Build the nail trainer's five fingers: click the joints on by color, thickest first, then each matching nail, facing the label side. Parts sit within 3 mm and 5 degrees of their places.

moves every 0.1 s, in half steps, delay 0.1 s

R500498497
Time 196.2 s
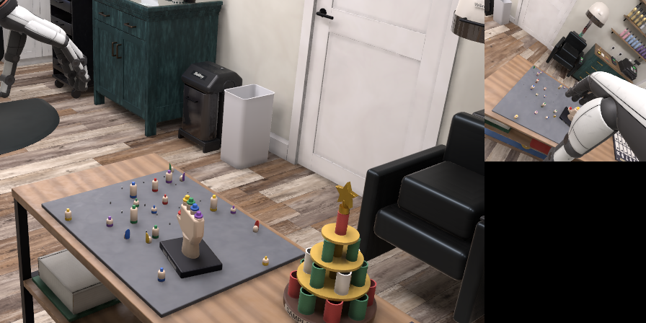C524 R397624611500600499580500560136t521485675i530648677m506649678r482650673l460647646e373576484

B504502501
B515506504
B529513507
R507504504 B541518510
R506504506 B549522511
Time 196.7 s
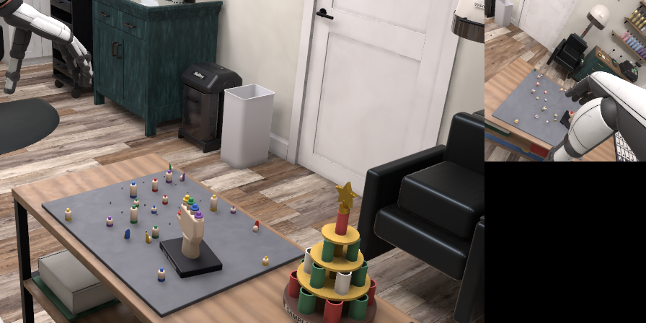C524 R400624621501600500579500561136t521484675i530648677m506649678r482650673l460647646e379576495

B553523512
B550522512
B543519511
B533515508
B520509505
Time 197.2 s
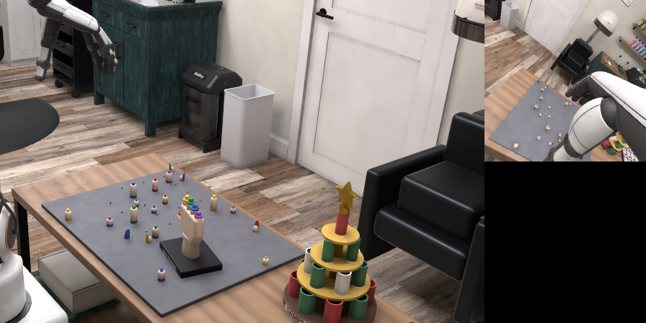C524 R408625648500600499576501565136t521484675i530648677m506649678r482650673l460647646e391576520

hold
hold
hold
hold
hold
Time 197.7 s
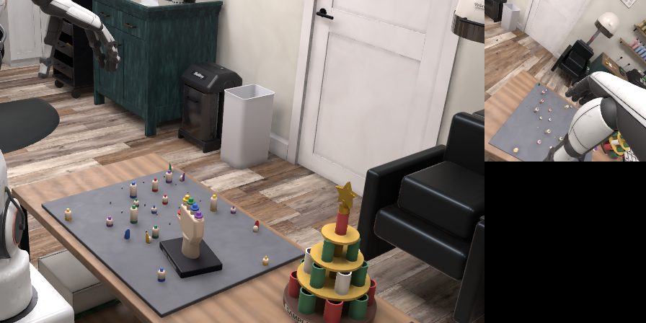C524 R408624649500600499576500565136t521484675i530648677m506649678r482650673l460647646e392576521

hold
hold
hold
Ri499500500m500495500
Ri496500500m500466495r500478502l501493503
Ri494500500m501428470r500439488l503462509
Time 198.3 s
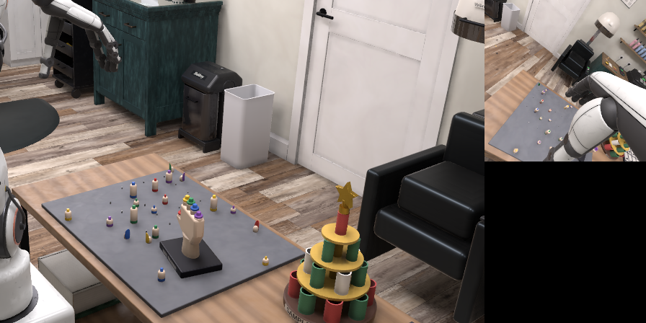C524 R408624649500600499576500565136t521485675i528648677m506636677r482643674l461645647e392576521

Ri493500499m502430444r503414448l509420487
Rm503459441r503438427l509420448
Rm502486467l505457436
Rm501496489r501498479
Rm500498493r501500496l500504487
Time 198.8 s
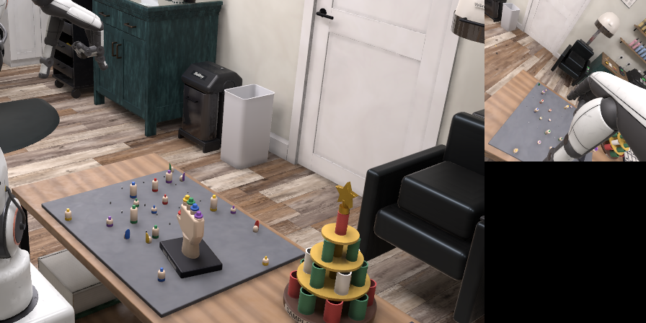C524 R408624649500600499576500565097t521484675i521643678m509563611r485556600l469554591e392576521

R501500499t500501500i499500500r501501494l501501494
R513508512500498500500t500507501i500494500r500501494
R529518530500494500500t500512501i500490500
R548534551500490500500t500515501i501489500l500500499
R557548564501488501500t500513500i500489499
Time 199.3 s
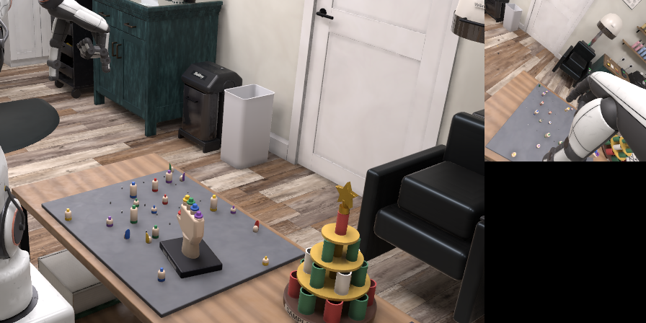C524 R413628655500600498573501568079t522497677i521632678m508562606r486557594l470555585e392576527

R563558570503488500500t500512500i500489500
R563560567504488499500t500512500i500488500
R561562566504488499500t500512500i500487500
R561564566504488499500t500511500i500488500
R560566567504488499500t500510500i500488500
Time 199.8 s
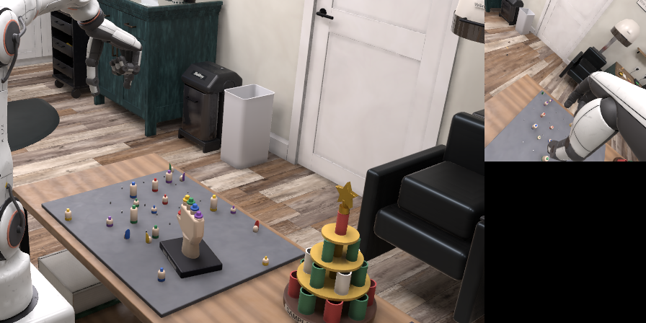C524 R429645674500600498565502576049t522517677i521612678m508562606r486557594l470555585e395578544

R560568567504486499500t500510500i500488500
R560570564504486499500t500510500i500495500
R559570563504488499500t500510500i500495500
R556572563504488499500t500502499i500494499m500500499r500500499
R555574561504488499500t500499500i500499500m501500500r500500499
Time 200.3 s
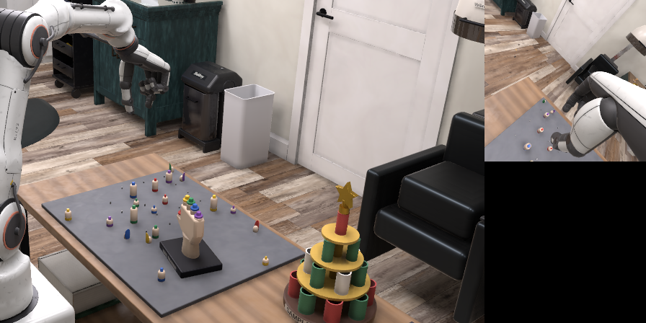C524 R445665692499600498555502584029t522531676i522600678m509562605r486557594l470555585e403585564

R552576558504488499500t500499500i499500500m500500501r500501500
R552580555504488499500t501511499i501491499m500500498r500500498l501500498
R548584554504488499500t500501500i500499500m499500500r500500501l501500500
R543586548504488499500t499500500i500499500m500500501r500500501
R535594539504488499500t499498501i499504501l500500501
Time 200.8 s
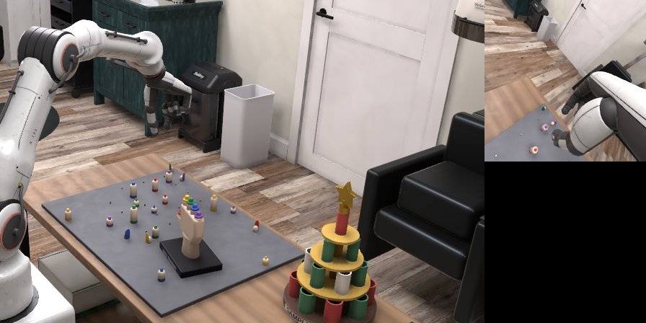C524 R458688707499600498544502590026t522532676i522598678m509562605r486557594l470555584e412598581

R525596526504488499500i499502500
R513582512
R505558503504498499500
R499530499
hold
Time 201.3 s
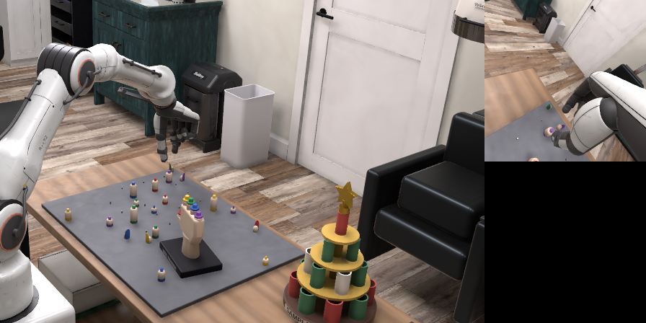C524 R462707711500600499539501592026t521533677i522599678m509562606r486557594l470555585e417606588

hold
R500498497
hold
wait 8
R500494494
hold
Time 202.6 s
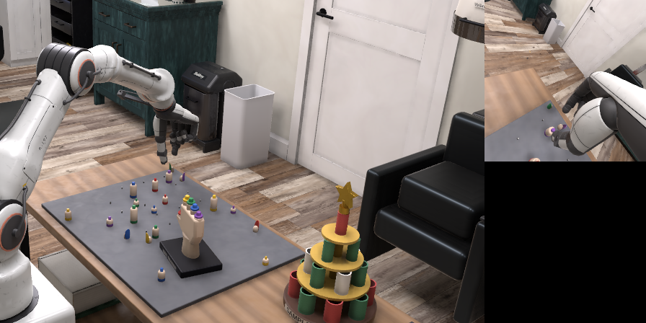C524 R461707711500600500539500592026t521533677i521599678m509562606r486557594l470555585e417606588

hold
hold
R499514490
R501532483t500504500i500498500
R501546486t500506500i500496500
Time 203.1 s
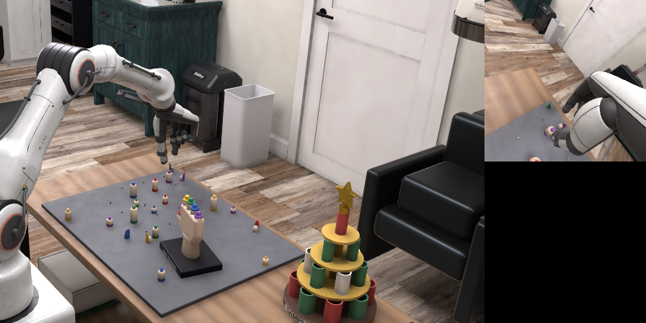C524 R462709710500600500539500592026t521533677i522599678m509562606r486557594l470555585e417606588

R500548494t500506500i500496500
R500546497t500505500i500496500
R500534497t500505500i500496500
R500516497t500505500i500496500
Rt500504500i500496500
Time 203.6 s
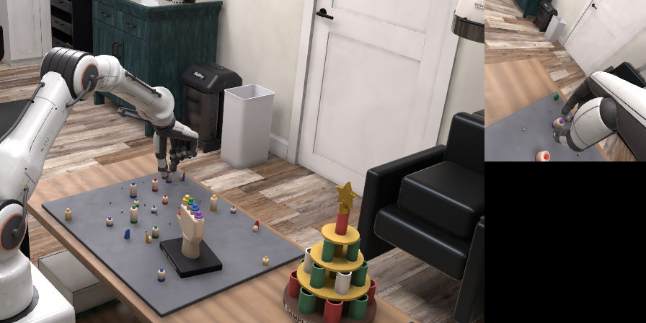C524 R462720709500600500539500592014t522542677i522594678m509561606r486557594l470555585e418609590

Rt500505500i500496500
Rt500505500i500495500
R500498497t500505500i500495500
Rt499505500i500495500
Rt499505500i500495500
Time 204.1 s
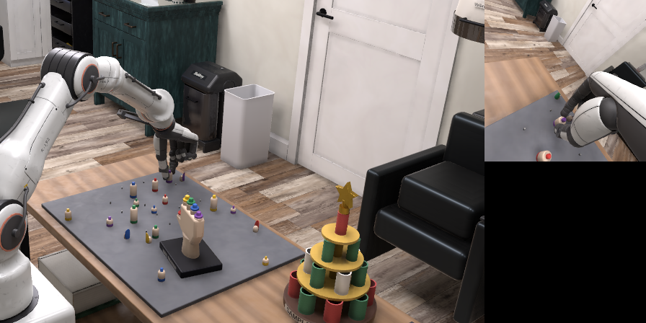C524 R462721709500600500539500592004t522549677i522587678m509561606r486557594l470555585e418609590

Rt500504499i500496499m500500499r500500499l500500499
Rt501508497i501492497m500500496r500500496l500501497
Rt502512496i502488496m500499495r500500496l501501496
Ri502489496m500500495r500500496l501501496
Rt502513496i502488496m500500495r500500496l501501496
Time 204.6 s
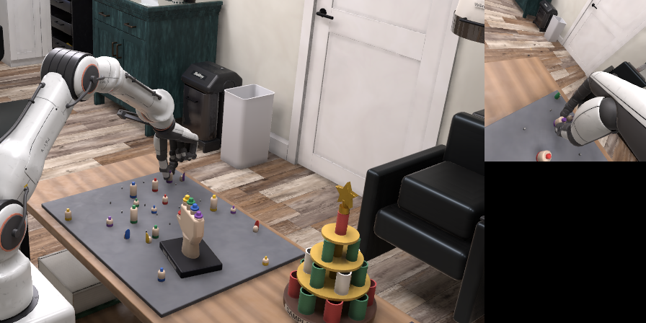C524 R462721709500600500539500592001t521551677i522585678m509561601r486557590l470556581e418609590

R499492499i502488497m500500495r500500496
R499486499m500500496r500501496l500501497
R500476497m500500496r500501496l500501497
R500472497m500500496r500501496l500501497
R500480497m500500496r499501496l500501497
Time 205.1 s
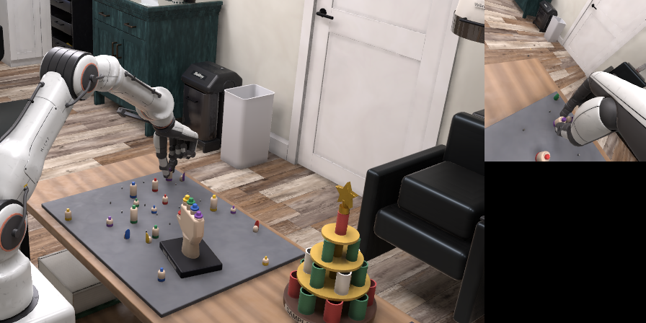C524 R462718709500600500539500592001t521551677i523585678m509562594r486558584l470558576e418608589

Rm500501496r499501497l500501497
hold
Rm500502498r500502499
R500494494
R502474487500502500500
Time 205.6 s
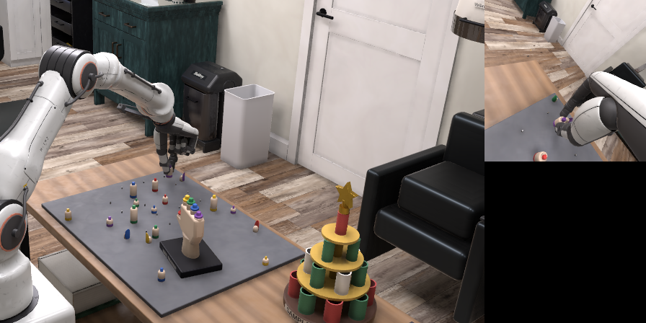C524 R462716709500600500539500592002t521551677i523586678m509564589r486560580l469559572e417607589

R506452473500504500500
R512438447500506500500
R519436422500508500500
R522438408500510500500
R524446401500510500500
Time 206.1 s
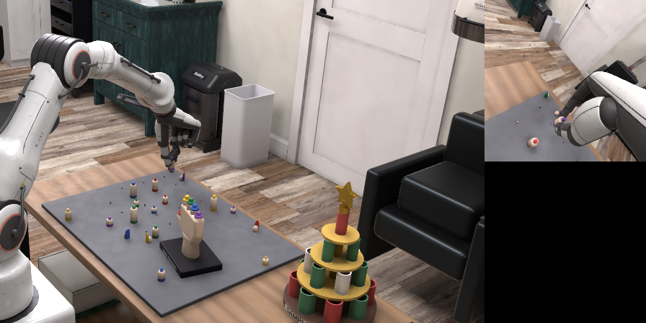C524 R465703696501600501544499590002t521551677i523586678m509564589r486560580l469559572e415594575

R524452398500508500500
R526454397499508501500
R526458399497510500500
R526462397497510500500
R524464395497508500500
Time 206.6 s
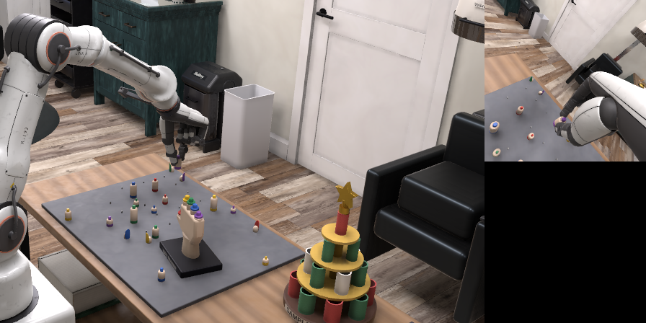C524 R472690670501600503552497585002t521551677i523586678m509564589r486560580l469559572e409582554

R526464394497508500500
R526466397497510500500
R527466393499510501500
R527468393497508500500
R526472394497508500500t503512497r499501499
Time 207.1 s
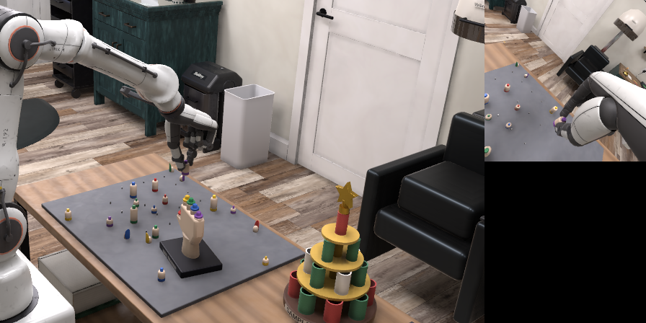C524 R479681642502600503559496580002t521551677i523586678m509564589r486560580l469559572e400577535

R526474394497510500500
R526476394497510500500
R527476393497510500500
R527480393497508500500
R527488393497508500500
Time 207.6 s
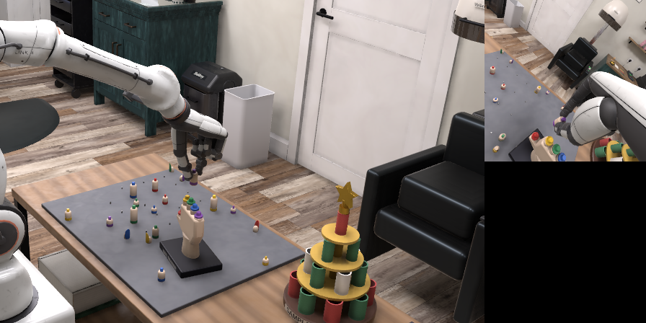C524 R486674614503600504566496575003t523551677i523585678m509564589r485561579l469559572e387576523

R525496402497508500500
R518512433497506500500
R509524465497504500500
R504522486
R503510495
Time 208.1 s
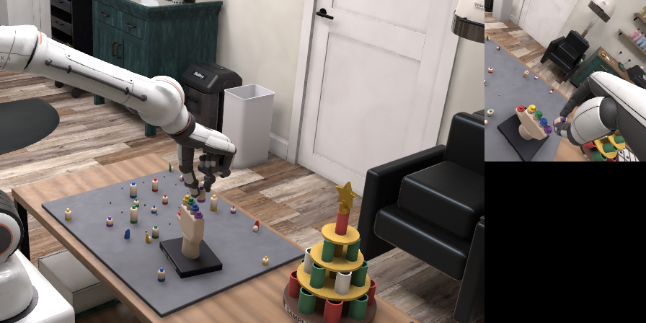C524 R490676596503600504570495571003t523551677i523585678m509564589r485561579l469559572e383577522

R501502499
hold
R499500499
hold
hold
hold
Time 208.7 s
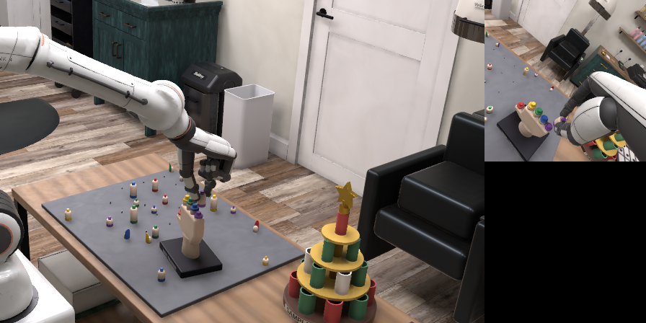C524 R490677596503600503570496571003t523551677i523585678m509564589r485561579l469559572e383577522

hold
R500500500
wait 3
R499508501
R494516502499500501500
R494518502498500504500
R496514501
R497512500
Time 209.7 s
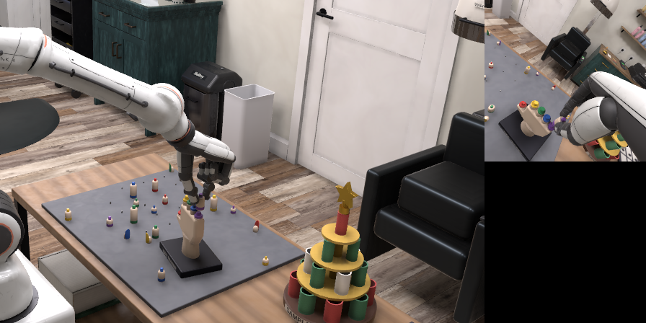C524 R489681597501600502570498571003t523551677i523585678m509564589r485561579l469559572e385576523

R499512499
hold
hold
hold
R499508499500500497500t501515495i502484495
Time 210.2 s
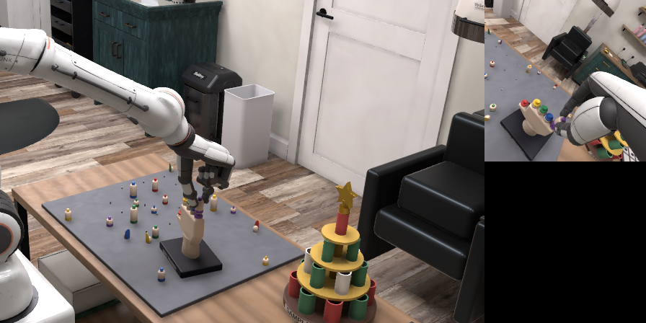C524 R489682597501600502570498571002t523551677i523585678m509564589r485561579l469559572e386576523

R496514498499500496500t501516494i502483494
R496522498
R499524499
R499522499500500500500
hold
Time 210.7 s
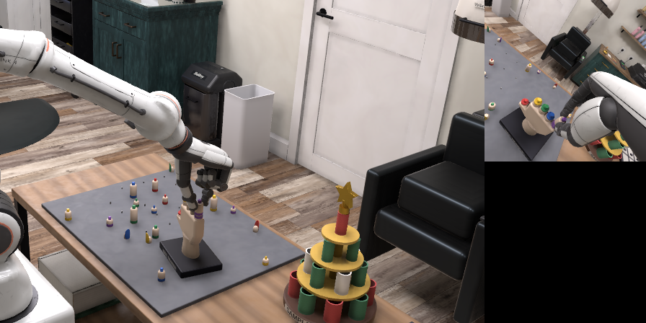C524 R489684597504600502570496571002t522551676i522584678m510564589r485561579l469559572e386576523

R499508499
R499502499
R499502499
hold
hold
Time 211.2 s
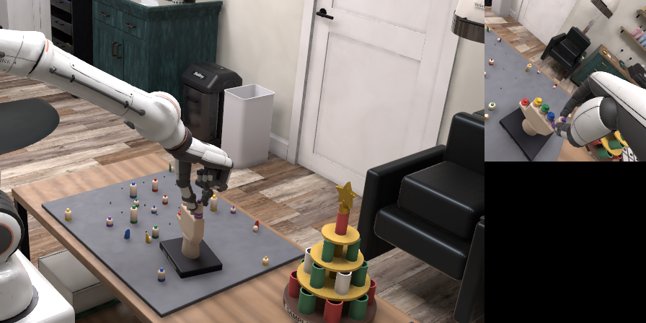C524 R489684597504600502570496571003t522550676i522585678m510564589r485561579l469559572e385576523

R500500497t500508498i501492498
Rt500499500i500499500
R499498499i500501500
Rt500499500i500501500
Rt500498500i500502500
Rt500497500i500502500
Rt500491500i499509499m500497504r500498505l501498504
Rt499486500i499512499m500499505l500498504
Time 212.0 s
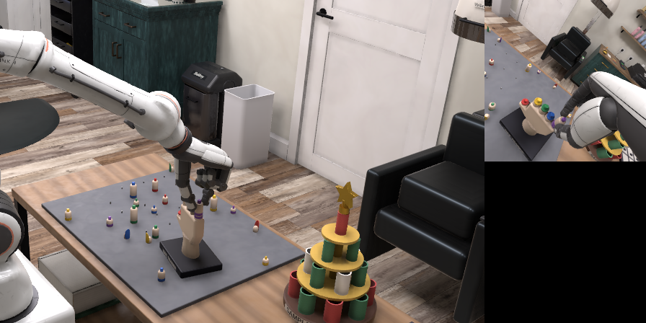C524 R489684597504600502570496571009t522546676i522589678m510564589r485561580l469559572e385576523

Ri499509500m499499510r501496506l501497508
Rr500499507l500499505
R497490503m500500504r500499506l501500504
R492474509m500500503r500501505l501500502
R480472534m500500503r500500503l501500502
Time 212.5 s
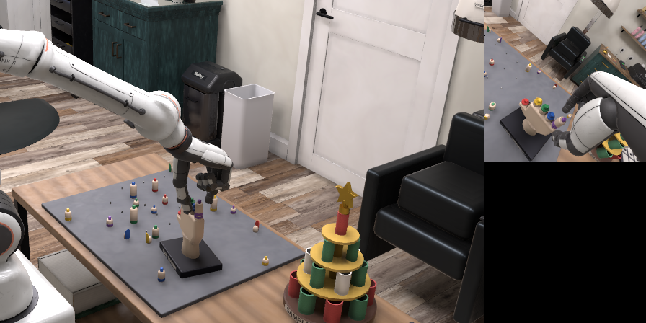C524 R488682597504600502570496571026t521533676i521600678m509562599r486557590l469556581e384577522

R461492567m500500503r500500503l500500502
R447510590499500501500m500500503l500500502
R440520599500498503500m500500503
R442522597m500500503l501499501
R442522594
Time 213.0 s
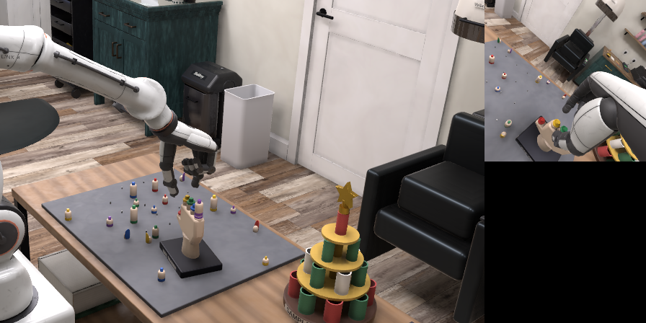C524 R476683618503600500570498572026t521533676i521600678m509561604r486557594l469556584e389576524

R442522594501500501500
R442526594
R441528596503498503500
R442528594
R444528593503500503500
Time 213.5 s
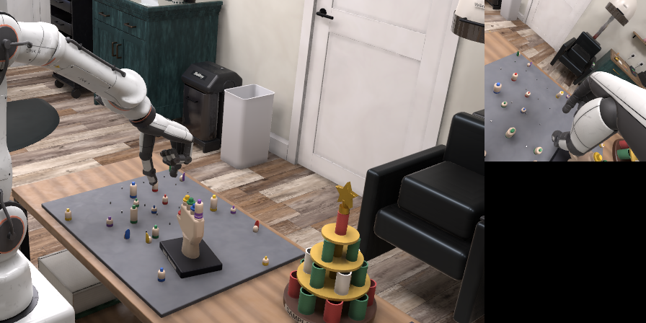C524 R461690644502600499569499572026t521533676i521600678m509561605r486557594l470555584e397577538

R444532593
R444534590501500501500
R445534589501498501500
R448538586
R450546582
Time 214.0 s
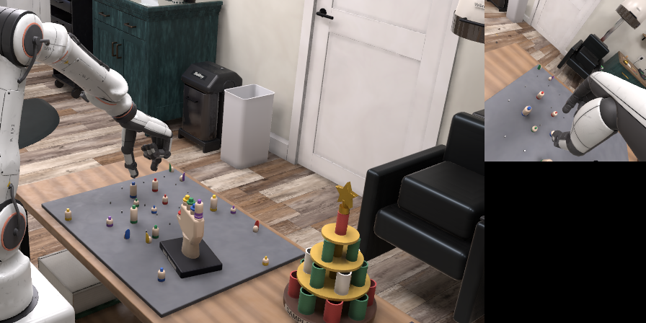C524 R446699669501600499569500572026t521533676i521600678m509561605r486557594l470555584e401583558

R461550564503500503500
R480548534
R495534510
R500514500
hold
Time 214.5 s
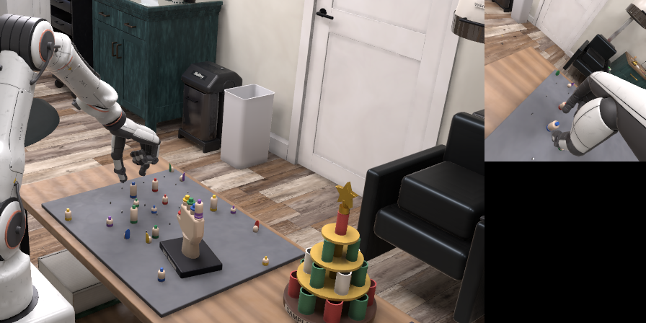C524 R438711681500600499569501573026t521533676i521600678m509561605r486557594l470555584e401588570

hold
hold
hold
R502498496
hold
R502496496
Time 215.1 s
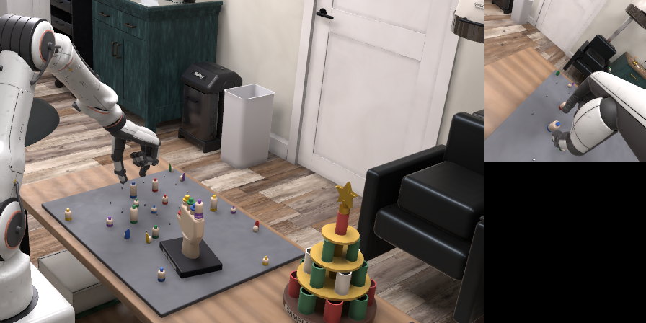C524 R439711681500600500569500573026t521533676i521600678m509561605r486557594l470555584e401588569

hold
hold
R500516497t500502500i500497500
R500534497500498500500t500505500i500494500
R502540496
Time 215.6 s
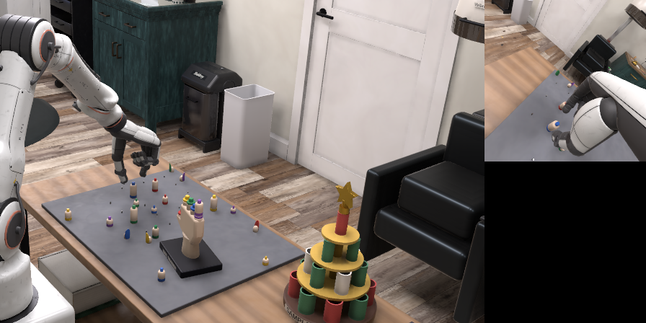C524 R439713681500600499569500573024t521534676i521599678m509561605r486557594l470555584e402589571

R503530497t500504500i500494500
R500516497t500503500i500494500
Rt500503500i500494500
Rt500504500i500494500
Rt500504500i501494500
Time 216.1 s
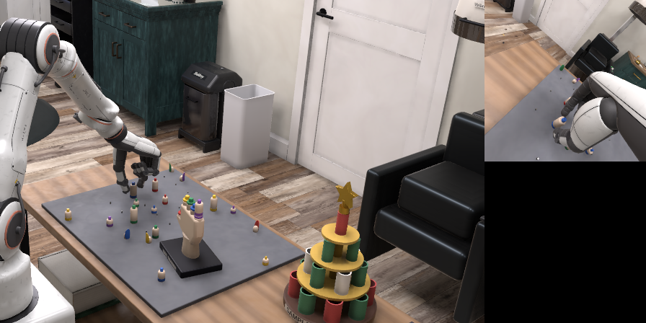C524 R439719681500600499568501573014t521540677i522589678m509561605r486557594l470555584e402590573

R500498497t500504500i501494500
Rt500504500i501494500
Rt500504500i501494500
Rt500501500i500497499
Rt500505498i501494497m500500498r500500498l500500499
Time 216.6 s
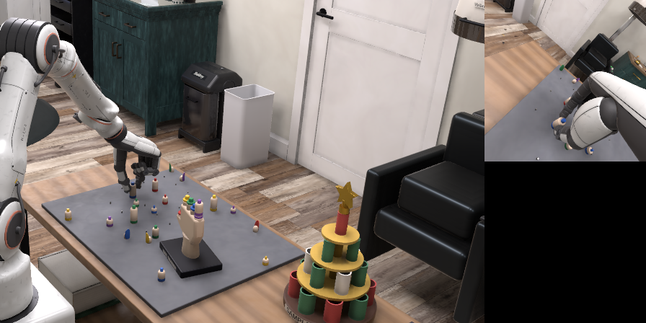C524 R439719681500600500568500573006t522545677i523582679m509561606r486557594l470555584e402590573

Rt501510497i502490496m500499495r500500496l501500496
Rt501513496i502488496r500500496l501501496
Rt501512497m500500495r500500496l501501496
R500492497t501511497m500500495r500500496l501501496
R500486497m500500495r500500496
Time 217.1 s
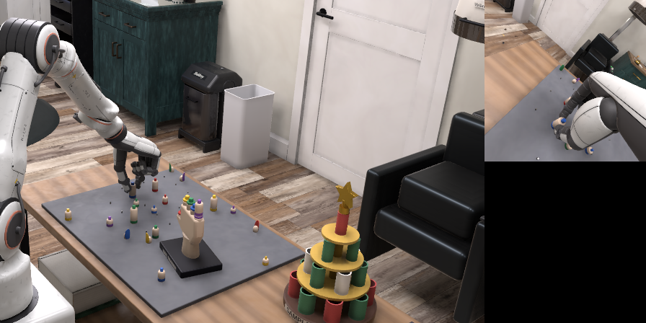C524 R439719681500600499568501573004t522546676i523581678m509561599r486557589l470556579e402590573

R500478497m500500496r500501496l500501497
R500474497m500500496r500501496l500501497
R500480497m500500496r500501496l500501497
R500490497
Rm500501497r499501497l500501498
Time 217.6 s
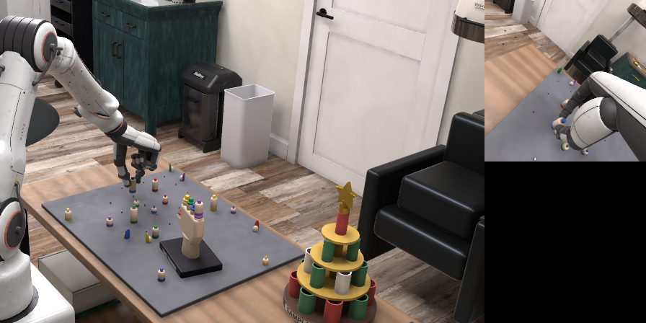C524 R439714681500600500568500573004t522546676i523581678m509561592r486558582l470558574e402589571

hold
R500494497m500502498r499502498l500501499
R505474490500504500500
R511450479500508500500
R524434455500510500500r500502499
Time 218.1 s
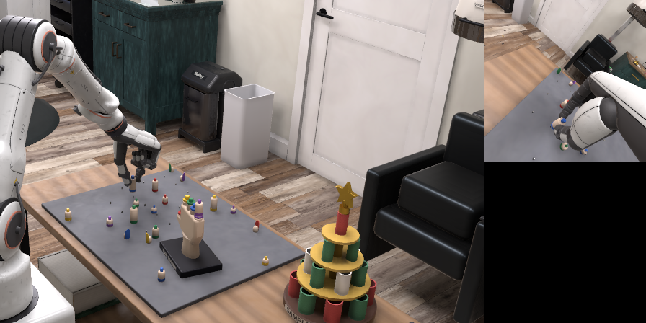C524 R440711680500600500570500572005t522546676i523581678m510564589r486560580l469559572e401587568

R538430434500514500500
R547434423500516500500
R550438418500516500500
R550446412497516500500
R553448410497516500500
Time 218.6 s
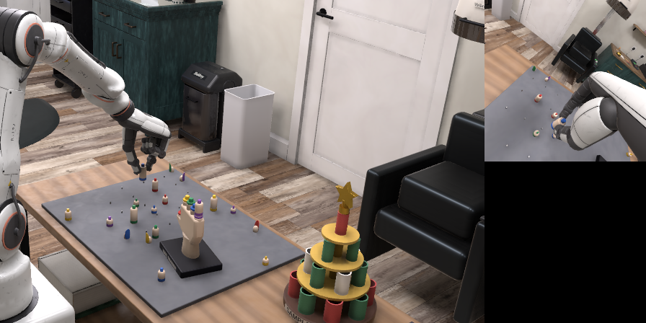C524 R451694662500600501579499562005t522546676i523581678m510564589r486561579l469559572e399579548

R553454412497516500500
R555456408497516500500
R553458410497516500500
R556458407497516500500
R556462407497516500500
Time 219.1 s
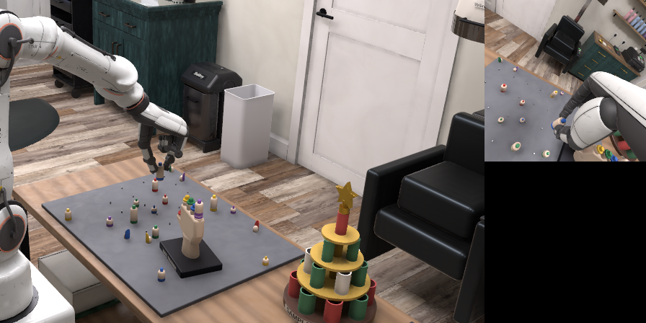C524 R465682638500600500587500550005t522546676i523581678m510564589r486561579l469559572e394576531

R558466406497516500500
R558468408499516499500
R558472406499516499500
R556480407497516500500
R553490412497516500500
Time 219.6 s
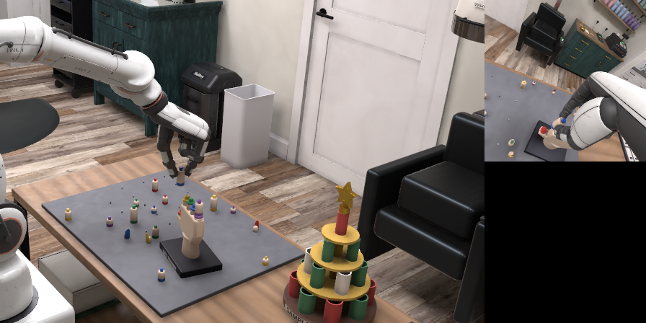C524 R480674614499600501593500537005t522546676i523581678m510564589r486561579l469559572e387576521

R536508441
R517522471497506497500
R508520491
R502512496
R500504497
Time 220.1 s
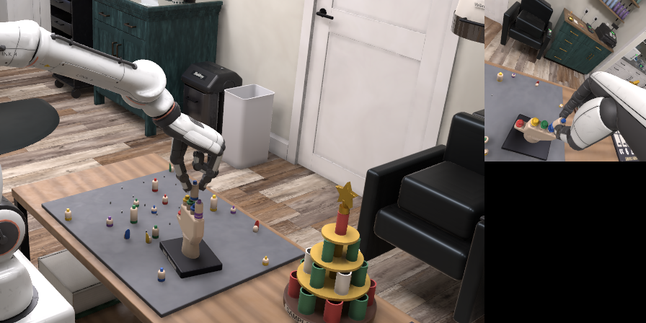C524 R487676603500600500595500530005t522546676i523581678m510564589r486561579l469559572e386576521

hold
hold
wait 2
R500500500
hold
hold
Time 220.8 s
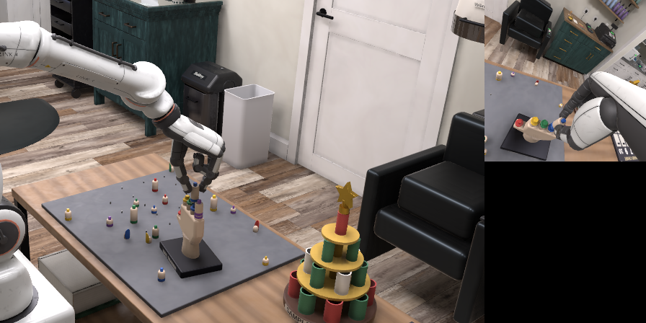C524 R487677603500600500595500530005t522546676i523581678m510564589r486561579l469559572e386576521

hold
R500502497
R502506496
R502510496
R500512497
hold
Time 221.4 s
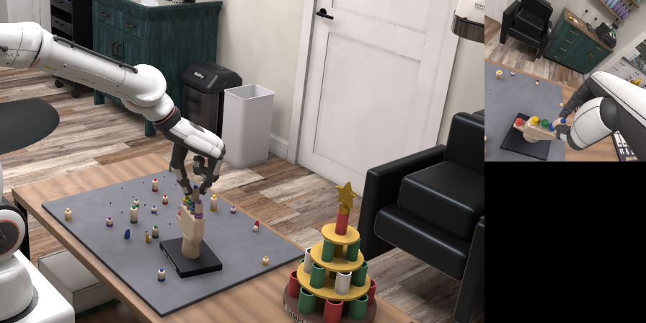C524 R487679603500600500595500530005t522546676i523581678m510564589r486561579l469559572e387576522

hold
hold
R501506499t502514496i502488496
R501512499499500501500t502516495i502486495
R500520497i502485495
R499522499t502515496
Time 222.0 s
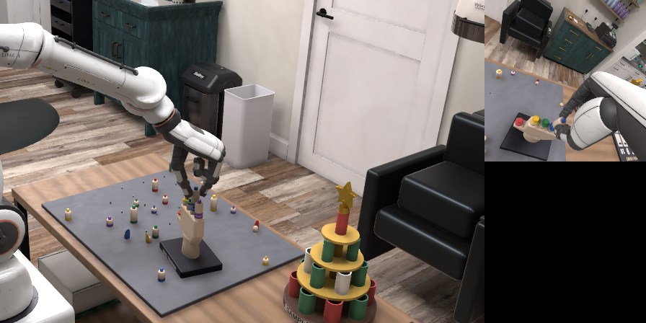C524 R487680603500600499595500530004t522547676i523581678m510564589r486561579l469559572e387576522

R499520499
hold
R499508499
R499502499
R499500499
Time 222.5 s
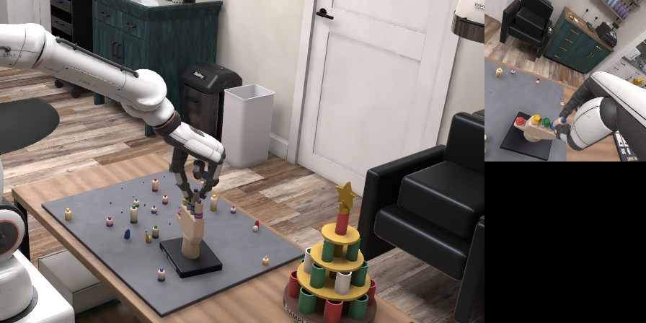C524 R487681603500600499595500530005t522546676i523581678m510564589r486561579l469559572e388576522

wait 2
R500500497t501508498i501492498
R500498497t500499500i500499500
Ri500501500
Rt500499500i500501500
Rt500498500i500502500
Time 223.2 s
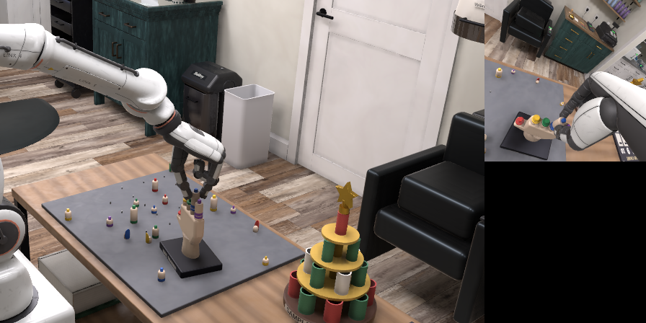C524 R487681602500600499595501530007t522545676i523583679m510564589r486561579l469559572e387576522

Rt500497500i499502500
Rt500491500i499512499m500498504r500498505l501498504
Rt500488500i499516499m500496506l500498504
Rt500491501m499501508r500496506l501497508
Rt500497500m499500505r500498507
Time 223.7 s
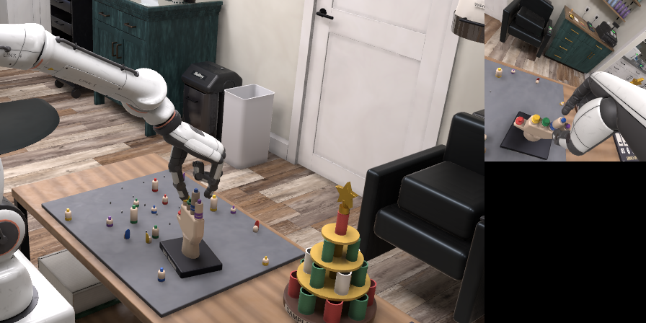C524 R487681602500600499595501530026t521533676i521599678m509561596r486558585l469556578e387576522

R499490501m500500505r500499506l500500504
R496470501t500501500m500500503r500501505l501500503
R484468515499494499500m500500503r500500503
R456492544496486498500m500500503r500500503l501500502
R435520566492480497500m500500503
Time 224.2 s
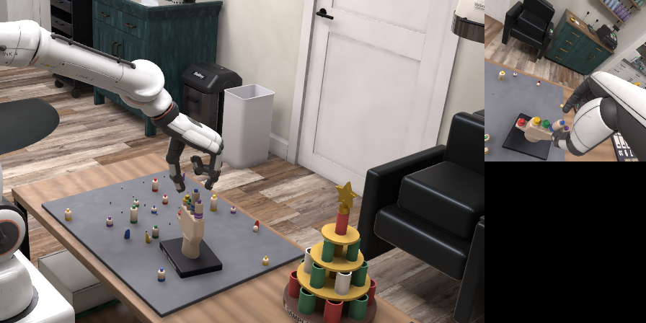C524 R483676607501600498594500534027t521533677i521601678m509561602r486557593l470556584e387576521

R428532572492478497500m500500503l500500501
R429536571493478498500m500501503
R429542571493478498500
R431544570495478497500
R428546570495478497500
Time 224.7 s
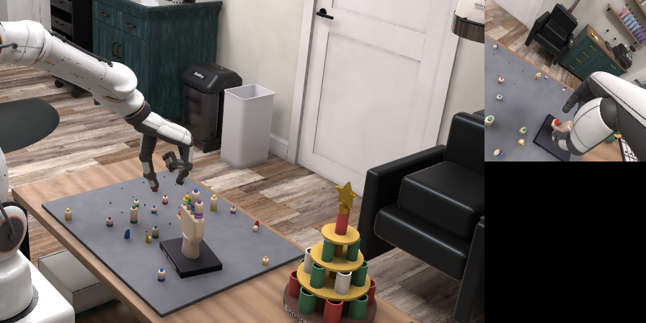C524 R464687626506599490585500553027t521533677i521601678m509562605r486557594l470556584e392576527

R431548567495478497500
R432552566495478497500
R438558560496478498500
R444564555497478497500
R457564541497482497500
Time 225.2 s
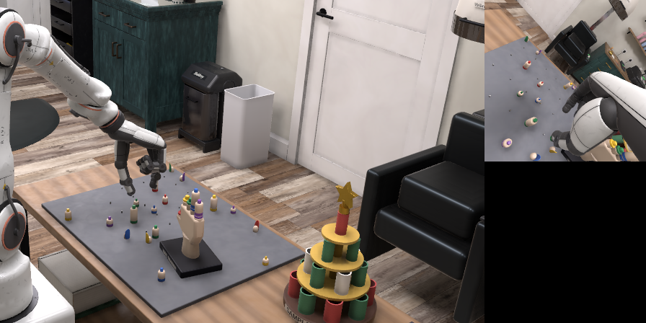C524 R447702643513598485573501569027t521533677i521601678m509562605r486557594l470556584e396578543

R478554520499488499500
R493536504
R500516497
hold
hold
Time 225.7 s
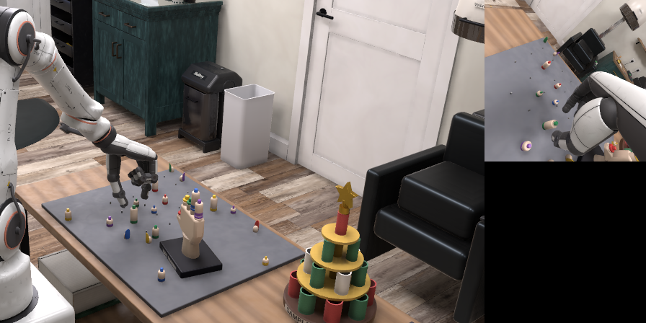C524 R444710646515598485569501573027t521533677i521601678m509562605r486557594l470556584e397579550

hold
hold
hold
R502498496
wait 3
R500518497501498499500t500505500i500497500
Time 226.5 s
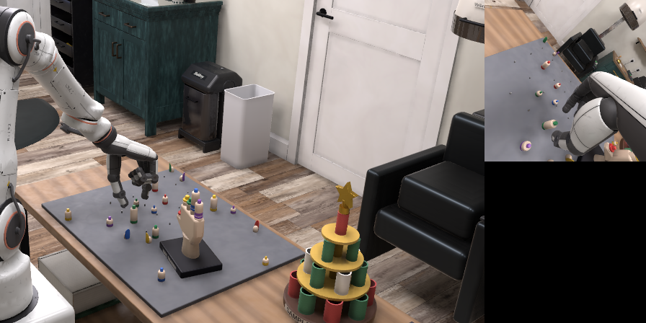C524 R444710646515598485569501573027t521533677i521601678m509562605r486557594l470556584e397579550

R499536499
R499544499t500505500i500497500
R500534497t500504500i500497500
R502520496t500504500i500497500
Rt500504500i500497500
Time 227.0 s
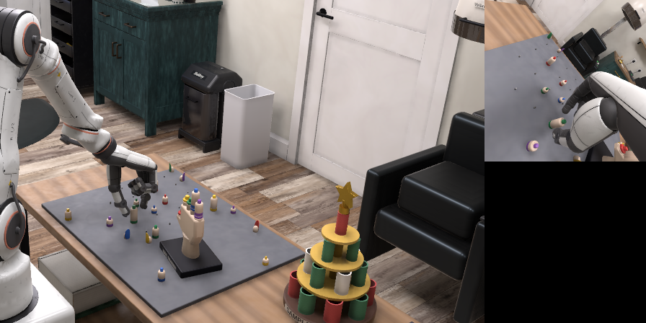C524 R444719646515598486568500573018t522540677i522597678m509562605r486557594l470556584e399581556

R500498497t500504500i500497500
Rt499504500i499496500
Rt499504500
Rt500504500i500496500
Rt500504500i500496500
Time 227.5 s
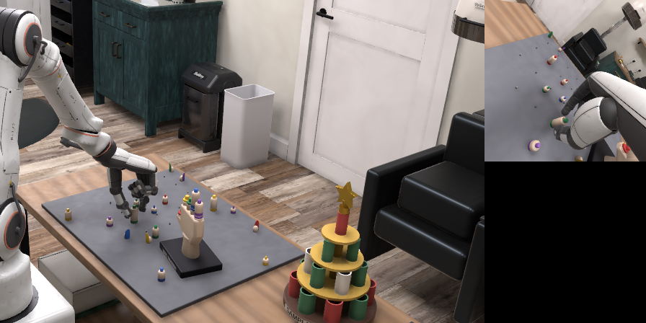C524 R444719646515598486568500573010t521546677i521592678m509562605r486557594l470556584e399581555

Rt500504500i500496500
Rt500504500i500496500
Rt500504500i501495500
Rt500501499i500498499
Rt501506498i501495498m500500498r500500498l500500499
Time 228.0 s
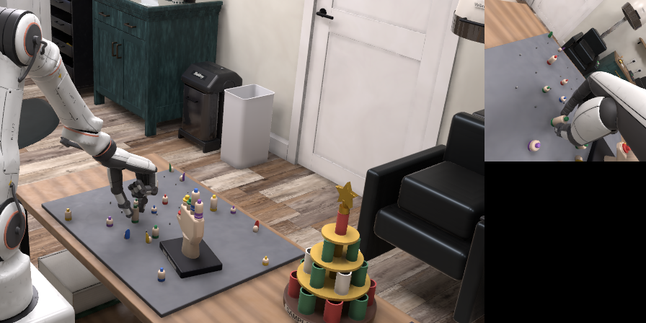C524 R444719646515598486568500573003t521550677i522588678m509562605r486557594l470556584e399581555

R500494497t501511496i501491497m500499495r500500496l501500496
R500488497t501512496i502490497r500500496l501501496
R500478497m500500495r500500496l501501496
R501474499i501489497m500500495r500500496l501501496
R500480500i501489497m500500496r500500496
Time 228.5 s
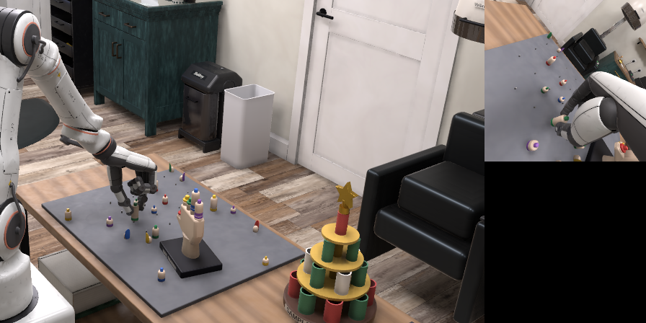C524 R444716646515598486568500573001t522552676i523587678m509562599r486557588l470557579e398580553

R500492497m500500496r500501496l500501497
Rm500500496r500501496l500501497
Rm500500496r499501496l500501497
R500494497m500500496r499501497l500501497
R505474493500504500500
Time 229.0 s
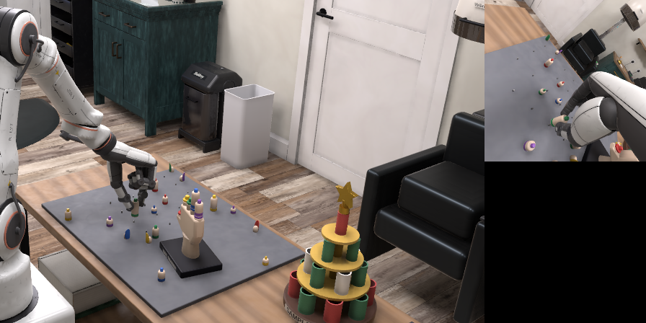C524 R444714646515598486568500573001t522552676i522587678m510562593r486558582l470558574e398580552

R512448487500510500500m500501497r500502498
R529426472501518499500
R545418454501522499500
R556420442499524499500m499501500r499502499
R563426436499524499500
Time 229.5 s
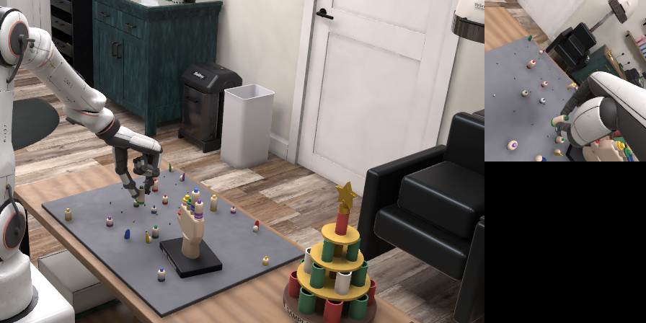C524 R452698639514598485578498563002t522552676i522587678m510563589r486560580l469559573e395577538

R568432434499524499500
R572436430500524497500
R572440430500524497500
R571444429497526497500
R575448428497526497500
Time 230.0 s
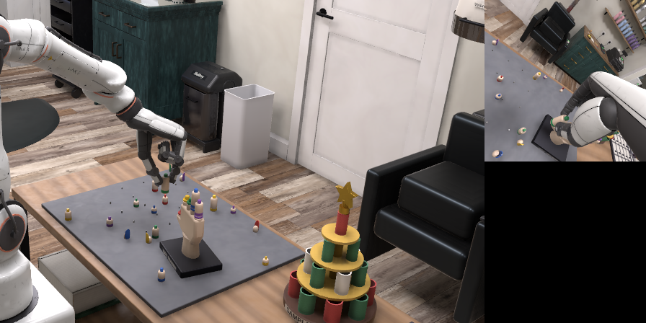C524 R470681621511598484590497544002t522552676i522587678m509564589r485561579l469559573e392576527

R570458432497522497500
R548484452497516497500
R527506473497510497500
R513512488
Rt500509498
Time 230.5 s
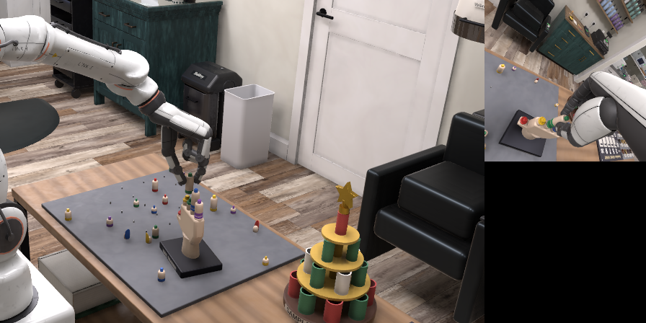C524 R483675609509598481595497530002t522552676i522587678m509564589r485561579l469559573e391576526

R502500496
R500500497
hold
hold
hold
hold
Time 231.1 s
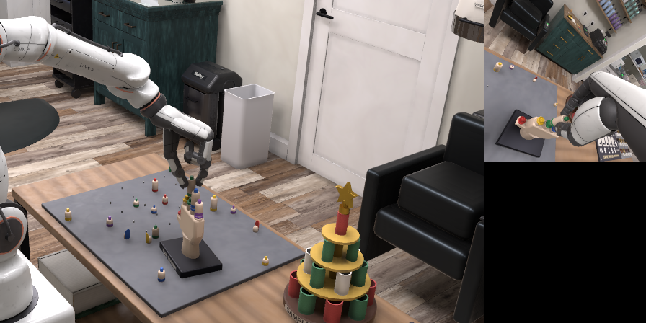C524 R483676608510598480595496530003t522551676i522587678m509564589r485561579l469559573e391576526

R499500499
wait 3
R501502499501500501500t500514496i502486496
R503506497503500503500t501515495i503485495
R503508495t501515495i503484495
R502510496501500501500
R500512500
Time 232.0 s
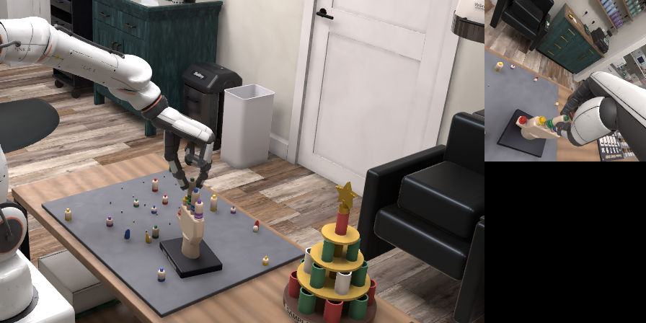C524 R483678608509598481595497530002t522552676i523587678m509564589r485561579l469559573e392576526

R500514500
R499520499
R499522499
R499518499
R500514497
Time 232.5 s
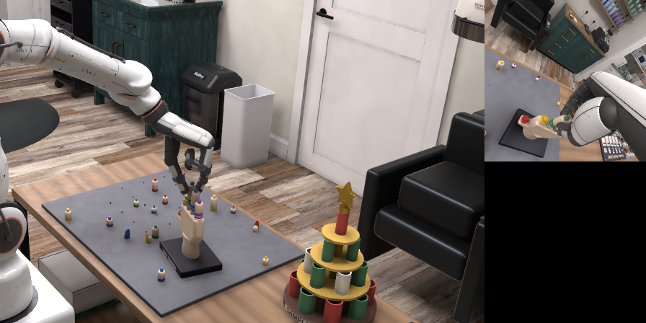C524 R483680608509598482595497530002t520552676i522587678m509564589r485561579l469559573e392576527

R500508497
R500502497
R500500497
hold
hold
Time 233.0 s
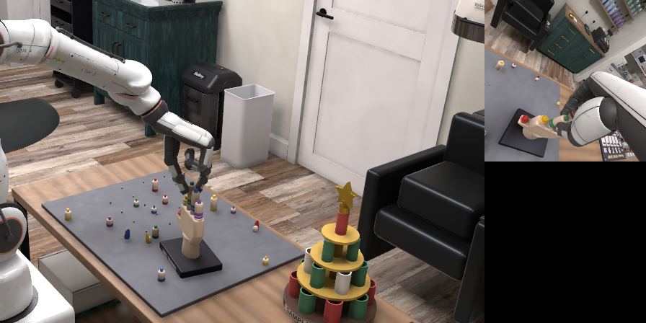C524 R483680608509598482595497530003t521552676i523587678m509564589r485561579l469559573e392576527

R499500499t501508498i501492498
R499498499t499500500i500499500
Rt500499500i500501500
Rt500498500i500501500
Rt500498500i500502500
Rt500498500i500502500
Rt500489500i499509500m500498504r500498505l500499502
Rt501485500i499511500m500497506l501497508
Ri499508500m500499511r501496506l500499506
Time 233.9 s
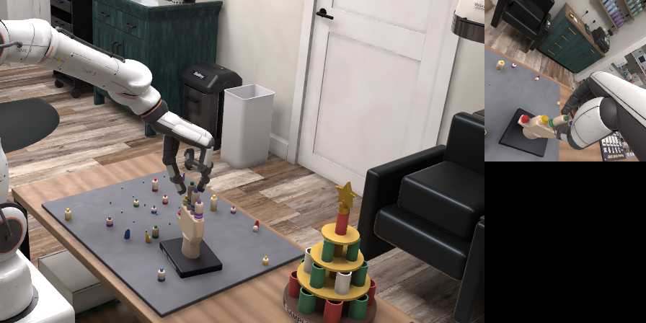C524 R483680608508598482595497530019t521540676i522598678m509562593r486559584l469557576e392576527

Ri500502500r500498507l500499503
R501494499t500498500m500501507r500499506l501500502
R501474499i500499500r500501505l501500502
R502454506m500500503r500500503l501500502
R509464540504498502500m500500503r500500503l500500502
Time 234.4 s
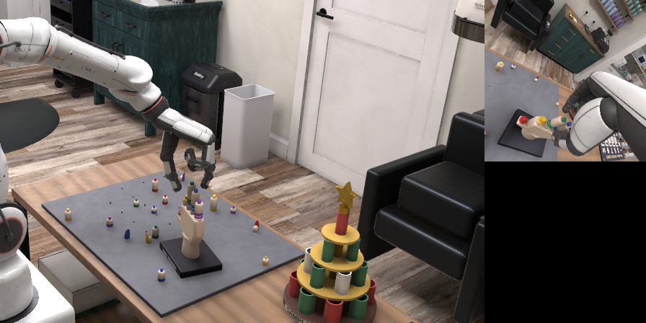C524 R483675609509598482595497530026t521534676i522600678m509562603r486557592l469557581e391576526

R518488580507494505500l500500502
R524516599507492505500l500500502
R527532602508494503500
R525544601510494502500l501499501
R524550596511492503500l501499501
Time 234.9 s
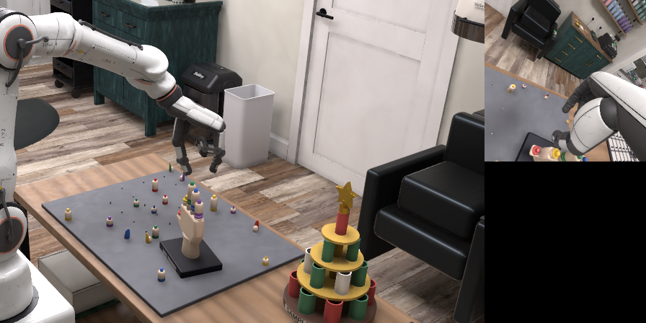C524 R489679634506599488594499535026t521534676i522600678m509562605r486557594l469556584e403579544

R523554595511492503500
R523556592510494502500
R522560590510494502500
R522564585513492502500
R521570578513492502500
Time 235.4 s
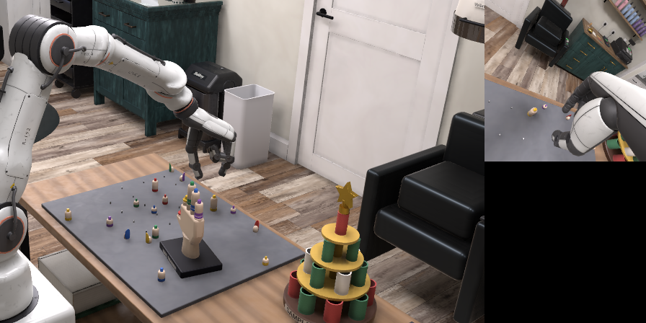C524 R495695659502600495591500541026t521534676i522600678m509562605r486557594l470555584e415588564

R519574566511494503500
R510564542510496502500
R505548514
R501526501504498499500
hold
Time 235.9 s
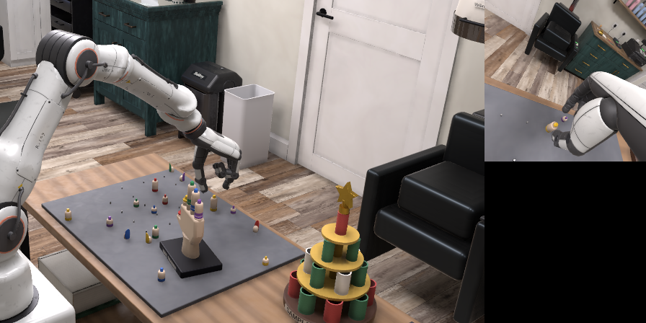C524 R497711670500600499589500545026t521534676i522600678m509562605r486557594l470555584e421596573

hold
hold
hold
R502516496t500502500i499497500
R500532494t500504500i499495500
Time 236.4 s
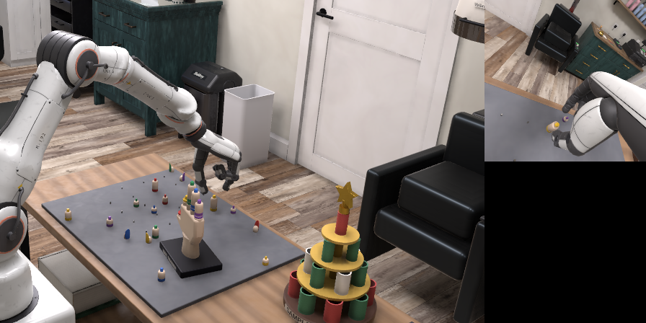C524 R498712670500600500589500545025t521534676i522600678m509562605r486557594l470555584e422596574

R500540494t500504500i500494500
R500532497t500504500i500494500
R500518497t500503500i500494500
Rt500503500i500494500
R500498497t500503500i501493500
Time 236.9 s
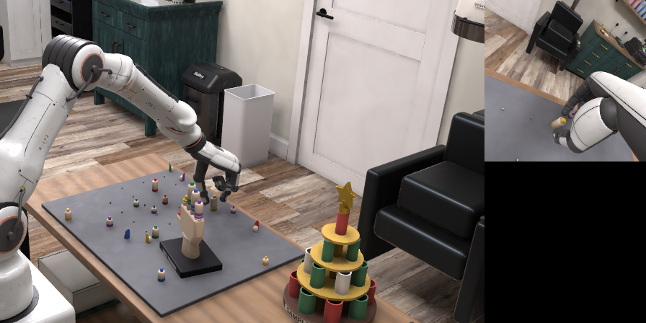C524 R498719669500600500589500545015t522540676i522591679m509562605r486557594l470555584e423598576

Rt500504500i501493500
Rt500504500i501493500
Rt499504500i500494500
Rt499504500i500494499
Rt500501500i500497499
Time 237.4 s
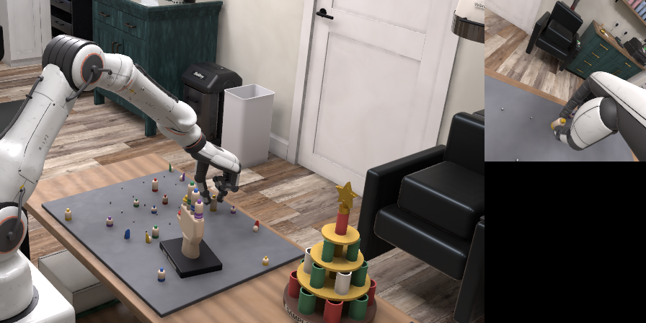C524 R498719669500600500589500545006t521544677i522582679m509562606r486557594l470555584e423598576

Rt501506498i501493497m500500498r500500498l500500499
Rt502511497i502489496m500499495r500500496l501500496
Rt502513496i502489496r500500496l501501496
Ri502489497m500500495r500500496l501501496
R499494499m500500495r500500496l501501496
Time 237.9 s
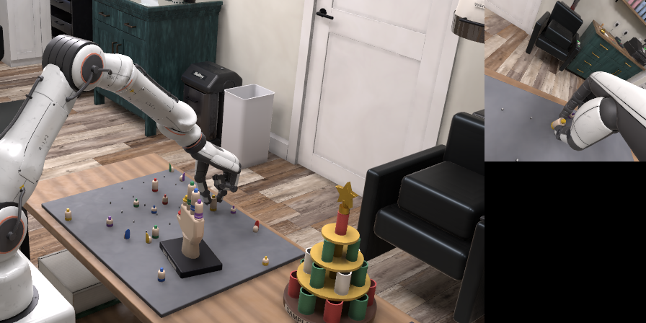C524 R498719669500600500589500545004t521545676i523580678m509561600r486557590l470556580e423598576

R499486499i502488496m500500496r500500496
R500476497m500500496r500501496l500501497
R499472496m500500496r500501496l500501497
R499480496m500500496r500501496l500501497
Rm500500496r499501496l500501497
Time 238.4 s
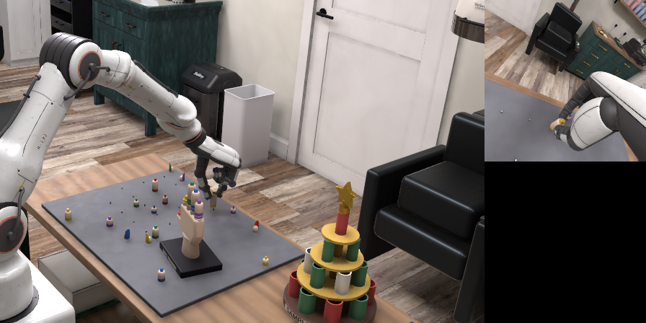C524 R498715669500600500589500545004t521545676i523580678m509562593r486558583l470558575e422597574

hold
Rm500501497r499502498l500501499
R500494497
R499476493
R495454486501502499500t502511497m500501499r500502499
R491434465501504499500
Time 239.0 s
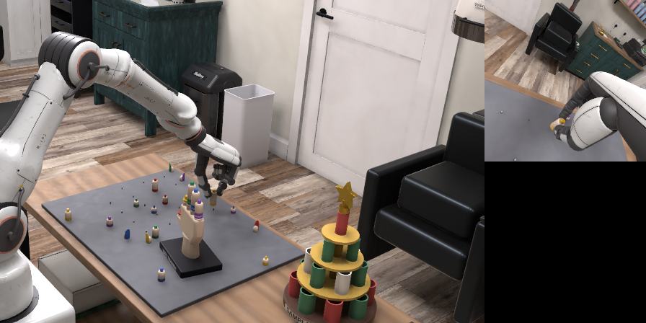C524 R498712669500600500589500545005t521545676i523580678m509563589r486560580l469559573e421594572

R485424444500506500500
R481426428500506500500
R478432421500506500500
R476438416499506501500
R475442412499508501500
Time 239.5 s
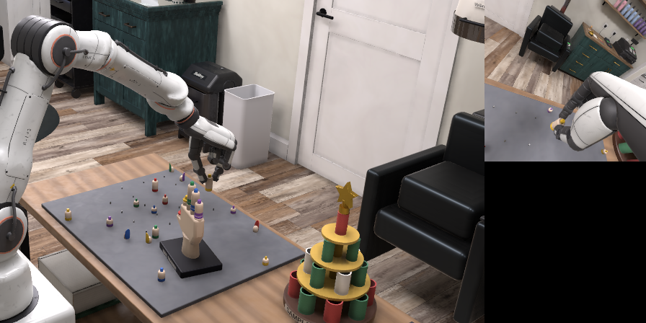C524 R493693653502600502592498540005t522545676i523580678m509564589r486561579l469559572e410583554

R474448411499508501500
R475452409497506500500
R474454408497506500500
R474456408499506501500
R474460408499506501500
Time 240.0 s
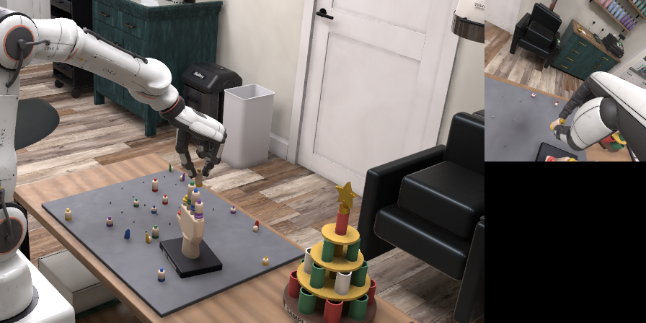C524 R486680629503600502594497534005t522545676i523580678m509564589r486561579l469559572e396576532

R477468414499506501500
R482490441
R492508470496502501500
R498514489
hold
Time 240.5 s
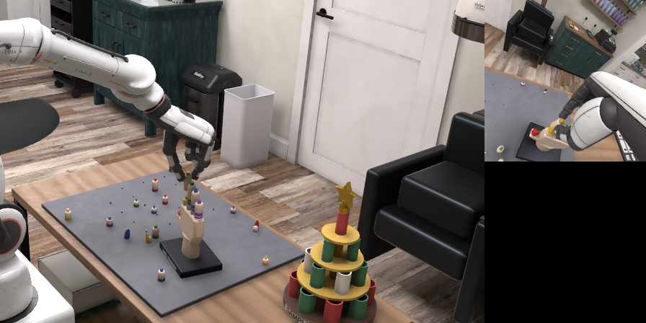C524 R482676614503600502595497531005t522545676i523580678m509564589r486561579l469559572e388576522

hold
hold
R502506496499500501500t502515496i502486495
R505512493t502516496i502485495
R503514495
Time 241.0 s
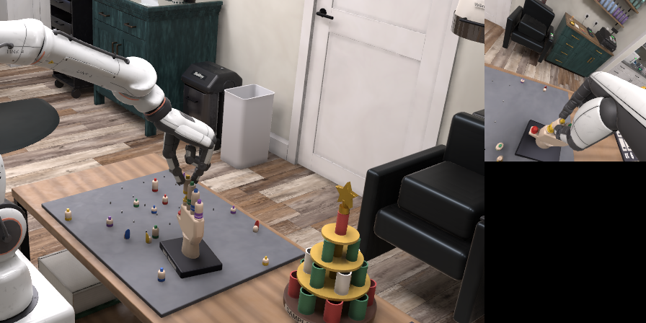C524 R482678613502600500595498531005t522546676i523580678m509564589r486561579l469559572e389576523

R500512497
R500512497
R500516497
R501522499
R500524497
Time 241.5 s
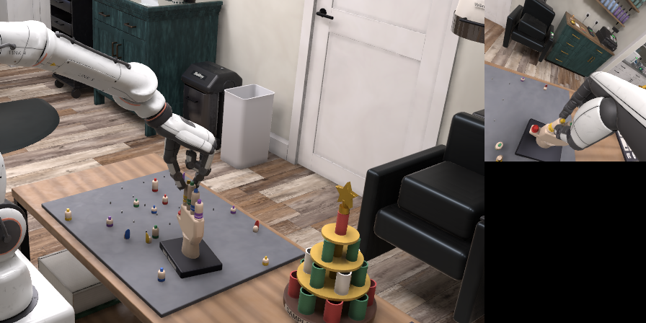C524 R483680613502600501595498531005t522546676i523580678m509564589r486561579l469559572e390576524

R500520497
Rt501515496i503484494
R500512497
R500506497
hold
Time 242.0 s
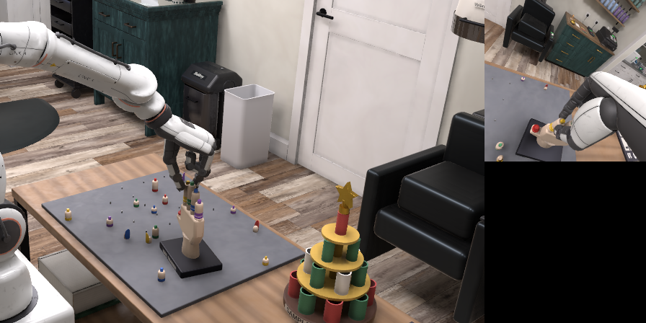C524 R482680613502600501595498531005t522545676i524579678m509564589r486561579l469559572e390576524

R500506497
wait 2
R500502497t501508498i501492497
R500500497t500501500i500500501
R501500499t500499500i500501500
Rt500498500i500501500
Rt500498500i500502499
R500500497t500498500i500503500
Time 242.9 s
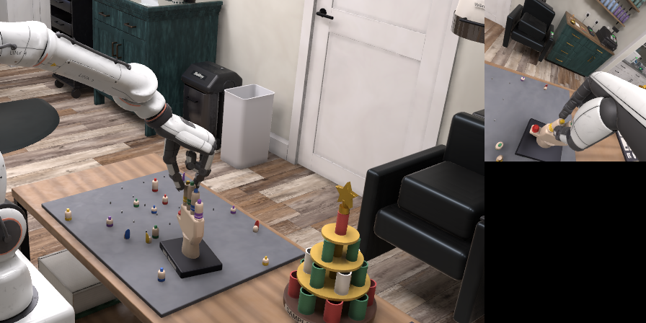C524 R483680613502600501595498531009t522543677i524581678m509564589r486561579l469559572e390576524

Rt500492500i499512500m500499506r500498505l501498503
Rt500487500i498517500l501497505
Rt500491500m500499511r500496506l501497508
Rt500498500m500500506r500498507
R499492501t500502500m499501505r500499506l500500504
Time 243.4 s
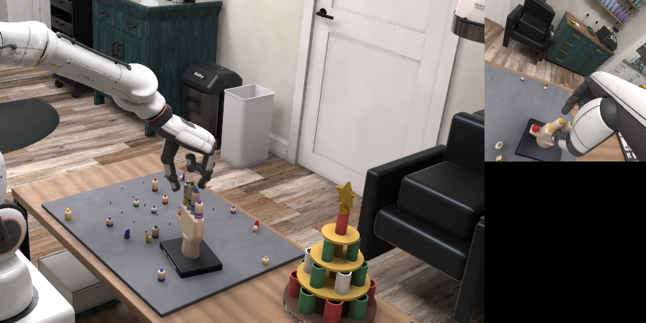C524 R483680613502600501595498531028t522531677i522599678m509562599r486557586l470556579e390576524

R495480507500502500500m499500503r500501505l500500503
R490478528500506500500m500500503r500500503
R477496561500512500500m500500503r500500503l501500502
R468516587499516501500m500500503
R465524596499516501500
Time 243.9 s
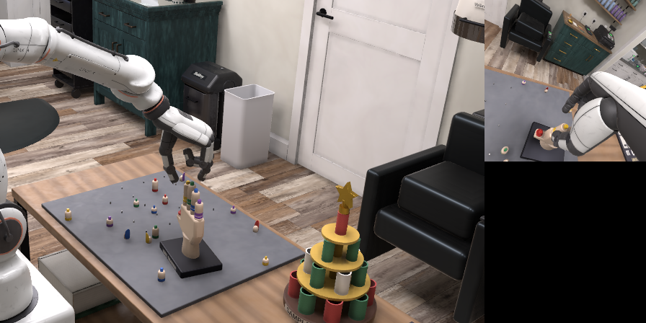C524 R479678622502600500597498524027t522533677i522600678m509562603r486557593l470556584e394576531

R465526596501516501500
R464528591501516501500m500500501
R464530591501516501500
R466530592501516501500
R468532590501516501500
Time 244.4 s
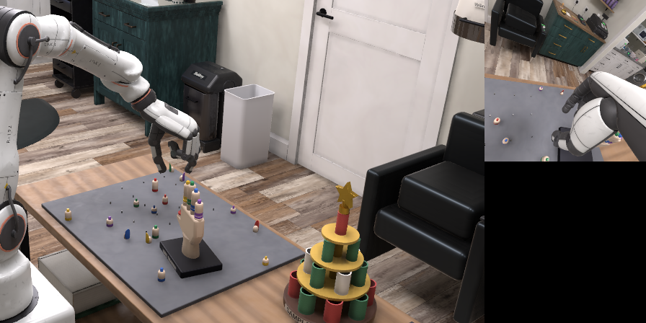C524 R469686648501600499600499508027t522533677i522600678m509562605r486557594l470556584e402581554

R467534589501516501500
R464536589501516501500
R465536587503516500500
R467538586503516500500
R468542585501516501500
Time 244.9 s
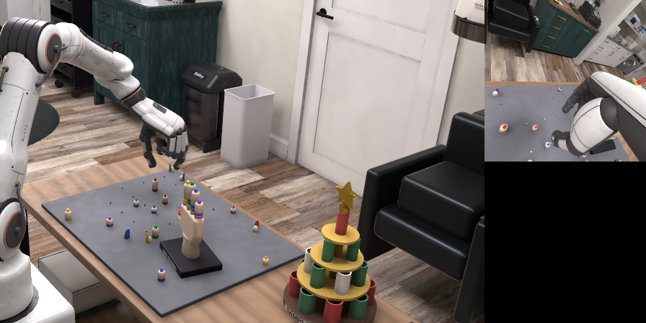C524 R460696673501600499600499492027t522533677i522600678m509562605r486557594l470556584e404595580

R471546579503516503500
R473554572503516503500
R480554556503514500500
R487548530503508500500
R497532508
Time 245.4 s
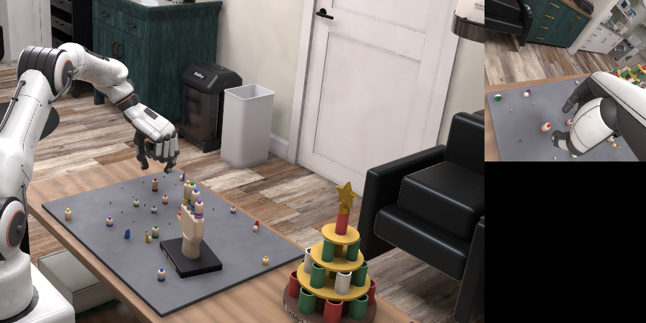C524 R453710692500600499597500477027t522533677i522600678m509562605r486557594l470556584e403614598

R500512497
R502500496
hold
hold
hold
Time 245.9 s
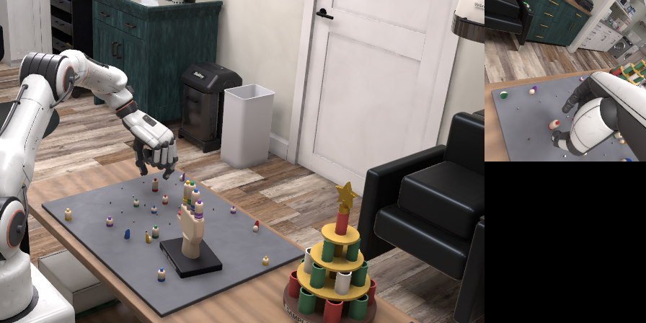C524 R453714693500600500597500477027t522533677i522600678m509562605r486557594l470556584e404614598

hold
R500496497
hold
R500496497
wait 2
R502512496t500502500i500498500
R503528497t500505500i500495500
R503534497
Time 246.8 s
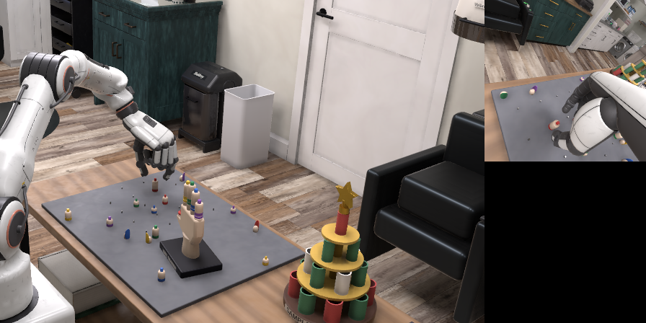C524 R454716692500600500597500477023t522535677i522598678m509562605r486557594l470556584e404615599

R501528499t499504500i499495500
R499514496t499504500i499495500
Ri500495500
R500496497t500504500i500494500
Rt500504500i500494500
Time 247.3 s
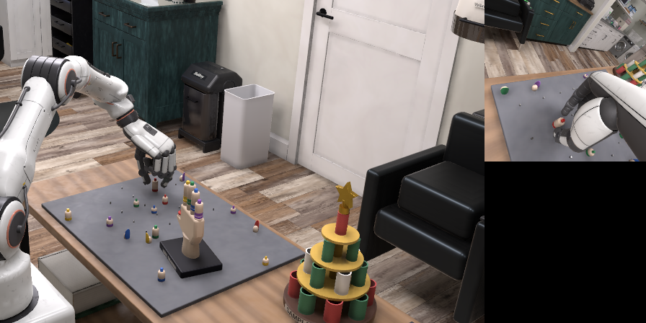C524 R454720692500600500597500477013t521541677i522590678m509562605r486557594l470556584e404616600

Rt500504500i500494500
Rt500504500i501494500
Rt500504500i501494500
Rt500504500i501494500
Rt500501500i500497499
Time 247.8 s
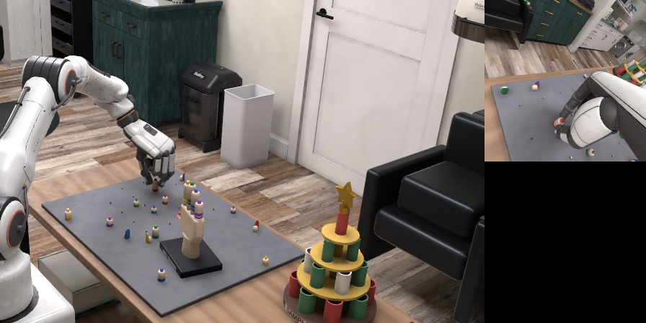C524 R454720692500600500597500477004t521546677i523582679m509562605r486557594l470556584e404616600

Rt501505498i501494497m500500499r500500498l500500499
Rt501510497i502491496m500499495r500500496l500500496
Rt501512496i502489496r500500496l501501496
R499492499m500500495r500500496l501501496
R499486499i501490497m500500495r500500496l501501497
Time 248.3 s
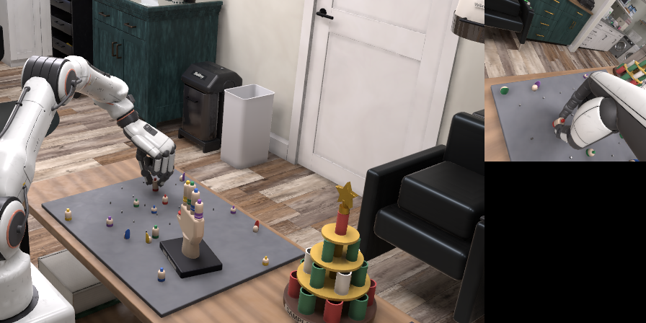C524 R454720692500600500597500477002t522547676i523581678m509561600r486557589l470557580e404616600

R500478497r500500496l501501497
R500474497m500500496r500501496l500501497
R500480497m500500496r500501496l500501497
hold
R500498497m500500496r499501496l500501497
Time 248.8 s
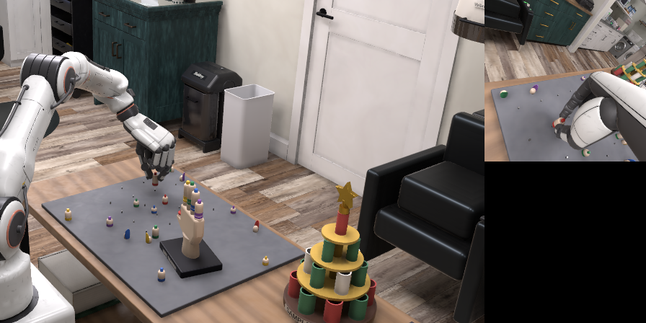C524 R454716693500600500597500477002t522548676i523581678m509562594r486558583l470558575e404615599

hold
R500494494500504500500m500501497r499502498l500501498
R502478490500514500500
R505460482500528500500m500502498r500502499
R512448460500548500500
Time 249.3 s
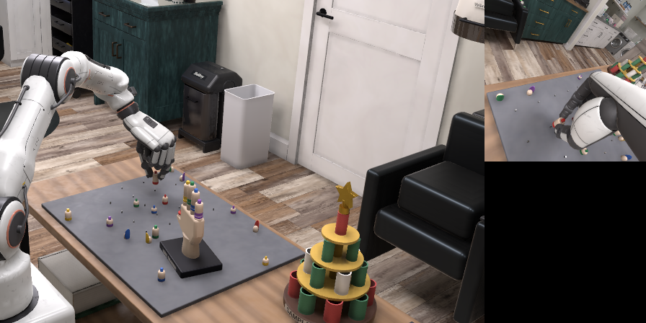C524 R454712691500600500594500467003t522548676i523581678m509563590r486560580l469560572e404615599

R518446439500564500500
R523450426499570501500
R523456421499570501500
R525460416497572503500
R526462415497574503500
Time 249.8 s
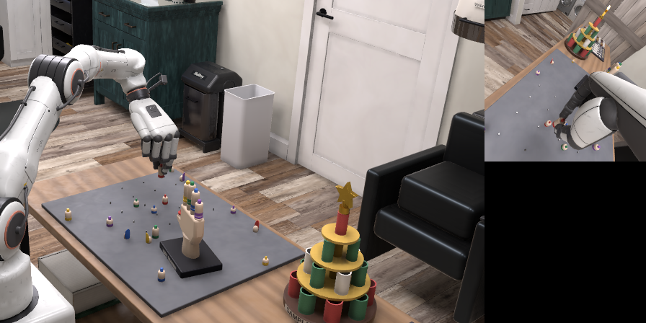C524 R460699673500600502557501418004t522548676i523581678m509564589r486560580l469560572e410615597

R528466414497572503500
R526470412497572503500
R525470411497572503500
R526472409497572503500
R528474411497570503500
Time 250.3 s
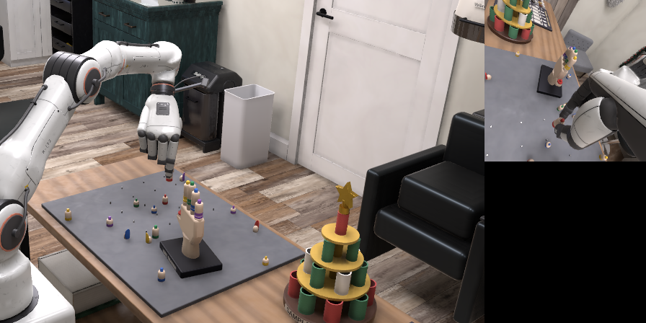C524 R467691651501600502494502400004t521548676i523581678m509564589r486560580l469560572e421610590

R528476411497570503500
R526476409497572503500
R526476409499572501500
R526480412499570501500
R523486418500564503500
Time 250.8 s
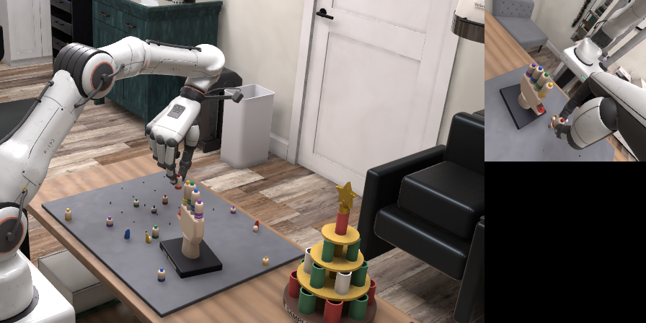C524 R475685628501600501434501425004t521548676i523581678m509564589r486560580l469560572e429601575

R516500443500546503500
R507512469499526501500
R501514489
R500506494
hold
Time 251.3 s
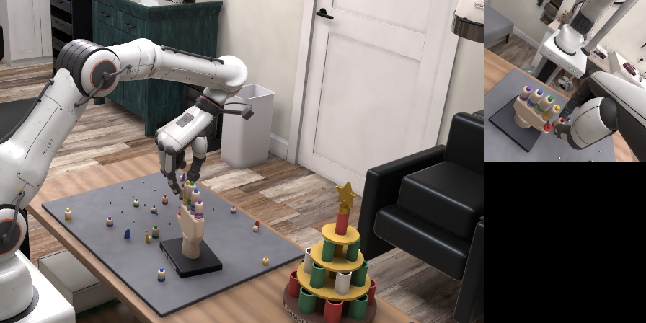C524 R477687620500600500418500442004t521548676i523581678m509564589r486560580l469560572e432599570

hold
hold
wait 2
R497500497
hold
hold
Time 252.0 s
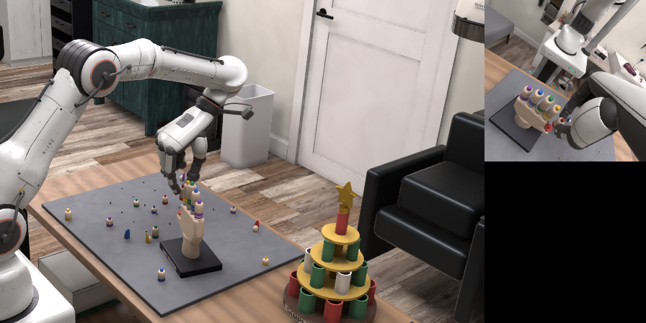C524 R477687620500600500418500442004t521548676i523581678m509564589r486560580l469560572e432598570

R499498499
hold
R499500499t502512497i502487496r499501499
R501512499499500501500t502514496i502485495
R503524497496500501500t502515496
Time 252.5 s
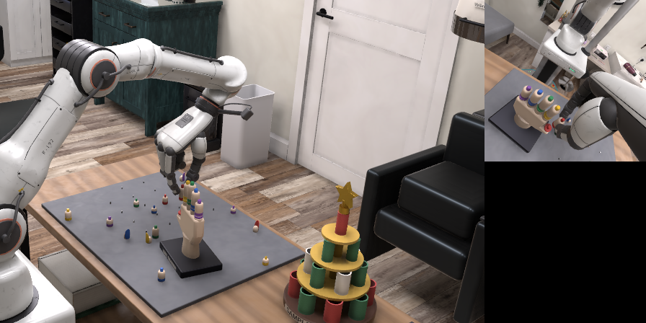C524 R477687620500600500419500442003t521548676i523580678m509564589r486561579l469560572e432599570

R503526497496500501500
R500520497
R500514497499500501500t502510498i501490497
R499510499t502506498i501494498
R499512499
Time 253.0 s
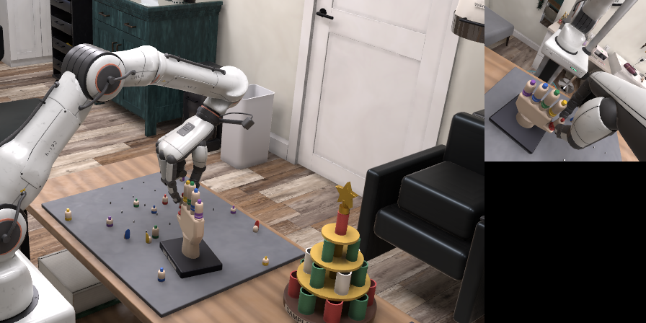C524 R477693620499600496419497442004t521548676i523581678m509564589r485561579l469560572e434602572

R497514497t501506498
R500518497t501508498
R500518497t501509498i501492498
R500514497t501511498i501490497
Rt501512497i502488496
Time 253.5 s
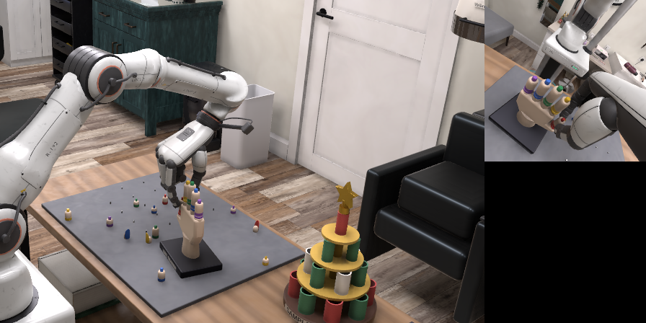C524 R477696620499600496418497442004t522548676i523581678m509564589r485561579l469560572e435602573

R500502497t501513496i502486495
R500496497t501515496i502485495
R500496497
hold
Rt501509497i502489496
Rt500505499i501493498
Rt500504499i501495498
Rt500502500i500498500
R500500497t500501500i500501500
Rt500499500i500501500
Ri500501500
Rt500498500i499502500
Rt500494500i499507500m500499502r500499502l500499502
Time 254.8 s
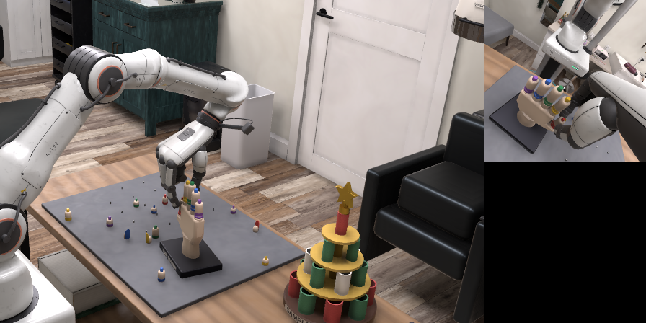C524 R477696620499600497419497442006t522546677i522583679m509564589r485561579l469560572e435602573

Rt500489500i499513499m500501505l500500504
Rt500488500i499514500m500499507r500497508l500498505
Rt500493500m499498511r500498506l501497508
Ri500504500
R499486499m500500503r500500503l501500502
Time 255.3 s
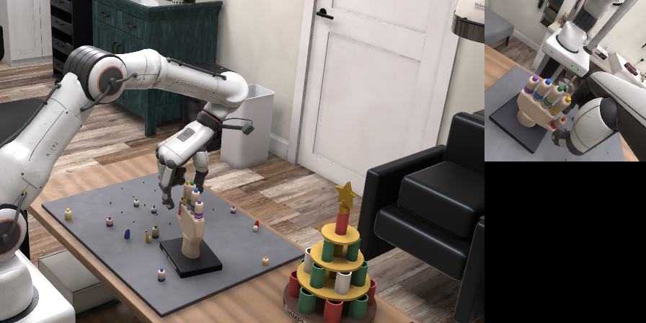C524 R477696620499600496419497442026t521533677i521599678m509562600r486558587l469556580e435602573

R497464497m500500503r500500503l501500502
R480460507501490501500m500500503r500500503l501500502
R446486527507472505500r500500503
R421516544507458507500m500500502r500500503l501499502
R411530547507452507500
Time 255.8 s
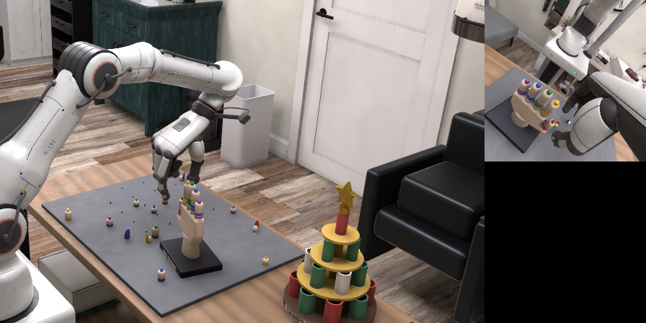C524 R470691624497600500427497432027t521533677i522600678m509562604r486558592l469556583e428600574

R411534544508454509500r500500502
R412536536508456509500
R412540530506454510500
R412542525508456512500
R412548519508456512500
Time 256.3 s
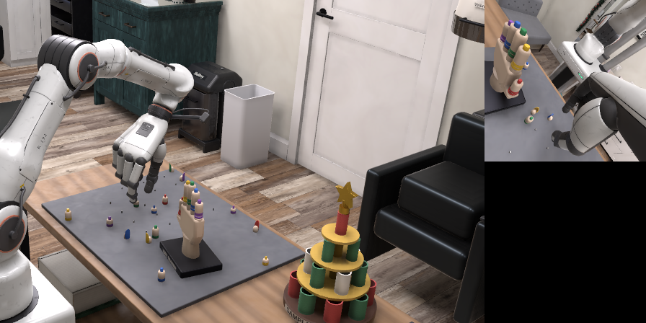C524 R446702635488599502463497407026t521533677i522600678m509561605r486557594l470555585e417599581

R421554514508458512500
R439556509505464512500
R469548504504478507500
R490532498503490503500
R500514497
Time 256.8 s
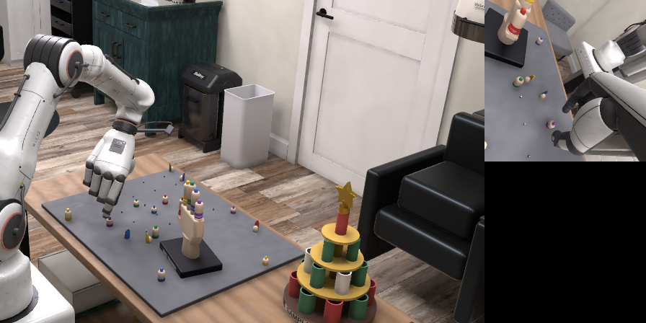C524 R430716638479598501493500400026t521533677i522600678m509561605r486557594l470555585e411601585

hold
R500498497500500500500
hold
hold
R500512497t500505500i500495500
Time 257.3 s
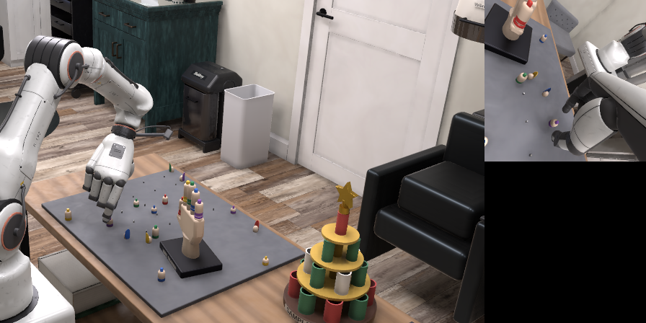C524 R429717638479598501494500400026t521533677i522600678m509561605r486557594l470555585e411602585

R500526494
R500530494t500505500i500495500
R502524496t500504500i500495500
R500512497t500504500i500495500
Rt500504500i500495500
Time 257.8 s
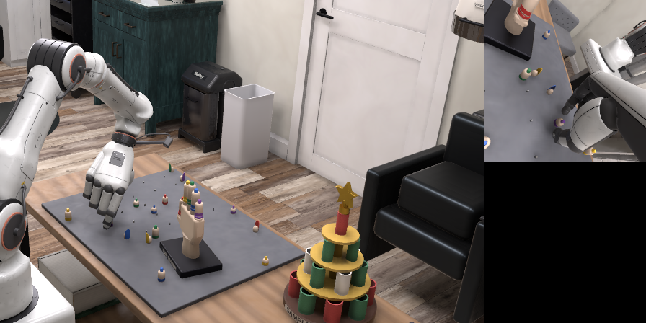C524 R430723638479598501494500400016t522540677i522593678m509561605r486557594l470555585e412604588

Rt500504500i500495500
Rt500504500i500494500
Rt499504500i500494500
Rt499504500i500494500
Rt500505500i501494500
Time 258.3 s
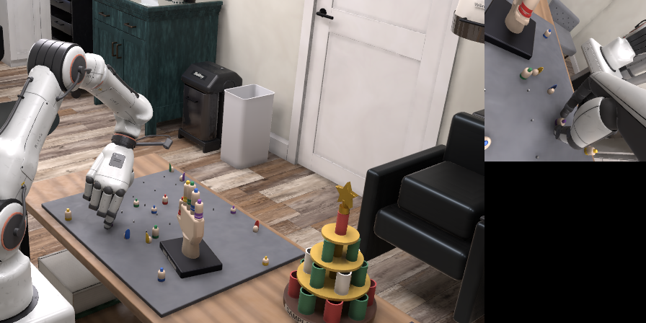C524 R430724638479598501494500400006t521546677i522585678m509562605r486557594l470555585e412604588

Rt500501500i500498500
Rt501504498i501495498m500500499r500500499l500500499
Rt501509497i501491496m500500496r500500496l501500496
Rt502512496i502489496m500500495r500500496
Rt501512497m500500495r500500496l501501496
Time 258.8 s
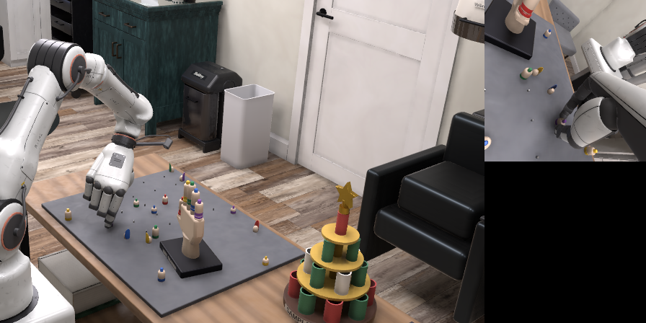C524 R430724638479598501494500400003t521547676i523581678m509562603r486557591l470555582e412604588

R500494497m500500495r500500496l501501496
R500488497m500500496r500501496
R500478497t502511497m500500496r500501496l501501497
R500474497m500500496r500501496l500501497
R500480497
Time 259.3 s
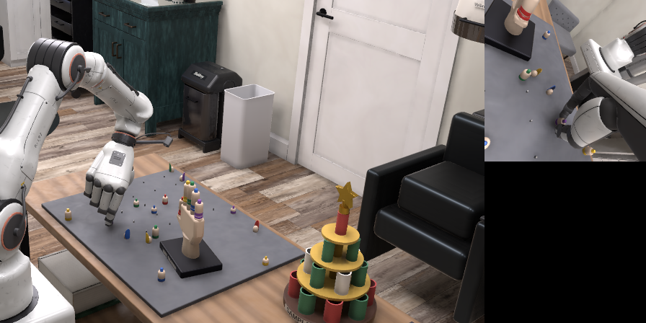C524 R430721638479598501494500400002t521548676i523581678m509562595r486558585l470557577e412602586

Rm500500496r500501496l500501497
hold
Rt503511497m500501497r499502498l500501498
R500494497501498499500
R502474496501486499500m500501498r499502499l500501499
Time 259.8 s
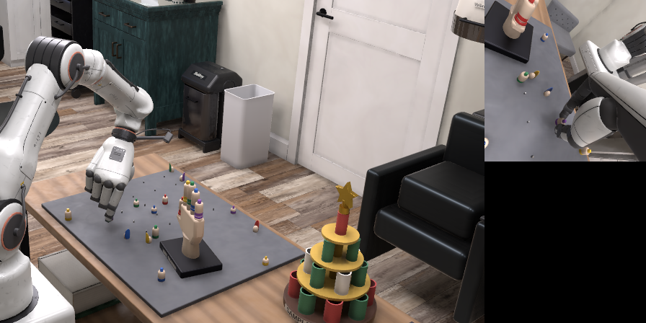C524 R430719638479598501494500400003t521548676i523581678m509563590r486560580l469558573e411602586

R507450493500470500500
R519426486500452500500
R533412476500438500500
R546408467500430500500
R555416462500428500500
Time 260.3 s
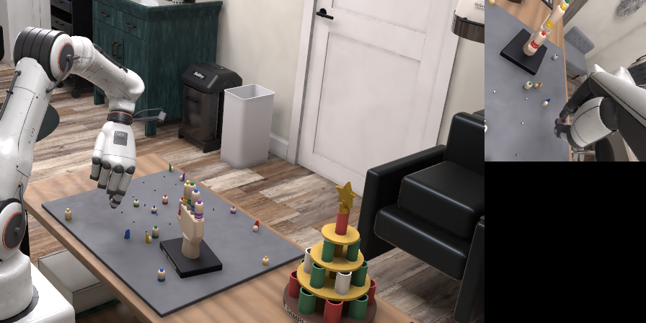C524 R435702634479598494534502406003t521548676i523581678m509564589r485561580l469559572e406592575

R562422458499430499500
R566426454497430497500
R569430452499428499500
R570436449499430499500
R574438448500428497500
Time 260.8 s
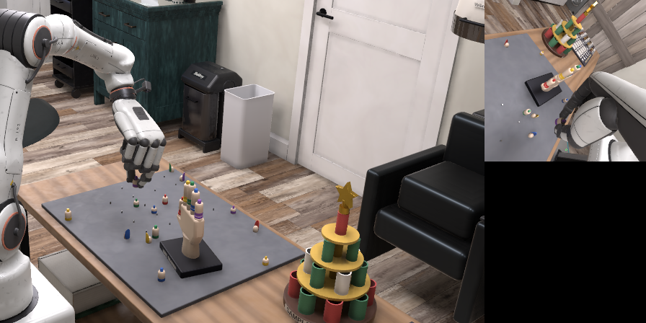C524 R453682623485597483585503447003t521548676i523581678m509564589r485561580l469559572e400580552

R575444446500428497500
R577448442500428497500
R578454441500430497500
R580462442500430497500
R581472441502430496500
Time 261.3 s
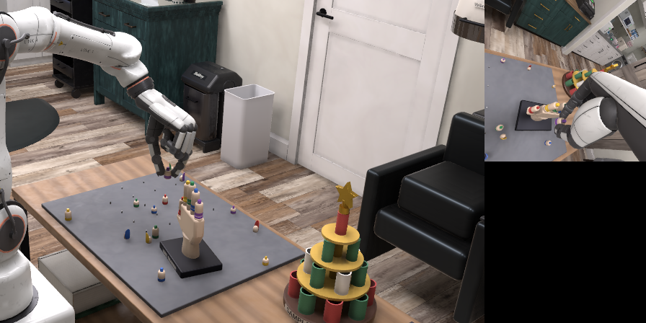C524 R474669608498597477599505510003t521548676i523581678m509564589r485561580l469559572e392576526

R573494446502436496500
R561514454502444496500
R538528471502460496500
R516530485502478496500
R504524496502490496500
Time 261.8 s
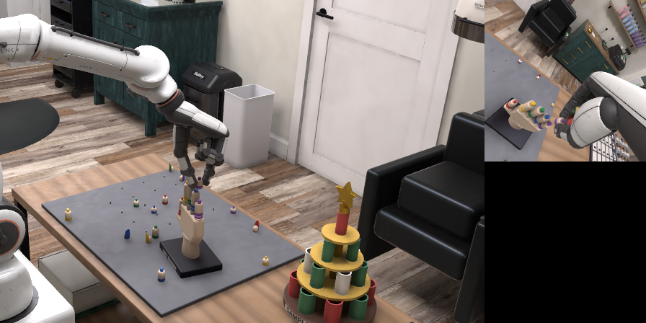C524 R490671598509597479583504556003t522548676i523581678m509564589r485561580l469559572e386576521

R501514499
hold
R499500499
hold
hold
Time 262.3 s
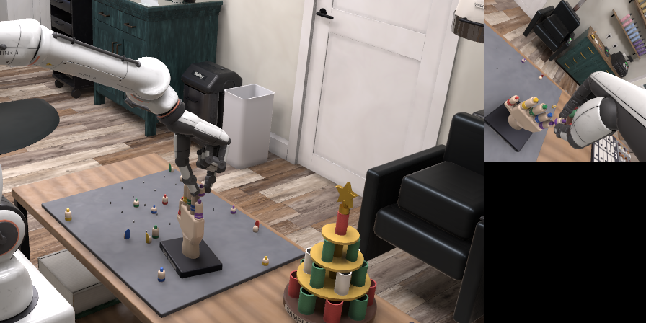C524 R490674597511597480581503558003t522548676i523581678m509564589r485561580l469559572e386576521

R497508500499500501500
R496518501
R496520501
R499512499
R500506497
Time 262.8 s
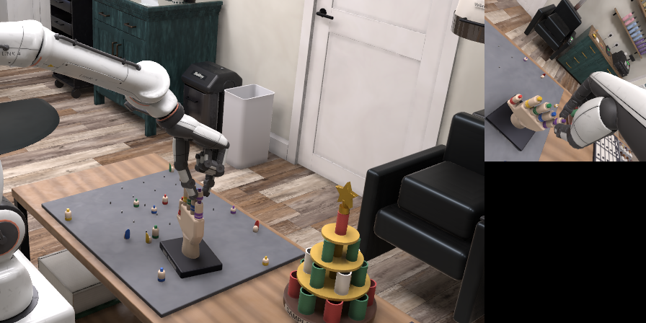C524 R489677598511597479581504558003t522548676i523581678m509564589r485561580l469559572e387576522

hold
hold
hold
R500506500496500501500t502515496i501487496
R500512500t502516495i502486495
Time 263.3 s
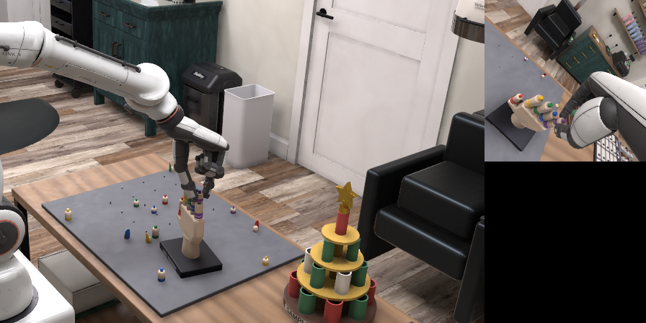C524 R490678597511597479581504558003t522548676i523581678m509564589r485561580l469559572e387576522

R500518500497500503500
R499520499
hold
hold
R500506497
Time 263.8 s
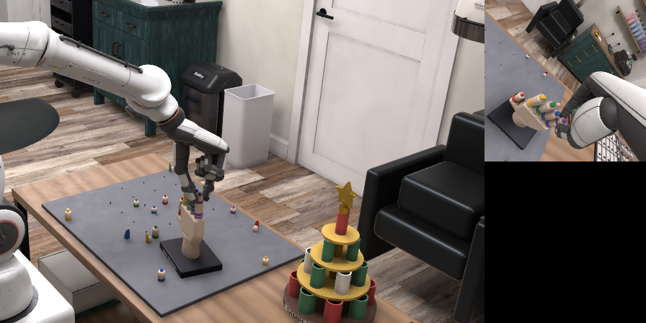C524 R489680598510597477581506558002t521549676i523581678m509564589r485561580l469559572e389576524

R500500497
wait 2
R499500499t503512497i502490497
R499498499t501504499i501496499
Rt500499500i500501500
Rt500499500
Rt500498500i499501500
Rt500498500i499502500
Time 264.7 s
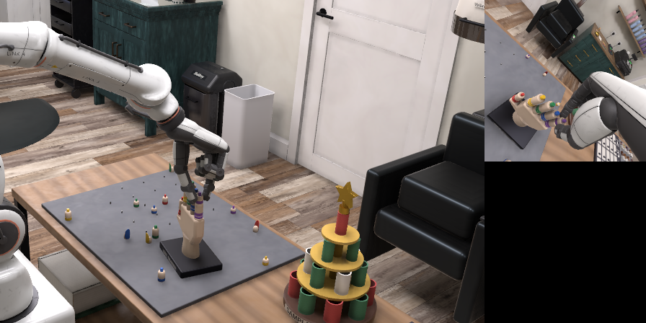C524 R489679598509597477581506558006t521547676i523584678m509564589r485561580l469559572e388576523

Rt500494500i499507500m500499502r500499502l500499502
Rt500489500i499514499m500500503r500498506
Rt500489500i499514500m500499510r500499505l501497507
Rm500499507r500498509l501499504
R500486497500502500500m500497507l501498507
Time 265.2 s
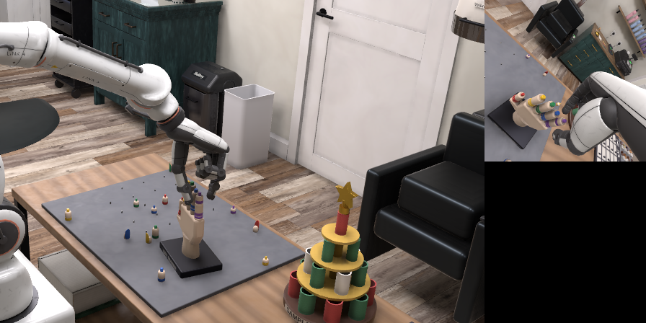C524 R489680598509597477581506558025t521534676i521599678m509562597r486558587l469557578e388576523

R499462496500504500500m499498506r500499506l501499506
R481446482501516499500l501498504
R456444456501536499500r500500502l501500502
R438470440501550499500i500499500m500501502
R436520437501554499500
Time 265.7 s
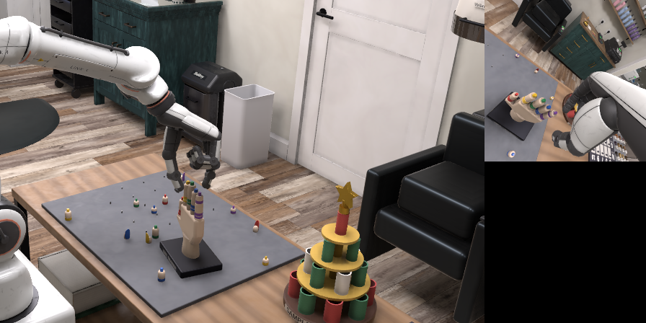C524 R481669590505597477592504538026t521533676i521601678m509560603r486557594l470555584e380578514

R446568446501554499500m500501502
R464594463500552500500m500501502
R477608477500550500500
R488616487500550500500m500501501
R492614491499550499500
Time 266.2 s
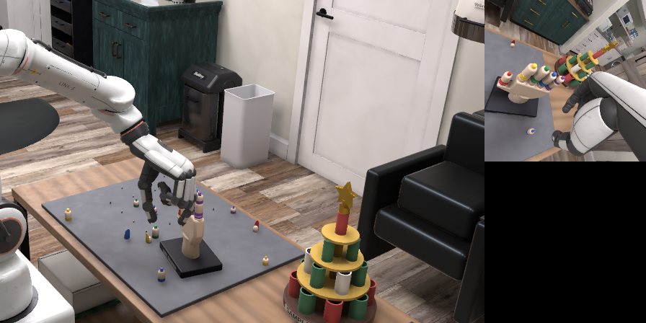C524 R472693581496598479599502490026t521533676i521600678m509561605r486557594l470555584e387576520

R496608493499548499500
R499592496500538497500
R500570497501524499500
R499542499500512500500
R499518499
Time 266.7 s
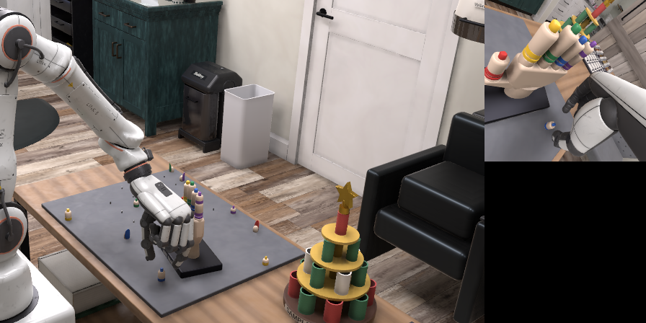C524 R471715580491598481592500461026t521533676i521600678m509561605r486557594l470555584e401578540

hold
hold
R500498497
hold
hold
R501500499
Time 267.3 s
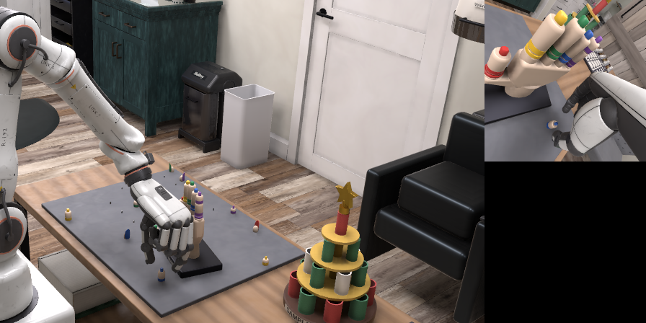C524 R471715580491598480592500461026t521533676i521600678m509561605r486557594l470555584e402578540

hold
hold
hold
R497512500501502499500t500504501i500495500
R496528498
R496534498t500504500i500495500
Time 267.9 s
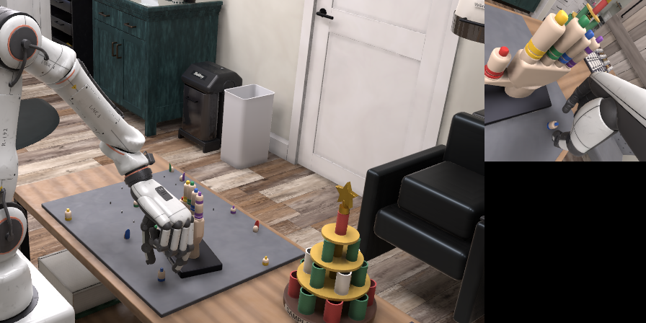C524 R471717580492598481592500460023t521535677i522598678m509561605r486557594l470555584e403578543

R499528499t500506500i500495500
R500514500i500495500
Rt500505500i500494500
Rt500505500i500494500
Rt500505500i500494500
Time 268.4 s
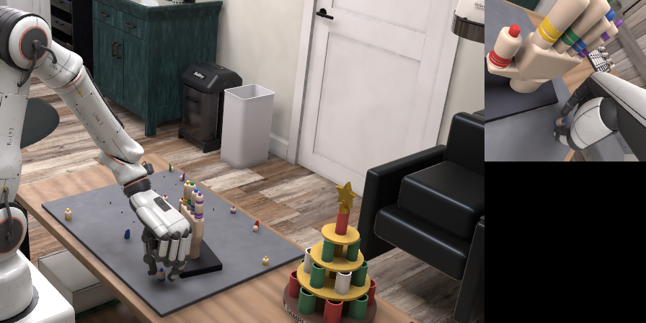C524 R470722580492598481592500460012t521543677i522590678m509562606r486557594l470555584e405579545

Rt500505500i500494500
Rt500505500i501494500
Rt500505500i501494500
Rt500503499i500496499
Rt501507497i501493497m500500497r500500498l500500498
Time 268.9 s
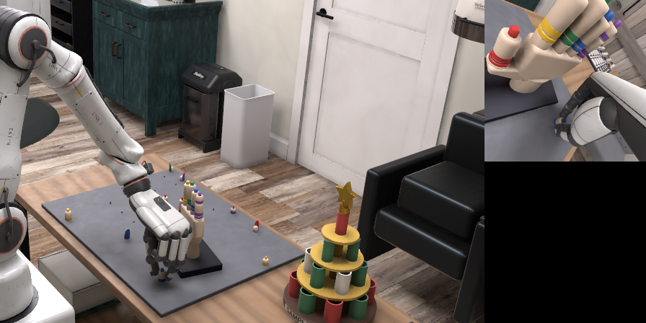C524 R470722580492598481592500460003t521548678i523583679m509562606r486557594l470555584e405579545

Rt501512496i502489496m500499495r500500496l501500496
Ri502489496m500500495r500500496l501501496
R500498497i502488496m500500495r500500496l501501496
R500494497m500500495r500500496l501501496
R500488497t501512496m500500496r500501496
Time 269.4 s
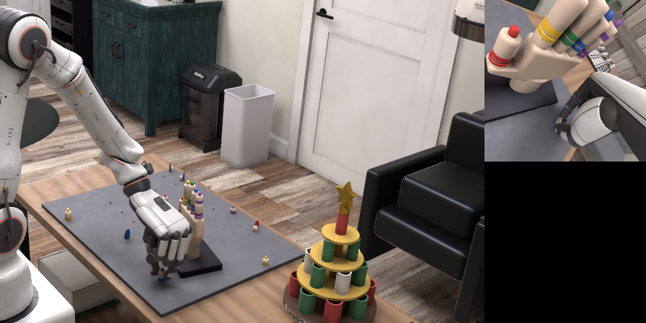C524 R470722580492598481592500460002t522549677i523582678m509562599r486557588l470556579e405579545

R500480500m500500496r500501496l500501497
R500474500t501512497m500500496r500501496l500501497
R500482500m500500496r500501496l500501497
R500494497m500500496r499501497
Rm500501497r499501497l500501498
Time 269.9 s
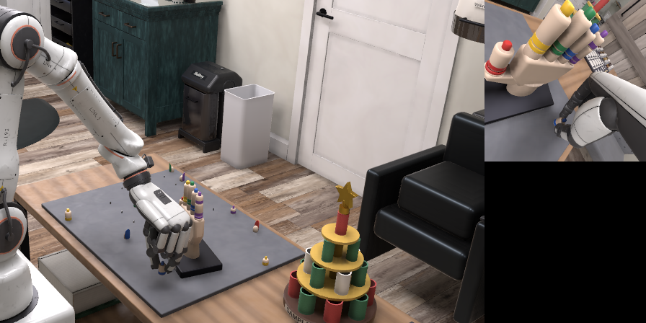C524 R470717580492598481592500460002t521549677i523582678m509562592r486559582l470558574e402578542

hold
R499494499500498500500m500502498r500502498l500501499
R499474499500494500500
R500448500501486499500
R504420504501478499500
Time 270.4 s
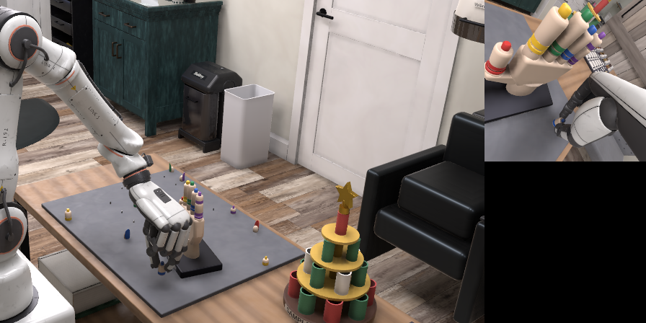C524 R470714580492598481593500463003t521549677i523582678m509564589r486560579l469559572e399577537

R505402509500470497500
R510396515499468499500
R514398522499468499500
R522396531501466499500
R525402534501466499500
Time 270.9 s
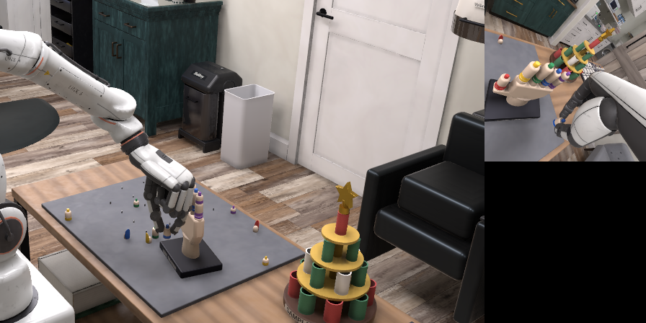C524 R474688585500598480600498491003t521549677i523582678m509564589r486561579l469559572e386577519

R532410541501468499500
R537418550501468499500
R543434558500466497500
R545456559500468497500
R530494540501478499500
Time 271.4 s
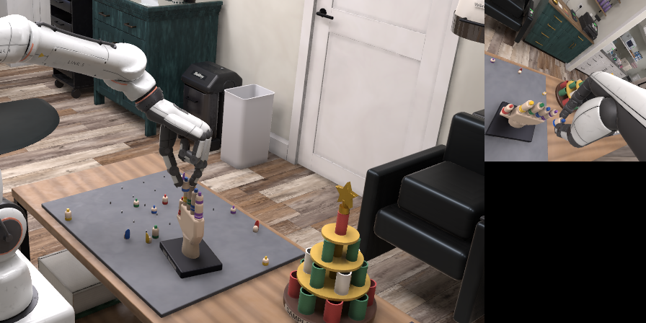C524 R484666598507598481597497522003t521549677i523582678m509564589r486561579l469559572e387576520

R515520516503488500500
R503524503t502512497i501489497
R499514499
R499506499501500499500
hold
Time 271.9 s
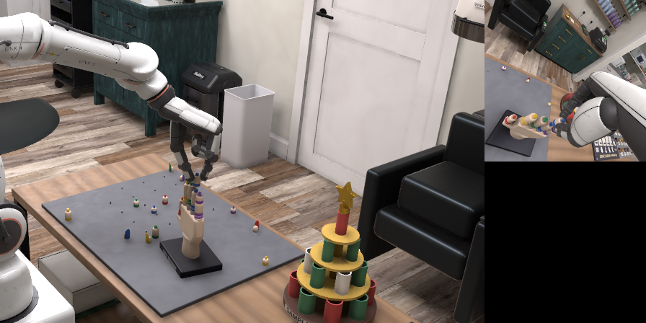C524 R487669602508598483595497530002t522550677i522582679m509564589r486561579l469559572e388576522

hold
R500504497502500496500
R499508499
R499510499
R500510500501500499500
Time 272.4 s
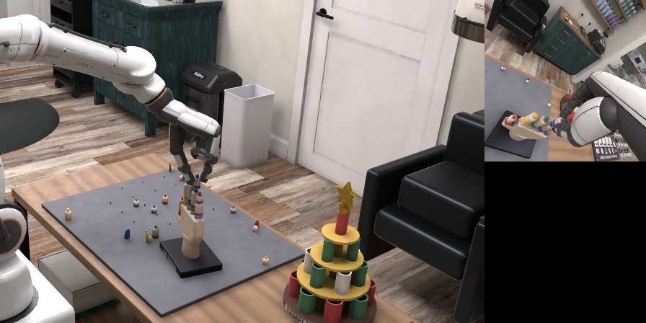C524 R487670603510598484595495530002t522550677i522582679m509564589r486561579l469559572e388576521

R501508499
hold
hold
R497510497499500499500t503515495i503485495
R496516498497500497500t503516495i503484494
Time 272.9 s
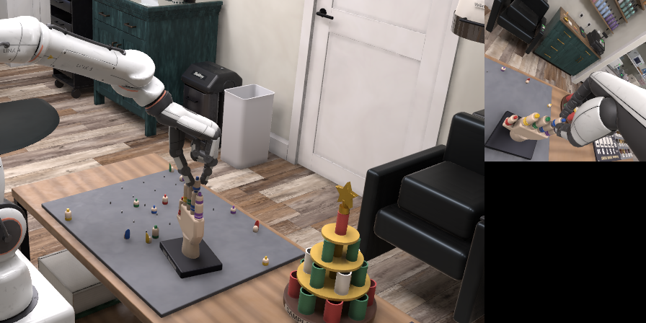C524 R487671603511598484595494530002t521550677i522582679m509564589r486561579l469559572e388576521

R496522498497500497500
R499524499
R500520497
R500514497
R500508497
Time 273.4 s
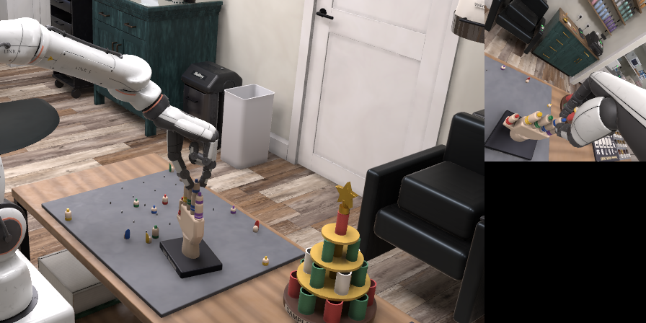C524 R487673603513598483595492530002t521550676i523582678m509564589r486561579l469559572e388576522

R500504497
R500502497
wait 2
R500502497t502508498i501492498
R500500497t499500500i499500500
Rt500499500i500501500
R501500499t500498500i500501500
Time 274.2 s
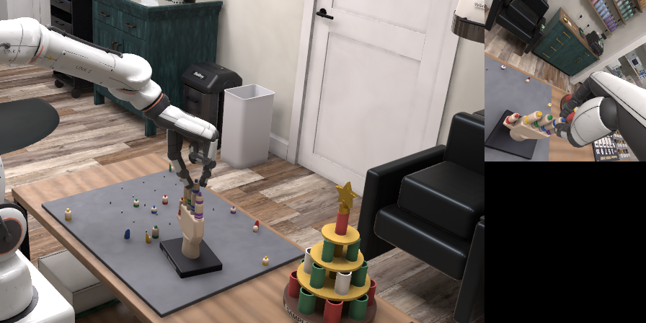C524 R486673603513598483595493530004t521549677i522584679m509564589r486561579l469559572e388576522

Rt500498500i500502500
Rt501498500i500503500
Rt500492500i499508500m500498506r500500504l501498505
Rt500487500i499513500m500499505r500498505
Ri499512500m500498510r500497510l501497508
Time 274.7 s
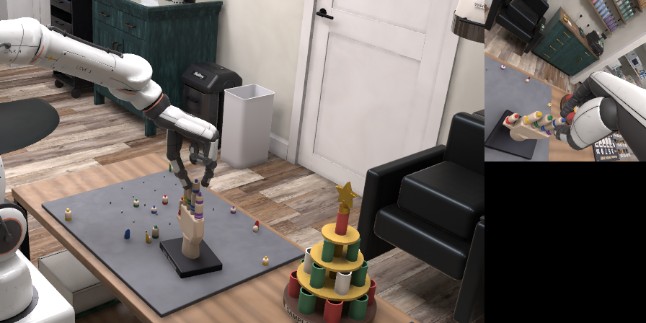C524 R487673603513598483595493530017t521540677i522592679m509563593r486560583l469558576e388576522

Rm499500506l500499505
R499496499t500498500m499501506r500500505l500500504
R494478502500502500500m500500503r500500503l501500502
R485464513497502500500m500500503r500500503l501499503
R459478542493506501500m500500503l501500502
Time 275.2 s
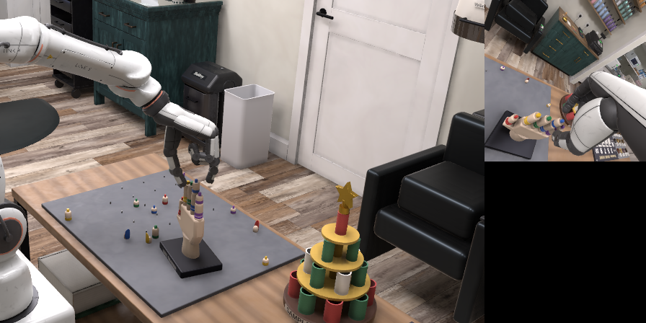C524 R485669604513598482595493529026t521533677i522600679m509562602r486558592l470556583e388576521

R435506566490508501500m500500503l500500502
R426536576487510501500r500499501
R432556571486510502500m500500502
R443576562487510504500
R452590551487510504500
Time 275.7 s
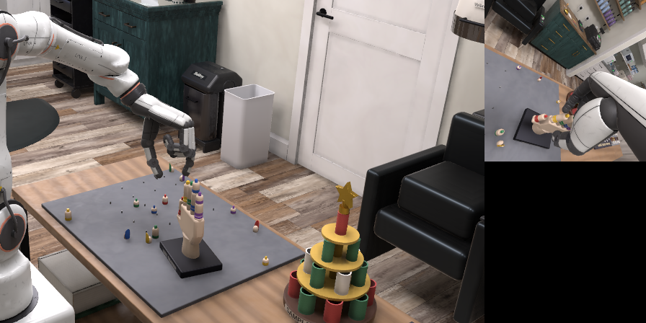C524 R468679621511595470598496521026t521533677i522600679m509562605r486557594l469556585e396577539

R462602539490508504500
R474606528490508504500
R483608517490508504500
R491602511491508502500
R496584504494506502500
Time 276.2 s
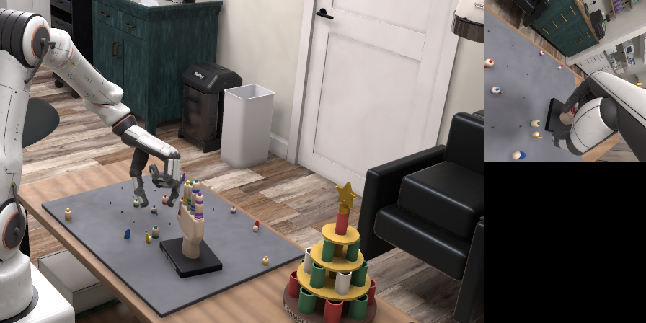C524 R461707628506591459599499513026t521533677i522600679m509562605r486557594l469556585e402585564

R500558500499504501500
R501524499
R500506497
hold
hold
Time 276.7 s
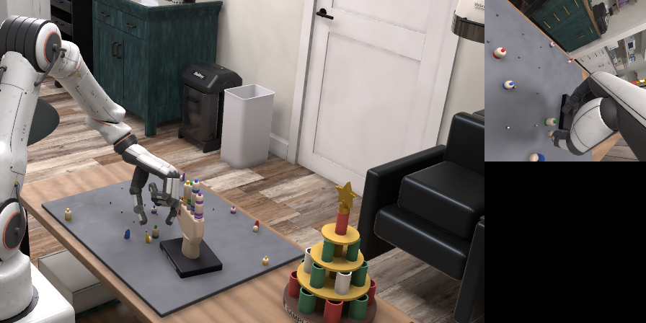C524 R461715628505591458599500511026t521533677i522600679m509562605r486557594l469556585e404588570

R500512497t500503500i499495500
R501526499500498500500t500506500i499493500
R501532499i500493500
R500526497t500505500i501492499
R500514497t500505500i501492500
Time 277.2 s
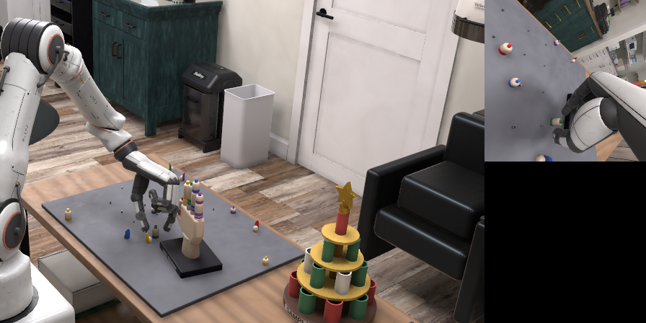C524 R461721628505590458599500512016t521540677i522592678m509562605r486557594l469556585e405590573

R500502497t500505500i500494500
Rt500504500i500494500
Rt500505500i501493500
Rt500505500i501494500
Rt500505500i501493500
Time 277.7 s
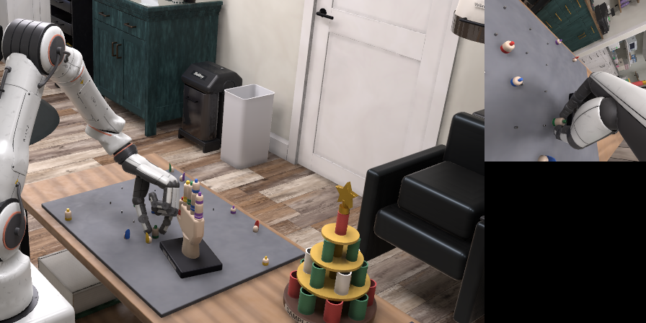C524 R461722628505591458599500512005t521546677i523582679m509562605r486557594l469556585e405591573

Rt500504499i500495498m500500499r500500499l501500499
Rt501508497i501491496m500500496r500501496l501500497
Rt501513496i502488495m500499495r500500496l501501496
Rm500500495r500500496l501501496
Rm500500495r500500496l501501496
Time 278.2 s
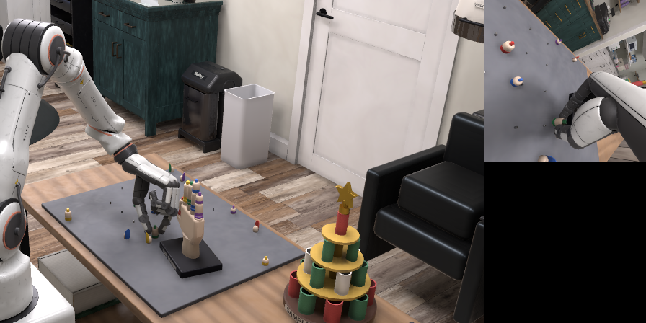C524 R461722628505591458599500512003t521547677i523580678m509562600r486557589l470557580e405591573

Rm500500496r500500496
R500494497t503513496m500500496r500501496l500501497
R500488497m500500496r500501496l500501497
R500478497
R500472497m500500496r499501496l500501497
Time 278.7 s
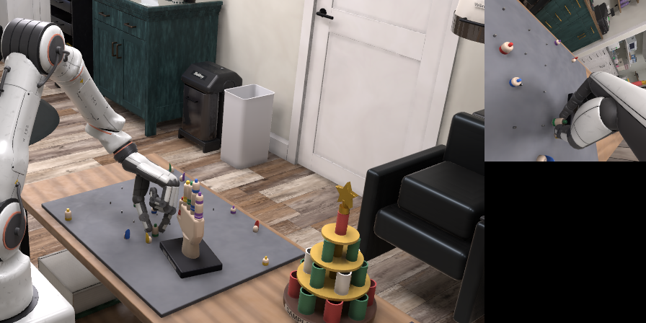C524 R461720628505591458599500512003t521547676i523580678m509562594r487558583l470558575e404590572

R500480497
Rm500501496r499502498l500501498
hold
Rt503512497m500501498r500502499
R500494497
R504474499
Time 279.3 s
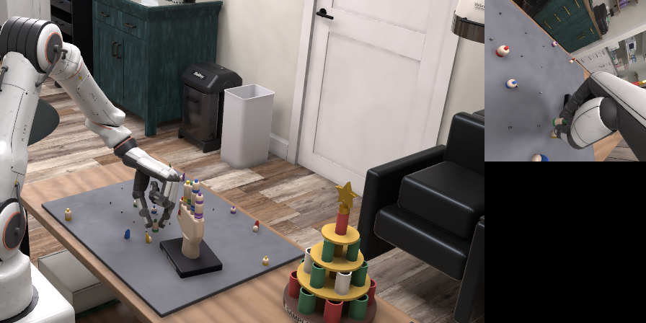C524 R461717628505591458599500512004t521547676i523580678m509564589r486560580l469559573e404589570

R511448501500496500500
R528424504500494500500
R545412508500492500500
R558408505500492500500
R561408499500492500500
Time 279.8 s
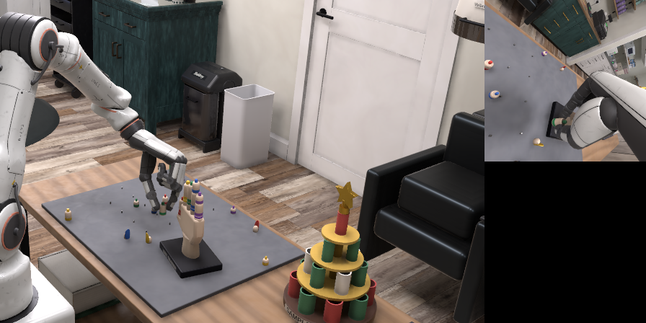C524 R469700630507591458599500517004t521547677i523580678m509564589r486560580l469559573e404584562

R560406486501492499500
R557408474501492499500
R545412454501492499500
R533416438500492500500
R516428424499492499500
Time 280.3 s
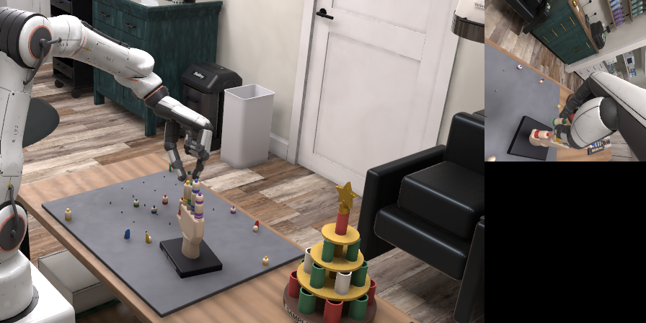C524 R484676624510591460597501525004t521547677i523580678m509564589r486560580l469559573e402579547

R502444421500492497500
R495472440
R493498466500498500500
R496512487
R499506493
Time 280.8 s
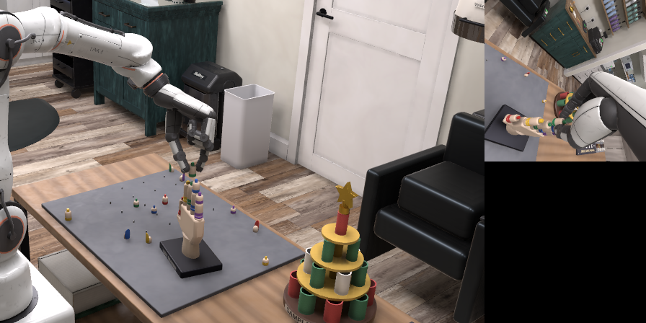C524 R484667610512591461596500530004t521547677i523580678m509564589r486560580l469559573e396577534

R500502497497500500500
hold
hold
hold
R502502496t503515496i502487496
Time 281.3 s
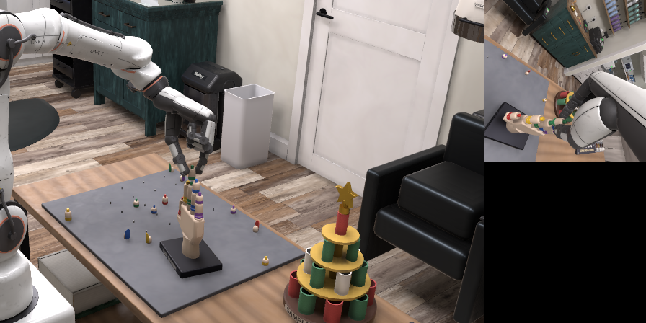C524 R484668609512591460596500530004t521547677i523580678m509564589r486560580l469559573e396577535

R503506495t503517495i502485495r499501499
R503510495500500503500t504518495
R502510496
R500512497500500500500
R497514497
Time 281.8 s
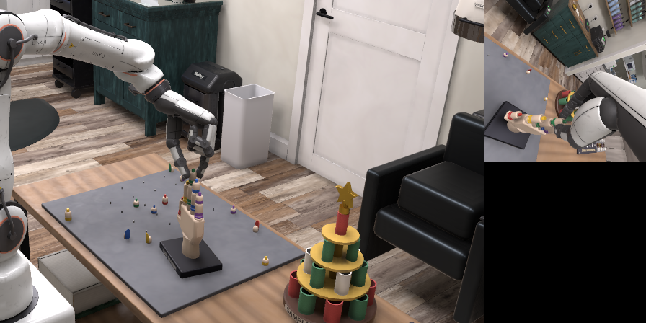C524 R485670609511591460596501530003t521547676i523580678m509564589r485561580l469560573e397577535

R497518497
R500520497
R500516497
hold
R499508496
R499502496
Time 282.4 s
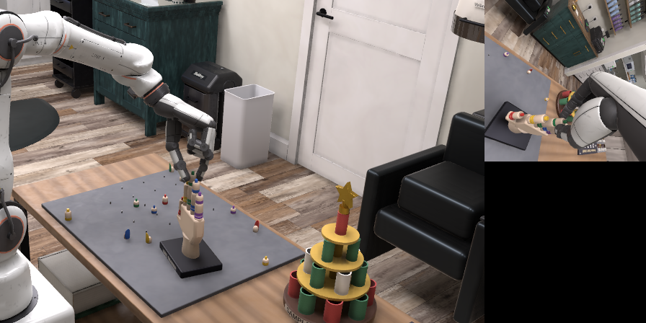C524 R485672609512591460595500530003t521548676i523580678m509564589r485561580l469560573e397577536

R500502497
R500502497
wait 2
R500500497t502509498i501492498
R500498497t499500500i500499500
Rt500499500i500501500
Rt500499500i500501500
Rt501499500i500502500
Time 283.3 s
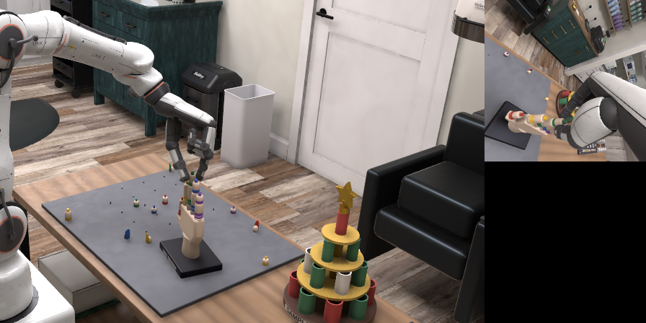C524 R485672609512591460596501530007t521545677i523582679m509564589r485561580l469560573e397577535

Rt500498500i499503500
Rt500492499i498512499m500499506r500498505l501498503
Rt500487499i499515499l500498504
Rt500490500i499514500m499498510r501496506l501497508
Rt500496500i500507500m499500506r500499507l500499505
R499496499m500502505r500499506l500500504
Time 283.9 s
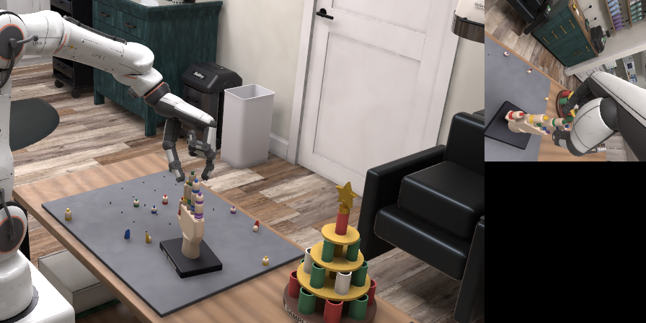C524 R485672609512591460596501530026t521533676i521599678m509562598r486557586l469556579e397577535

R496482501m500500503r500501505l501500502
R491468508m500500503r500500503l501500502
R471480534504502502500m500500503r500500503l501500502
R450508561507504502500m500500503l500500502
R432528571506506500500r500500501l501499501
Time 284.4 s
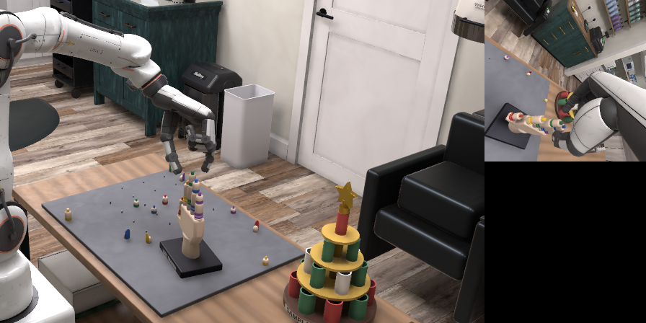C524 R480668614511592462596501529027t521533676i522600678m509563603r486557593l469556583e397577537

R425532569504506502500l501499501
R423534561505506503500m500500501
R419536553508504503500
R415540546508504503500
R411540542508506503500
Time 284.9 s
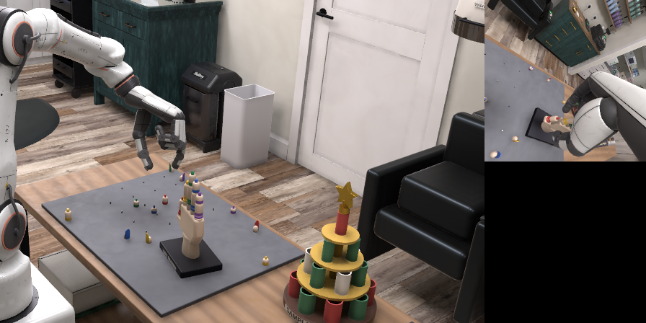C524 R460677632509594466597499524027t521533676i522600678m509562605r486557594l470555584e397579548

R410542537507506505500
R410542532507504505500
R408544526507506505500
R407544522508506503500
R409546515508504503500
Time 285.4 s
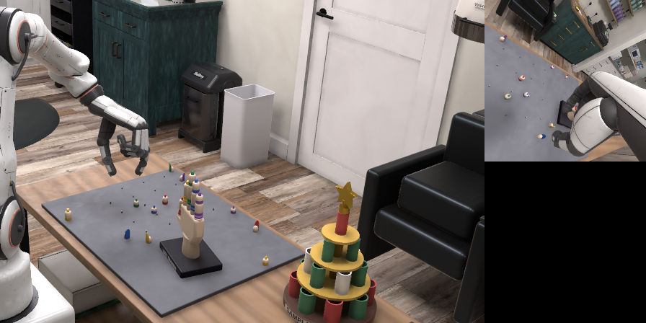C524 R435689642506596471598499519027t521533676i522600678m509562605r486557594l470555584e393581556

R406548509507504505500
R408552505507506505500
R409554500507506502500
R417560494505506503500
R428562492505504503500
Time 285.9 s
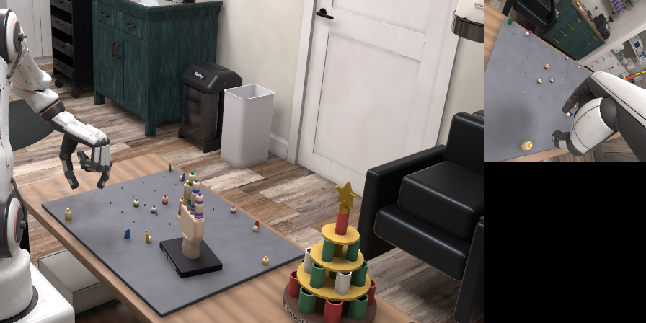C524 R409704644505597477599498514027t521533676i522600678m509562605r486557594l470555584e386584563

R456556493505504503500
R480548496
R496528498
hold
hold
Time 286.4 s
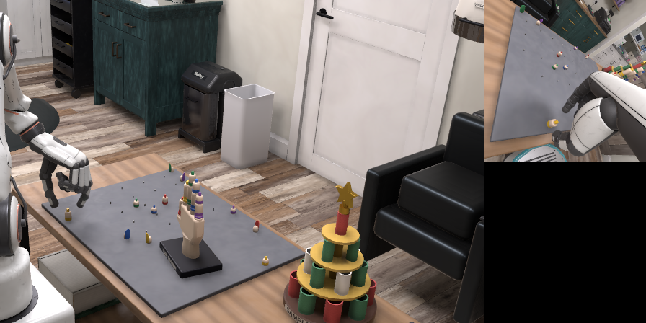C524 R401716644503598479599499512027t521533676i522600678m509562605r486557594l470555584e383587568

hold
hold
R503514497t501504500i500496500
R506528498501500501500
R506534498i499496500
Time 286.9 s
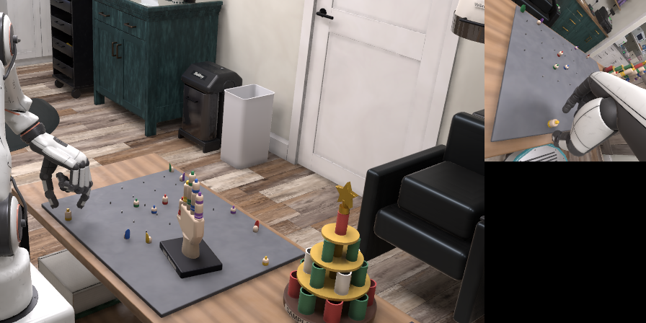C524 R401718643503598480599500512023t521535676i522598678m509562605r486557594l470555584e383588569

R501526499t500503500i500496500
R500514497i500496500
Rt500503500i500495500
Rt500503500i500495500
Ri500495500
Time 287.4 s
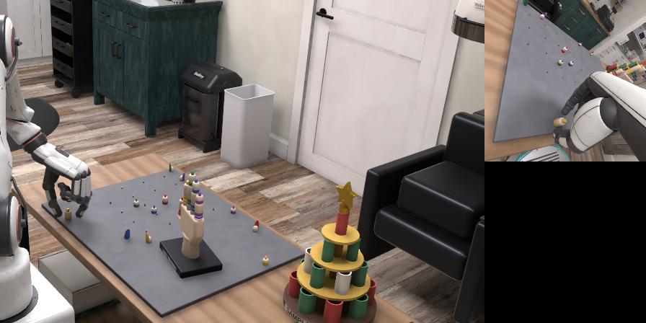C524 R402723643502598480599500512016t522540676i522592678m509562605r486557594l470555584e383589571

Rt499503500i500495500
Rt499503500i500495500
Rt500503500i501495500
Rt500503500i500495500
Rt500503500i500495500
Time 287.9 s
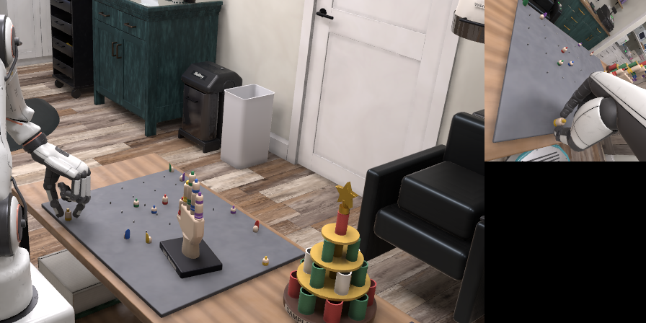C524 R402722643502598480599500512008t521544676i522584678m509562605r486557594l470555584e383589571

Rt500503500i500495500
Rt500499500i500498499
Rt501504499i501495498m500500499r500500499l500500499
R501494499t501509498i501492497m500499495r500500496l500500496
R501488499t501512497i501490497l501501496
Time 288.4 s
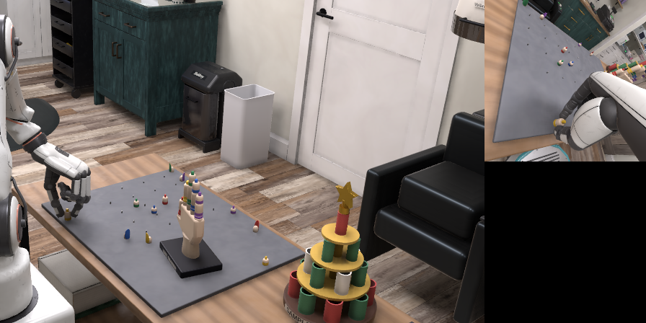C524 R402722643502598480599500512005t521545676i523580678m509562605r486557593l470555584e383589571

R501480499m500500495r500500496l501501496
R500474497t502512497i502489497m500500495r500500496l501501496
R499482499r500500496
R499492499m500500496r500501496l500501497
Rm500500496r500501496l500501497
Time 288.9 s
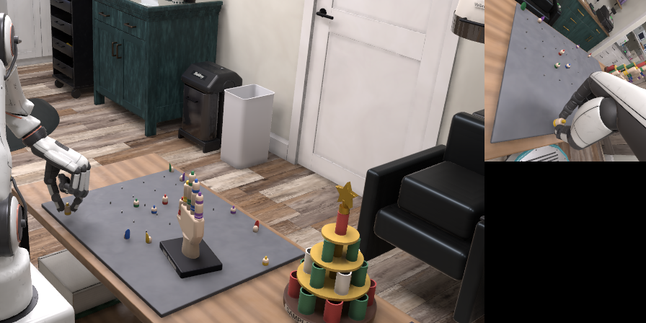C524 R401718644502598480599500512003t521546676i523579678m509562597r486557586l470557577e383587569

hold
R503496497m500500496r499501496l500501497
R507474496499498501500
R516450491m500501497r499502498l500501498
R538432485500496500500
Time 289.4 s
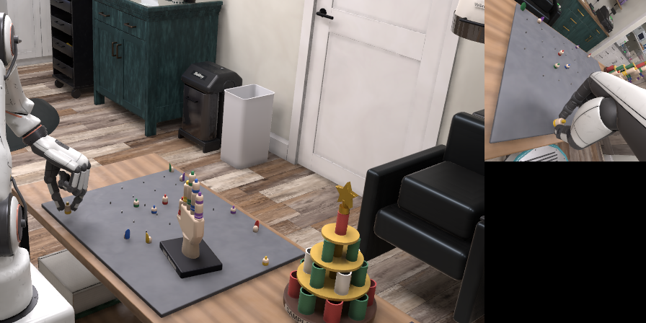C524 R402714643502598479599501513003t521546676i523579678m509562591r486558581l469559573e385585565

R561426475500494500500i501490496m500502498r500502499
R575428470500494500500
R581434468500494500500
R584442468
R588444467500496497500
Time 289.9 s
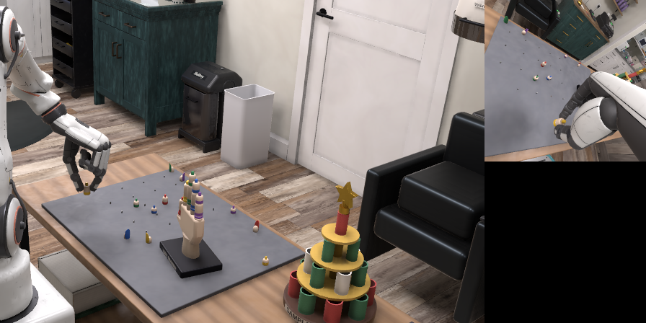C524 R420696637502598480598502518004t521546676i523580678m509565589r486560580l469559572e391579547

R591448464500494497500
R591450464499494499500
R593452466499494499500
R593454466500494497500
R596454463500494497500
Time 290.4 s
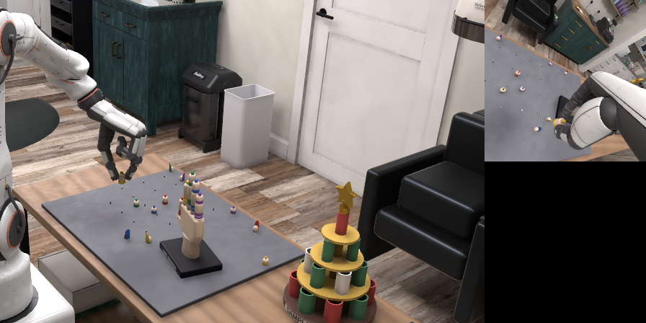C524 R445682628502598480597503523004t521546676i523580678m509565589r486560580l469559572e393576533

R596456463500494497500
R596458463500494497500
R596462463500496497500
R597464464500496497500
R591470467500494497500
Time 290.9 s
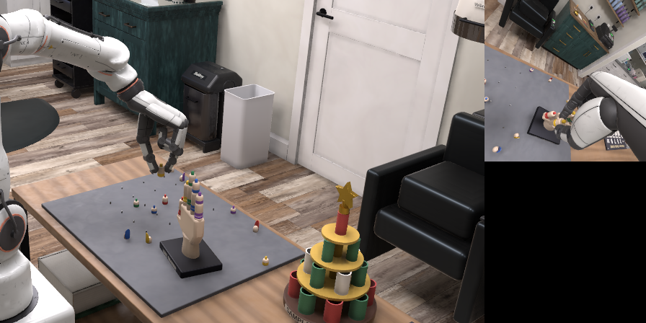C524 R470672618503598480596503528004t521546676i523580678m509565589r486560580l469559572e393576528

R562490477
R529508488
R512512495
R506506498
R501502499500500497500
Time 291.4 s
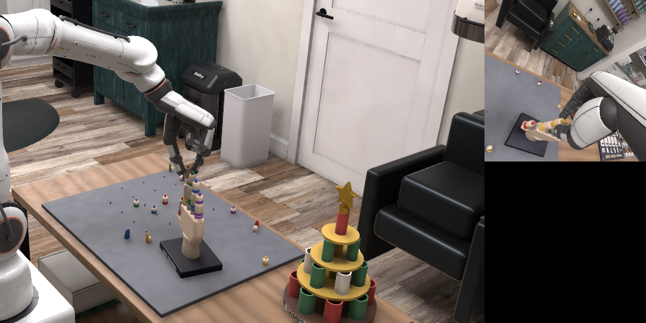C524 R482671614504598480595502530004t521546676i523580678m509565589r486560580l469559572e394576529

hold
hold
hold
hold
R502504496500500503500
R502508493500500506500
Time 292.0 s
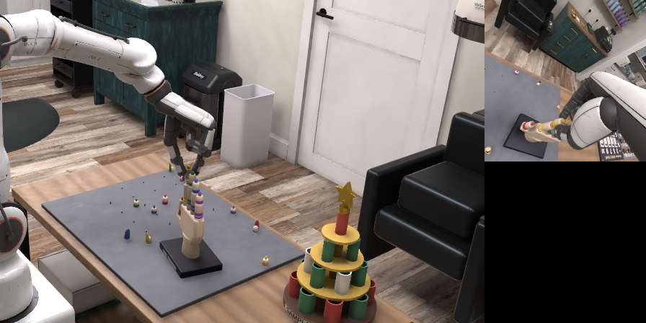C524 R482671614505598480595501530004t521546676i523580678m509565589r486560580l469559572e394576529

R502510496
R500508497
R500506497
hold
hold
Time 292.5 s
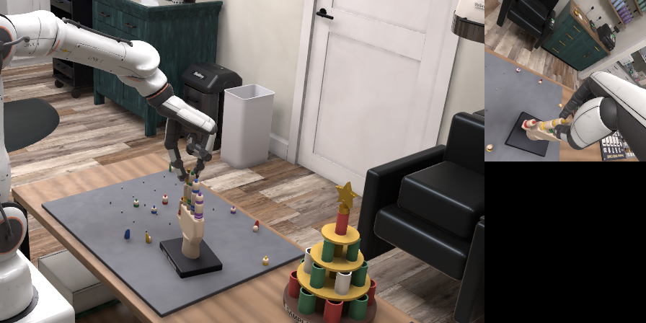C524 R482673614503598480595504530004t521546676i523579678m509565589r486560580l469559572e394576530

R499508499499500499500t503516496i502487496r500501499
R499514499t503516495
R499520499t504516495i502486495
R500522497
R500518497
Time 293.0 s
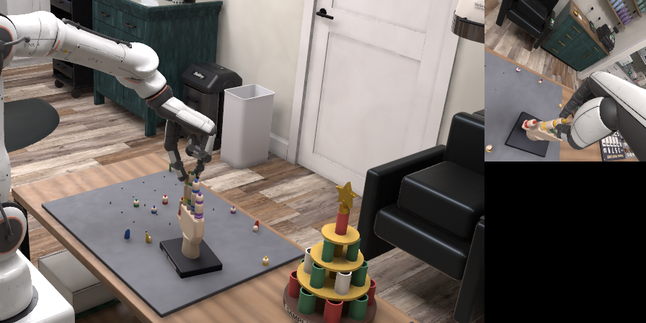C524 R482675614503598480595503530004t521547676i523580678m509564589r486561579l469559572e395576531

hold
R499508496
R499502496
hold
hold
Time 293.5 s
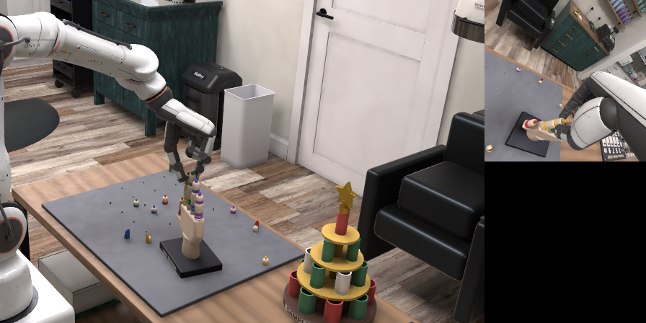C524 R482675614503598480595503530004t521547676i523579678m509564589r486561579l469559572e394576530

R500500497t503512497i502490497
R500498497t501504499i501497499
Rt500499500i500501500
Rt500499500
Rt500498500i499501500
Rt500498500i499502500
Rt500494500i499508500m500499502r500499502l500499502
Rt500489500i499516499m500501505
Rt500489500i499516500m500499507r500497508l501498507
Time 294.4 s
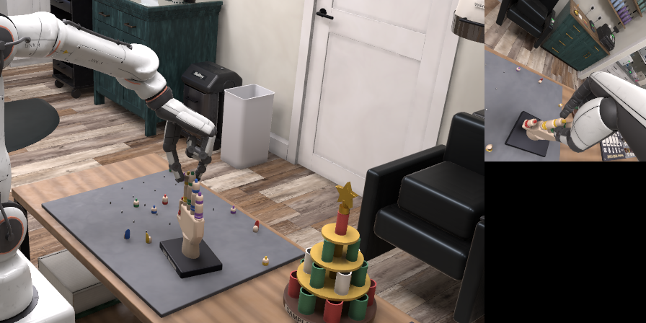C524 R482675614503598480595503530017t521538676i522590678m510564591r486560581l469558574e394576530

Rt500494500m499498511r500498506l501498505
R499494499t501499500l501497505
R497478500m500500503r500500503l501498504
R495466510499496499500t500501500m500500503
R485488546492490497500m500500503r500500503l501500503
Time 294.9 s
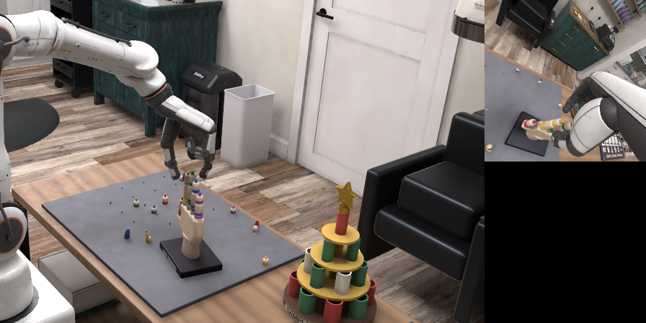C524 R482671614504598479595503531027t522533676i521600678m509562602r486558589l470554582e394576530

R473520578488484495500r500500503
R468542593486482494500m500500502r500500503l500501502
R468546593488480492500
R468548590488480492500r500499502
R467552589489480494500
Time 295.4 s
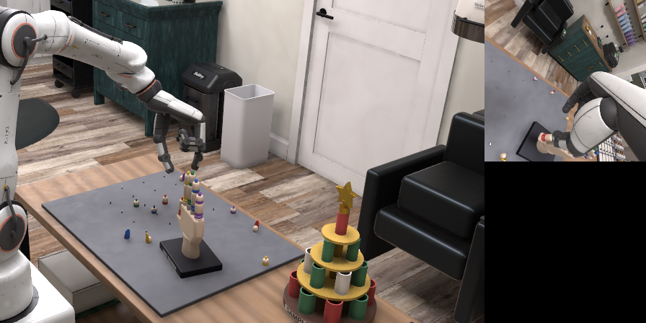C524 R475680637514594468589502546026t521533676i521600678m509562605r486558593l470555584e401579548

R467554586491480492500
R468556585491480492500
R468558585489480491500
R470560583491480490500
R470564578494480490500
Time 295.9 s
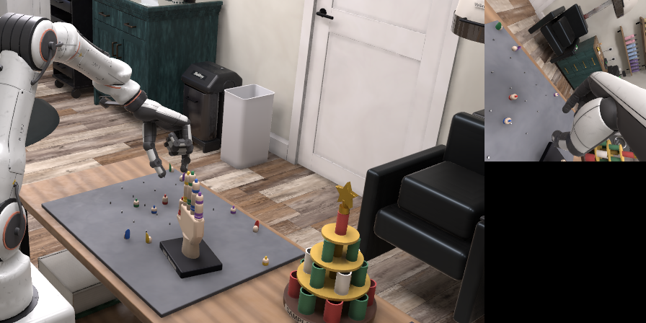C524 R467695660527588461580502561026t521533676i521600678m509562605r486557594l470555584e403589571

R472568573494480490500
R475574562492480491500
R480576550494482490500
R489562526496488493500
R494546508
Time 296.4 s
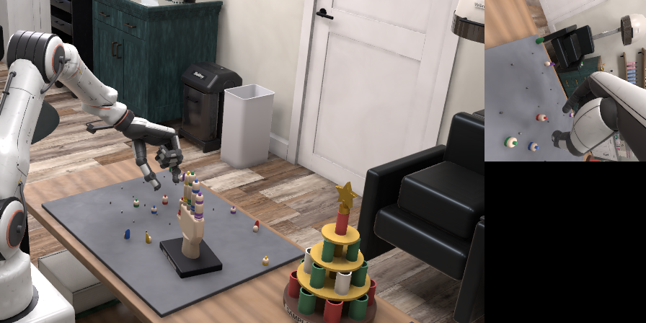C524 R462714675541582459569501572026t521533676i521600678m509562605r486557594l470555584e402601588

R500522500503496500500
R500506497503498500500
hold
hold
R500514497t500502500i500497500
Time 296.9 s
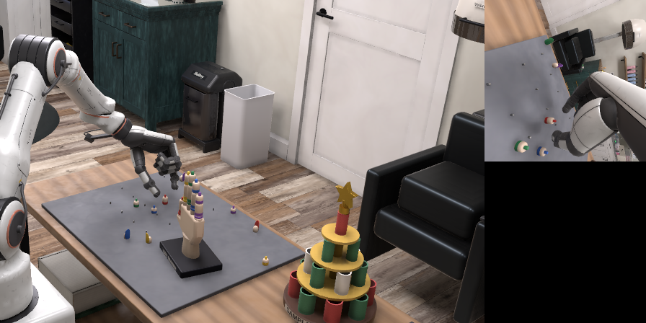C524 R462717675542582460568500573026t521533676i521600678m509562605r486557594l470555584e402602588

R501530499t500504500i500495500
R501534499i500495500
R500524497501500499500t500503500i500495500
R499514496t500503500i500495500
Rt500503500i500495500
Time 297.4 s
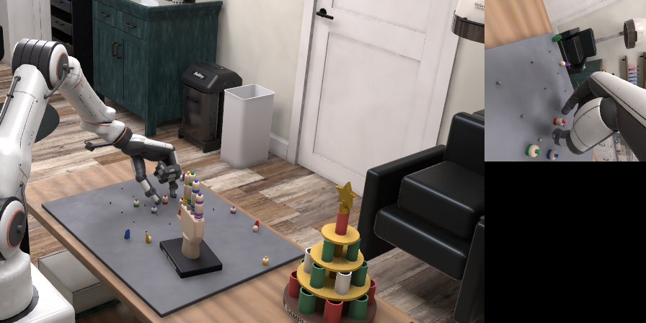C524 R462724675542582460569500573018t521538676i522593678m509562605r486557594l470555584e402605591

Rt500503500i500495500
Rt500503500i500495500
Rt500503500i500494500
Rt500504500i501494500
Rt500504500i501494500
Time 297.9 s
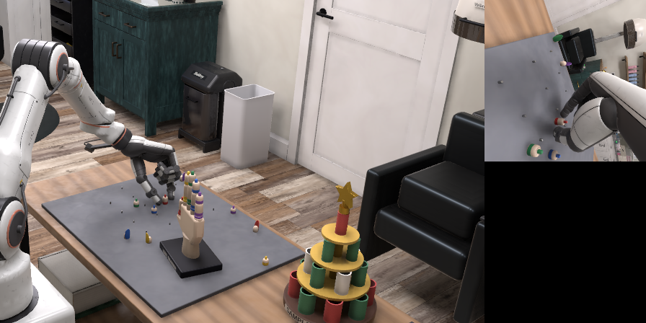C524 R462724675542582461568500573009t522543676i522585678m509562605r486557594l470555584e402605591

Rt500504500i501494500
Rt499504500i500494500
Rt499504500i500494500
Rt500502499i500496498r500500499
Rt501506498i501493497m500500497r500501497l500501498
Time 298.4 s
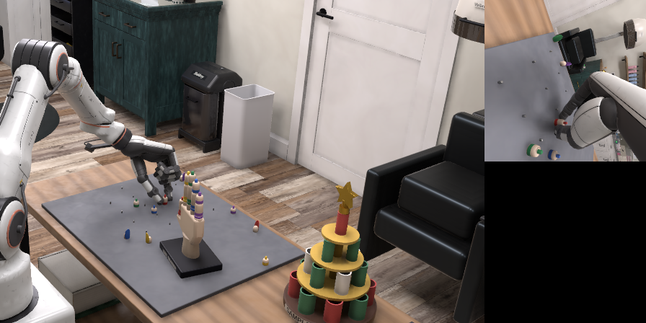C524 R462724675542582461568500573003t521546677i523579679m509562605r486557594l470555584e402605591

Rt502511497i502490496m500499495r500500496l501501496
Rm500500495r500500496
R500492497t502512497i502490497m500500495r499500496l501501496
R500486497m500500496r499500496l501501497
R499478499m500500496r500501496l500501497
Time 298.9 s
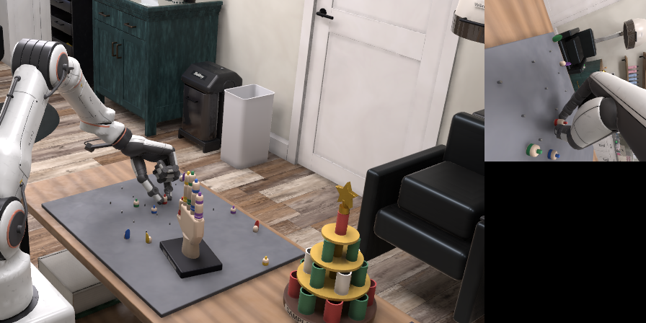C524 R462723675542582461568500573002t521547676i524578678m509562597r486557587l470557579e402605591

R500474497m500500496r500501496l500501497
R500480497m500500496r500501496l500501497
Rm500500496r500501496l500501497
hold
Rm500501497r499502498l500501498
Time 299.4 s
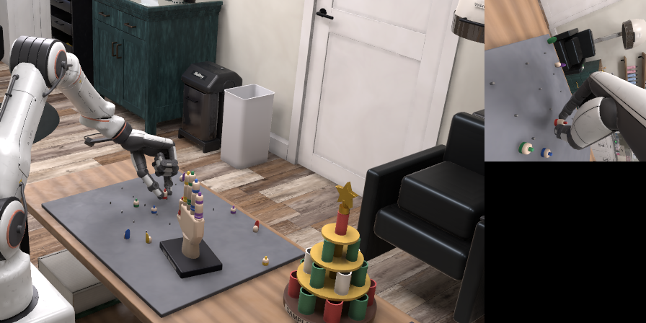C524 R462719675542582461568500573002t521547676i524578678m509562591r486559581l469559574e402603589

R500494497
R502474490500504500500t503511497m500502498r499502498
R505448479501510499500
R514430455501518499500
R522424432501522499500
R527428417500524500500
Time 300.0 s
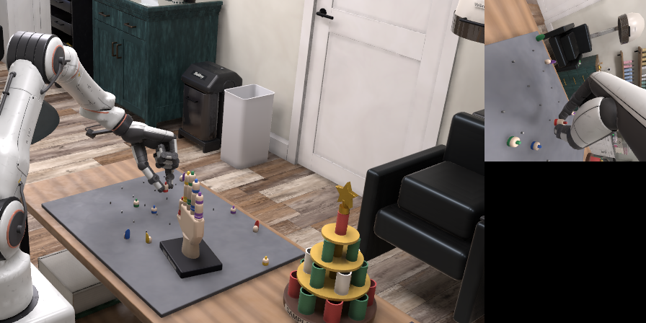C524 R464708669539582458575498566003t522547676i524578678m509564589r485561580l469560572e402596582

R529436410499524499500
R531442405499526499500
R531446403499526499500
R531450400497524497500
R531452397497526497500
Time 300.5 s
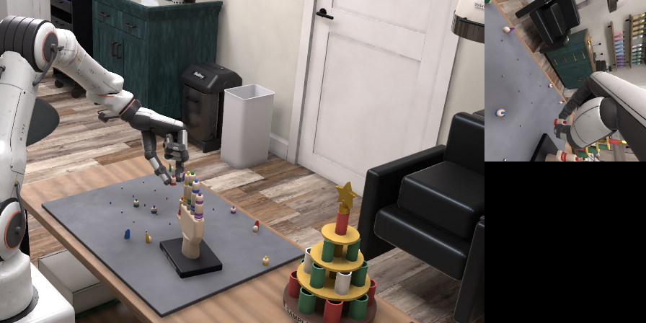C524 R471692645530582452588497548003t522547676i524578678m509564589r485561580l469560572e402586566

R531460400497526497500
R531468405497524497500
R522488432497516497500
R512506462499510499500
R505512485
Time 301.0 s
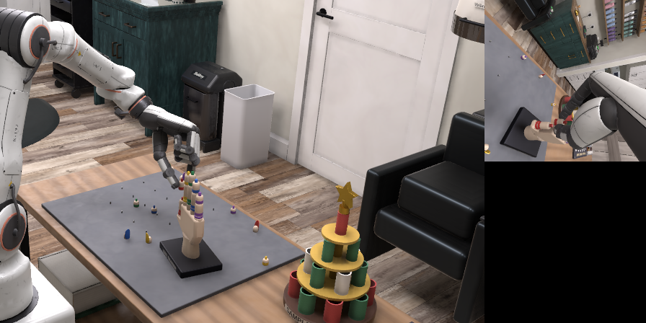C524 R478685623522582447595495531003t522547676i524578678m509564589r485561580l469560572e402582556

R503506492
hold
hold
hold
R502502496499500499500
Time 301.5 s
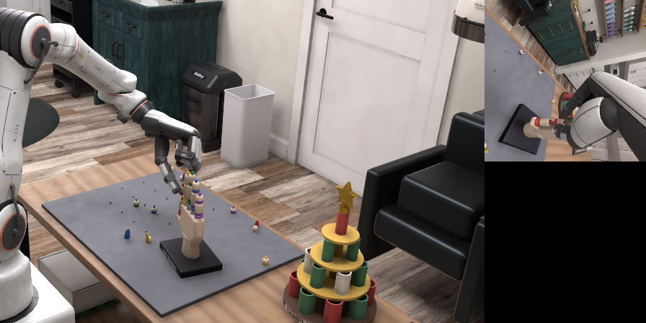C524 R479686621521582446595495530003t522547676i524578678m509564589r485561580l469560572e403582556

R500506494
R500510494
R500510497
R500506497
hold
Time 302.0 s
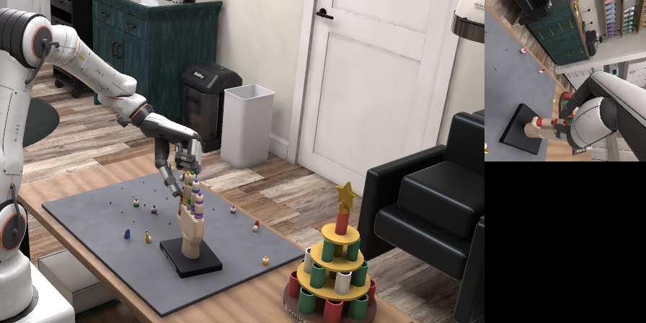C524 R479688621522581446595494530003t522547676i524578678m509564589r485561580l469560572e403582557

hold
R499508496503500497500t502514496i502486495
R499514496t502515496i502485495
R499518496
R499520496i502485494
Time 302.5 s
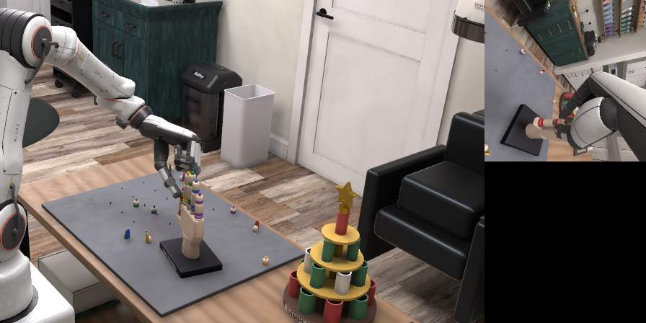C524 R479690621523581447595493530002t520548676i523579679m509564589r485561580l469560572e403583558

hold
hold
R502504496
R502500496
R502500496
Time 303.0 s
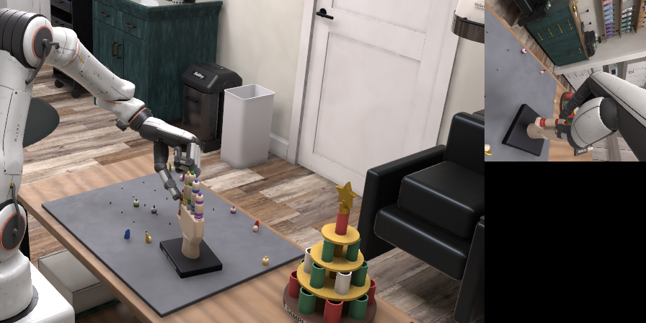C524 R479690621523581447595493530002t521548676i523578678m509564589r485561580l469560572e403583558

hold
Rt505514496
hold
R500500497501500499500t503511497i502489496
Rt501504499i501496499
R500498497t500499500i500501500
Rt500499500i500501500
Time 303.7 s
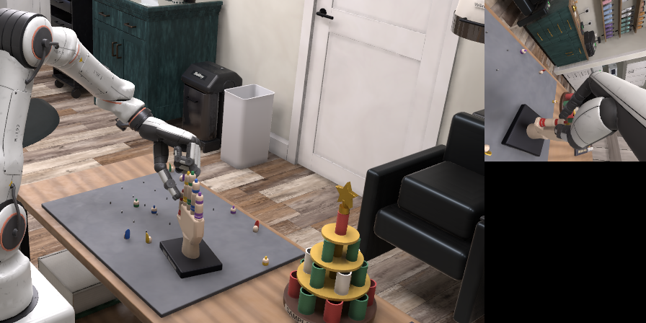C524 R479690621523582447595492530005t521546676i523580678m509564589r485561580l469560572e403583557

Rt500498500i500502500
Rt500498500i499502500
Rt500494500i498507500m500499502r500499502l500499502
Rt500490500i498514500m500501505r501496504l500500504
Rt501487500i499517500m500499506r500498508l500498505
Rt501492500m499498510r500499506l501497508
Rt500498500m499499506r500500504
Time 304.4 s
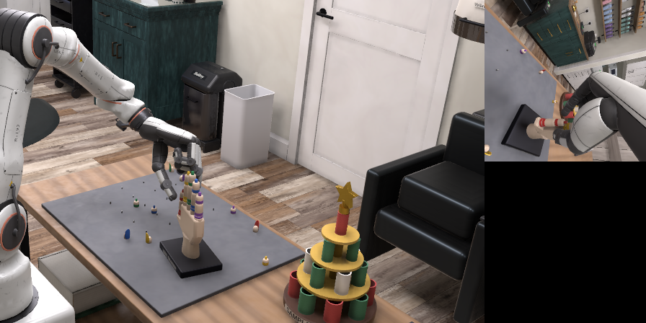C524 R479690621523582447595492530026t521533676i521597678m509563595r486558586l468558577e403583557

R500494497m500502505r500500503l501498504
R500474497501498501500m500500503r500500503l501500502
R503454503501496504500m500500503r500500503l501500502
R518446527502490509500m500500502r500500503
R536456556502482514500m500500502r500500503
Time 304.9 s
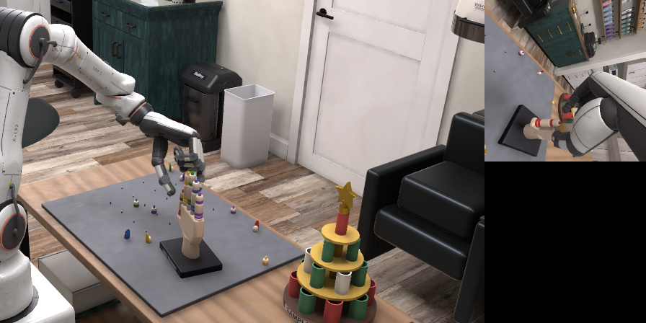C524 R479684622523582448595494532027t521533676i522600678m509563603r486557591l470556584e402581554

R547490574503478516500
R552522582508478515500m500499502
R552544579509478513500
R552552577512478511500
R551558572514478509500
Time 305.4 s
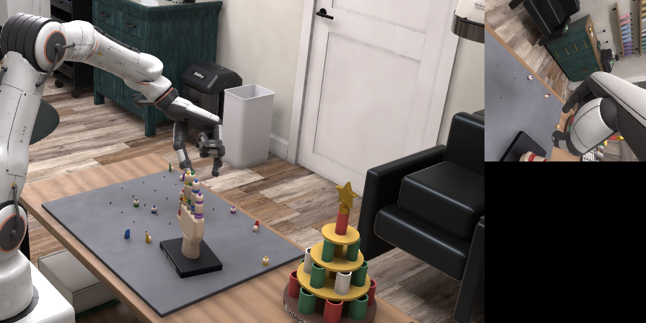C524 R492687643520587455587506550027t521533676i522600678m509562605r486557594l470556584e412588566

R553560568515478508500
R554564564517478507500
R553566560520478504500
R549572552520478501500
R541576543518480500500
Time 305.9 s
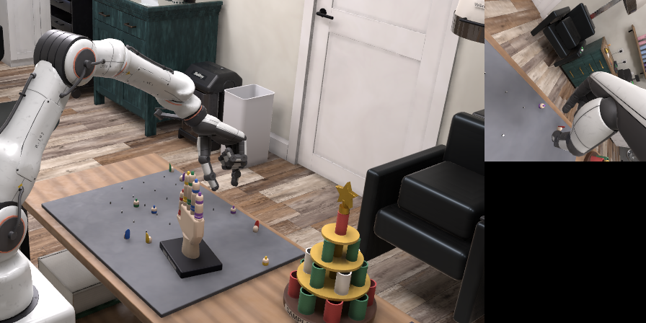C524 R506705662521593469575505566027t521533676i522600678m509562605r486557594l470556584e423599576

R525566526514486501500
R511548509510492499500
R501524501507496499500
R497510497
hold
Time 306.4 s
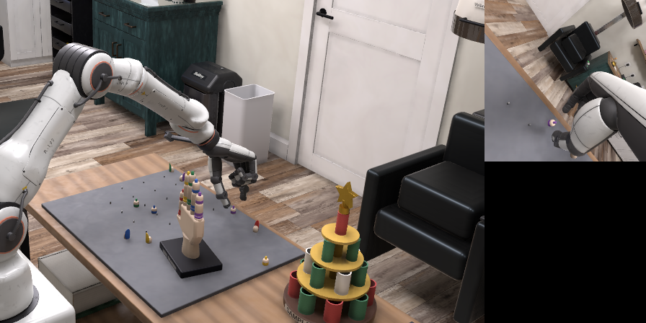C524 R511718668522595478568501573027t521533676i522600678m509562605r486557594l470556584e427603579

hold
R499510499t500502500i500496500
R499524499t500504500i500494500
R499530499i500494500
R499524499501500499500t500504500i500494499
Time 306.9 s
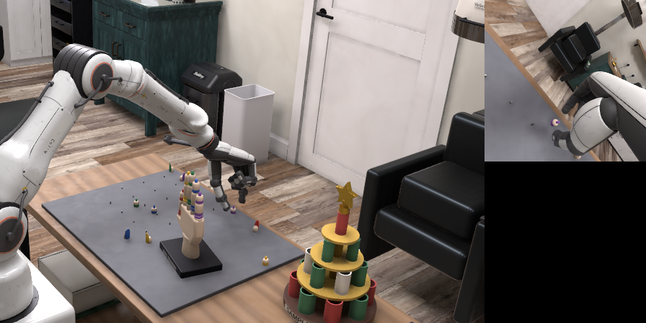C524 R511722668522595479568500573022t521536676i522596678m509562605r486557594l470556584e428605580

R499512499i500494500
Rt500503500i500495500
Rt500504500i500496500
Rt500504500i500494500
Rt500504500
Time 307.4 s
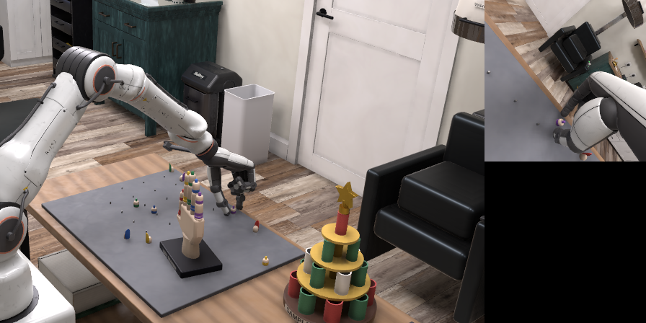C524 R511725668523595479568499573013t521540676i522588678m509562605r486557594l470556584e428605581

Rt500504500i500495500
R500498497t500504500i501494500
Rt500504500i501494500
Rt500505500i501494500
Rt500505500i501493499
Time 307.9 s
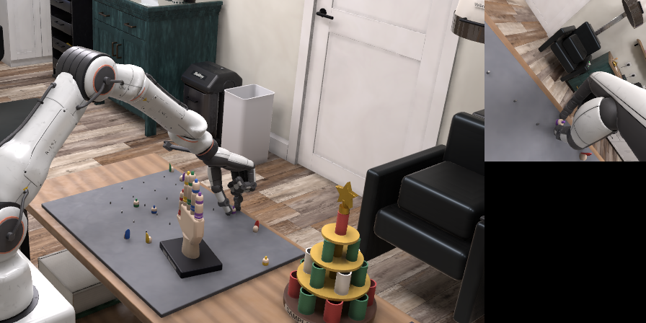C524 R511724668523595480568499573004t521546677i523580679m509562605r486557594l470556584e428605581

Rt500502499i500495498
Rt501506498i501492497m500500497r500500497l500500498
Rt501508498i501492497m500499495r500500496l501500496
Rt501505499i501495499r500500496
R500494497m500500495r500500496l501501496
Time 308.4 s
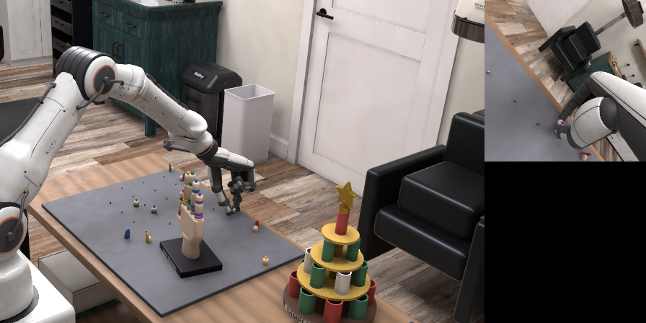C524 R511725668523595479568499573002t521547677i523578678m509561601r486557590l470556581e428605581

R500488497i501495498m500500495r500500496l500501497
R500478497m500500496r500501496l500501497
R500472497m500501497l500501497
R500480497r500502498
R500492497
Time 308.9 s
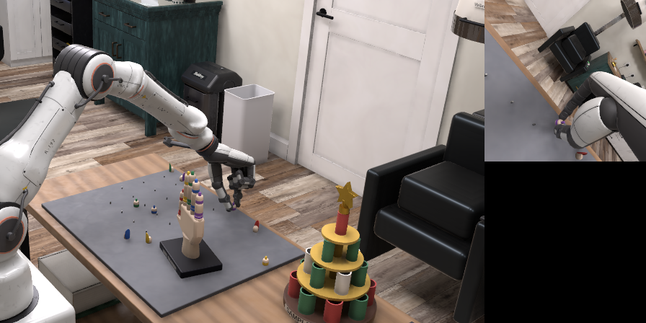C524 R511720668523595480568499573002t522547677i523578678m509562595r486558585l470558576e428603579

hold
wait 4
R497496497
hold
hold
hold
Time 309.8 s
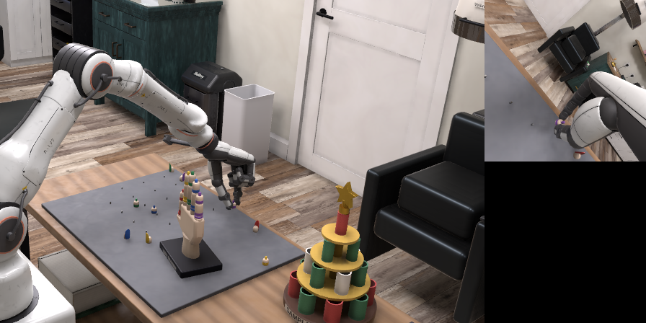C524 R511720668523595480568499573003t522547677i523578678m509563595r486559584l470558576e427603579

R499476493500502500500
R496450487500504500500
R492424470500504500500t500506498m500500499r499500499
R486416451499504501500t501507498i501494498m500500498r499501498
R482412438499506501500t500506498i500495498
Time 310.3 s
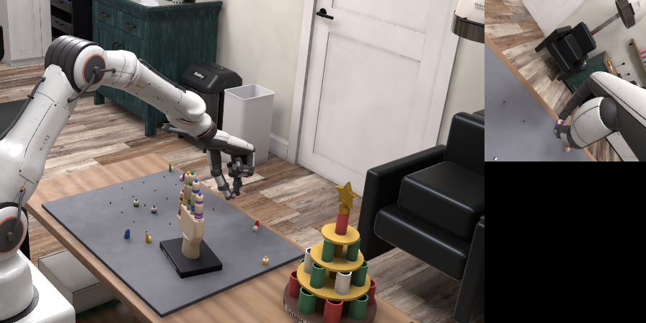C524 R509706662523595479570499571002t522547676i523579678m509563594r486559583l469558576e423595572

R480418429499508501500i501493498l500501499
R479424422499508501500t500507498i501492498m500501498r500501498l500501498
R479428422497506503500t501509498i502491498m500501497r500501497
R478432421497506503500t501510498i502490497m500501497l500501498
R476432416497506503500t501511497i502489496
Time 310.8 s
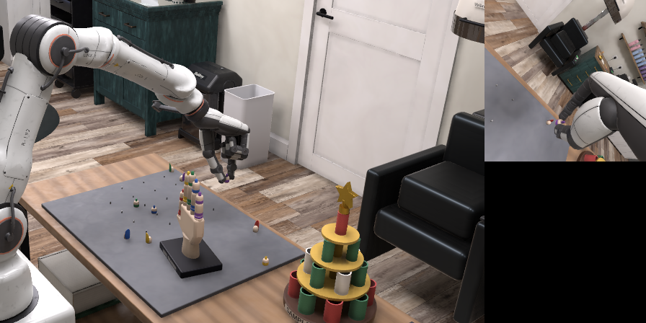C524 R504686643521595478574499567002t521548676i523578679m509564590r486561580l469559573e412583554

R475438412497506503500r500501499
R475438409497508503500m500500499
R474442408497508503500
R474446408497508503500
R473454406497506503500
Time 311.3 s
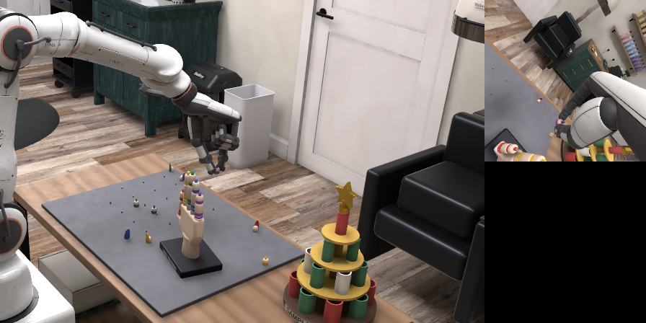C524 R497670620519595476578500563002t521548676i524578678m509564589r486561580l468560572e398577534

R473462406496506501500
R473482406496506501500
R475506415497508503500
R486524445
R496532477
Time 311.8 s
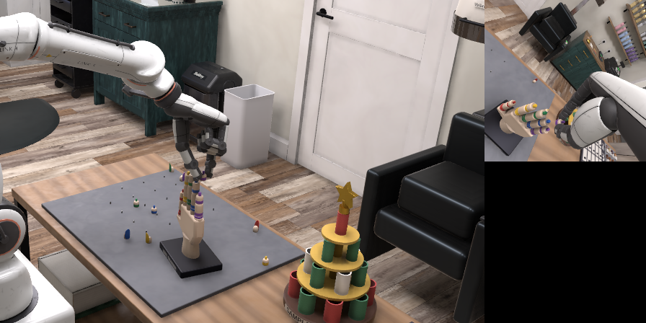C524 R490667598518595475581500559002t521548676i524578678m509564589r486561580l468560572e385577520

R502526496
R501512499t501507498i500493497
R499504499t501504499i500496499m500500501
Rm500499502r500499502l501499502
Rm500499503
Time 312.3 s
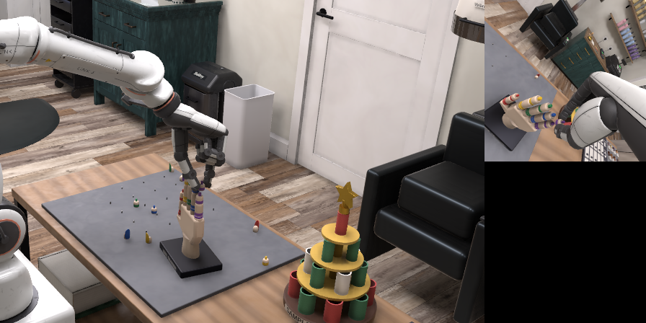C524 R490671598517595474581502558003t522547676i523579679m509564590r486561580l469559573e386576521

Rm500499503r500499502l501499502
hold
hold
R499502499504500496500
R495508497509500492500
R495512497
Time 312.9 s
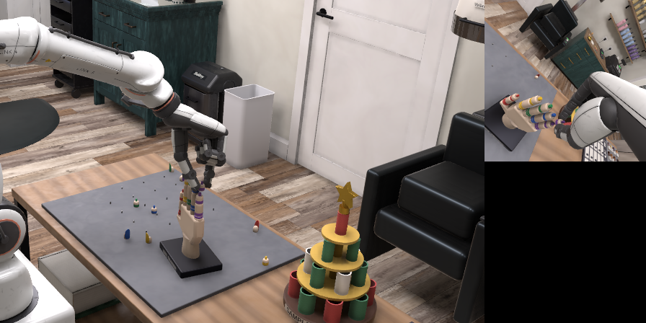C524 R490671598519595476581499558002t522547676i523579679m509563593r486560582l469558575e385577519

R497510500503500497500
R500506500
Ri501494498m500500501r500500501l501500501
Rt500506499i501493498m500501500r499500500l501500500
Rt500507498i501492497m500501498r499501498l500500499
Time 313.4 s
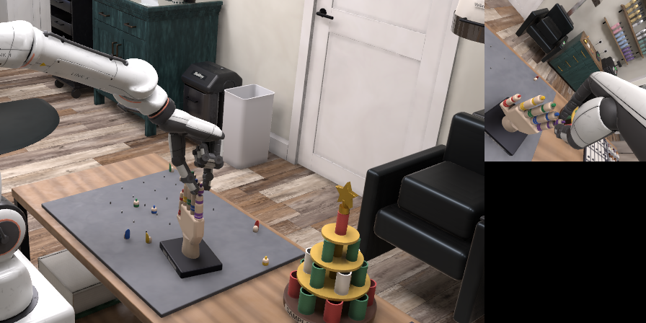C524 R490673598521595478581496558002t522547676i523579679m509563593r486560583l469558575e384577519

Rt501509498i502490497m500501497l500501498
R500492497t501510497i502489496m500500497r500501497l500501498
R499486499
R500488500t501510497
R500494500m500500499
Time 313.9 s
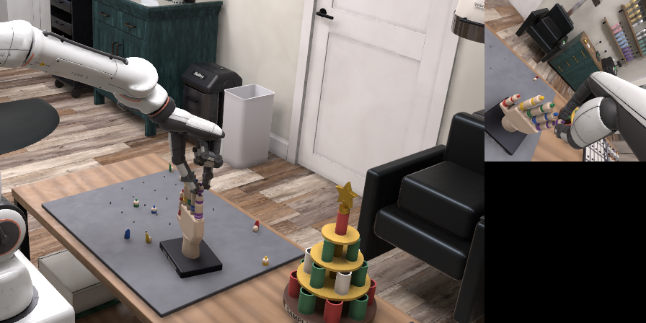C524 R490672598520595478581496558002t521548676i523578678m509564590r486561580l469559573e384577518

hold
hold
R501502499
R501506499500500497500
R500512500
R499512499
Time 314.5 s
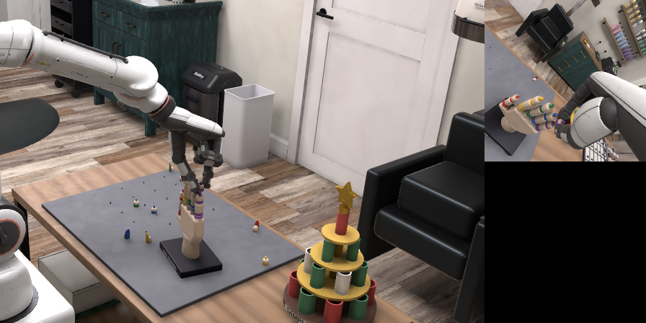C524 R490672598521595478581495558002t522548676i523578678m509564589r486561580l469559573e384577518

hold
hold
hold
R499504499496500496500t501514496i502486495
R497506500495500491500i502485495
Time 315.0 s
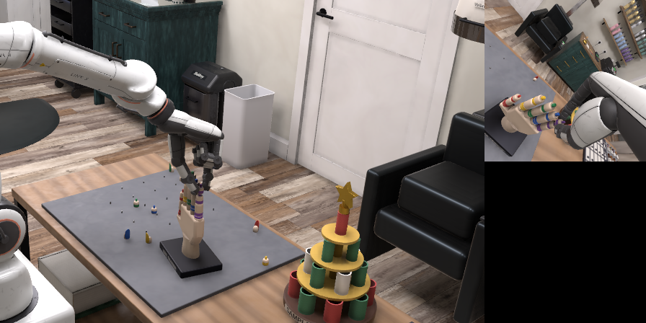C524 R490673598522595478581495558002t521548676i523578678m509564589r486561580l469559573e384577518

R497510500t502515496
R500514497
R502518496
R500520497
hold
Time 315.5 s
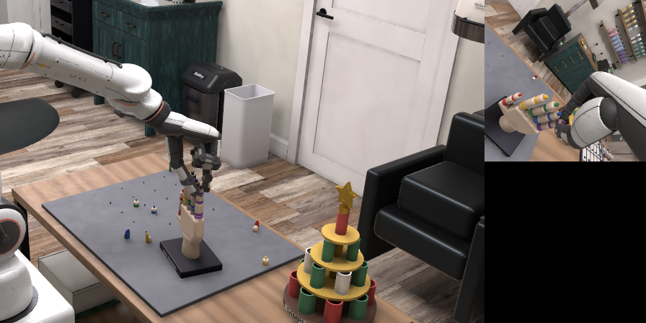C524 R490675598526594476581493559001t521548676i523578678m509564589r486561580l469559573e385577519

hold
R502506496
R502502496
hold
R500502497
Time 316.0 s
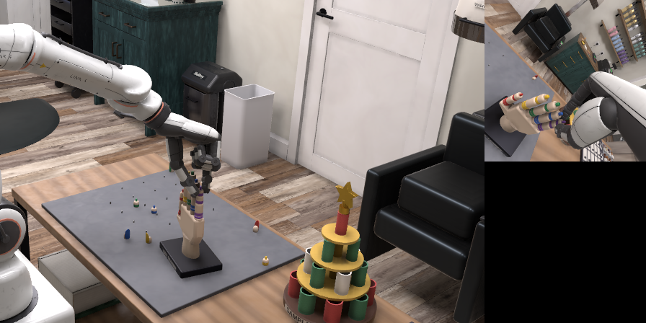C524 R490675598525594476581493559001t521548676i523578678m509564589r486561580l469559573e385577519

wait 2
R500500497t502511497i502488496
R500498497t501504499i501496499
Rt500499500i500501500
Rt500499500i500501500
Rt500498500i500502500
Rt500498500
Rt500494500i499507499m500499502r500499502l500499502
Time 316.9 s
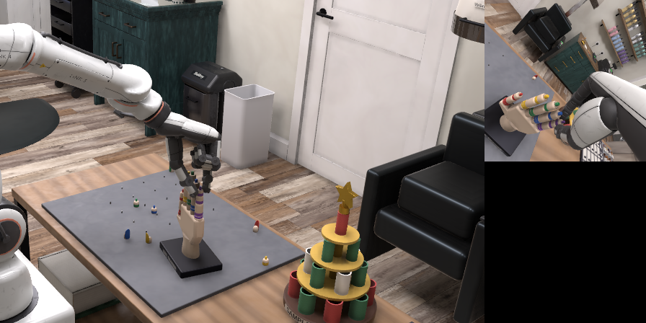C524 R490675598525594476581493558005t521546676i523581679m509564589r486561580l469559573e384577518

Rt500489500i498514499m500500503r500498506l500500504
Rt500486500i498518499m500499509r500499504l501497507
R500500500t500491500m499499506r500498509l501499504
Rt500497500i500506500m500497507l502497505
Rt500502500m500498506r500499507l501498504
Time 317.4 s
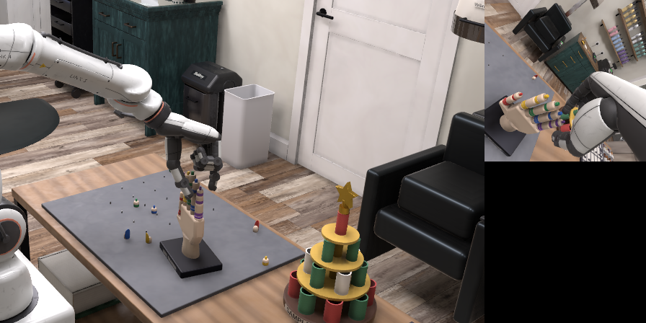C524 R490675598525594476581493558028t521531676i521599678m509562597r486558589l469557579e385577518

Rr500500503l501499504
Rt500501500m500500503r500500502
R500488500m499501502
R500466500m499501502l500500501
R489450518500496500500m500501502
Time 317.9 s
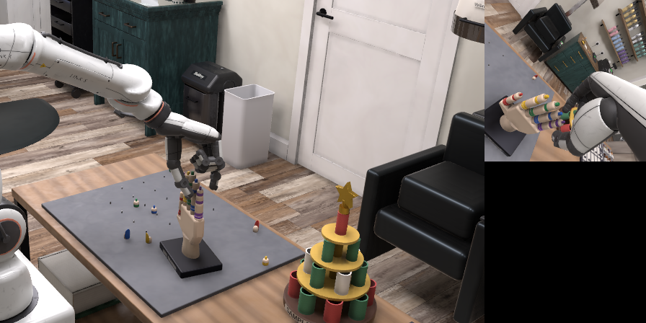C524 R490673598525594476581493558026t521533676i522600678m509560604r486557594l470555584e384577518

R472450547500492503500m500501502
R457468575500488503500m500501501
R452496588500488503500
R451520592498488504500
R451534592500488503500
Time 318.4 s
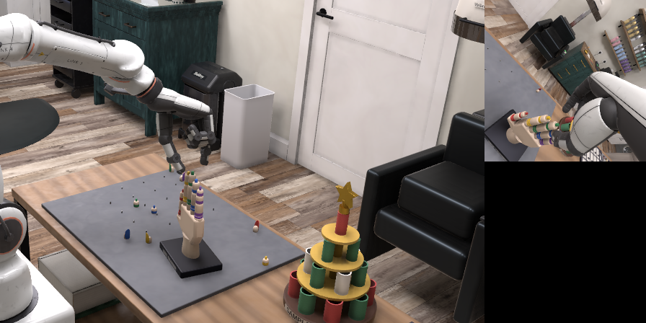C524 R481666615526594477576495565027t521533676i522601678m509561605r486557594l469555584e389576522

R451544586500488503500
R453550585501488504500
R456556582501488504500
R457562578503488503500
R459568574503488503500
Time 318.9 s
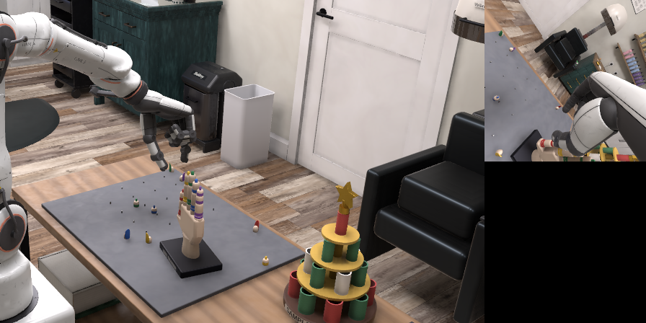C524 R468679638526594478569498573027t521533676i522601678m509561605r486557594l469555584e396577538

R461572570501488504500
R464578564501486504500
R468584558501486501500
R475590547501488501500
R479596537503488503500
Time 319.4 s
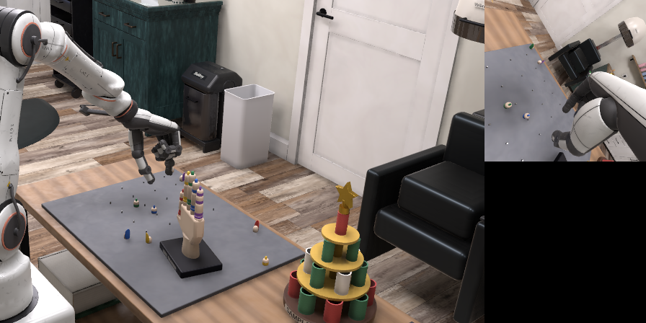C524 R458700656527594480560500580027t521533676i522601678m509561605r486557594l469555584e401582557

R489586521503490503500
R494566505
R499540499
R499516496503498500500
R500502497
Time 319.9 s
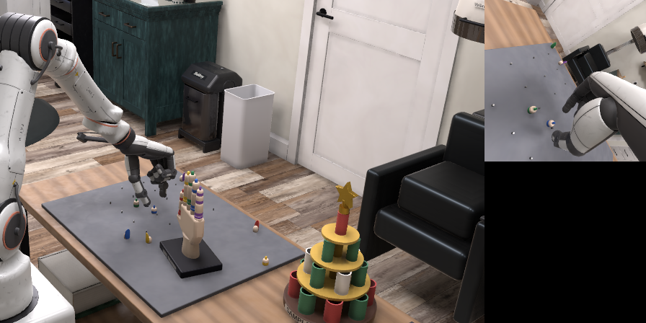C524 R456717661526595482555501583027t521533676i522601678m509561605r486557594l469555584e403586566

hold
hold
R500514497501500501500t500504500i500496500
R500528497
R502532496
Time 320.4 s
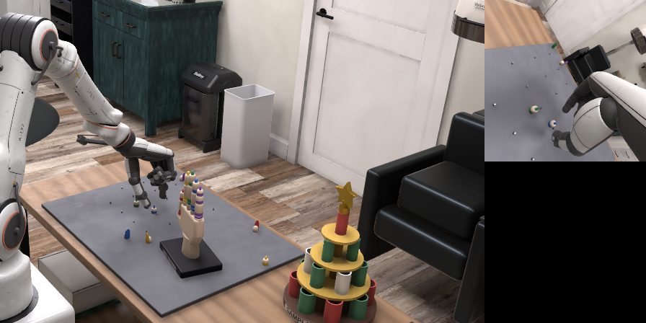C524 R456720661526595483555500584024t521535676i522599678m509561605r486557594l469555584e404587568

R500526497t500503500i499496500
R500512497t500503500
Rt500503500i500496500
R499498496t500503500i500495500
Rt500503500i500495500
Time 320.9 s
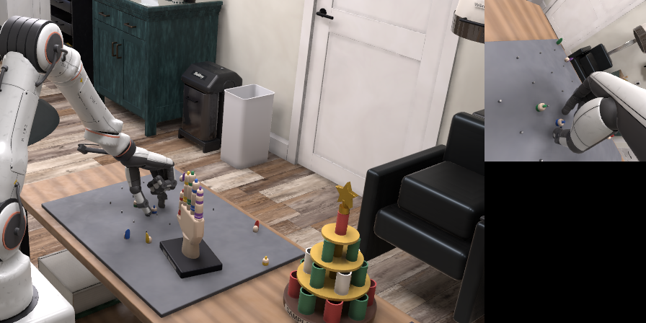C524 R456724661526595483555500584017t522540676i522594678m509561605r486557594l469555584e404588570

Rt500503500i500495500
Rt500503500i501495500
Rt499503500i500495500
Rt499503500i500495500
Rt500504500i500495500
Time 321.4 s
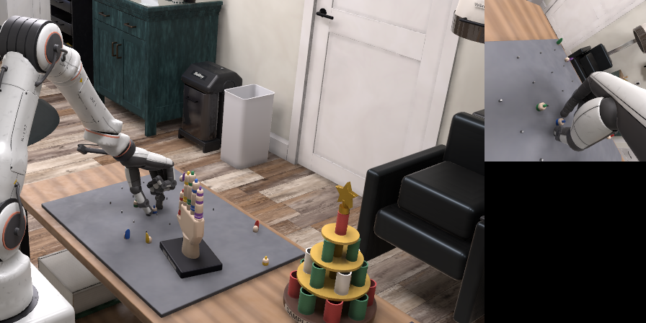C524 R456724661526595483555500584008t521544676i522586678m509562605r486557594l469555584e404588570

Rt500504500i500495500
Rt500504500i501494500
Rt500504500i501493499
Rt501502499i501496498
R500498497t501506498i501493497m500500497r500500497l501501498
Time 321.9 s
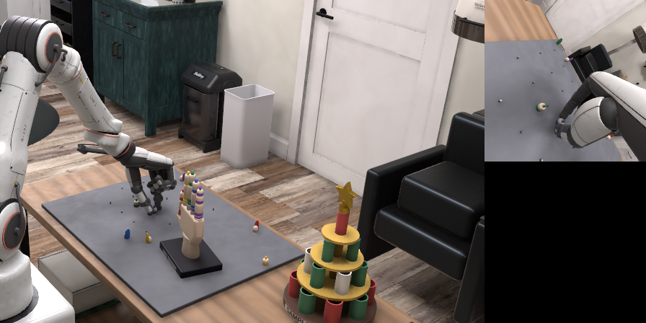C524 R456724661526595483555500584002t521548677i523581679m509562605r486557594l469555584e404588570

R500494497t501510497i501491497m500499495r500500496l501501496
R501488499t501506499i501495499m500500495r500500496
R500478497t501504499i501496499m500500495r500500496l501501496
R500472497m500500495r500500496l501501497
R500480497m500500496r500501496l500501497
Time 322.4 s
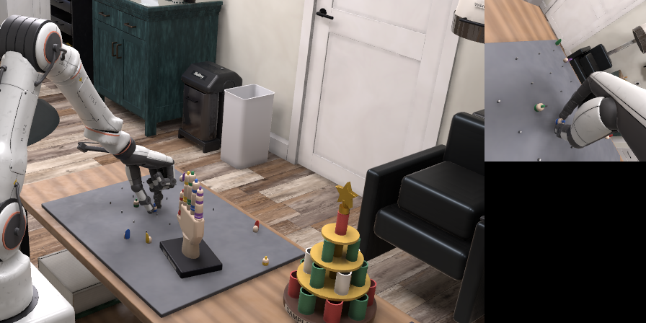C524 R456721661526595483555500584002t522548677i523580678m509562599r486557588l470557579e404587567

Rm500501496r500501497l500501497
hold
Rt500505499r499502498
R500492497
R500474497500504500500
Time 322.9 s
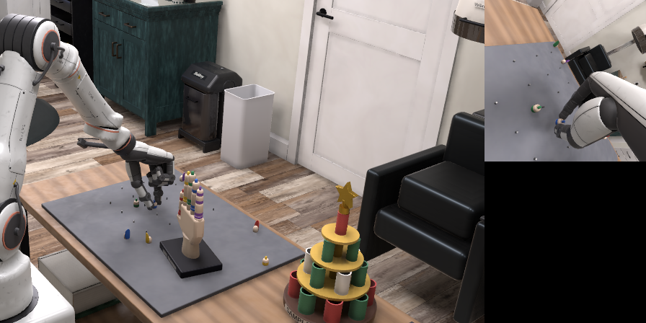C524 R456720661526595483555500584002t521548677i523580678m509563594r486559584l470558576e404587567

R502450493501508501500
R506422486501510501500t501506498
R511406477500514500500
R516404467500516500500t501506498i500494498m500500499r500500499l500500499
R522406456499516501500t501507498i501493497m500500497r500501497l500501498
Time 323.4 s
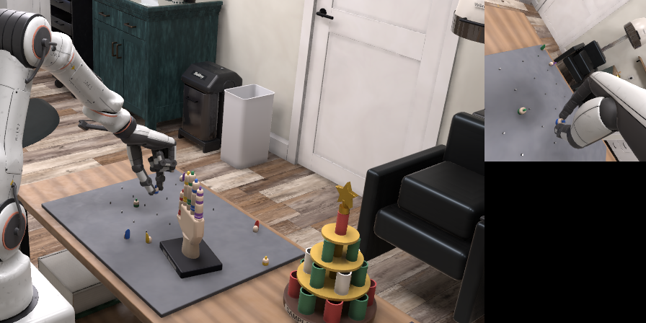C524 R458703657524595482562499578002t521549676i523581678m509563594r486559584l469558576e400581555

R529410445499516501500t501508498i501492497m500501496l500501498
R532416439497516500500t501510497i501491497r500501497l500501498
R535422434497518500500t501511497i501490497r500501498
R538428431497518500500t502511497m500500499
R541434426497518500500
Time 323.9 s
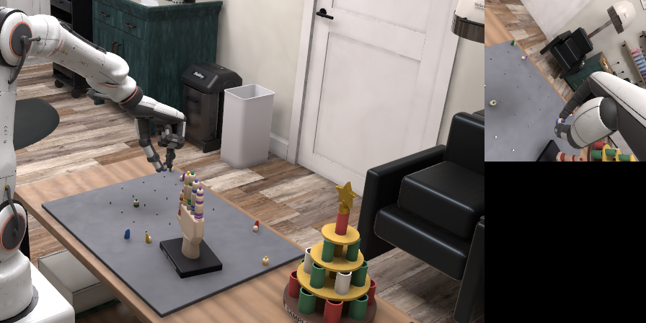C524 R466680643520596479573500568002t521549676i523580678m509564590r486561580l469560573e397577539

R543438422497516500500m500500499
R544444418499516499500
R546448413499518499500
R546456413497518500500
R548464412497516500500
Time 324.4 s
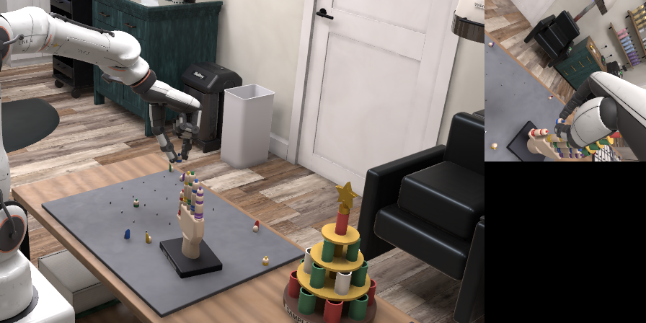C524 R477665622517596476583499556002t522549676i523580678m509564589r486561580l469560573e391576526

R549476411497516500500
R544490418497516500500
R529510445499512499500
R513524475
R505520493
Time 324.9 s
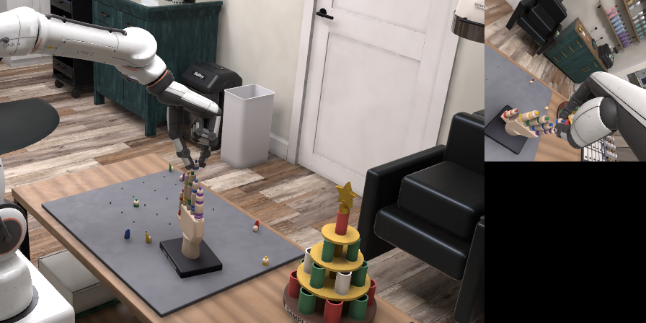C524 R487663603513596474589500545002t522549676i523580678m509564589r486561580l469560573e388576521

R502510496t501507498i501494498
R500504497t501504499i501496499m500500501
Rm500499502r500500501l501499501
Rm500499503r500499502l501499502
R501500499500502500500t500504499r500499503l501499502
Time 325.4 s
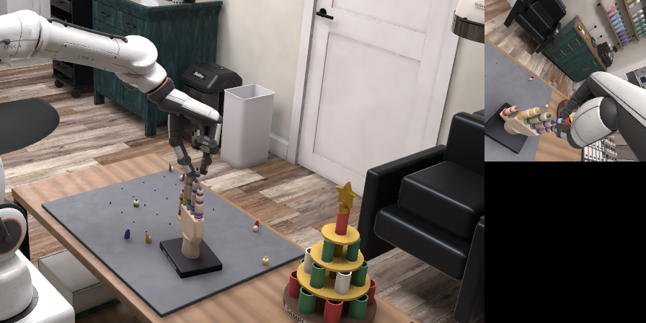C524 R487665603514595474589500545002t522549676i523581678m509563591r486561581l469559573e388576522

hold
R499498499
R499498499
R497504500500500497500m500500501l501500501
R496510501499500496500
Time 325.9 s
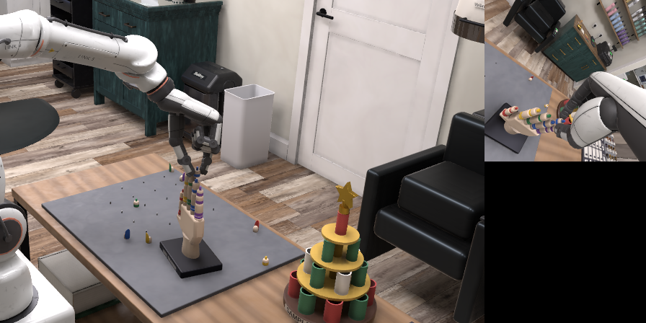C524 R487665603514595473590499544002t522549676i523581678m509563592r486560583l469558575e388576522

R496510501
R500510500
hold
hold
R499502499501500499500
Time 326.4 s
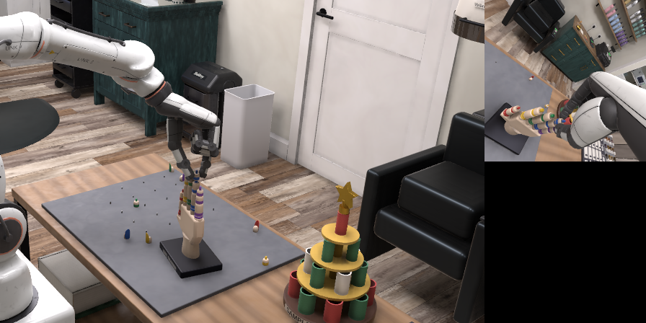C524 R487667603515595473590498544002t522549676i523581678m509563593r486560583l470558576e388576522

hold
Rt501505499
Rt502507498i501492497r500500499l500500499
R499506499t502511497i501489496m500500498r500501498
R499514499500500497500t502512497i502488496m500500497r499501497l500501498
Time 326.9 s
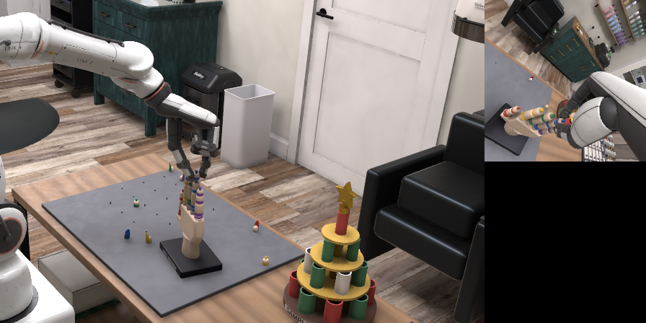C524 R487667603516595473590497544002t522549676i523580678m509563593r486560583l469558575e388576522

R499518499t502514496i502487496l500501498
R500520497t502515496i502486496m500501498r500501498
Rt503514496i502485495
hold
R499504496
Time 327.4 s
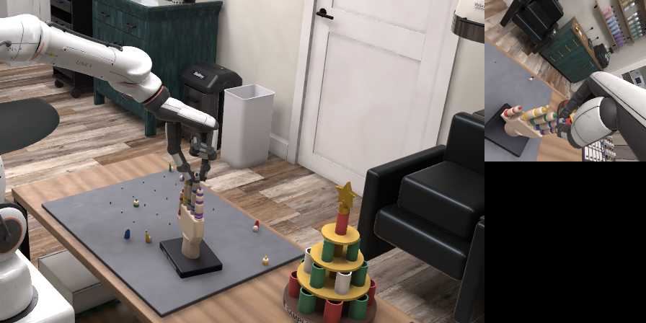C524 R487669603518595474589496545001t521550676i523580678m509564590r486561580l469559573e388576522

R499500496
R500500497
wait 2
R499500499t501507498i501493498
R499498499t499500500i500499500
Rt500499500i500501500
Rt500498500i500501500
Rt501498500i500502500
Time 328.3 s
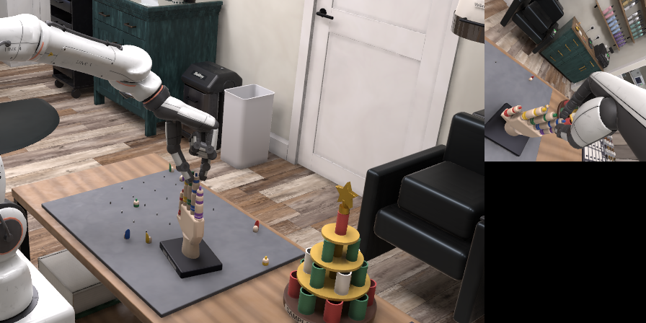C524 R486669603517595473589496544005t521547676i523582679m509564590r486561580l469559573e388576522

Rt501497500i500502500
Rt500492500i498511499m500498504r500497504l501498503
Rt500487500i499516499m500499505r500496505l500498504
Rt500488501i499514500m500498510r500498509l501498508
Rt500494500m499500507r500499507l501499506
R499488501500498500500m499501505r500500506l500500504
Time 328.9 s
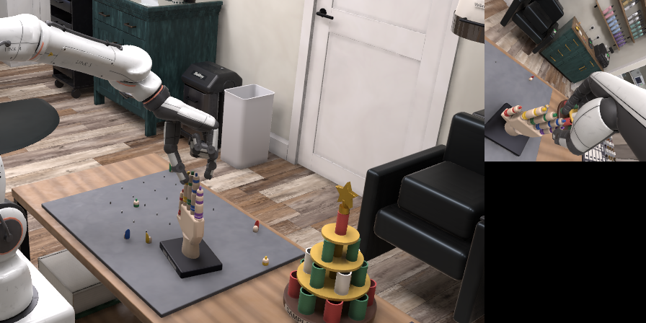C524 R486669603517595473590496544026t522533677i521599678m509562598r486558588l469556580e388576522

R494474508m500500503l500500502
R478482530500492500500m500500503r500500503l501500502
R458510559500484500500m500500503
R446534575499478501500m500500503l501499502
R443542580500476503500
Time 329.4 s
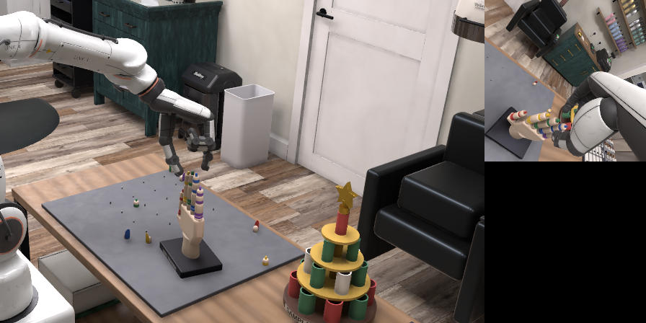C524 R480668612520595475585496552027t522533676i521600678m509562603r486557593l470556583e390576524

R444544579500476503500m500500502
R445546576501478501500
R445548576503478503500
R445548576503476503500
R449550575501476501500
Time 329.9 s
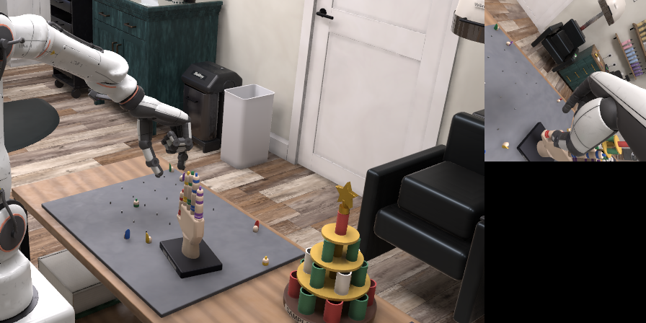C524 R466680634523595478573498569027t522533676i521600678m509562605r486557594l470555584e395577534

R447552576501478501500
R449554572503478503500
R448556571503476503500
R451558568501476501500
R452562567501478501500
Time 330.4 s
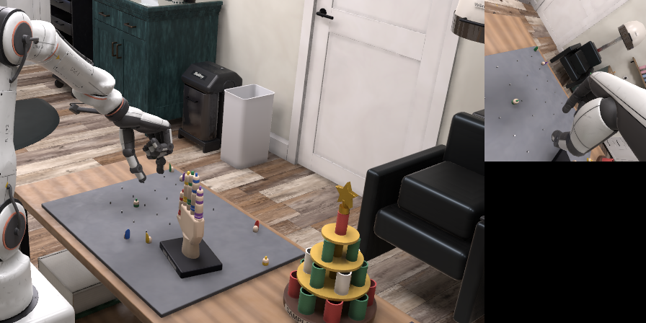C524 R452695654527595482556500583027t522533676i521600678m509562605r486557594l470555584e398580551

R458570561503478503500
R466572552503478503500
R474568534501482501500
R488556516503488500500
R497534503
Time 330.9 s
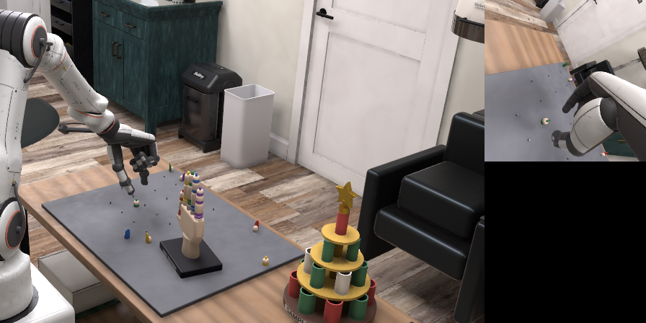C524 R442714668529595486541501591027t522533676i521600678m509562605r486557594l470555585e399586566

R502512496
hold
R503496497501500501500
hold
hold
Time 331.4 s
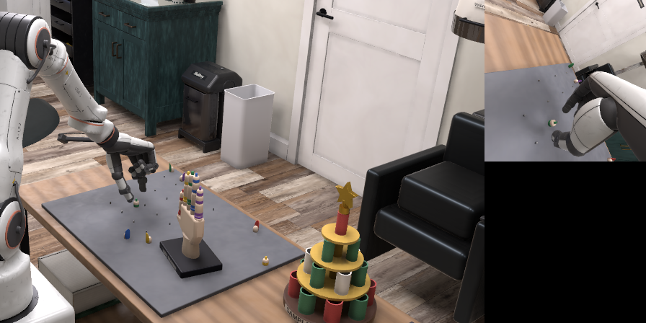C524 R442717668528595487539500592027t522533676i521600678m509562605r486557594l470555585e400586567

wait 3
R500496497
hold
hold
R500502497i500498500
R500514497t500504501i500494500
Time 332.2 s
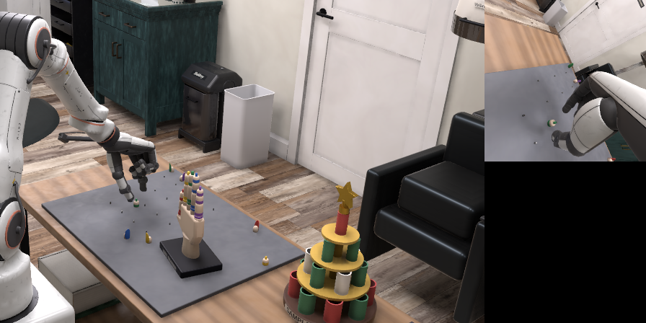C524 R442717668528595487539500592027t522533676i521600678m509562605r486557594l470555585e400586566

R500528497i500494500
R500532497t500504500i500493499
R500528497t500506500i500494500
R500516497i500495500
Rt500505500i500495500
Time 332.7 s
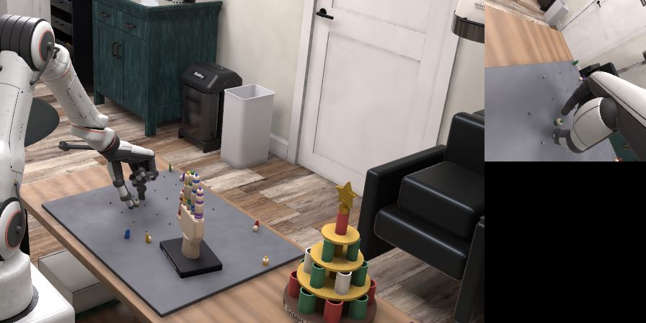C524 R442724668528595487539501592015t522540677i522591678m509562605r486557594l470555585e401588571

Rt500506500i501494500
Rt500506500i501494500
Rt500506500i500494500
Rt500507500i500494500
Rt500506500i501494500
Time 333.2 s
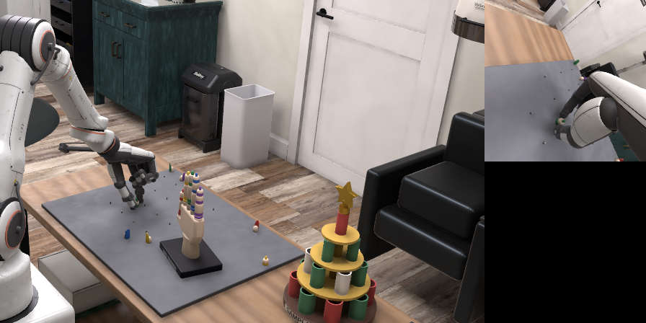C524 R442724668528595487539501592004t521547677i522583679m509562606r486557594l470555585e401588571

Rt500503499i500498499
Rt501506498i501494498m500500499r500500499l500500499
Rt501510496i501490496m500500495r500500496l500501497
Rt501513496i502488496l501501496
Ri502488496m500500495r500500496l501501496
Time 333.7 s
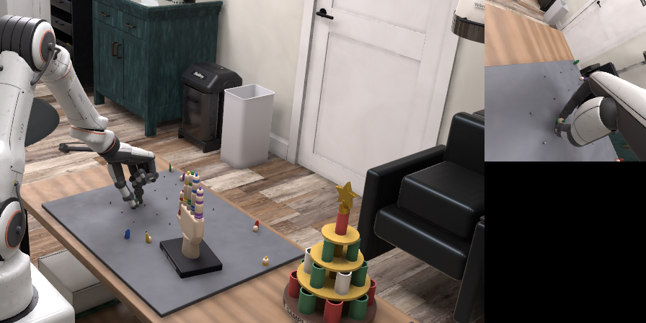C524 R443724668528595487539501592001t521549677i523580678m509562602r486557591l470556582e401588571

Rt502510497i502490497m500500496r500500496l501501496
Rt502507498i501494498m500500496r500500496
R499492499t502506499i501495499m500500496r500501496l500501497
R499486499t501506499m500500496l500501497
R500478497r499502498
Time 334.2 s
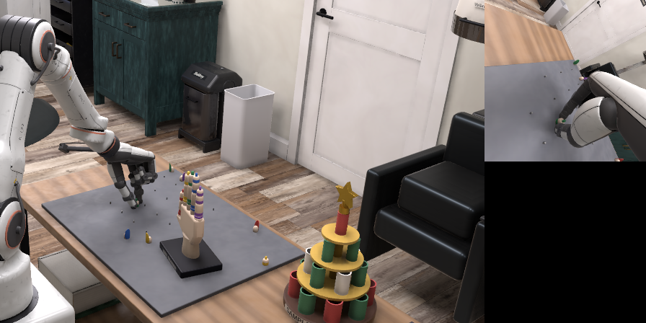C524 R442723668528595487540500592001t521549677i523581679m509562596r486558585l470558577e401588570

R500474497
R500480497
hold
hold
R502476496501504499500
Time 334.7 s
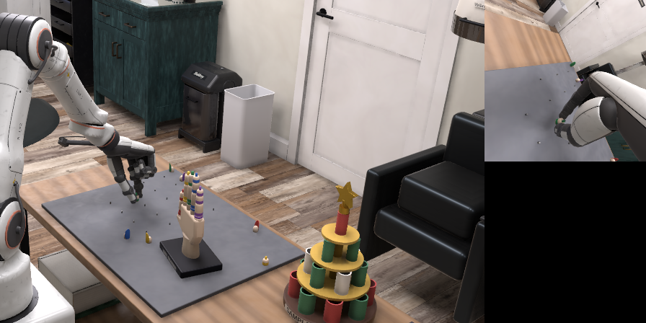C524 R442720668528595487539500592001t521549677i523581679m509562594r486559584l470558575e400587568

R506450489501508499500
R516426475500514500500i500493498l500500501
R526418460500520500500
R535416450501522501500t501508498m500501499r500501499l501500500
R539420441500522500500t501509497i501492497m500501497r500501497l501500498
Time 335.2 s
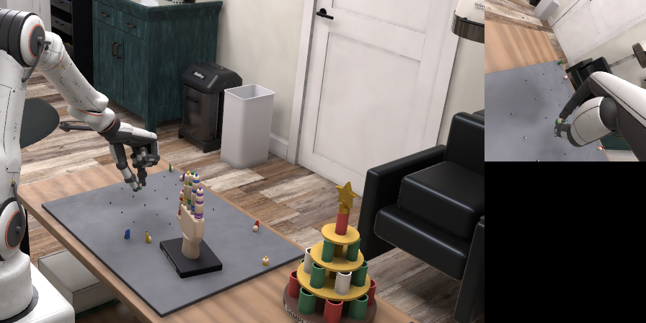C524 R447704662527595486550499586001t521549677i523580679m509562594r486559584l469558576e398581555

R545426436500522500500t502510497i502490497m500501497r500501497l500501497
R546430435500522500500t502511497i502489496m500500497r500501497
R549436432499524499500t502512496i502489496m500500498
R549438429499524499500
R551438428499522499500r499501499
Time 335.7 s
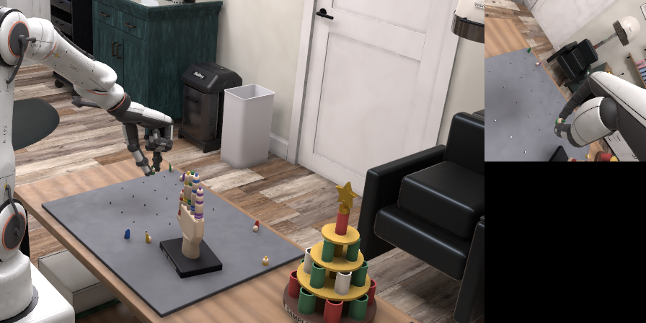C524 R458685645524595482567497574001t522549677i523580678m509564590r486560580l469559573e396577538

R552440427499522499500t502512497
R554442425499522499500
R554444425499522499500
R553446424499524499500
R554448422499524499500
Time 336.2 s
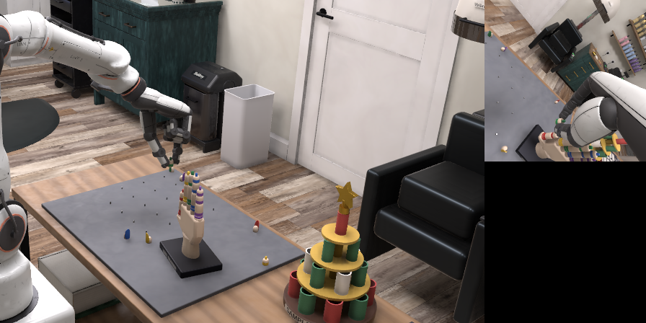C524 R472670626520596479580497560001t522549677i523580678m509564590r485561580l469559573e391576526

R554454425497522497500
R552460429497520497500
R537484451499514499500
R520504474499508499500
R506512489
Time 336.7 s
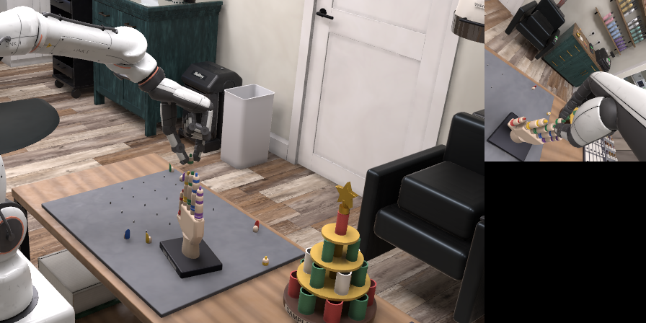C524 R483661610516596476589496546001t522549677i523580678m509564590r485561580l468559573e389576522

R503506495t502509498i501492498m500500499l501500499
Rt501506499i500495499m500500501l501500500
Rm500499502r500499502l501499502
Ri501494498m500499503
Rr500499502l501499502
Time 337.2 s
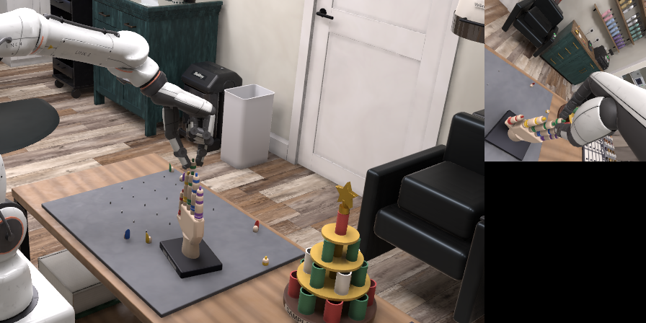C524 R484663609517595475589496545002t522549677i523581679m509563591r485560581l469559574e389576522

hold
R502504496
R502510493m500500502r500500501l501500501
R502512496
R500510497
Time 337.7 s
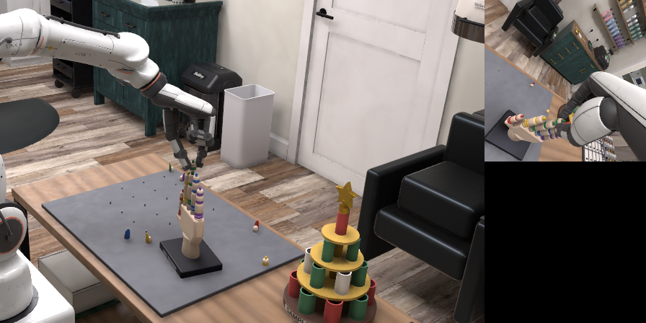C524 R484664608517595475589496545002t522549677i523581679m509563593r486559583l469558575e389576522

R500506497
hold
Rt502507498i501493498m500500499
Rt502508497i501492497m500500498r500501498l500500499
R499502499499502501500t502511497i501490497m500501497l500501498
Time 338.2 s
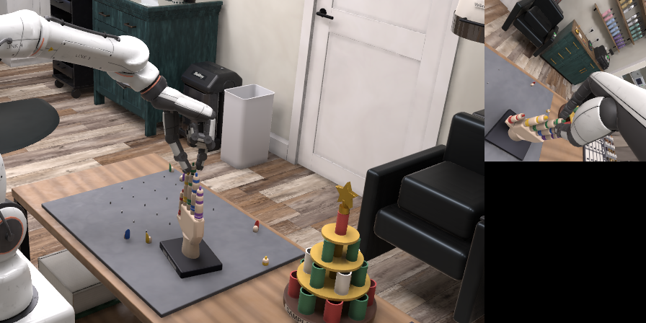C524 R484665608517595475589496545001t521549677i523580678m510563594r486560583l469558576e389576522

R500504500496502501500t502515496i502486495r500501497
R500504500494500500500t503517495i503484494m500501498l501501498
R499508499m500500498
R499514499r500501499l500500499
R499518499
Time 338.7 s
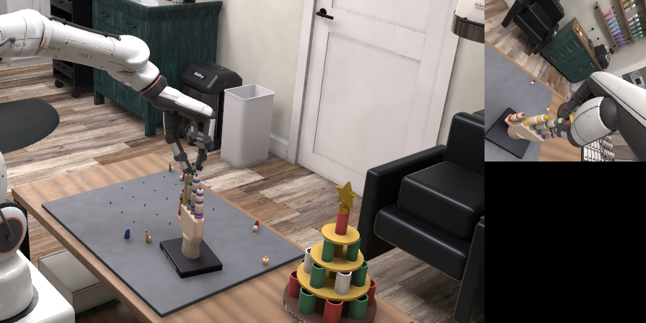C524 R484666608517595472590497544001t521549677i523580678m510564590r486561580l469559573e390576524

R499520499
R500518497
hold
R500506497
R500502497
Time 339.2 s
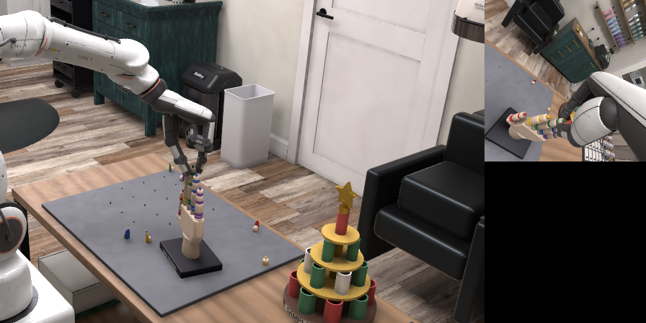C524 R484667609517595472590497544001t521549677i523580678m510564590r486561580l468559572e390576524

R500502497
R499502499
hold
hold
R500500497t503512496i501488496
R500498497t501504499i500496499
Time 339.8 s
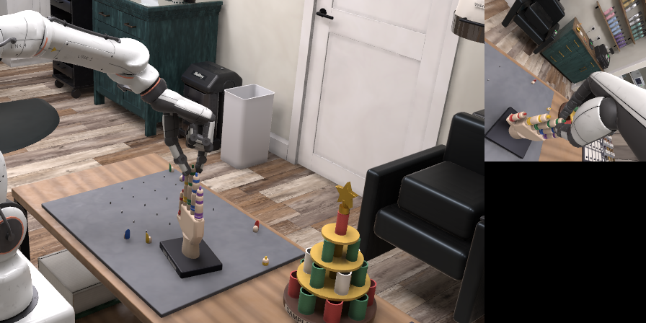C524 R484667609517595472590497544001t521549677i523580678m510564590r486561580l468559572e390576524

Rt500499500i500501500
Rt500499500i500501500
Rt500499500i500502500
Rt500498500i500502500
Rt500495500i499507500m500499502r500499502l500499502
Rt501490500i499512500m500501505r500500505
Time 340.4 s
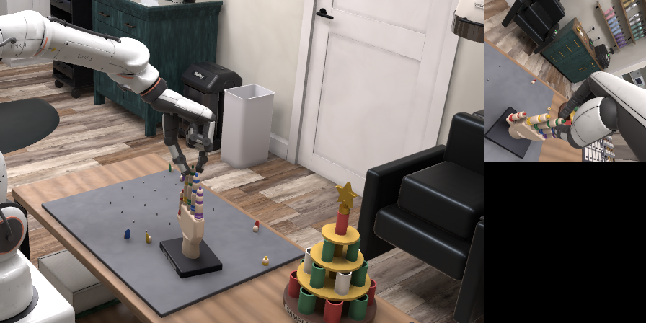C524 R484667608517595472590497544007t521545677i523584678m510563590r486561580l468559573e390576524

Rt501487500i499515500m499500507r500497508l501498507
Rt500491500i499511500m499496508r500499504l501499504
R500490500m500497507r500496506l502497505
R501468499500498500500m500500507r500497505l501498504
R514452495501494501500l501498504
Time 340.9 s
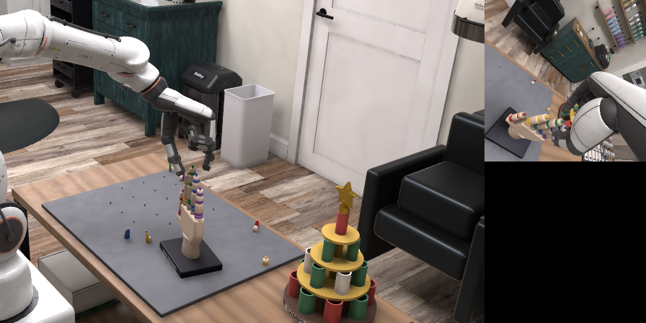C524 R484664609517595472589497545026t521533677i521600678m509561602r486556591l470555581e390576523

R546454491507488505500m500501503r500500503l501500503
R579474489509482508500m500500502r500501502
R594512488509480508500l500501502
R594546488511480506500
R591566488511480506500
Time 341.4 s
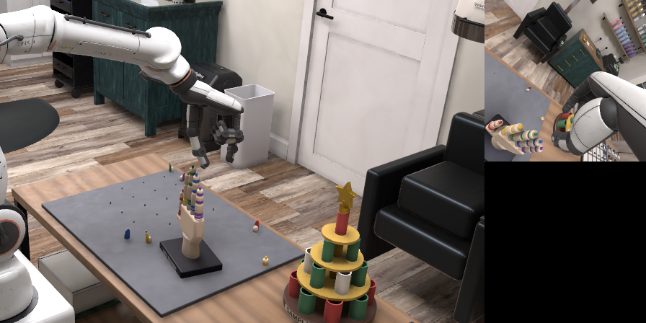C524 R503663607514597481581500558027t521533677i521600678m509561605r486557594l470555585e394576529

R584574489511482506500
R579580489511482506500
R570584488510482505500
R564586488510482505500
R559592491511482506500
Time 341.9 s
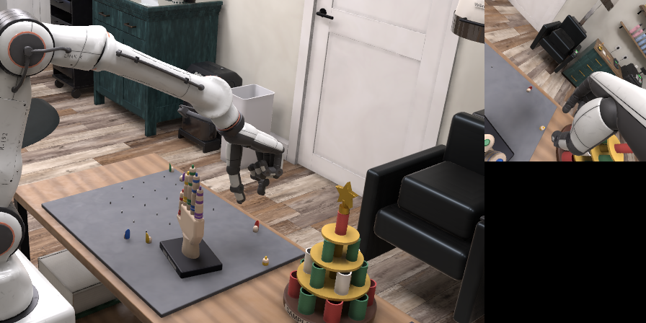C524 R523684605508599490570501572027t521533677i521600678m509561605r486557594l470555585e414580538

R551598492509482508500
R542602492509482508500
R531604496509482508500
R520594495508484506500
R510572496505490503500
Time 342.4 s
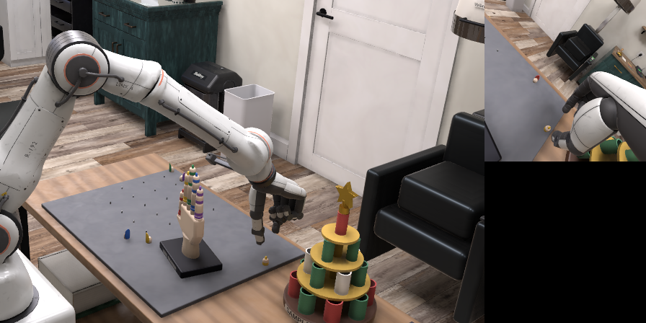C524 R533711604500600498557502582027t521533677i521600678m509561605r486557594l470555585e436590544

R501544499504496502500
R496522498
hold
hold
hold
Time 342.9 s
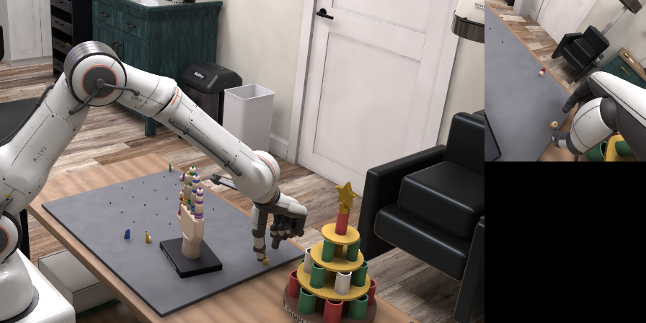C524 R533717604500600500555501583027t521533677i521600678m509561605r486557594l470555585e440592544

hold
hold
R499498501
hold
R497498500
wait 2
R496514498t500503500i500498500
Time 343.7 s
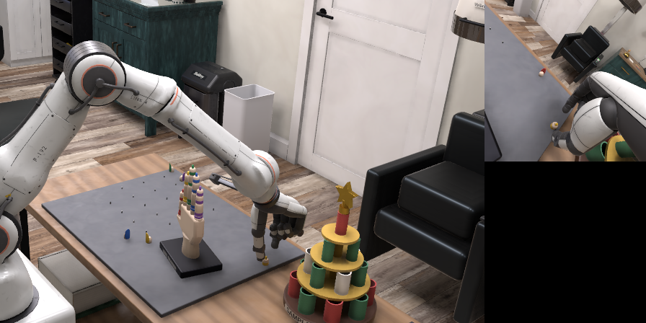C524 R533717604500600500555501583027t521533677i521600678m509561605r486557594l470555585e440592544

R495528497t500506500i500494500
R495532497t500506500
R497526497t500505500i500494500
R499514499t500505500i500494500
Rt500505500i500494500
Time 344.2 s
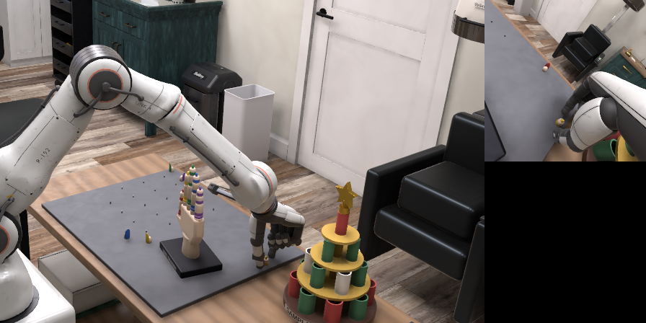C524 R532724604499600500555501583015t521541677i522592678m509561605r486557594l470555585e443595545

Rt500505500i500494500
Rt500505500i501494500
Rt500505500i501494500
Rt500505500i501494500
Rt499505500i500494500
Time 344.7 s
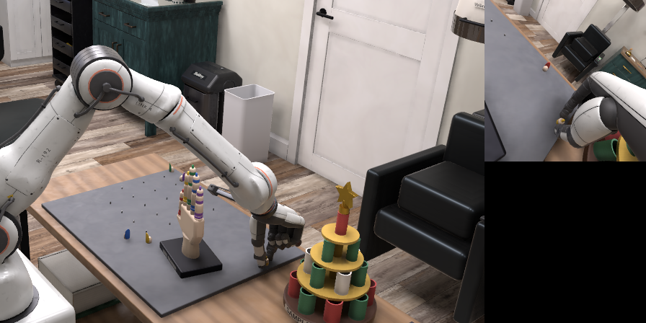C524 R532724604500600500555501583003t522548677i523583679m509562605r486557594l470555585e443595545

Rt500501499i500498499
Rt500505498i500494498m500500499r500500499l500500499
Rt501509497i502491497m500500496r500500496l501500496
Rt501512496i502489496m500499495r500500496l501501496
Rm500500495r500500496l501501496
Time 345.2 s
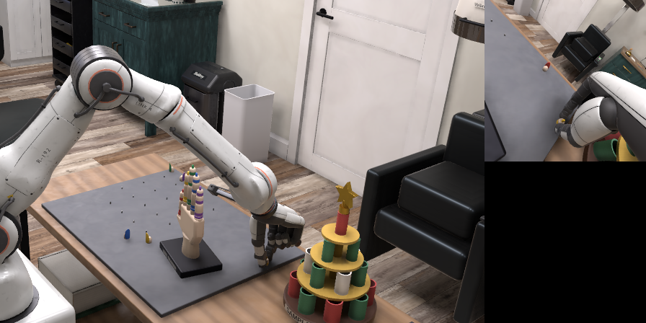C524 R532724604500600500555501583000t522550676i523581678m509561602r486557590l470556581e443595545

Rt501511497i502489496m500500495r500500496l501501496
Rm500500496r500500496
R499494499m500500496r500501496l500501497
R499488499i501489497m500500496r500501496l500501497
R499478499m500500496r499501496l500501497
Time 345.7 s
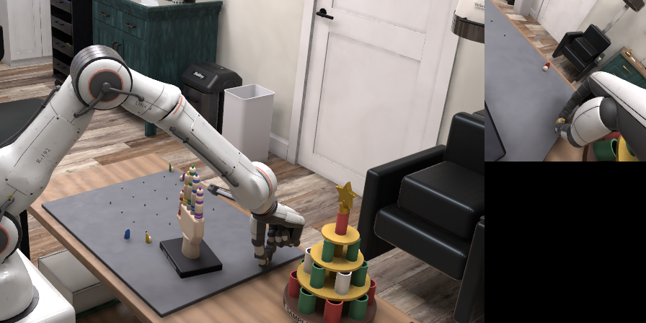C524 R532723604500600500555501583000t522550676i523581678m509562595r487557584l470558576e442594545

R497472500m500500496r499501497l500501497
R497480500
Rm500501497r500502498l500501498
hold
Rm500502498r500502499
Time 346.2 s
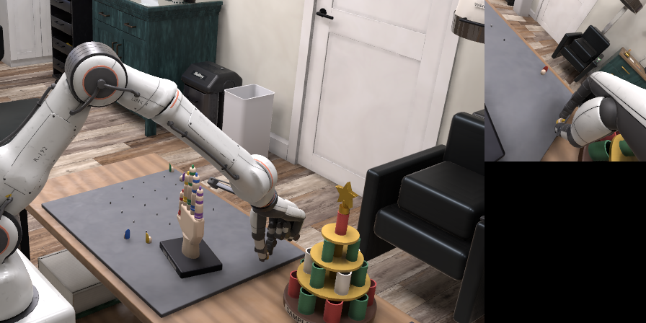C524 R532720604500600500555501583001t522550676i523581678m509563590r486559580l469559572e440593545

R499494499
R499472499501504499500
R494444500501510499500
R486416502501516499500
R476402503500520500500
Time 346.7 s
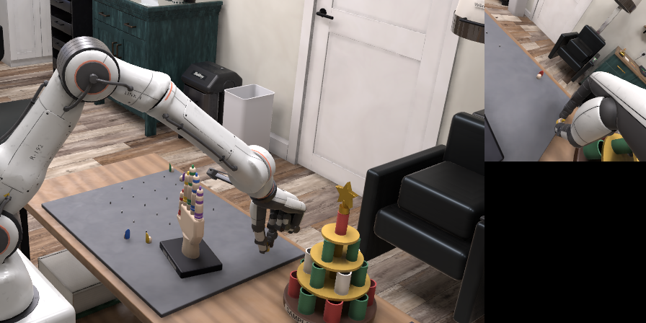C524 R531710605500600501561499579001t522550676i523581678m510564589r486560580l469559572e434588543

R466394504499522499500
R457398506499524499500
R450402507500524500500
R441404509500522500500
R434408510500522500500
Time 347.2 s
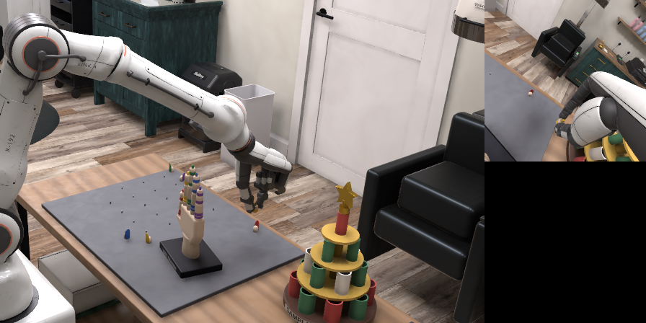C524 R520683607502600501576498564001t522550676i523580678m510564589r486560580l469559572e411579536

R427412511500524500500
R421420514500524500500
R416428514499522501500
R410436516499524501500
R407448516499524501500
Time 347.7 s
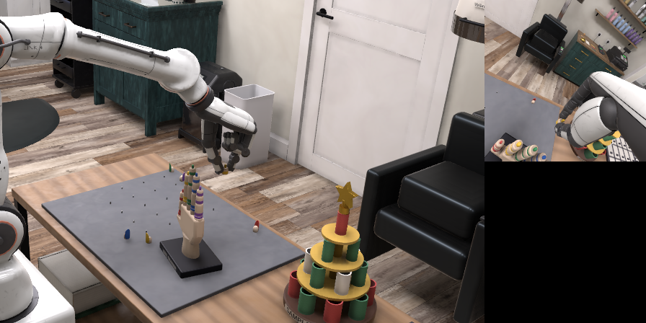C524 R499662611504600502589496546001t522550676i523580678m510564589r486560580l469559572e391576525

R406478517500522500500
R414510515500522500500
R447532510499516501500
R479538503
R497528500498502504500
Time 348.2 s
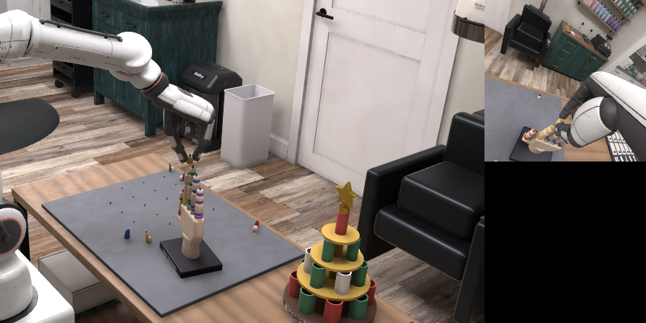C524 R482664614506600501595494531001t522550676i523580678m510564589r486560580l469559572e386577519

R500514500
hold
hold
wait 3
R500500497
R502500496
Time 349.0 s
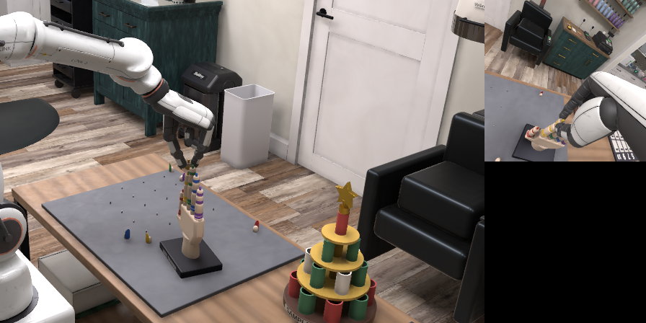C524 R481666614504600501595496531001t522550676i523580678m510564589r486560580l469559572e386577519

hold
hold
hold
R500504497
R502508496503500500500
R502510496
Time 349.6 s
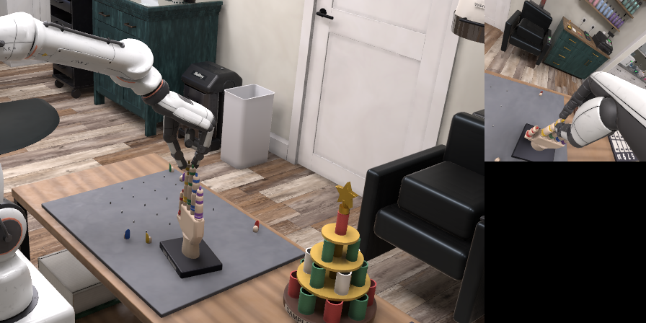C524 R482667613504600501595496530001t522550676i523580678m509564589r486560580l469559572e386577519

R500510497
hold
hold
hold
R499508499t502514496i502486495r499501499
R499514499501500499500t502515496i502485495
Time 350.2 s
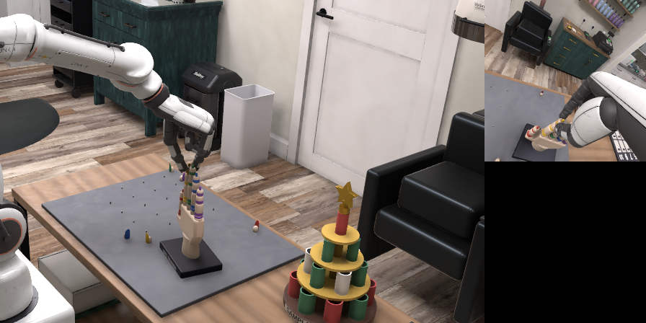C524 R482668613504600502595495530001t522550676i523580678m510564589r486560580l469559572e386577519

R499520499
R499520499
R500516497
R500512497
R500508497
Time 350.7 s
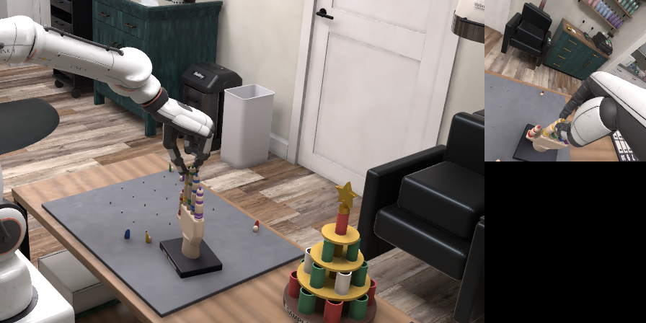C524 R482670613505600503595494531001t522551676i523580678m510564589r485561579l469559572e386576519

R500504497
R500504497
hold
hold
R499502499t501507498i501492497
R499498499t500501500i500499500
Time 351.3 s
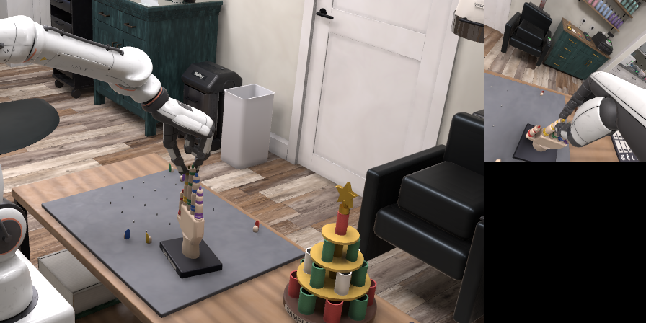C524 R482670613505600503595494530001t522550676i523581678m510564589r485561579l469559572e386577519

Rt500499500i500501500
Rt500498500i500501500
R501500499t500498500i500502500
Rt500498500i499503500
Rt500492500i498510500m500497504r500498505l501498505
Rt500487500i499514500m500499505l500498505
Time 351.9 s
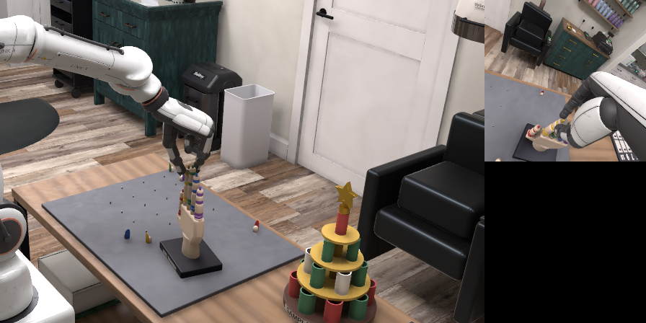C524 R482670613505600502595495531006t521547677i522584679m510564589r485561580l469559572e386577519

Rt500487500i499514500m499499510r501496506l501498508
Rt500493500m499499507r500499507
R499486499m500500503r500499506l500500504
R500464500497498500500i500500499m500500503r500501505l500500502
R517454517494490502500m500500503r500500503l500500502
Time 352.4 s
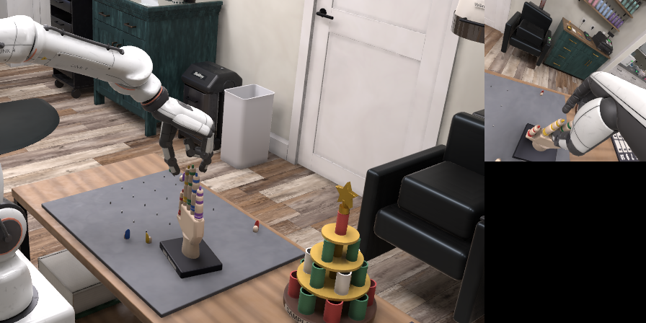C524 R482668613505600502595495531027t521533677i521600679m509562599r486557591l469557582e386577519

R543462545493482507500m500500503r500500503
R563492565491478508500m500500503l501499502
R570524569493478507500m500500503r500500501
R567548566496478504500m500500503
R567558561497478503500
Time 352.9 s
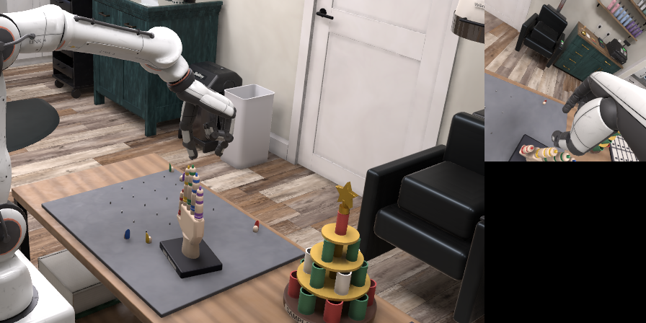C524 R495666627499600495588503547026t521533677i521600678m509561604r486557594l470556584e402577538

R567564551497480500500
R567572545499480499500
R567576539500482497500
R566580532500482497500
R562582525502484496500
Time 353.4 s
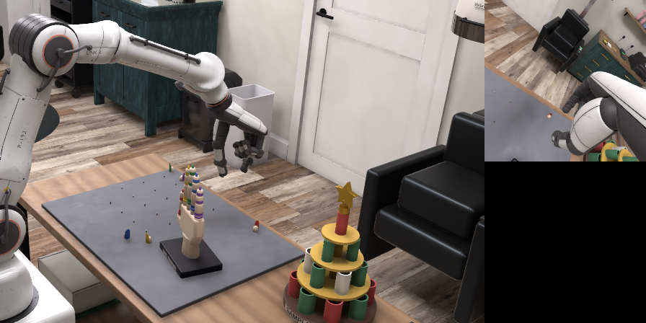C524 R513685640499599490578508563026t521533677i521600678m509561605r486557594l470555584e422586555

R558584520502484496500
R552588516502484493500
R546592513502486493500
R531578507503490495500
R514558501502494496500
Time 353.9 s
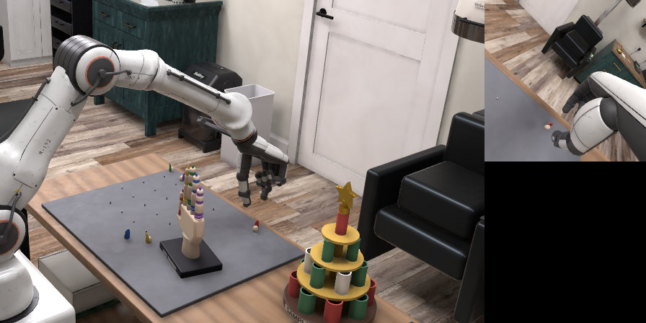C524 R527708646503599489568507573026t521533677i521600678m509561605r486557594l470555584e436598564

R503534497
R499514499
hold
hold
hold
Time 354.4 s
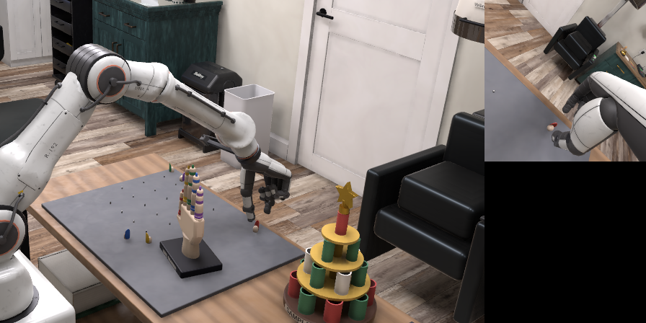C524 R528715646504599489566505575026t521533677i521600678m509561605r486557594l470555584e437599565

R499502499t500501500i500501500
R497512497501498499500t500506500i500496500
R497524497
R499526499501500499500t500505500
R499524499t500504500i500496500
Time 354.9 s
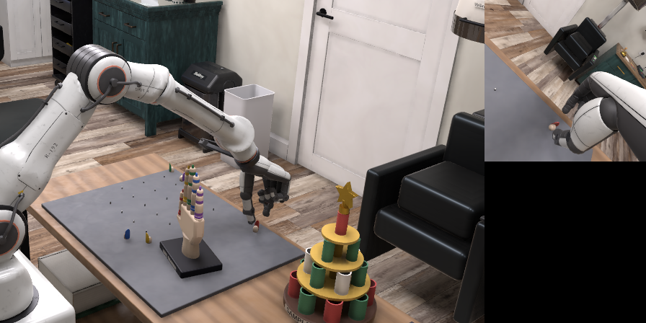C524 R528718646505599490566504575019t521538677i522597678m509561605r486557594l470555584e438600566

Rt500504500i500496500
R497502497t500504500i500496500
Rt500504500i500496500
R499498499t500504500i500496500
Rt500504500i500496500
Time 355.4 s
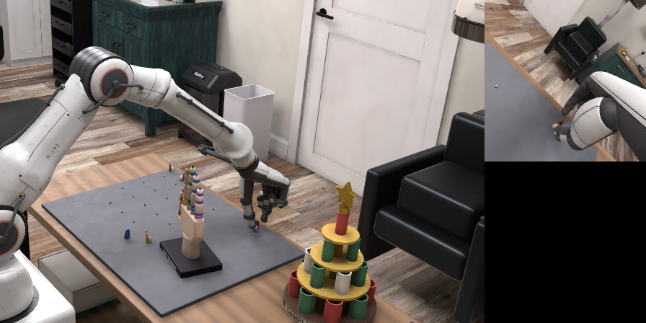C524 R528721646505599490566504575011t521545677i522592678m509561605r486557594l470555584e439601566

Rt500504500i500495500
Rt500504500i500495500
Rt500504500i501495500
Rt500505500i501495500
Rt499505500i500495500
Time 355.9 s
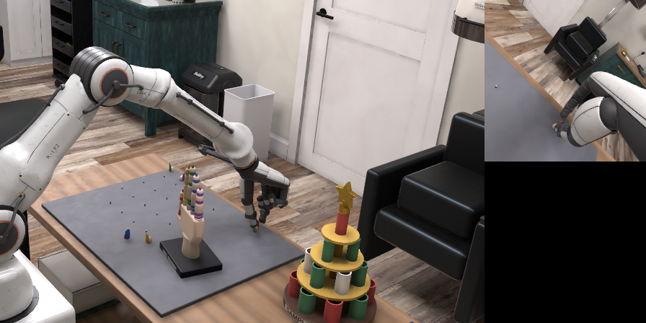C524 R528721646505599490566504575001t522551677i523584678m509561605r486557594l470555584e439601566

Rt500505500i500495500
Rt500505500i500495500
Rt500505500i501495500
Ri501494500
Rt500503498i500496498m500500499r500500499
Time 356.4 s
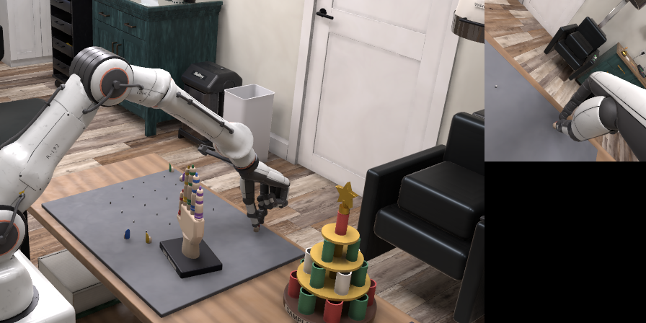C524 R528721646505599490566504575000t521557677i523578679m509561605r486557594l470555584e439601566

Rt501507497i501493497m500500496r500500496l500501497
Rt501511496i501491496m500499495l501501496
Rm500500495r500500496
R499492499i502491497m500500495r500500496l501501497
R499486499m500500496r500500496l501501497
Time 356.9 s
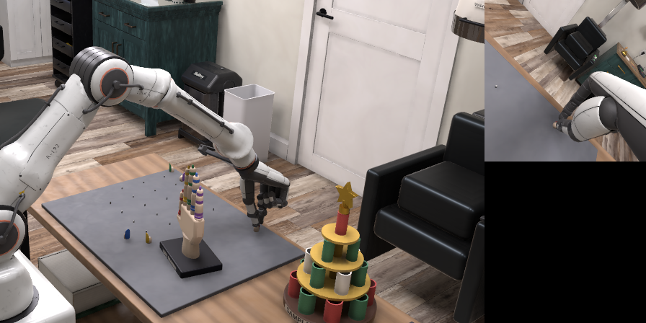C524 R528721646505599490566504575000t521558676i523576678m509561599r486557589l470557580e439601566

R499478499m500500496r500501496l500501497
R500474497m500500496r500501496l500501497
R500482497m500500496r500501496l500501497
R499492499t501510497m500501496r499501496l500501497
R499498499
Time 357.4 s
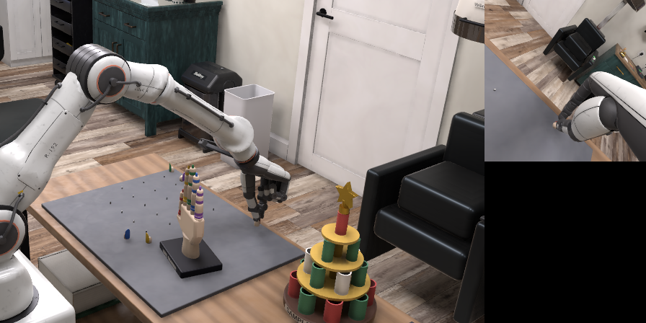C524 R528717646505599490566504575000t522558676i524577678m509562592r486558583l470559575e437599565

Rm500502498r499502498l500501498
hold
hold
R500482497502510509500m500500499r500502499
R500464497505524517500
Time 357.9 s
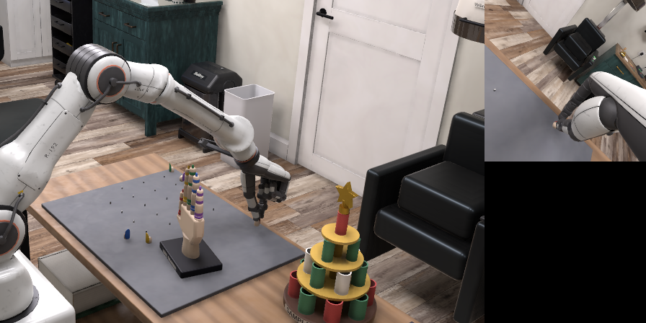C524 R528716646502600491568505573000t522558676i524577678m509564590r486560580l469560573e438599565

R499448496508538527500
R492444494509550537500
R488442495508556539500
R480442496505558539500
R473446494504558537500
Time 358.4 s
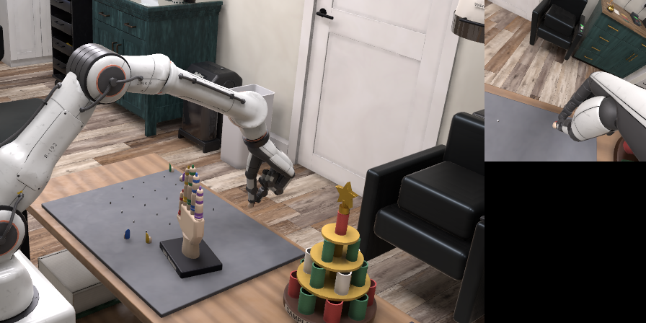C524 R524701646470595505589526537000t522559676i524577678m509564589r486561580l469560573e438599564

R471448494502560536500
R468450494501562534500
R466452495500560533500
R465452494497562532500
R464454492493562531500
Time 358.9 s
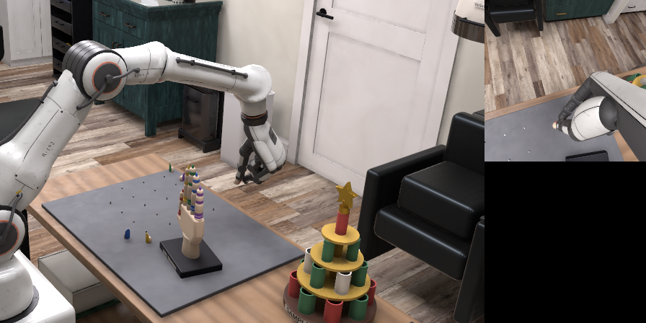C524 R514687646453583530584552485000t522559676i524577678m509564589r486561580l469560573e436597562

R465456491491562529500
R465458488490562528500t502510497
R467460484489562526500
R464462481486562526500
R463462477484564525500
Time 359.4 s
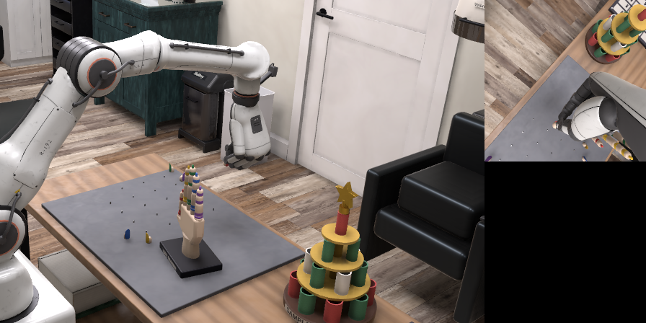C524 R506676644459576550546565439000t522559677i524577678m509564589r486561580l469560573e433595562

R463464474483564523500
R462466469482562522500
R459466467480562523500
R455470462479562521500
R454474458476562518500
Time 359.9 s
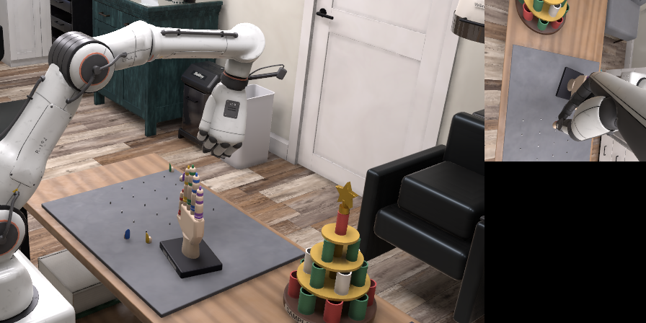C524 R497667637479579557489556418000t522559677i524577678m509564589r486561580l469560573e430592559

R447478456473562518500
R443484454472560520500
R443494454471558518500
R444504456469560517500
R448518463469560517500
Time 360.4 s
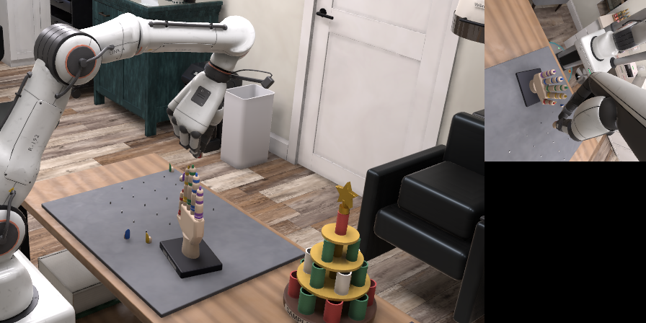C524 R484664624497590543437531429000t522559677i524577678m509564589r486561580l469560573e424588555

R453532472466560516500
R468542483465556515500
R482548492468552515500
R492542497478536511500
R496534498487520506500
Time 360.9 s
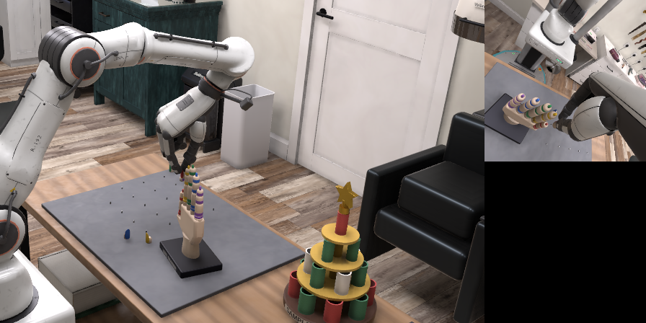C524 R477675619500599515407506463000t522559677i524577678m509564589r486561580l469560573e428591559

R497520497496508501500
R497508497
R499500496
hold
hold
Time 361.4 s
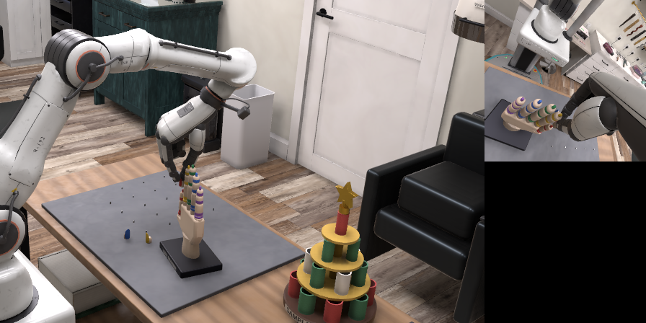C524 R476678619500599513406505466000t522559677i524577678m509564589r486561580l469560573e429591559

hold
R500506497
R503510497
R503512497
R500510497
R497512497
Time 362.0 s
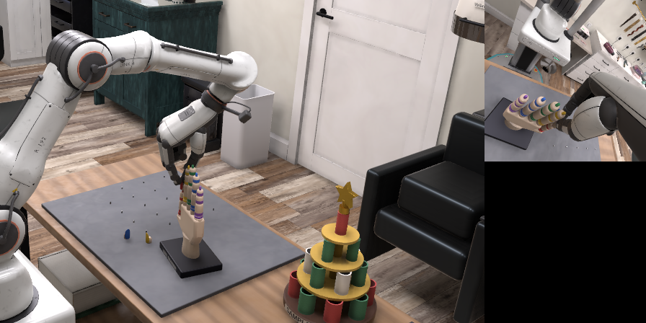C524 R477681619500599513406505466000t522559677i524577678m509564589r486561580l469560573e430592560

R497514497t503509497
R499520496
R500526497
R501524499t500509497i501490496
R501522499
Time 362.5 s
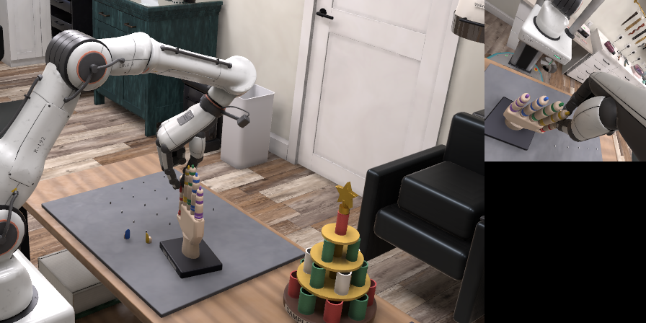C524 R477683619501599514406505466000t522560676i524578678m509564589r486561580l469560573e430592560

R501514499
R500506497
R500504500
hold
hold
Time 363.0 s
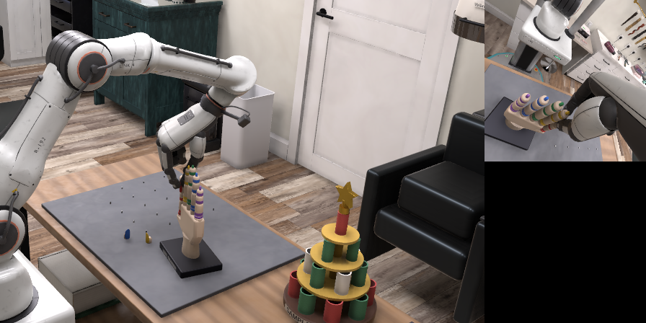C524 R477682619501599513406505466000t521560676i523578678m509564589r486561580l469560573e430592560

hold
R500496497
R500486497
R499480499
R497476497
R497480497
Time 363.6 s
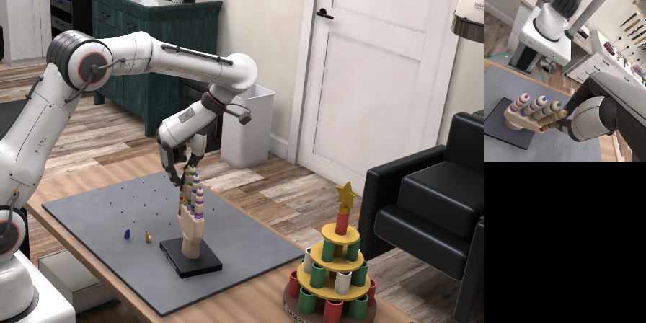C524 R477680619500599513406505466000t521559676i523577678m509564589r486561580l469560573e429592559

hold
hold
hold
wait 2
R497500497
hold
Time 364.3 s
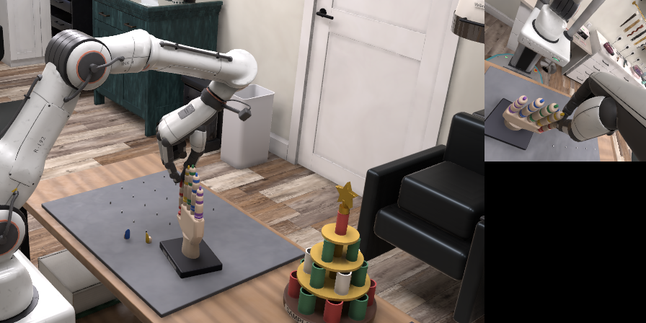C524 R477679619500599513406505466000t521559676i523577678m509564589r486561580l469560573e429591559

hold
hold
R498492510
R499490525499500501500
R498514552497500503500
R499544571496500504500
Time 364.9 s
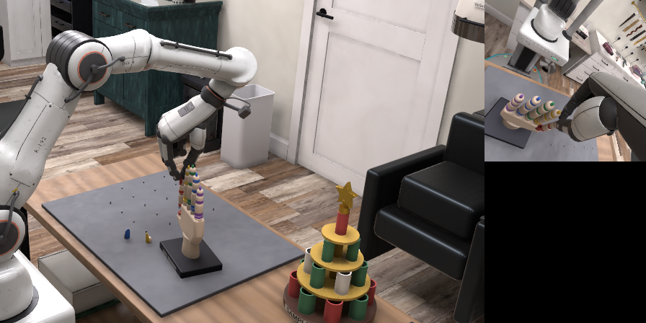C524 R476678623500599512406504466000t521559676i523577678m509564589r486561580l469560573e432595564

R500566575
R499574568498500504500
R500582557498500504500
R500588548
R500588533500502500500
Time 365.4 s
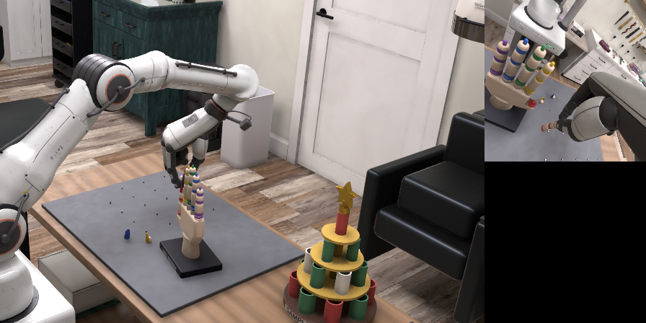C524 R476697641495600507406498466000t521559676i523577678m509564589r486561580l469560573e440612579

R499584520499500501500
R501570510
R504558502
R503564495
R502568493499500501500
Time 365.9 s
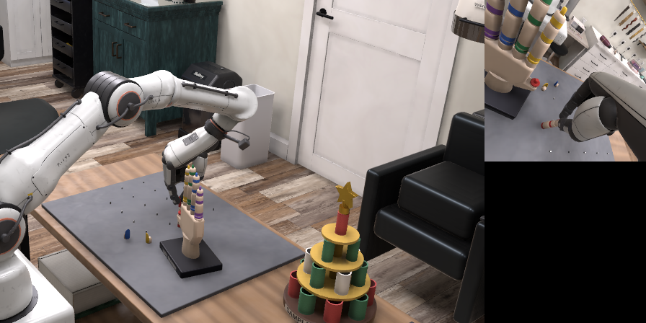C524 R476709646495600507406498467000t518564674i522582679m509564589r486561580l469560573e442618583

R500572492
R502570490t511500502i502487496
Rt511500501i501492497
hold
hold
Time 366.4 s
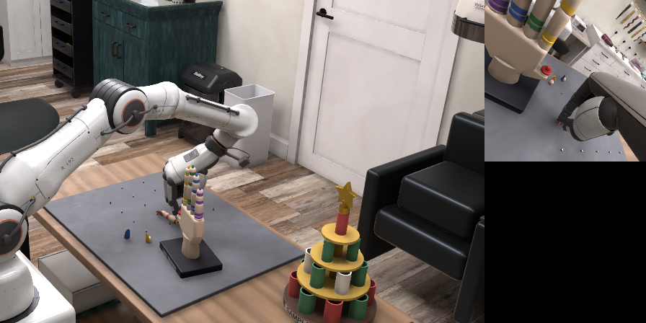C524 R476719645494600506406496467000t512566673i524574677m509564589r486561580l469560573e444622584

Ri501493498
hold
Rt509494502i500501499m500500503r500499502l501499502
Rt506479504i497516501m500499506r500495505l501498504
Rt505471503i498525501m499498512r500497511l501497510
Rt505474502i498523501m500499507r500498510
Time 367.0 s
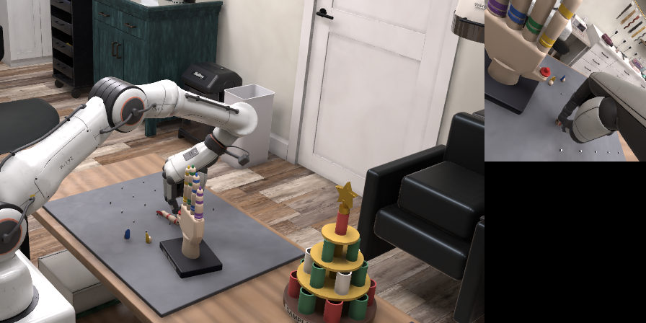C524 R476719645494600506406497467000t517552676i523583678m509563594r486558584l469558576e444622584

Rm500500503l500499505
Rt503495500m500500503r500500503l500500502
Rt501499500l501499502
Rm500500503
Ri499499500m500500503
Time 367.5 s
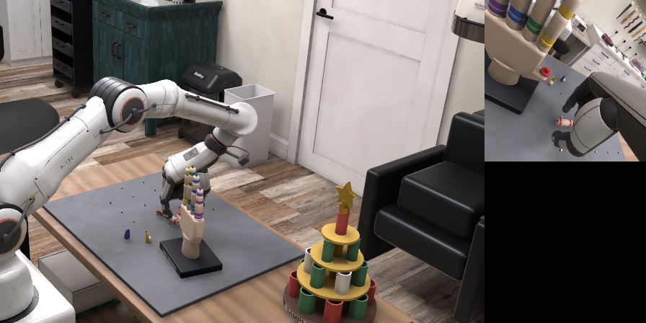C524 R476719645494600506406497467027t521533676i522601678m509562603r486557593l470555585e444622584

hold
hold
R499472499
R497446497500496500500
R493434493500478500500
R488442487500456500500
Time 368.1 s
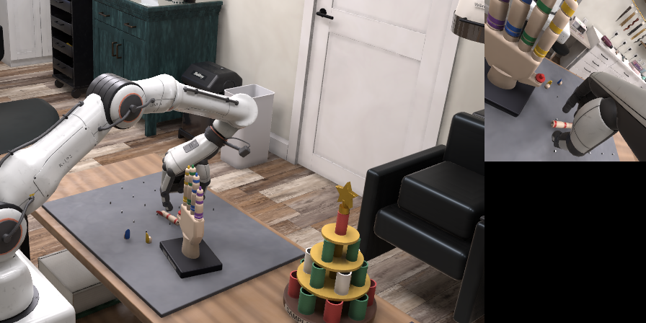C524 R476710645494600507408497460027t521533676i521601678m509561605r486557594l470555585e442619583

R480454483501440501500
R470464478501430501500
R467472475500428500500
R463472474499426499500
R462474475497426500500
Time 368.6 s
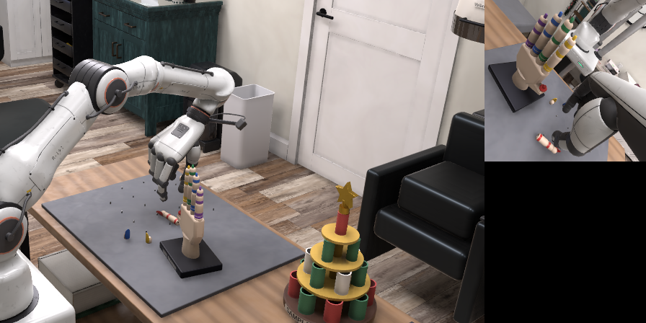C524 R469700639490599505448499414027t521533676i521601678m509561605r486557594l470555585e431610584

R462474478499426501500
R463472482499428501500
R461470486497428500500
R461470495496426501500
R463470506497426503500
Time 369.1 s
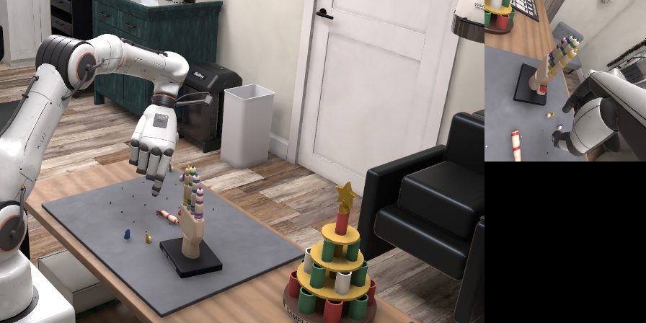C524 R459692636487599497514499401027t521533676i521601678m509561605r486557594l470555585e416598579

R471470518499428501500
R476470527499428501500
R484474536499428501500
R491480541499430501500
R497484545500430500500
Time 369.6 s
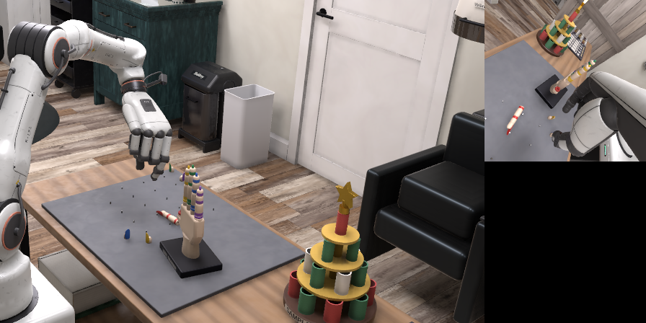C524 R454685644490599488573499432027t521533676i521601678m509561605r486557594l470555585e405592575

R500486545500428500500
R505488544500430500500
R506490540501436501500
R507496532501448501500
R505500520503462500500
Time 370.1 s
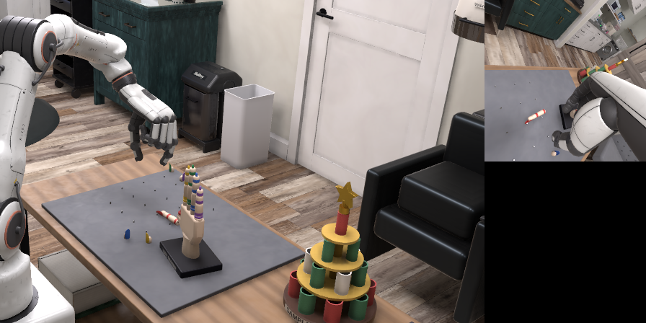C524 R455683656497598481599500486027t521533676i521601678m509561605r486557594l470555585e401588570

R501500510504480499500
R500498500
hold
hold
hold
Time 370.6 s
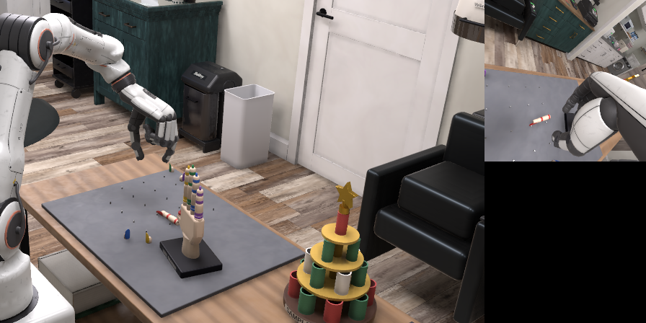C524 R455684657499598483600500495027t521533676i521601678m509561605r486557594l470555585e401587568

hold
hold
R502498496
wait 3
R509512498493488495500
R517528495486474491500
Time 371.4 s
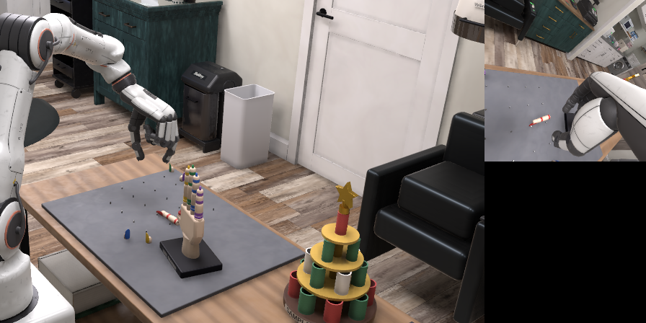C524 R456684657500598482600500496027t521533676i521601678m509561605r486557594l470555585e401587568

R524554494478458487500
R524570494475448484500
R514582495474442486500
R500582494474442489500
R489582494474442491500
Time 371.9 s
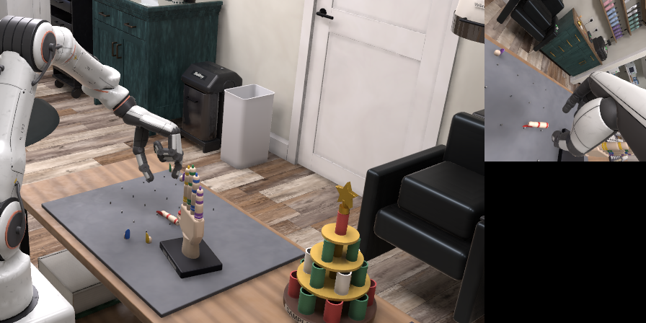C524 R462701655522591465592493540027t521533676i521601678m509561605r486557594l470555585e401590572

R485578492475446496500
R489560494482462498500
R496540496492478500500
R497520497
hold
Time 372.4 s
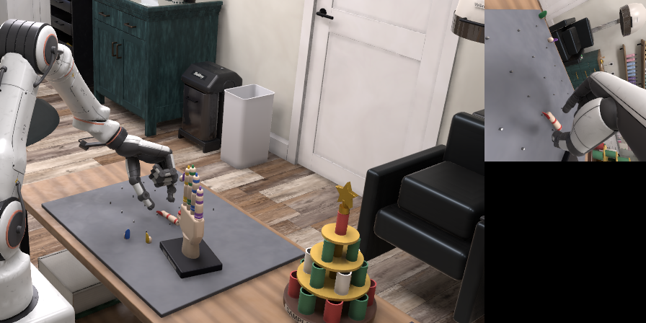C524 R461717654538583460572501570027t521533676i521601678m509561605r486557594l470555585e401592576

hold
R500498497
R501500499t500502500i500497500
R504508502t500508500i500492500
R508516506500498500500t501500500i500499500
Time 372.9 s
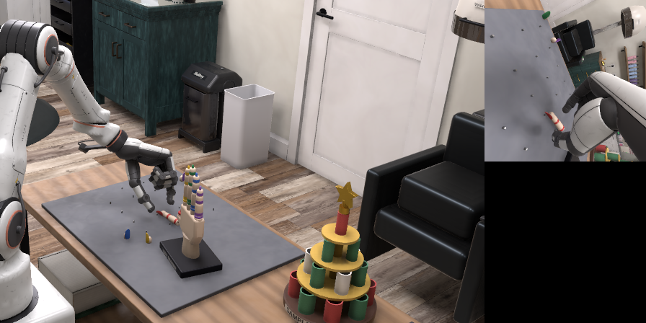C524 R461718655538584461572500570022t521536676i521598678m509561605r486557594l470555585e401592576

R512522511t501504499i501496499m500500499r500500499l500500499
R512522511501498499500t500501500i500497500m500500501r500500501l500501500
R508522506t500503500l501500500
R503518500t499502501i499497501r500500501l500500501
R500510497t500503500i500495500
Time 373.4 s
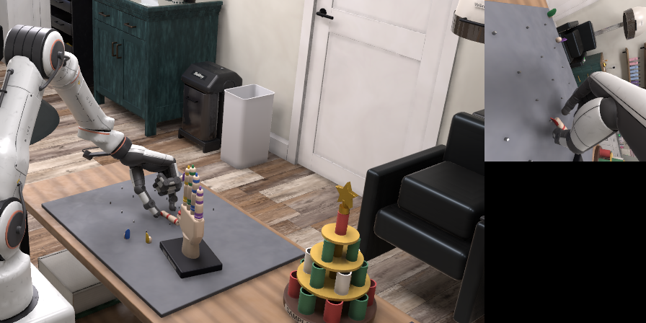C524 R463724657539584461571500571017t521539676i521593679m509561605r486557594l470556585e403596581

Rt500504500i500496500
Rt500502500i500496499r500500499l500500499
Rt501505499i501493498m500500498r500500497l500500498
Rm500499495r500500496l501500496
Rt501504499r500500496l501501496
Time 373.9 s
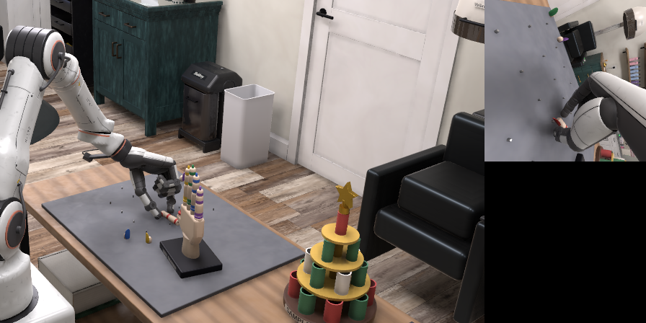C524 R463725657539584461571500571007t522545676i523584677m509561603r486557591l470556583e403596581

Rm500500495r500500496l501501496
Rm500500495r500500496l501501497
Rt499501501i499501502m499501505r500500505l500499505
hold
Rt499502501i500498501
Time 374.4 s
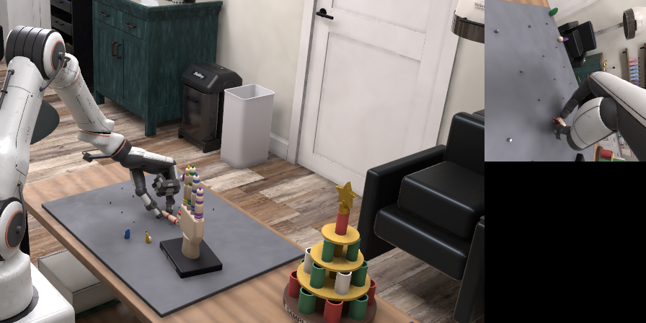C524 R463725657539584461571500571005t521547676i522584678m509561604r486557593l470555584e403596581

Rt500504500i501495500
Rt500505500i501494500m500500501
Rt500505500i501493500
Rt500501500i500496499
Rt501504498i501493497m500500497r500501497l500500497
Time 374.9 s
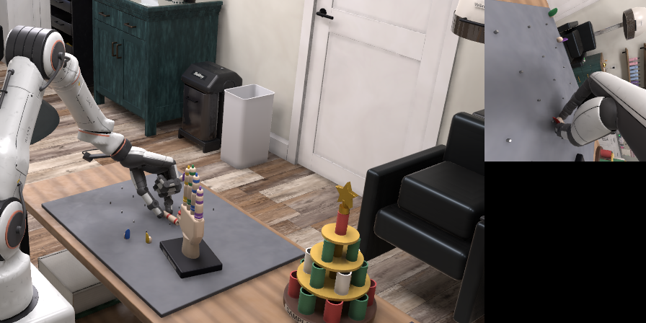C524 R463724657539584462571500571000t521550677i523581680m509562606r486557594l470555585e403596581

Rt501505498m500499495r500500496l501500496
Rt501504499i501496499r500500496
Ri500497499m500500495r500500496l501501496
hold
Rt500504499m500501497r499501497l500501498
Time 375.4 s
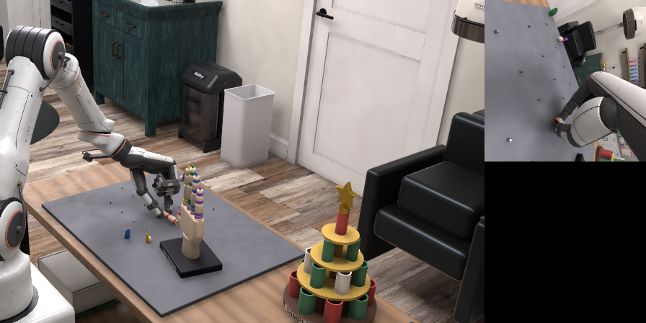C524 R463724657539584461571500571000t522549677i523580678m509562598r486558587l470557578e403596581

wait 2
R500496497
R500490497
R500484497
R500480497
R500486497
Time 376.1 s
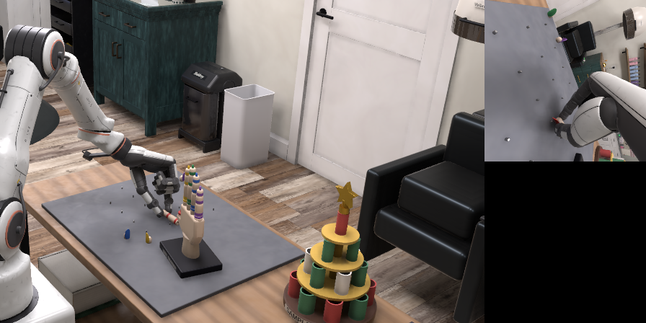C524 R463722657539584461571500571000t521549677i523580678m509562597r486558586l470557578e403595580

hold
hold
R500490497507512499500
R501482499516526499500
R504482502527542497500
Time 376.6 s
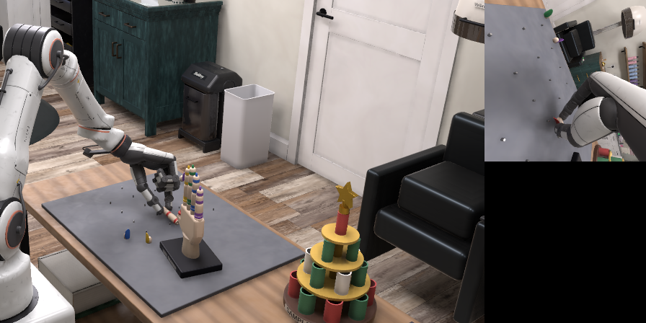C524 R463720657537585462575497566000t521549677i523580678m509562597r486558586l470557578e402594579

R508488503534554496500
R510492505537560494500
R512492508537562491500t501505499m500500499r500501499l500500499
R513492512538562488500t501506498i501495498m500500498
R515494514538560488500t501507498m500500497r500501498l500501498
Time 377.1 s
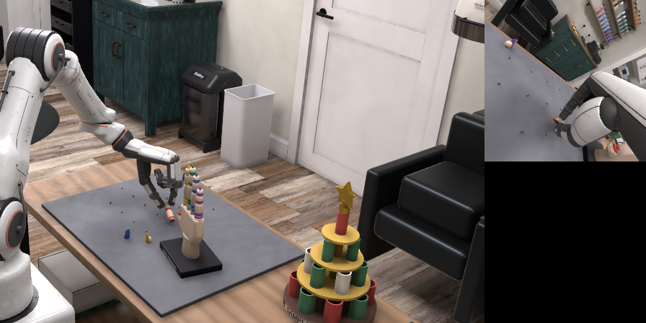C524 R465718660525594477596478516000t521550677i523580678m509563597r486558586l469557578e403599585

R513496512538562485500t500507498i501495499m500500497r500501498
R512496508536560484500r500501498
R507498502538560482500m500500498l501500499
R503500495537558481500
R495502486535558479500
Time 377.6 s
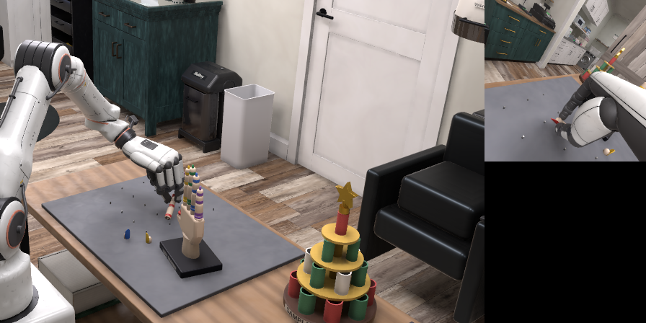C524 R469718663532595496583470452000t521551676i523580679m509563593r486559583l469558576e403608594

R489504478534558478500
R483504472533560476500
R479506470533560476500
R476508473533560474500
R476508479529558472500
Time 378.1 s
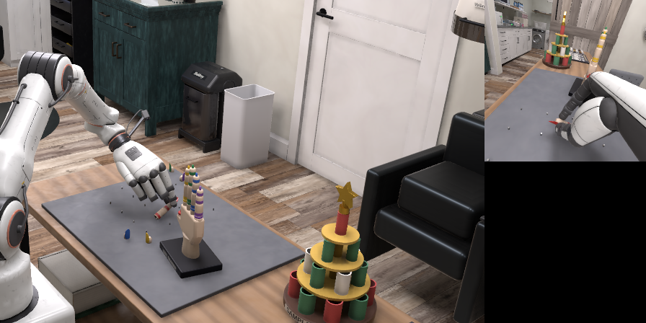C524 R466718658553585503537480409000t521551676i523580679m509563593r486559583l469558575e403616600

R478510485526558472500t502505499r500500499
R482510489526556472500
R491514492520540480500
R497514497512526487500i501494498
R500514497
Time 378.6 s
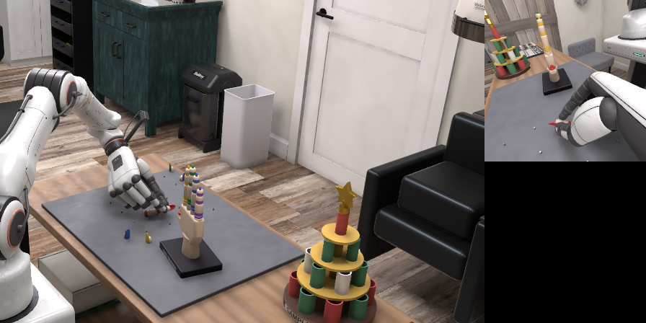C524 R462721655571570491489498401000t522552676i523579679m509563593r486559583l469558575e404627606

R501514499i500495499
R500512497501500501500i500497499m500500501r500500501
R500510497t501504499m500500502l500500501
Rm500500503r500500502l501500502
hold
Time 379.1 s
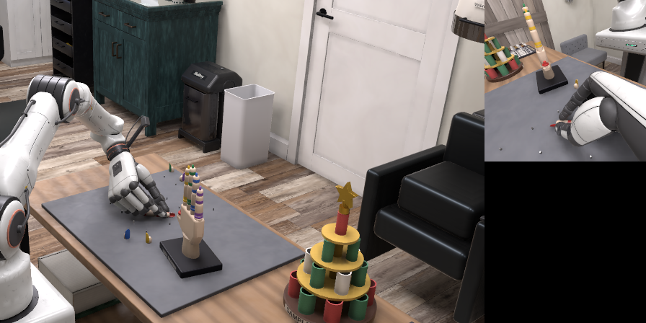C524 R462724655571569489485500401000t522552676i523579678m509563594r486559584l469558576e404630607

Rt500503499
hold
Ri500497499
Rt500501500i500499500
Rt500499500i500501500
Rt500498500i500501500
Rt500498500i500502500
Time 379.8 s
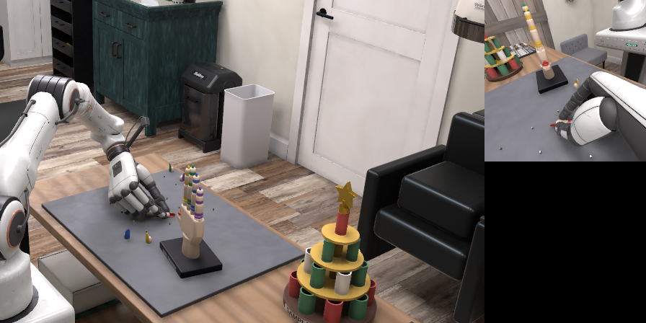C524 R462724655571569489485500401000t522551676i523580678m509563596r486559585l470558577e404630607

R500500497t500497500i500503500
Rt500494500i499508500m500500501r500499501l500500501
Rt499489500i498515499m500500503r500500503l500499502
Rt499485500i498517499m500500503r500500503l499500504
Ri499512500m500500503r500500503l500499502
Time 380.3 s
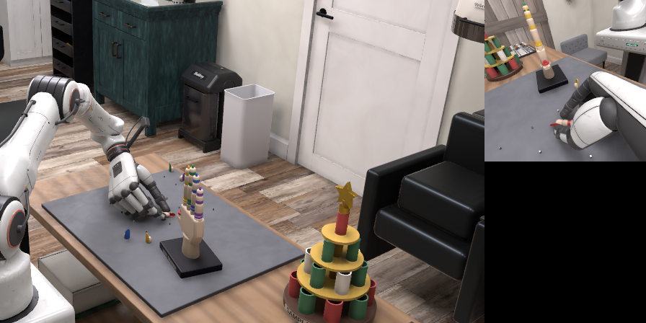C524 R462725655571569489485500401015t522541676i522592678m509563598r486559587l469557579e404630607

Rt500495500m500500503r499500503l500500502
Rm500500503r499500503l501500502
Rm500500503r500500503l501500502
Ri500499500m500500503l501500502
Rr500499502l500499502
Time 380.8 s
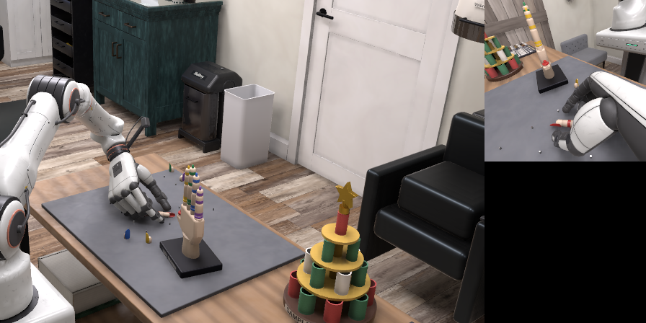C524 R462725655571569489485500401027t521533676i521600678m509562604r486558593l469556584e404630607

Rm500499502l500499501
Rr500499501l501499501
R500494497
R500470497
R500446497500498503500
R503444497495490521500
R503460495488482540500
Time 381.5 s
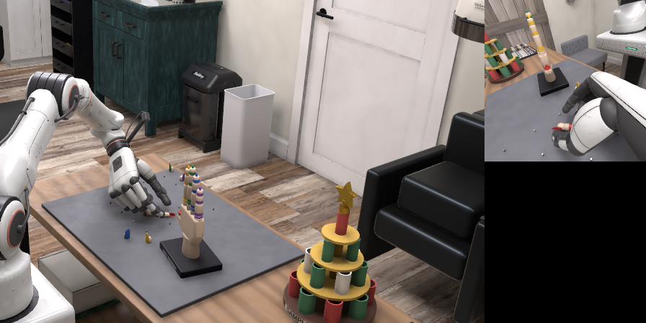C524 R462717655569571490487499401026t521533676i522600678m509561605r486557594l470555585e404623604

R505476493484474554500
R499488493484468560500
R493496493488466562500
R488500492491464562500
R479502492495464561500
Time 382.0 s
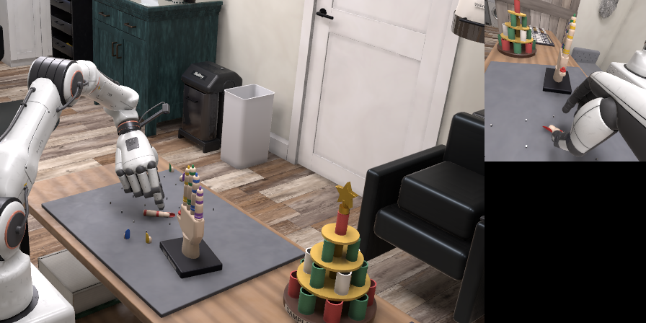C524 R459715654526596493519487403026t521533676i522600678m509561605r486557594l470555585e410614597

R471504491498462561500
R466502492502460560500
R461502495507458558500
R455502495511456557500
R449500497515454556500
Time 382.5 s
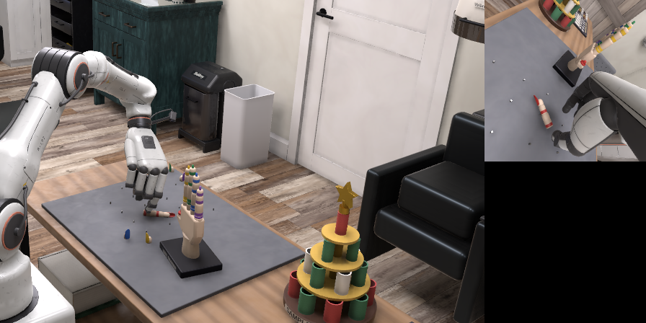C524 R447716653472596493555510417026t521533676i522600678m509561605r486557594l470555585e413607591

R448496496520454552500
R448492498523452549500
R451488499526452547500
R455488500530450543500
R466484501535450539500
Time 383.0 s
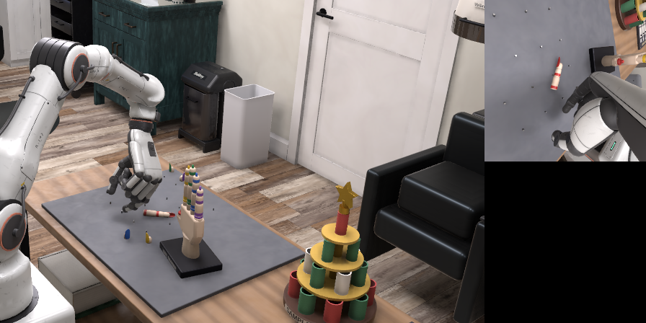C524 R431714652435575487570553453026t521533676i522600678m509561605r486557594l470555585e414601583

R480480502539450535500
R511478501542450532500
R543480500545450527500
R564486499549450518500
R572490500552450513500
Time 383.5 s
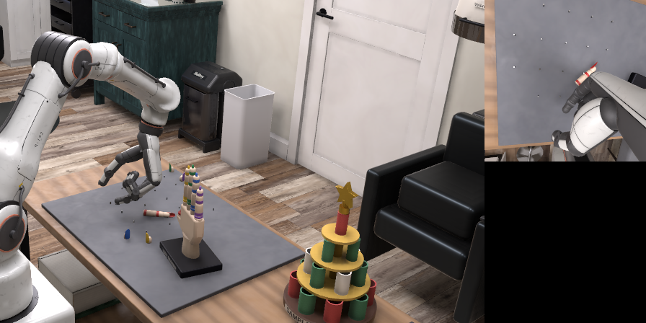C524 R433709653423559477558580512026t521533676i522600678m509561605r486557594l470555585e420597577

R571494498553450506500
R568498495554452497500
R561500494553456490500
R557502495555456483500
R551504492552458475500
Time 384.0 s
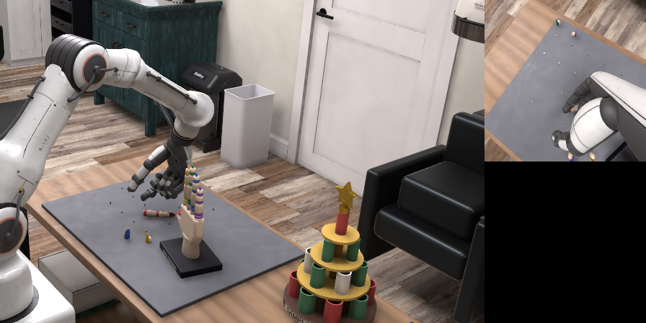C524 R451710653435571474537560571026t521533676i522600678m509561605r486557594l470555585e427596570

R547504490550458469500
R538504488545460460500
R526508487541464453500
R515510487534468448500
R506512489526472450500
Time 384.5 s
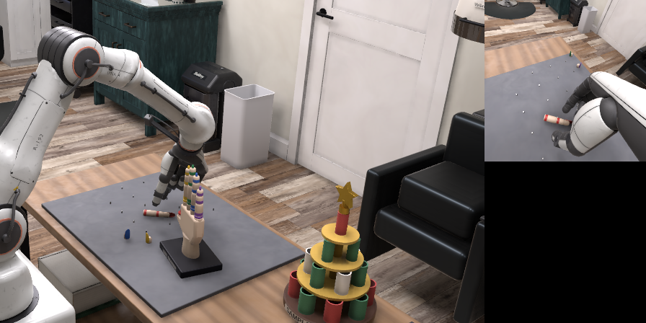C524 R463713652472596490516514598026t521533676i522600678m509561605r486557594l470555585e422588560

R500516492517480458500
R499520493510486469500
R498514494505492485500
hold
R499498499
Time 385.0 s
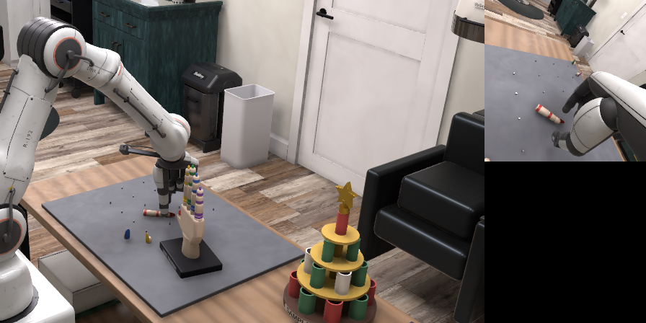C524 R465717651500600500503500600026t521533676i522600678m509561605r486557594l470555585e418586557

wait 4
R499498499
hold
hold
hold
R498508504500504500500t500504500i500495500
R498518510500508500500t500510500i500489500
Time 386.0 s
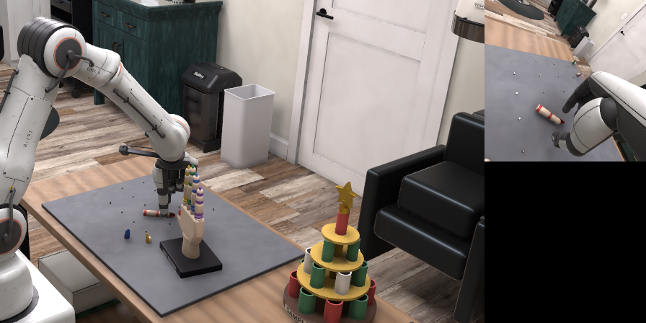C524 R465718652500600500505500600025t521534676i522599678m509561605r486557594l470555585e418586558

R499522514501508499500t500502500i500497500
R499522514501508499500t500505499i500495498m500500496r500500496l500500497
R500522508t500502500i500496500m499500500r500499500l500500501
R500518500i500497501r500500501l500500501
R500508497t500502501r500500502
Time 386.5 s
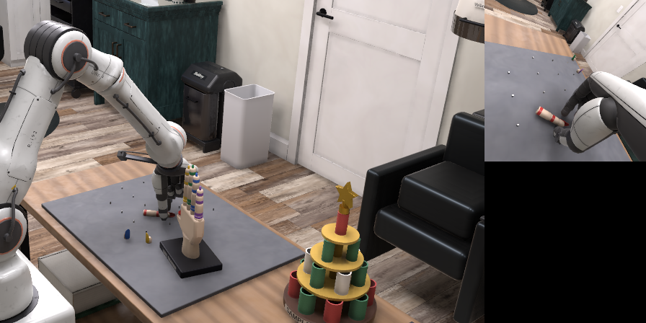C524 R465724655500600499510501600013t522542676i522590678m509561604r486557593l470555585e420589562

Rt500501500i500498499
Rt500505499i500494498m500501498r500500498l501500498
Rt500501500i499500500m500501501r500500501l501500500
Rt500501501i500500501m500500501r500500501
Rt500502501i501498501l500500501
Rt499504500i500496500
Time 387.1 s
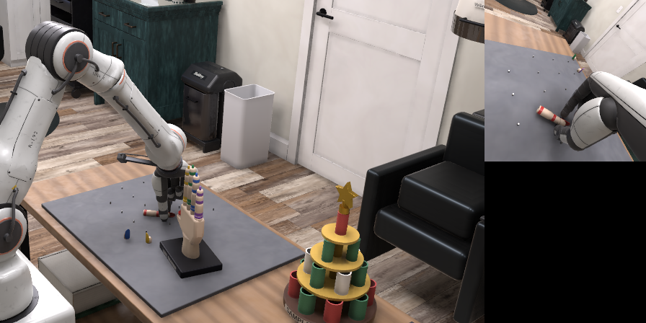C524 R465724655500600500510500600009t522545677i522588678m509562605r486557594l470555585e420589562

Rt499506500i500494500
Rt500506500i500495500
Rt500506500i500495500
Rt500507499
Rt501506498i501496499m500500499r500500499l500500499
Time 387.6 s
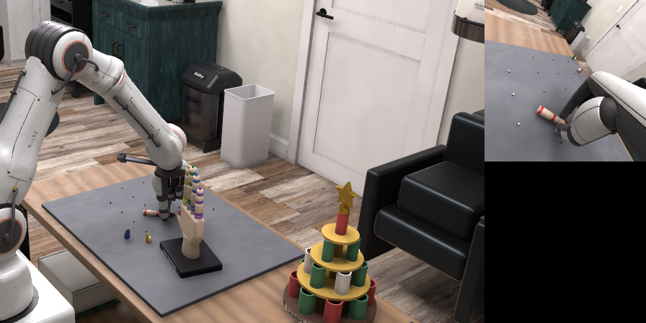C524 R465724655500600500510500600001t521549678i522581679m509562605r486557594l470555585e420589562

Rt500507497i501493497m500500496r500500496l501500496
Rm500500495
Rt501506498m500500495r500500496l501501496
Rm500500496r500500496l501501496
Rm500500496r500500496
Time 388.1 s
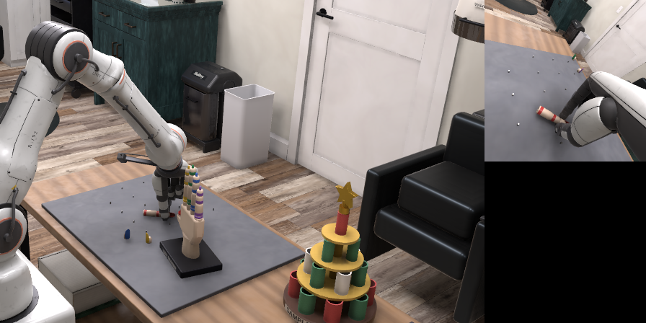C524 R465724655500600500510500600000t521550677i523580678m509562600r486557589l470556580e420589562

Rm500500496r500501496l500501497
Rm500500496
R500494497
R499490499m500500497r499502498l500501499
R499484499
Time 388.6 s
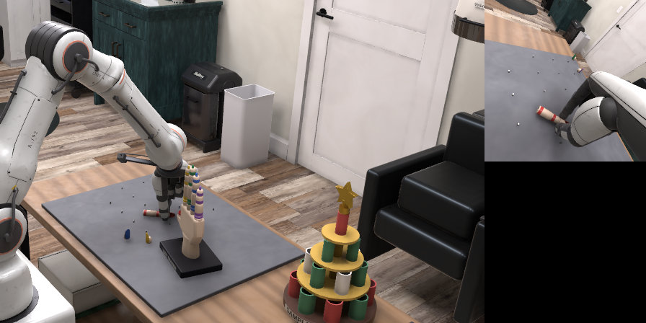C524 R465724655500600500510500600000t521550677i523580678m509563594r486558584l470557576e420588562

R499480499
R500484497
hold
hold
hold
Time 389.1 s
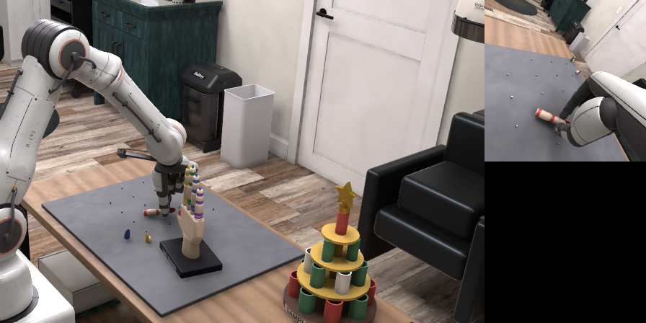C524 R465721655500600500510500600000t521550677i523580678m509563593r486559583l469558575e419588561

R500488497500492500500
R500476497500482500500
R500466497500466500500
R499468499500450500500
R497482500501442501500
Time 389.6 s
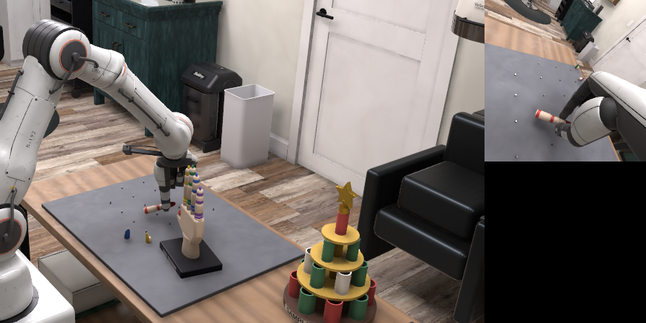C524 R465715655501600500486500599000t521550677i523580678m509563593r486559583l469558575e420588560

R499502501500440503500
R499518501499442501500
R499524501499448501500
R499524499500464503500
R500520497500482503500
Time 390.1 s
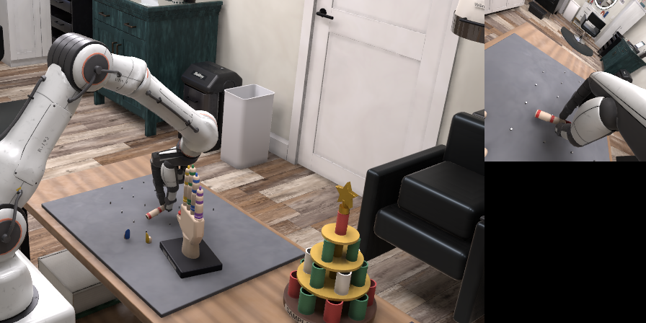C524 R464719656500600500442500581000t521550677i523580678m509563593r486559583l469558575e430596568

R499516499501492501500
R499512499500498500500
R499512499
R499512499
hold
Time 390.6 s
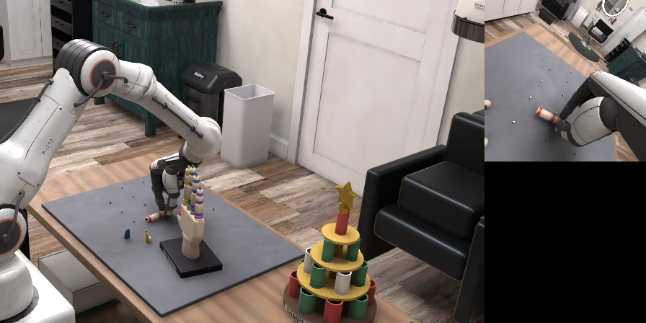C524 R464724656500600500439500579000t521550677i523580678m509563593r486559583l469558575e432599570

R500500497
hold
hold
Rt501505499i501496499
Rt500502500i500499500
Rt500499500i500501500
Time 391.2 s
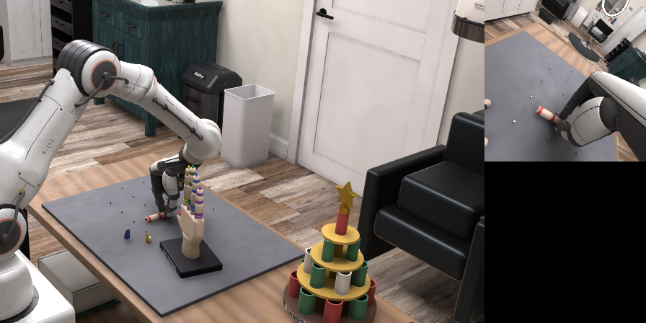C524 R464724656500600500439500579000t521550677i523580678m509563593r486559583l469558575e432599570

Rt500499500
Rt500498500i500502500
Rt500498500i499503500
Rt500495500i499507500m500500502r500499502l500499501
Rt500490500i498512500m500498505r500499503l501498504
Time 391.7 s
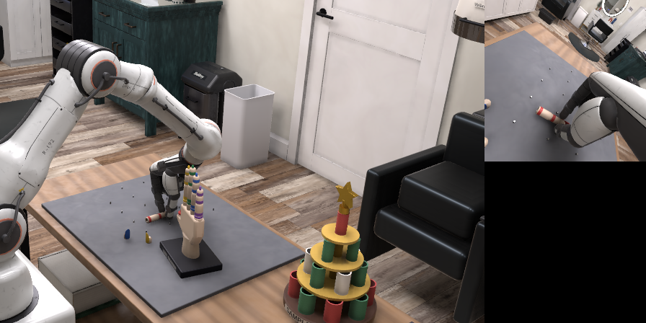C524 R464724656500600500439500579005t521547677i523583678m509563593r486559583l469558575e432599570

Rt500487500i499515500m500497506l501498504
Rm500498506r500500503l501498504
Rm500500503r500500503l501498504
Rm500500503r500500503
Rm500500503r500500503l501500502
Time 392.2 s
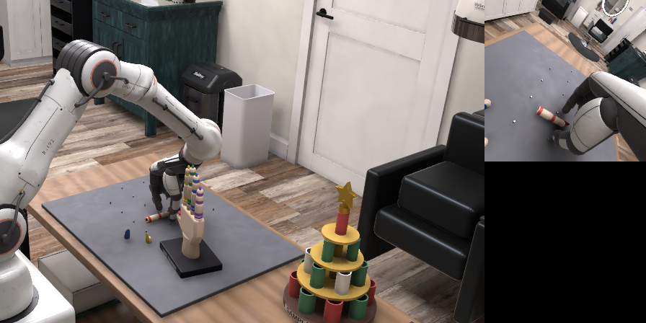C524 R464724656500600500439500579025t521534677i521599678m509560601r486558589l470555582e432599570

Rm500501503r500500503l500501502
Rr500500503
Rm500501502
Rm500501502r500499502
hold
hold
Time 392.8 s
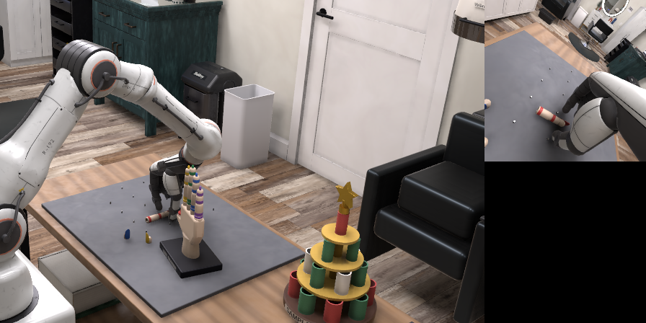C524 R464724656500600500439500579026t521533677i521600678m509561605r486557594l470555584e432599570

R500482497497500505500
R500466497492502512500
R502452493482508524500
R499452484472510538500
R496470471471512542500
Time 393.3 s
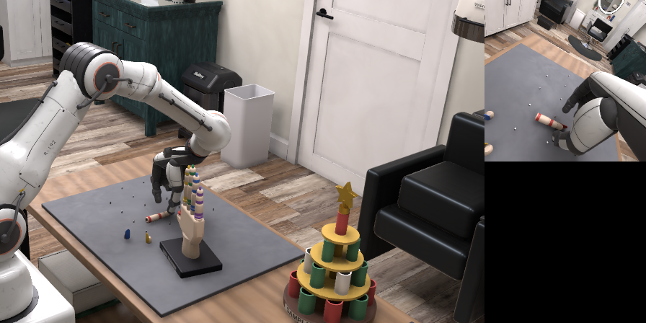C524 R463715654483598488442500582026t521533677i521600678m509561605r486557594l470555584e435602572

R494496463472510541500
R493516471481508530500
R496522487489504515500
R498514494
R497504497
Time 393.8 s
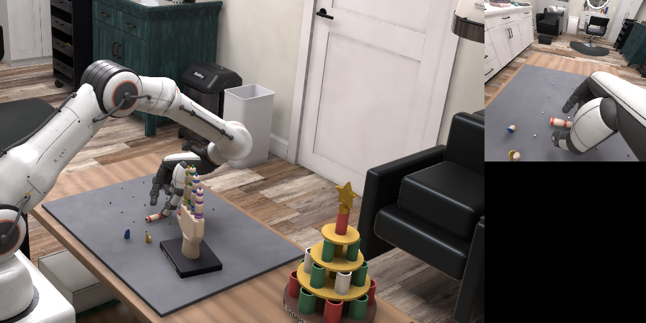C524 R461717648461589476447500585026t521533677i521600678m509561605r486557594l470555584e442610575

hold
hold
R507490505501494499500
R515484514503486497500
R526486523504478496500
R531492526505474493500
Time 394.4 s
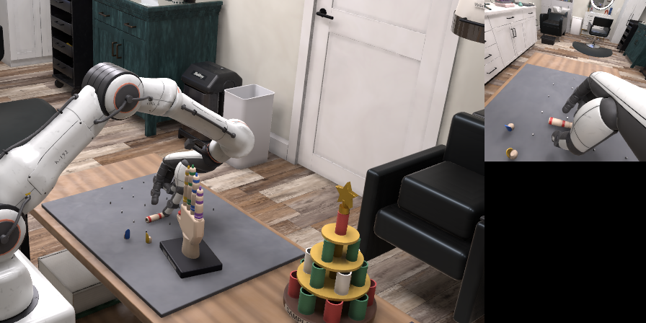C524 R464715650465590475441500581026t521533677i521600678m509561605r486557594l470555584e444615578

R522506518503482495500
R508514506501492499500
R500512500
hold
hold
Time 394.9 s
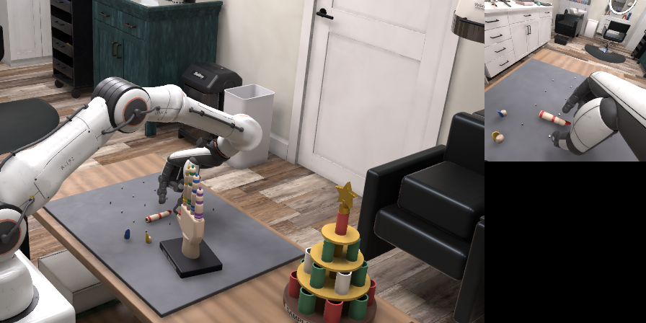C524 R468717654470591473433500574026t521533677i521600678m509561605r486557594l470555584e446621581

hold
R496506501500502500500t501506500i500494500
R491516508500506500500t500506500i500489500
R488522511500508500500t500506500i500495500
R490522509501508499500t500505500i500495500
R493520504501506499500t500501500i500499500
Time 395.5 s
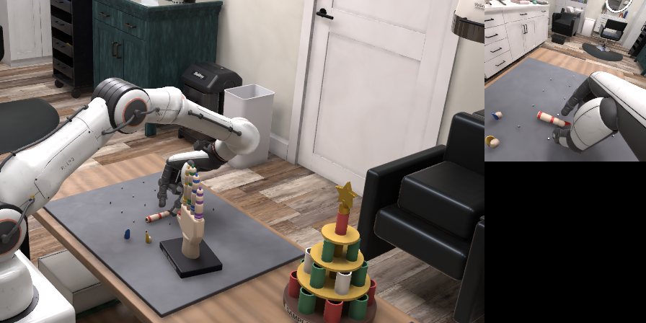C524 R466721656469591474436500577016t521540677i522592678m509561605r486557594l470555584e445621582

R497518500t500504499i500494499m500500498r500501498l501500499
R499510499t500503500i500498500m499500500r500501500l501500500
Rt500503499i500497499m499500500r500500499
Rt500506499i501495499m500500496r500500496l500501497
Rt500501500i500501500m500501501r500500501l500500501
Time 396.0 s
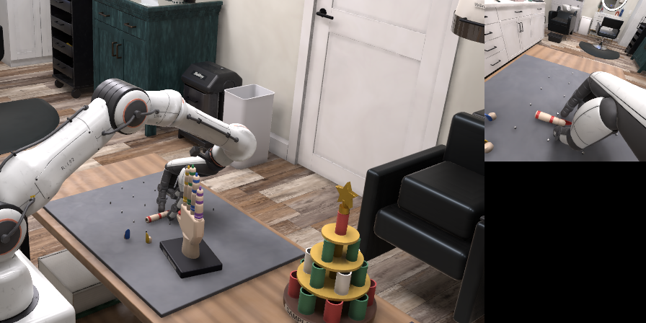C524 R465724657468591475437500578009t522544676i522587678m509561605r486557593l470555584e445622582

Rt499501501i499501501
Rt499503501i499498501m500500503
Rt499504500i500496500
R500500497t500506500i501494500
Rt500507499i501495500
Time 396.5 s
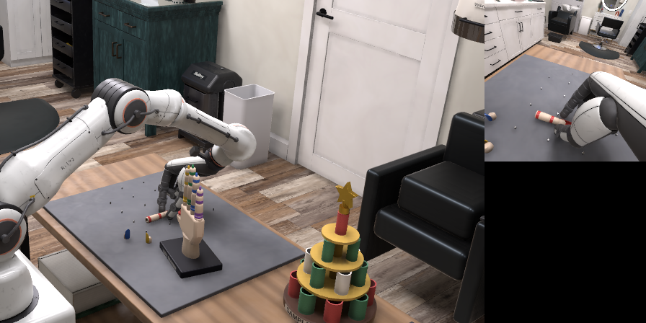C524 R465724657469591475437500578004t522548677i522584678m509562606r486557594l470555585e445622582

Rt499507499i500495500
Rt499502499i500498499
Rt500505498i501494498m500500498r500500498l500500498
Rt500506498i501493498m500499495r500500496l501500496
Rt500507498i501494498r500500496
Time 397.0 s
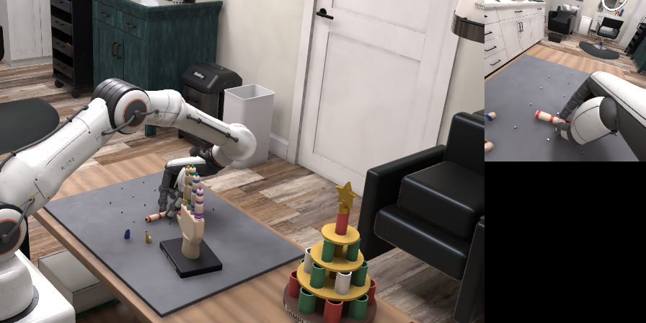C524 R465724657469591475437500578000t522550677i523580678m509562604r486557593l470555584e445622582

Rm500500495r500500496l501501496
Rm500500495r500500496l501501496
Rr500500496
Rm500500496r499501496l500501497
hold
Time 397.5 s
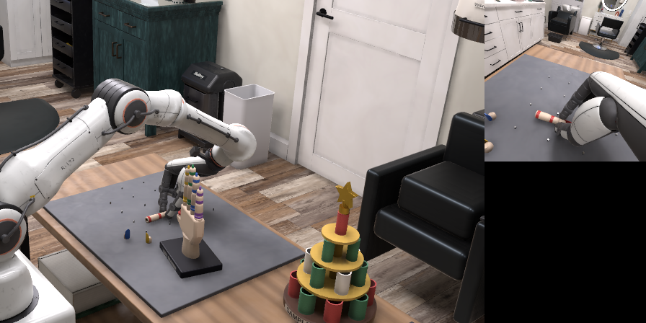C524 R465724657468591475437500578000t522551677i523580678m509561597r486557586l471557578e445622582

R499496499m500501497r499501498l500501498
R499490499r500502498
R500484497t500506499i501496499
R500480497t500505499i500497499m500500501r500501500l500500501
R500484497r500500501
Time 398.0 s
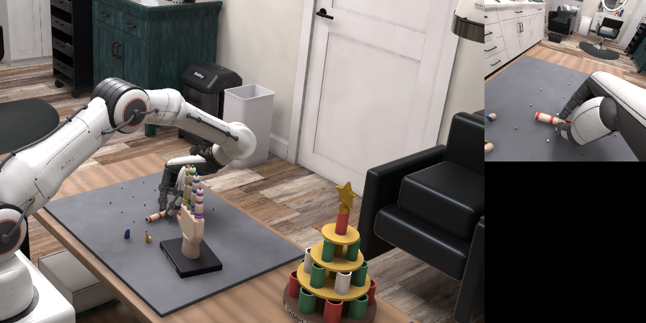C524 R465723657469591475437500578000t522551677i523580678m509563594r486559583l470558575e445621582

Rm500500502r500500502
Rt501504499l501499501
hold
R499496499497500500500
R497488500486502499500t501505499i501495499
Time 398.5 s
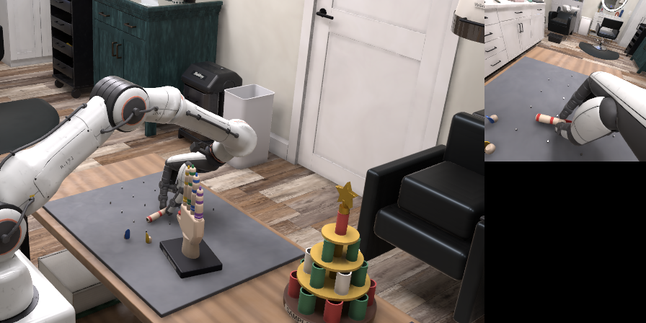C524 R465721656469591474437500578000t522551677i523581678m509563596r486559585l470557577e445621582

R496480501470506497500
R493478501454510493500t501506498m500500499r499500499
R489482497441512488500t501506498i501494498l500501499
R484486488435516481500m500500498r500501498
R480486480434518474500i501494498r500501498l500501499
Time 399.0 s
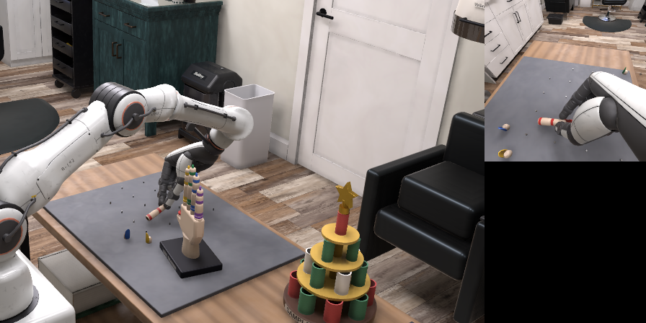C524 R464716655471578444445534576000t522552677i523580678m509563595r486559584l469558576e442629590

R476486473437520468500m500500498l501500499
R475488466441522461500
R474486459446522454500
R473488455452522449500
R476496455456522445500
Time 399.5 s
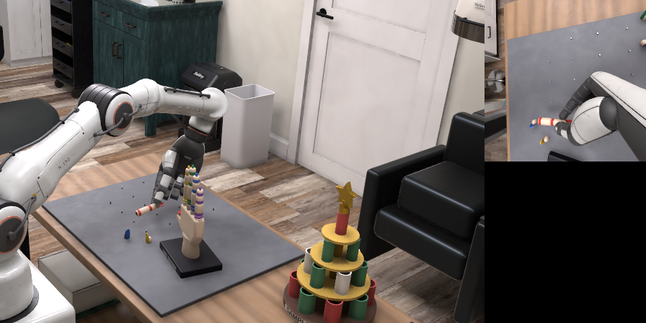C524 R458712645476547415481583552000t522552677i523580678m509563593r486560583l470558575e432626595

R480504462464522441500
R495512488471522437500
R508514515477520435500
R515516532481520434500
R518516538487518431500
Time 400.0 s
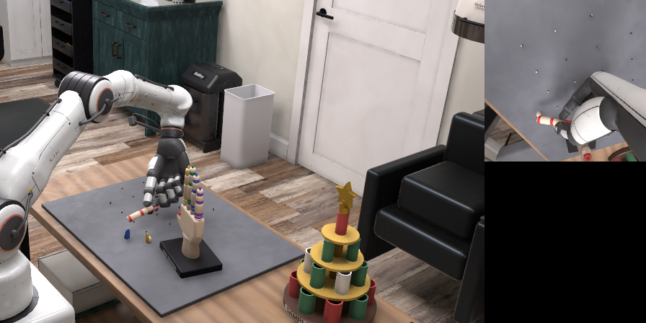C524 R457713642479535409541588524000t522552677i523580678m509563593r486560583l470558575e422628601

R519514539494516430500
R517512541501514429500
R512510538507512430500
R510510532511510428500
R504510523517508432500
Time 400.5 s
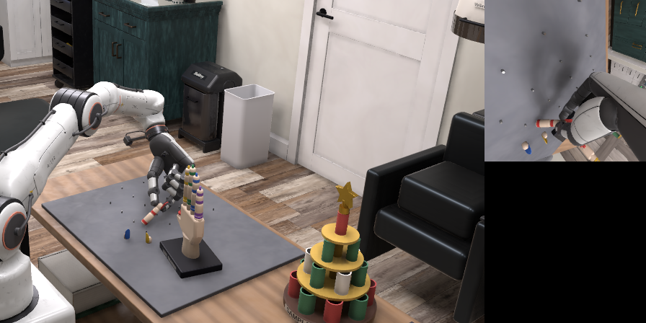C524 R462717653490545411589544513000t521552676i523579678m509563593r486560583l470558575e413638608

R501512516519506437500
R498514507515502454500t504506499
R497516500510500469500t500502500
R499516496t499498501i499503501m499499513r500497511l501498509
R500512497t498501501i499500502
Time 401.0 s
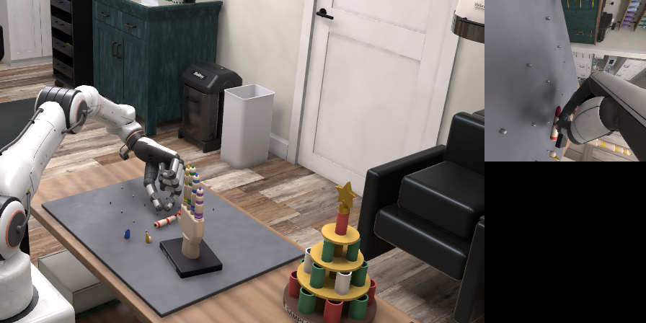C524 R463722657509557419599500512000t523556676i524576677m509562593r486559583l470558576e407637609

R500512497500500500500t499502501
R500512497t500504500i501496500
Rt500504499i501495498m500500499r500501500
Rt500506498i501492498m501500496r500500496l500500497
Rt500504499i500495499m501500495l500500496
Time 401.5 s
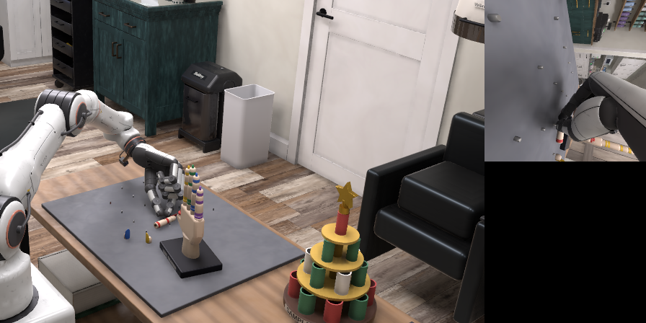C524 R463725657510557419599500512000t521558677i523575678m508562605r486557593l470556584e407639610

Rm500500495r500500496
R500492497m500500496r500501497l500501498
R500474497503504500500i500497499m500500499r500501499l501500500
R503462492510516499500t500502499i500499499m500500502r500501501
R507462481521536497500t500494500i498513502m500500504r500500503l501500502
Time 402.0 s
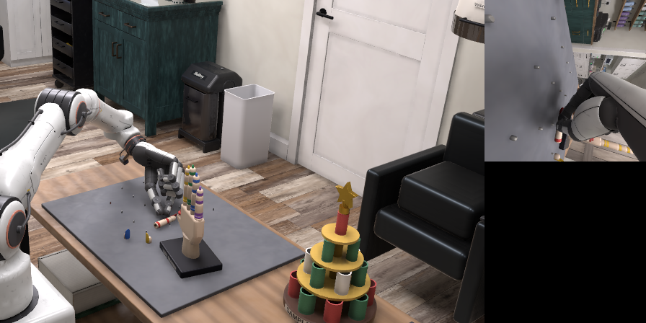C524 R463722657508559419600500509000t521557677i523574679m509562599r486557588l470556580e408636609

R509468471530552495500t500484500i498521501m500500505l500500503
R509472465532558493500t501485499i498524500m500500505r500500503
R508476464529560493500t500483499i499518499r500500503l500500502
R505482466524558494500i499510499l500499502
R504488472520552495500t500494500
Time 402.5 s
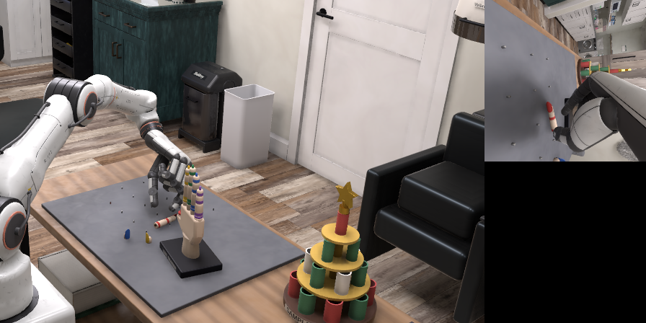C524 R464716651478578442592497461022t521536676i521599679m509562606r486557593l470556584e417628603

R503496479516540497500
R501500486509526498500
hold
hold
R499500499499500501500
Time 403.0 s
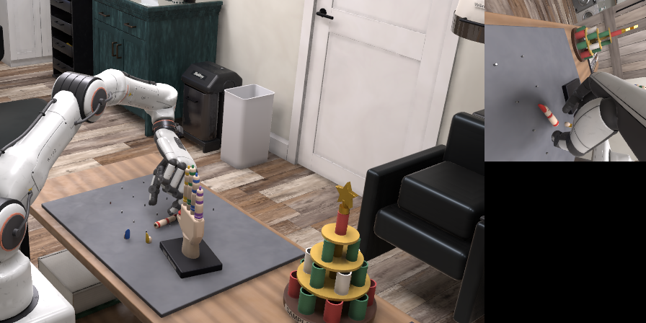C524 R464715648467584457579500439027t521533676i521600679m509562606r486557594l469555585e420625601

hold
hold
hold
hold
R503510489497502503500t500505500i500494499
R508524482494506505500t500506500
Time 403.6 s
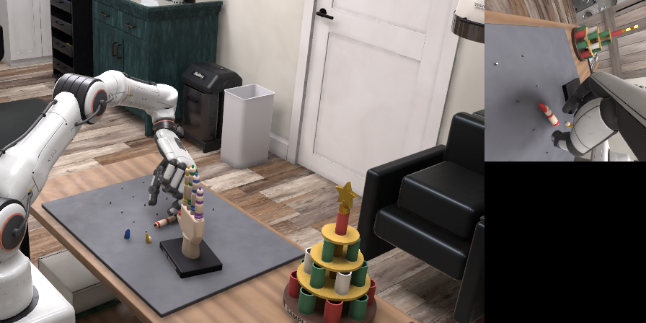C524 R464716648466584457579500438027t521533676i521600679m509562606r486557594l469555585e421627601

R510534478493506507500i500494500
R510532478493506507500t500504500i500496500
R505528485t500503500i500496500
R502520493499502501500t500499500i500499500
R497510497t500502499i500496499m500500498r500500499l501501499
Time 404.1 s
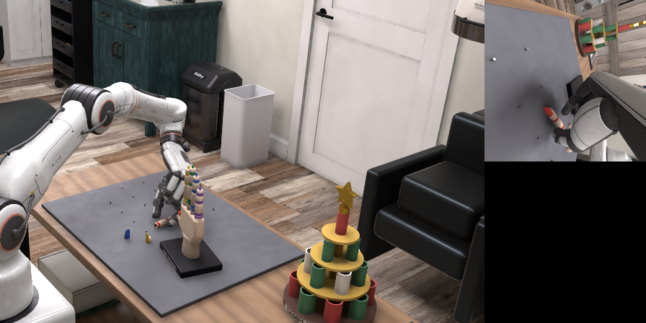C524 R465724644460579454576500435015t521540676i522592678m509561606r486557594l469555585e424633603

R500502497t500501500i500499500m499500500r499500500l501500500
Ri500498500
Rt500504499i500496499m500500497r500500497l500500497
Rt500505499i500495499m500500495r500500496l501500496
Rt500505499i500495499r500500496l501501496
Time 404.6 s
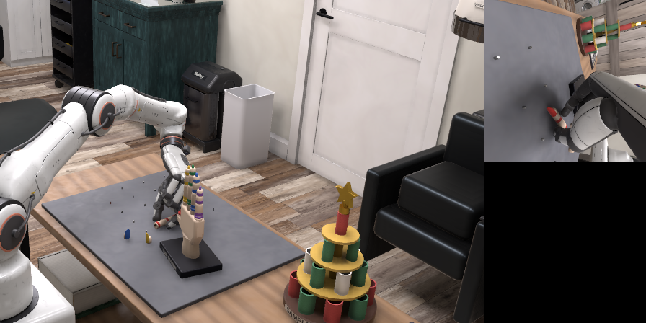C524 R465725644460579454576500435009t522544675i522587677m509561602r486557591l470556582e424634603

Rt500504499i500496499m500500495r500500496l501501496
Rm500500496r500501496
Rt500503500i500498500m500500496r500501496l501501497
Rt500501500m500500496r500501496l500501497
Rt500499501i500502501m500500496l500501497
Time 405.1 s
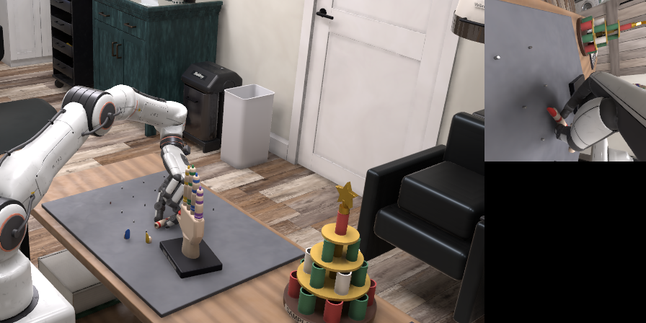C524 R465725644460579454576500435004t521548675i523583677m509562595r486558585l470557576e424634603

Ri500501501m500501498r499502499l500500499
Rm500501501r499501501l500500501
Rt500501500i500499500m500500502
Rt500502500m500500502r500500502l501499502
Rm500500502
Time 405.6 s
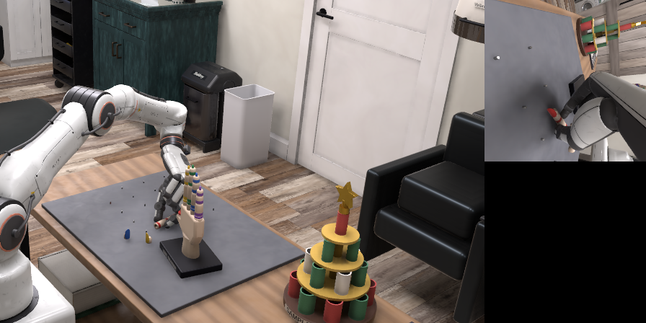C524 R465725644460579454576500435005t521547676i523583677m509562595r486559585l469557577e424634603

Rt500502500
R499494499i500499500
R500490497
R500482497i500498500
R499480496t500502500
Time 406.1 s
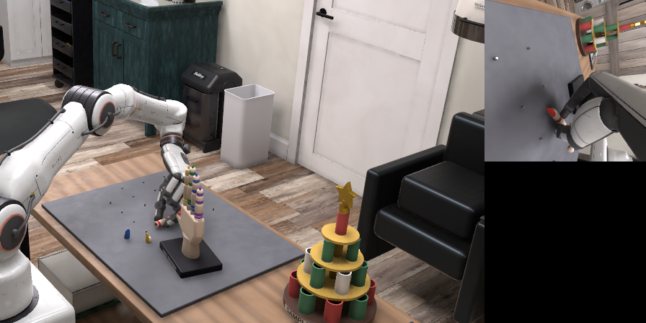C524 R465723644460579454576500435004t521548676i523584678m509562596r486559586l470557578e424633603

R499484496i500497499
R500494497
Rt500503499i500497499
hold
R497496497500498503500
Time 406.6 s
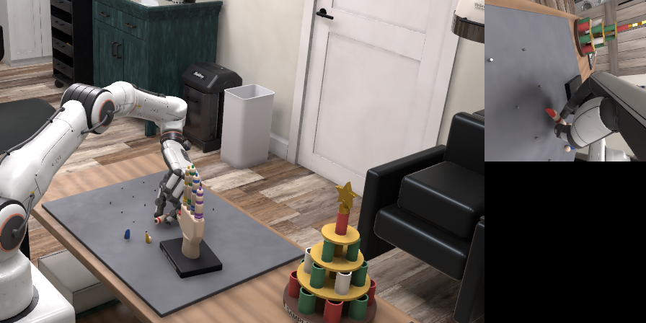C524 R465721644460579454576500435003t521548676i522583677m509562596r486559586l470557578e424632602

R496486498501494513500
R492478500504490526500
R479476503508484542500
R463480504511478554500
R450482504515476562500
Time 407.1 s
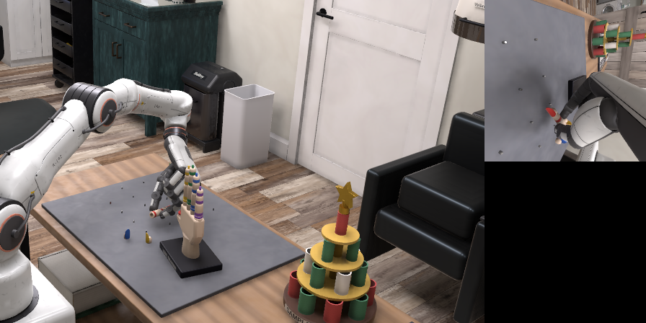C524 R459716645444567451579526445003t521548676i522583678m509562596r486559586l470557578e426631601

R443484502519476563500
R439484504523476562500t500504499i501496499m500500499r500500499l500501499
R436484503528474561500t500505499i501495499m500500498r500501498l500501498
R436482506532476557500i501494499m500501497r500501497l500501498
R436480509535478554500t500506498i501494498m500501496r500501497l501501497
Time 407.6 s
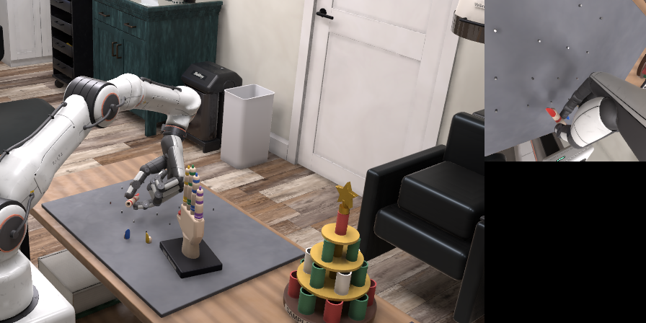C524 R442711646425539446559577474003t521549676i523582678m509563594r486559584l469558576e427625597

R438478515538478552500m500501496r500501497
R441478521542478551500t500507498i500494498r500501497l500501498
R448480525547480547500m500500498
R454480530551482545500
R462478539554486540500
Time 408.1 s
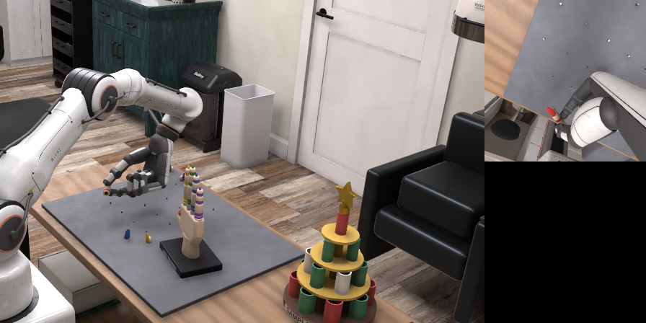C524 R427705653423525441517597519002t521549676i523582678m509564590r486560580l469559573e428620594

R470480548557488537500
R477482555562490533500
R488488562565492528500
R500494567565496522500
R509504570567500518500
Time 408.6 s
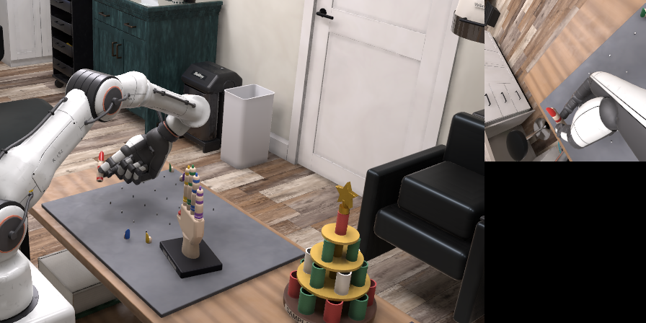C524 R422703669422534448486572568002t521549676i523582678m509564590r486560580l469559573e431622593

R516518566570504513500
R521532556570508507500
R523544538568514501500
R519552521563516495500
R512548505546514494500
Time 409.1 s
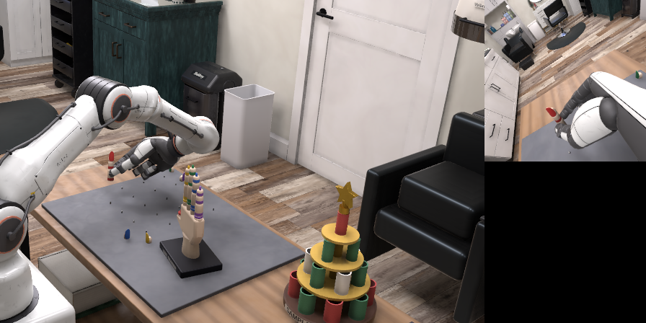C524 R426713684419554479486517598002t521549676i523582678m509564590r486560580l469559573e436623591

R504538499527512494500
R502522496
R499506496
Rt501505499r499501499
Rt501502500i501496499m500500501r499500501l501499501
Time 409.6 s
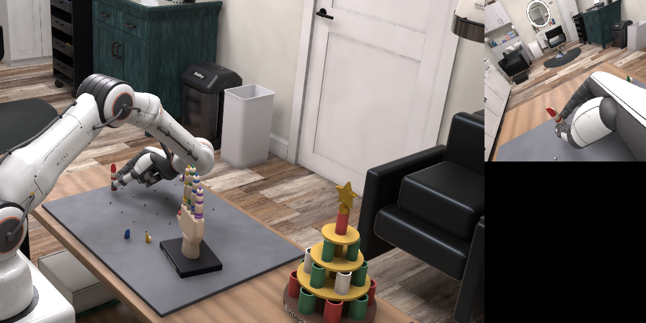C524 R427719685419558490491506599003t521549676i523582678m509564590r486561580l469559573e436622590

Ri501497499m500499504r500499503l501499502
R500504497503500500500m500499505r500499504l501499503
R500510497504500502500r500499503l501499503
R502514496504500504500
R502510496504500504500m499500502r500499501
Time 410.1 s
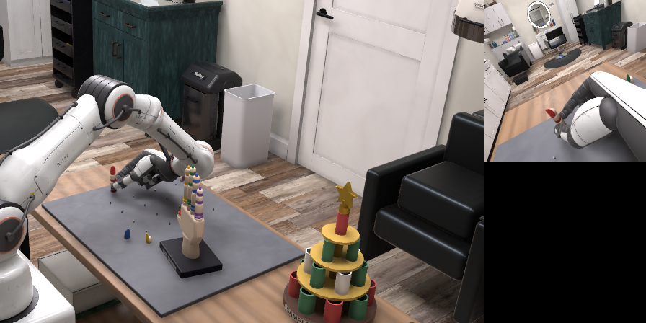C524 R427721685418557491491504600003t521548677i523582678m510563595r486559585l469557577e437624591

R500506497
hold
hold
hold
Rt500502500i500499500
Rt499500500i500499500
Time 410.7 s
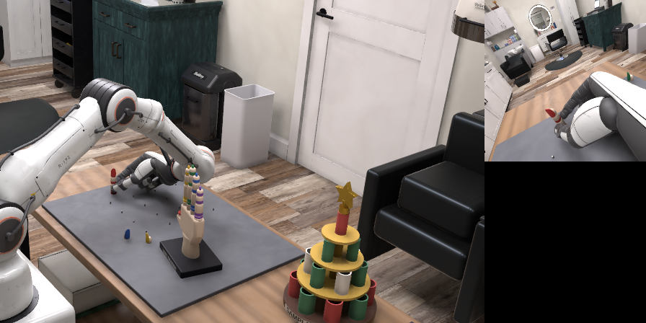C524 R427722685418557491491502600003t521548677i523582678m509562596r486558585l469557577e438625591

Rt500499500i500501500
Rt500498500i500501500
Rt500497500i499503500
Rt500497500
Rt500492500i499509500m500500503r500500503l500499502
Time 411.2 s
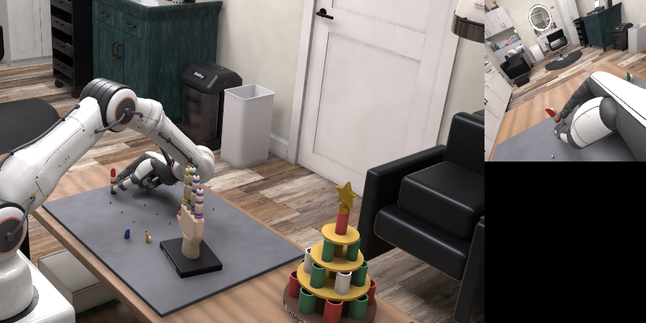C524 R427722685418557491491502600008t521545677i523585678m509563596r486558585l469557577e438625591

Rt500488500i499514500r500499506l500499505
Rm500500503r500499506l501499506
Rt500495500i499507500m500500503r500499504l501499504
Rm500500503r500500503
Rm500500503r500500502l500500501
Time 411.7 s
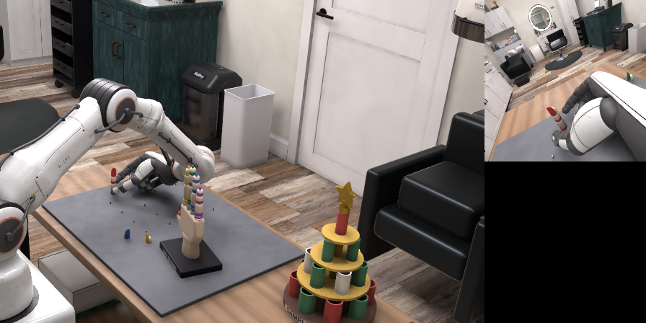C524 R427722685418557491491502600027t521533677i522599678m509562602r486557593l470555583e438625591

Rm500500503l500500501
hold
Rm500500502
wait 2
R499480496502500487500
R496464496503498470500
R489448497504498453500
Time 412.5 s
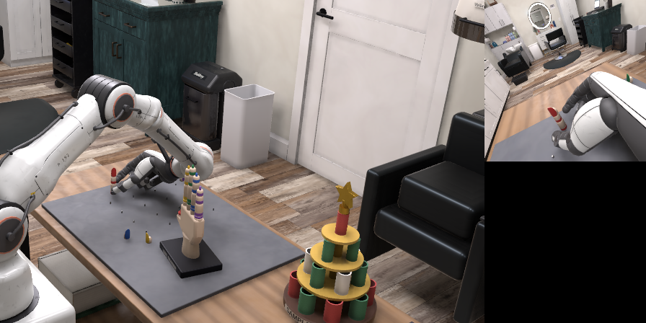C524 R427719685424564492491502600027t521533677i522600678m509562605r486557594l469555584e435618589

R486448496506498441500
R483444496508498431500
R482446495506498428500
R480444496507498427500
R480448496507498427500
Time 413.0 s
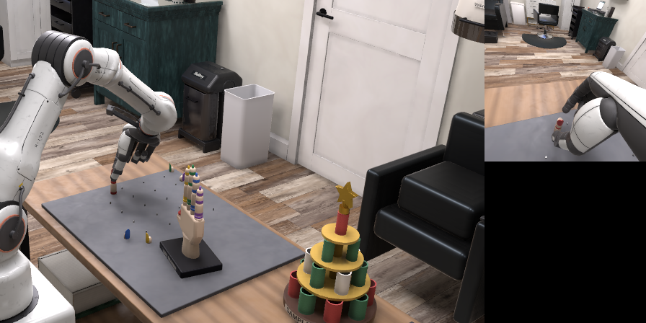C524 R426708685474596496491502600027t521533677i522600678m509562605r486557594l469555584e413593573

R480456496507498435500
R485466498506496449500
R487474498505496461500
R489480497503498468500
R492484497502500472500
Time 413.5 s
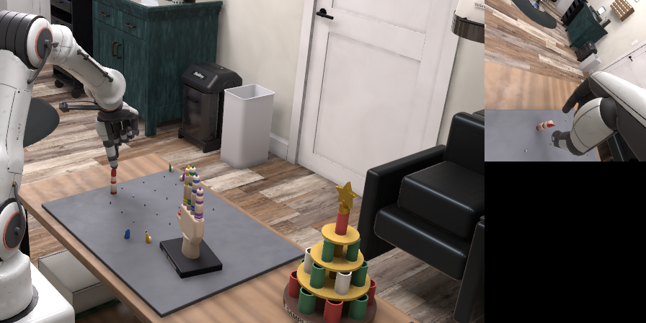C524 R424699685519598501490501600027t521533677i522600678m509562605r486557594l469555584e400584563

R492488497501500475500
R490490498501500477500
R492498497503500479500
R495506497503498479500
R495512497501498480500
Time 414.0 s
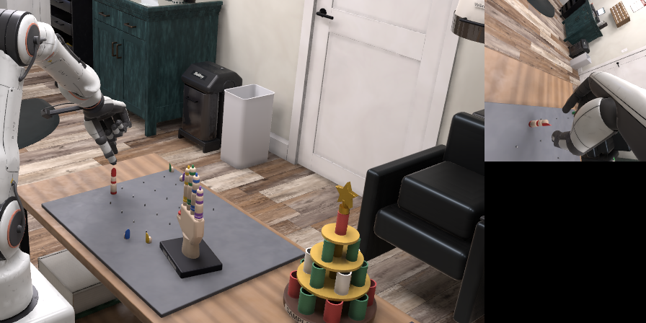C524 R423698685539592503489501599027t521533677i522600678m509562605r486557594l469555584e396583561

R497514497501500480500
R497514497503500479500
R496516496504500475500
R495516497504500475500
R494518500504500478500
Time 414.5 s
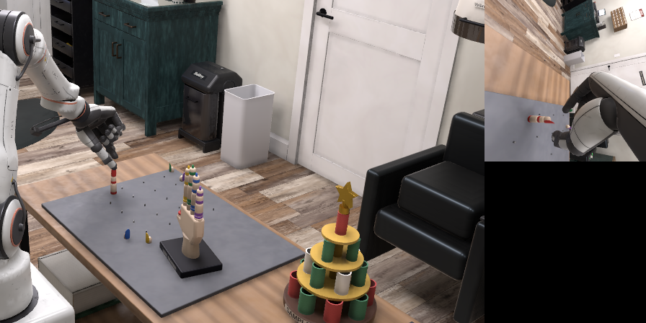C524 R423702684557582505490501599027t521533677i522600678m509562605r486557594l469555584e393585564

R499520499502498485500
R499512499502498490500
hold
hold
hold
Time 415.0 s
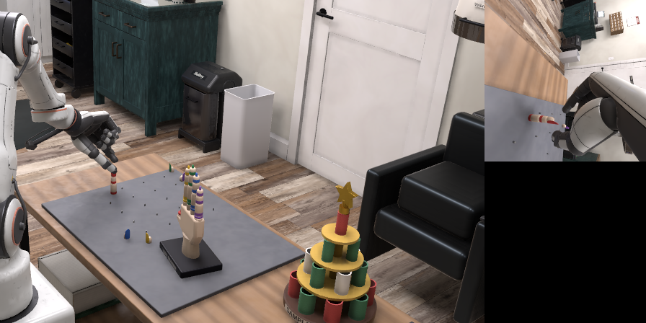C524 R423705685563577507489500599027t521533677i522600678m509562605r486557594l469555584e391586567

hold
R501498499
R503498497
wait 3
R499512499t501506500i500496500
R497526500
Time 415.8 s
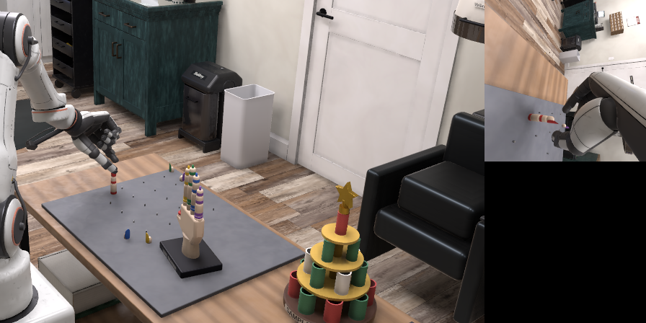C524 R423705685563577507489500599026t521533677i522600678m509562605r486557594l469555584e391586567

R497538500500498500500t500505500i500496500
R497538500501498501500t500504500i500495500
R499536496t500504500
R500526497t500505500i500495500
R500512497t500504500i500495500
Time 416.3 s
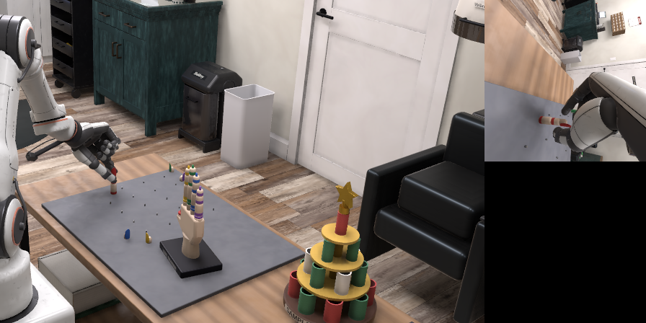C524 R422715685562578507488500599014t522542677i522593678m509562605r486557594l469555584e391589573

Rt500504500i500495500
Rt499504500i500495500
Rt499505500i500495500
Rt499505500i500495500
Rt500505500i500495500
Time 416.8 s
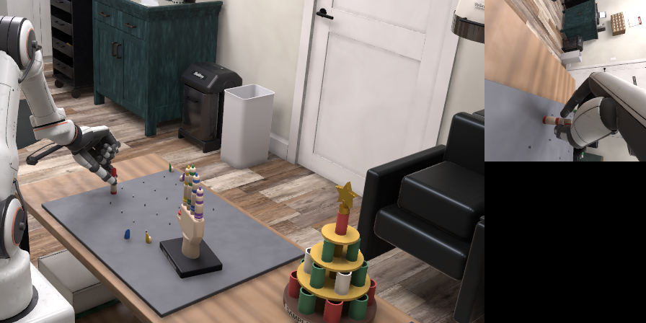C524 R422716685562578507488500599003t521549677i522585678m509562605r486557594l469555584e391589573

Rt500501500i500499500
Rt501504498i501495498m500500499r500500499
Rt501509497i501491497m500499495r500500496l501501497
Rt502512496i502489496l501501496
Rt501511497m500500495r500500496
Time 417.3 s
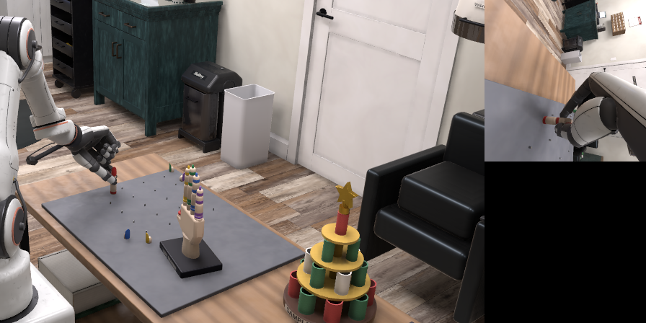C524 R422716685562578507488500599000t521551676i522582678m509562602r486557591l470556582e391589573

Rt501511497m500500495r500500496l501501496
R500494497r500500496
R500488497m500500496r500501496l501501497
R500478497m500500496r500501496l500501497
R501472499
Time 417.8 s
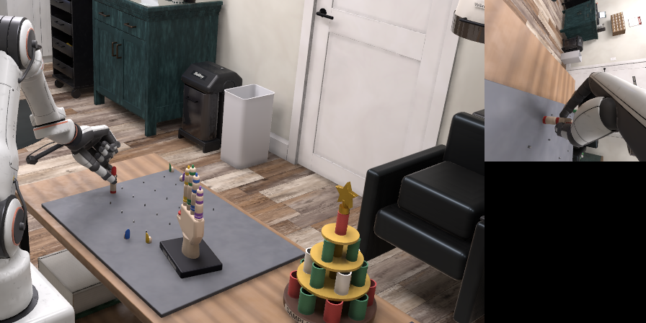C524 R422714685562578507488500599000t521551676i523582678m509562595r486558585l470558577e391589572

R501480499m500500496r499501496l500501497
hold
Rm500501497r499502498l500501498
hold
R500494497500502500500m500501498r500502499
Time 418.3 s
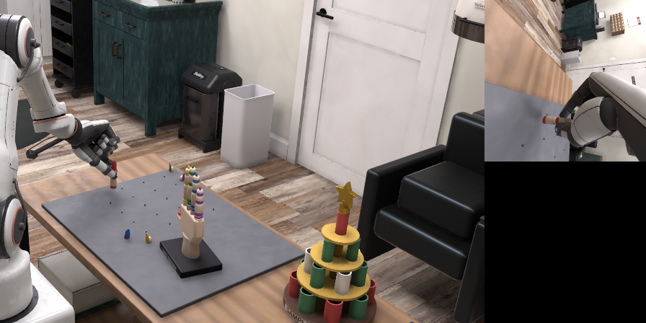C524 R423711685562578507488500599001t521551676i523582678m509563590r485560580l469559573e391588570

R506476492500510500500
R517458480501520499500
R535446458501534499500
R553448439500544500500
R565452429500550500500
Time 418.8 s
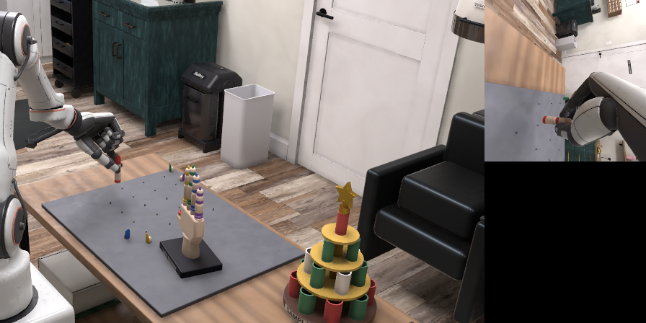C524 R430701677563578494511499599001t521551676i523582678m509564589r486561580l469559573e391585564

R568460423500552497500
R570464422500552497500
R571466423499552496500
R575468422499552496500
R574472421499552496500
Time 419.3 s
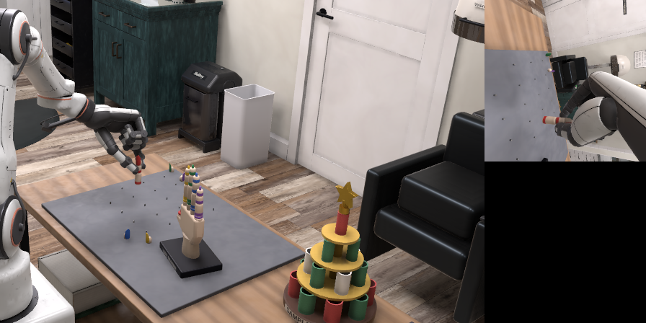C524 R448692655554577467555497584001t521551676i523582678m509564589r486561580l469559573e393582559

R575472419499552496500
R575474422497552497500
R578476420497552497500
R577478421498552494500
R575482419498550494500
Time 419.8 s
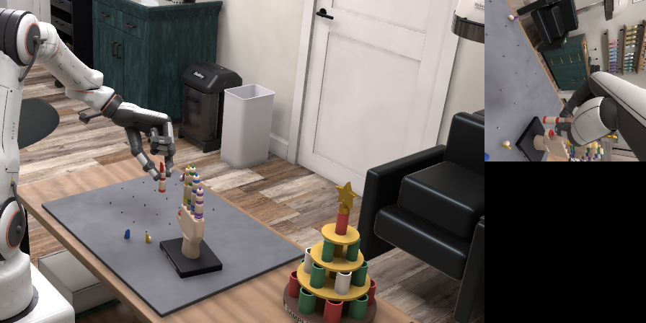C524 R467685633534577446587495549001t521551676i523582678m509564589r486561580l469559573e399583559

R571486426496546496500
R553500445497534497500
R529512472497520497500
R512512487
R505506493
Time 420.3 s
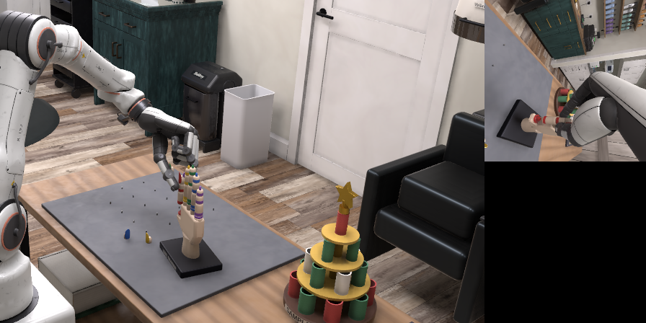C524 R477685621520576438597495524001t521551676i523582678m509564589r486561580l469559573e404585563

hold
hold
hold
R502504496
R503510497499502499500
R503510497
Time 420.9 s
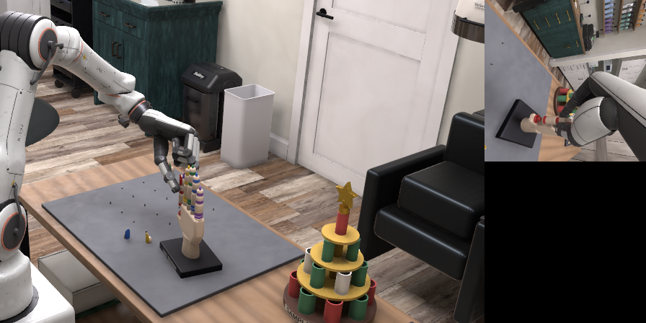C524 R477687621521575437597494525001t521551676i523582678m509564589r486561580l469559573e404585564

R501506499
R502506496
R500510497
hold
R499502496
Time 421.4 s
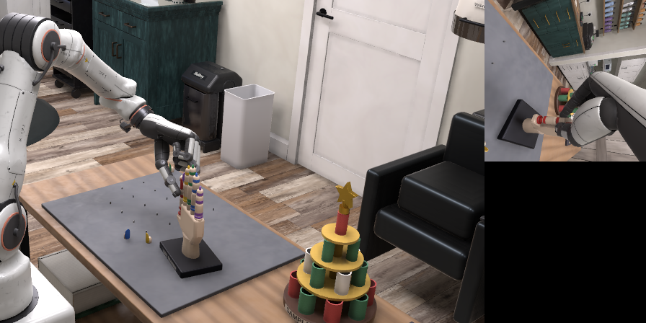C524 R478689621521575437597494524001t521551676i523582678m509564589r486561580l469559573e405586565

hold
hold
R500500497
Rt503513496i502488496
R500506497501500501500t503515496i502486496
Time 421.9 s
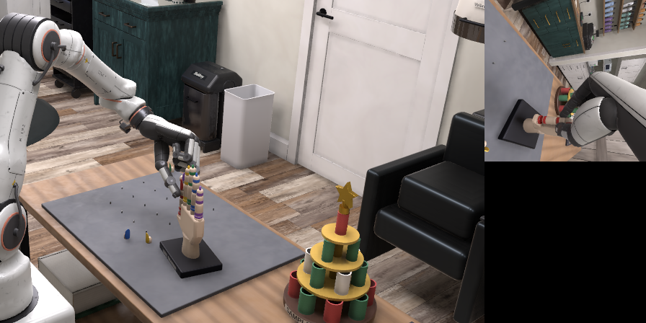C524 R478689621521575437597494524001t521551676i523582678m509564589r486561580l469559573e405586565

R499514496t503515495
R499518496i502485495
R499520496
R500514497
R499512496501500501500
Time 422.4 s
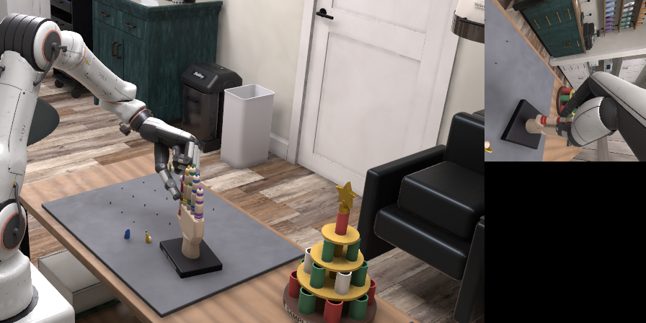C524 R478691621520575437597494524000t519553676i522583678m509564589r486561580l469559573e405587566

R500504494
R500498494
hold
hold
R500498497t504510497i502488496
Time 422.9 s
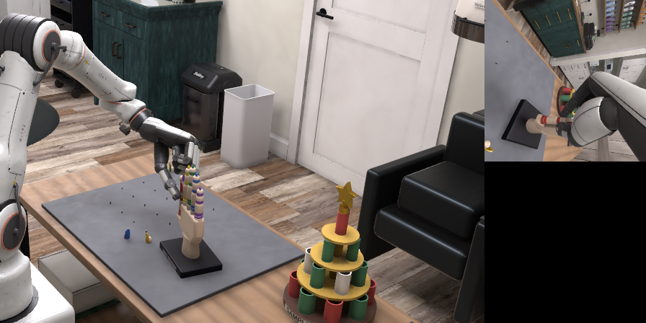C524 R478691621520575437597494524000t520552676i522583678m509564589r486561580l469559573e405586565

Rt501503499i500496499
Rt500499500i500501500
hold
Rt500499500i500502500
Rt500498500i500502500
Rt500494500i499506500m500499502r500499502l500499502
Rt501488500i499511499m500500503r500498506l500500504
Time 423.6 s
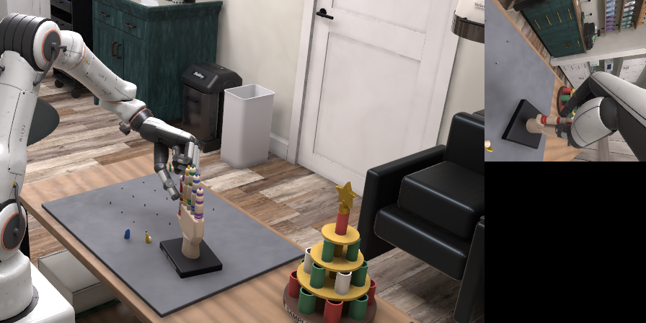C524 R478691621520575437597494524006t520548676i522587678m509563589r486560581l469559573e405586565

Rt501486501i499512500m500499510r500499504l500499505
Rm500499507r500498509l501497507
R500488497m500497507
R500464497t500498500i500501500m499498506r500499507l501498504
R500440497498500504500l501500502
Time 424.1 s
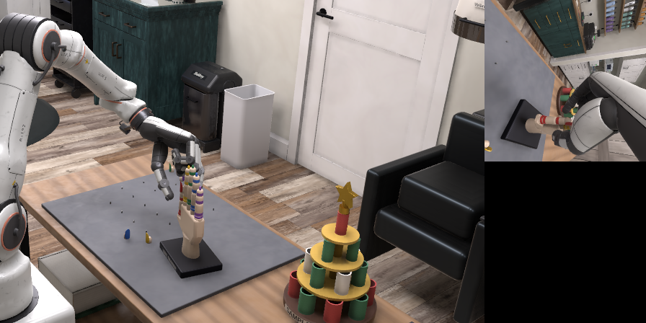C524 R478688621520575438597494524024t521534677i521600678m509560601r486557592l469556582e404585564

R497428500489496518500l501500502
R493436507482492534500m500501502
R481458514476486548500l500500501
R470480521474480558500m500501502l500500501
R459498523478474562500m500502502
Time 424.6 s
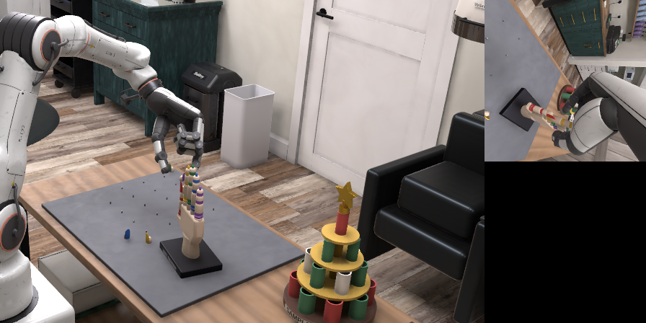C524 R473674624503568426590531531026t521533677i521600678m509560604r486557594l470556584e407586565

R453510526485470564500
R450518528492468566500m500501501
R450524537499464565500
R455524543505462560500
R459524550511460557500
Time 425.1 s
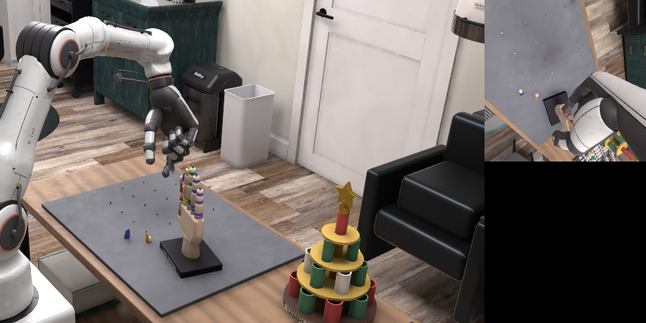C524 R459679633491559420543575550026t521533677i521600678m509562605r486557594l470555585e413593574

R467526559520458555500
R475528568525458552500
R486526577533456549500
R495526585539456543500
R503526591545458538500
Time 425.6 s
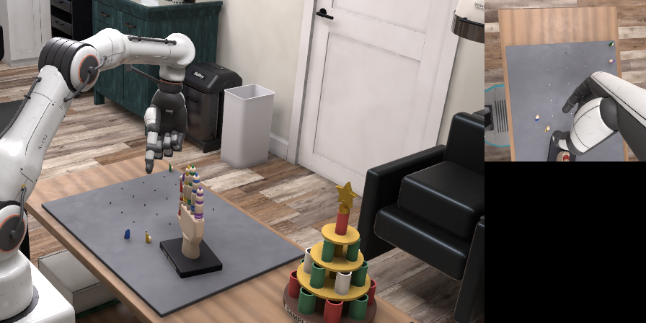C524 R454687654493572431482567572026t521533677i521600678m509562605r486557594l470555585e422604583

R512526594548460532500
R520524595548460527500
R526524592550464520500
R530524591553468514500
R534524590556468512500
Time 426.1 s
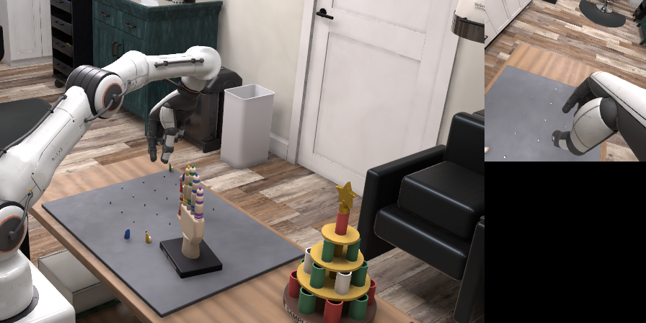C524 R459694682494594466442524578026t521533677i521600678m509562605r486557594l470555585e432622592

R540528587559468506500
R541534582561472502500
R542538575565474495500
R540546563567476491500
R530552540563482489500
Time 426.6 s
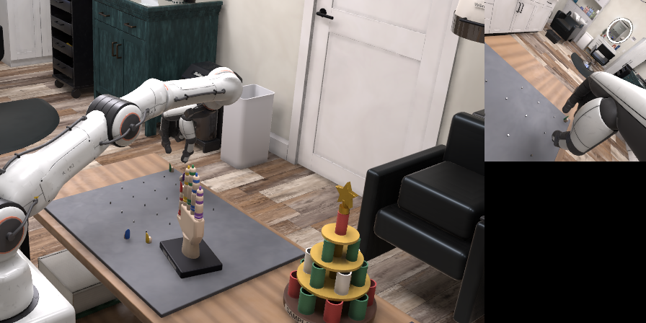C524 R469704707496598519421485560026t521533677i521600678m509562605r486557594l470555585e441636594

R520554522556488488500
R512550508539494489500
R504540499522496494500
R500524494510498496500
hold
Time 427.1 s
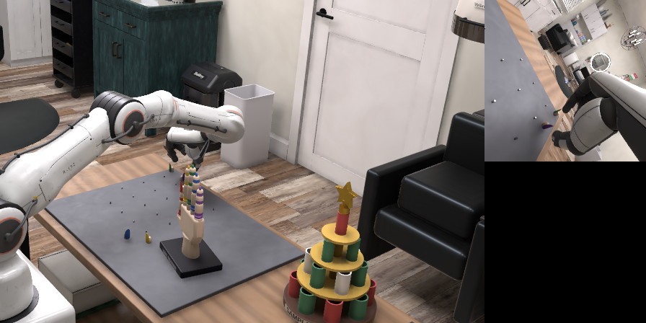C524 R472715711500588548416474547026t521533677i521600678m509562605r486557594l470555585e442632591

R499498496
hold
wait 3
R499496499
hold
hold
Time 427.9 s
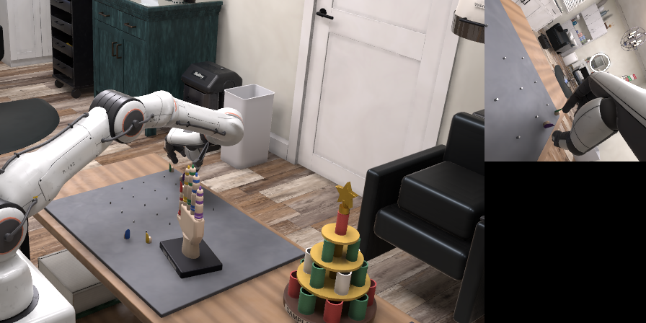C524 R472715711501588548416475548026t521533677i521600678m509562605r486557594l470555585e442631591

R499500496t501501500i500499500
R502512496t501505500i500494500
R504524499t500505500
R504530499t500505500i500494500
R500524497t500504500i500494500
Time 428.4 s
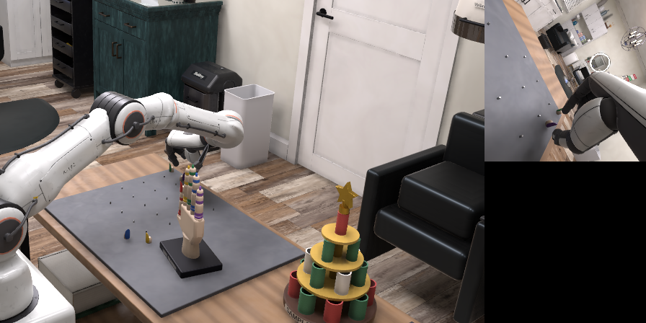C524 R473719711500588548416475548019t521538677i522595678m509562605r486557594l470555585e443634592

R500510497t500504500i500494500
Rt500504500i500494500
R500498497t499504500i500494500
Rt500504500i501494500
Rt500505500i501493500
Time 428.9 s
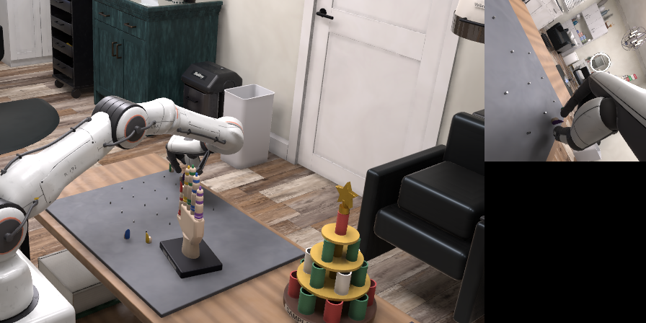C524 R473722711500588548416475548008t521544677i522586679m509562606r486557594l470555585e443635592

Rt500505500i501493500
Rt500505500i501493500
Rt500505500i501493500
Rt500505500
Rt500505500i500497499
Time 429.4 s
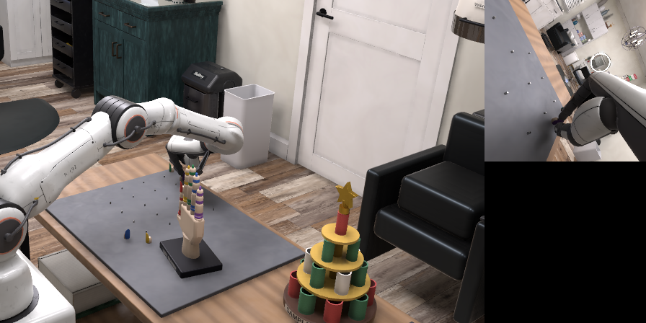C524 R473722711501588548416475548000t522552677i524576679m509562606r486557594l470555585e443635592

Rt500505500
Rt500503498i500494498m500500499
Rt500506497i501489497m500500496r500500497l501500497
Rt501509497i503486496m500499495r500500496l501501496
Rt501510497i502489496m500500495r500500496
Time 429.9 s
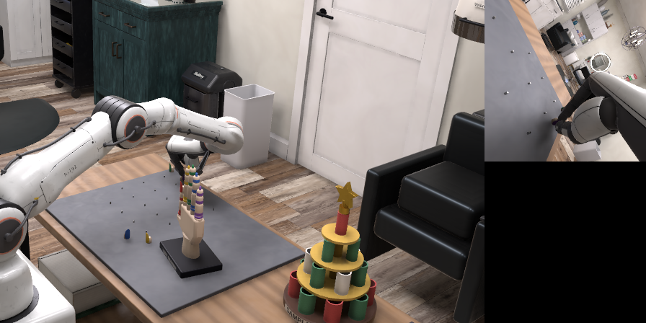C524 R473722711501588548416475548000t521554676i524573678m509562603r486557592l470556583e443635592

Rt501512497m500500495r500500496l501501496
Rm500500496r500500496
Rm500500496r500501496l500501497
R500494497i502489496m500500496r500501496l500501497
R500486497t501510497i502488496m500500496r500501496l500501497
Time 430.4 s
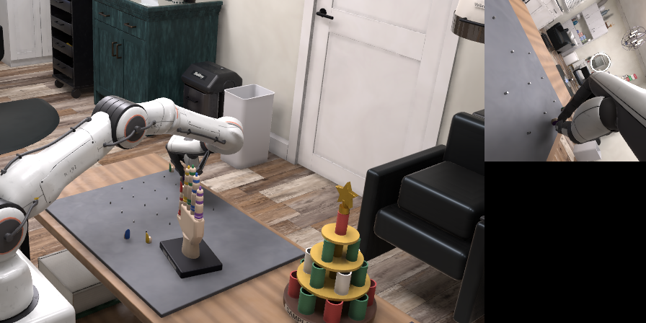C524 R473722711501588548416475548000t521555677i524573678m509562595r486558586l470557577e443635592

R500476497m500500496r499501496l500501497
R499472496
R499480496m500501497r499501497l500501498
hold
Rm500502499r500502498
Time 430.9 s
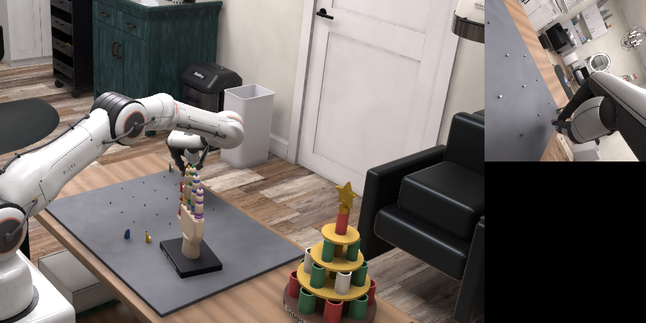C524 R473717711501588548416475548000t521555677i524573678m509563590r486559580l469559573e443632591

hold
R499494499
R499476496491504502500
R498452491478508506500
R493430474460516506500
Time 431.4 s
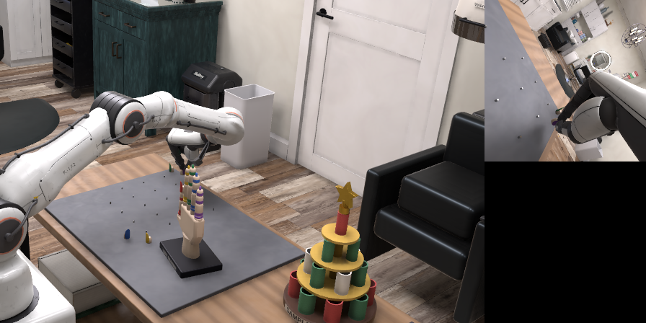C524 R473713710500591541418476552000t521555677i524573678m509564589r486560579l469559572e442631592

R488422454447524507500
R485420435445530504500
R486430421445534501500
R486440416451534499500
R488446411453536496500
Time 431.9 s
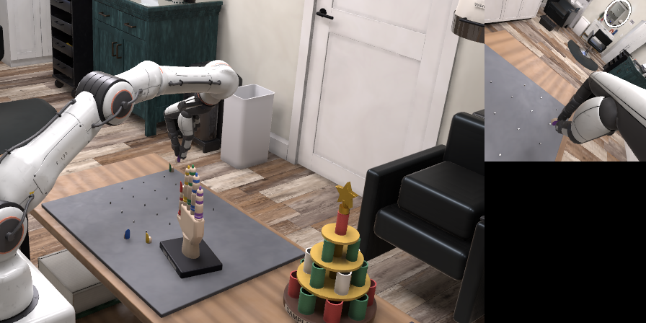C524 R470695691502600495437505577000t521555677i524573678m509564589r486560579l469559572e435617588

R488448406456536493500
R490450405458538489500
R493452405461538486500
R496452402464540484500
R499452399467542481500
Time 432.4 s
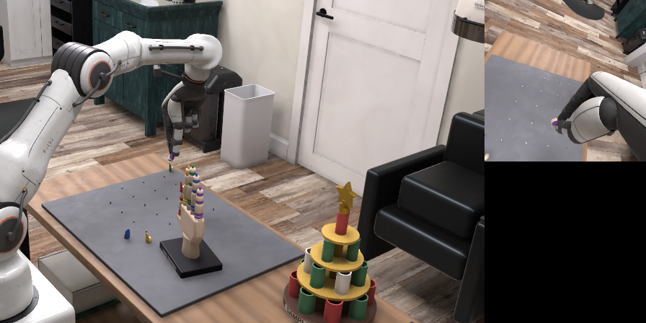C524 R468682665503592460470539587000t521555677i524573678m509564589r486560579l469559572e425599576

R502454400470542478500
R506454401475544474500
R510454403478546472500
R514452402482546468500
R518450400486548464500
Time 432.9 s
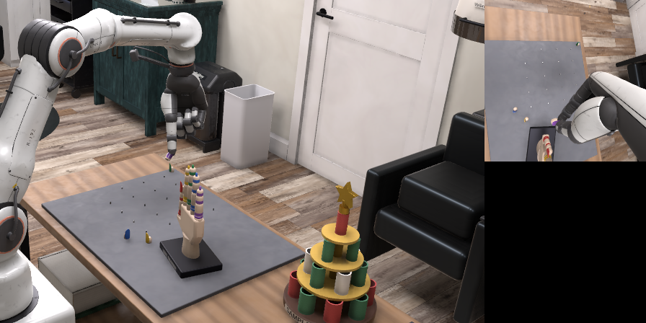C524 R470669638501581441518557580000t521555677i524573678m509564589r486560579l469559572e413586561

R524448401492550458500
R528450405497550454500
R533452411501548451500
R535454416507546448500
R536460420517544447500
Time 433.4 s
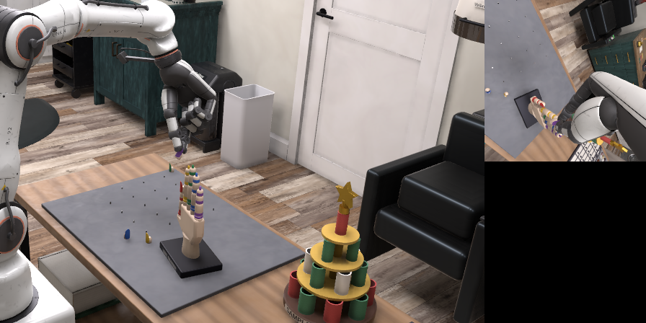C524 R479656614507581441572536559000t521555677i524573678m509564589r486560579l469559572e400578541

R536470423524540446500
R531488430528532448500
R523508439530526452500
R514532453528520459500
R507548469525514465500
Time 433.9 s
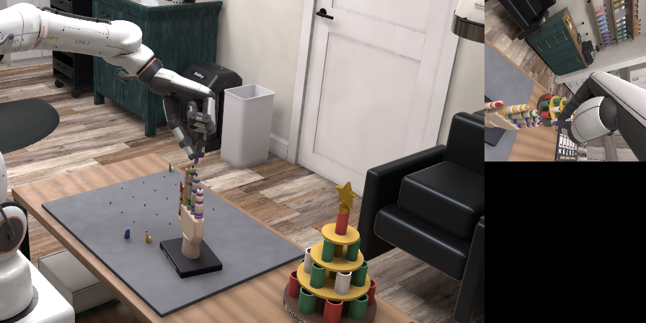C524 R487655599529587460592485536000t521555677i524573678m509564589r486560579l469559572e388576521

R501550483517508477500
R499542493509502489500
R500526497503500495500
R500512497
hold
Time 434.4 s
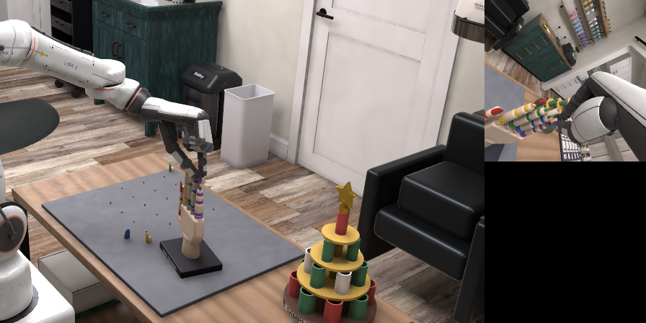C524 R488664597539586467591471531000t521555677i524573678m509564589r486560579l469559572e388577519

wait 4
R501500499
hold
R500500500
hold
hold
R497504500501502501500
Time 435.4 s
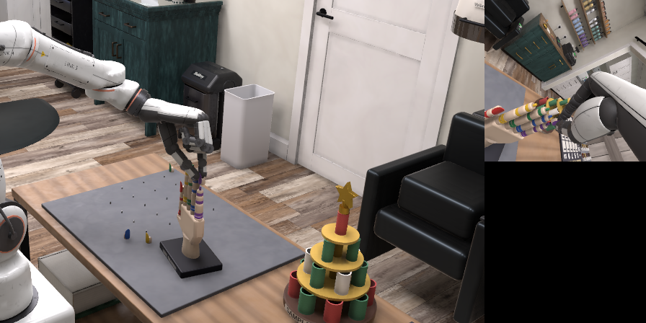C524 R488664597538586467591471531000t521555677i524573678m509564589r486560579l469559572e388576519

R496508501
R496512501
R499512499
R500512497
R500514497t502511496i502489496r500501500
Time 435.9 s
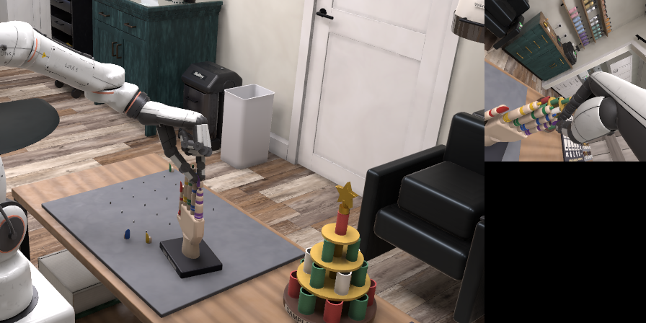C524 R487667597538587467591472530000t521555677i524573678m509564589r486560579l469559572e388576520

R500520500
R499524501
R499522499
Rt502509498i502487496
R502510496
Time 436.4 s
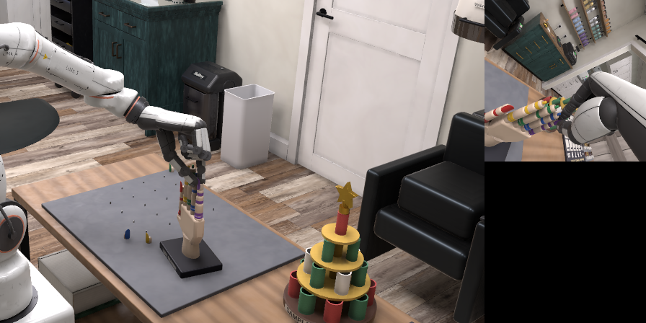C524 R487669598538586467591471530000t520556676i524575679m509564589r486561580l469559572e389576522

R502502496500500503500
R503502495
R502502496
hold
hold
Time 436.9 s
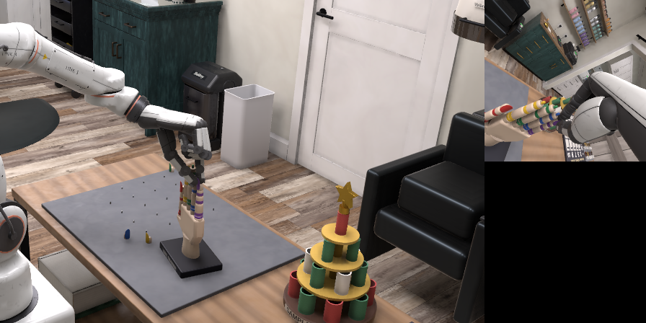C524 R487668598538587467591472530000t520555677i524573678m509564589r486561580l469559572e389576521

R500500497t501505498i501494498
R500496497t500501500i500501500
R501494499t500499500
R501494499t500498500i500501500
Rt500498500i500501500
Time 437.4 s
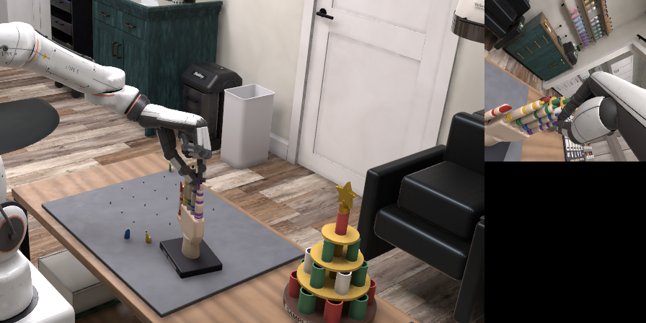C524 R487667598537587467591472530000t520553677i524575679m509564589r486561580l469559572e389576521

R499496499t500498500i500503500
Rt500492500i498511500m500498506r500497504l501498503
Rt501488500i498513500m500500506r500495505l501496505
Rt501484500i497518501m500499506r500498508l501497508
Rt501485500i499516500m500497507r500499505
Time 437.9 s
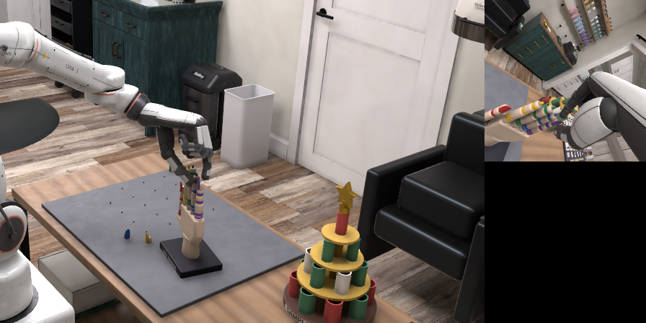C524 R487667598537587467591472530015t521540677i522590679m509563596r486557586l469556578e388576520

Rt500492500i499510499m500497507r500499504l501500505
Rt500498500r500500503
R500498497t500501500m500500503r500500503l500500503
R500484497499500501500m500501503r500500503l500500502
R500468497494498505500r500500503
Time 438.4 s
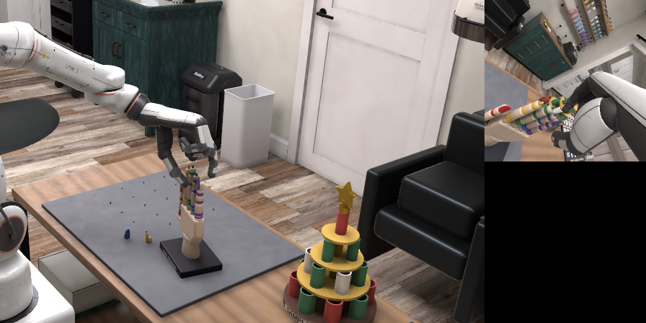C524 R487666597537587467591473530026t521533677i522600678m509560604r486556592l470555584e388576520

R500458497483494517500
R496460496473490530500
R482466486468486539500
R465474475468482542500
R441494464470478545500
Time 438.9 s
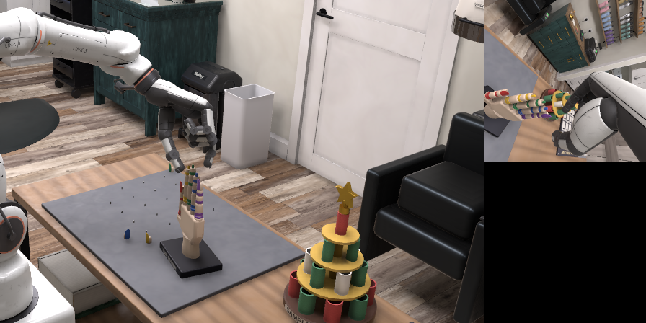C524 R482657594518584450590506542026t521533677i522600678m509561605r486557594l470555585e389576522

R420518459472476547500
R410536459476474548500
R411546464482472546500
R412550471486468547500
R411554478491464551500
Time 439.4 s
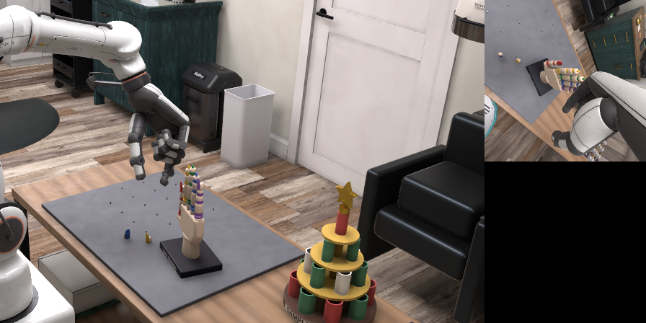C524 R458665584500576435564550558026t521533677i522600678m509561605r486557594l470555585e386577518

R411556491498462552500
R413558502506458551500
R420560518514454552500
R433558533524454548500
R452556548533454543500
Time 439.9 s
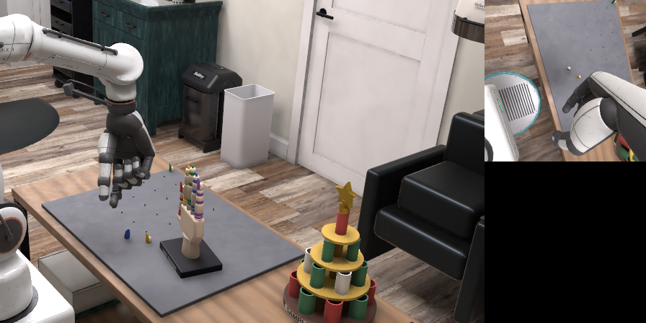C524 R436680587492578438508562578026t521533677i522600678m509561605r486557594l470555585e387576520

R468554560540454536500
R490552573548458527500
R507552580554462519500
R523552576556466509500
R533552570558470499500
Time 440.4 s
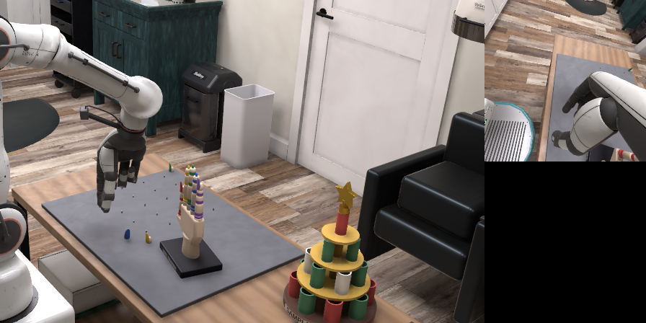C524 R434695609492595471462523590026t521533677i522600678m509561605r486557594l470555585e396576532

R539552556556478490500
R537552542550484484500
R529554530546488480500
R519554515540492478500
R510548502527496482500
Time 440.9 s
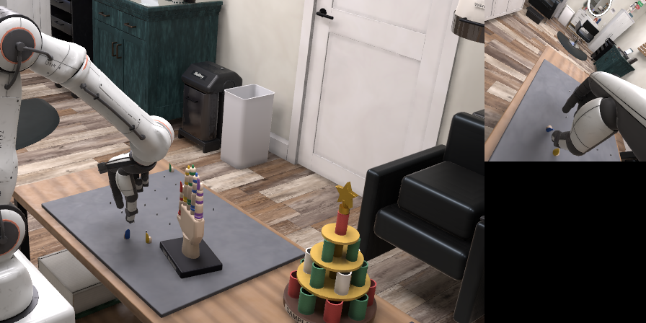C524 R443709623506599514448491585026t521533677i522600678m509561605r486557594l470555585e404578537

R502540496513498488500
R499524496
R499510496503500497500
hold
hold
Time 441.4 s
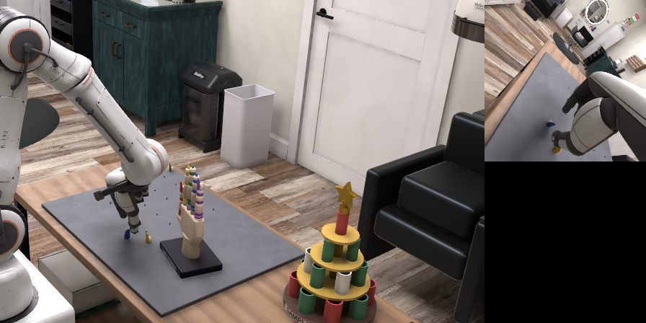C524 R444715623511597521447488584026t521533677i522600678m509561605r486557594l470555585e406578539

R499512496t500503500i500498500
R498524494500498500500t500505500i500496500
R499528496t500505500i500495500
R500520497t500505500i500495500
R500512497t500504500i500495500
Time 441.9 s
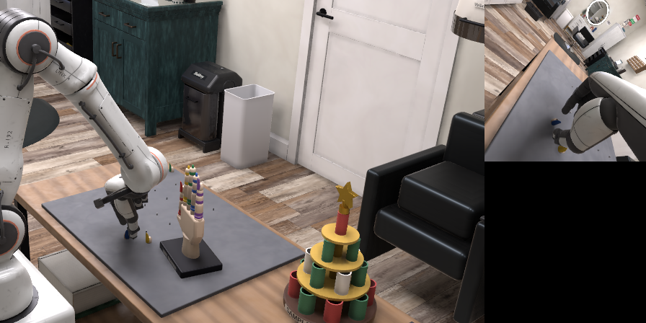C524 R443720623511597521446488583018t522539677i522595678m509561605r486557594l470555585e410579542

Rt500504500i500495500
Rt500504500i500495500
Rt500504500i500495500
Rt500504500i500495500
Rt499504500i500495500
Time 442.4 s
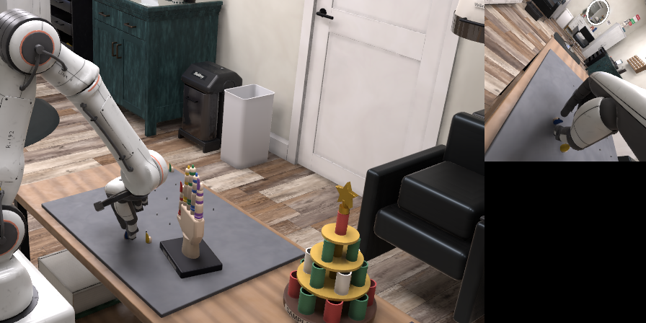C524 R443720623511597521446488583008t522545677i522588678m509561605r486557594l470555585e410579542

Rt499504500i500495500
Rt500505500i501494500
Rt500505500i501494500
Rt500505500i501494500
Rt500505500i500494500
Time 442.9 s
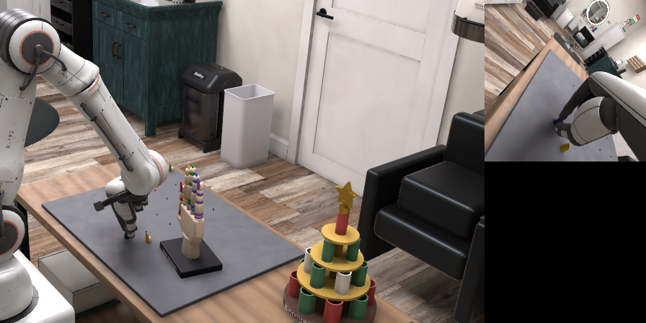C524 R443720623511597521446488583000t521553677i523579679m509561605r486557594l470555585e410579542

Rt500505500i500495500
Rt500505500
Rt500502499i501496499
Rt501505497i502492497m500501498r500501498l501500498
Rt501509496i502489496m500499495r500500496l501501496
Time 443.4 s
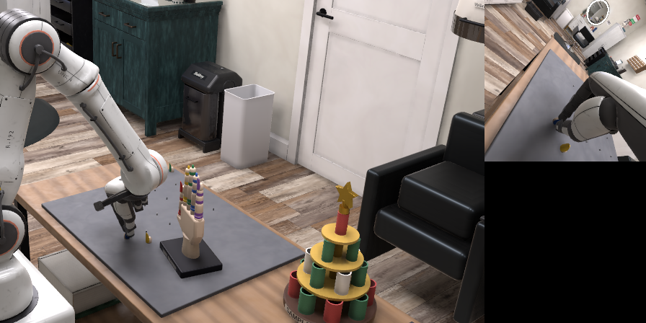C524 R443720623511597521446488583000t521555677i524574679m509562605r486557593l470555584e410579542

Rt501511496m500500495r500500496
Rm500500495r500500496l501501496
R499494499t501510497m500500495r499500496l501501497
R499488499m500500496r499500496l500501497
R501478499m500500496r500501496l500500497
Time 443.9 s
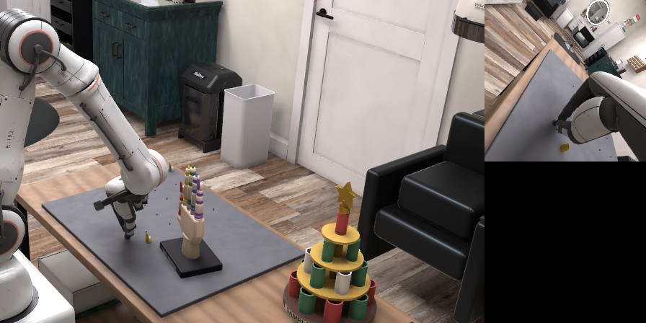C524 R443719623511597521446488583000t521556676i524574678m509561596r486557586l470557578e409579541

R501474499m500500496r500501496l500501497
R500482497m500500496r500501496l500501497
R499494499
Rm500502498r499502498l500501498
hold
R500496497499500501500m500502498r500502498
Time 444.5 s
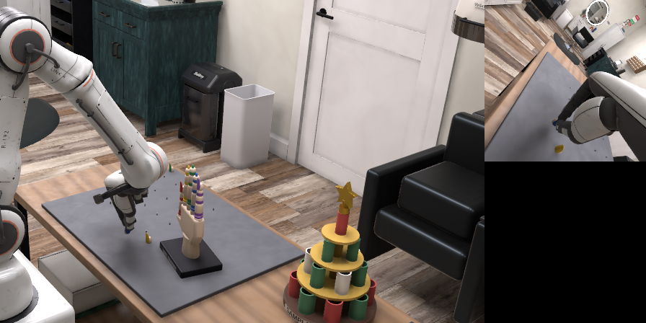C524 R443716623511597521446488583000t521556676i524574678m509563590r486559581l469559573e407578539

R500484497494502505500
R499470499487504509500
R493458495478510514500
R488452487471514515500
R483450475464520514500
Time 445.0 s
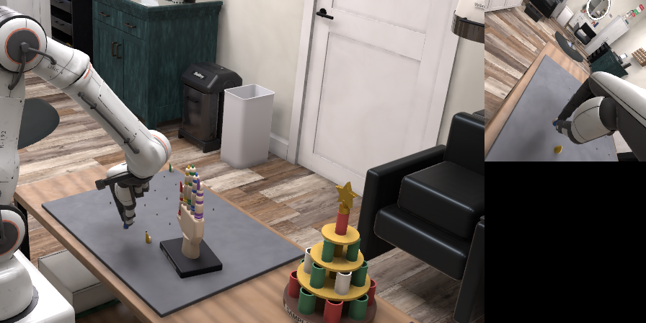C524 R442709621504600509451494587000t521556676i524574678m509564589r486560580l469559573e403577537

R479452465460524512500
R481456455460530506500
R486456448460536501500
R493458442462540494500
R505458439464546489500
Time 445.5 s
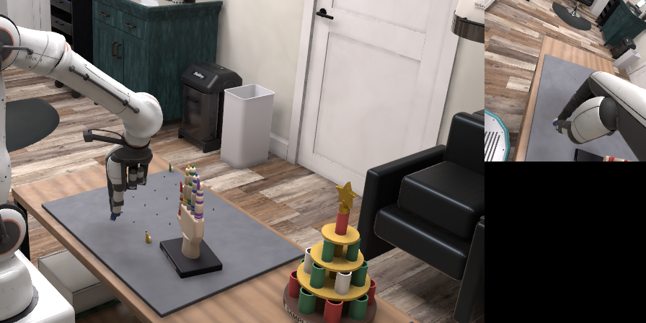C524 R437697609495596474476524594000t521556676i524574678m509564589r486560580l469559573e392576527

R520456442468550483500
R535452450473554476500
R553448461481558469500
R565446474488558465500
R577442487498556462500
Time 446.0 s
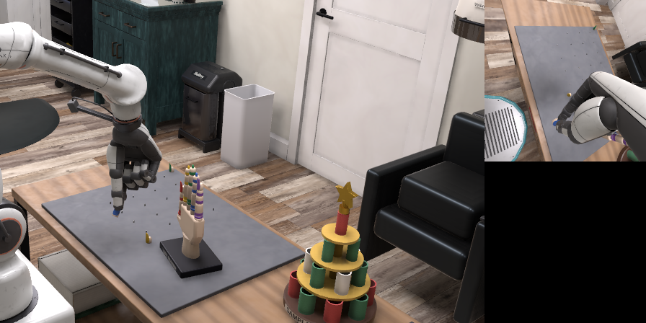C524 R447684595495590456531544585000t521556676i524574678m509564589r486560580l469559573e384577516

R585436499505556458500
R586434509514552458500
R584434519521546457500
R580434520527542458500
R575432521532540458500
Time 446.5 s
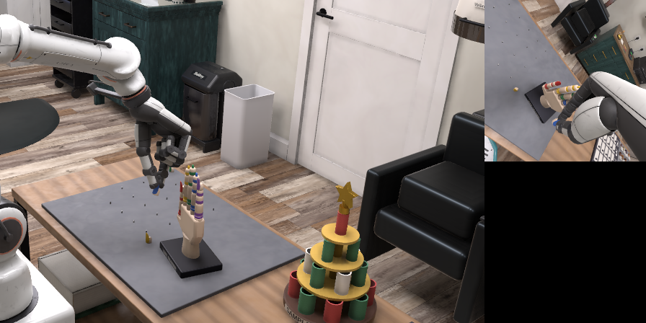C524 R470668597508594467579515560000t521556676i524574678m509564589r486560580l469559573e382578512

R566438517536536460500
R552450510536528462500t502510497r499501499l500500499
R531478502527518473500
R514504498514508485500
R506514498505504493500
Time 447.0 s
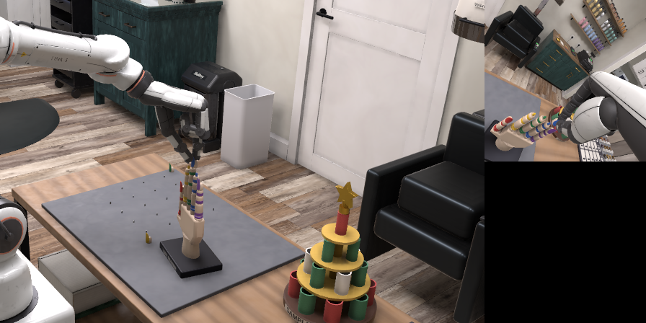C524 R484656601530595490590476535000t522556676i524574678m509564589r485561579l468559572e379579508

hold
hold
hold
R497508500499498499500
R496514501499498496500
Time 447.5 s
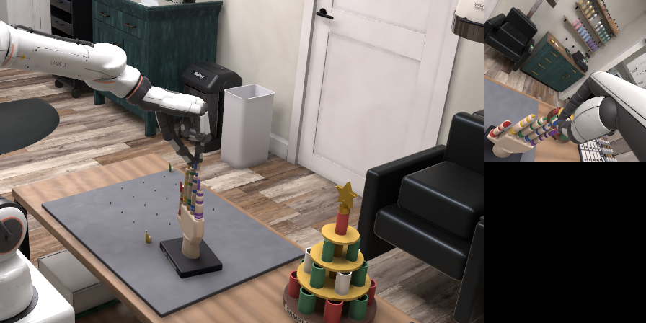C524 R485657601532594490590473534000t522556676i524574678m509564589r485561579l468559572e379579508

R497514500
R500512500
R501514499
R501516499
R499520499
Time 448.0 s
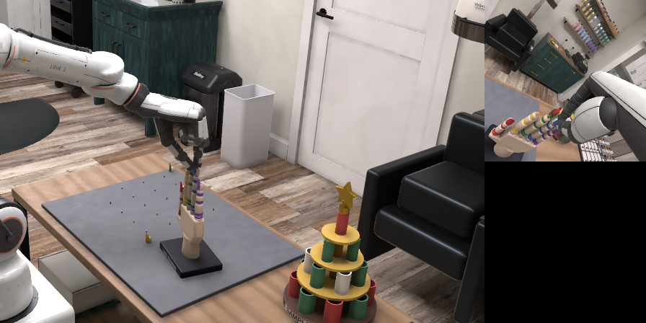C524 R485662602533594490589472535000t522556676i524574678m509564589r485561579l468559572e380578509

R499524499
R500524500
R501520499
R503512497
R503504497
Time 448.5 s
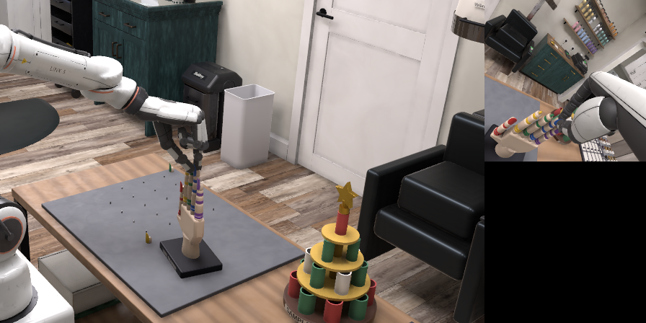C524 R484662602534594491589471535000t521558675i523576679m509564589r485561579l468559572e380578509

R503504497
hold
hold
R501502499t501506498i501491497
R501498499t500502499i500497499
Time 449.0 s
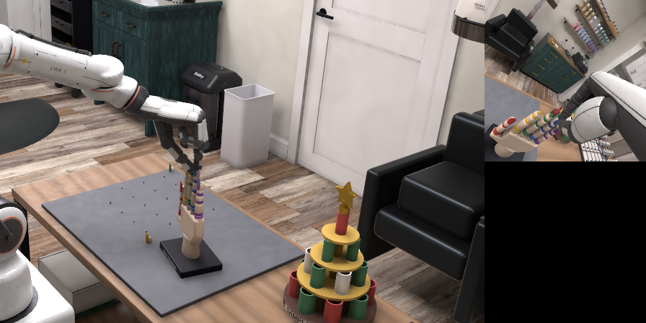C524 R484662602534594490589472535000t521557676i523575679m509564589r485561579l468559572e380579509

R501496499t500499500i500501500
R500496497t500499500i500502500
Rt500499500i500502500
Rt500498500i500502500
R500498500t500494500i499507500m500499502r500499502l500499502
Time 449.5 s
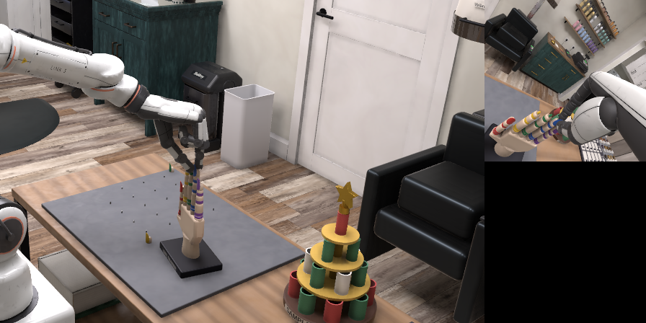C524 R485662602533594490589472535000t521555676i523578679m509564589r485561579l468559572e380579509

Rt500488501i498512500m500500503
Rt501484501i499515500m500498509r500499507l501497507
Rt501483501i499516500m500499506r500499505l501499504
Rt500490500m499499509r500498509l502498507
Rt500496500m499500508l501499506
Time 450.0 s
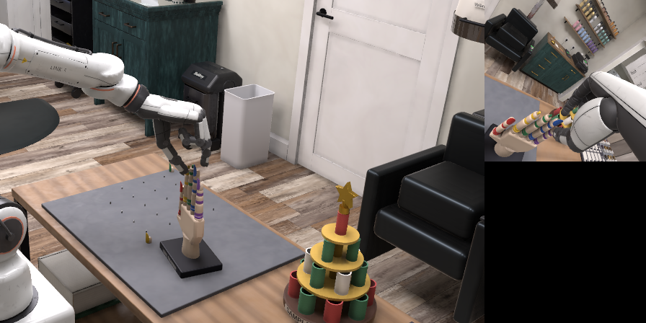C524 R485661602533594490589472535023t521535677i522597679m509562597r486559586l469557578e380579509

Rm500499505r500499506l501499505
Rm500500503
R500488500r500500502l501500501
R498474504
R494478532
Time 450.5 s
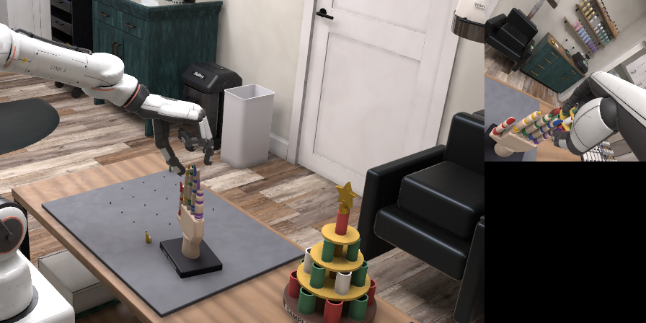C524 R485660602533594490589472535026t521533677i522600679m509561605r486557593l470555584e380579509

R487502570
R483522595499500501500
R480528604
R480530601501498501500
R480530598
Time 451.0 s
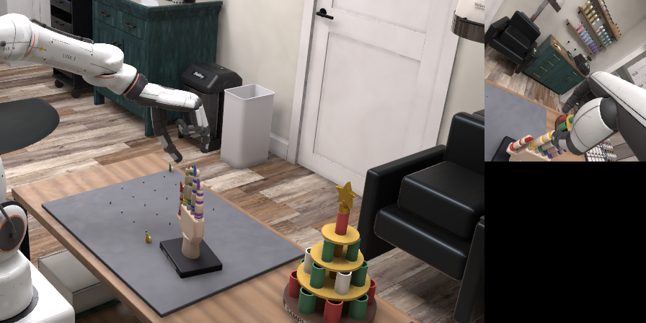C524 R480662623533594489590473535026t521533677i522600679m509562605r486557594l470555584e392576526

R480530595
R480532595501498501500
R482532597
R482532597
R480534598503496500500
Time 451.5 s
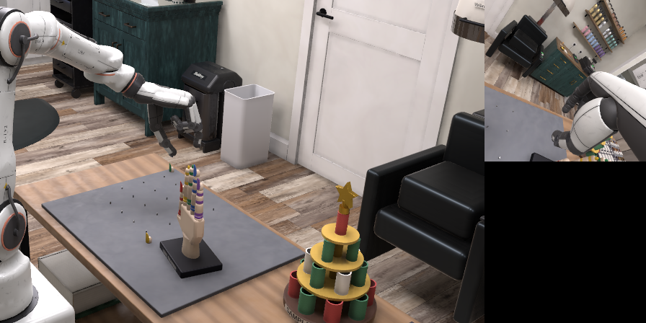C524 R475671650532594489590474536026t521533677i522600679m509562605r486557594l470555584e399580551

R480536595
R482536594
R482536594
R480536595
R482536591503498500500
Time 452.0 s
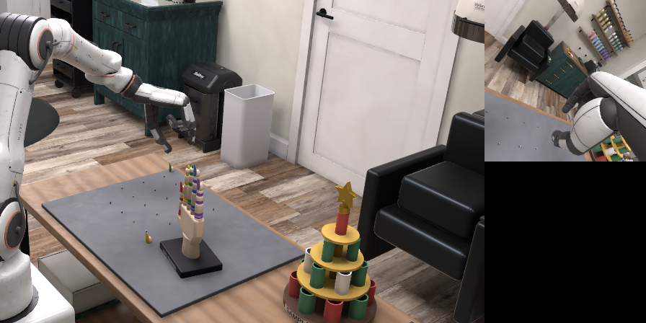C524 R470682677532594489589474537026t521533677i522600679m509562605r486557594l470555584e401591574

R483538593503496500500
R483540593
R481542592
R481542590501498499500
R482546588
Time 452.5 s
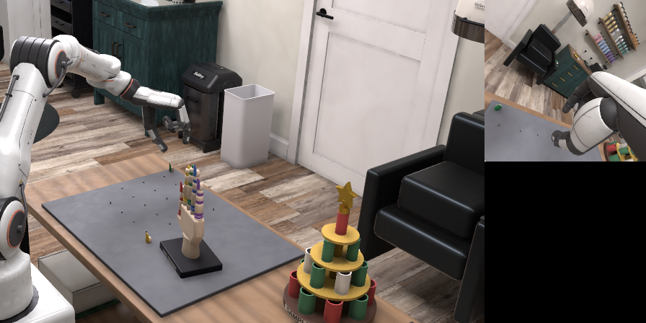C524 R465694703532594490589474538026t521533677i522600679m509562605r486557594l470555584e402611596

R484548584503496500500
R489550574
R489552563
R490554552
R495550531
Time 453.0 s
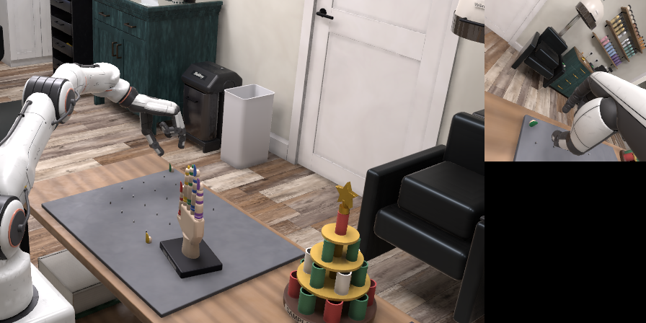C524 R460708723531594490588475539026t521533677i522600679m509562605r486557594l470555584e401640611

R501540513
R503518500
R501502499
hold
hold
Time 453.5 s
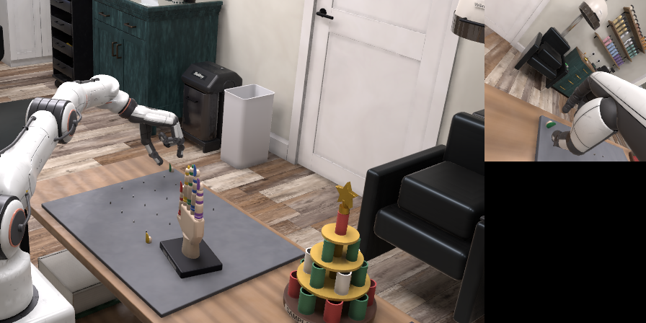C524 R460716727532594491588474539026t521533677i522600679m509562605r486557594l470555584e401645613

hold
hold
R500494494
hold
hold
hold
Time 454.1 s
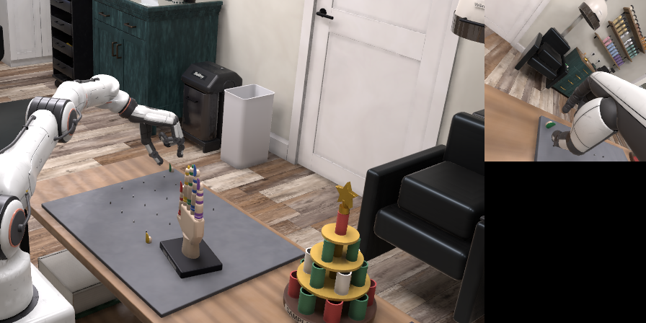C524 R460715726532594491588474539026t521533677i522600679m509562605r486557594l470555584e401644612

R501510499500496500500t500504500i500495500
R501522499501494501500t500506500i500493500
R501526499501496501500i500493500
R500520497t500505500i500493500
R499512499t500505500i500493500
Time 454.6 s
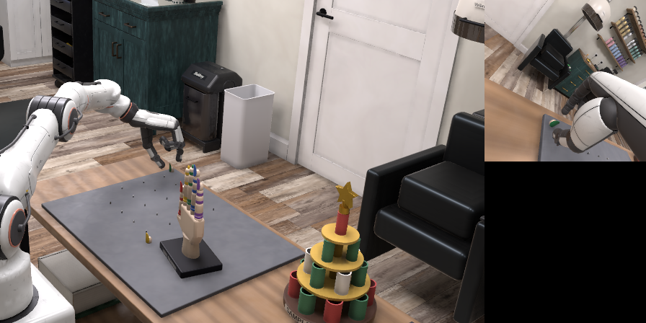C524 R460720727532595492587474542017t521539677i522593679m509562605r486557594l470555584e401644612

Rt500505500i500492500m500500501
Rt500505500i501492500
Rt500505500i501492500
Rt500505500i501492500
Rt500505500i501492500
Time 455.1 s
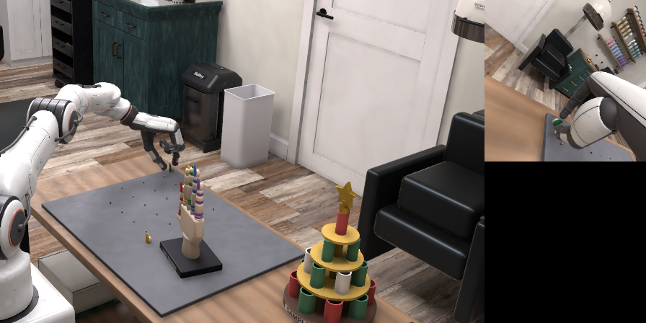C524 R460721727532595492587474542003t522547677i523581679m509562606r486557594l470555584e401645612

Rt500505500i501494499
Rt499505500i500496499
Rt500506500
Rt500502499
Rt501504498i501494498m500500498r500500499l500500499
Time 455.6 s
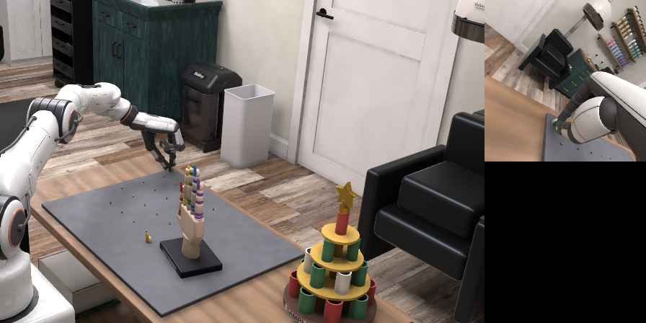C524 R460721727532595492587474542000t521554677i523575679m509562606r486557594l470555584e401645612

Rt501507497i502489496m500499495r500500496l501500496
Rt501510497i502489496r500500496
Rm500500495r500500496l501501496
Rm500500495r500500496l501501496
Rm500500496r500501496
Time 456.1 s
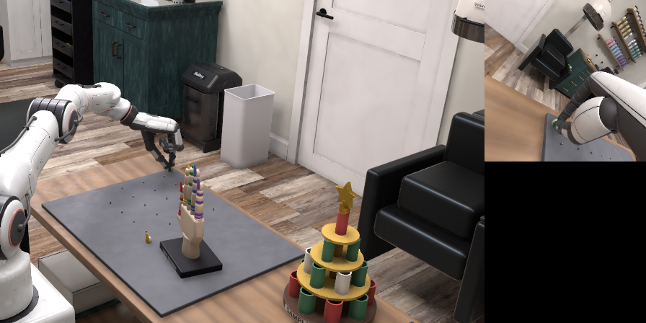C524 R460721727532595492587474542000t521554676i524572678m509561599r486557588l470556579e401645612

Rm500500496r500501496l500501497
Rm500500496r500501496l500501497
R499492496m500500496r500501496l500501497
R499486496m500501496r499501497l500501497
R500476497
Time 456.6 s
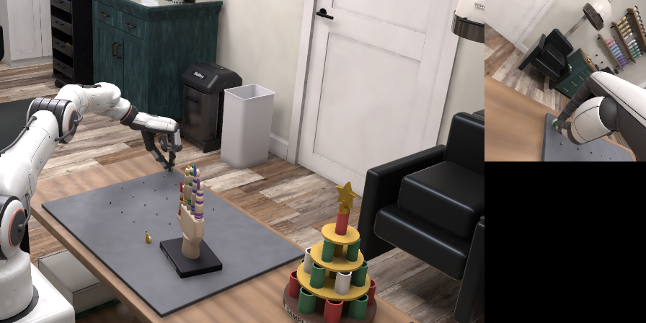C524 R460721727532595492587474542000t521554676i524572678m509561592r486558582l470558574e401644612

R500472497m500502498r499502498l500501499
R502480496
hold
hold
hold
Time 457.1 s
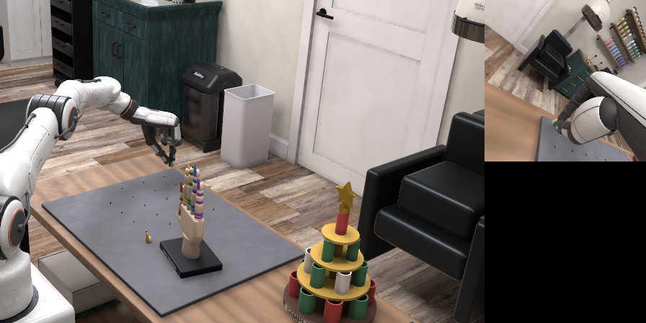C524 R461717727532595492587474542000t521554676i524572678m509563590r485560580l469559573e401643612

R499472490
R501446480
R507424459
R509424438500502500500
R513424421
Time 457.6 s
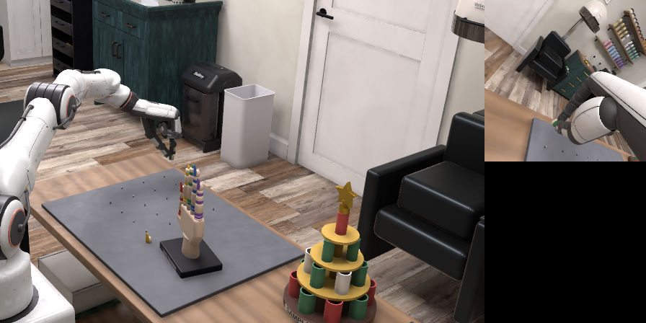C524 R461706721532594493587474542000t521554676i524572678m509563590r485560580l469559573e401625605

R515430412500504500500
R518436406
R517440405
R517442402497504500500
R517446402
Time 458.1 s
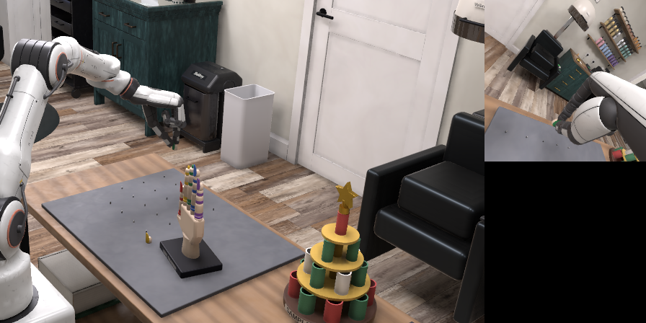C524 R465688698532594493588473540000t521554676i524572678m509563590r485560580l469559573e401599585

R518450400
R520450399499504501500
R520450396
R519454398499504499500
R519454395
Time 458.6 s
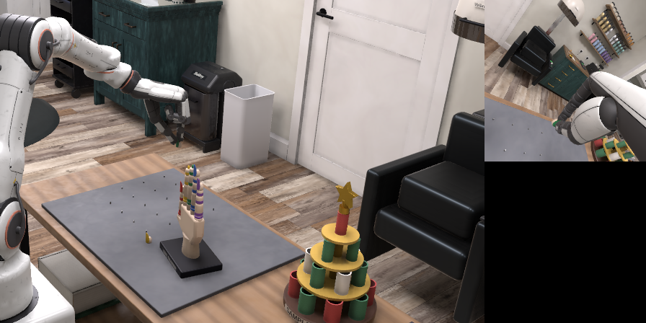C524 R470675671532594493588473538000t521554676i524572678m509563590r485560580l469559573e400584561

R519456395
R519458398499504501500
R520458396
R520458394
R519460395497504500500
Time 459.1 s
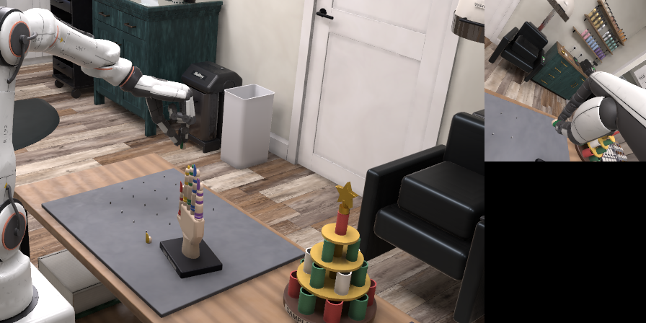C524 R475664644532594493589472536000t521554676i524572678m509563590r485560580l469559573e395577535

R519462395499504499500
R520462396
R520464394499504499500
R520470399
R513488427
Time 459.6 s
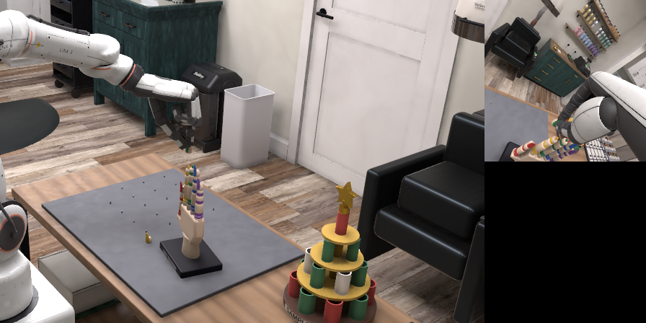C524 R480654616533594493589471534000t521554676i524572678m509563590r485560580l469559573e384578512

R508504458
R504510483
R503506495
hold
hold
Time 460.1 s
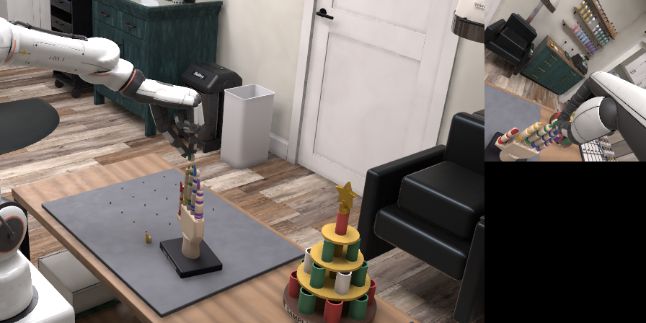C524 R482655607533594492590471534000t521554676i524572678m509563590r485560580l469559573e382578509

hold
hold
hold
R500502500
hold
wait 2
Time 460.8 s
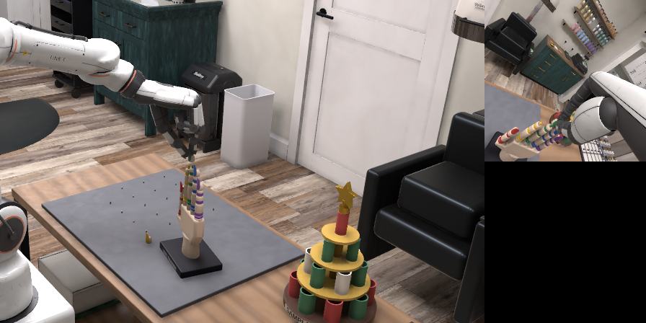C524 R482655608533594492590471534000t521554676i524572678m509563590r485560580l469559573e382578509

R503504497500502500500
R506508495
R504512496500502500500
R501512499
R500512500
R500514497
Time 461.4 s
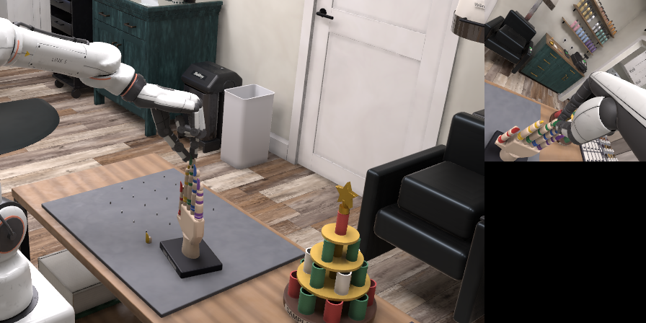C524 R482658607533594491590472533000t521554676i524573678m509563590r485560580l469559573e383578511

R500520497
R500522500
R500522500
R500518497
R502510496
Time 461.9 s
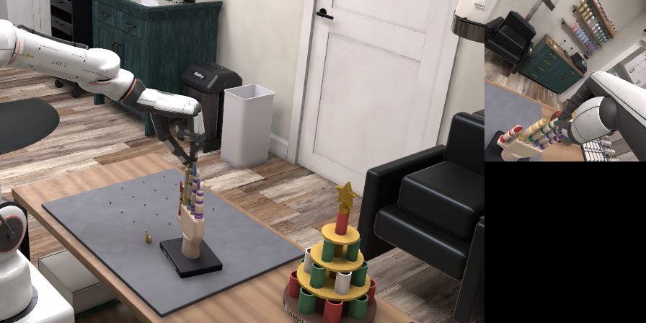C524 R482660608534594492590471533000t521555676i524573678m509563590r485560580l469559573e383578511

R503502497
R503502497
hold
hold
R501500499t501507498i501493498r500501499
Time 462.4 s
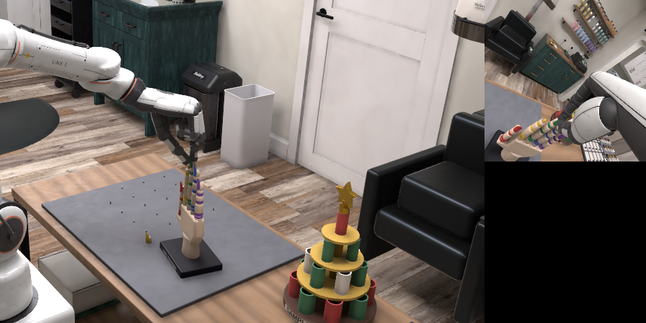C524 R482660607533594491590471533000t521555676i524573678m509563590r485560580l469559573e383578511

R501498499t500502499i500497499
R501496499t500499500i500501500r500499500
R500496497t500499500r500499500
Rt500499500i500502500
Rt500498500i500502500
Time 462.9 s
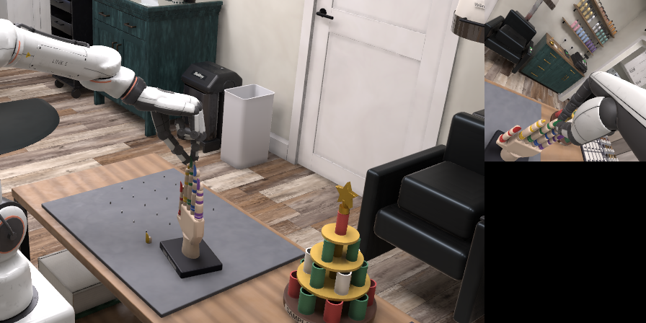C524 R482659607533594491590471533000t521553676i524575678m509563590r486560580l469559573e383578511

Rt501494500i499509500m500499502r500500502l500499502
Rt501489500i498517501m500499507r500497504l501498505
Rt501485500i498518500m500499505r500498508
Rt500484500i499516499m500499510r500499506l501498508
Rt500491500i499509499r500500504
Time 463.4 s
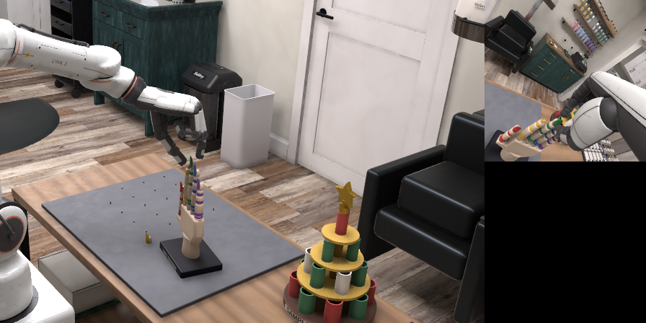C524 R482659607533594491590471533017t522539676i522593678m509562596r486557587l469557578e383578511

Rt500497500m500500507r500500503l501499505
R500496500r500500503
R500478500m500500502r500500503
R493466501r500500503l500500501
R464480516497496500500
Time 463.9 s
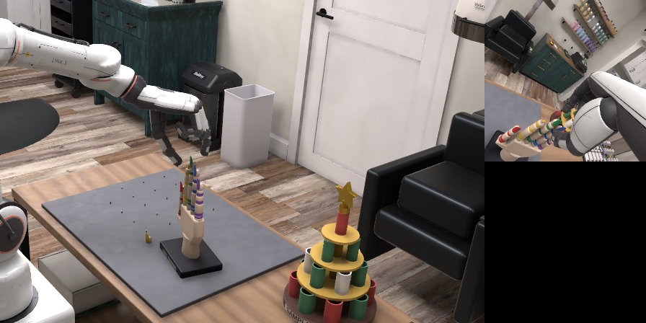C524 R482656607533594491590471533026t521533676i521600678m509561604r486557592l470555584e382578510

R434514532492494500500
R428548537489494497500
R434576534489494497500
R443594529490494498500
R452600524490494501500
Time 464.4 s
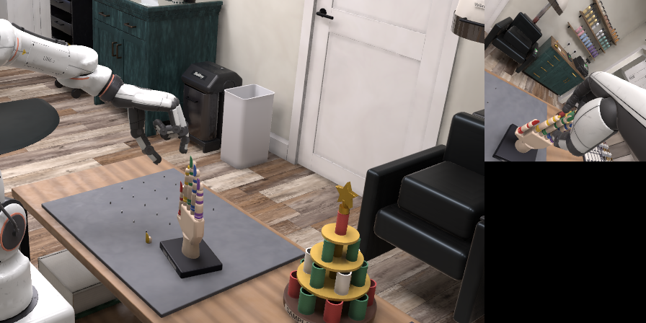C524 R466665615537592486587471539026t521533676i521600678m509561605r486557593l469555585e389577515

R462602520492494500500
R468604518492494500500
R474608513492494500500
R481606509493492498500
R486604505492492497500
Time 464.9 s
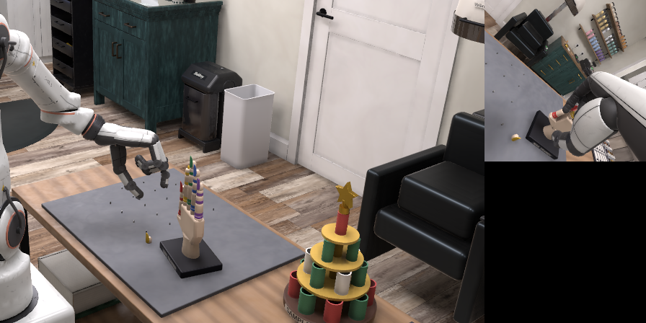C524 R457694620539590479585473546026t521533676i521600678m509561605r486557593l469555585e393577537

R490598504493494498500
R496580501496496498500
R499554499
R500526497500498500500
R500506497
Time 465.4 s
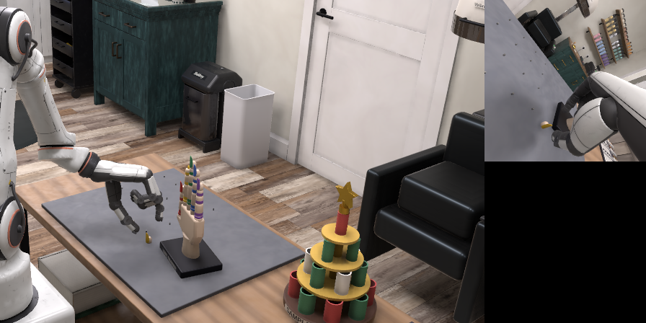C524 R455715621542587476582474551026t521533676i521600678m509561605r486557594l469555585e395581555

hold
hold
hold
hold
R500512497500496500500t500504500i500496500
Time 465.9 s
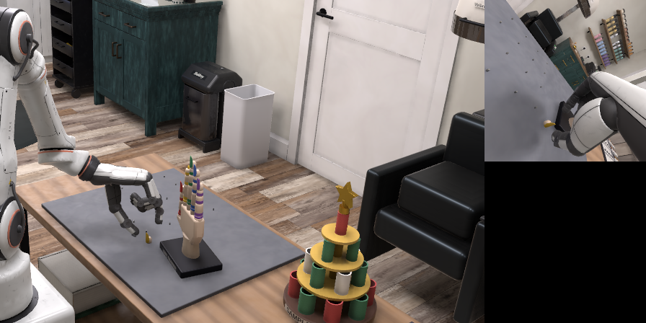C524 R455715621542588477582474551026t521533676i521600678m509561605r486557594l469555585e395581554

R500524497499492501500
R500526497t500504500i500496500
R500520497t500503500i500496500
R500512497t500503500i500496500
Rt500503500i500496500
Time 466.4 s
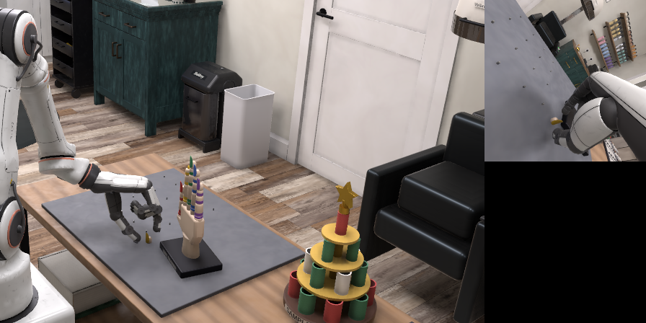C524 R455721620543588477580475554018t522539676i522594678m509561605r486557594l469555585e396582558

Rt500503500i500496500
Rt500503500i500496500
Rt500503500i500496500
Rt499503500i500496500
Rt499503500i500495500
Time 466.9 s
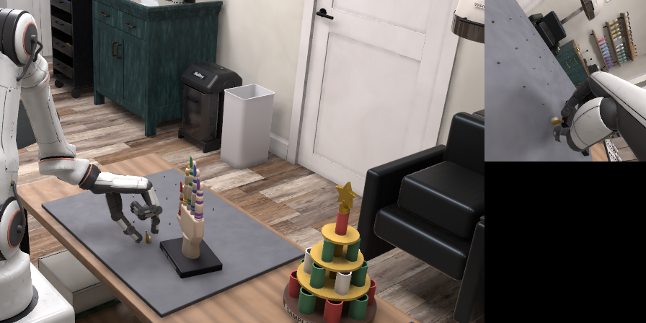C524 R455721620543588477580475554010t522544676i522589678m509561605r486557594l469555585e396582558

Rt499504500i500495500
Rt500504500i500495500
Rt500504500i500495500
Rt500504500i500495500
Rt500504500i501495500
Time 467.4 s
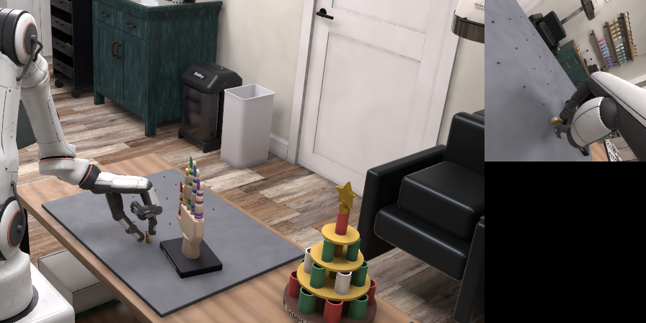C524 R455721620543588477580475554000t521550676i523581678m509561605r486557594l469555585e396582558

Rt500504500i501495500
Rt500504500i501495500
Rt500504500i500496500
Rt500504500
Rt500501500i500497499
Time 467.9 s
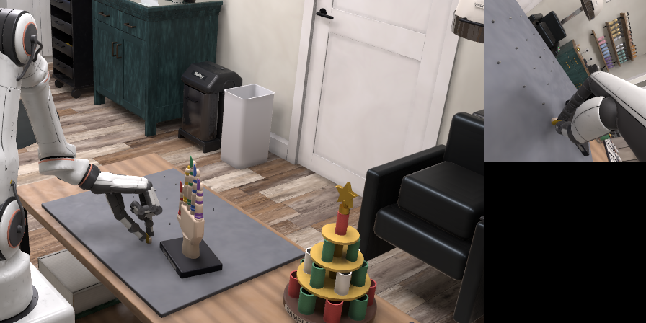C524 R455721620543588477580475554000t521555677i523575679m509561605r486557594l469555585e396582558

R500498497t500504499i501493498m500500499r500500499l501500499
R500494497t501508497i502490496m500500496r500500496l501501496
R501488499t501510496i502489496m500500495
R501480499m500500495r500500496l501501496
R500474497t501511497i502489497m500500495r500500496l501501496
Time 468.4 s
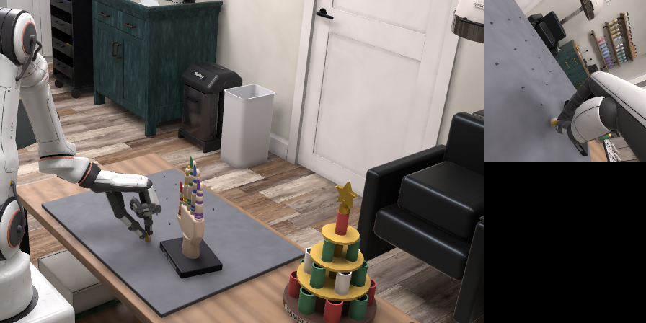C524 R455718621543588478580475554000t521555676i524573678m509561600r486557589l470556580e396581556

R500480497m500500496r500501496
Rt501510497m500500496r500501496l500501497
Rm500500496r500501496l500501497
Rm500500496r499501496l500501497
R500496497m500501496r499501497l500501497
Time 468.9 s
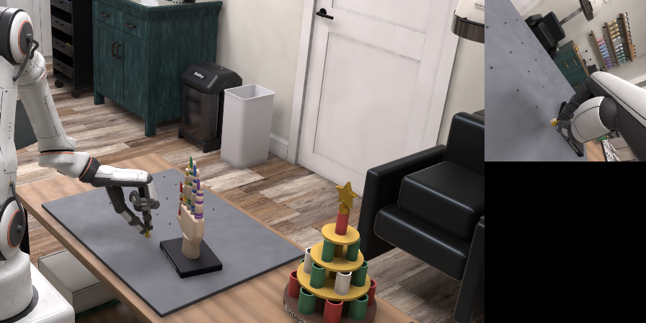C524 R455716620543588477580475554000t521555676i524573678m509562593r486558582l470558575e395581554

R500474497501502499500
R503448497501506499500t502511497m500502498r500502498l500501498
R507418496501510499500
R512402495501512499500
R517392493503514497500
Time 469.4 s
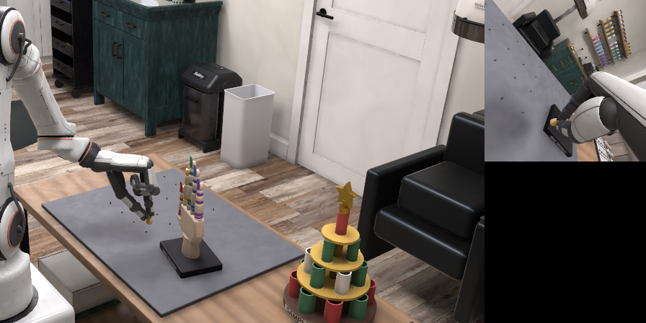C524 R457700620542587476583473549000t521556676i524573678m509564589r486560580l469560572e394577542

R526390490502514496500
R533396489500514497500
R540396488500514497500
R546400486500514494500
R552406483500514494500
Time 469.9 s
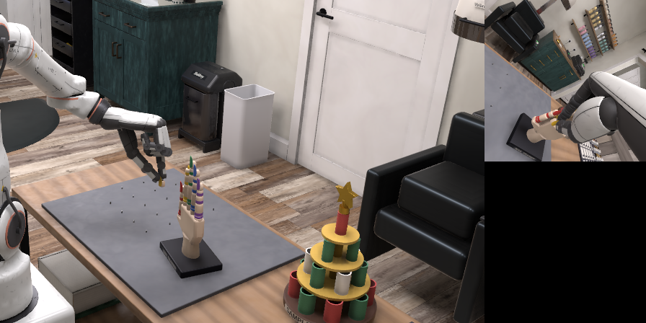C524 R466672618541587473588470538000t521556677i524573678m509564589r486560580l469560572e392576528

R559412482500516494500
R561426481499514496500
R546460486499510496500
R526494490
R510508496
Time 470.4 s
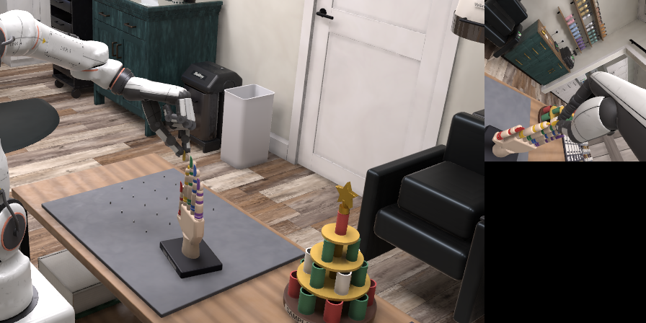C524 R478658614540586469590468528000t521556677i524573678m509564589r486560580l469560572e392576527

R504504499500500497500
hold
R500500497
hold
hold
R503504497499500499500
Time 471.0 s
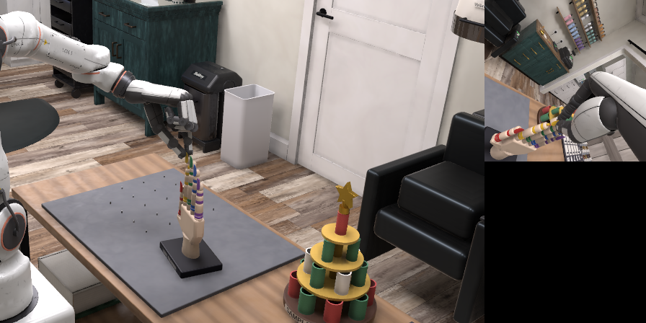C524 R479658614541586469590467528000t521556677i524573678m509564589r486560580l469560572e392576527

R504508496
R502512496
R500510497
R501512499
R501516499
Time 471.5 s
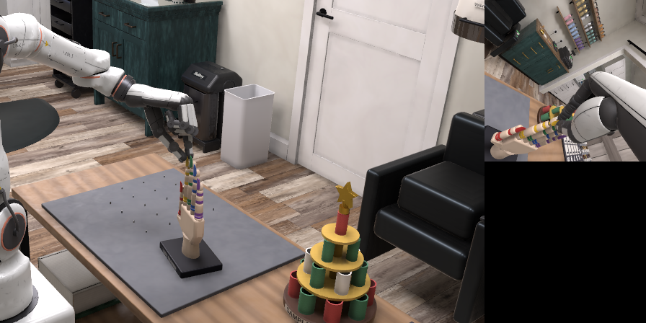C524 R479661613542585468590467529000t521556677i524573678m509564589r486560580l469560572e392576528

R500520500t503511497i501490497r499501499
R499524499
R500524497499500501500
R502520496t502509497i502488496
R503512495
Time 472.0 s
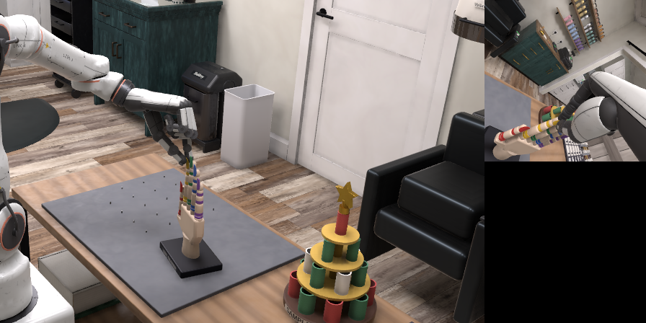C524 R479663614543585468589466529000t520557676i523574679m509564589r485561579l469560572e393576530

R503504495
R503502495
hold
Ri501491497
hold
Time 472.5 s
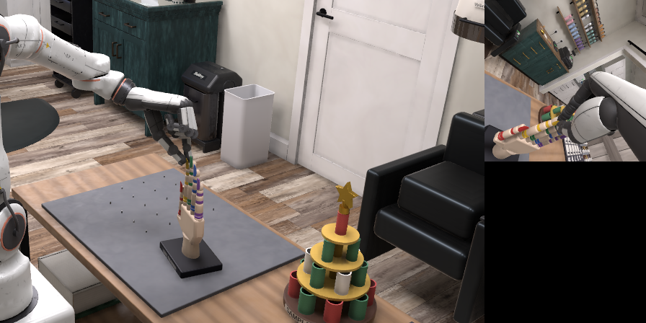C524 R479662614542585468590467529000t520555676i524572678m509564589r485561579l469560572e393576529

Rt501508498i501493498
R501502499t500503499i500498499
R501498499t500499500i500501500
R500496497t500499500
R500494497t501499500i500503501
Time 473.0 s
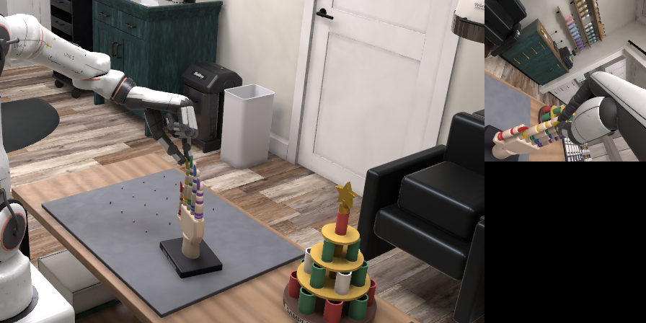C524 R479662614542585468590467529000t520552677i524571678m509564589r485561579l469560572e393576529

Rt500499499i499504501
Rt501496499i499510501m500499502r500499502l500499502
Rt501489500i499511499m500499508
Rt501485500i497522499m500497510r500498508l501497507
Rt501484500i498520499m500499510r500498506l502496506
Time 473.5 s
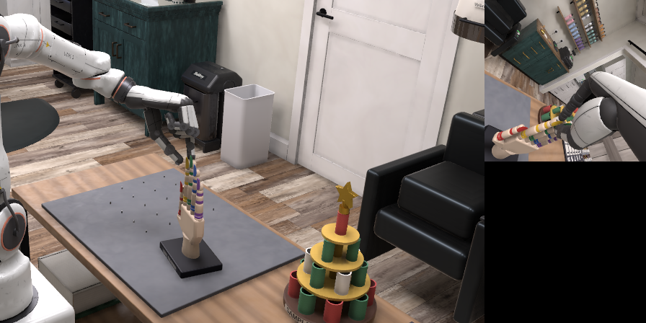C524 R479661614542585468590467529010t521541676i523583678m509562597r486559583l469558575e393576529

Rt501488500i499517500m500498505r500499504l501498507
Rt500495500m500500503r501498505l501500505
Rt500501500m499501503
R500492497r500500503l501500502
R502474496501498501500m500501502r499500502l500500501
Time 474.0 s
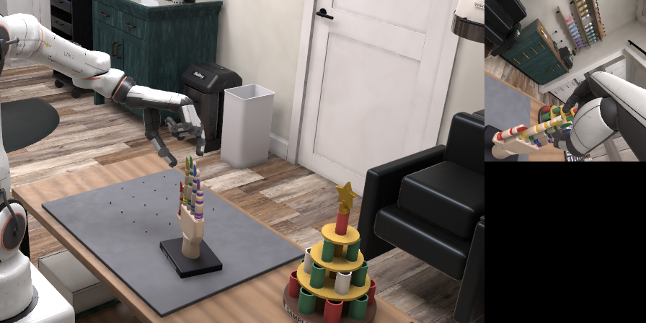C524 R479661614542585468590467529027t521532676i522601678m509562604r486556591l470556584e392576529

R495454486502492511500r499501502l500500501
R485434465508486527500m500500501r500501502
R473426446511480539500
R467432436510476542500
R467448439509478537500
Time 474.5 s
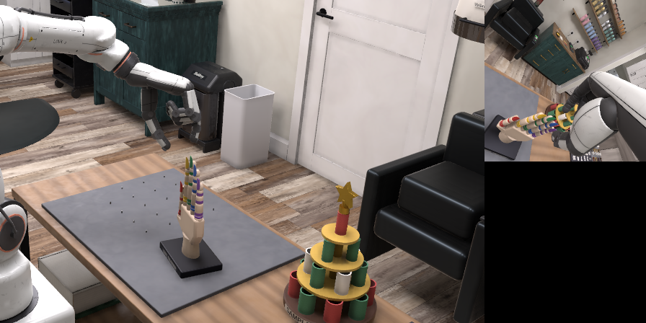C524 R473646605523595478591488540027t522533676i522601678m509562605r486557594l469556585e383578509

R474468453506484527500
R485488471502490517500
R494498487501496510500
hold
hold
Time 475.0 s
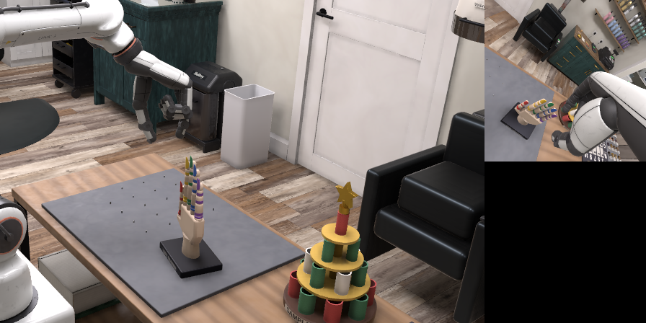C524 R469642598510598483588500548027t521533676i522601678m509562605r486557594l470556585e376581504

R512500508497502500500
R527504519496504498500
R546516531496504498500
R557528540496504498500
R557538540495504497500
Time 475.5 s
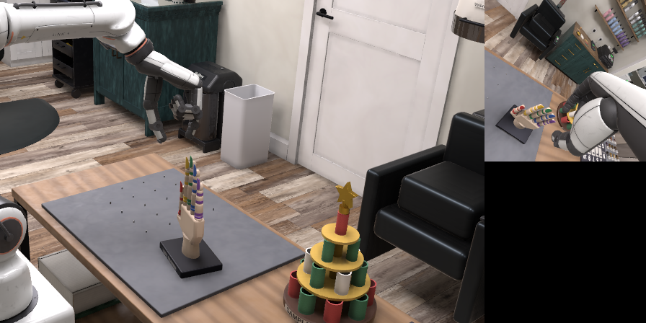C524 R477645604510597479589501545027t521533676i522601678m509562605r486557594l470556585e383577514

R548544532495504497500
R529540517497504497500
R512532505
R501514499
R499504499
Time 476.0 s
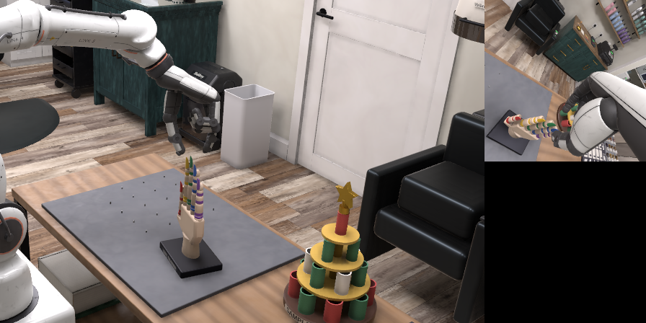C524 R484654608510596475590501543027t521533676i522601678m509562605r486557594l470556585e389576522

hold
hold
R500518497t500502500i500498500
R500536497501500499500t500504500i500496500
R501542499
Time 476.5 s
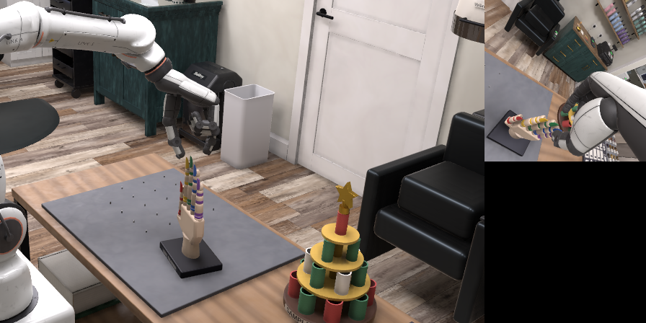C524 R484658608511596476590500543024t522535676i522599678m509562605r486557594l470556585e389576522

R500536500t500504500i500496500
R499520499i499496500
Rt499503500i499496500
R500498497t499503500i499495500
Rt500503500i500495500
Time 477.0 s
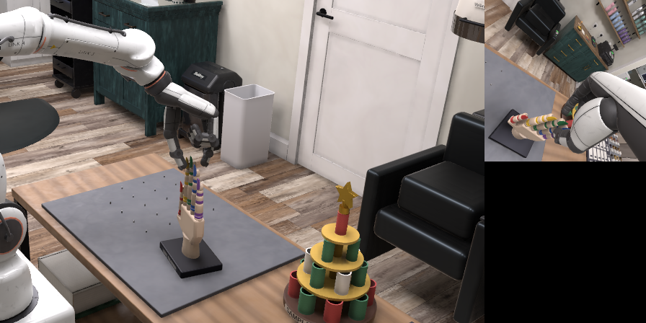C524 R484663609511597476590500543016t521540676i521593678m509562605r486557594l470556585e389576523

Rt500503500i500495500
Rt500504500i500494500
Ri501494500
Rt500503500i501494500
Rt500503500i501494500
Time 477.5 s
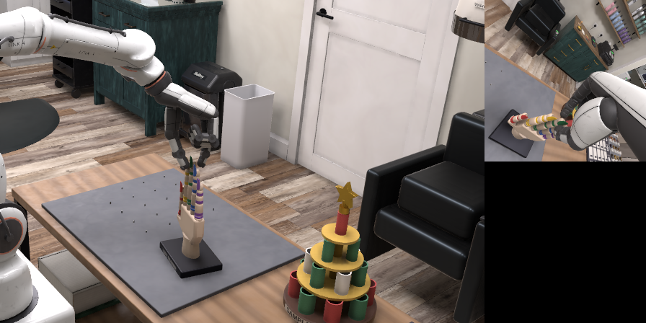C524 R484663609511597476590500543007t521545676i523584678m509562605r486557594l470556585e389576523

Rt500504500i500494500
Rt500504500i500494500
Rt500501500i500498499
Rt500504499i501494498m500500498r500500499l501500499
Rt501509497i502490496m500499495r500500496l501500496
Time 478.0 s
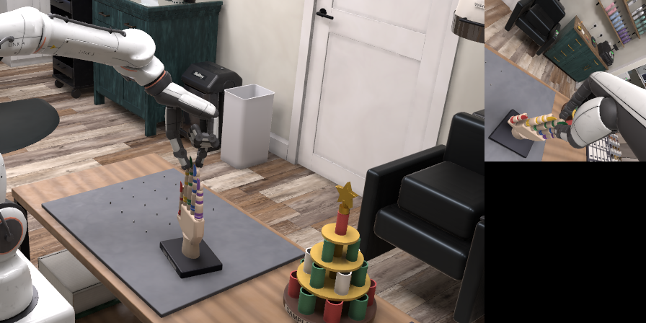C524 R484663609511597476590500543003t521547677i523580679m509562605r486557593l470556584e389576523

Rt501511497i502489496
Rm500500495r500500496l501501496
Rt501511497i502489496m500500495r500500496l501501496
Rr500500496
Rt502513496i502487496m500500496r500501496l500501497
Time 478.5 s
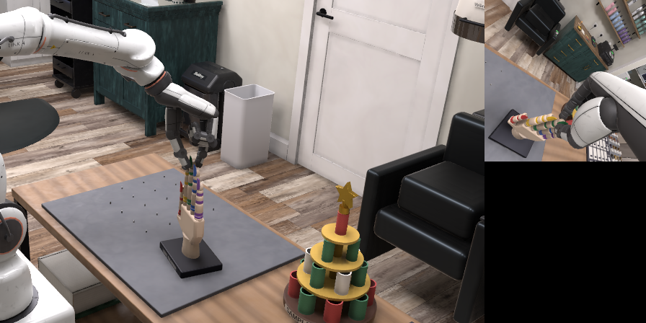C524 R484663609511597476590500543001t521548676i523579678m509561597r486557586l470557578e389576523

R500502497503500497500t502515496i502485495m500500496r500501496l500501497
R499504496505500493500i502484495m500500496r499501496l500501497
R497510497m500501496r499501497l500501497
R499514499501500499500m500501497r499501497
R499514499
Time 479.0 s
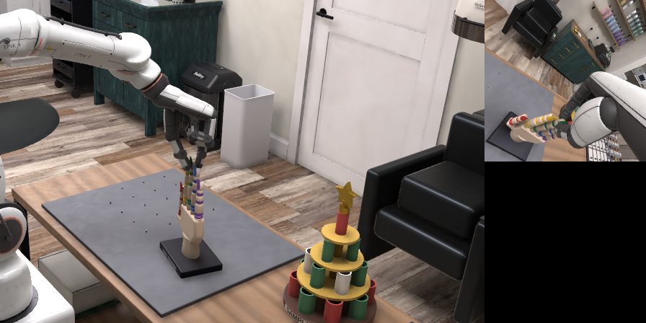C524 R484664609515597479590496543001t521549676i523579678m509563591r486558581l469559573e388576522

Rm500502498r500502499l500501499
R500504497
R500500497
R500500497500500500500
Rr499501499
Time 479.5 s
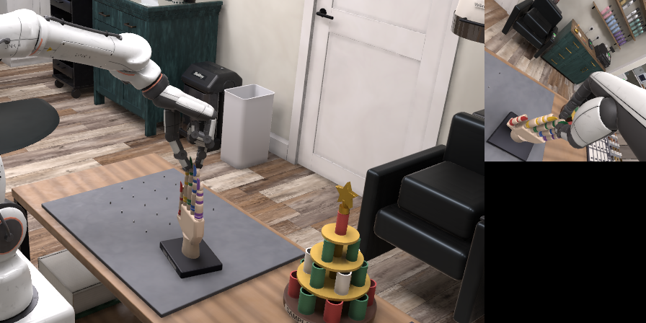C524 R484664609515597479590496543002t521548676i523579678m509565589r486560580l469560572e388576521

hold
hold
R499502499500492500500
R499500499500486500500
R499500496500482500500
R499502496500484500500
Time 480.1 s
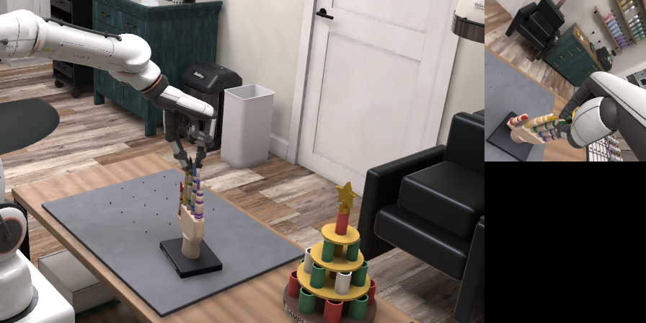C524 R484664609516597480587496549002t522549676i523579678m509565589r485561579l469560572e387576520

R499502499501490501500
hold
hold
R500500497500490500500
R500500497500482500500
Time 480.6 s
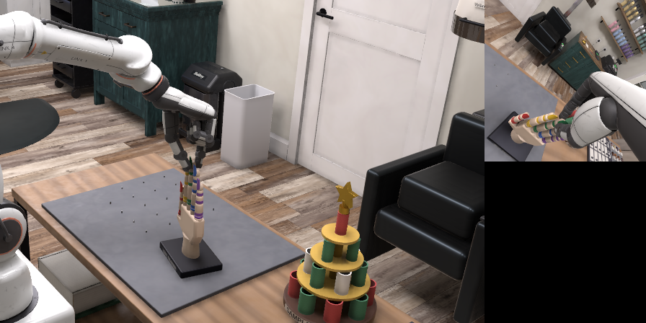C524 R484664609517597481583496555002t522549676i523579679m509565589r485561579l469560572e385577519

hold
R499500499500496500500
hold
hold
Rt500511497i502488496
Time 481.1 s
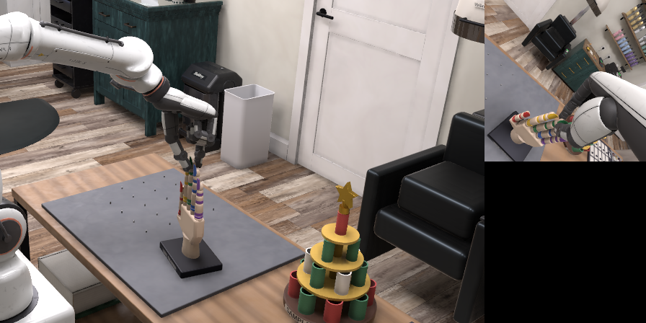C524 R484664609519597483579496561002t523549676i523579679m509565589r485561579l469560572e385577518

Rt500504499i501496499
R500498497t500499500i500501500
Rt500499500i500501500
Rt500498500i500501500
Rt500498500i500502500
Rt500494500i499507499m500499502r500499502l500499502
Rt499490500i498516499m500501505r501496504l500500504
Rt499486500i499517499m500499507r500498508l501498505
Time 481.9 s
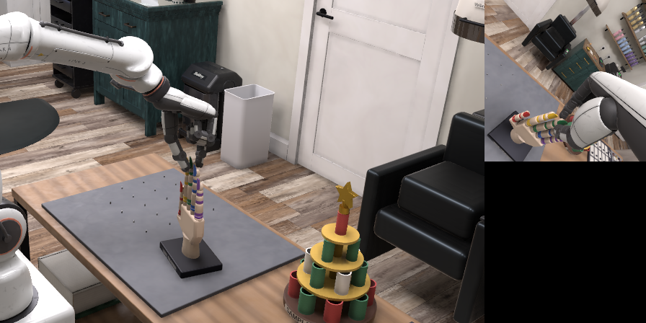C524 R484664608519597483579496561011t523543677i522585678m509564591r485560581l468559574e384577518

Rt499491500i499511500m500498511r500499506l502497508
R500496500t500497500r500500504
R499478499t500501500m500500503r500500503l501498504
R497462503500504500500m500500503r500500503l500500502
R492456518498522504500r500500503l500500502
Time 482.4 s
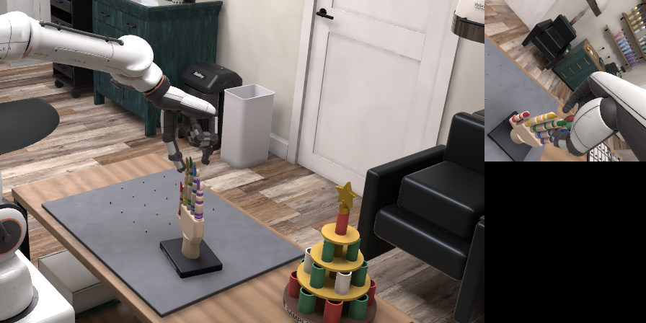C524 R484661609519597482579496561027t522533677i521600678m509562602r486557589l470556582e384577517

R487468530495536507500r500500503
R490492528496532504500m499500502r500500503
R495512515496518501500
R498514504
R500504500500502500500
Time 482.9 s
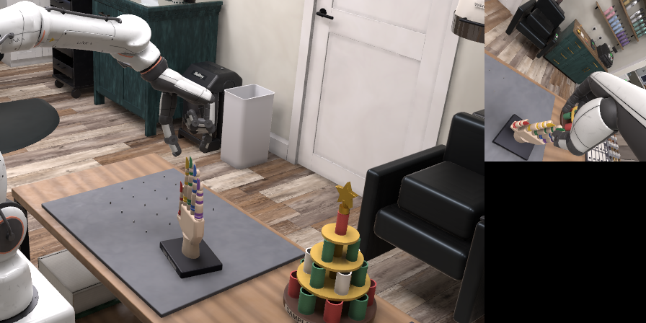C524 R482657614511597477591500542026t522533677i521600678m509562605r486557594l469556584e390576524

hold
hold
R500518497499500501500t500503500i500497500
R500536497500500503500t500505500i500495500
R499542499i500495500
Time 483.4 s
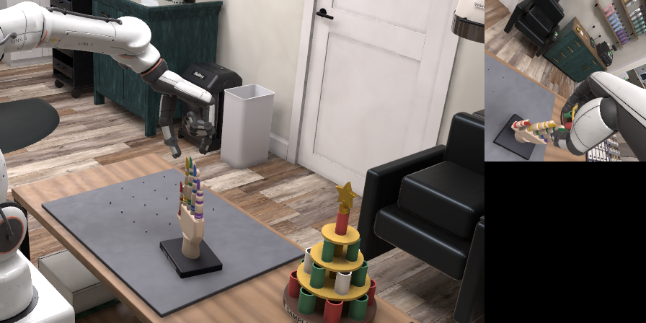C524 R481660614511596476591500542024t522535677i521599678m509562605r486557594l469556584e391576525

R499534499t500504500i500495500
R499520499t500504500i500495500
R500506497t500504500i500494500
Rt499504500i500494500
Rt499504500i500494500
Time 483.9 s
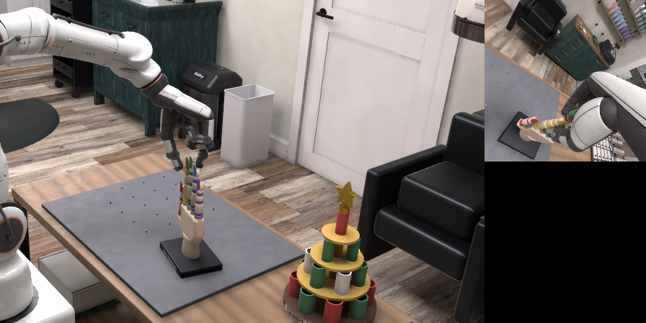C524 R481666614510597476591501542013t522542677i522591678m509562605r486557594l469556584e392576526

Rt499504500i500494500
Rt500504500i500494500
Rt500504500i500494500
Rt500505500i501494500
Rt500505500i500498500
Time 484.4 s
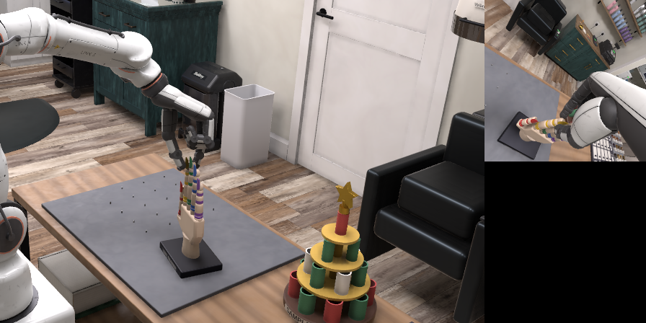C524 R481666614510597476591501542003t521548677i522582679m508562606r486557594l469556584e392576526

Rt501503499i501495498m500500499r500500499
Rt501507497i502490496m501500496r500500496l501500497
Rt501510496i502487495m501500495l501501496
Ri502489496m500500495r500500496
Rt501511497m500500495r500500496l501501497
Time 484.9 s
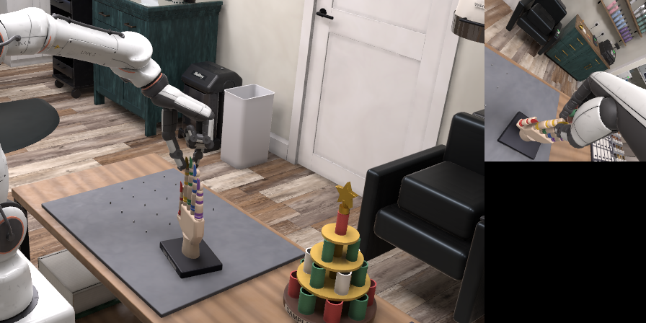C524 R481666614510597476591501542001t521549676i523580678m509562601r486557590l470557581e392576526

Rm500500496r500500496l501501497
Rm500500496r500501496l500501497
Rm500500496r500501496l500501497
hold
Rt502512497i502487496m500500496r500501496l500501497
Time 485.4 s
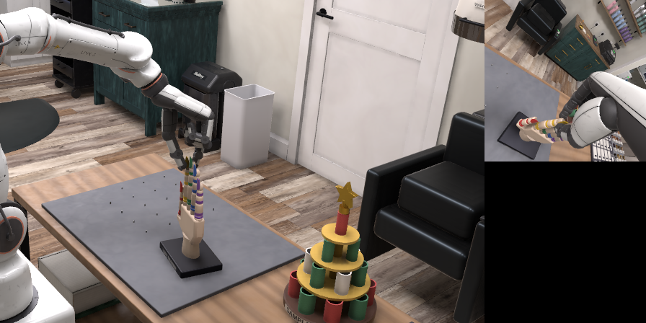C524 R481666614510597476591501542001t521549676i523580678m509562594r486558584l470558576e392576526

R497502497505500493500t502514496i502485495m500500496l500501497
R496506496508500488500t502515496m500501497r499501497
R496510496506500489500m500501498r499502498
R500514497l500500499
R500514497
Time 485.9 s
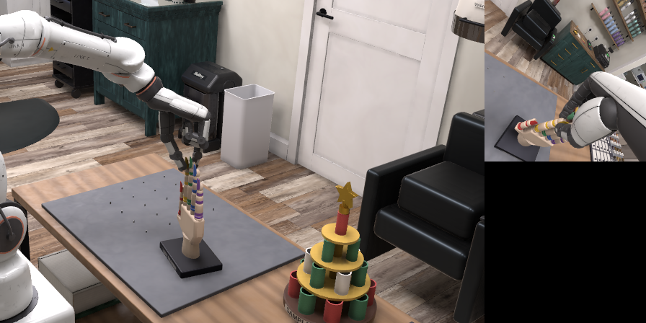C524 R481667614517597480590493542000t521550676i523580678m509564590r486560580l469559573e390576523

hold
R500504497
R500500497
R500500497
hold
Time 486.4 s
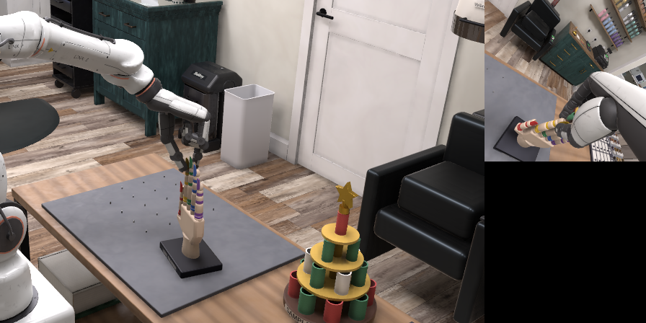C524 R481667614517597480590493542001t521550676i523580678m509564590r486560579l469559572e390576523

Rt504514496r500501500
hold
R499500499500502500500
R499500499500512500500
R500500500500522500500
R501502499500526500500
R501502499499526501500
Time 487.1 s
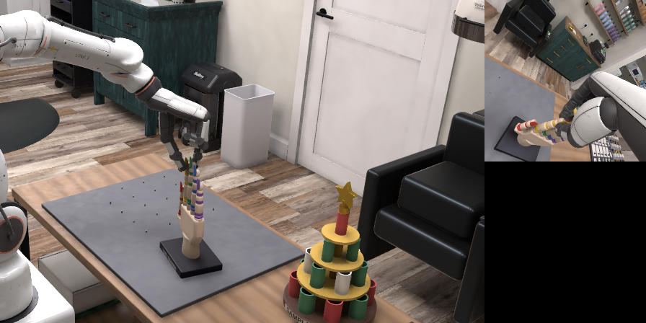C524 R481667614515597479594492532001t521550676i523580678m509564590r486561579l469559572e392576527

R501500499499526501500
R501502499499524501500
R500502497500516500500
hold
hold
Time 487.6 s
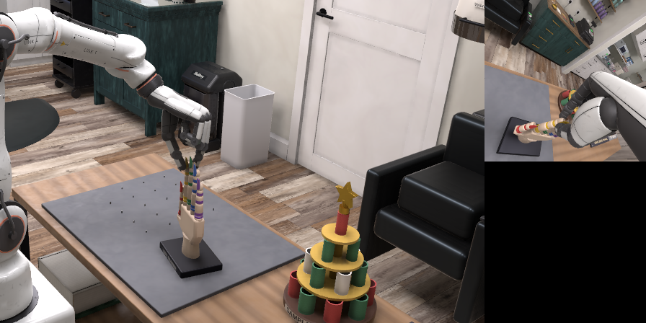C524 R481667614511597477599492514001t521550676i523580678m509564590r486561579l469559572e395576532

hold
R500500497499492501500
R499500499499486501500
R499502499500490500500
hold
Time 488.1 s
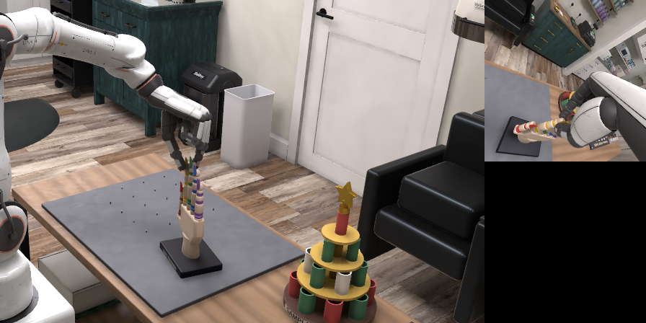C524 R481667614512596476598493520001t522550676i523580678m509564590r486561579l469559572e394576530

hold
R499500496500490500500
R499500496500482500500
R499502496501486501500
R500502497
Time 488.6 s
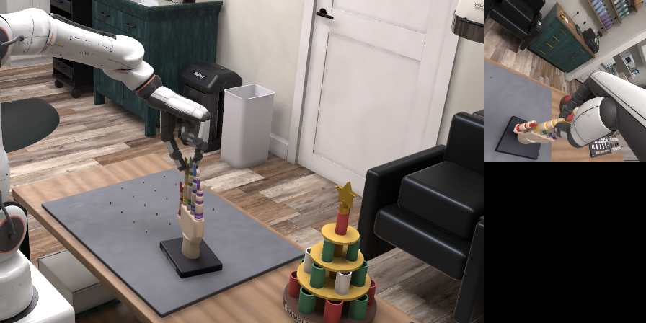C524 R481667614514596478596493528001t523550676i523580678m509564590r486561579l469559572e392576527

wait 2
R500500497t501508498i501493498
Rt501500500i500499500
Rt500499500i500501500
Rt500498500i500501500
Rt500498500i500502500
Rt500497500i500503500
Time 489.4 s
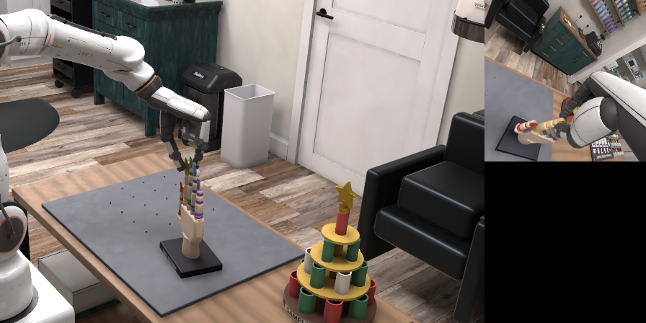C524 R481667613513597478596493529004t523547677i523582679m509564590r486561579l469559572e392576527

Rt500492500i499511499m500498504r500498505l501498504
Rt499488500i498515499m500496506
Rt499489500i499514500m500499510r500496506l501497508
Rt499494500m500500507r500498507l500499505
R500490500r500499506l500500504
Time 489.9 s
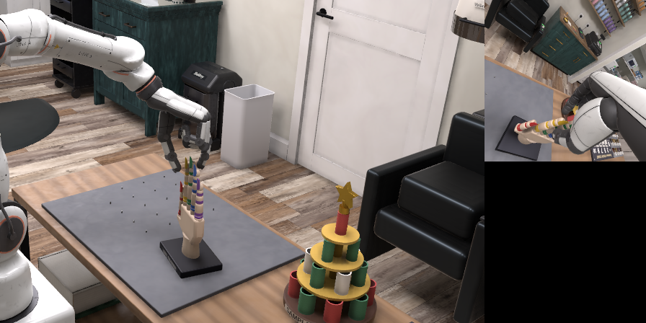C524 R481667613513597478596493529024t522534677i522599678m509561598r486557586l469556579e392576527

R499476499m500500503r500501505l501500502
R497474505493498498500m499500503r500500503l501500502
R490498525475496496500m499500503r500500503l501500502
R485532540458494495500m500501503l500500502
R485562543448494493500l500499502
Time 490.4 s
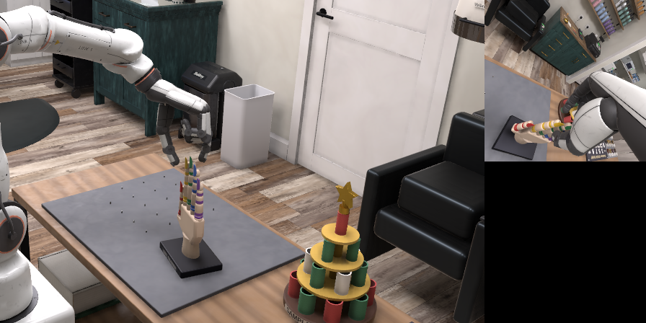C524 R480665616516593467595495531026t521533677i522600678m509561603r486557593l470556583e396577536

R490570531454494493500m500501502
R494558514469496495500
R499536501485498498500l501500500
R499514496
hold
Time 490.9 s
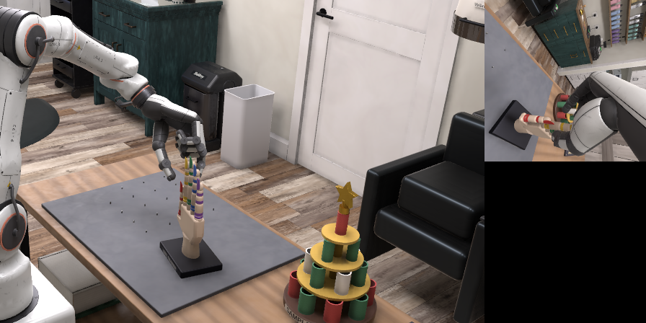C524 R479678621521578442594501535027t521533677i522600678m509562605r486557594l470555585e402581553

hold
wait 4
R500498497
hold
hold
R499516499t500505500i499496500
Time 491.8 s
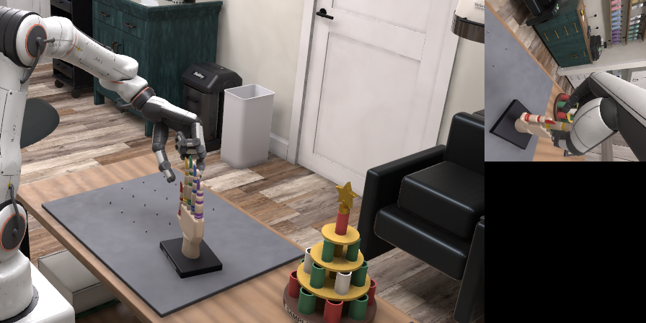C524 R478678620521579442594501535027t521533677i522600678m509562605r486557594l470555584e402581553

R499534501501500499500i499495500
R499542501t500505500i500495500
R499534499t500504500i500494500
R500518497t500504500i500494500
R500504497t500504500i500494500
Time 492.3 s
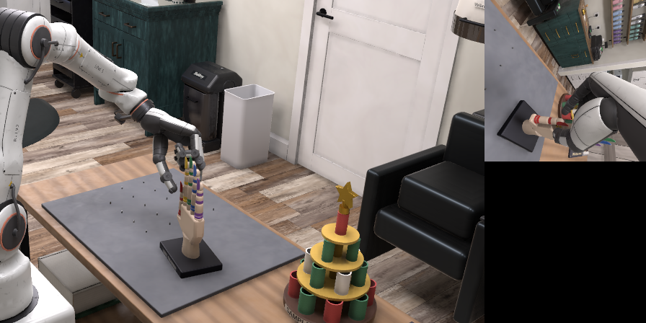C524 R478686621522579442594500535015t522541677i522592678m509562605r486557594l470555584e403582557

Rt499504500i500494500
Rt499504500i500494500
Rt500504500i501494500
Rt500504500i501493500
Rt500504500i501494500
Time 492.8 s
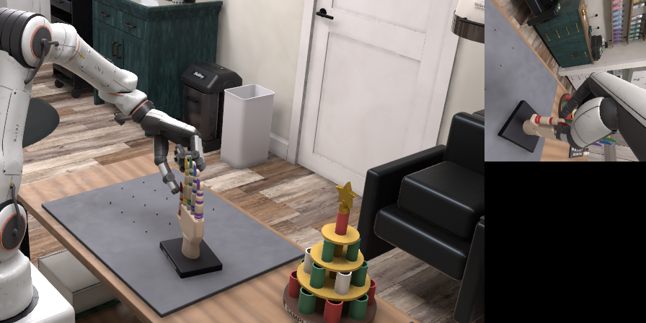C524 R478686621522579443594500535004t521547677i523583679m509562605r486557594l470555584e403582557

Rt500505500i501493500
Rt500503499i500496498r500500499
Rt501507498i501492497m500500497r500501497l500501497
Rt501511496i502489495m500499495r500500496l501500496
Ri502489496r500500496l501501496
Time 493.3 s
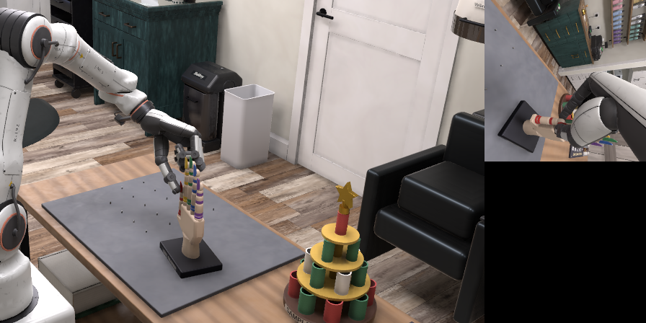C524 R478686621522579443594500535001t521548677i523580678m509562603r486557591l470556582e403582557

Rt501512497i502488496m500500495r500500496l501501496
Rm500500495r500500496
Rm500500496r500501496l500501497
Rm500500496r500501496l500501497
Rm500500496r499501496l500501497
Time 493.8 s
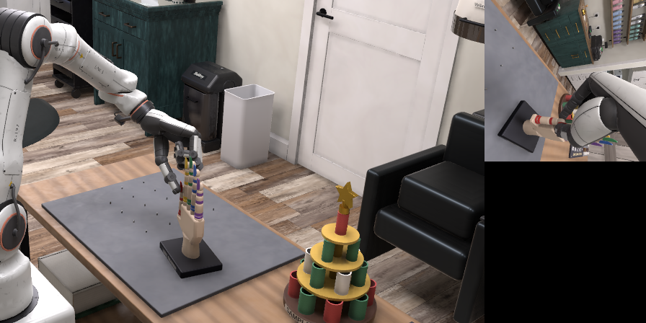C524 R478686621522579443594500535001t521549677i523580678m509562596r486558585l470558576e403582556

Rm500500496r499501496l500501497
R499498496500498500500t501513496i502487496m500500496l500501497
R497500497500488500500t501514495i502485495m500501497r500502498l500501498
R496502498500480500500m500502498r500502498
R496500496500476500500t502514496m500502498
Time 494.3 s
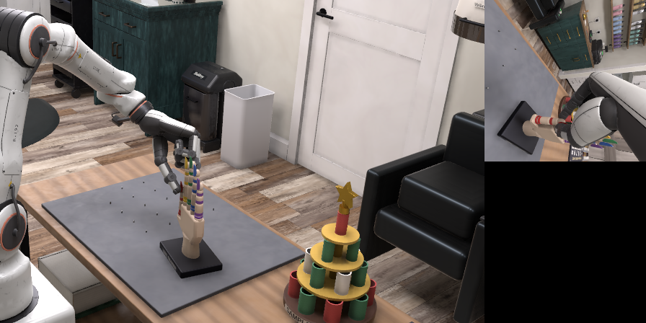C524 R478687621526579444590500543001t521549676i523580678m509563590r486560580l469559572e402581554

R495500494500476500500t502511497i502487496r499502499
R496500496501484501500t501510497i502489496
Ri502487496
Rt500511497
Rt501512497i503486495
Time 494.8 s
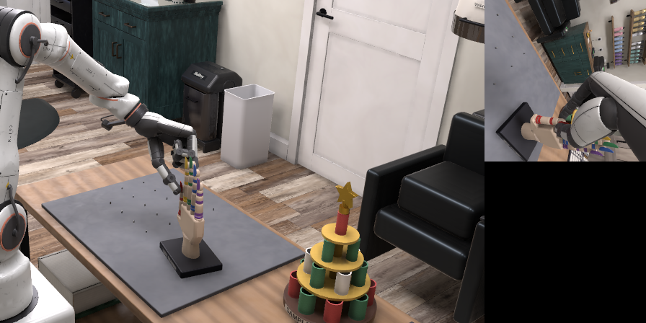C524 R478687621532579448585500553001t522550676i523580679m509564589r485561580l469560572e400579549

Rt501513496i503484494
R500500497500496500500
R499500496500490500500i502485495
hold
hold
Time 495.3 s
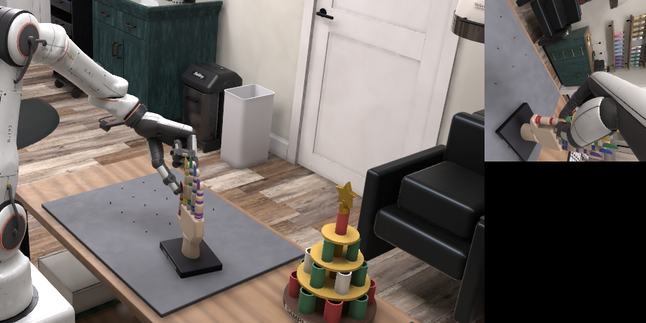C524 R478687621535579449582500557001t522550676i523580679m509564589r485561580l469560572e399579547

hold
R500498497t500506498i501492497
Rt501500500i501500500
R500498497t500499500i500501500
Rt500499500i500501500
Rt499498500i499502500
Rt500497500i500502500
Rt500491500i499511499m500497504r500497504l501497503
Rt500487500i499515499m500499505r500498504l500498504
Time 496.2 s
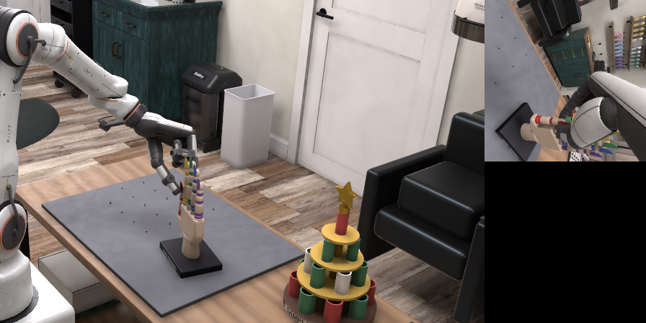C524 R478686621535579449582500557007t522546676i523584679m509564589r485561580l469559572e399579547

Rt500487500i499514499m500499511r500497509l501498508
Rt499494500m500501507l501499505
R500482497m500500503r500500505
R500460497m500500503r500500503l500500502
R499430493507500505500r500500503l500500502
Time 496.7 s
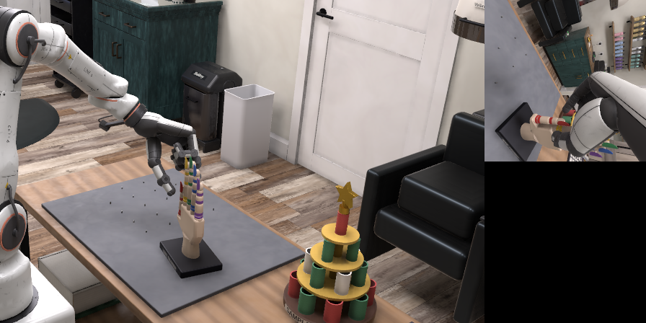C524 R478684621535579449582500557027t521533676i522600678m509563599r486558590l469556580e399578545

R499404484516500509500m500500503r500500503l501500502
R497390473522500513500m499500503r500500502l501500502
R494394463522500515500l501500502
R489400448523500517500m500500503l501499502
R485410435523500517500
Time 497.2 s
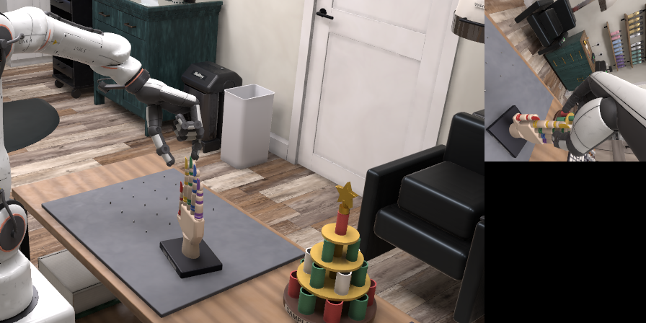C524 R476659616526589463582499557027t521533676i522600678m509562604r486558593l470556584e390576522

R482420425522500515500
R479434419519500515500
R481456428516502515500
R486478445512502511500
R493494471505500506500
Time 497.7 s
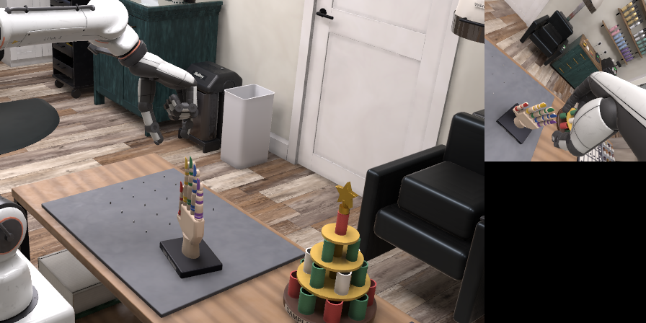C524 R471642598514597482582499557027t521533676i522600678m509562605r486557594l470555585e374581503

R498500489
R501502499
hold
hold
hold
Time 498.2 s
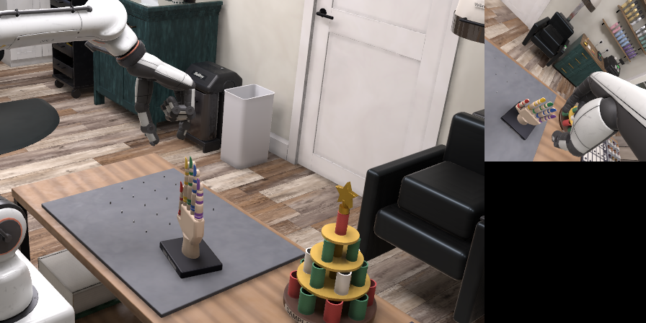C524 R470642596512598483582500557027t521533676i522600678m509562605r486557594l470555585e373581503

hold
hold
R501502499
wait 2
R500498500
hold
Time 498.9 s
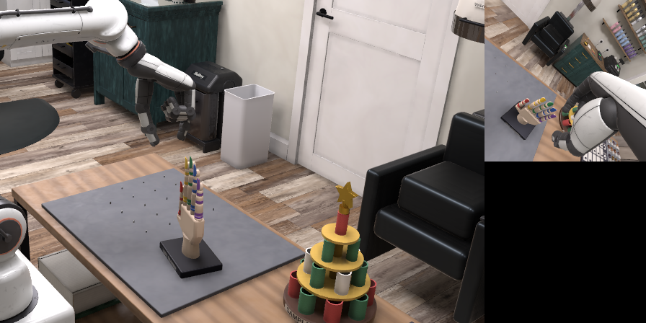C524 R470642596512598483582500557027t521533676i522600678m509562605r486557594l470555585e373581503

hold
hold
hold
hold
hold
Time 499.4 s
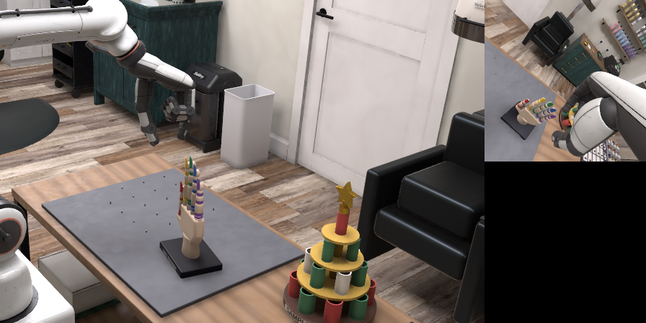C524 R470642596512598483582500557027t521533676i522600678m509562605r486557594l470555585e373581503

done
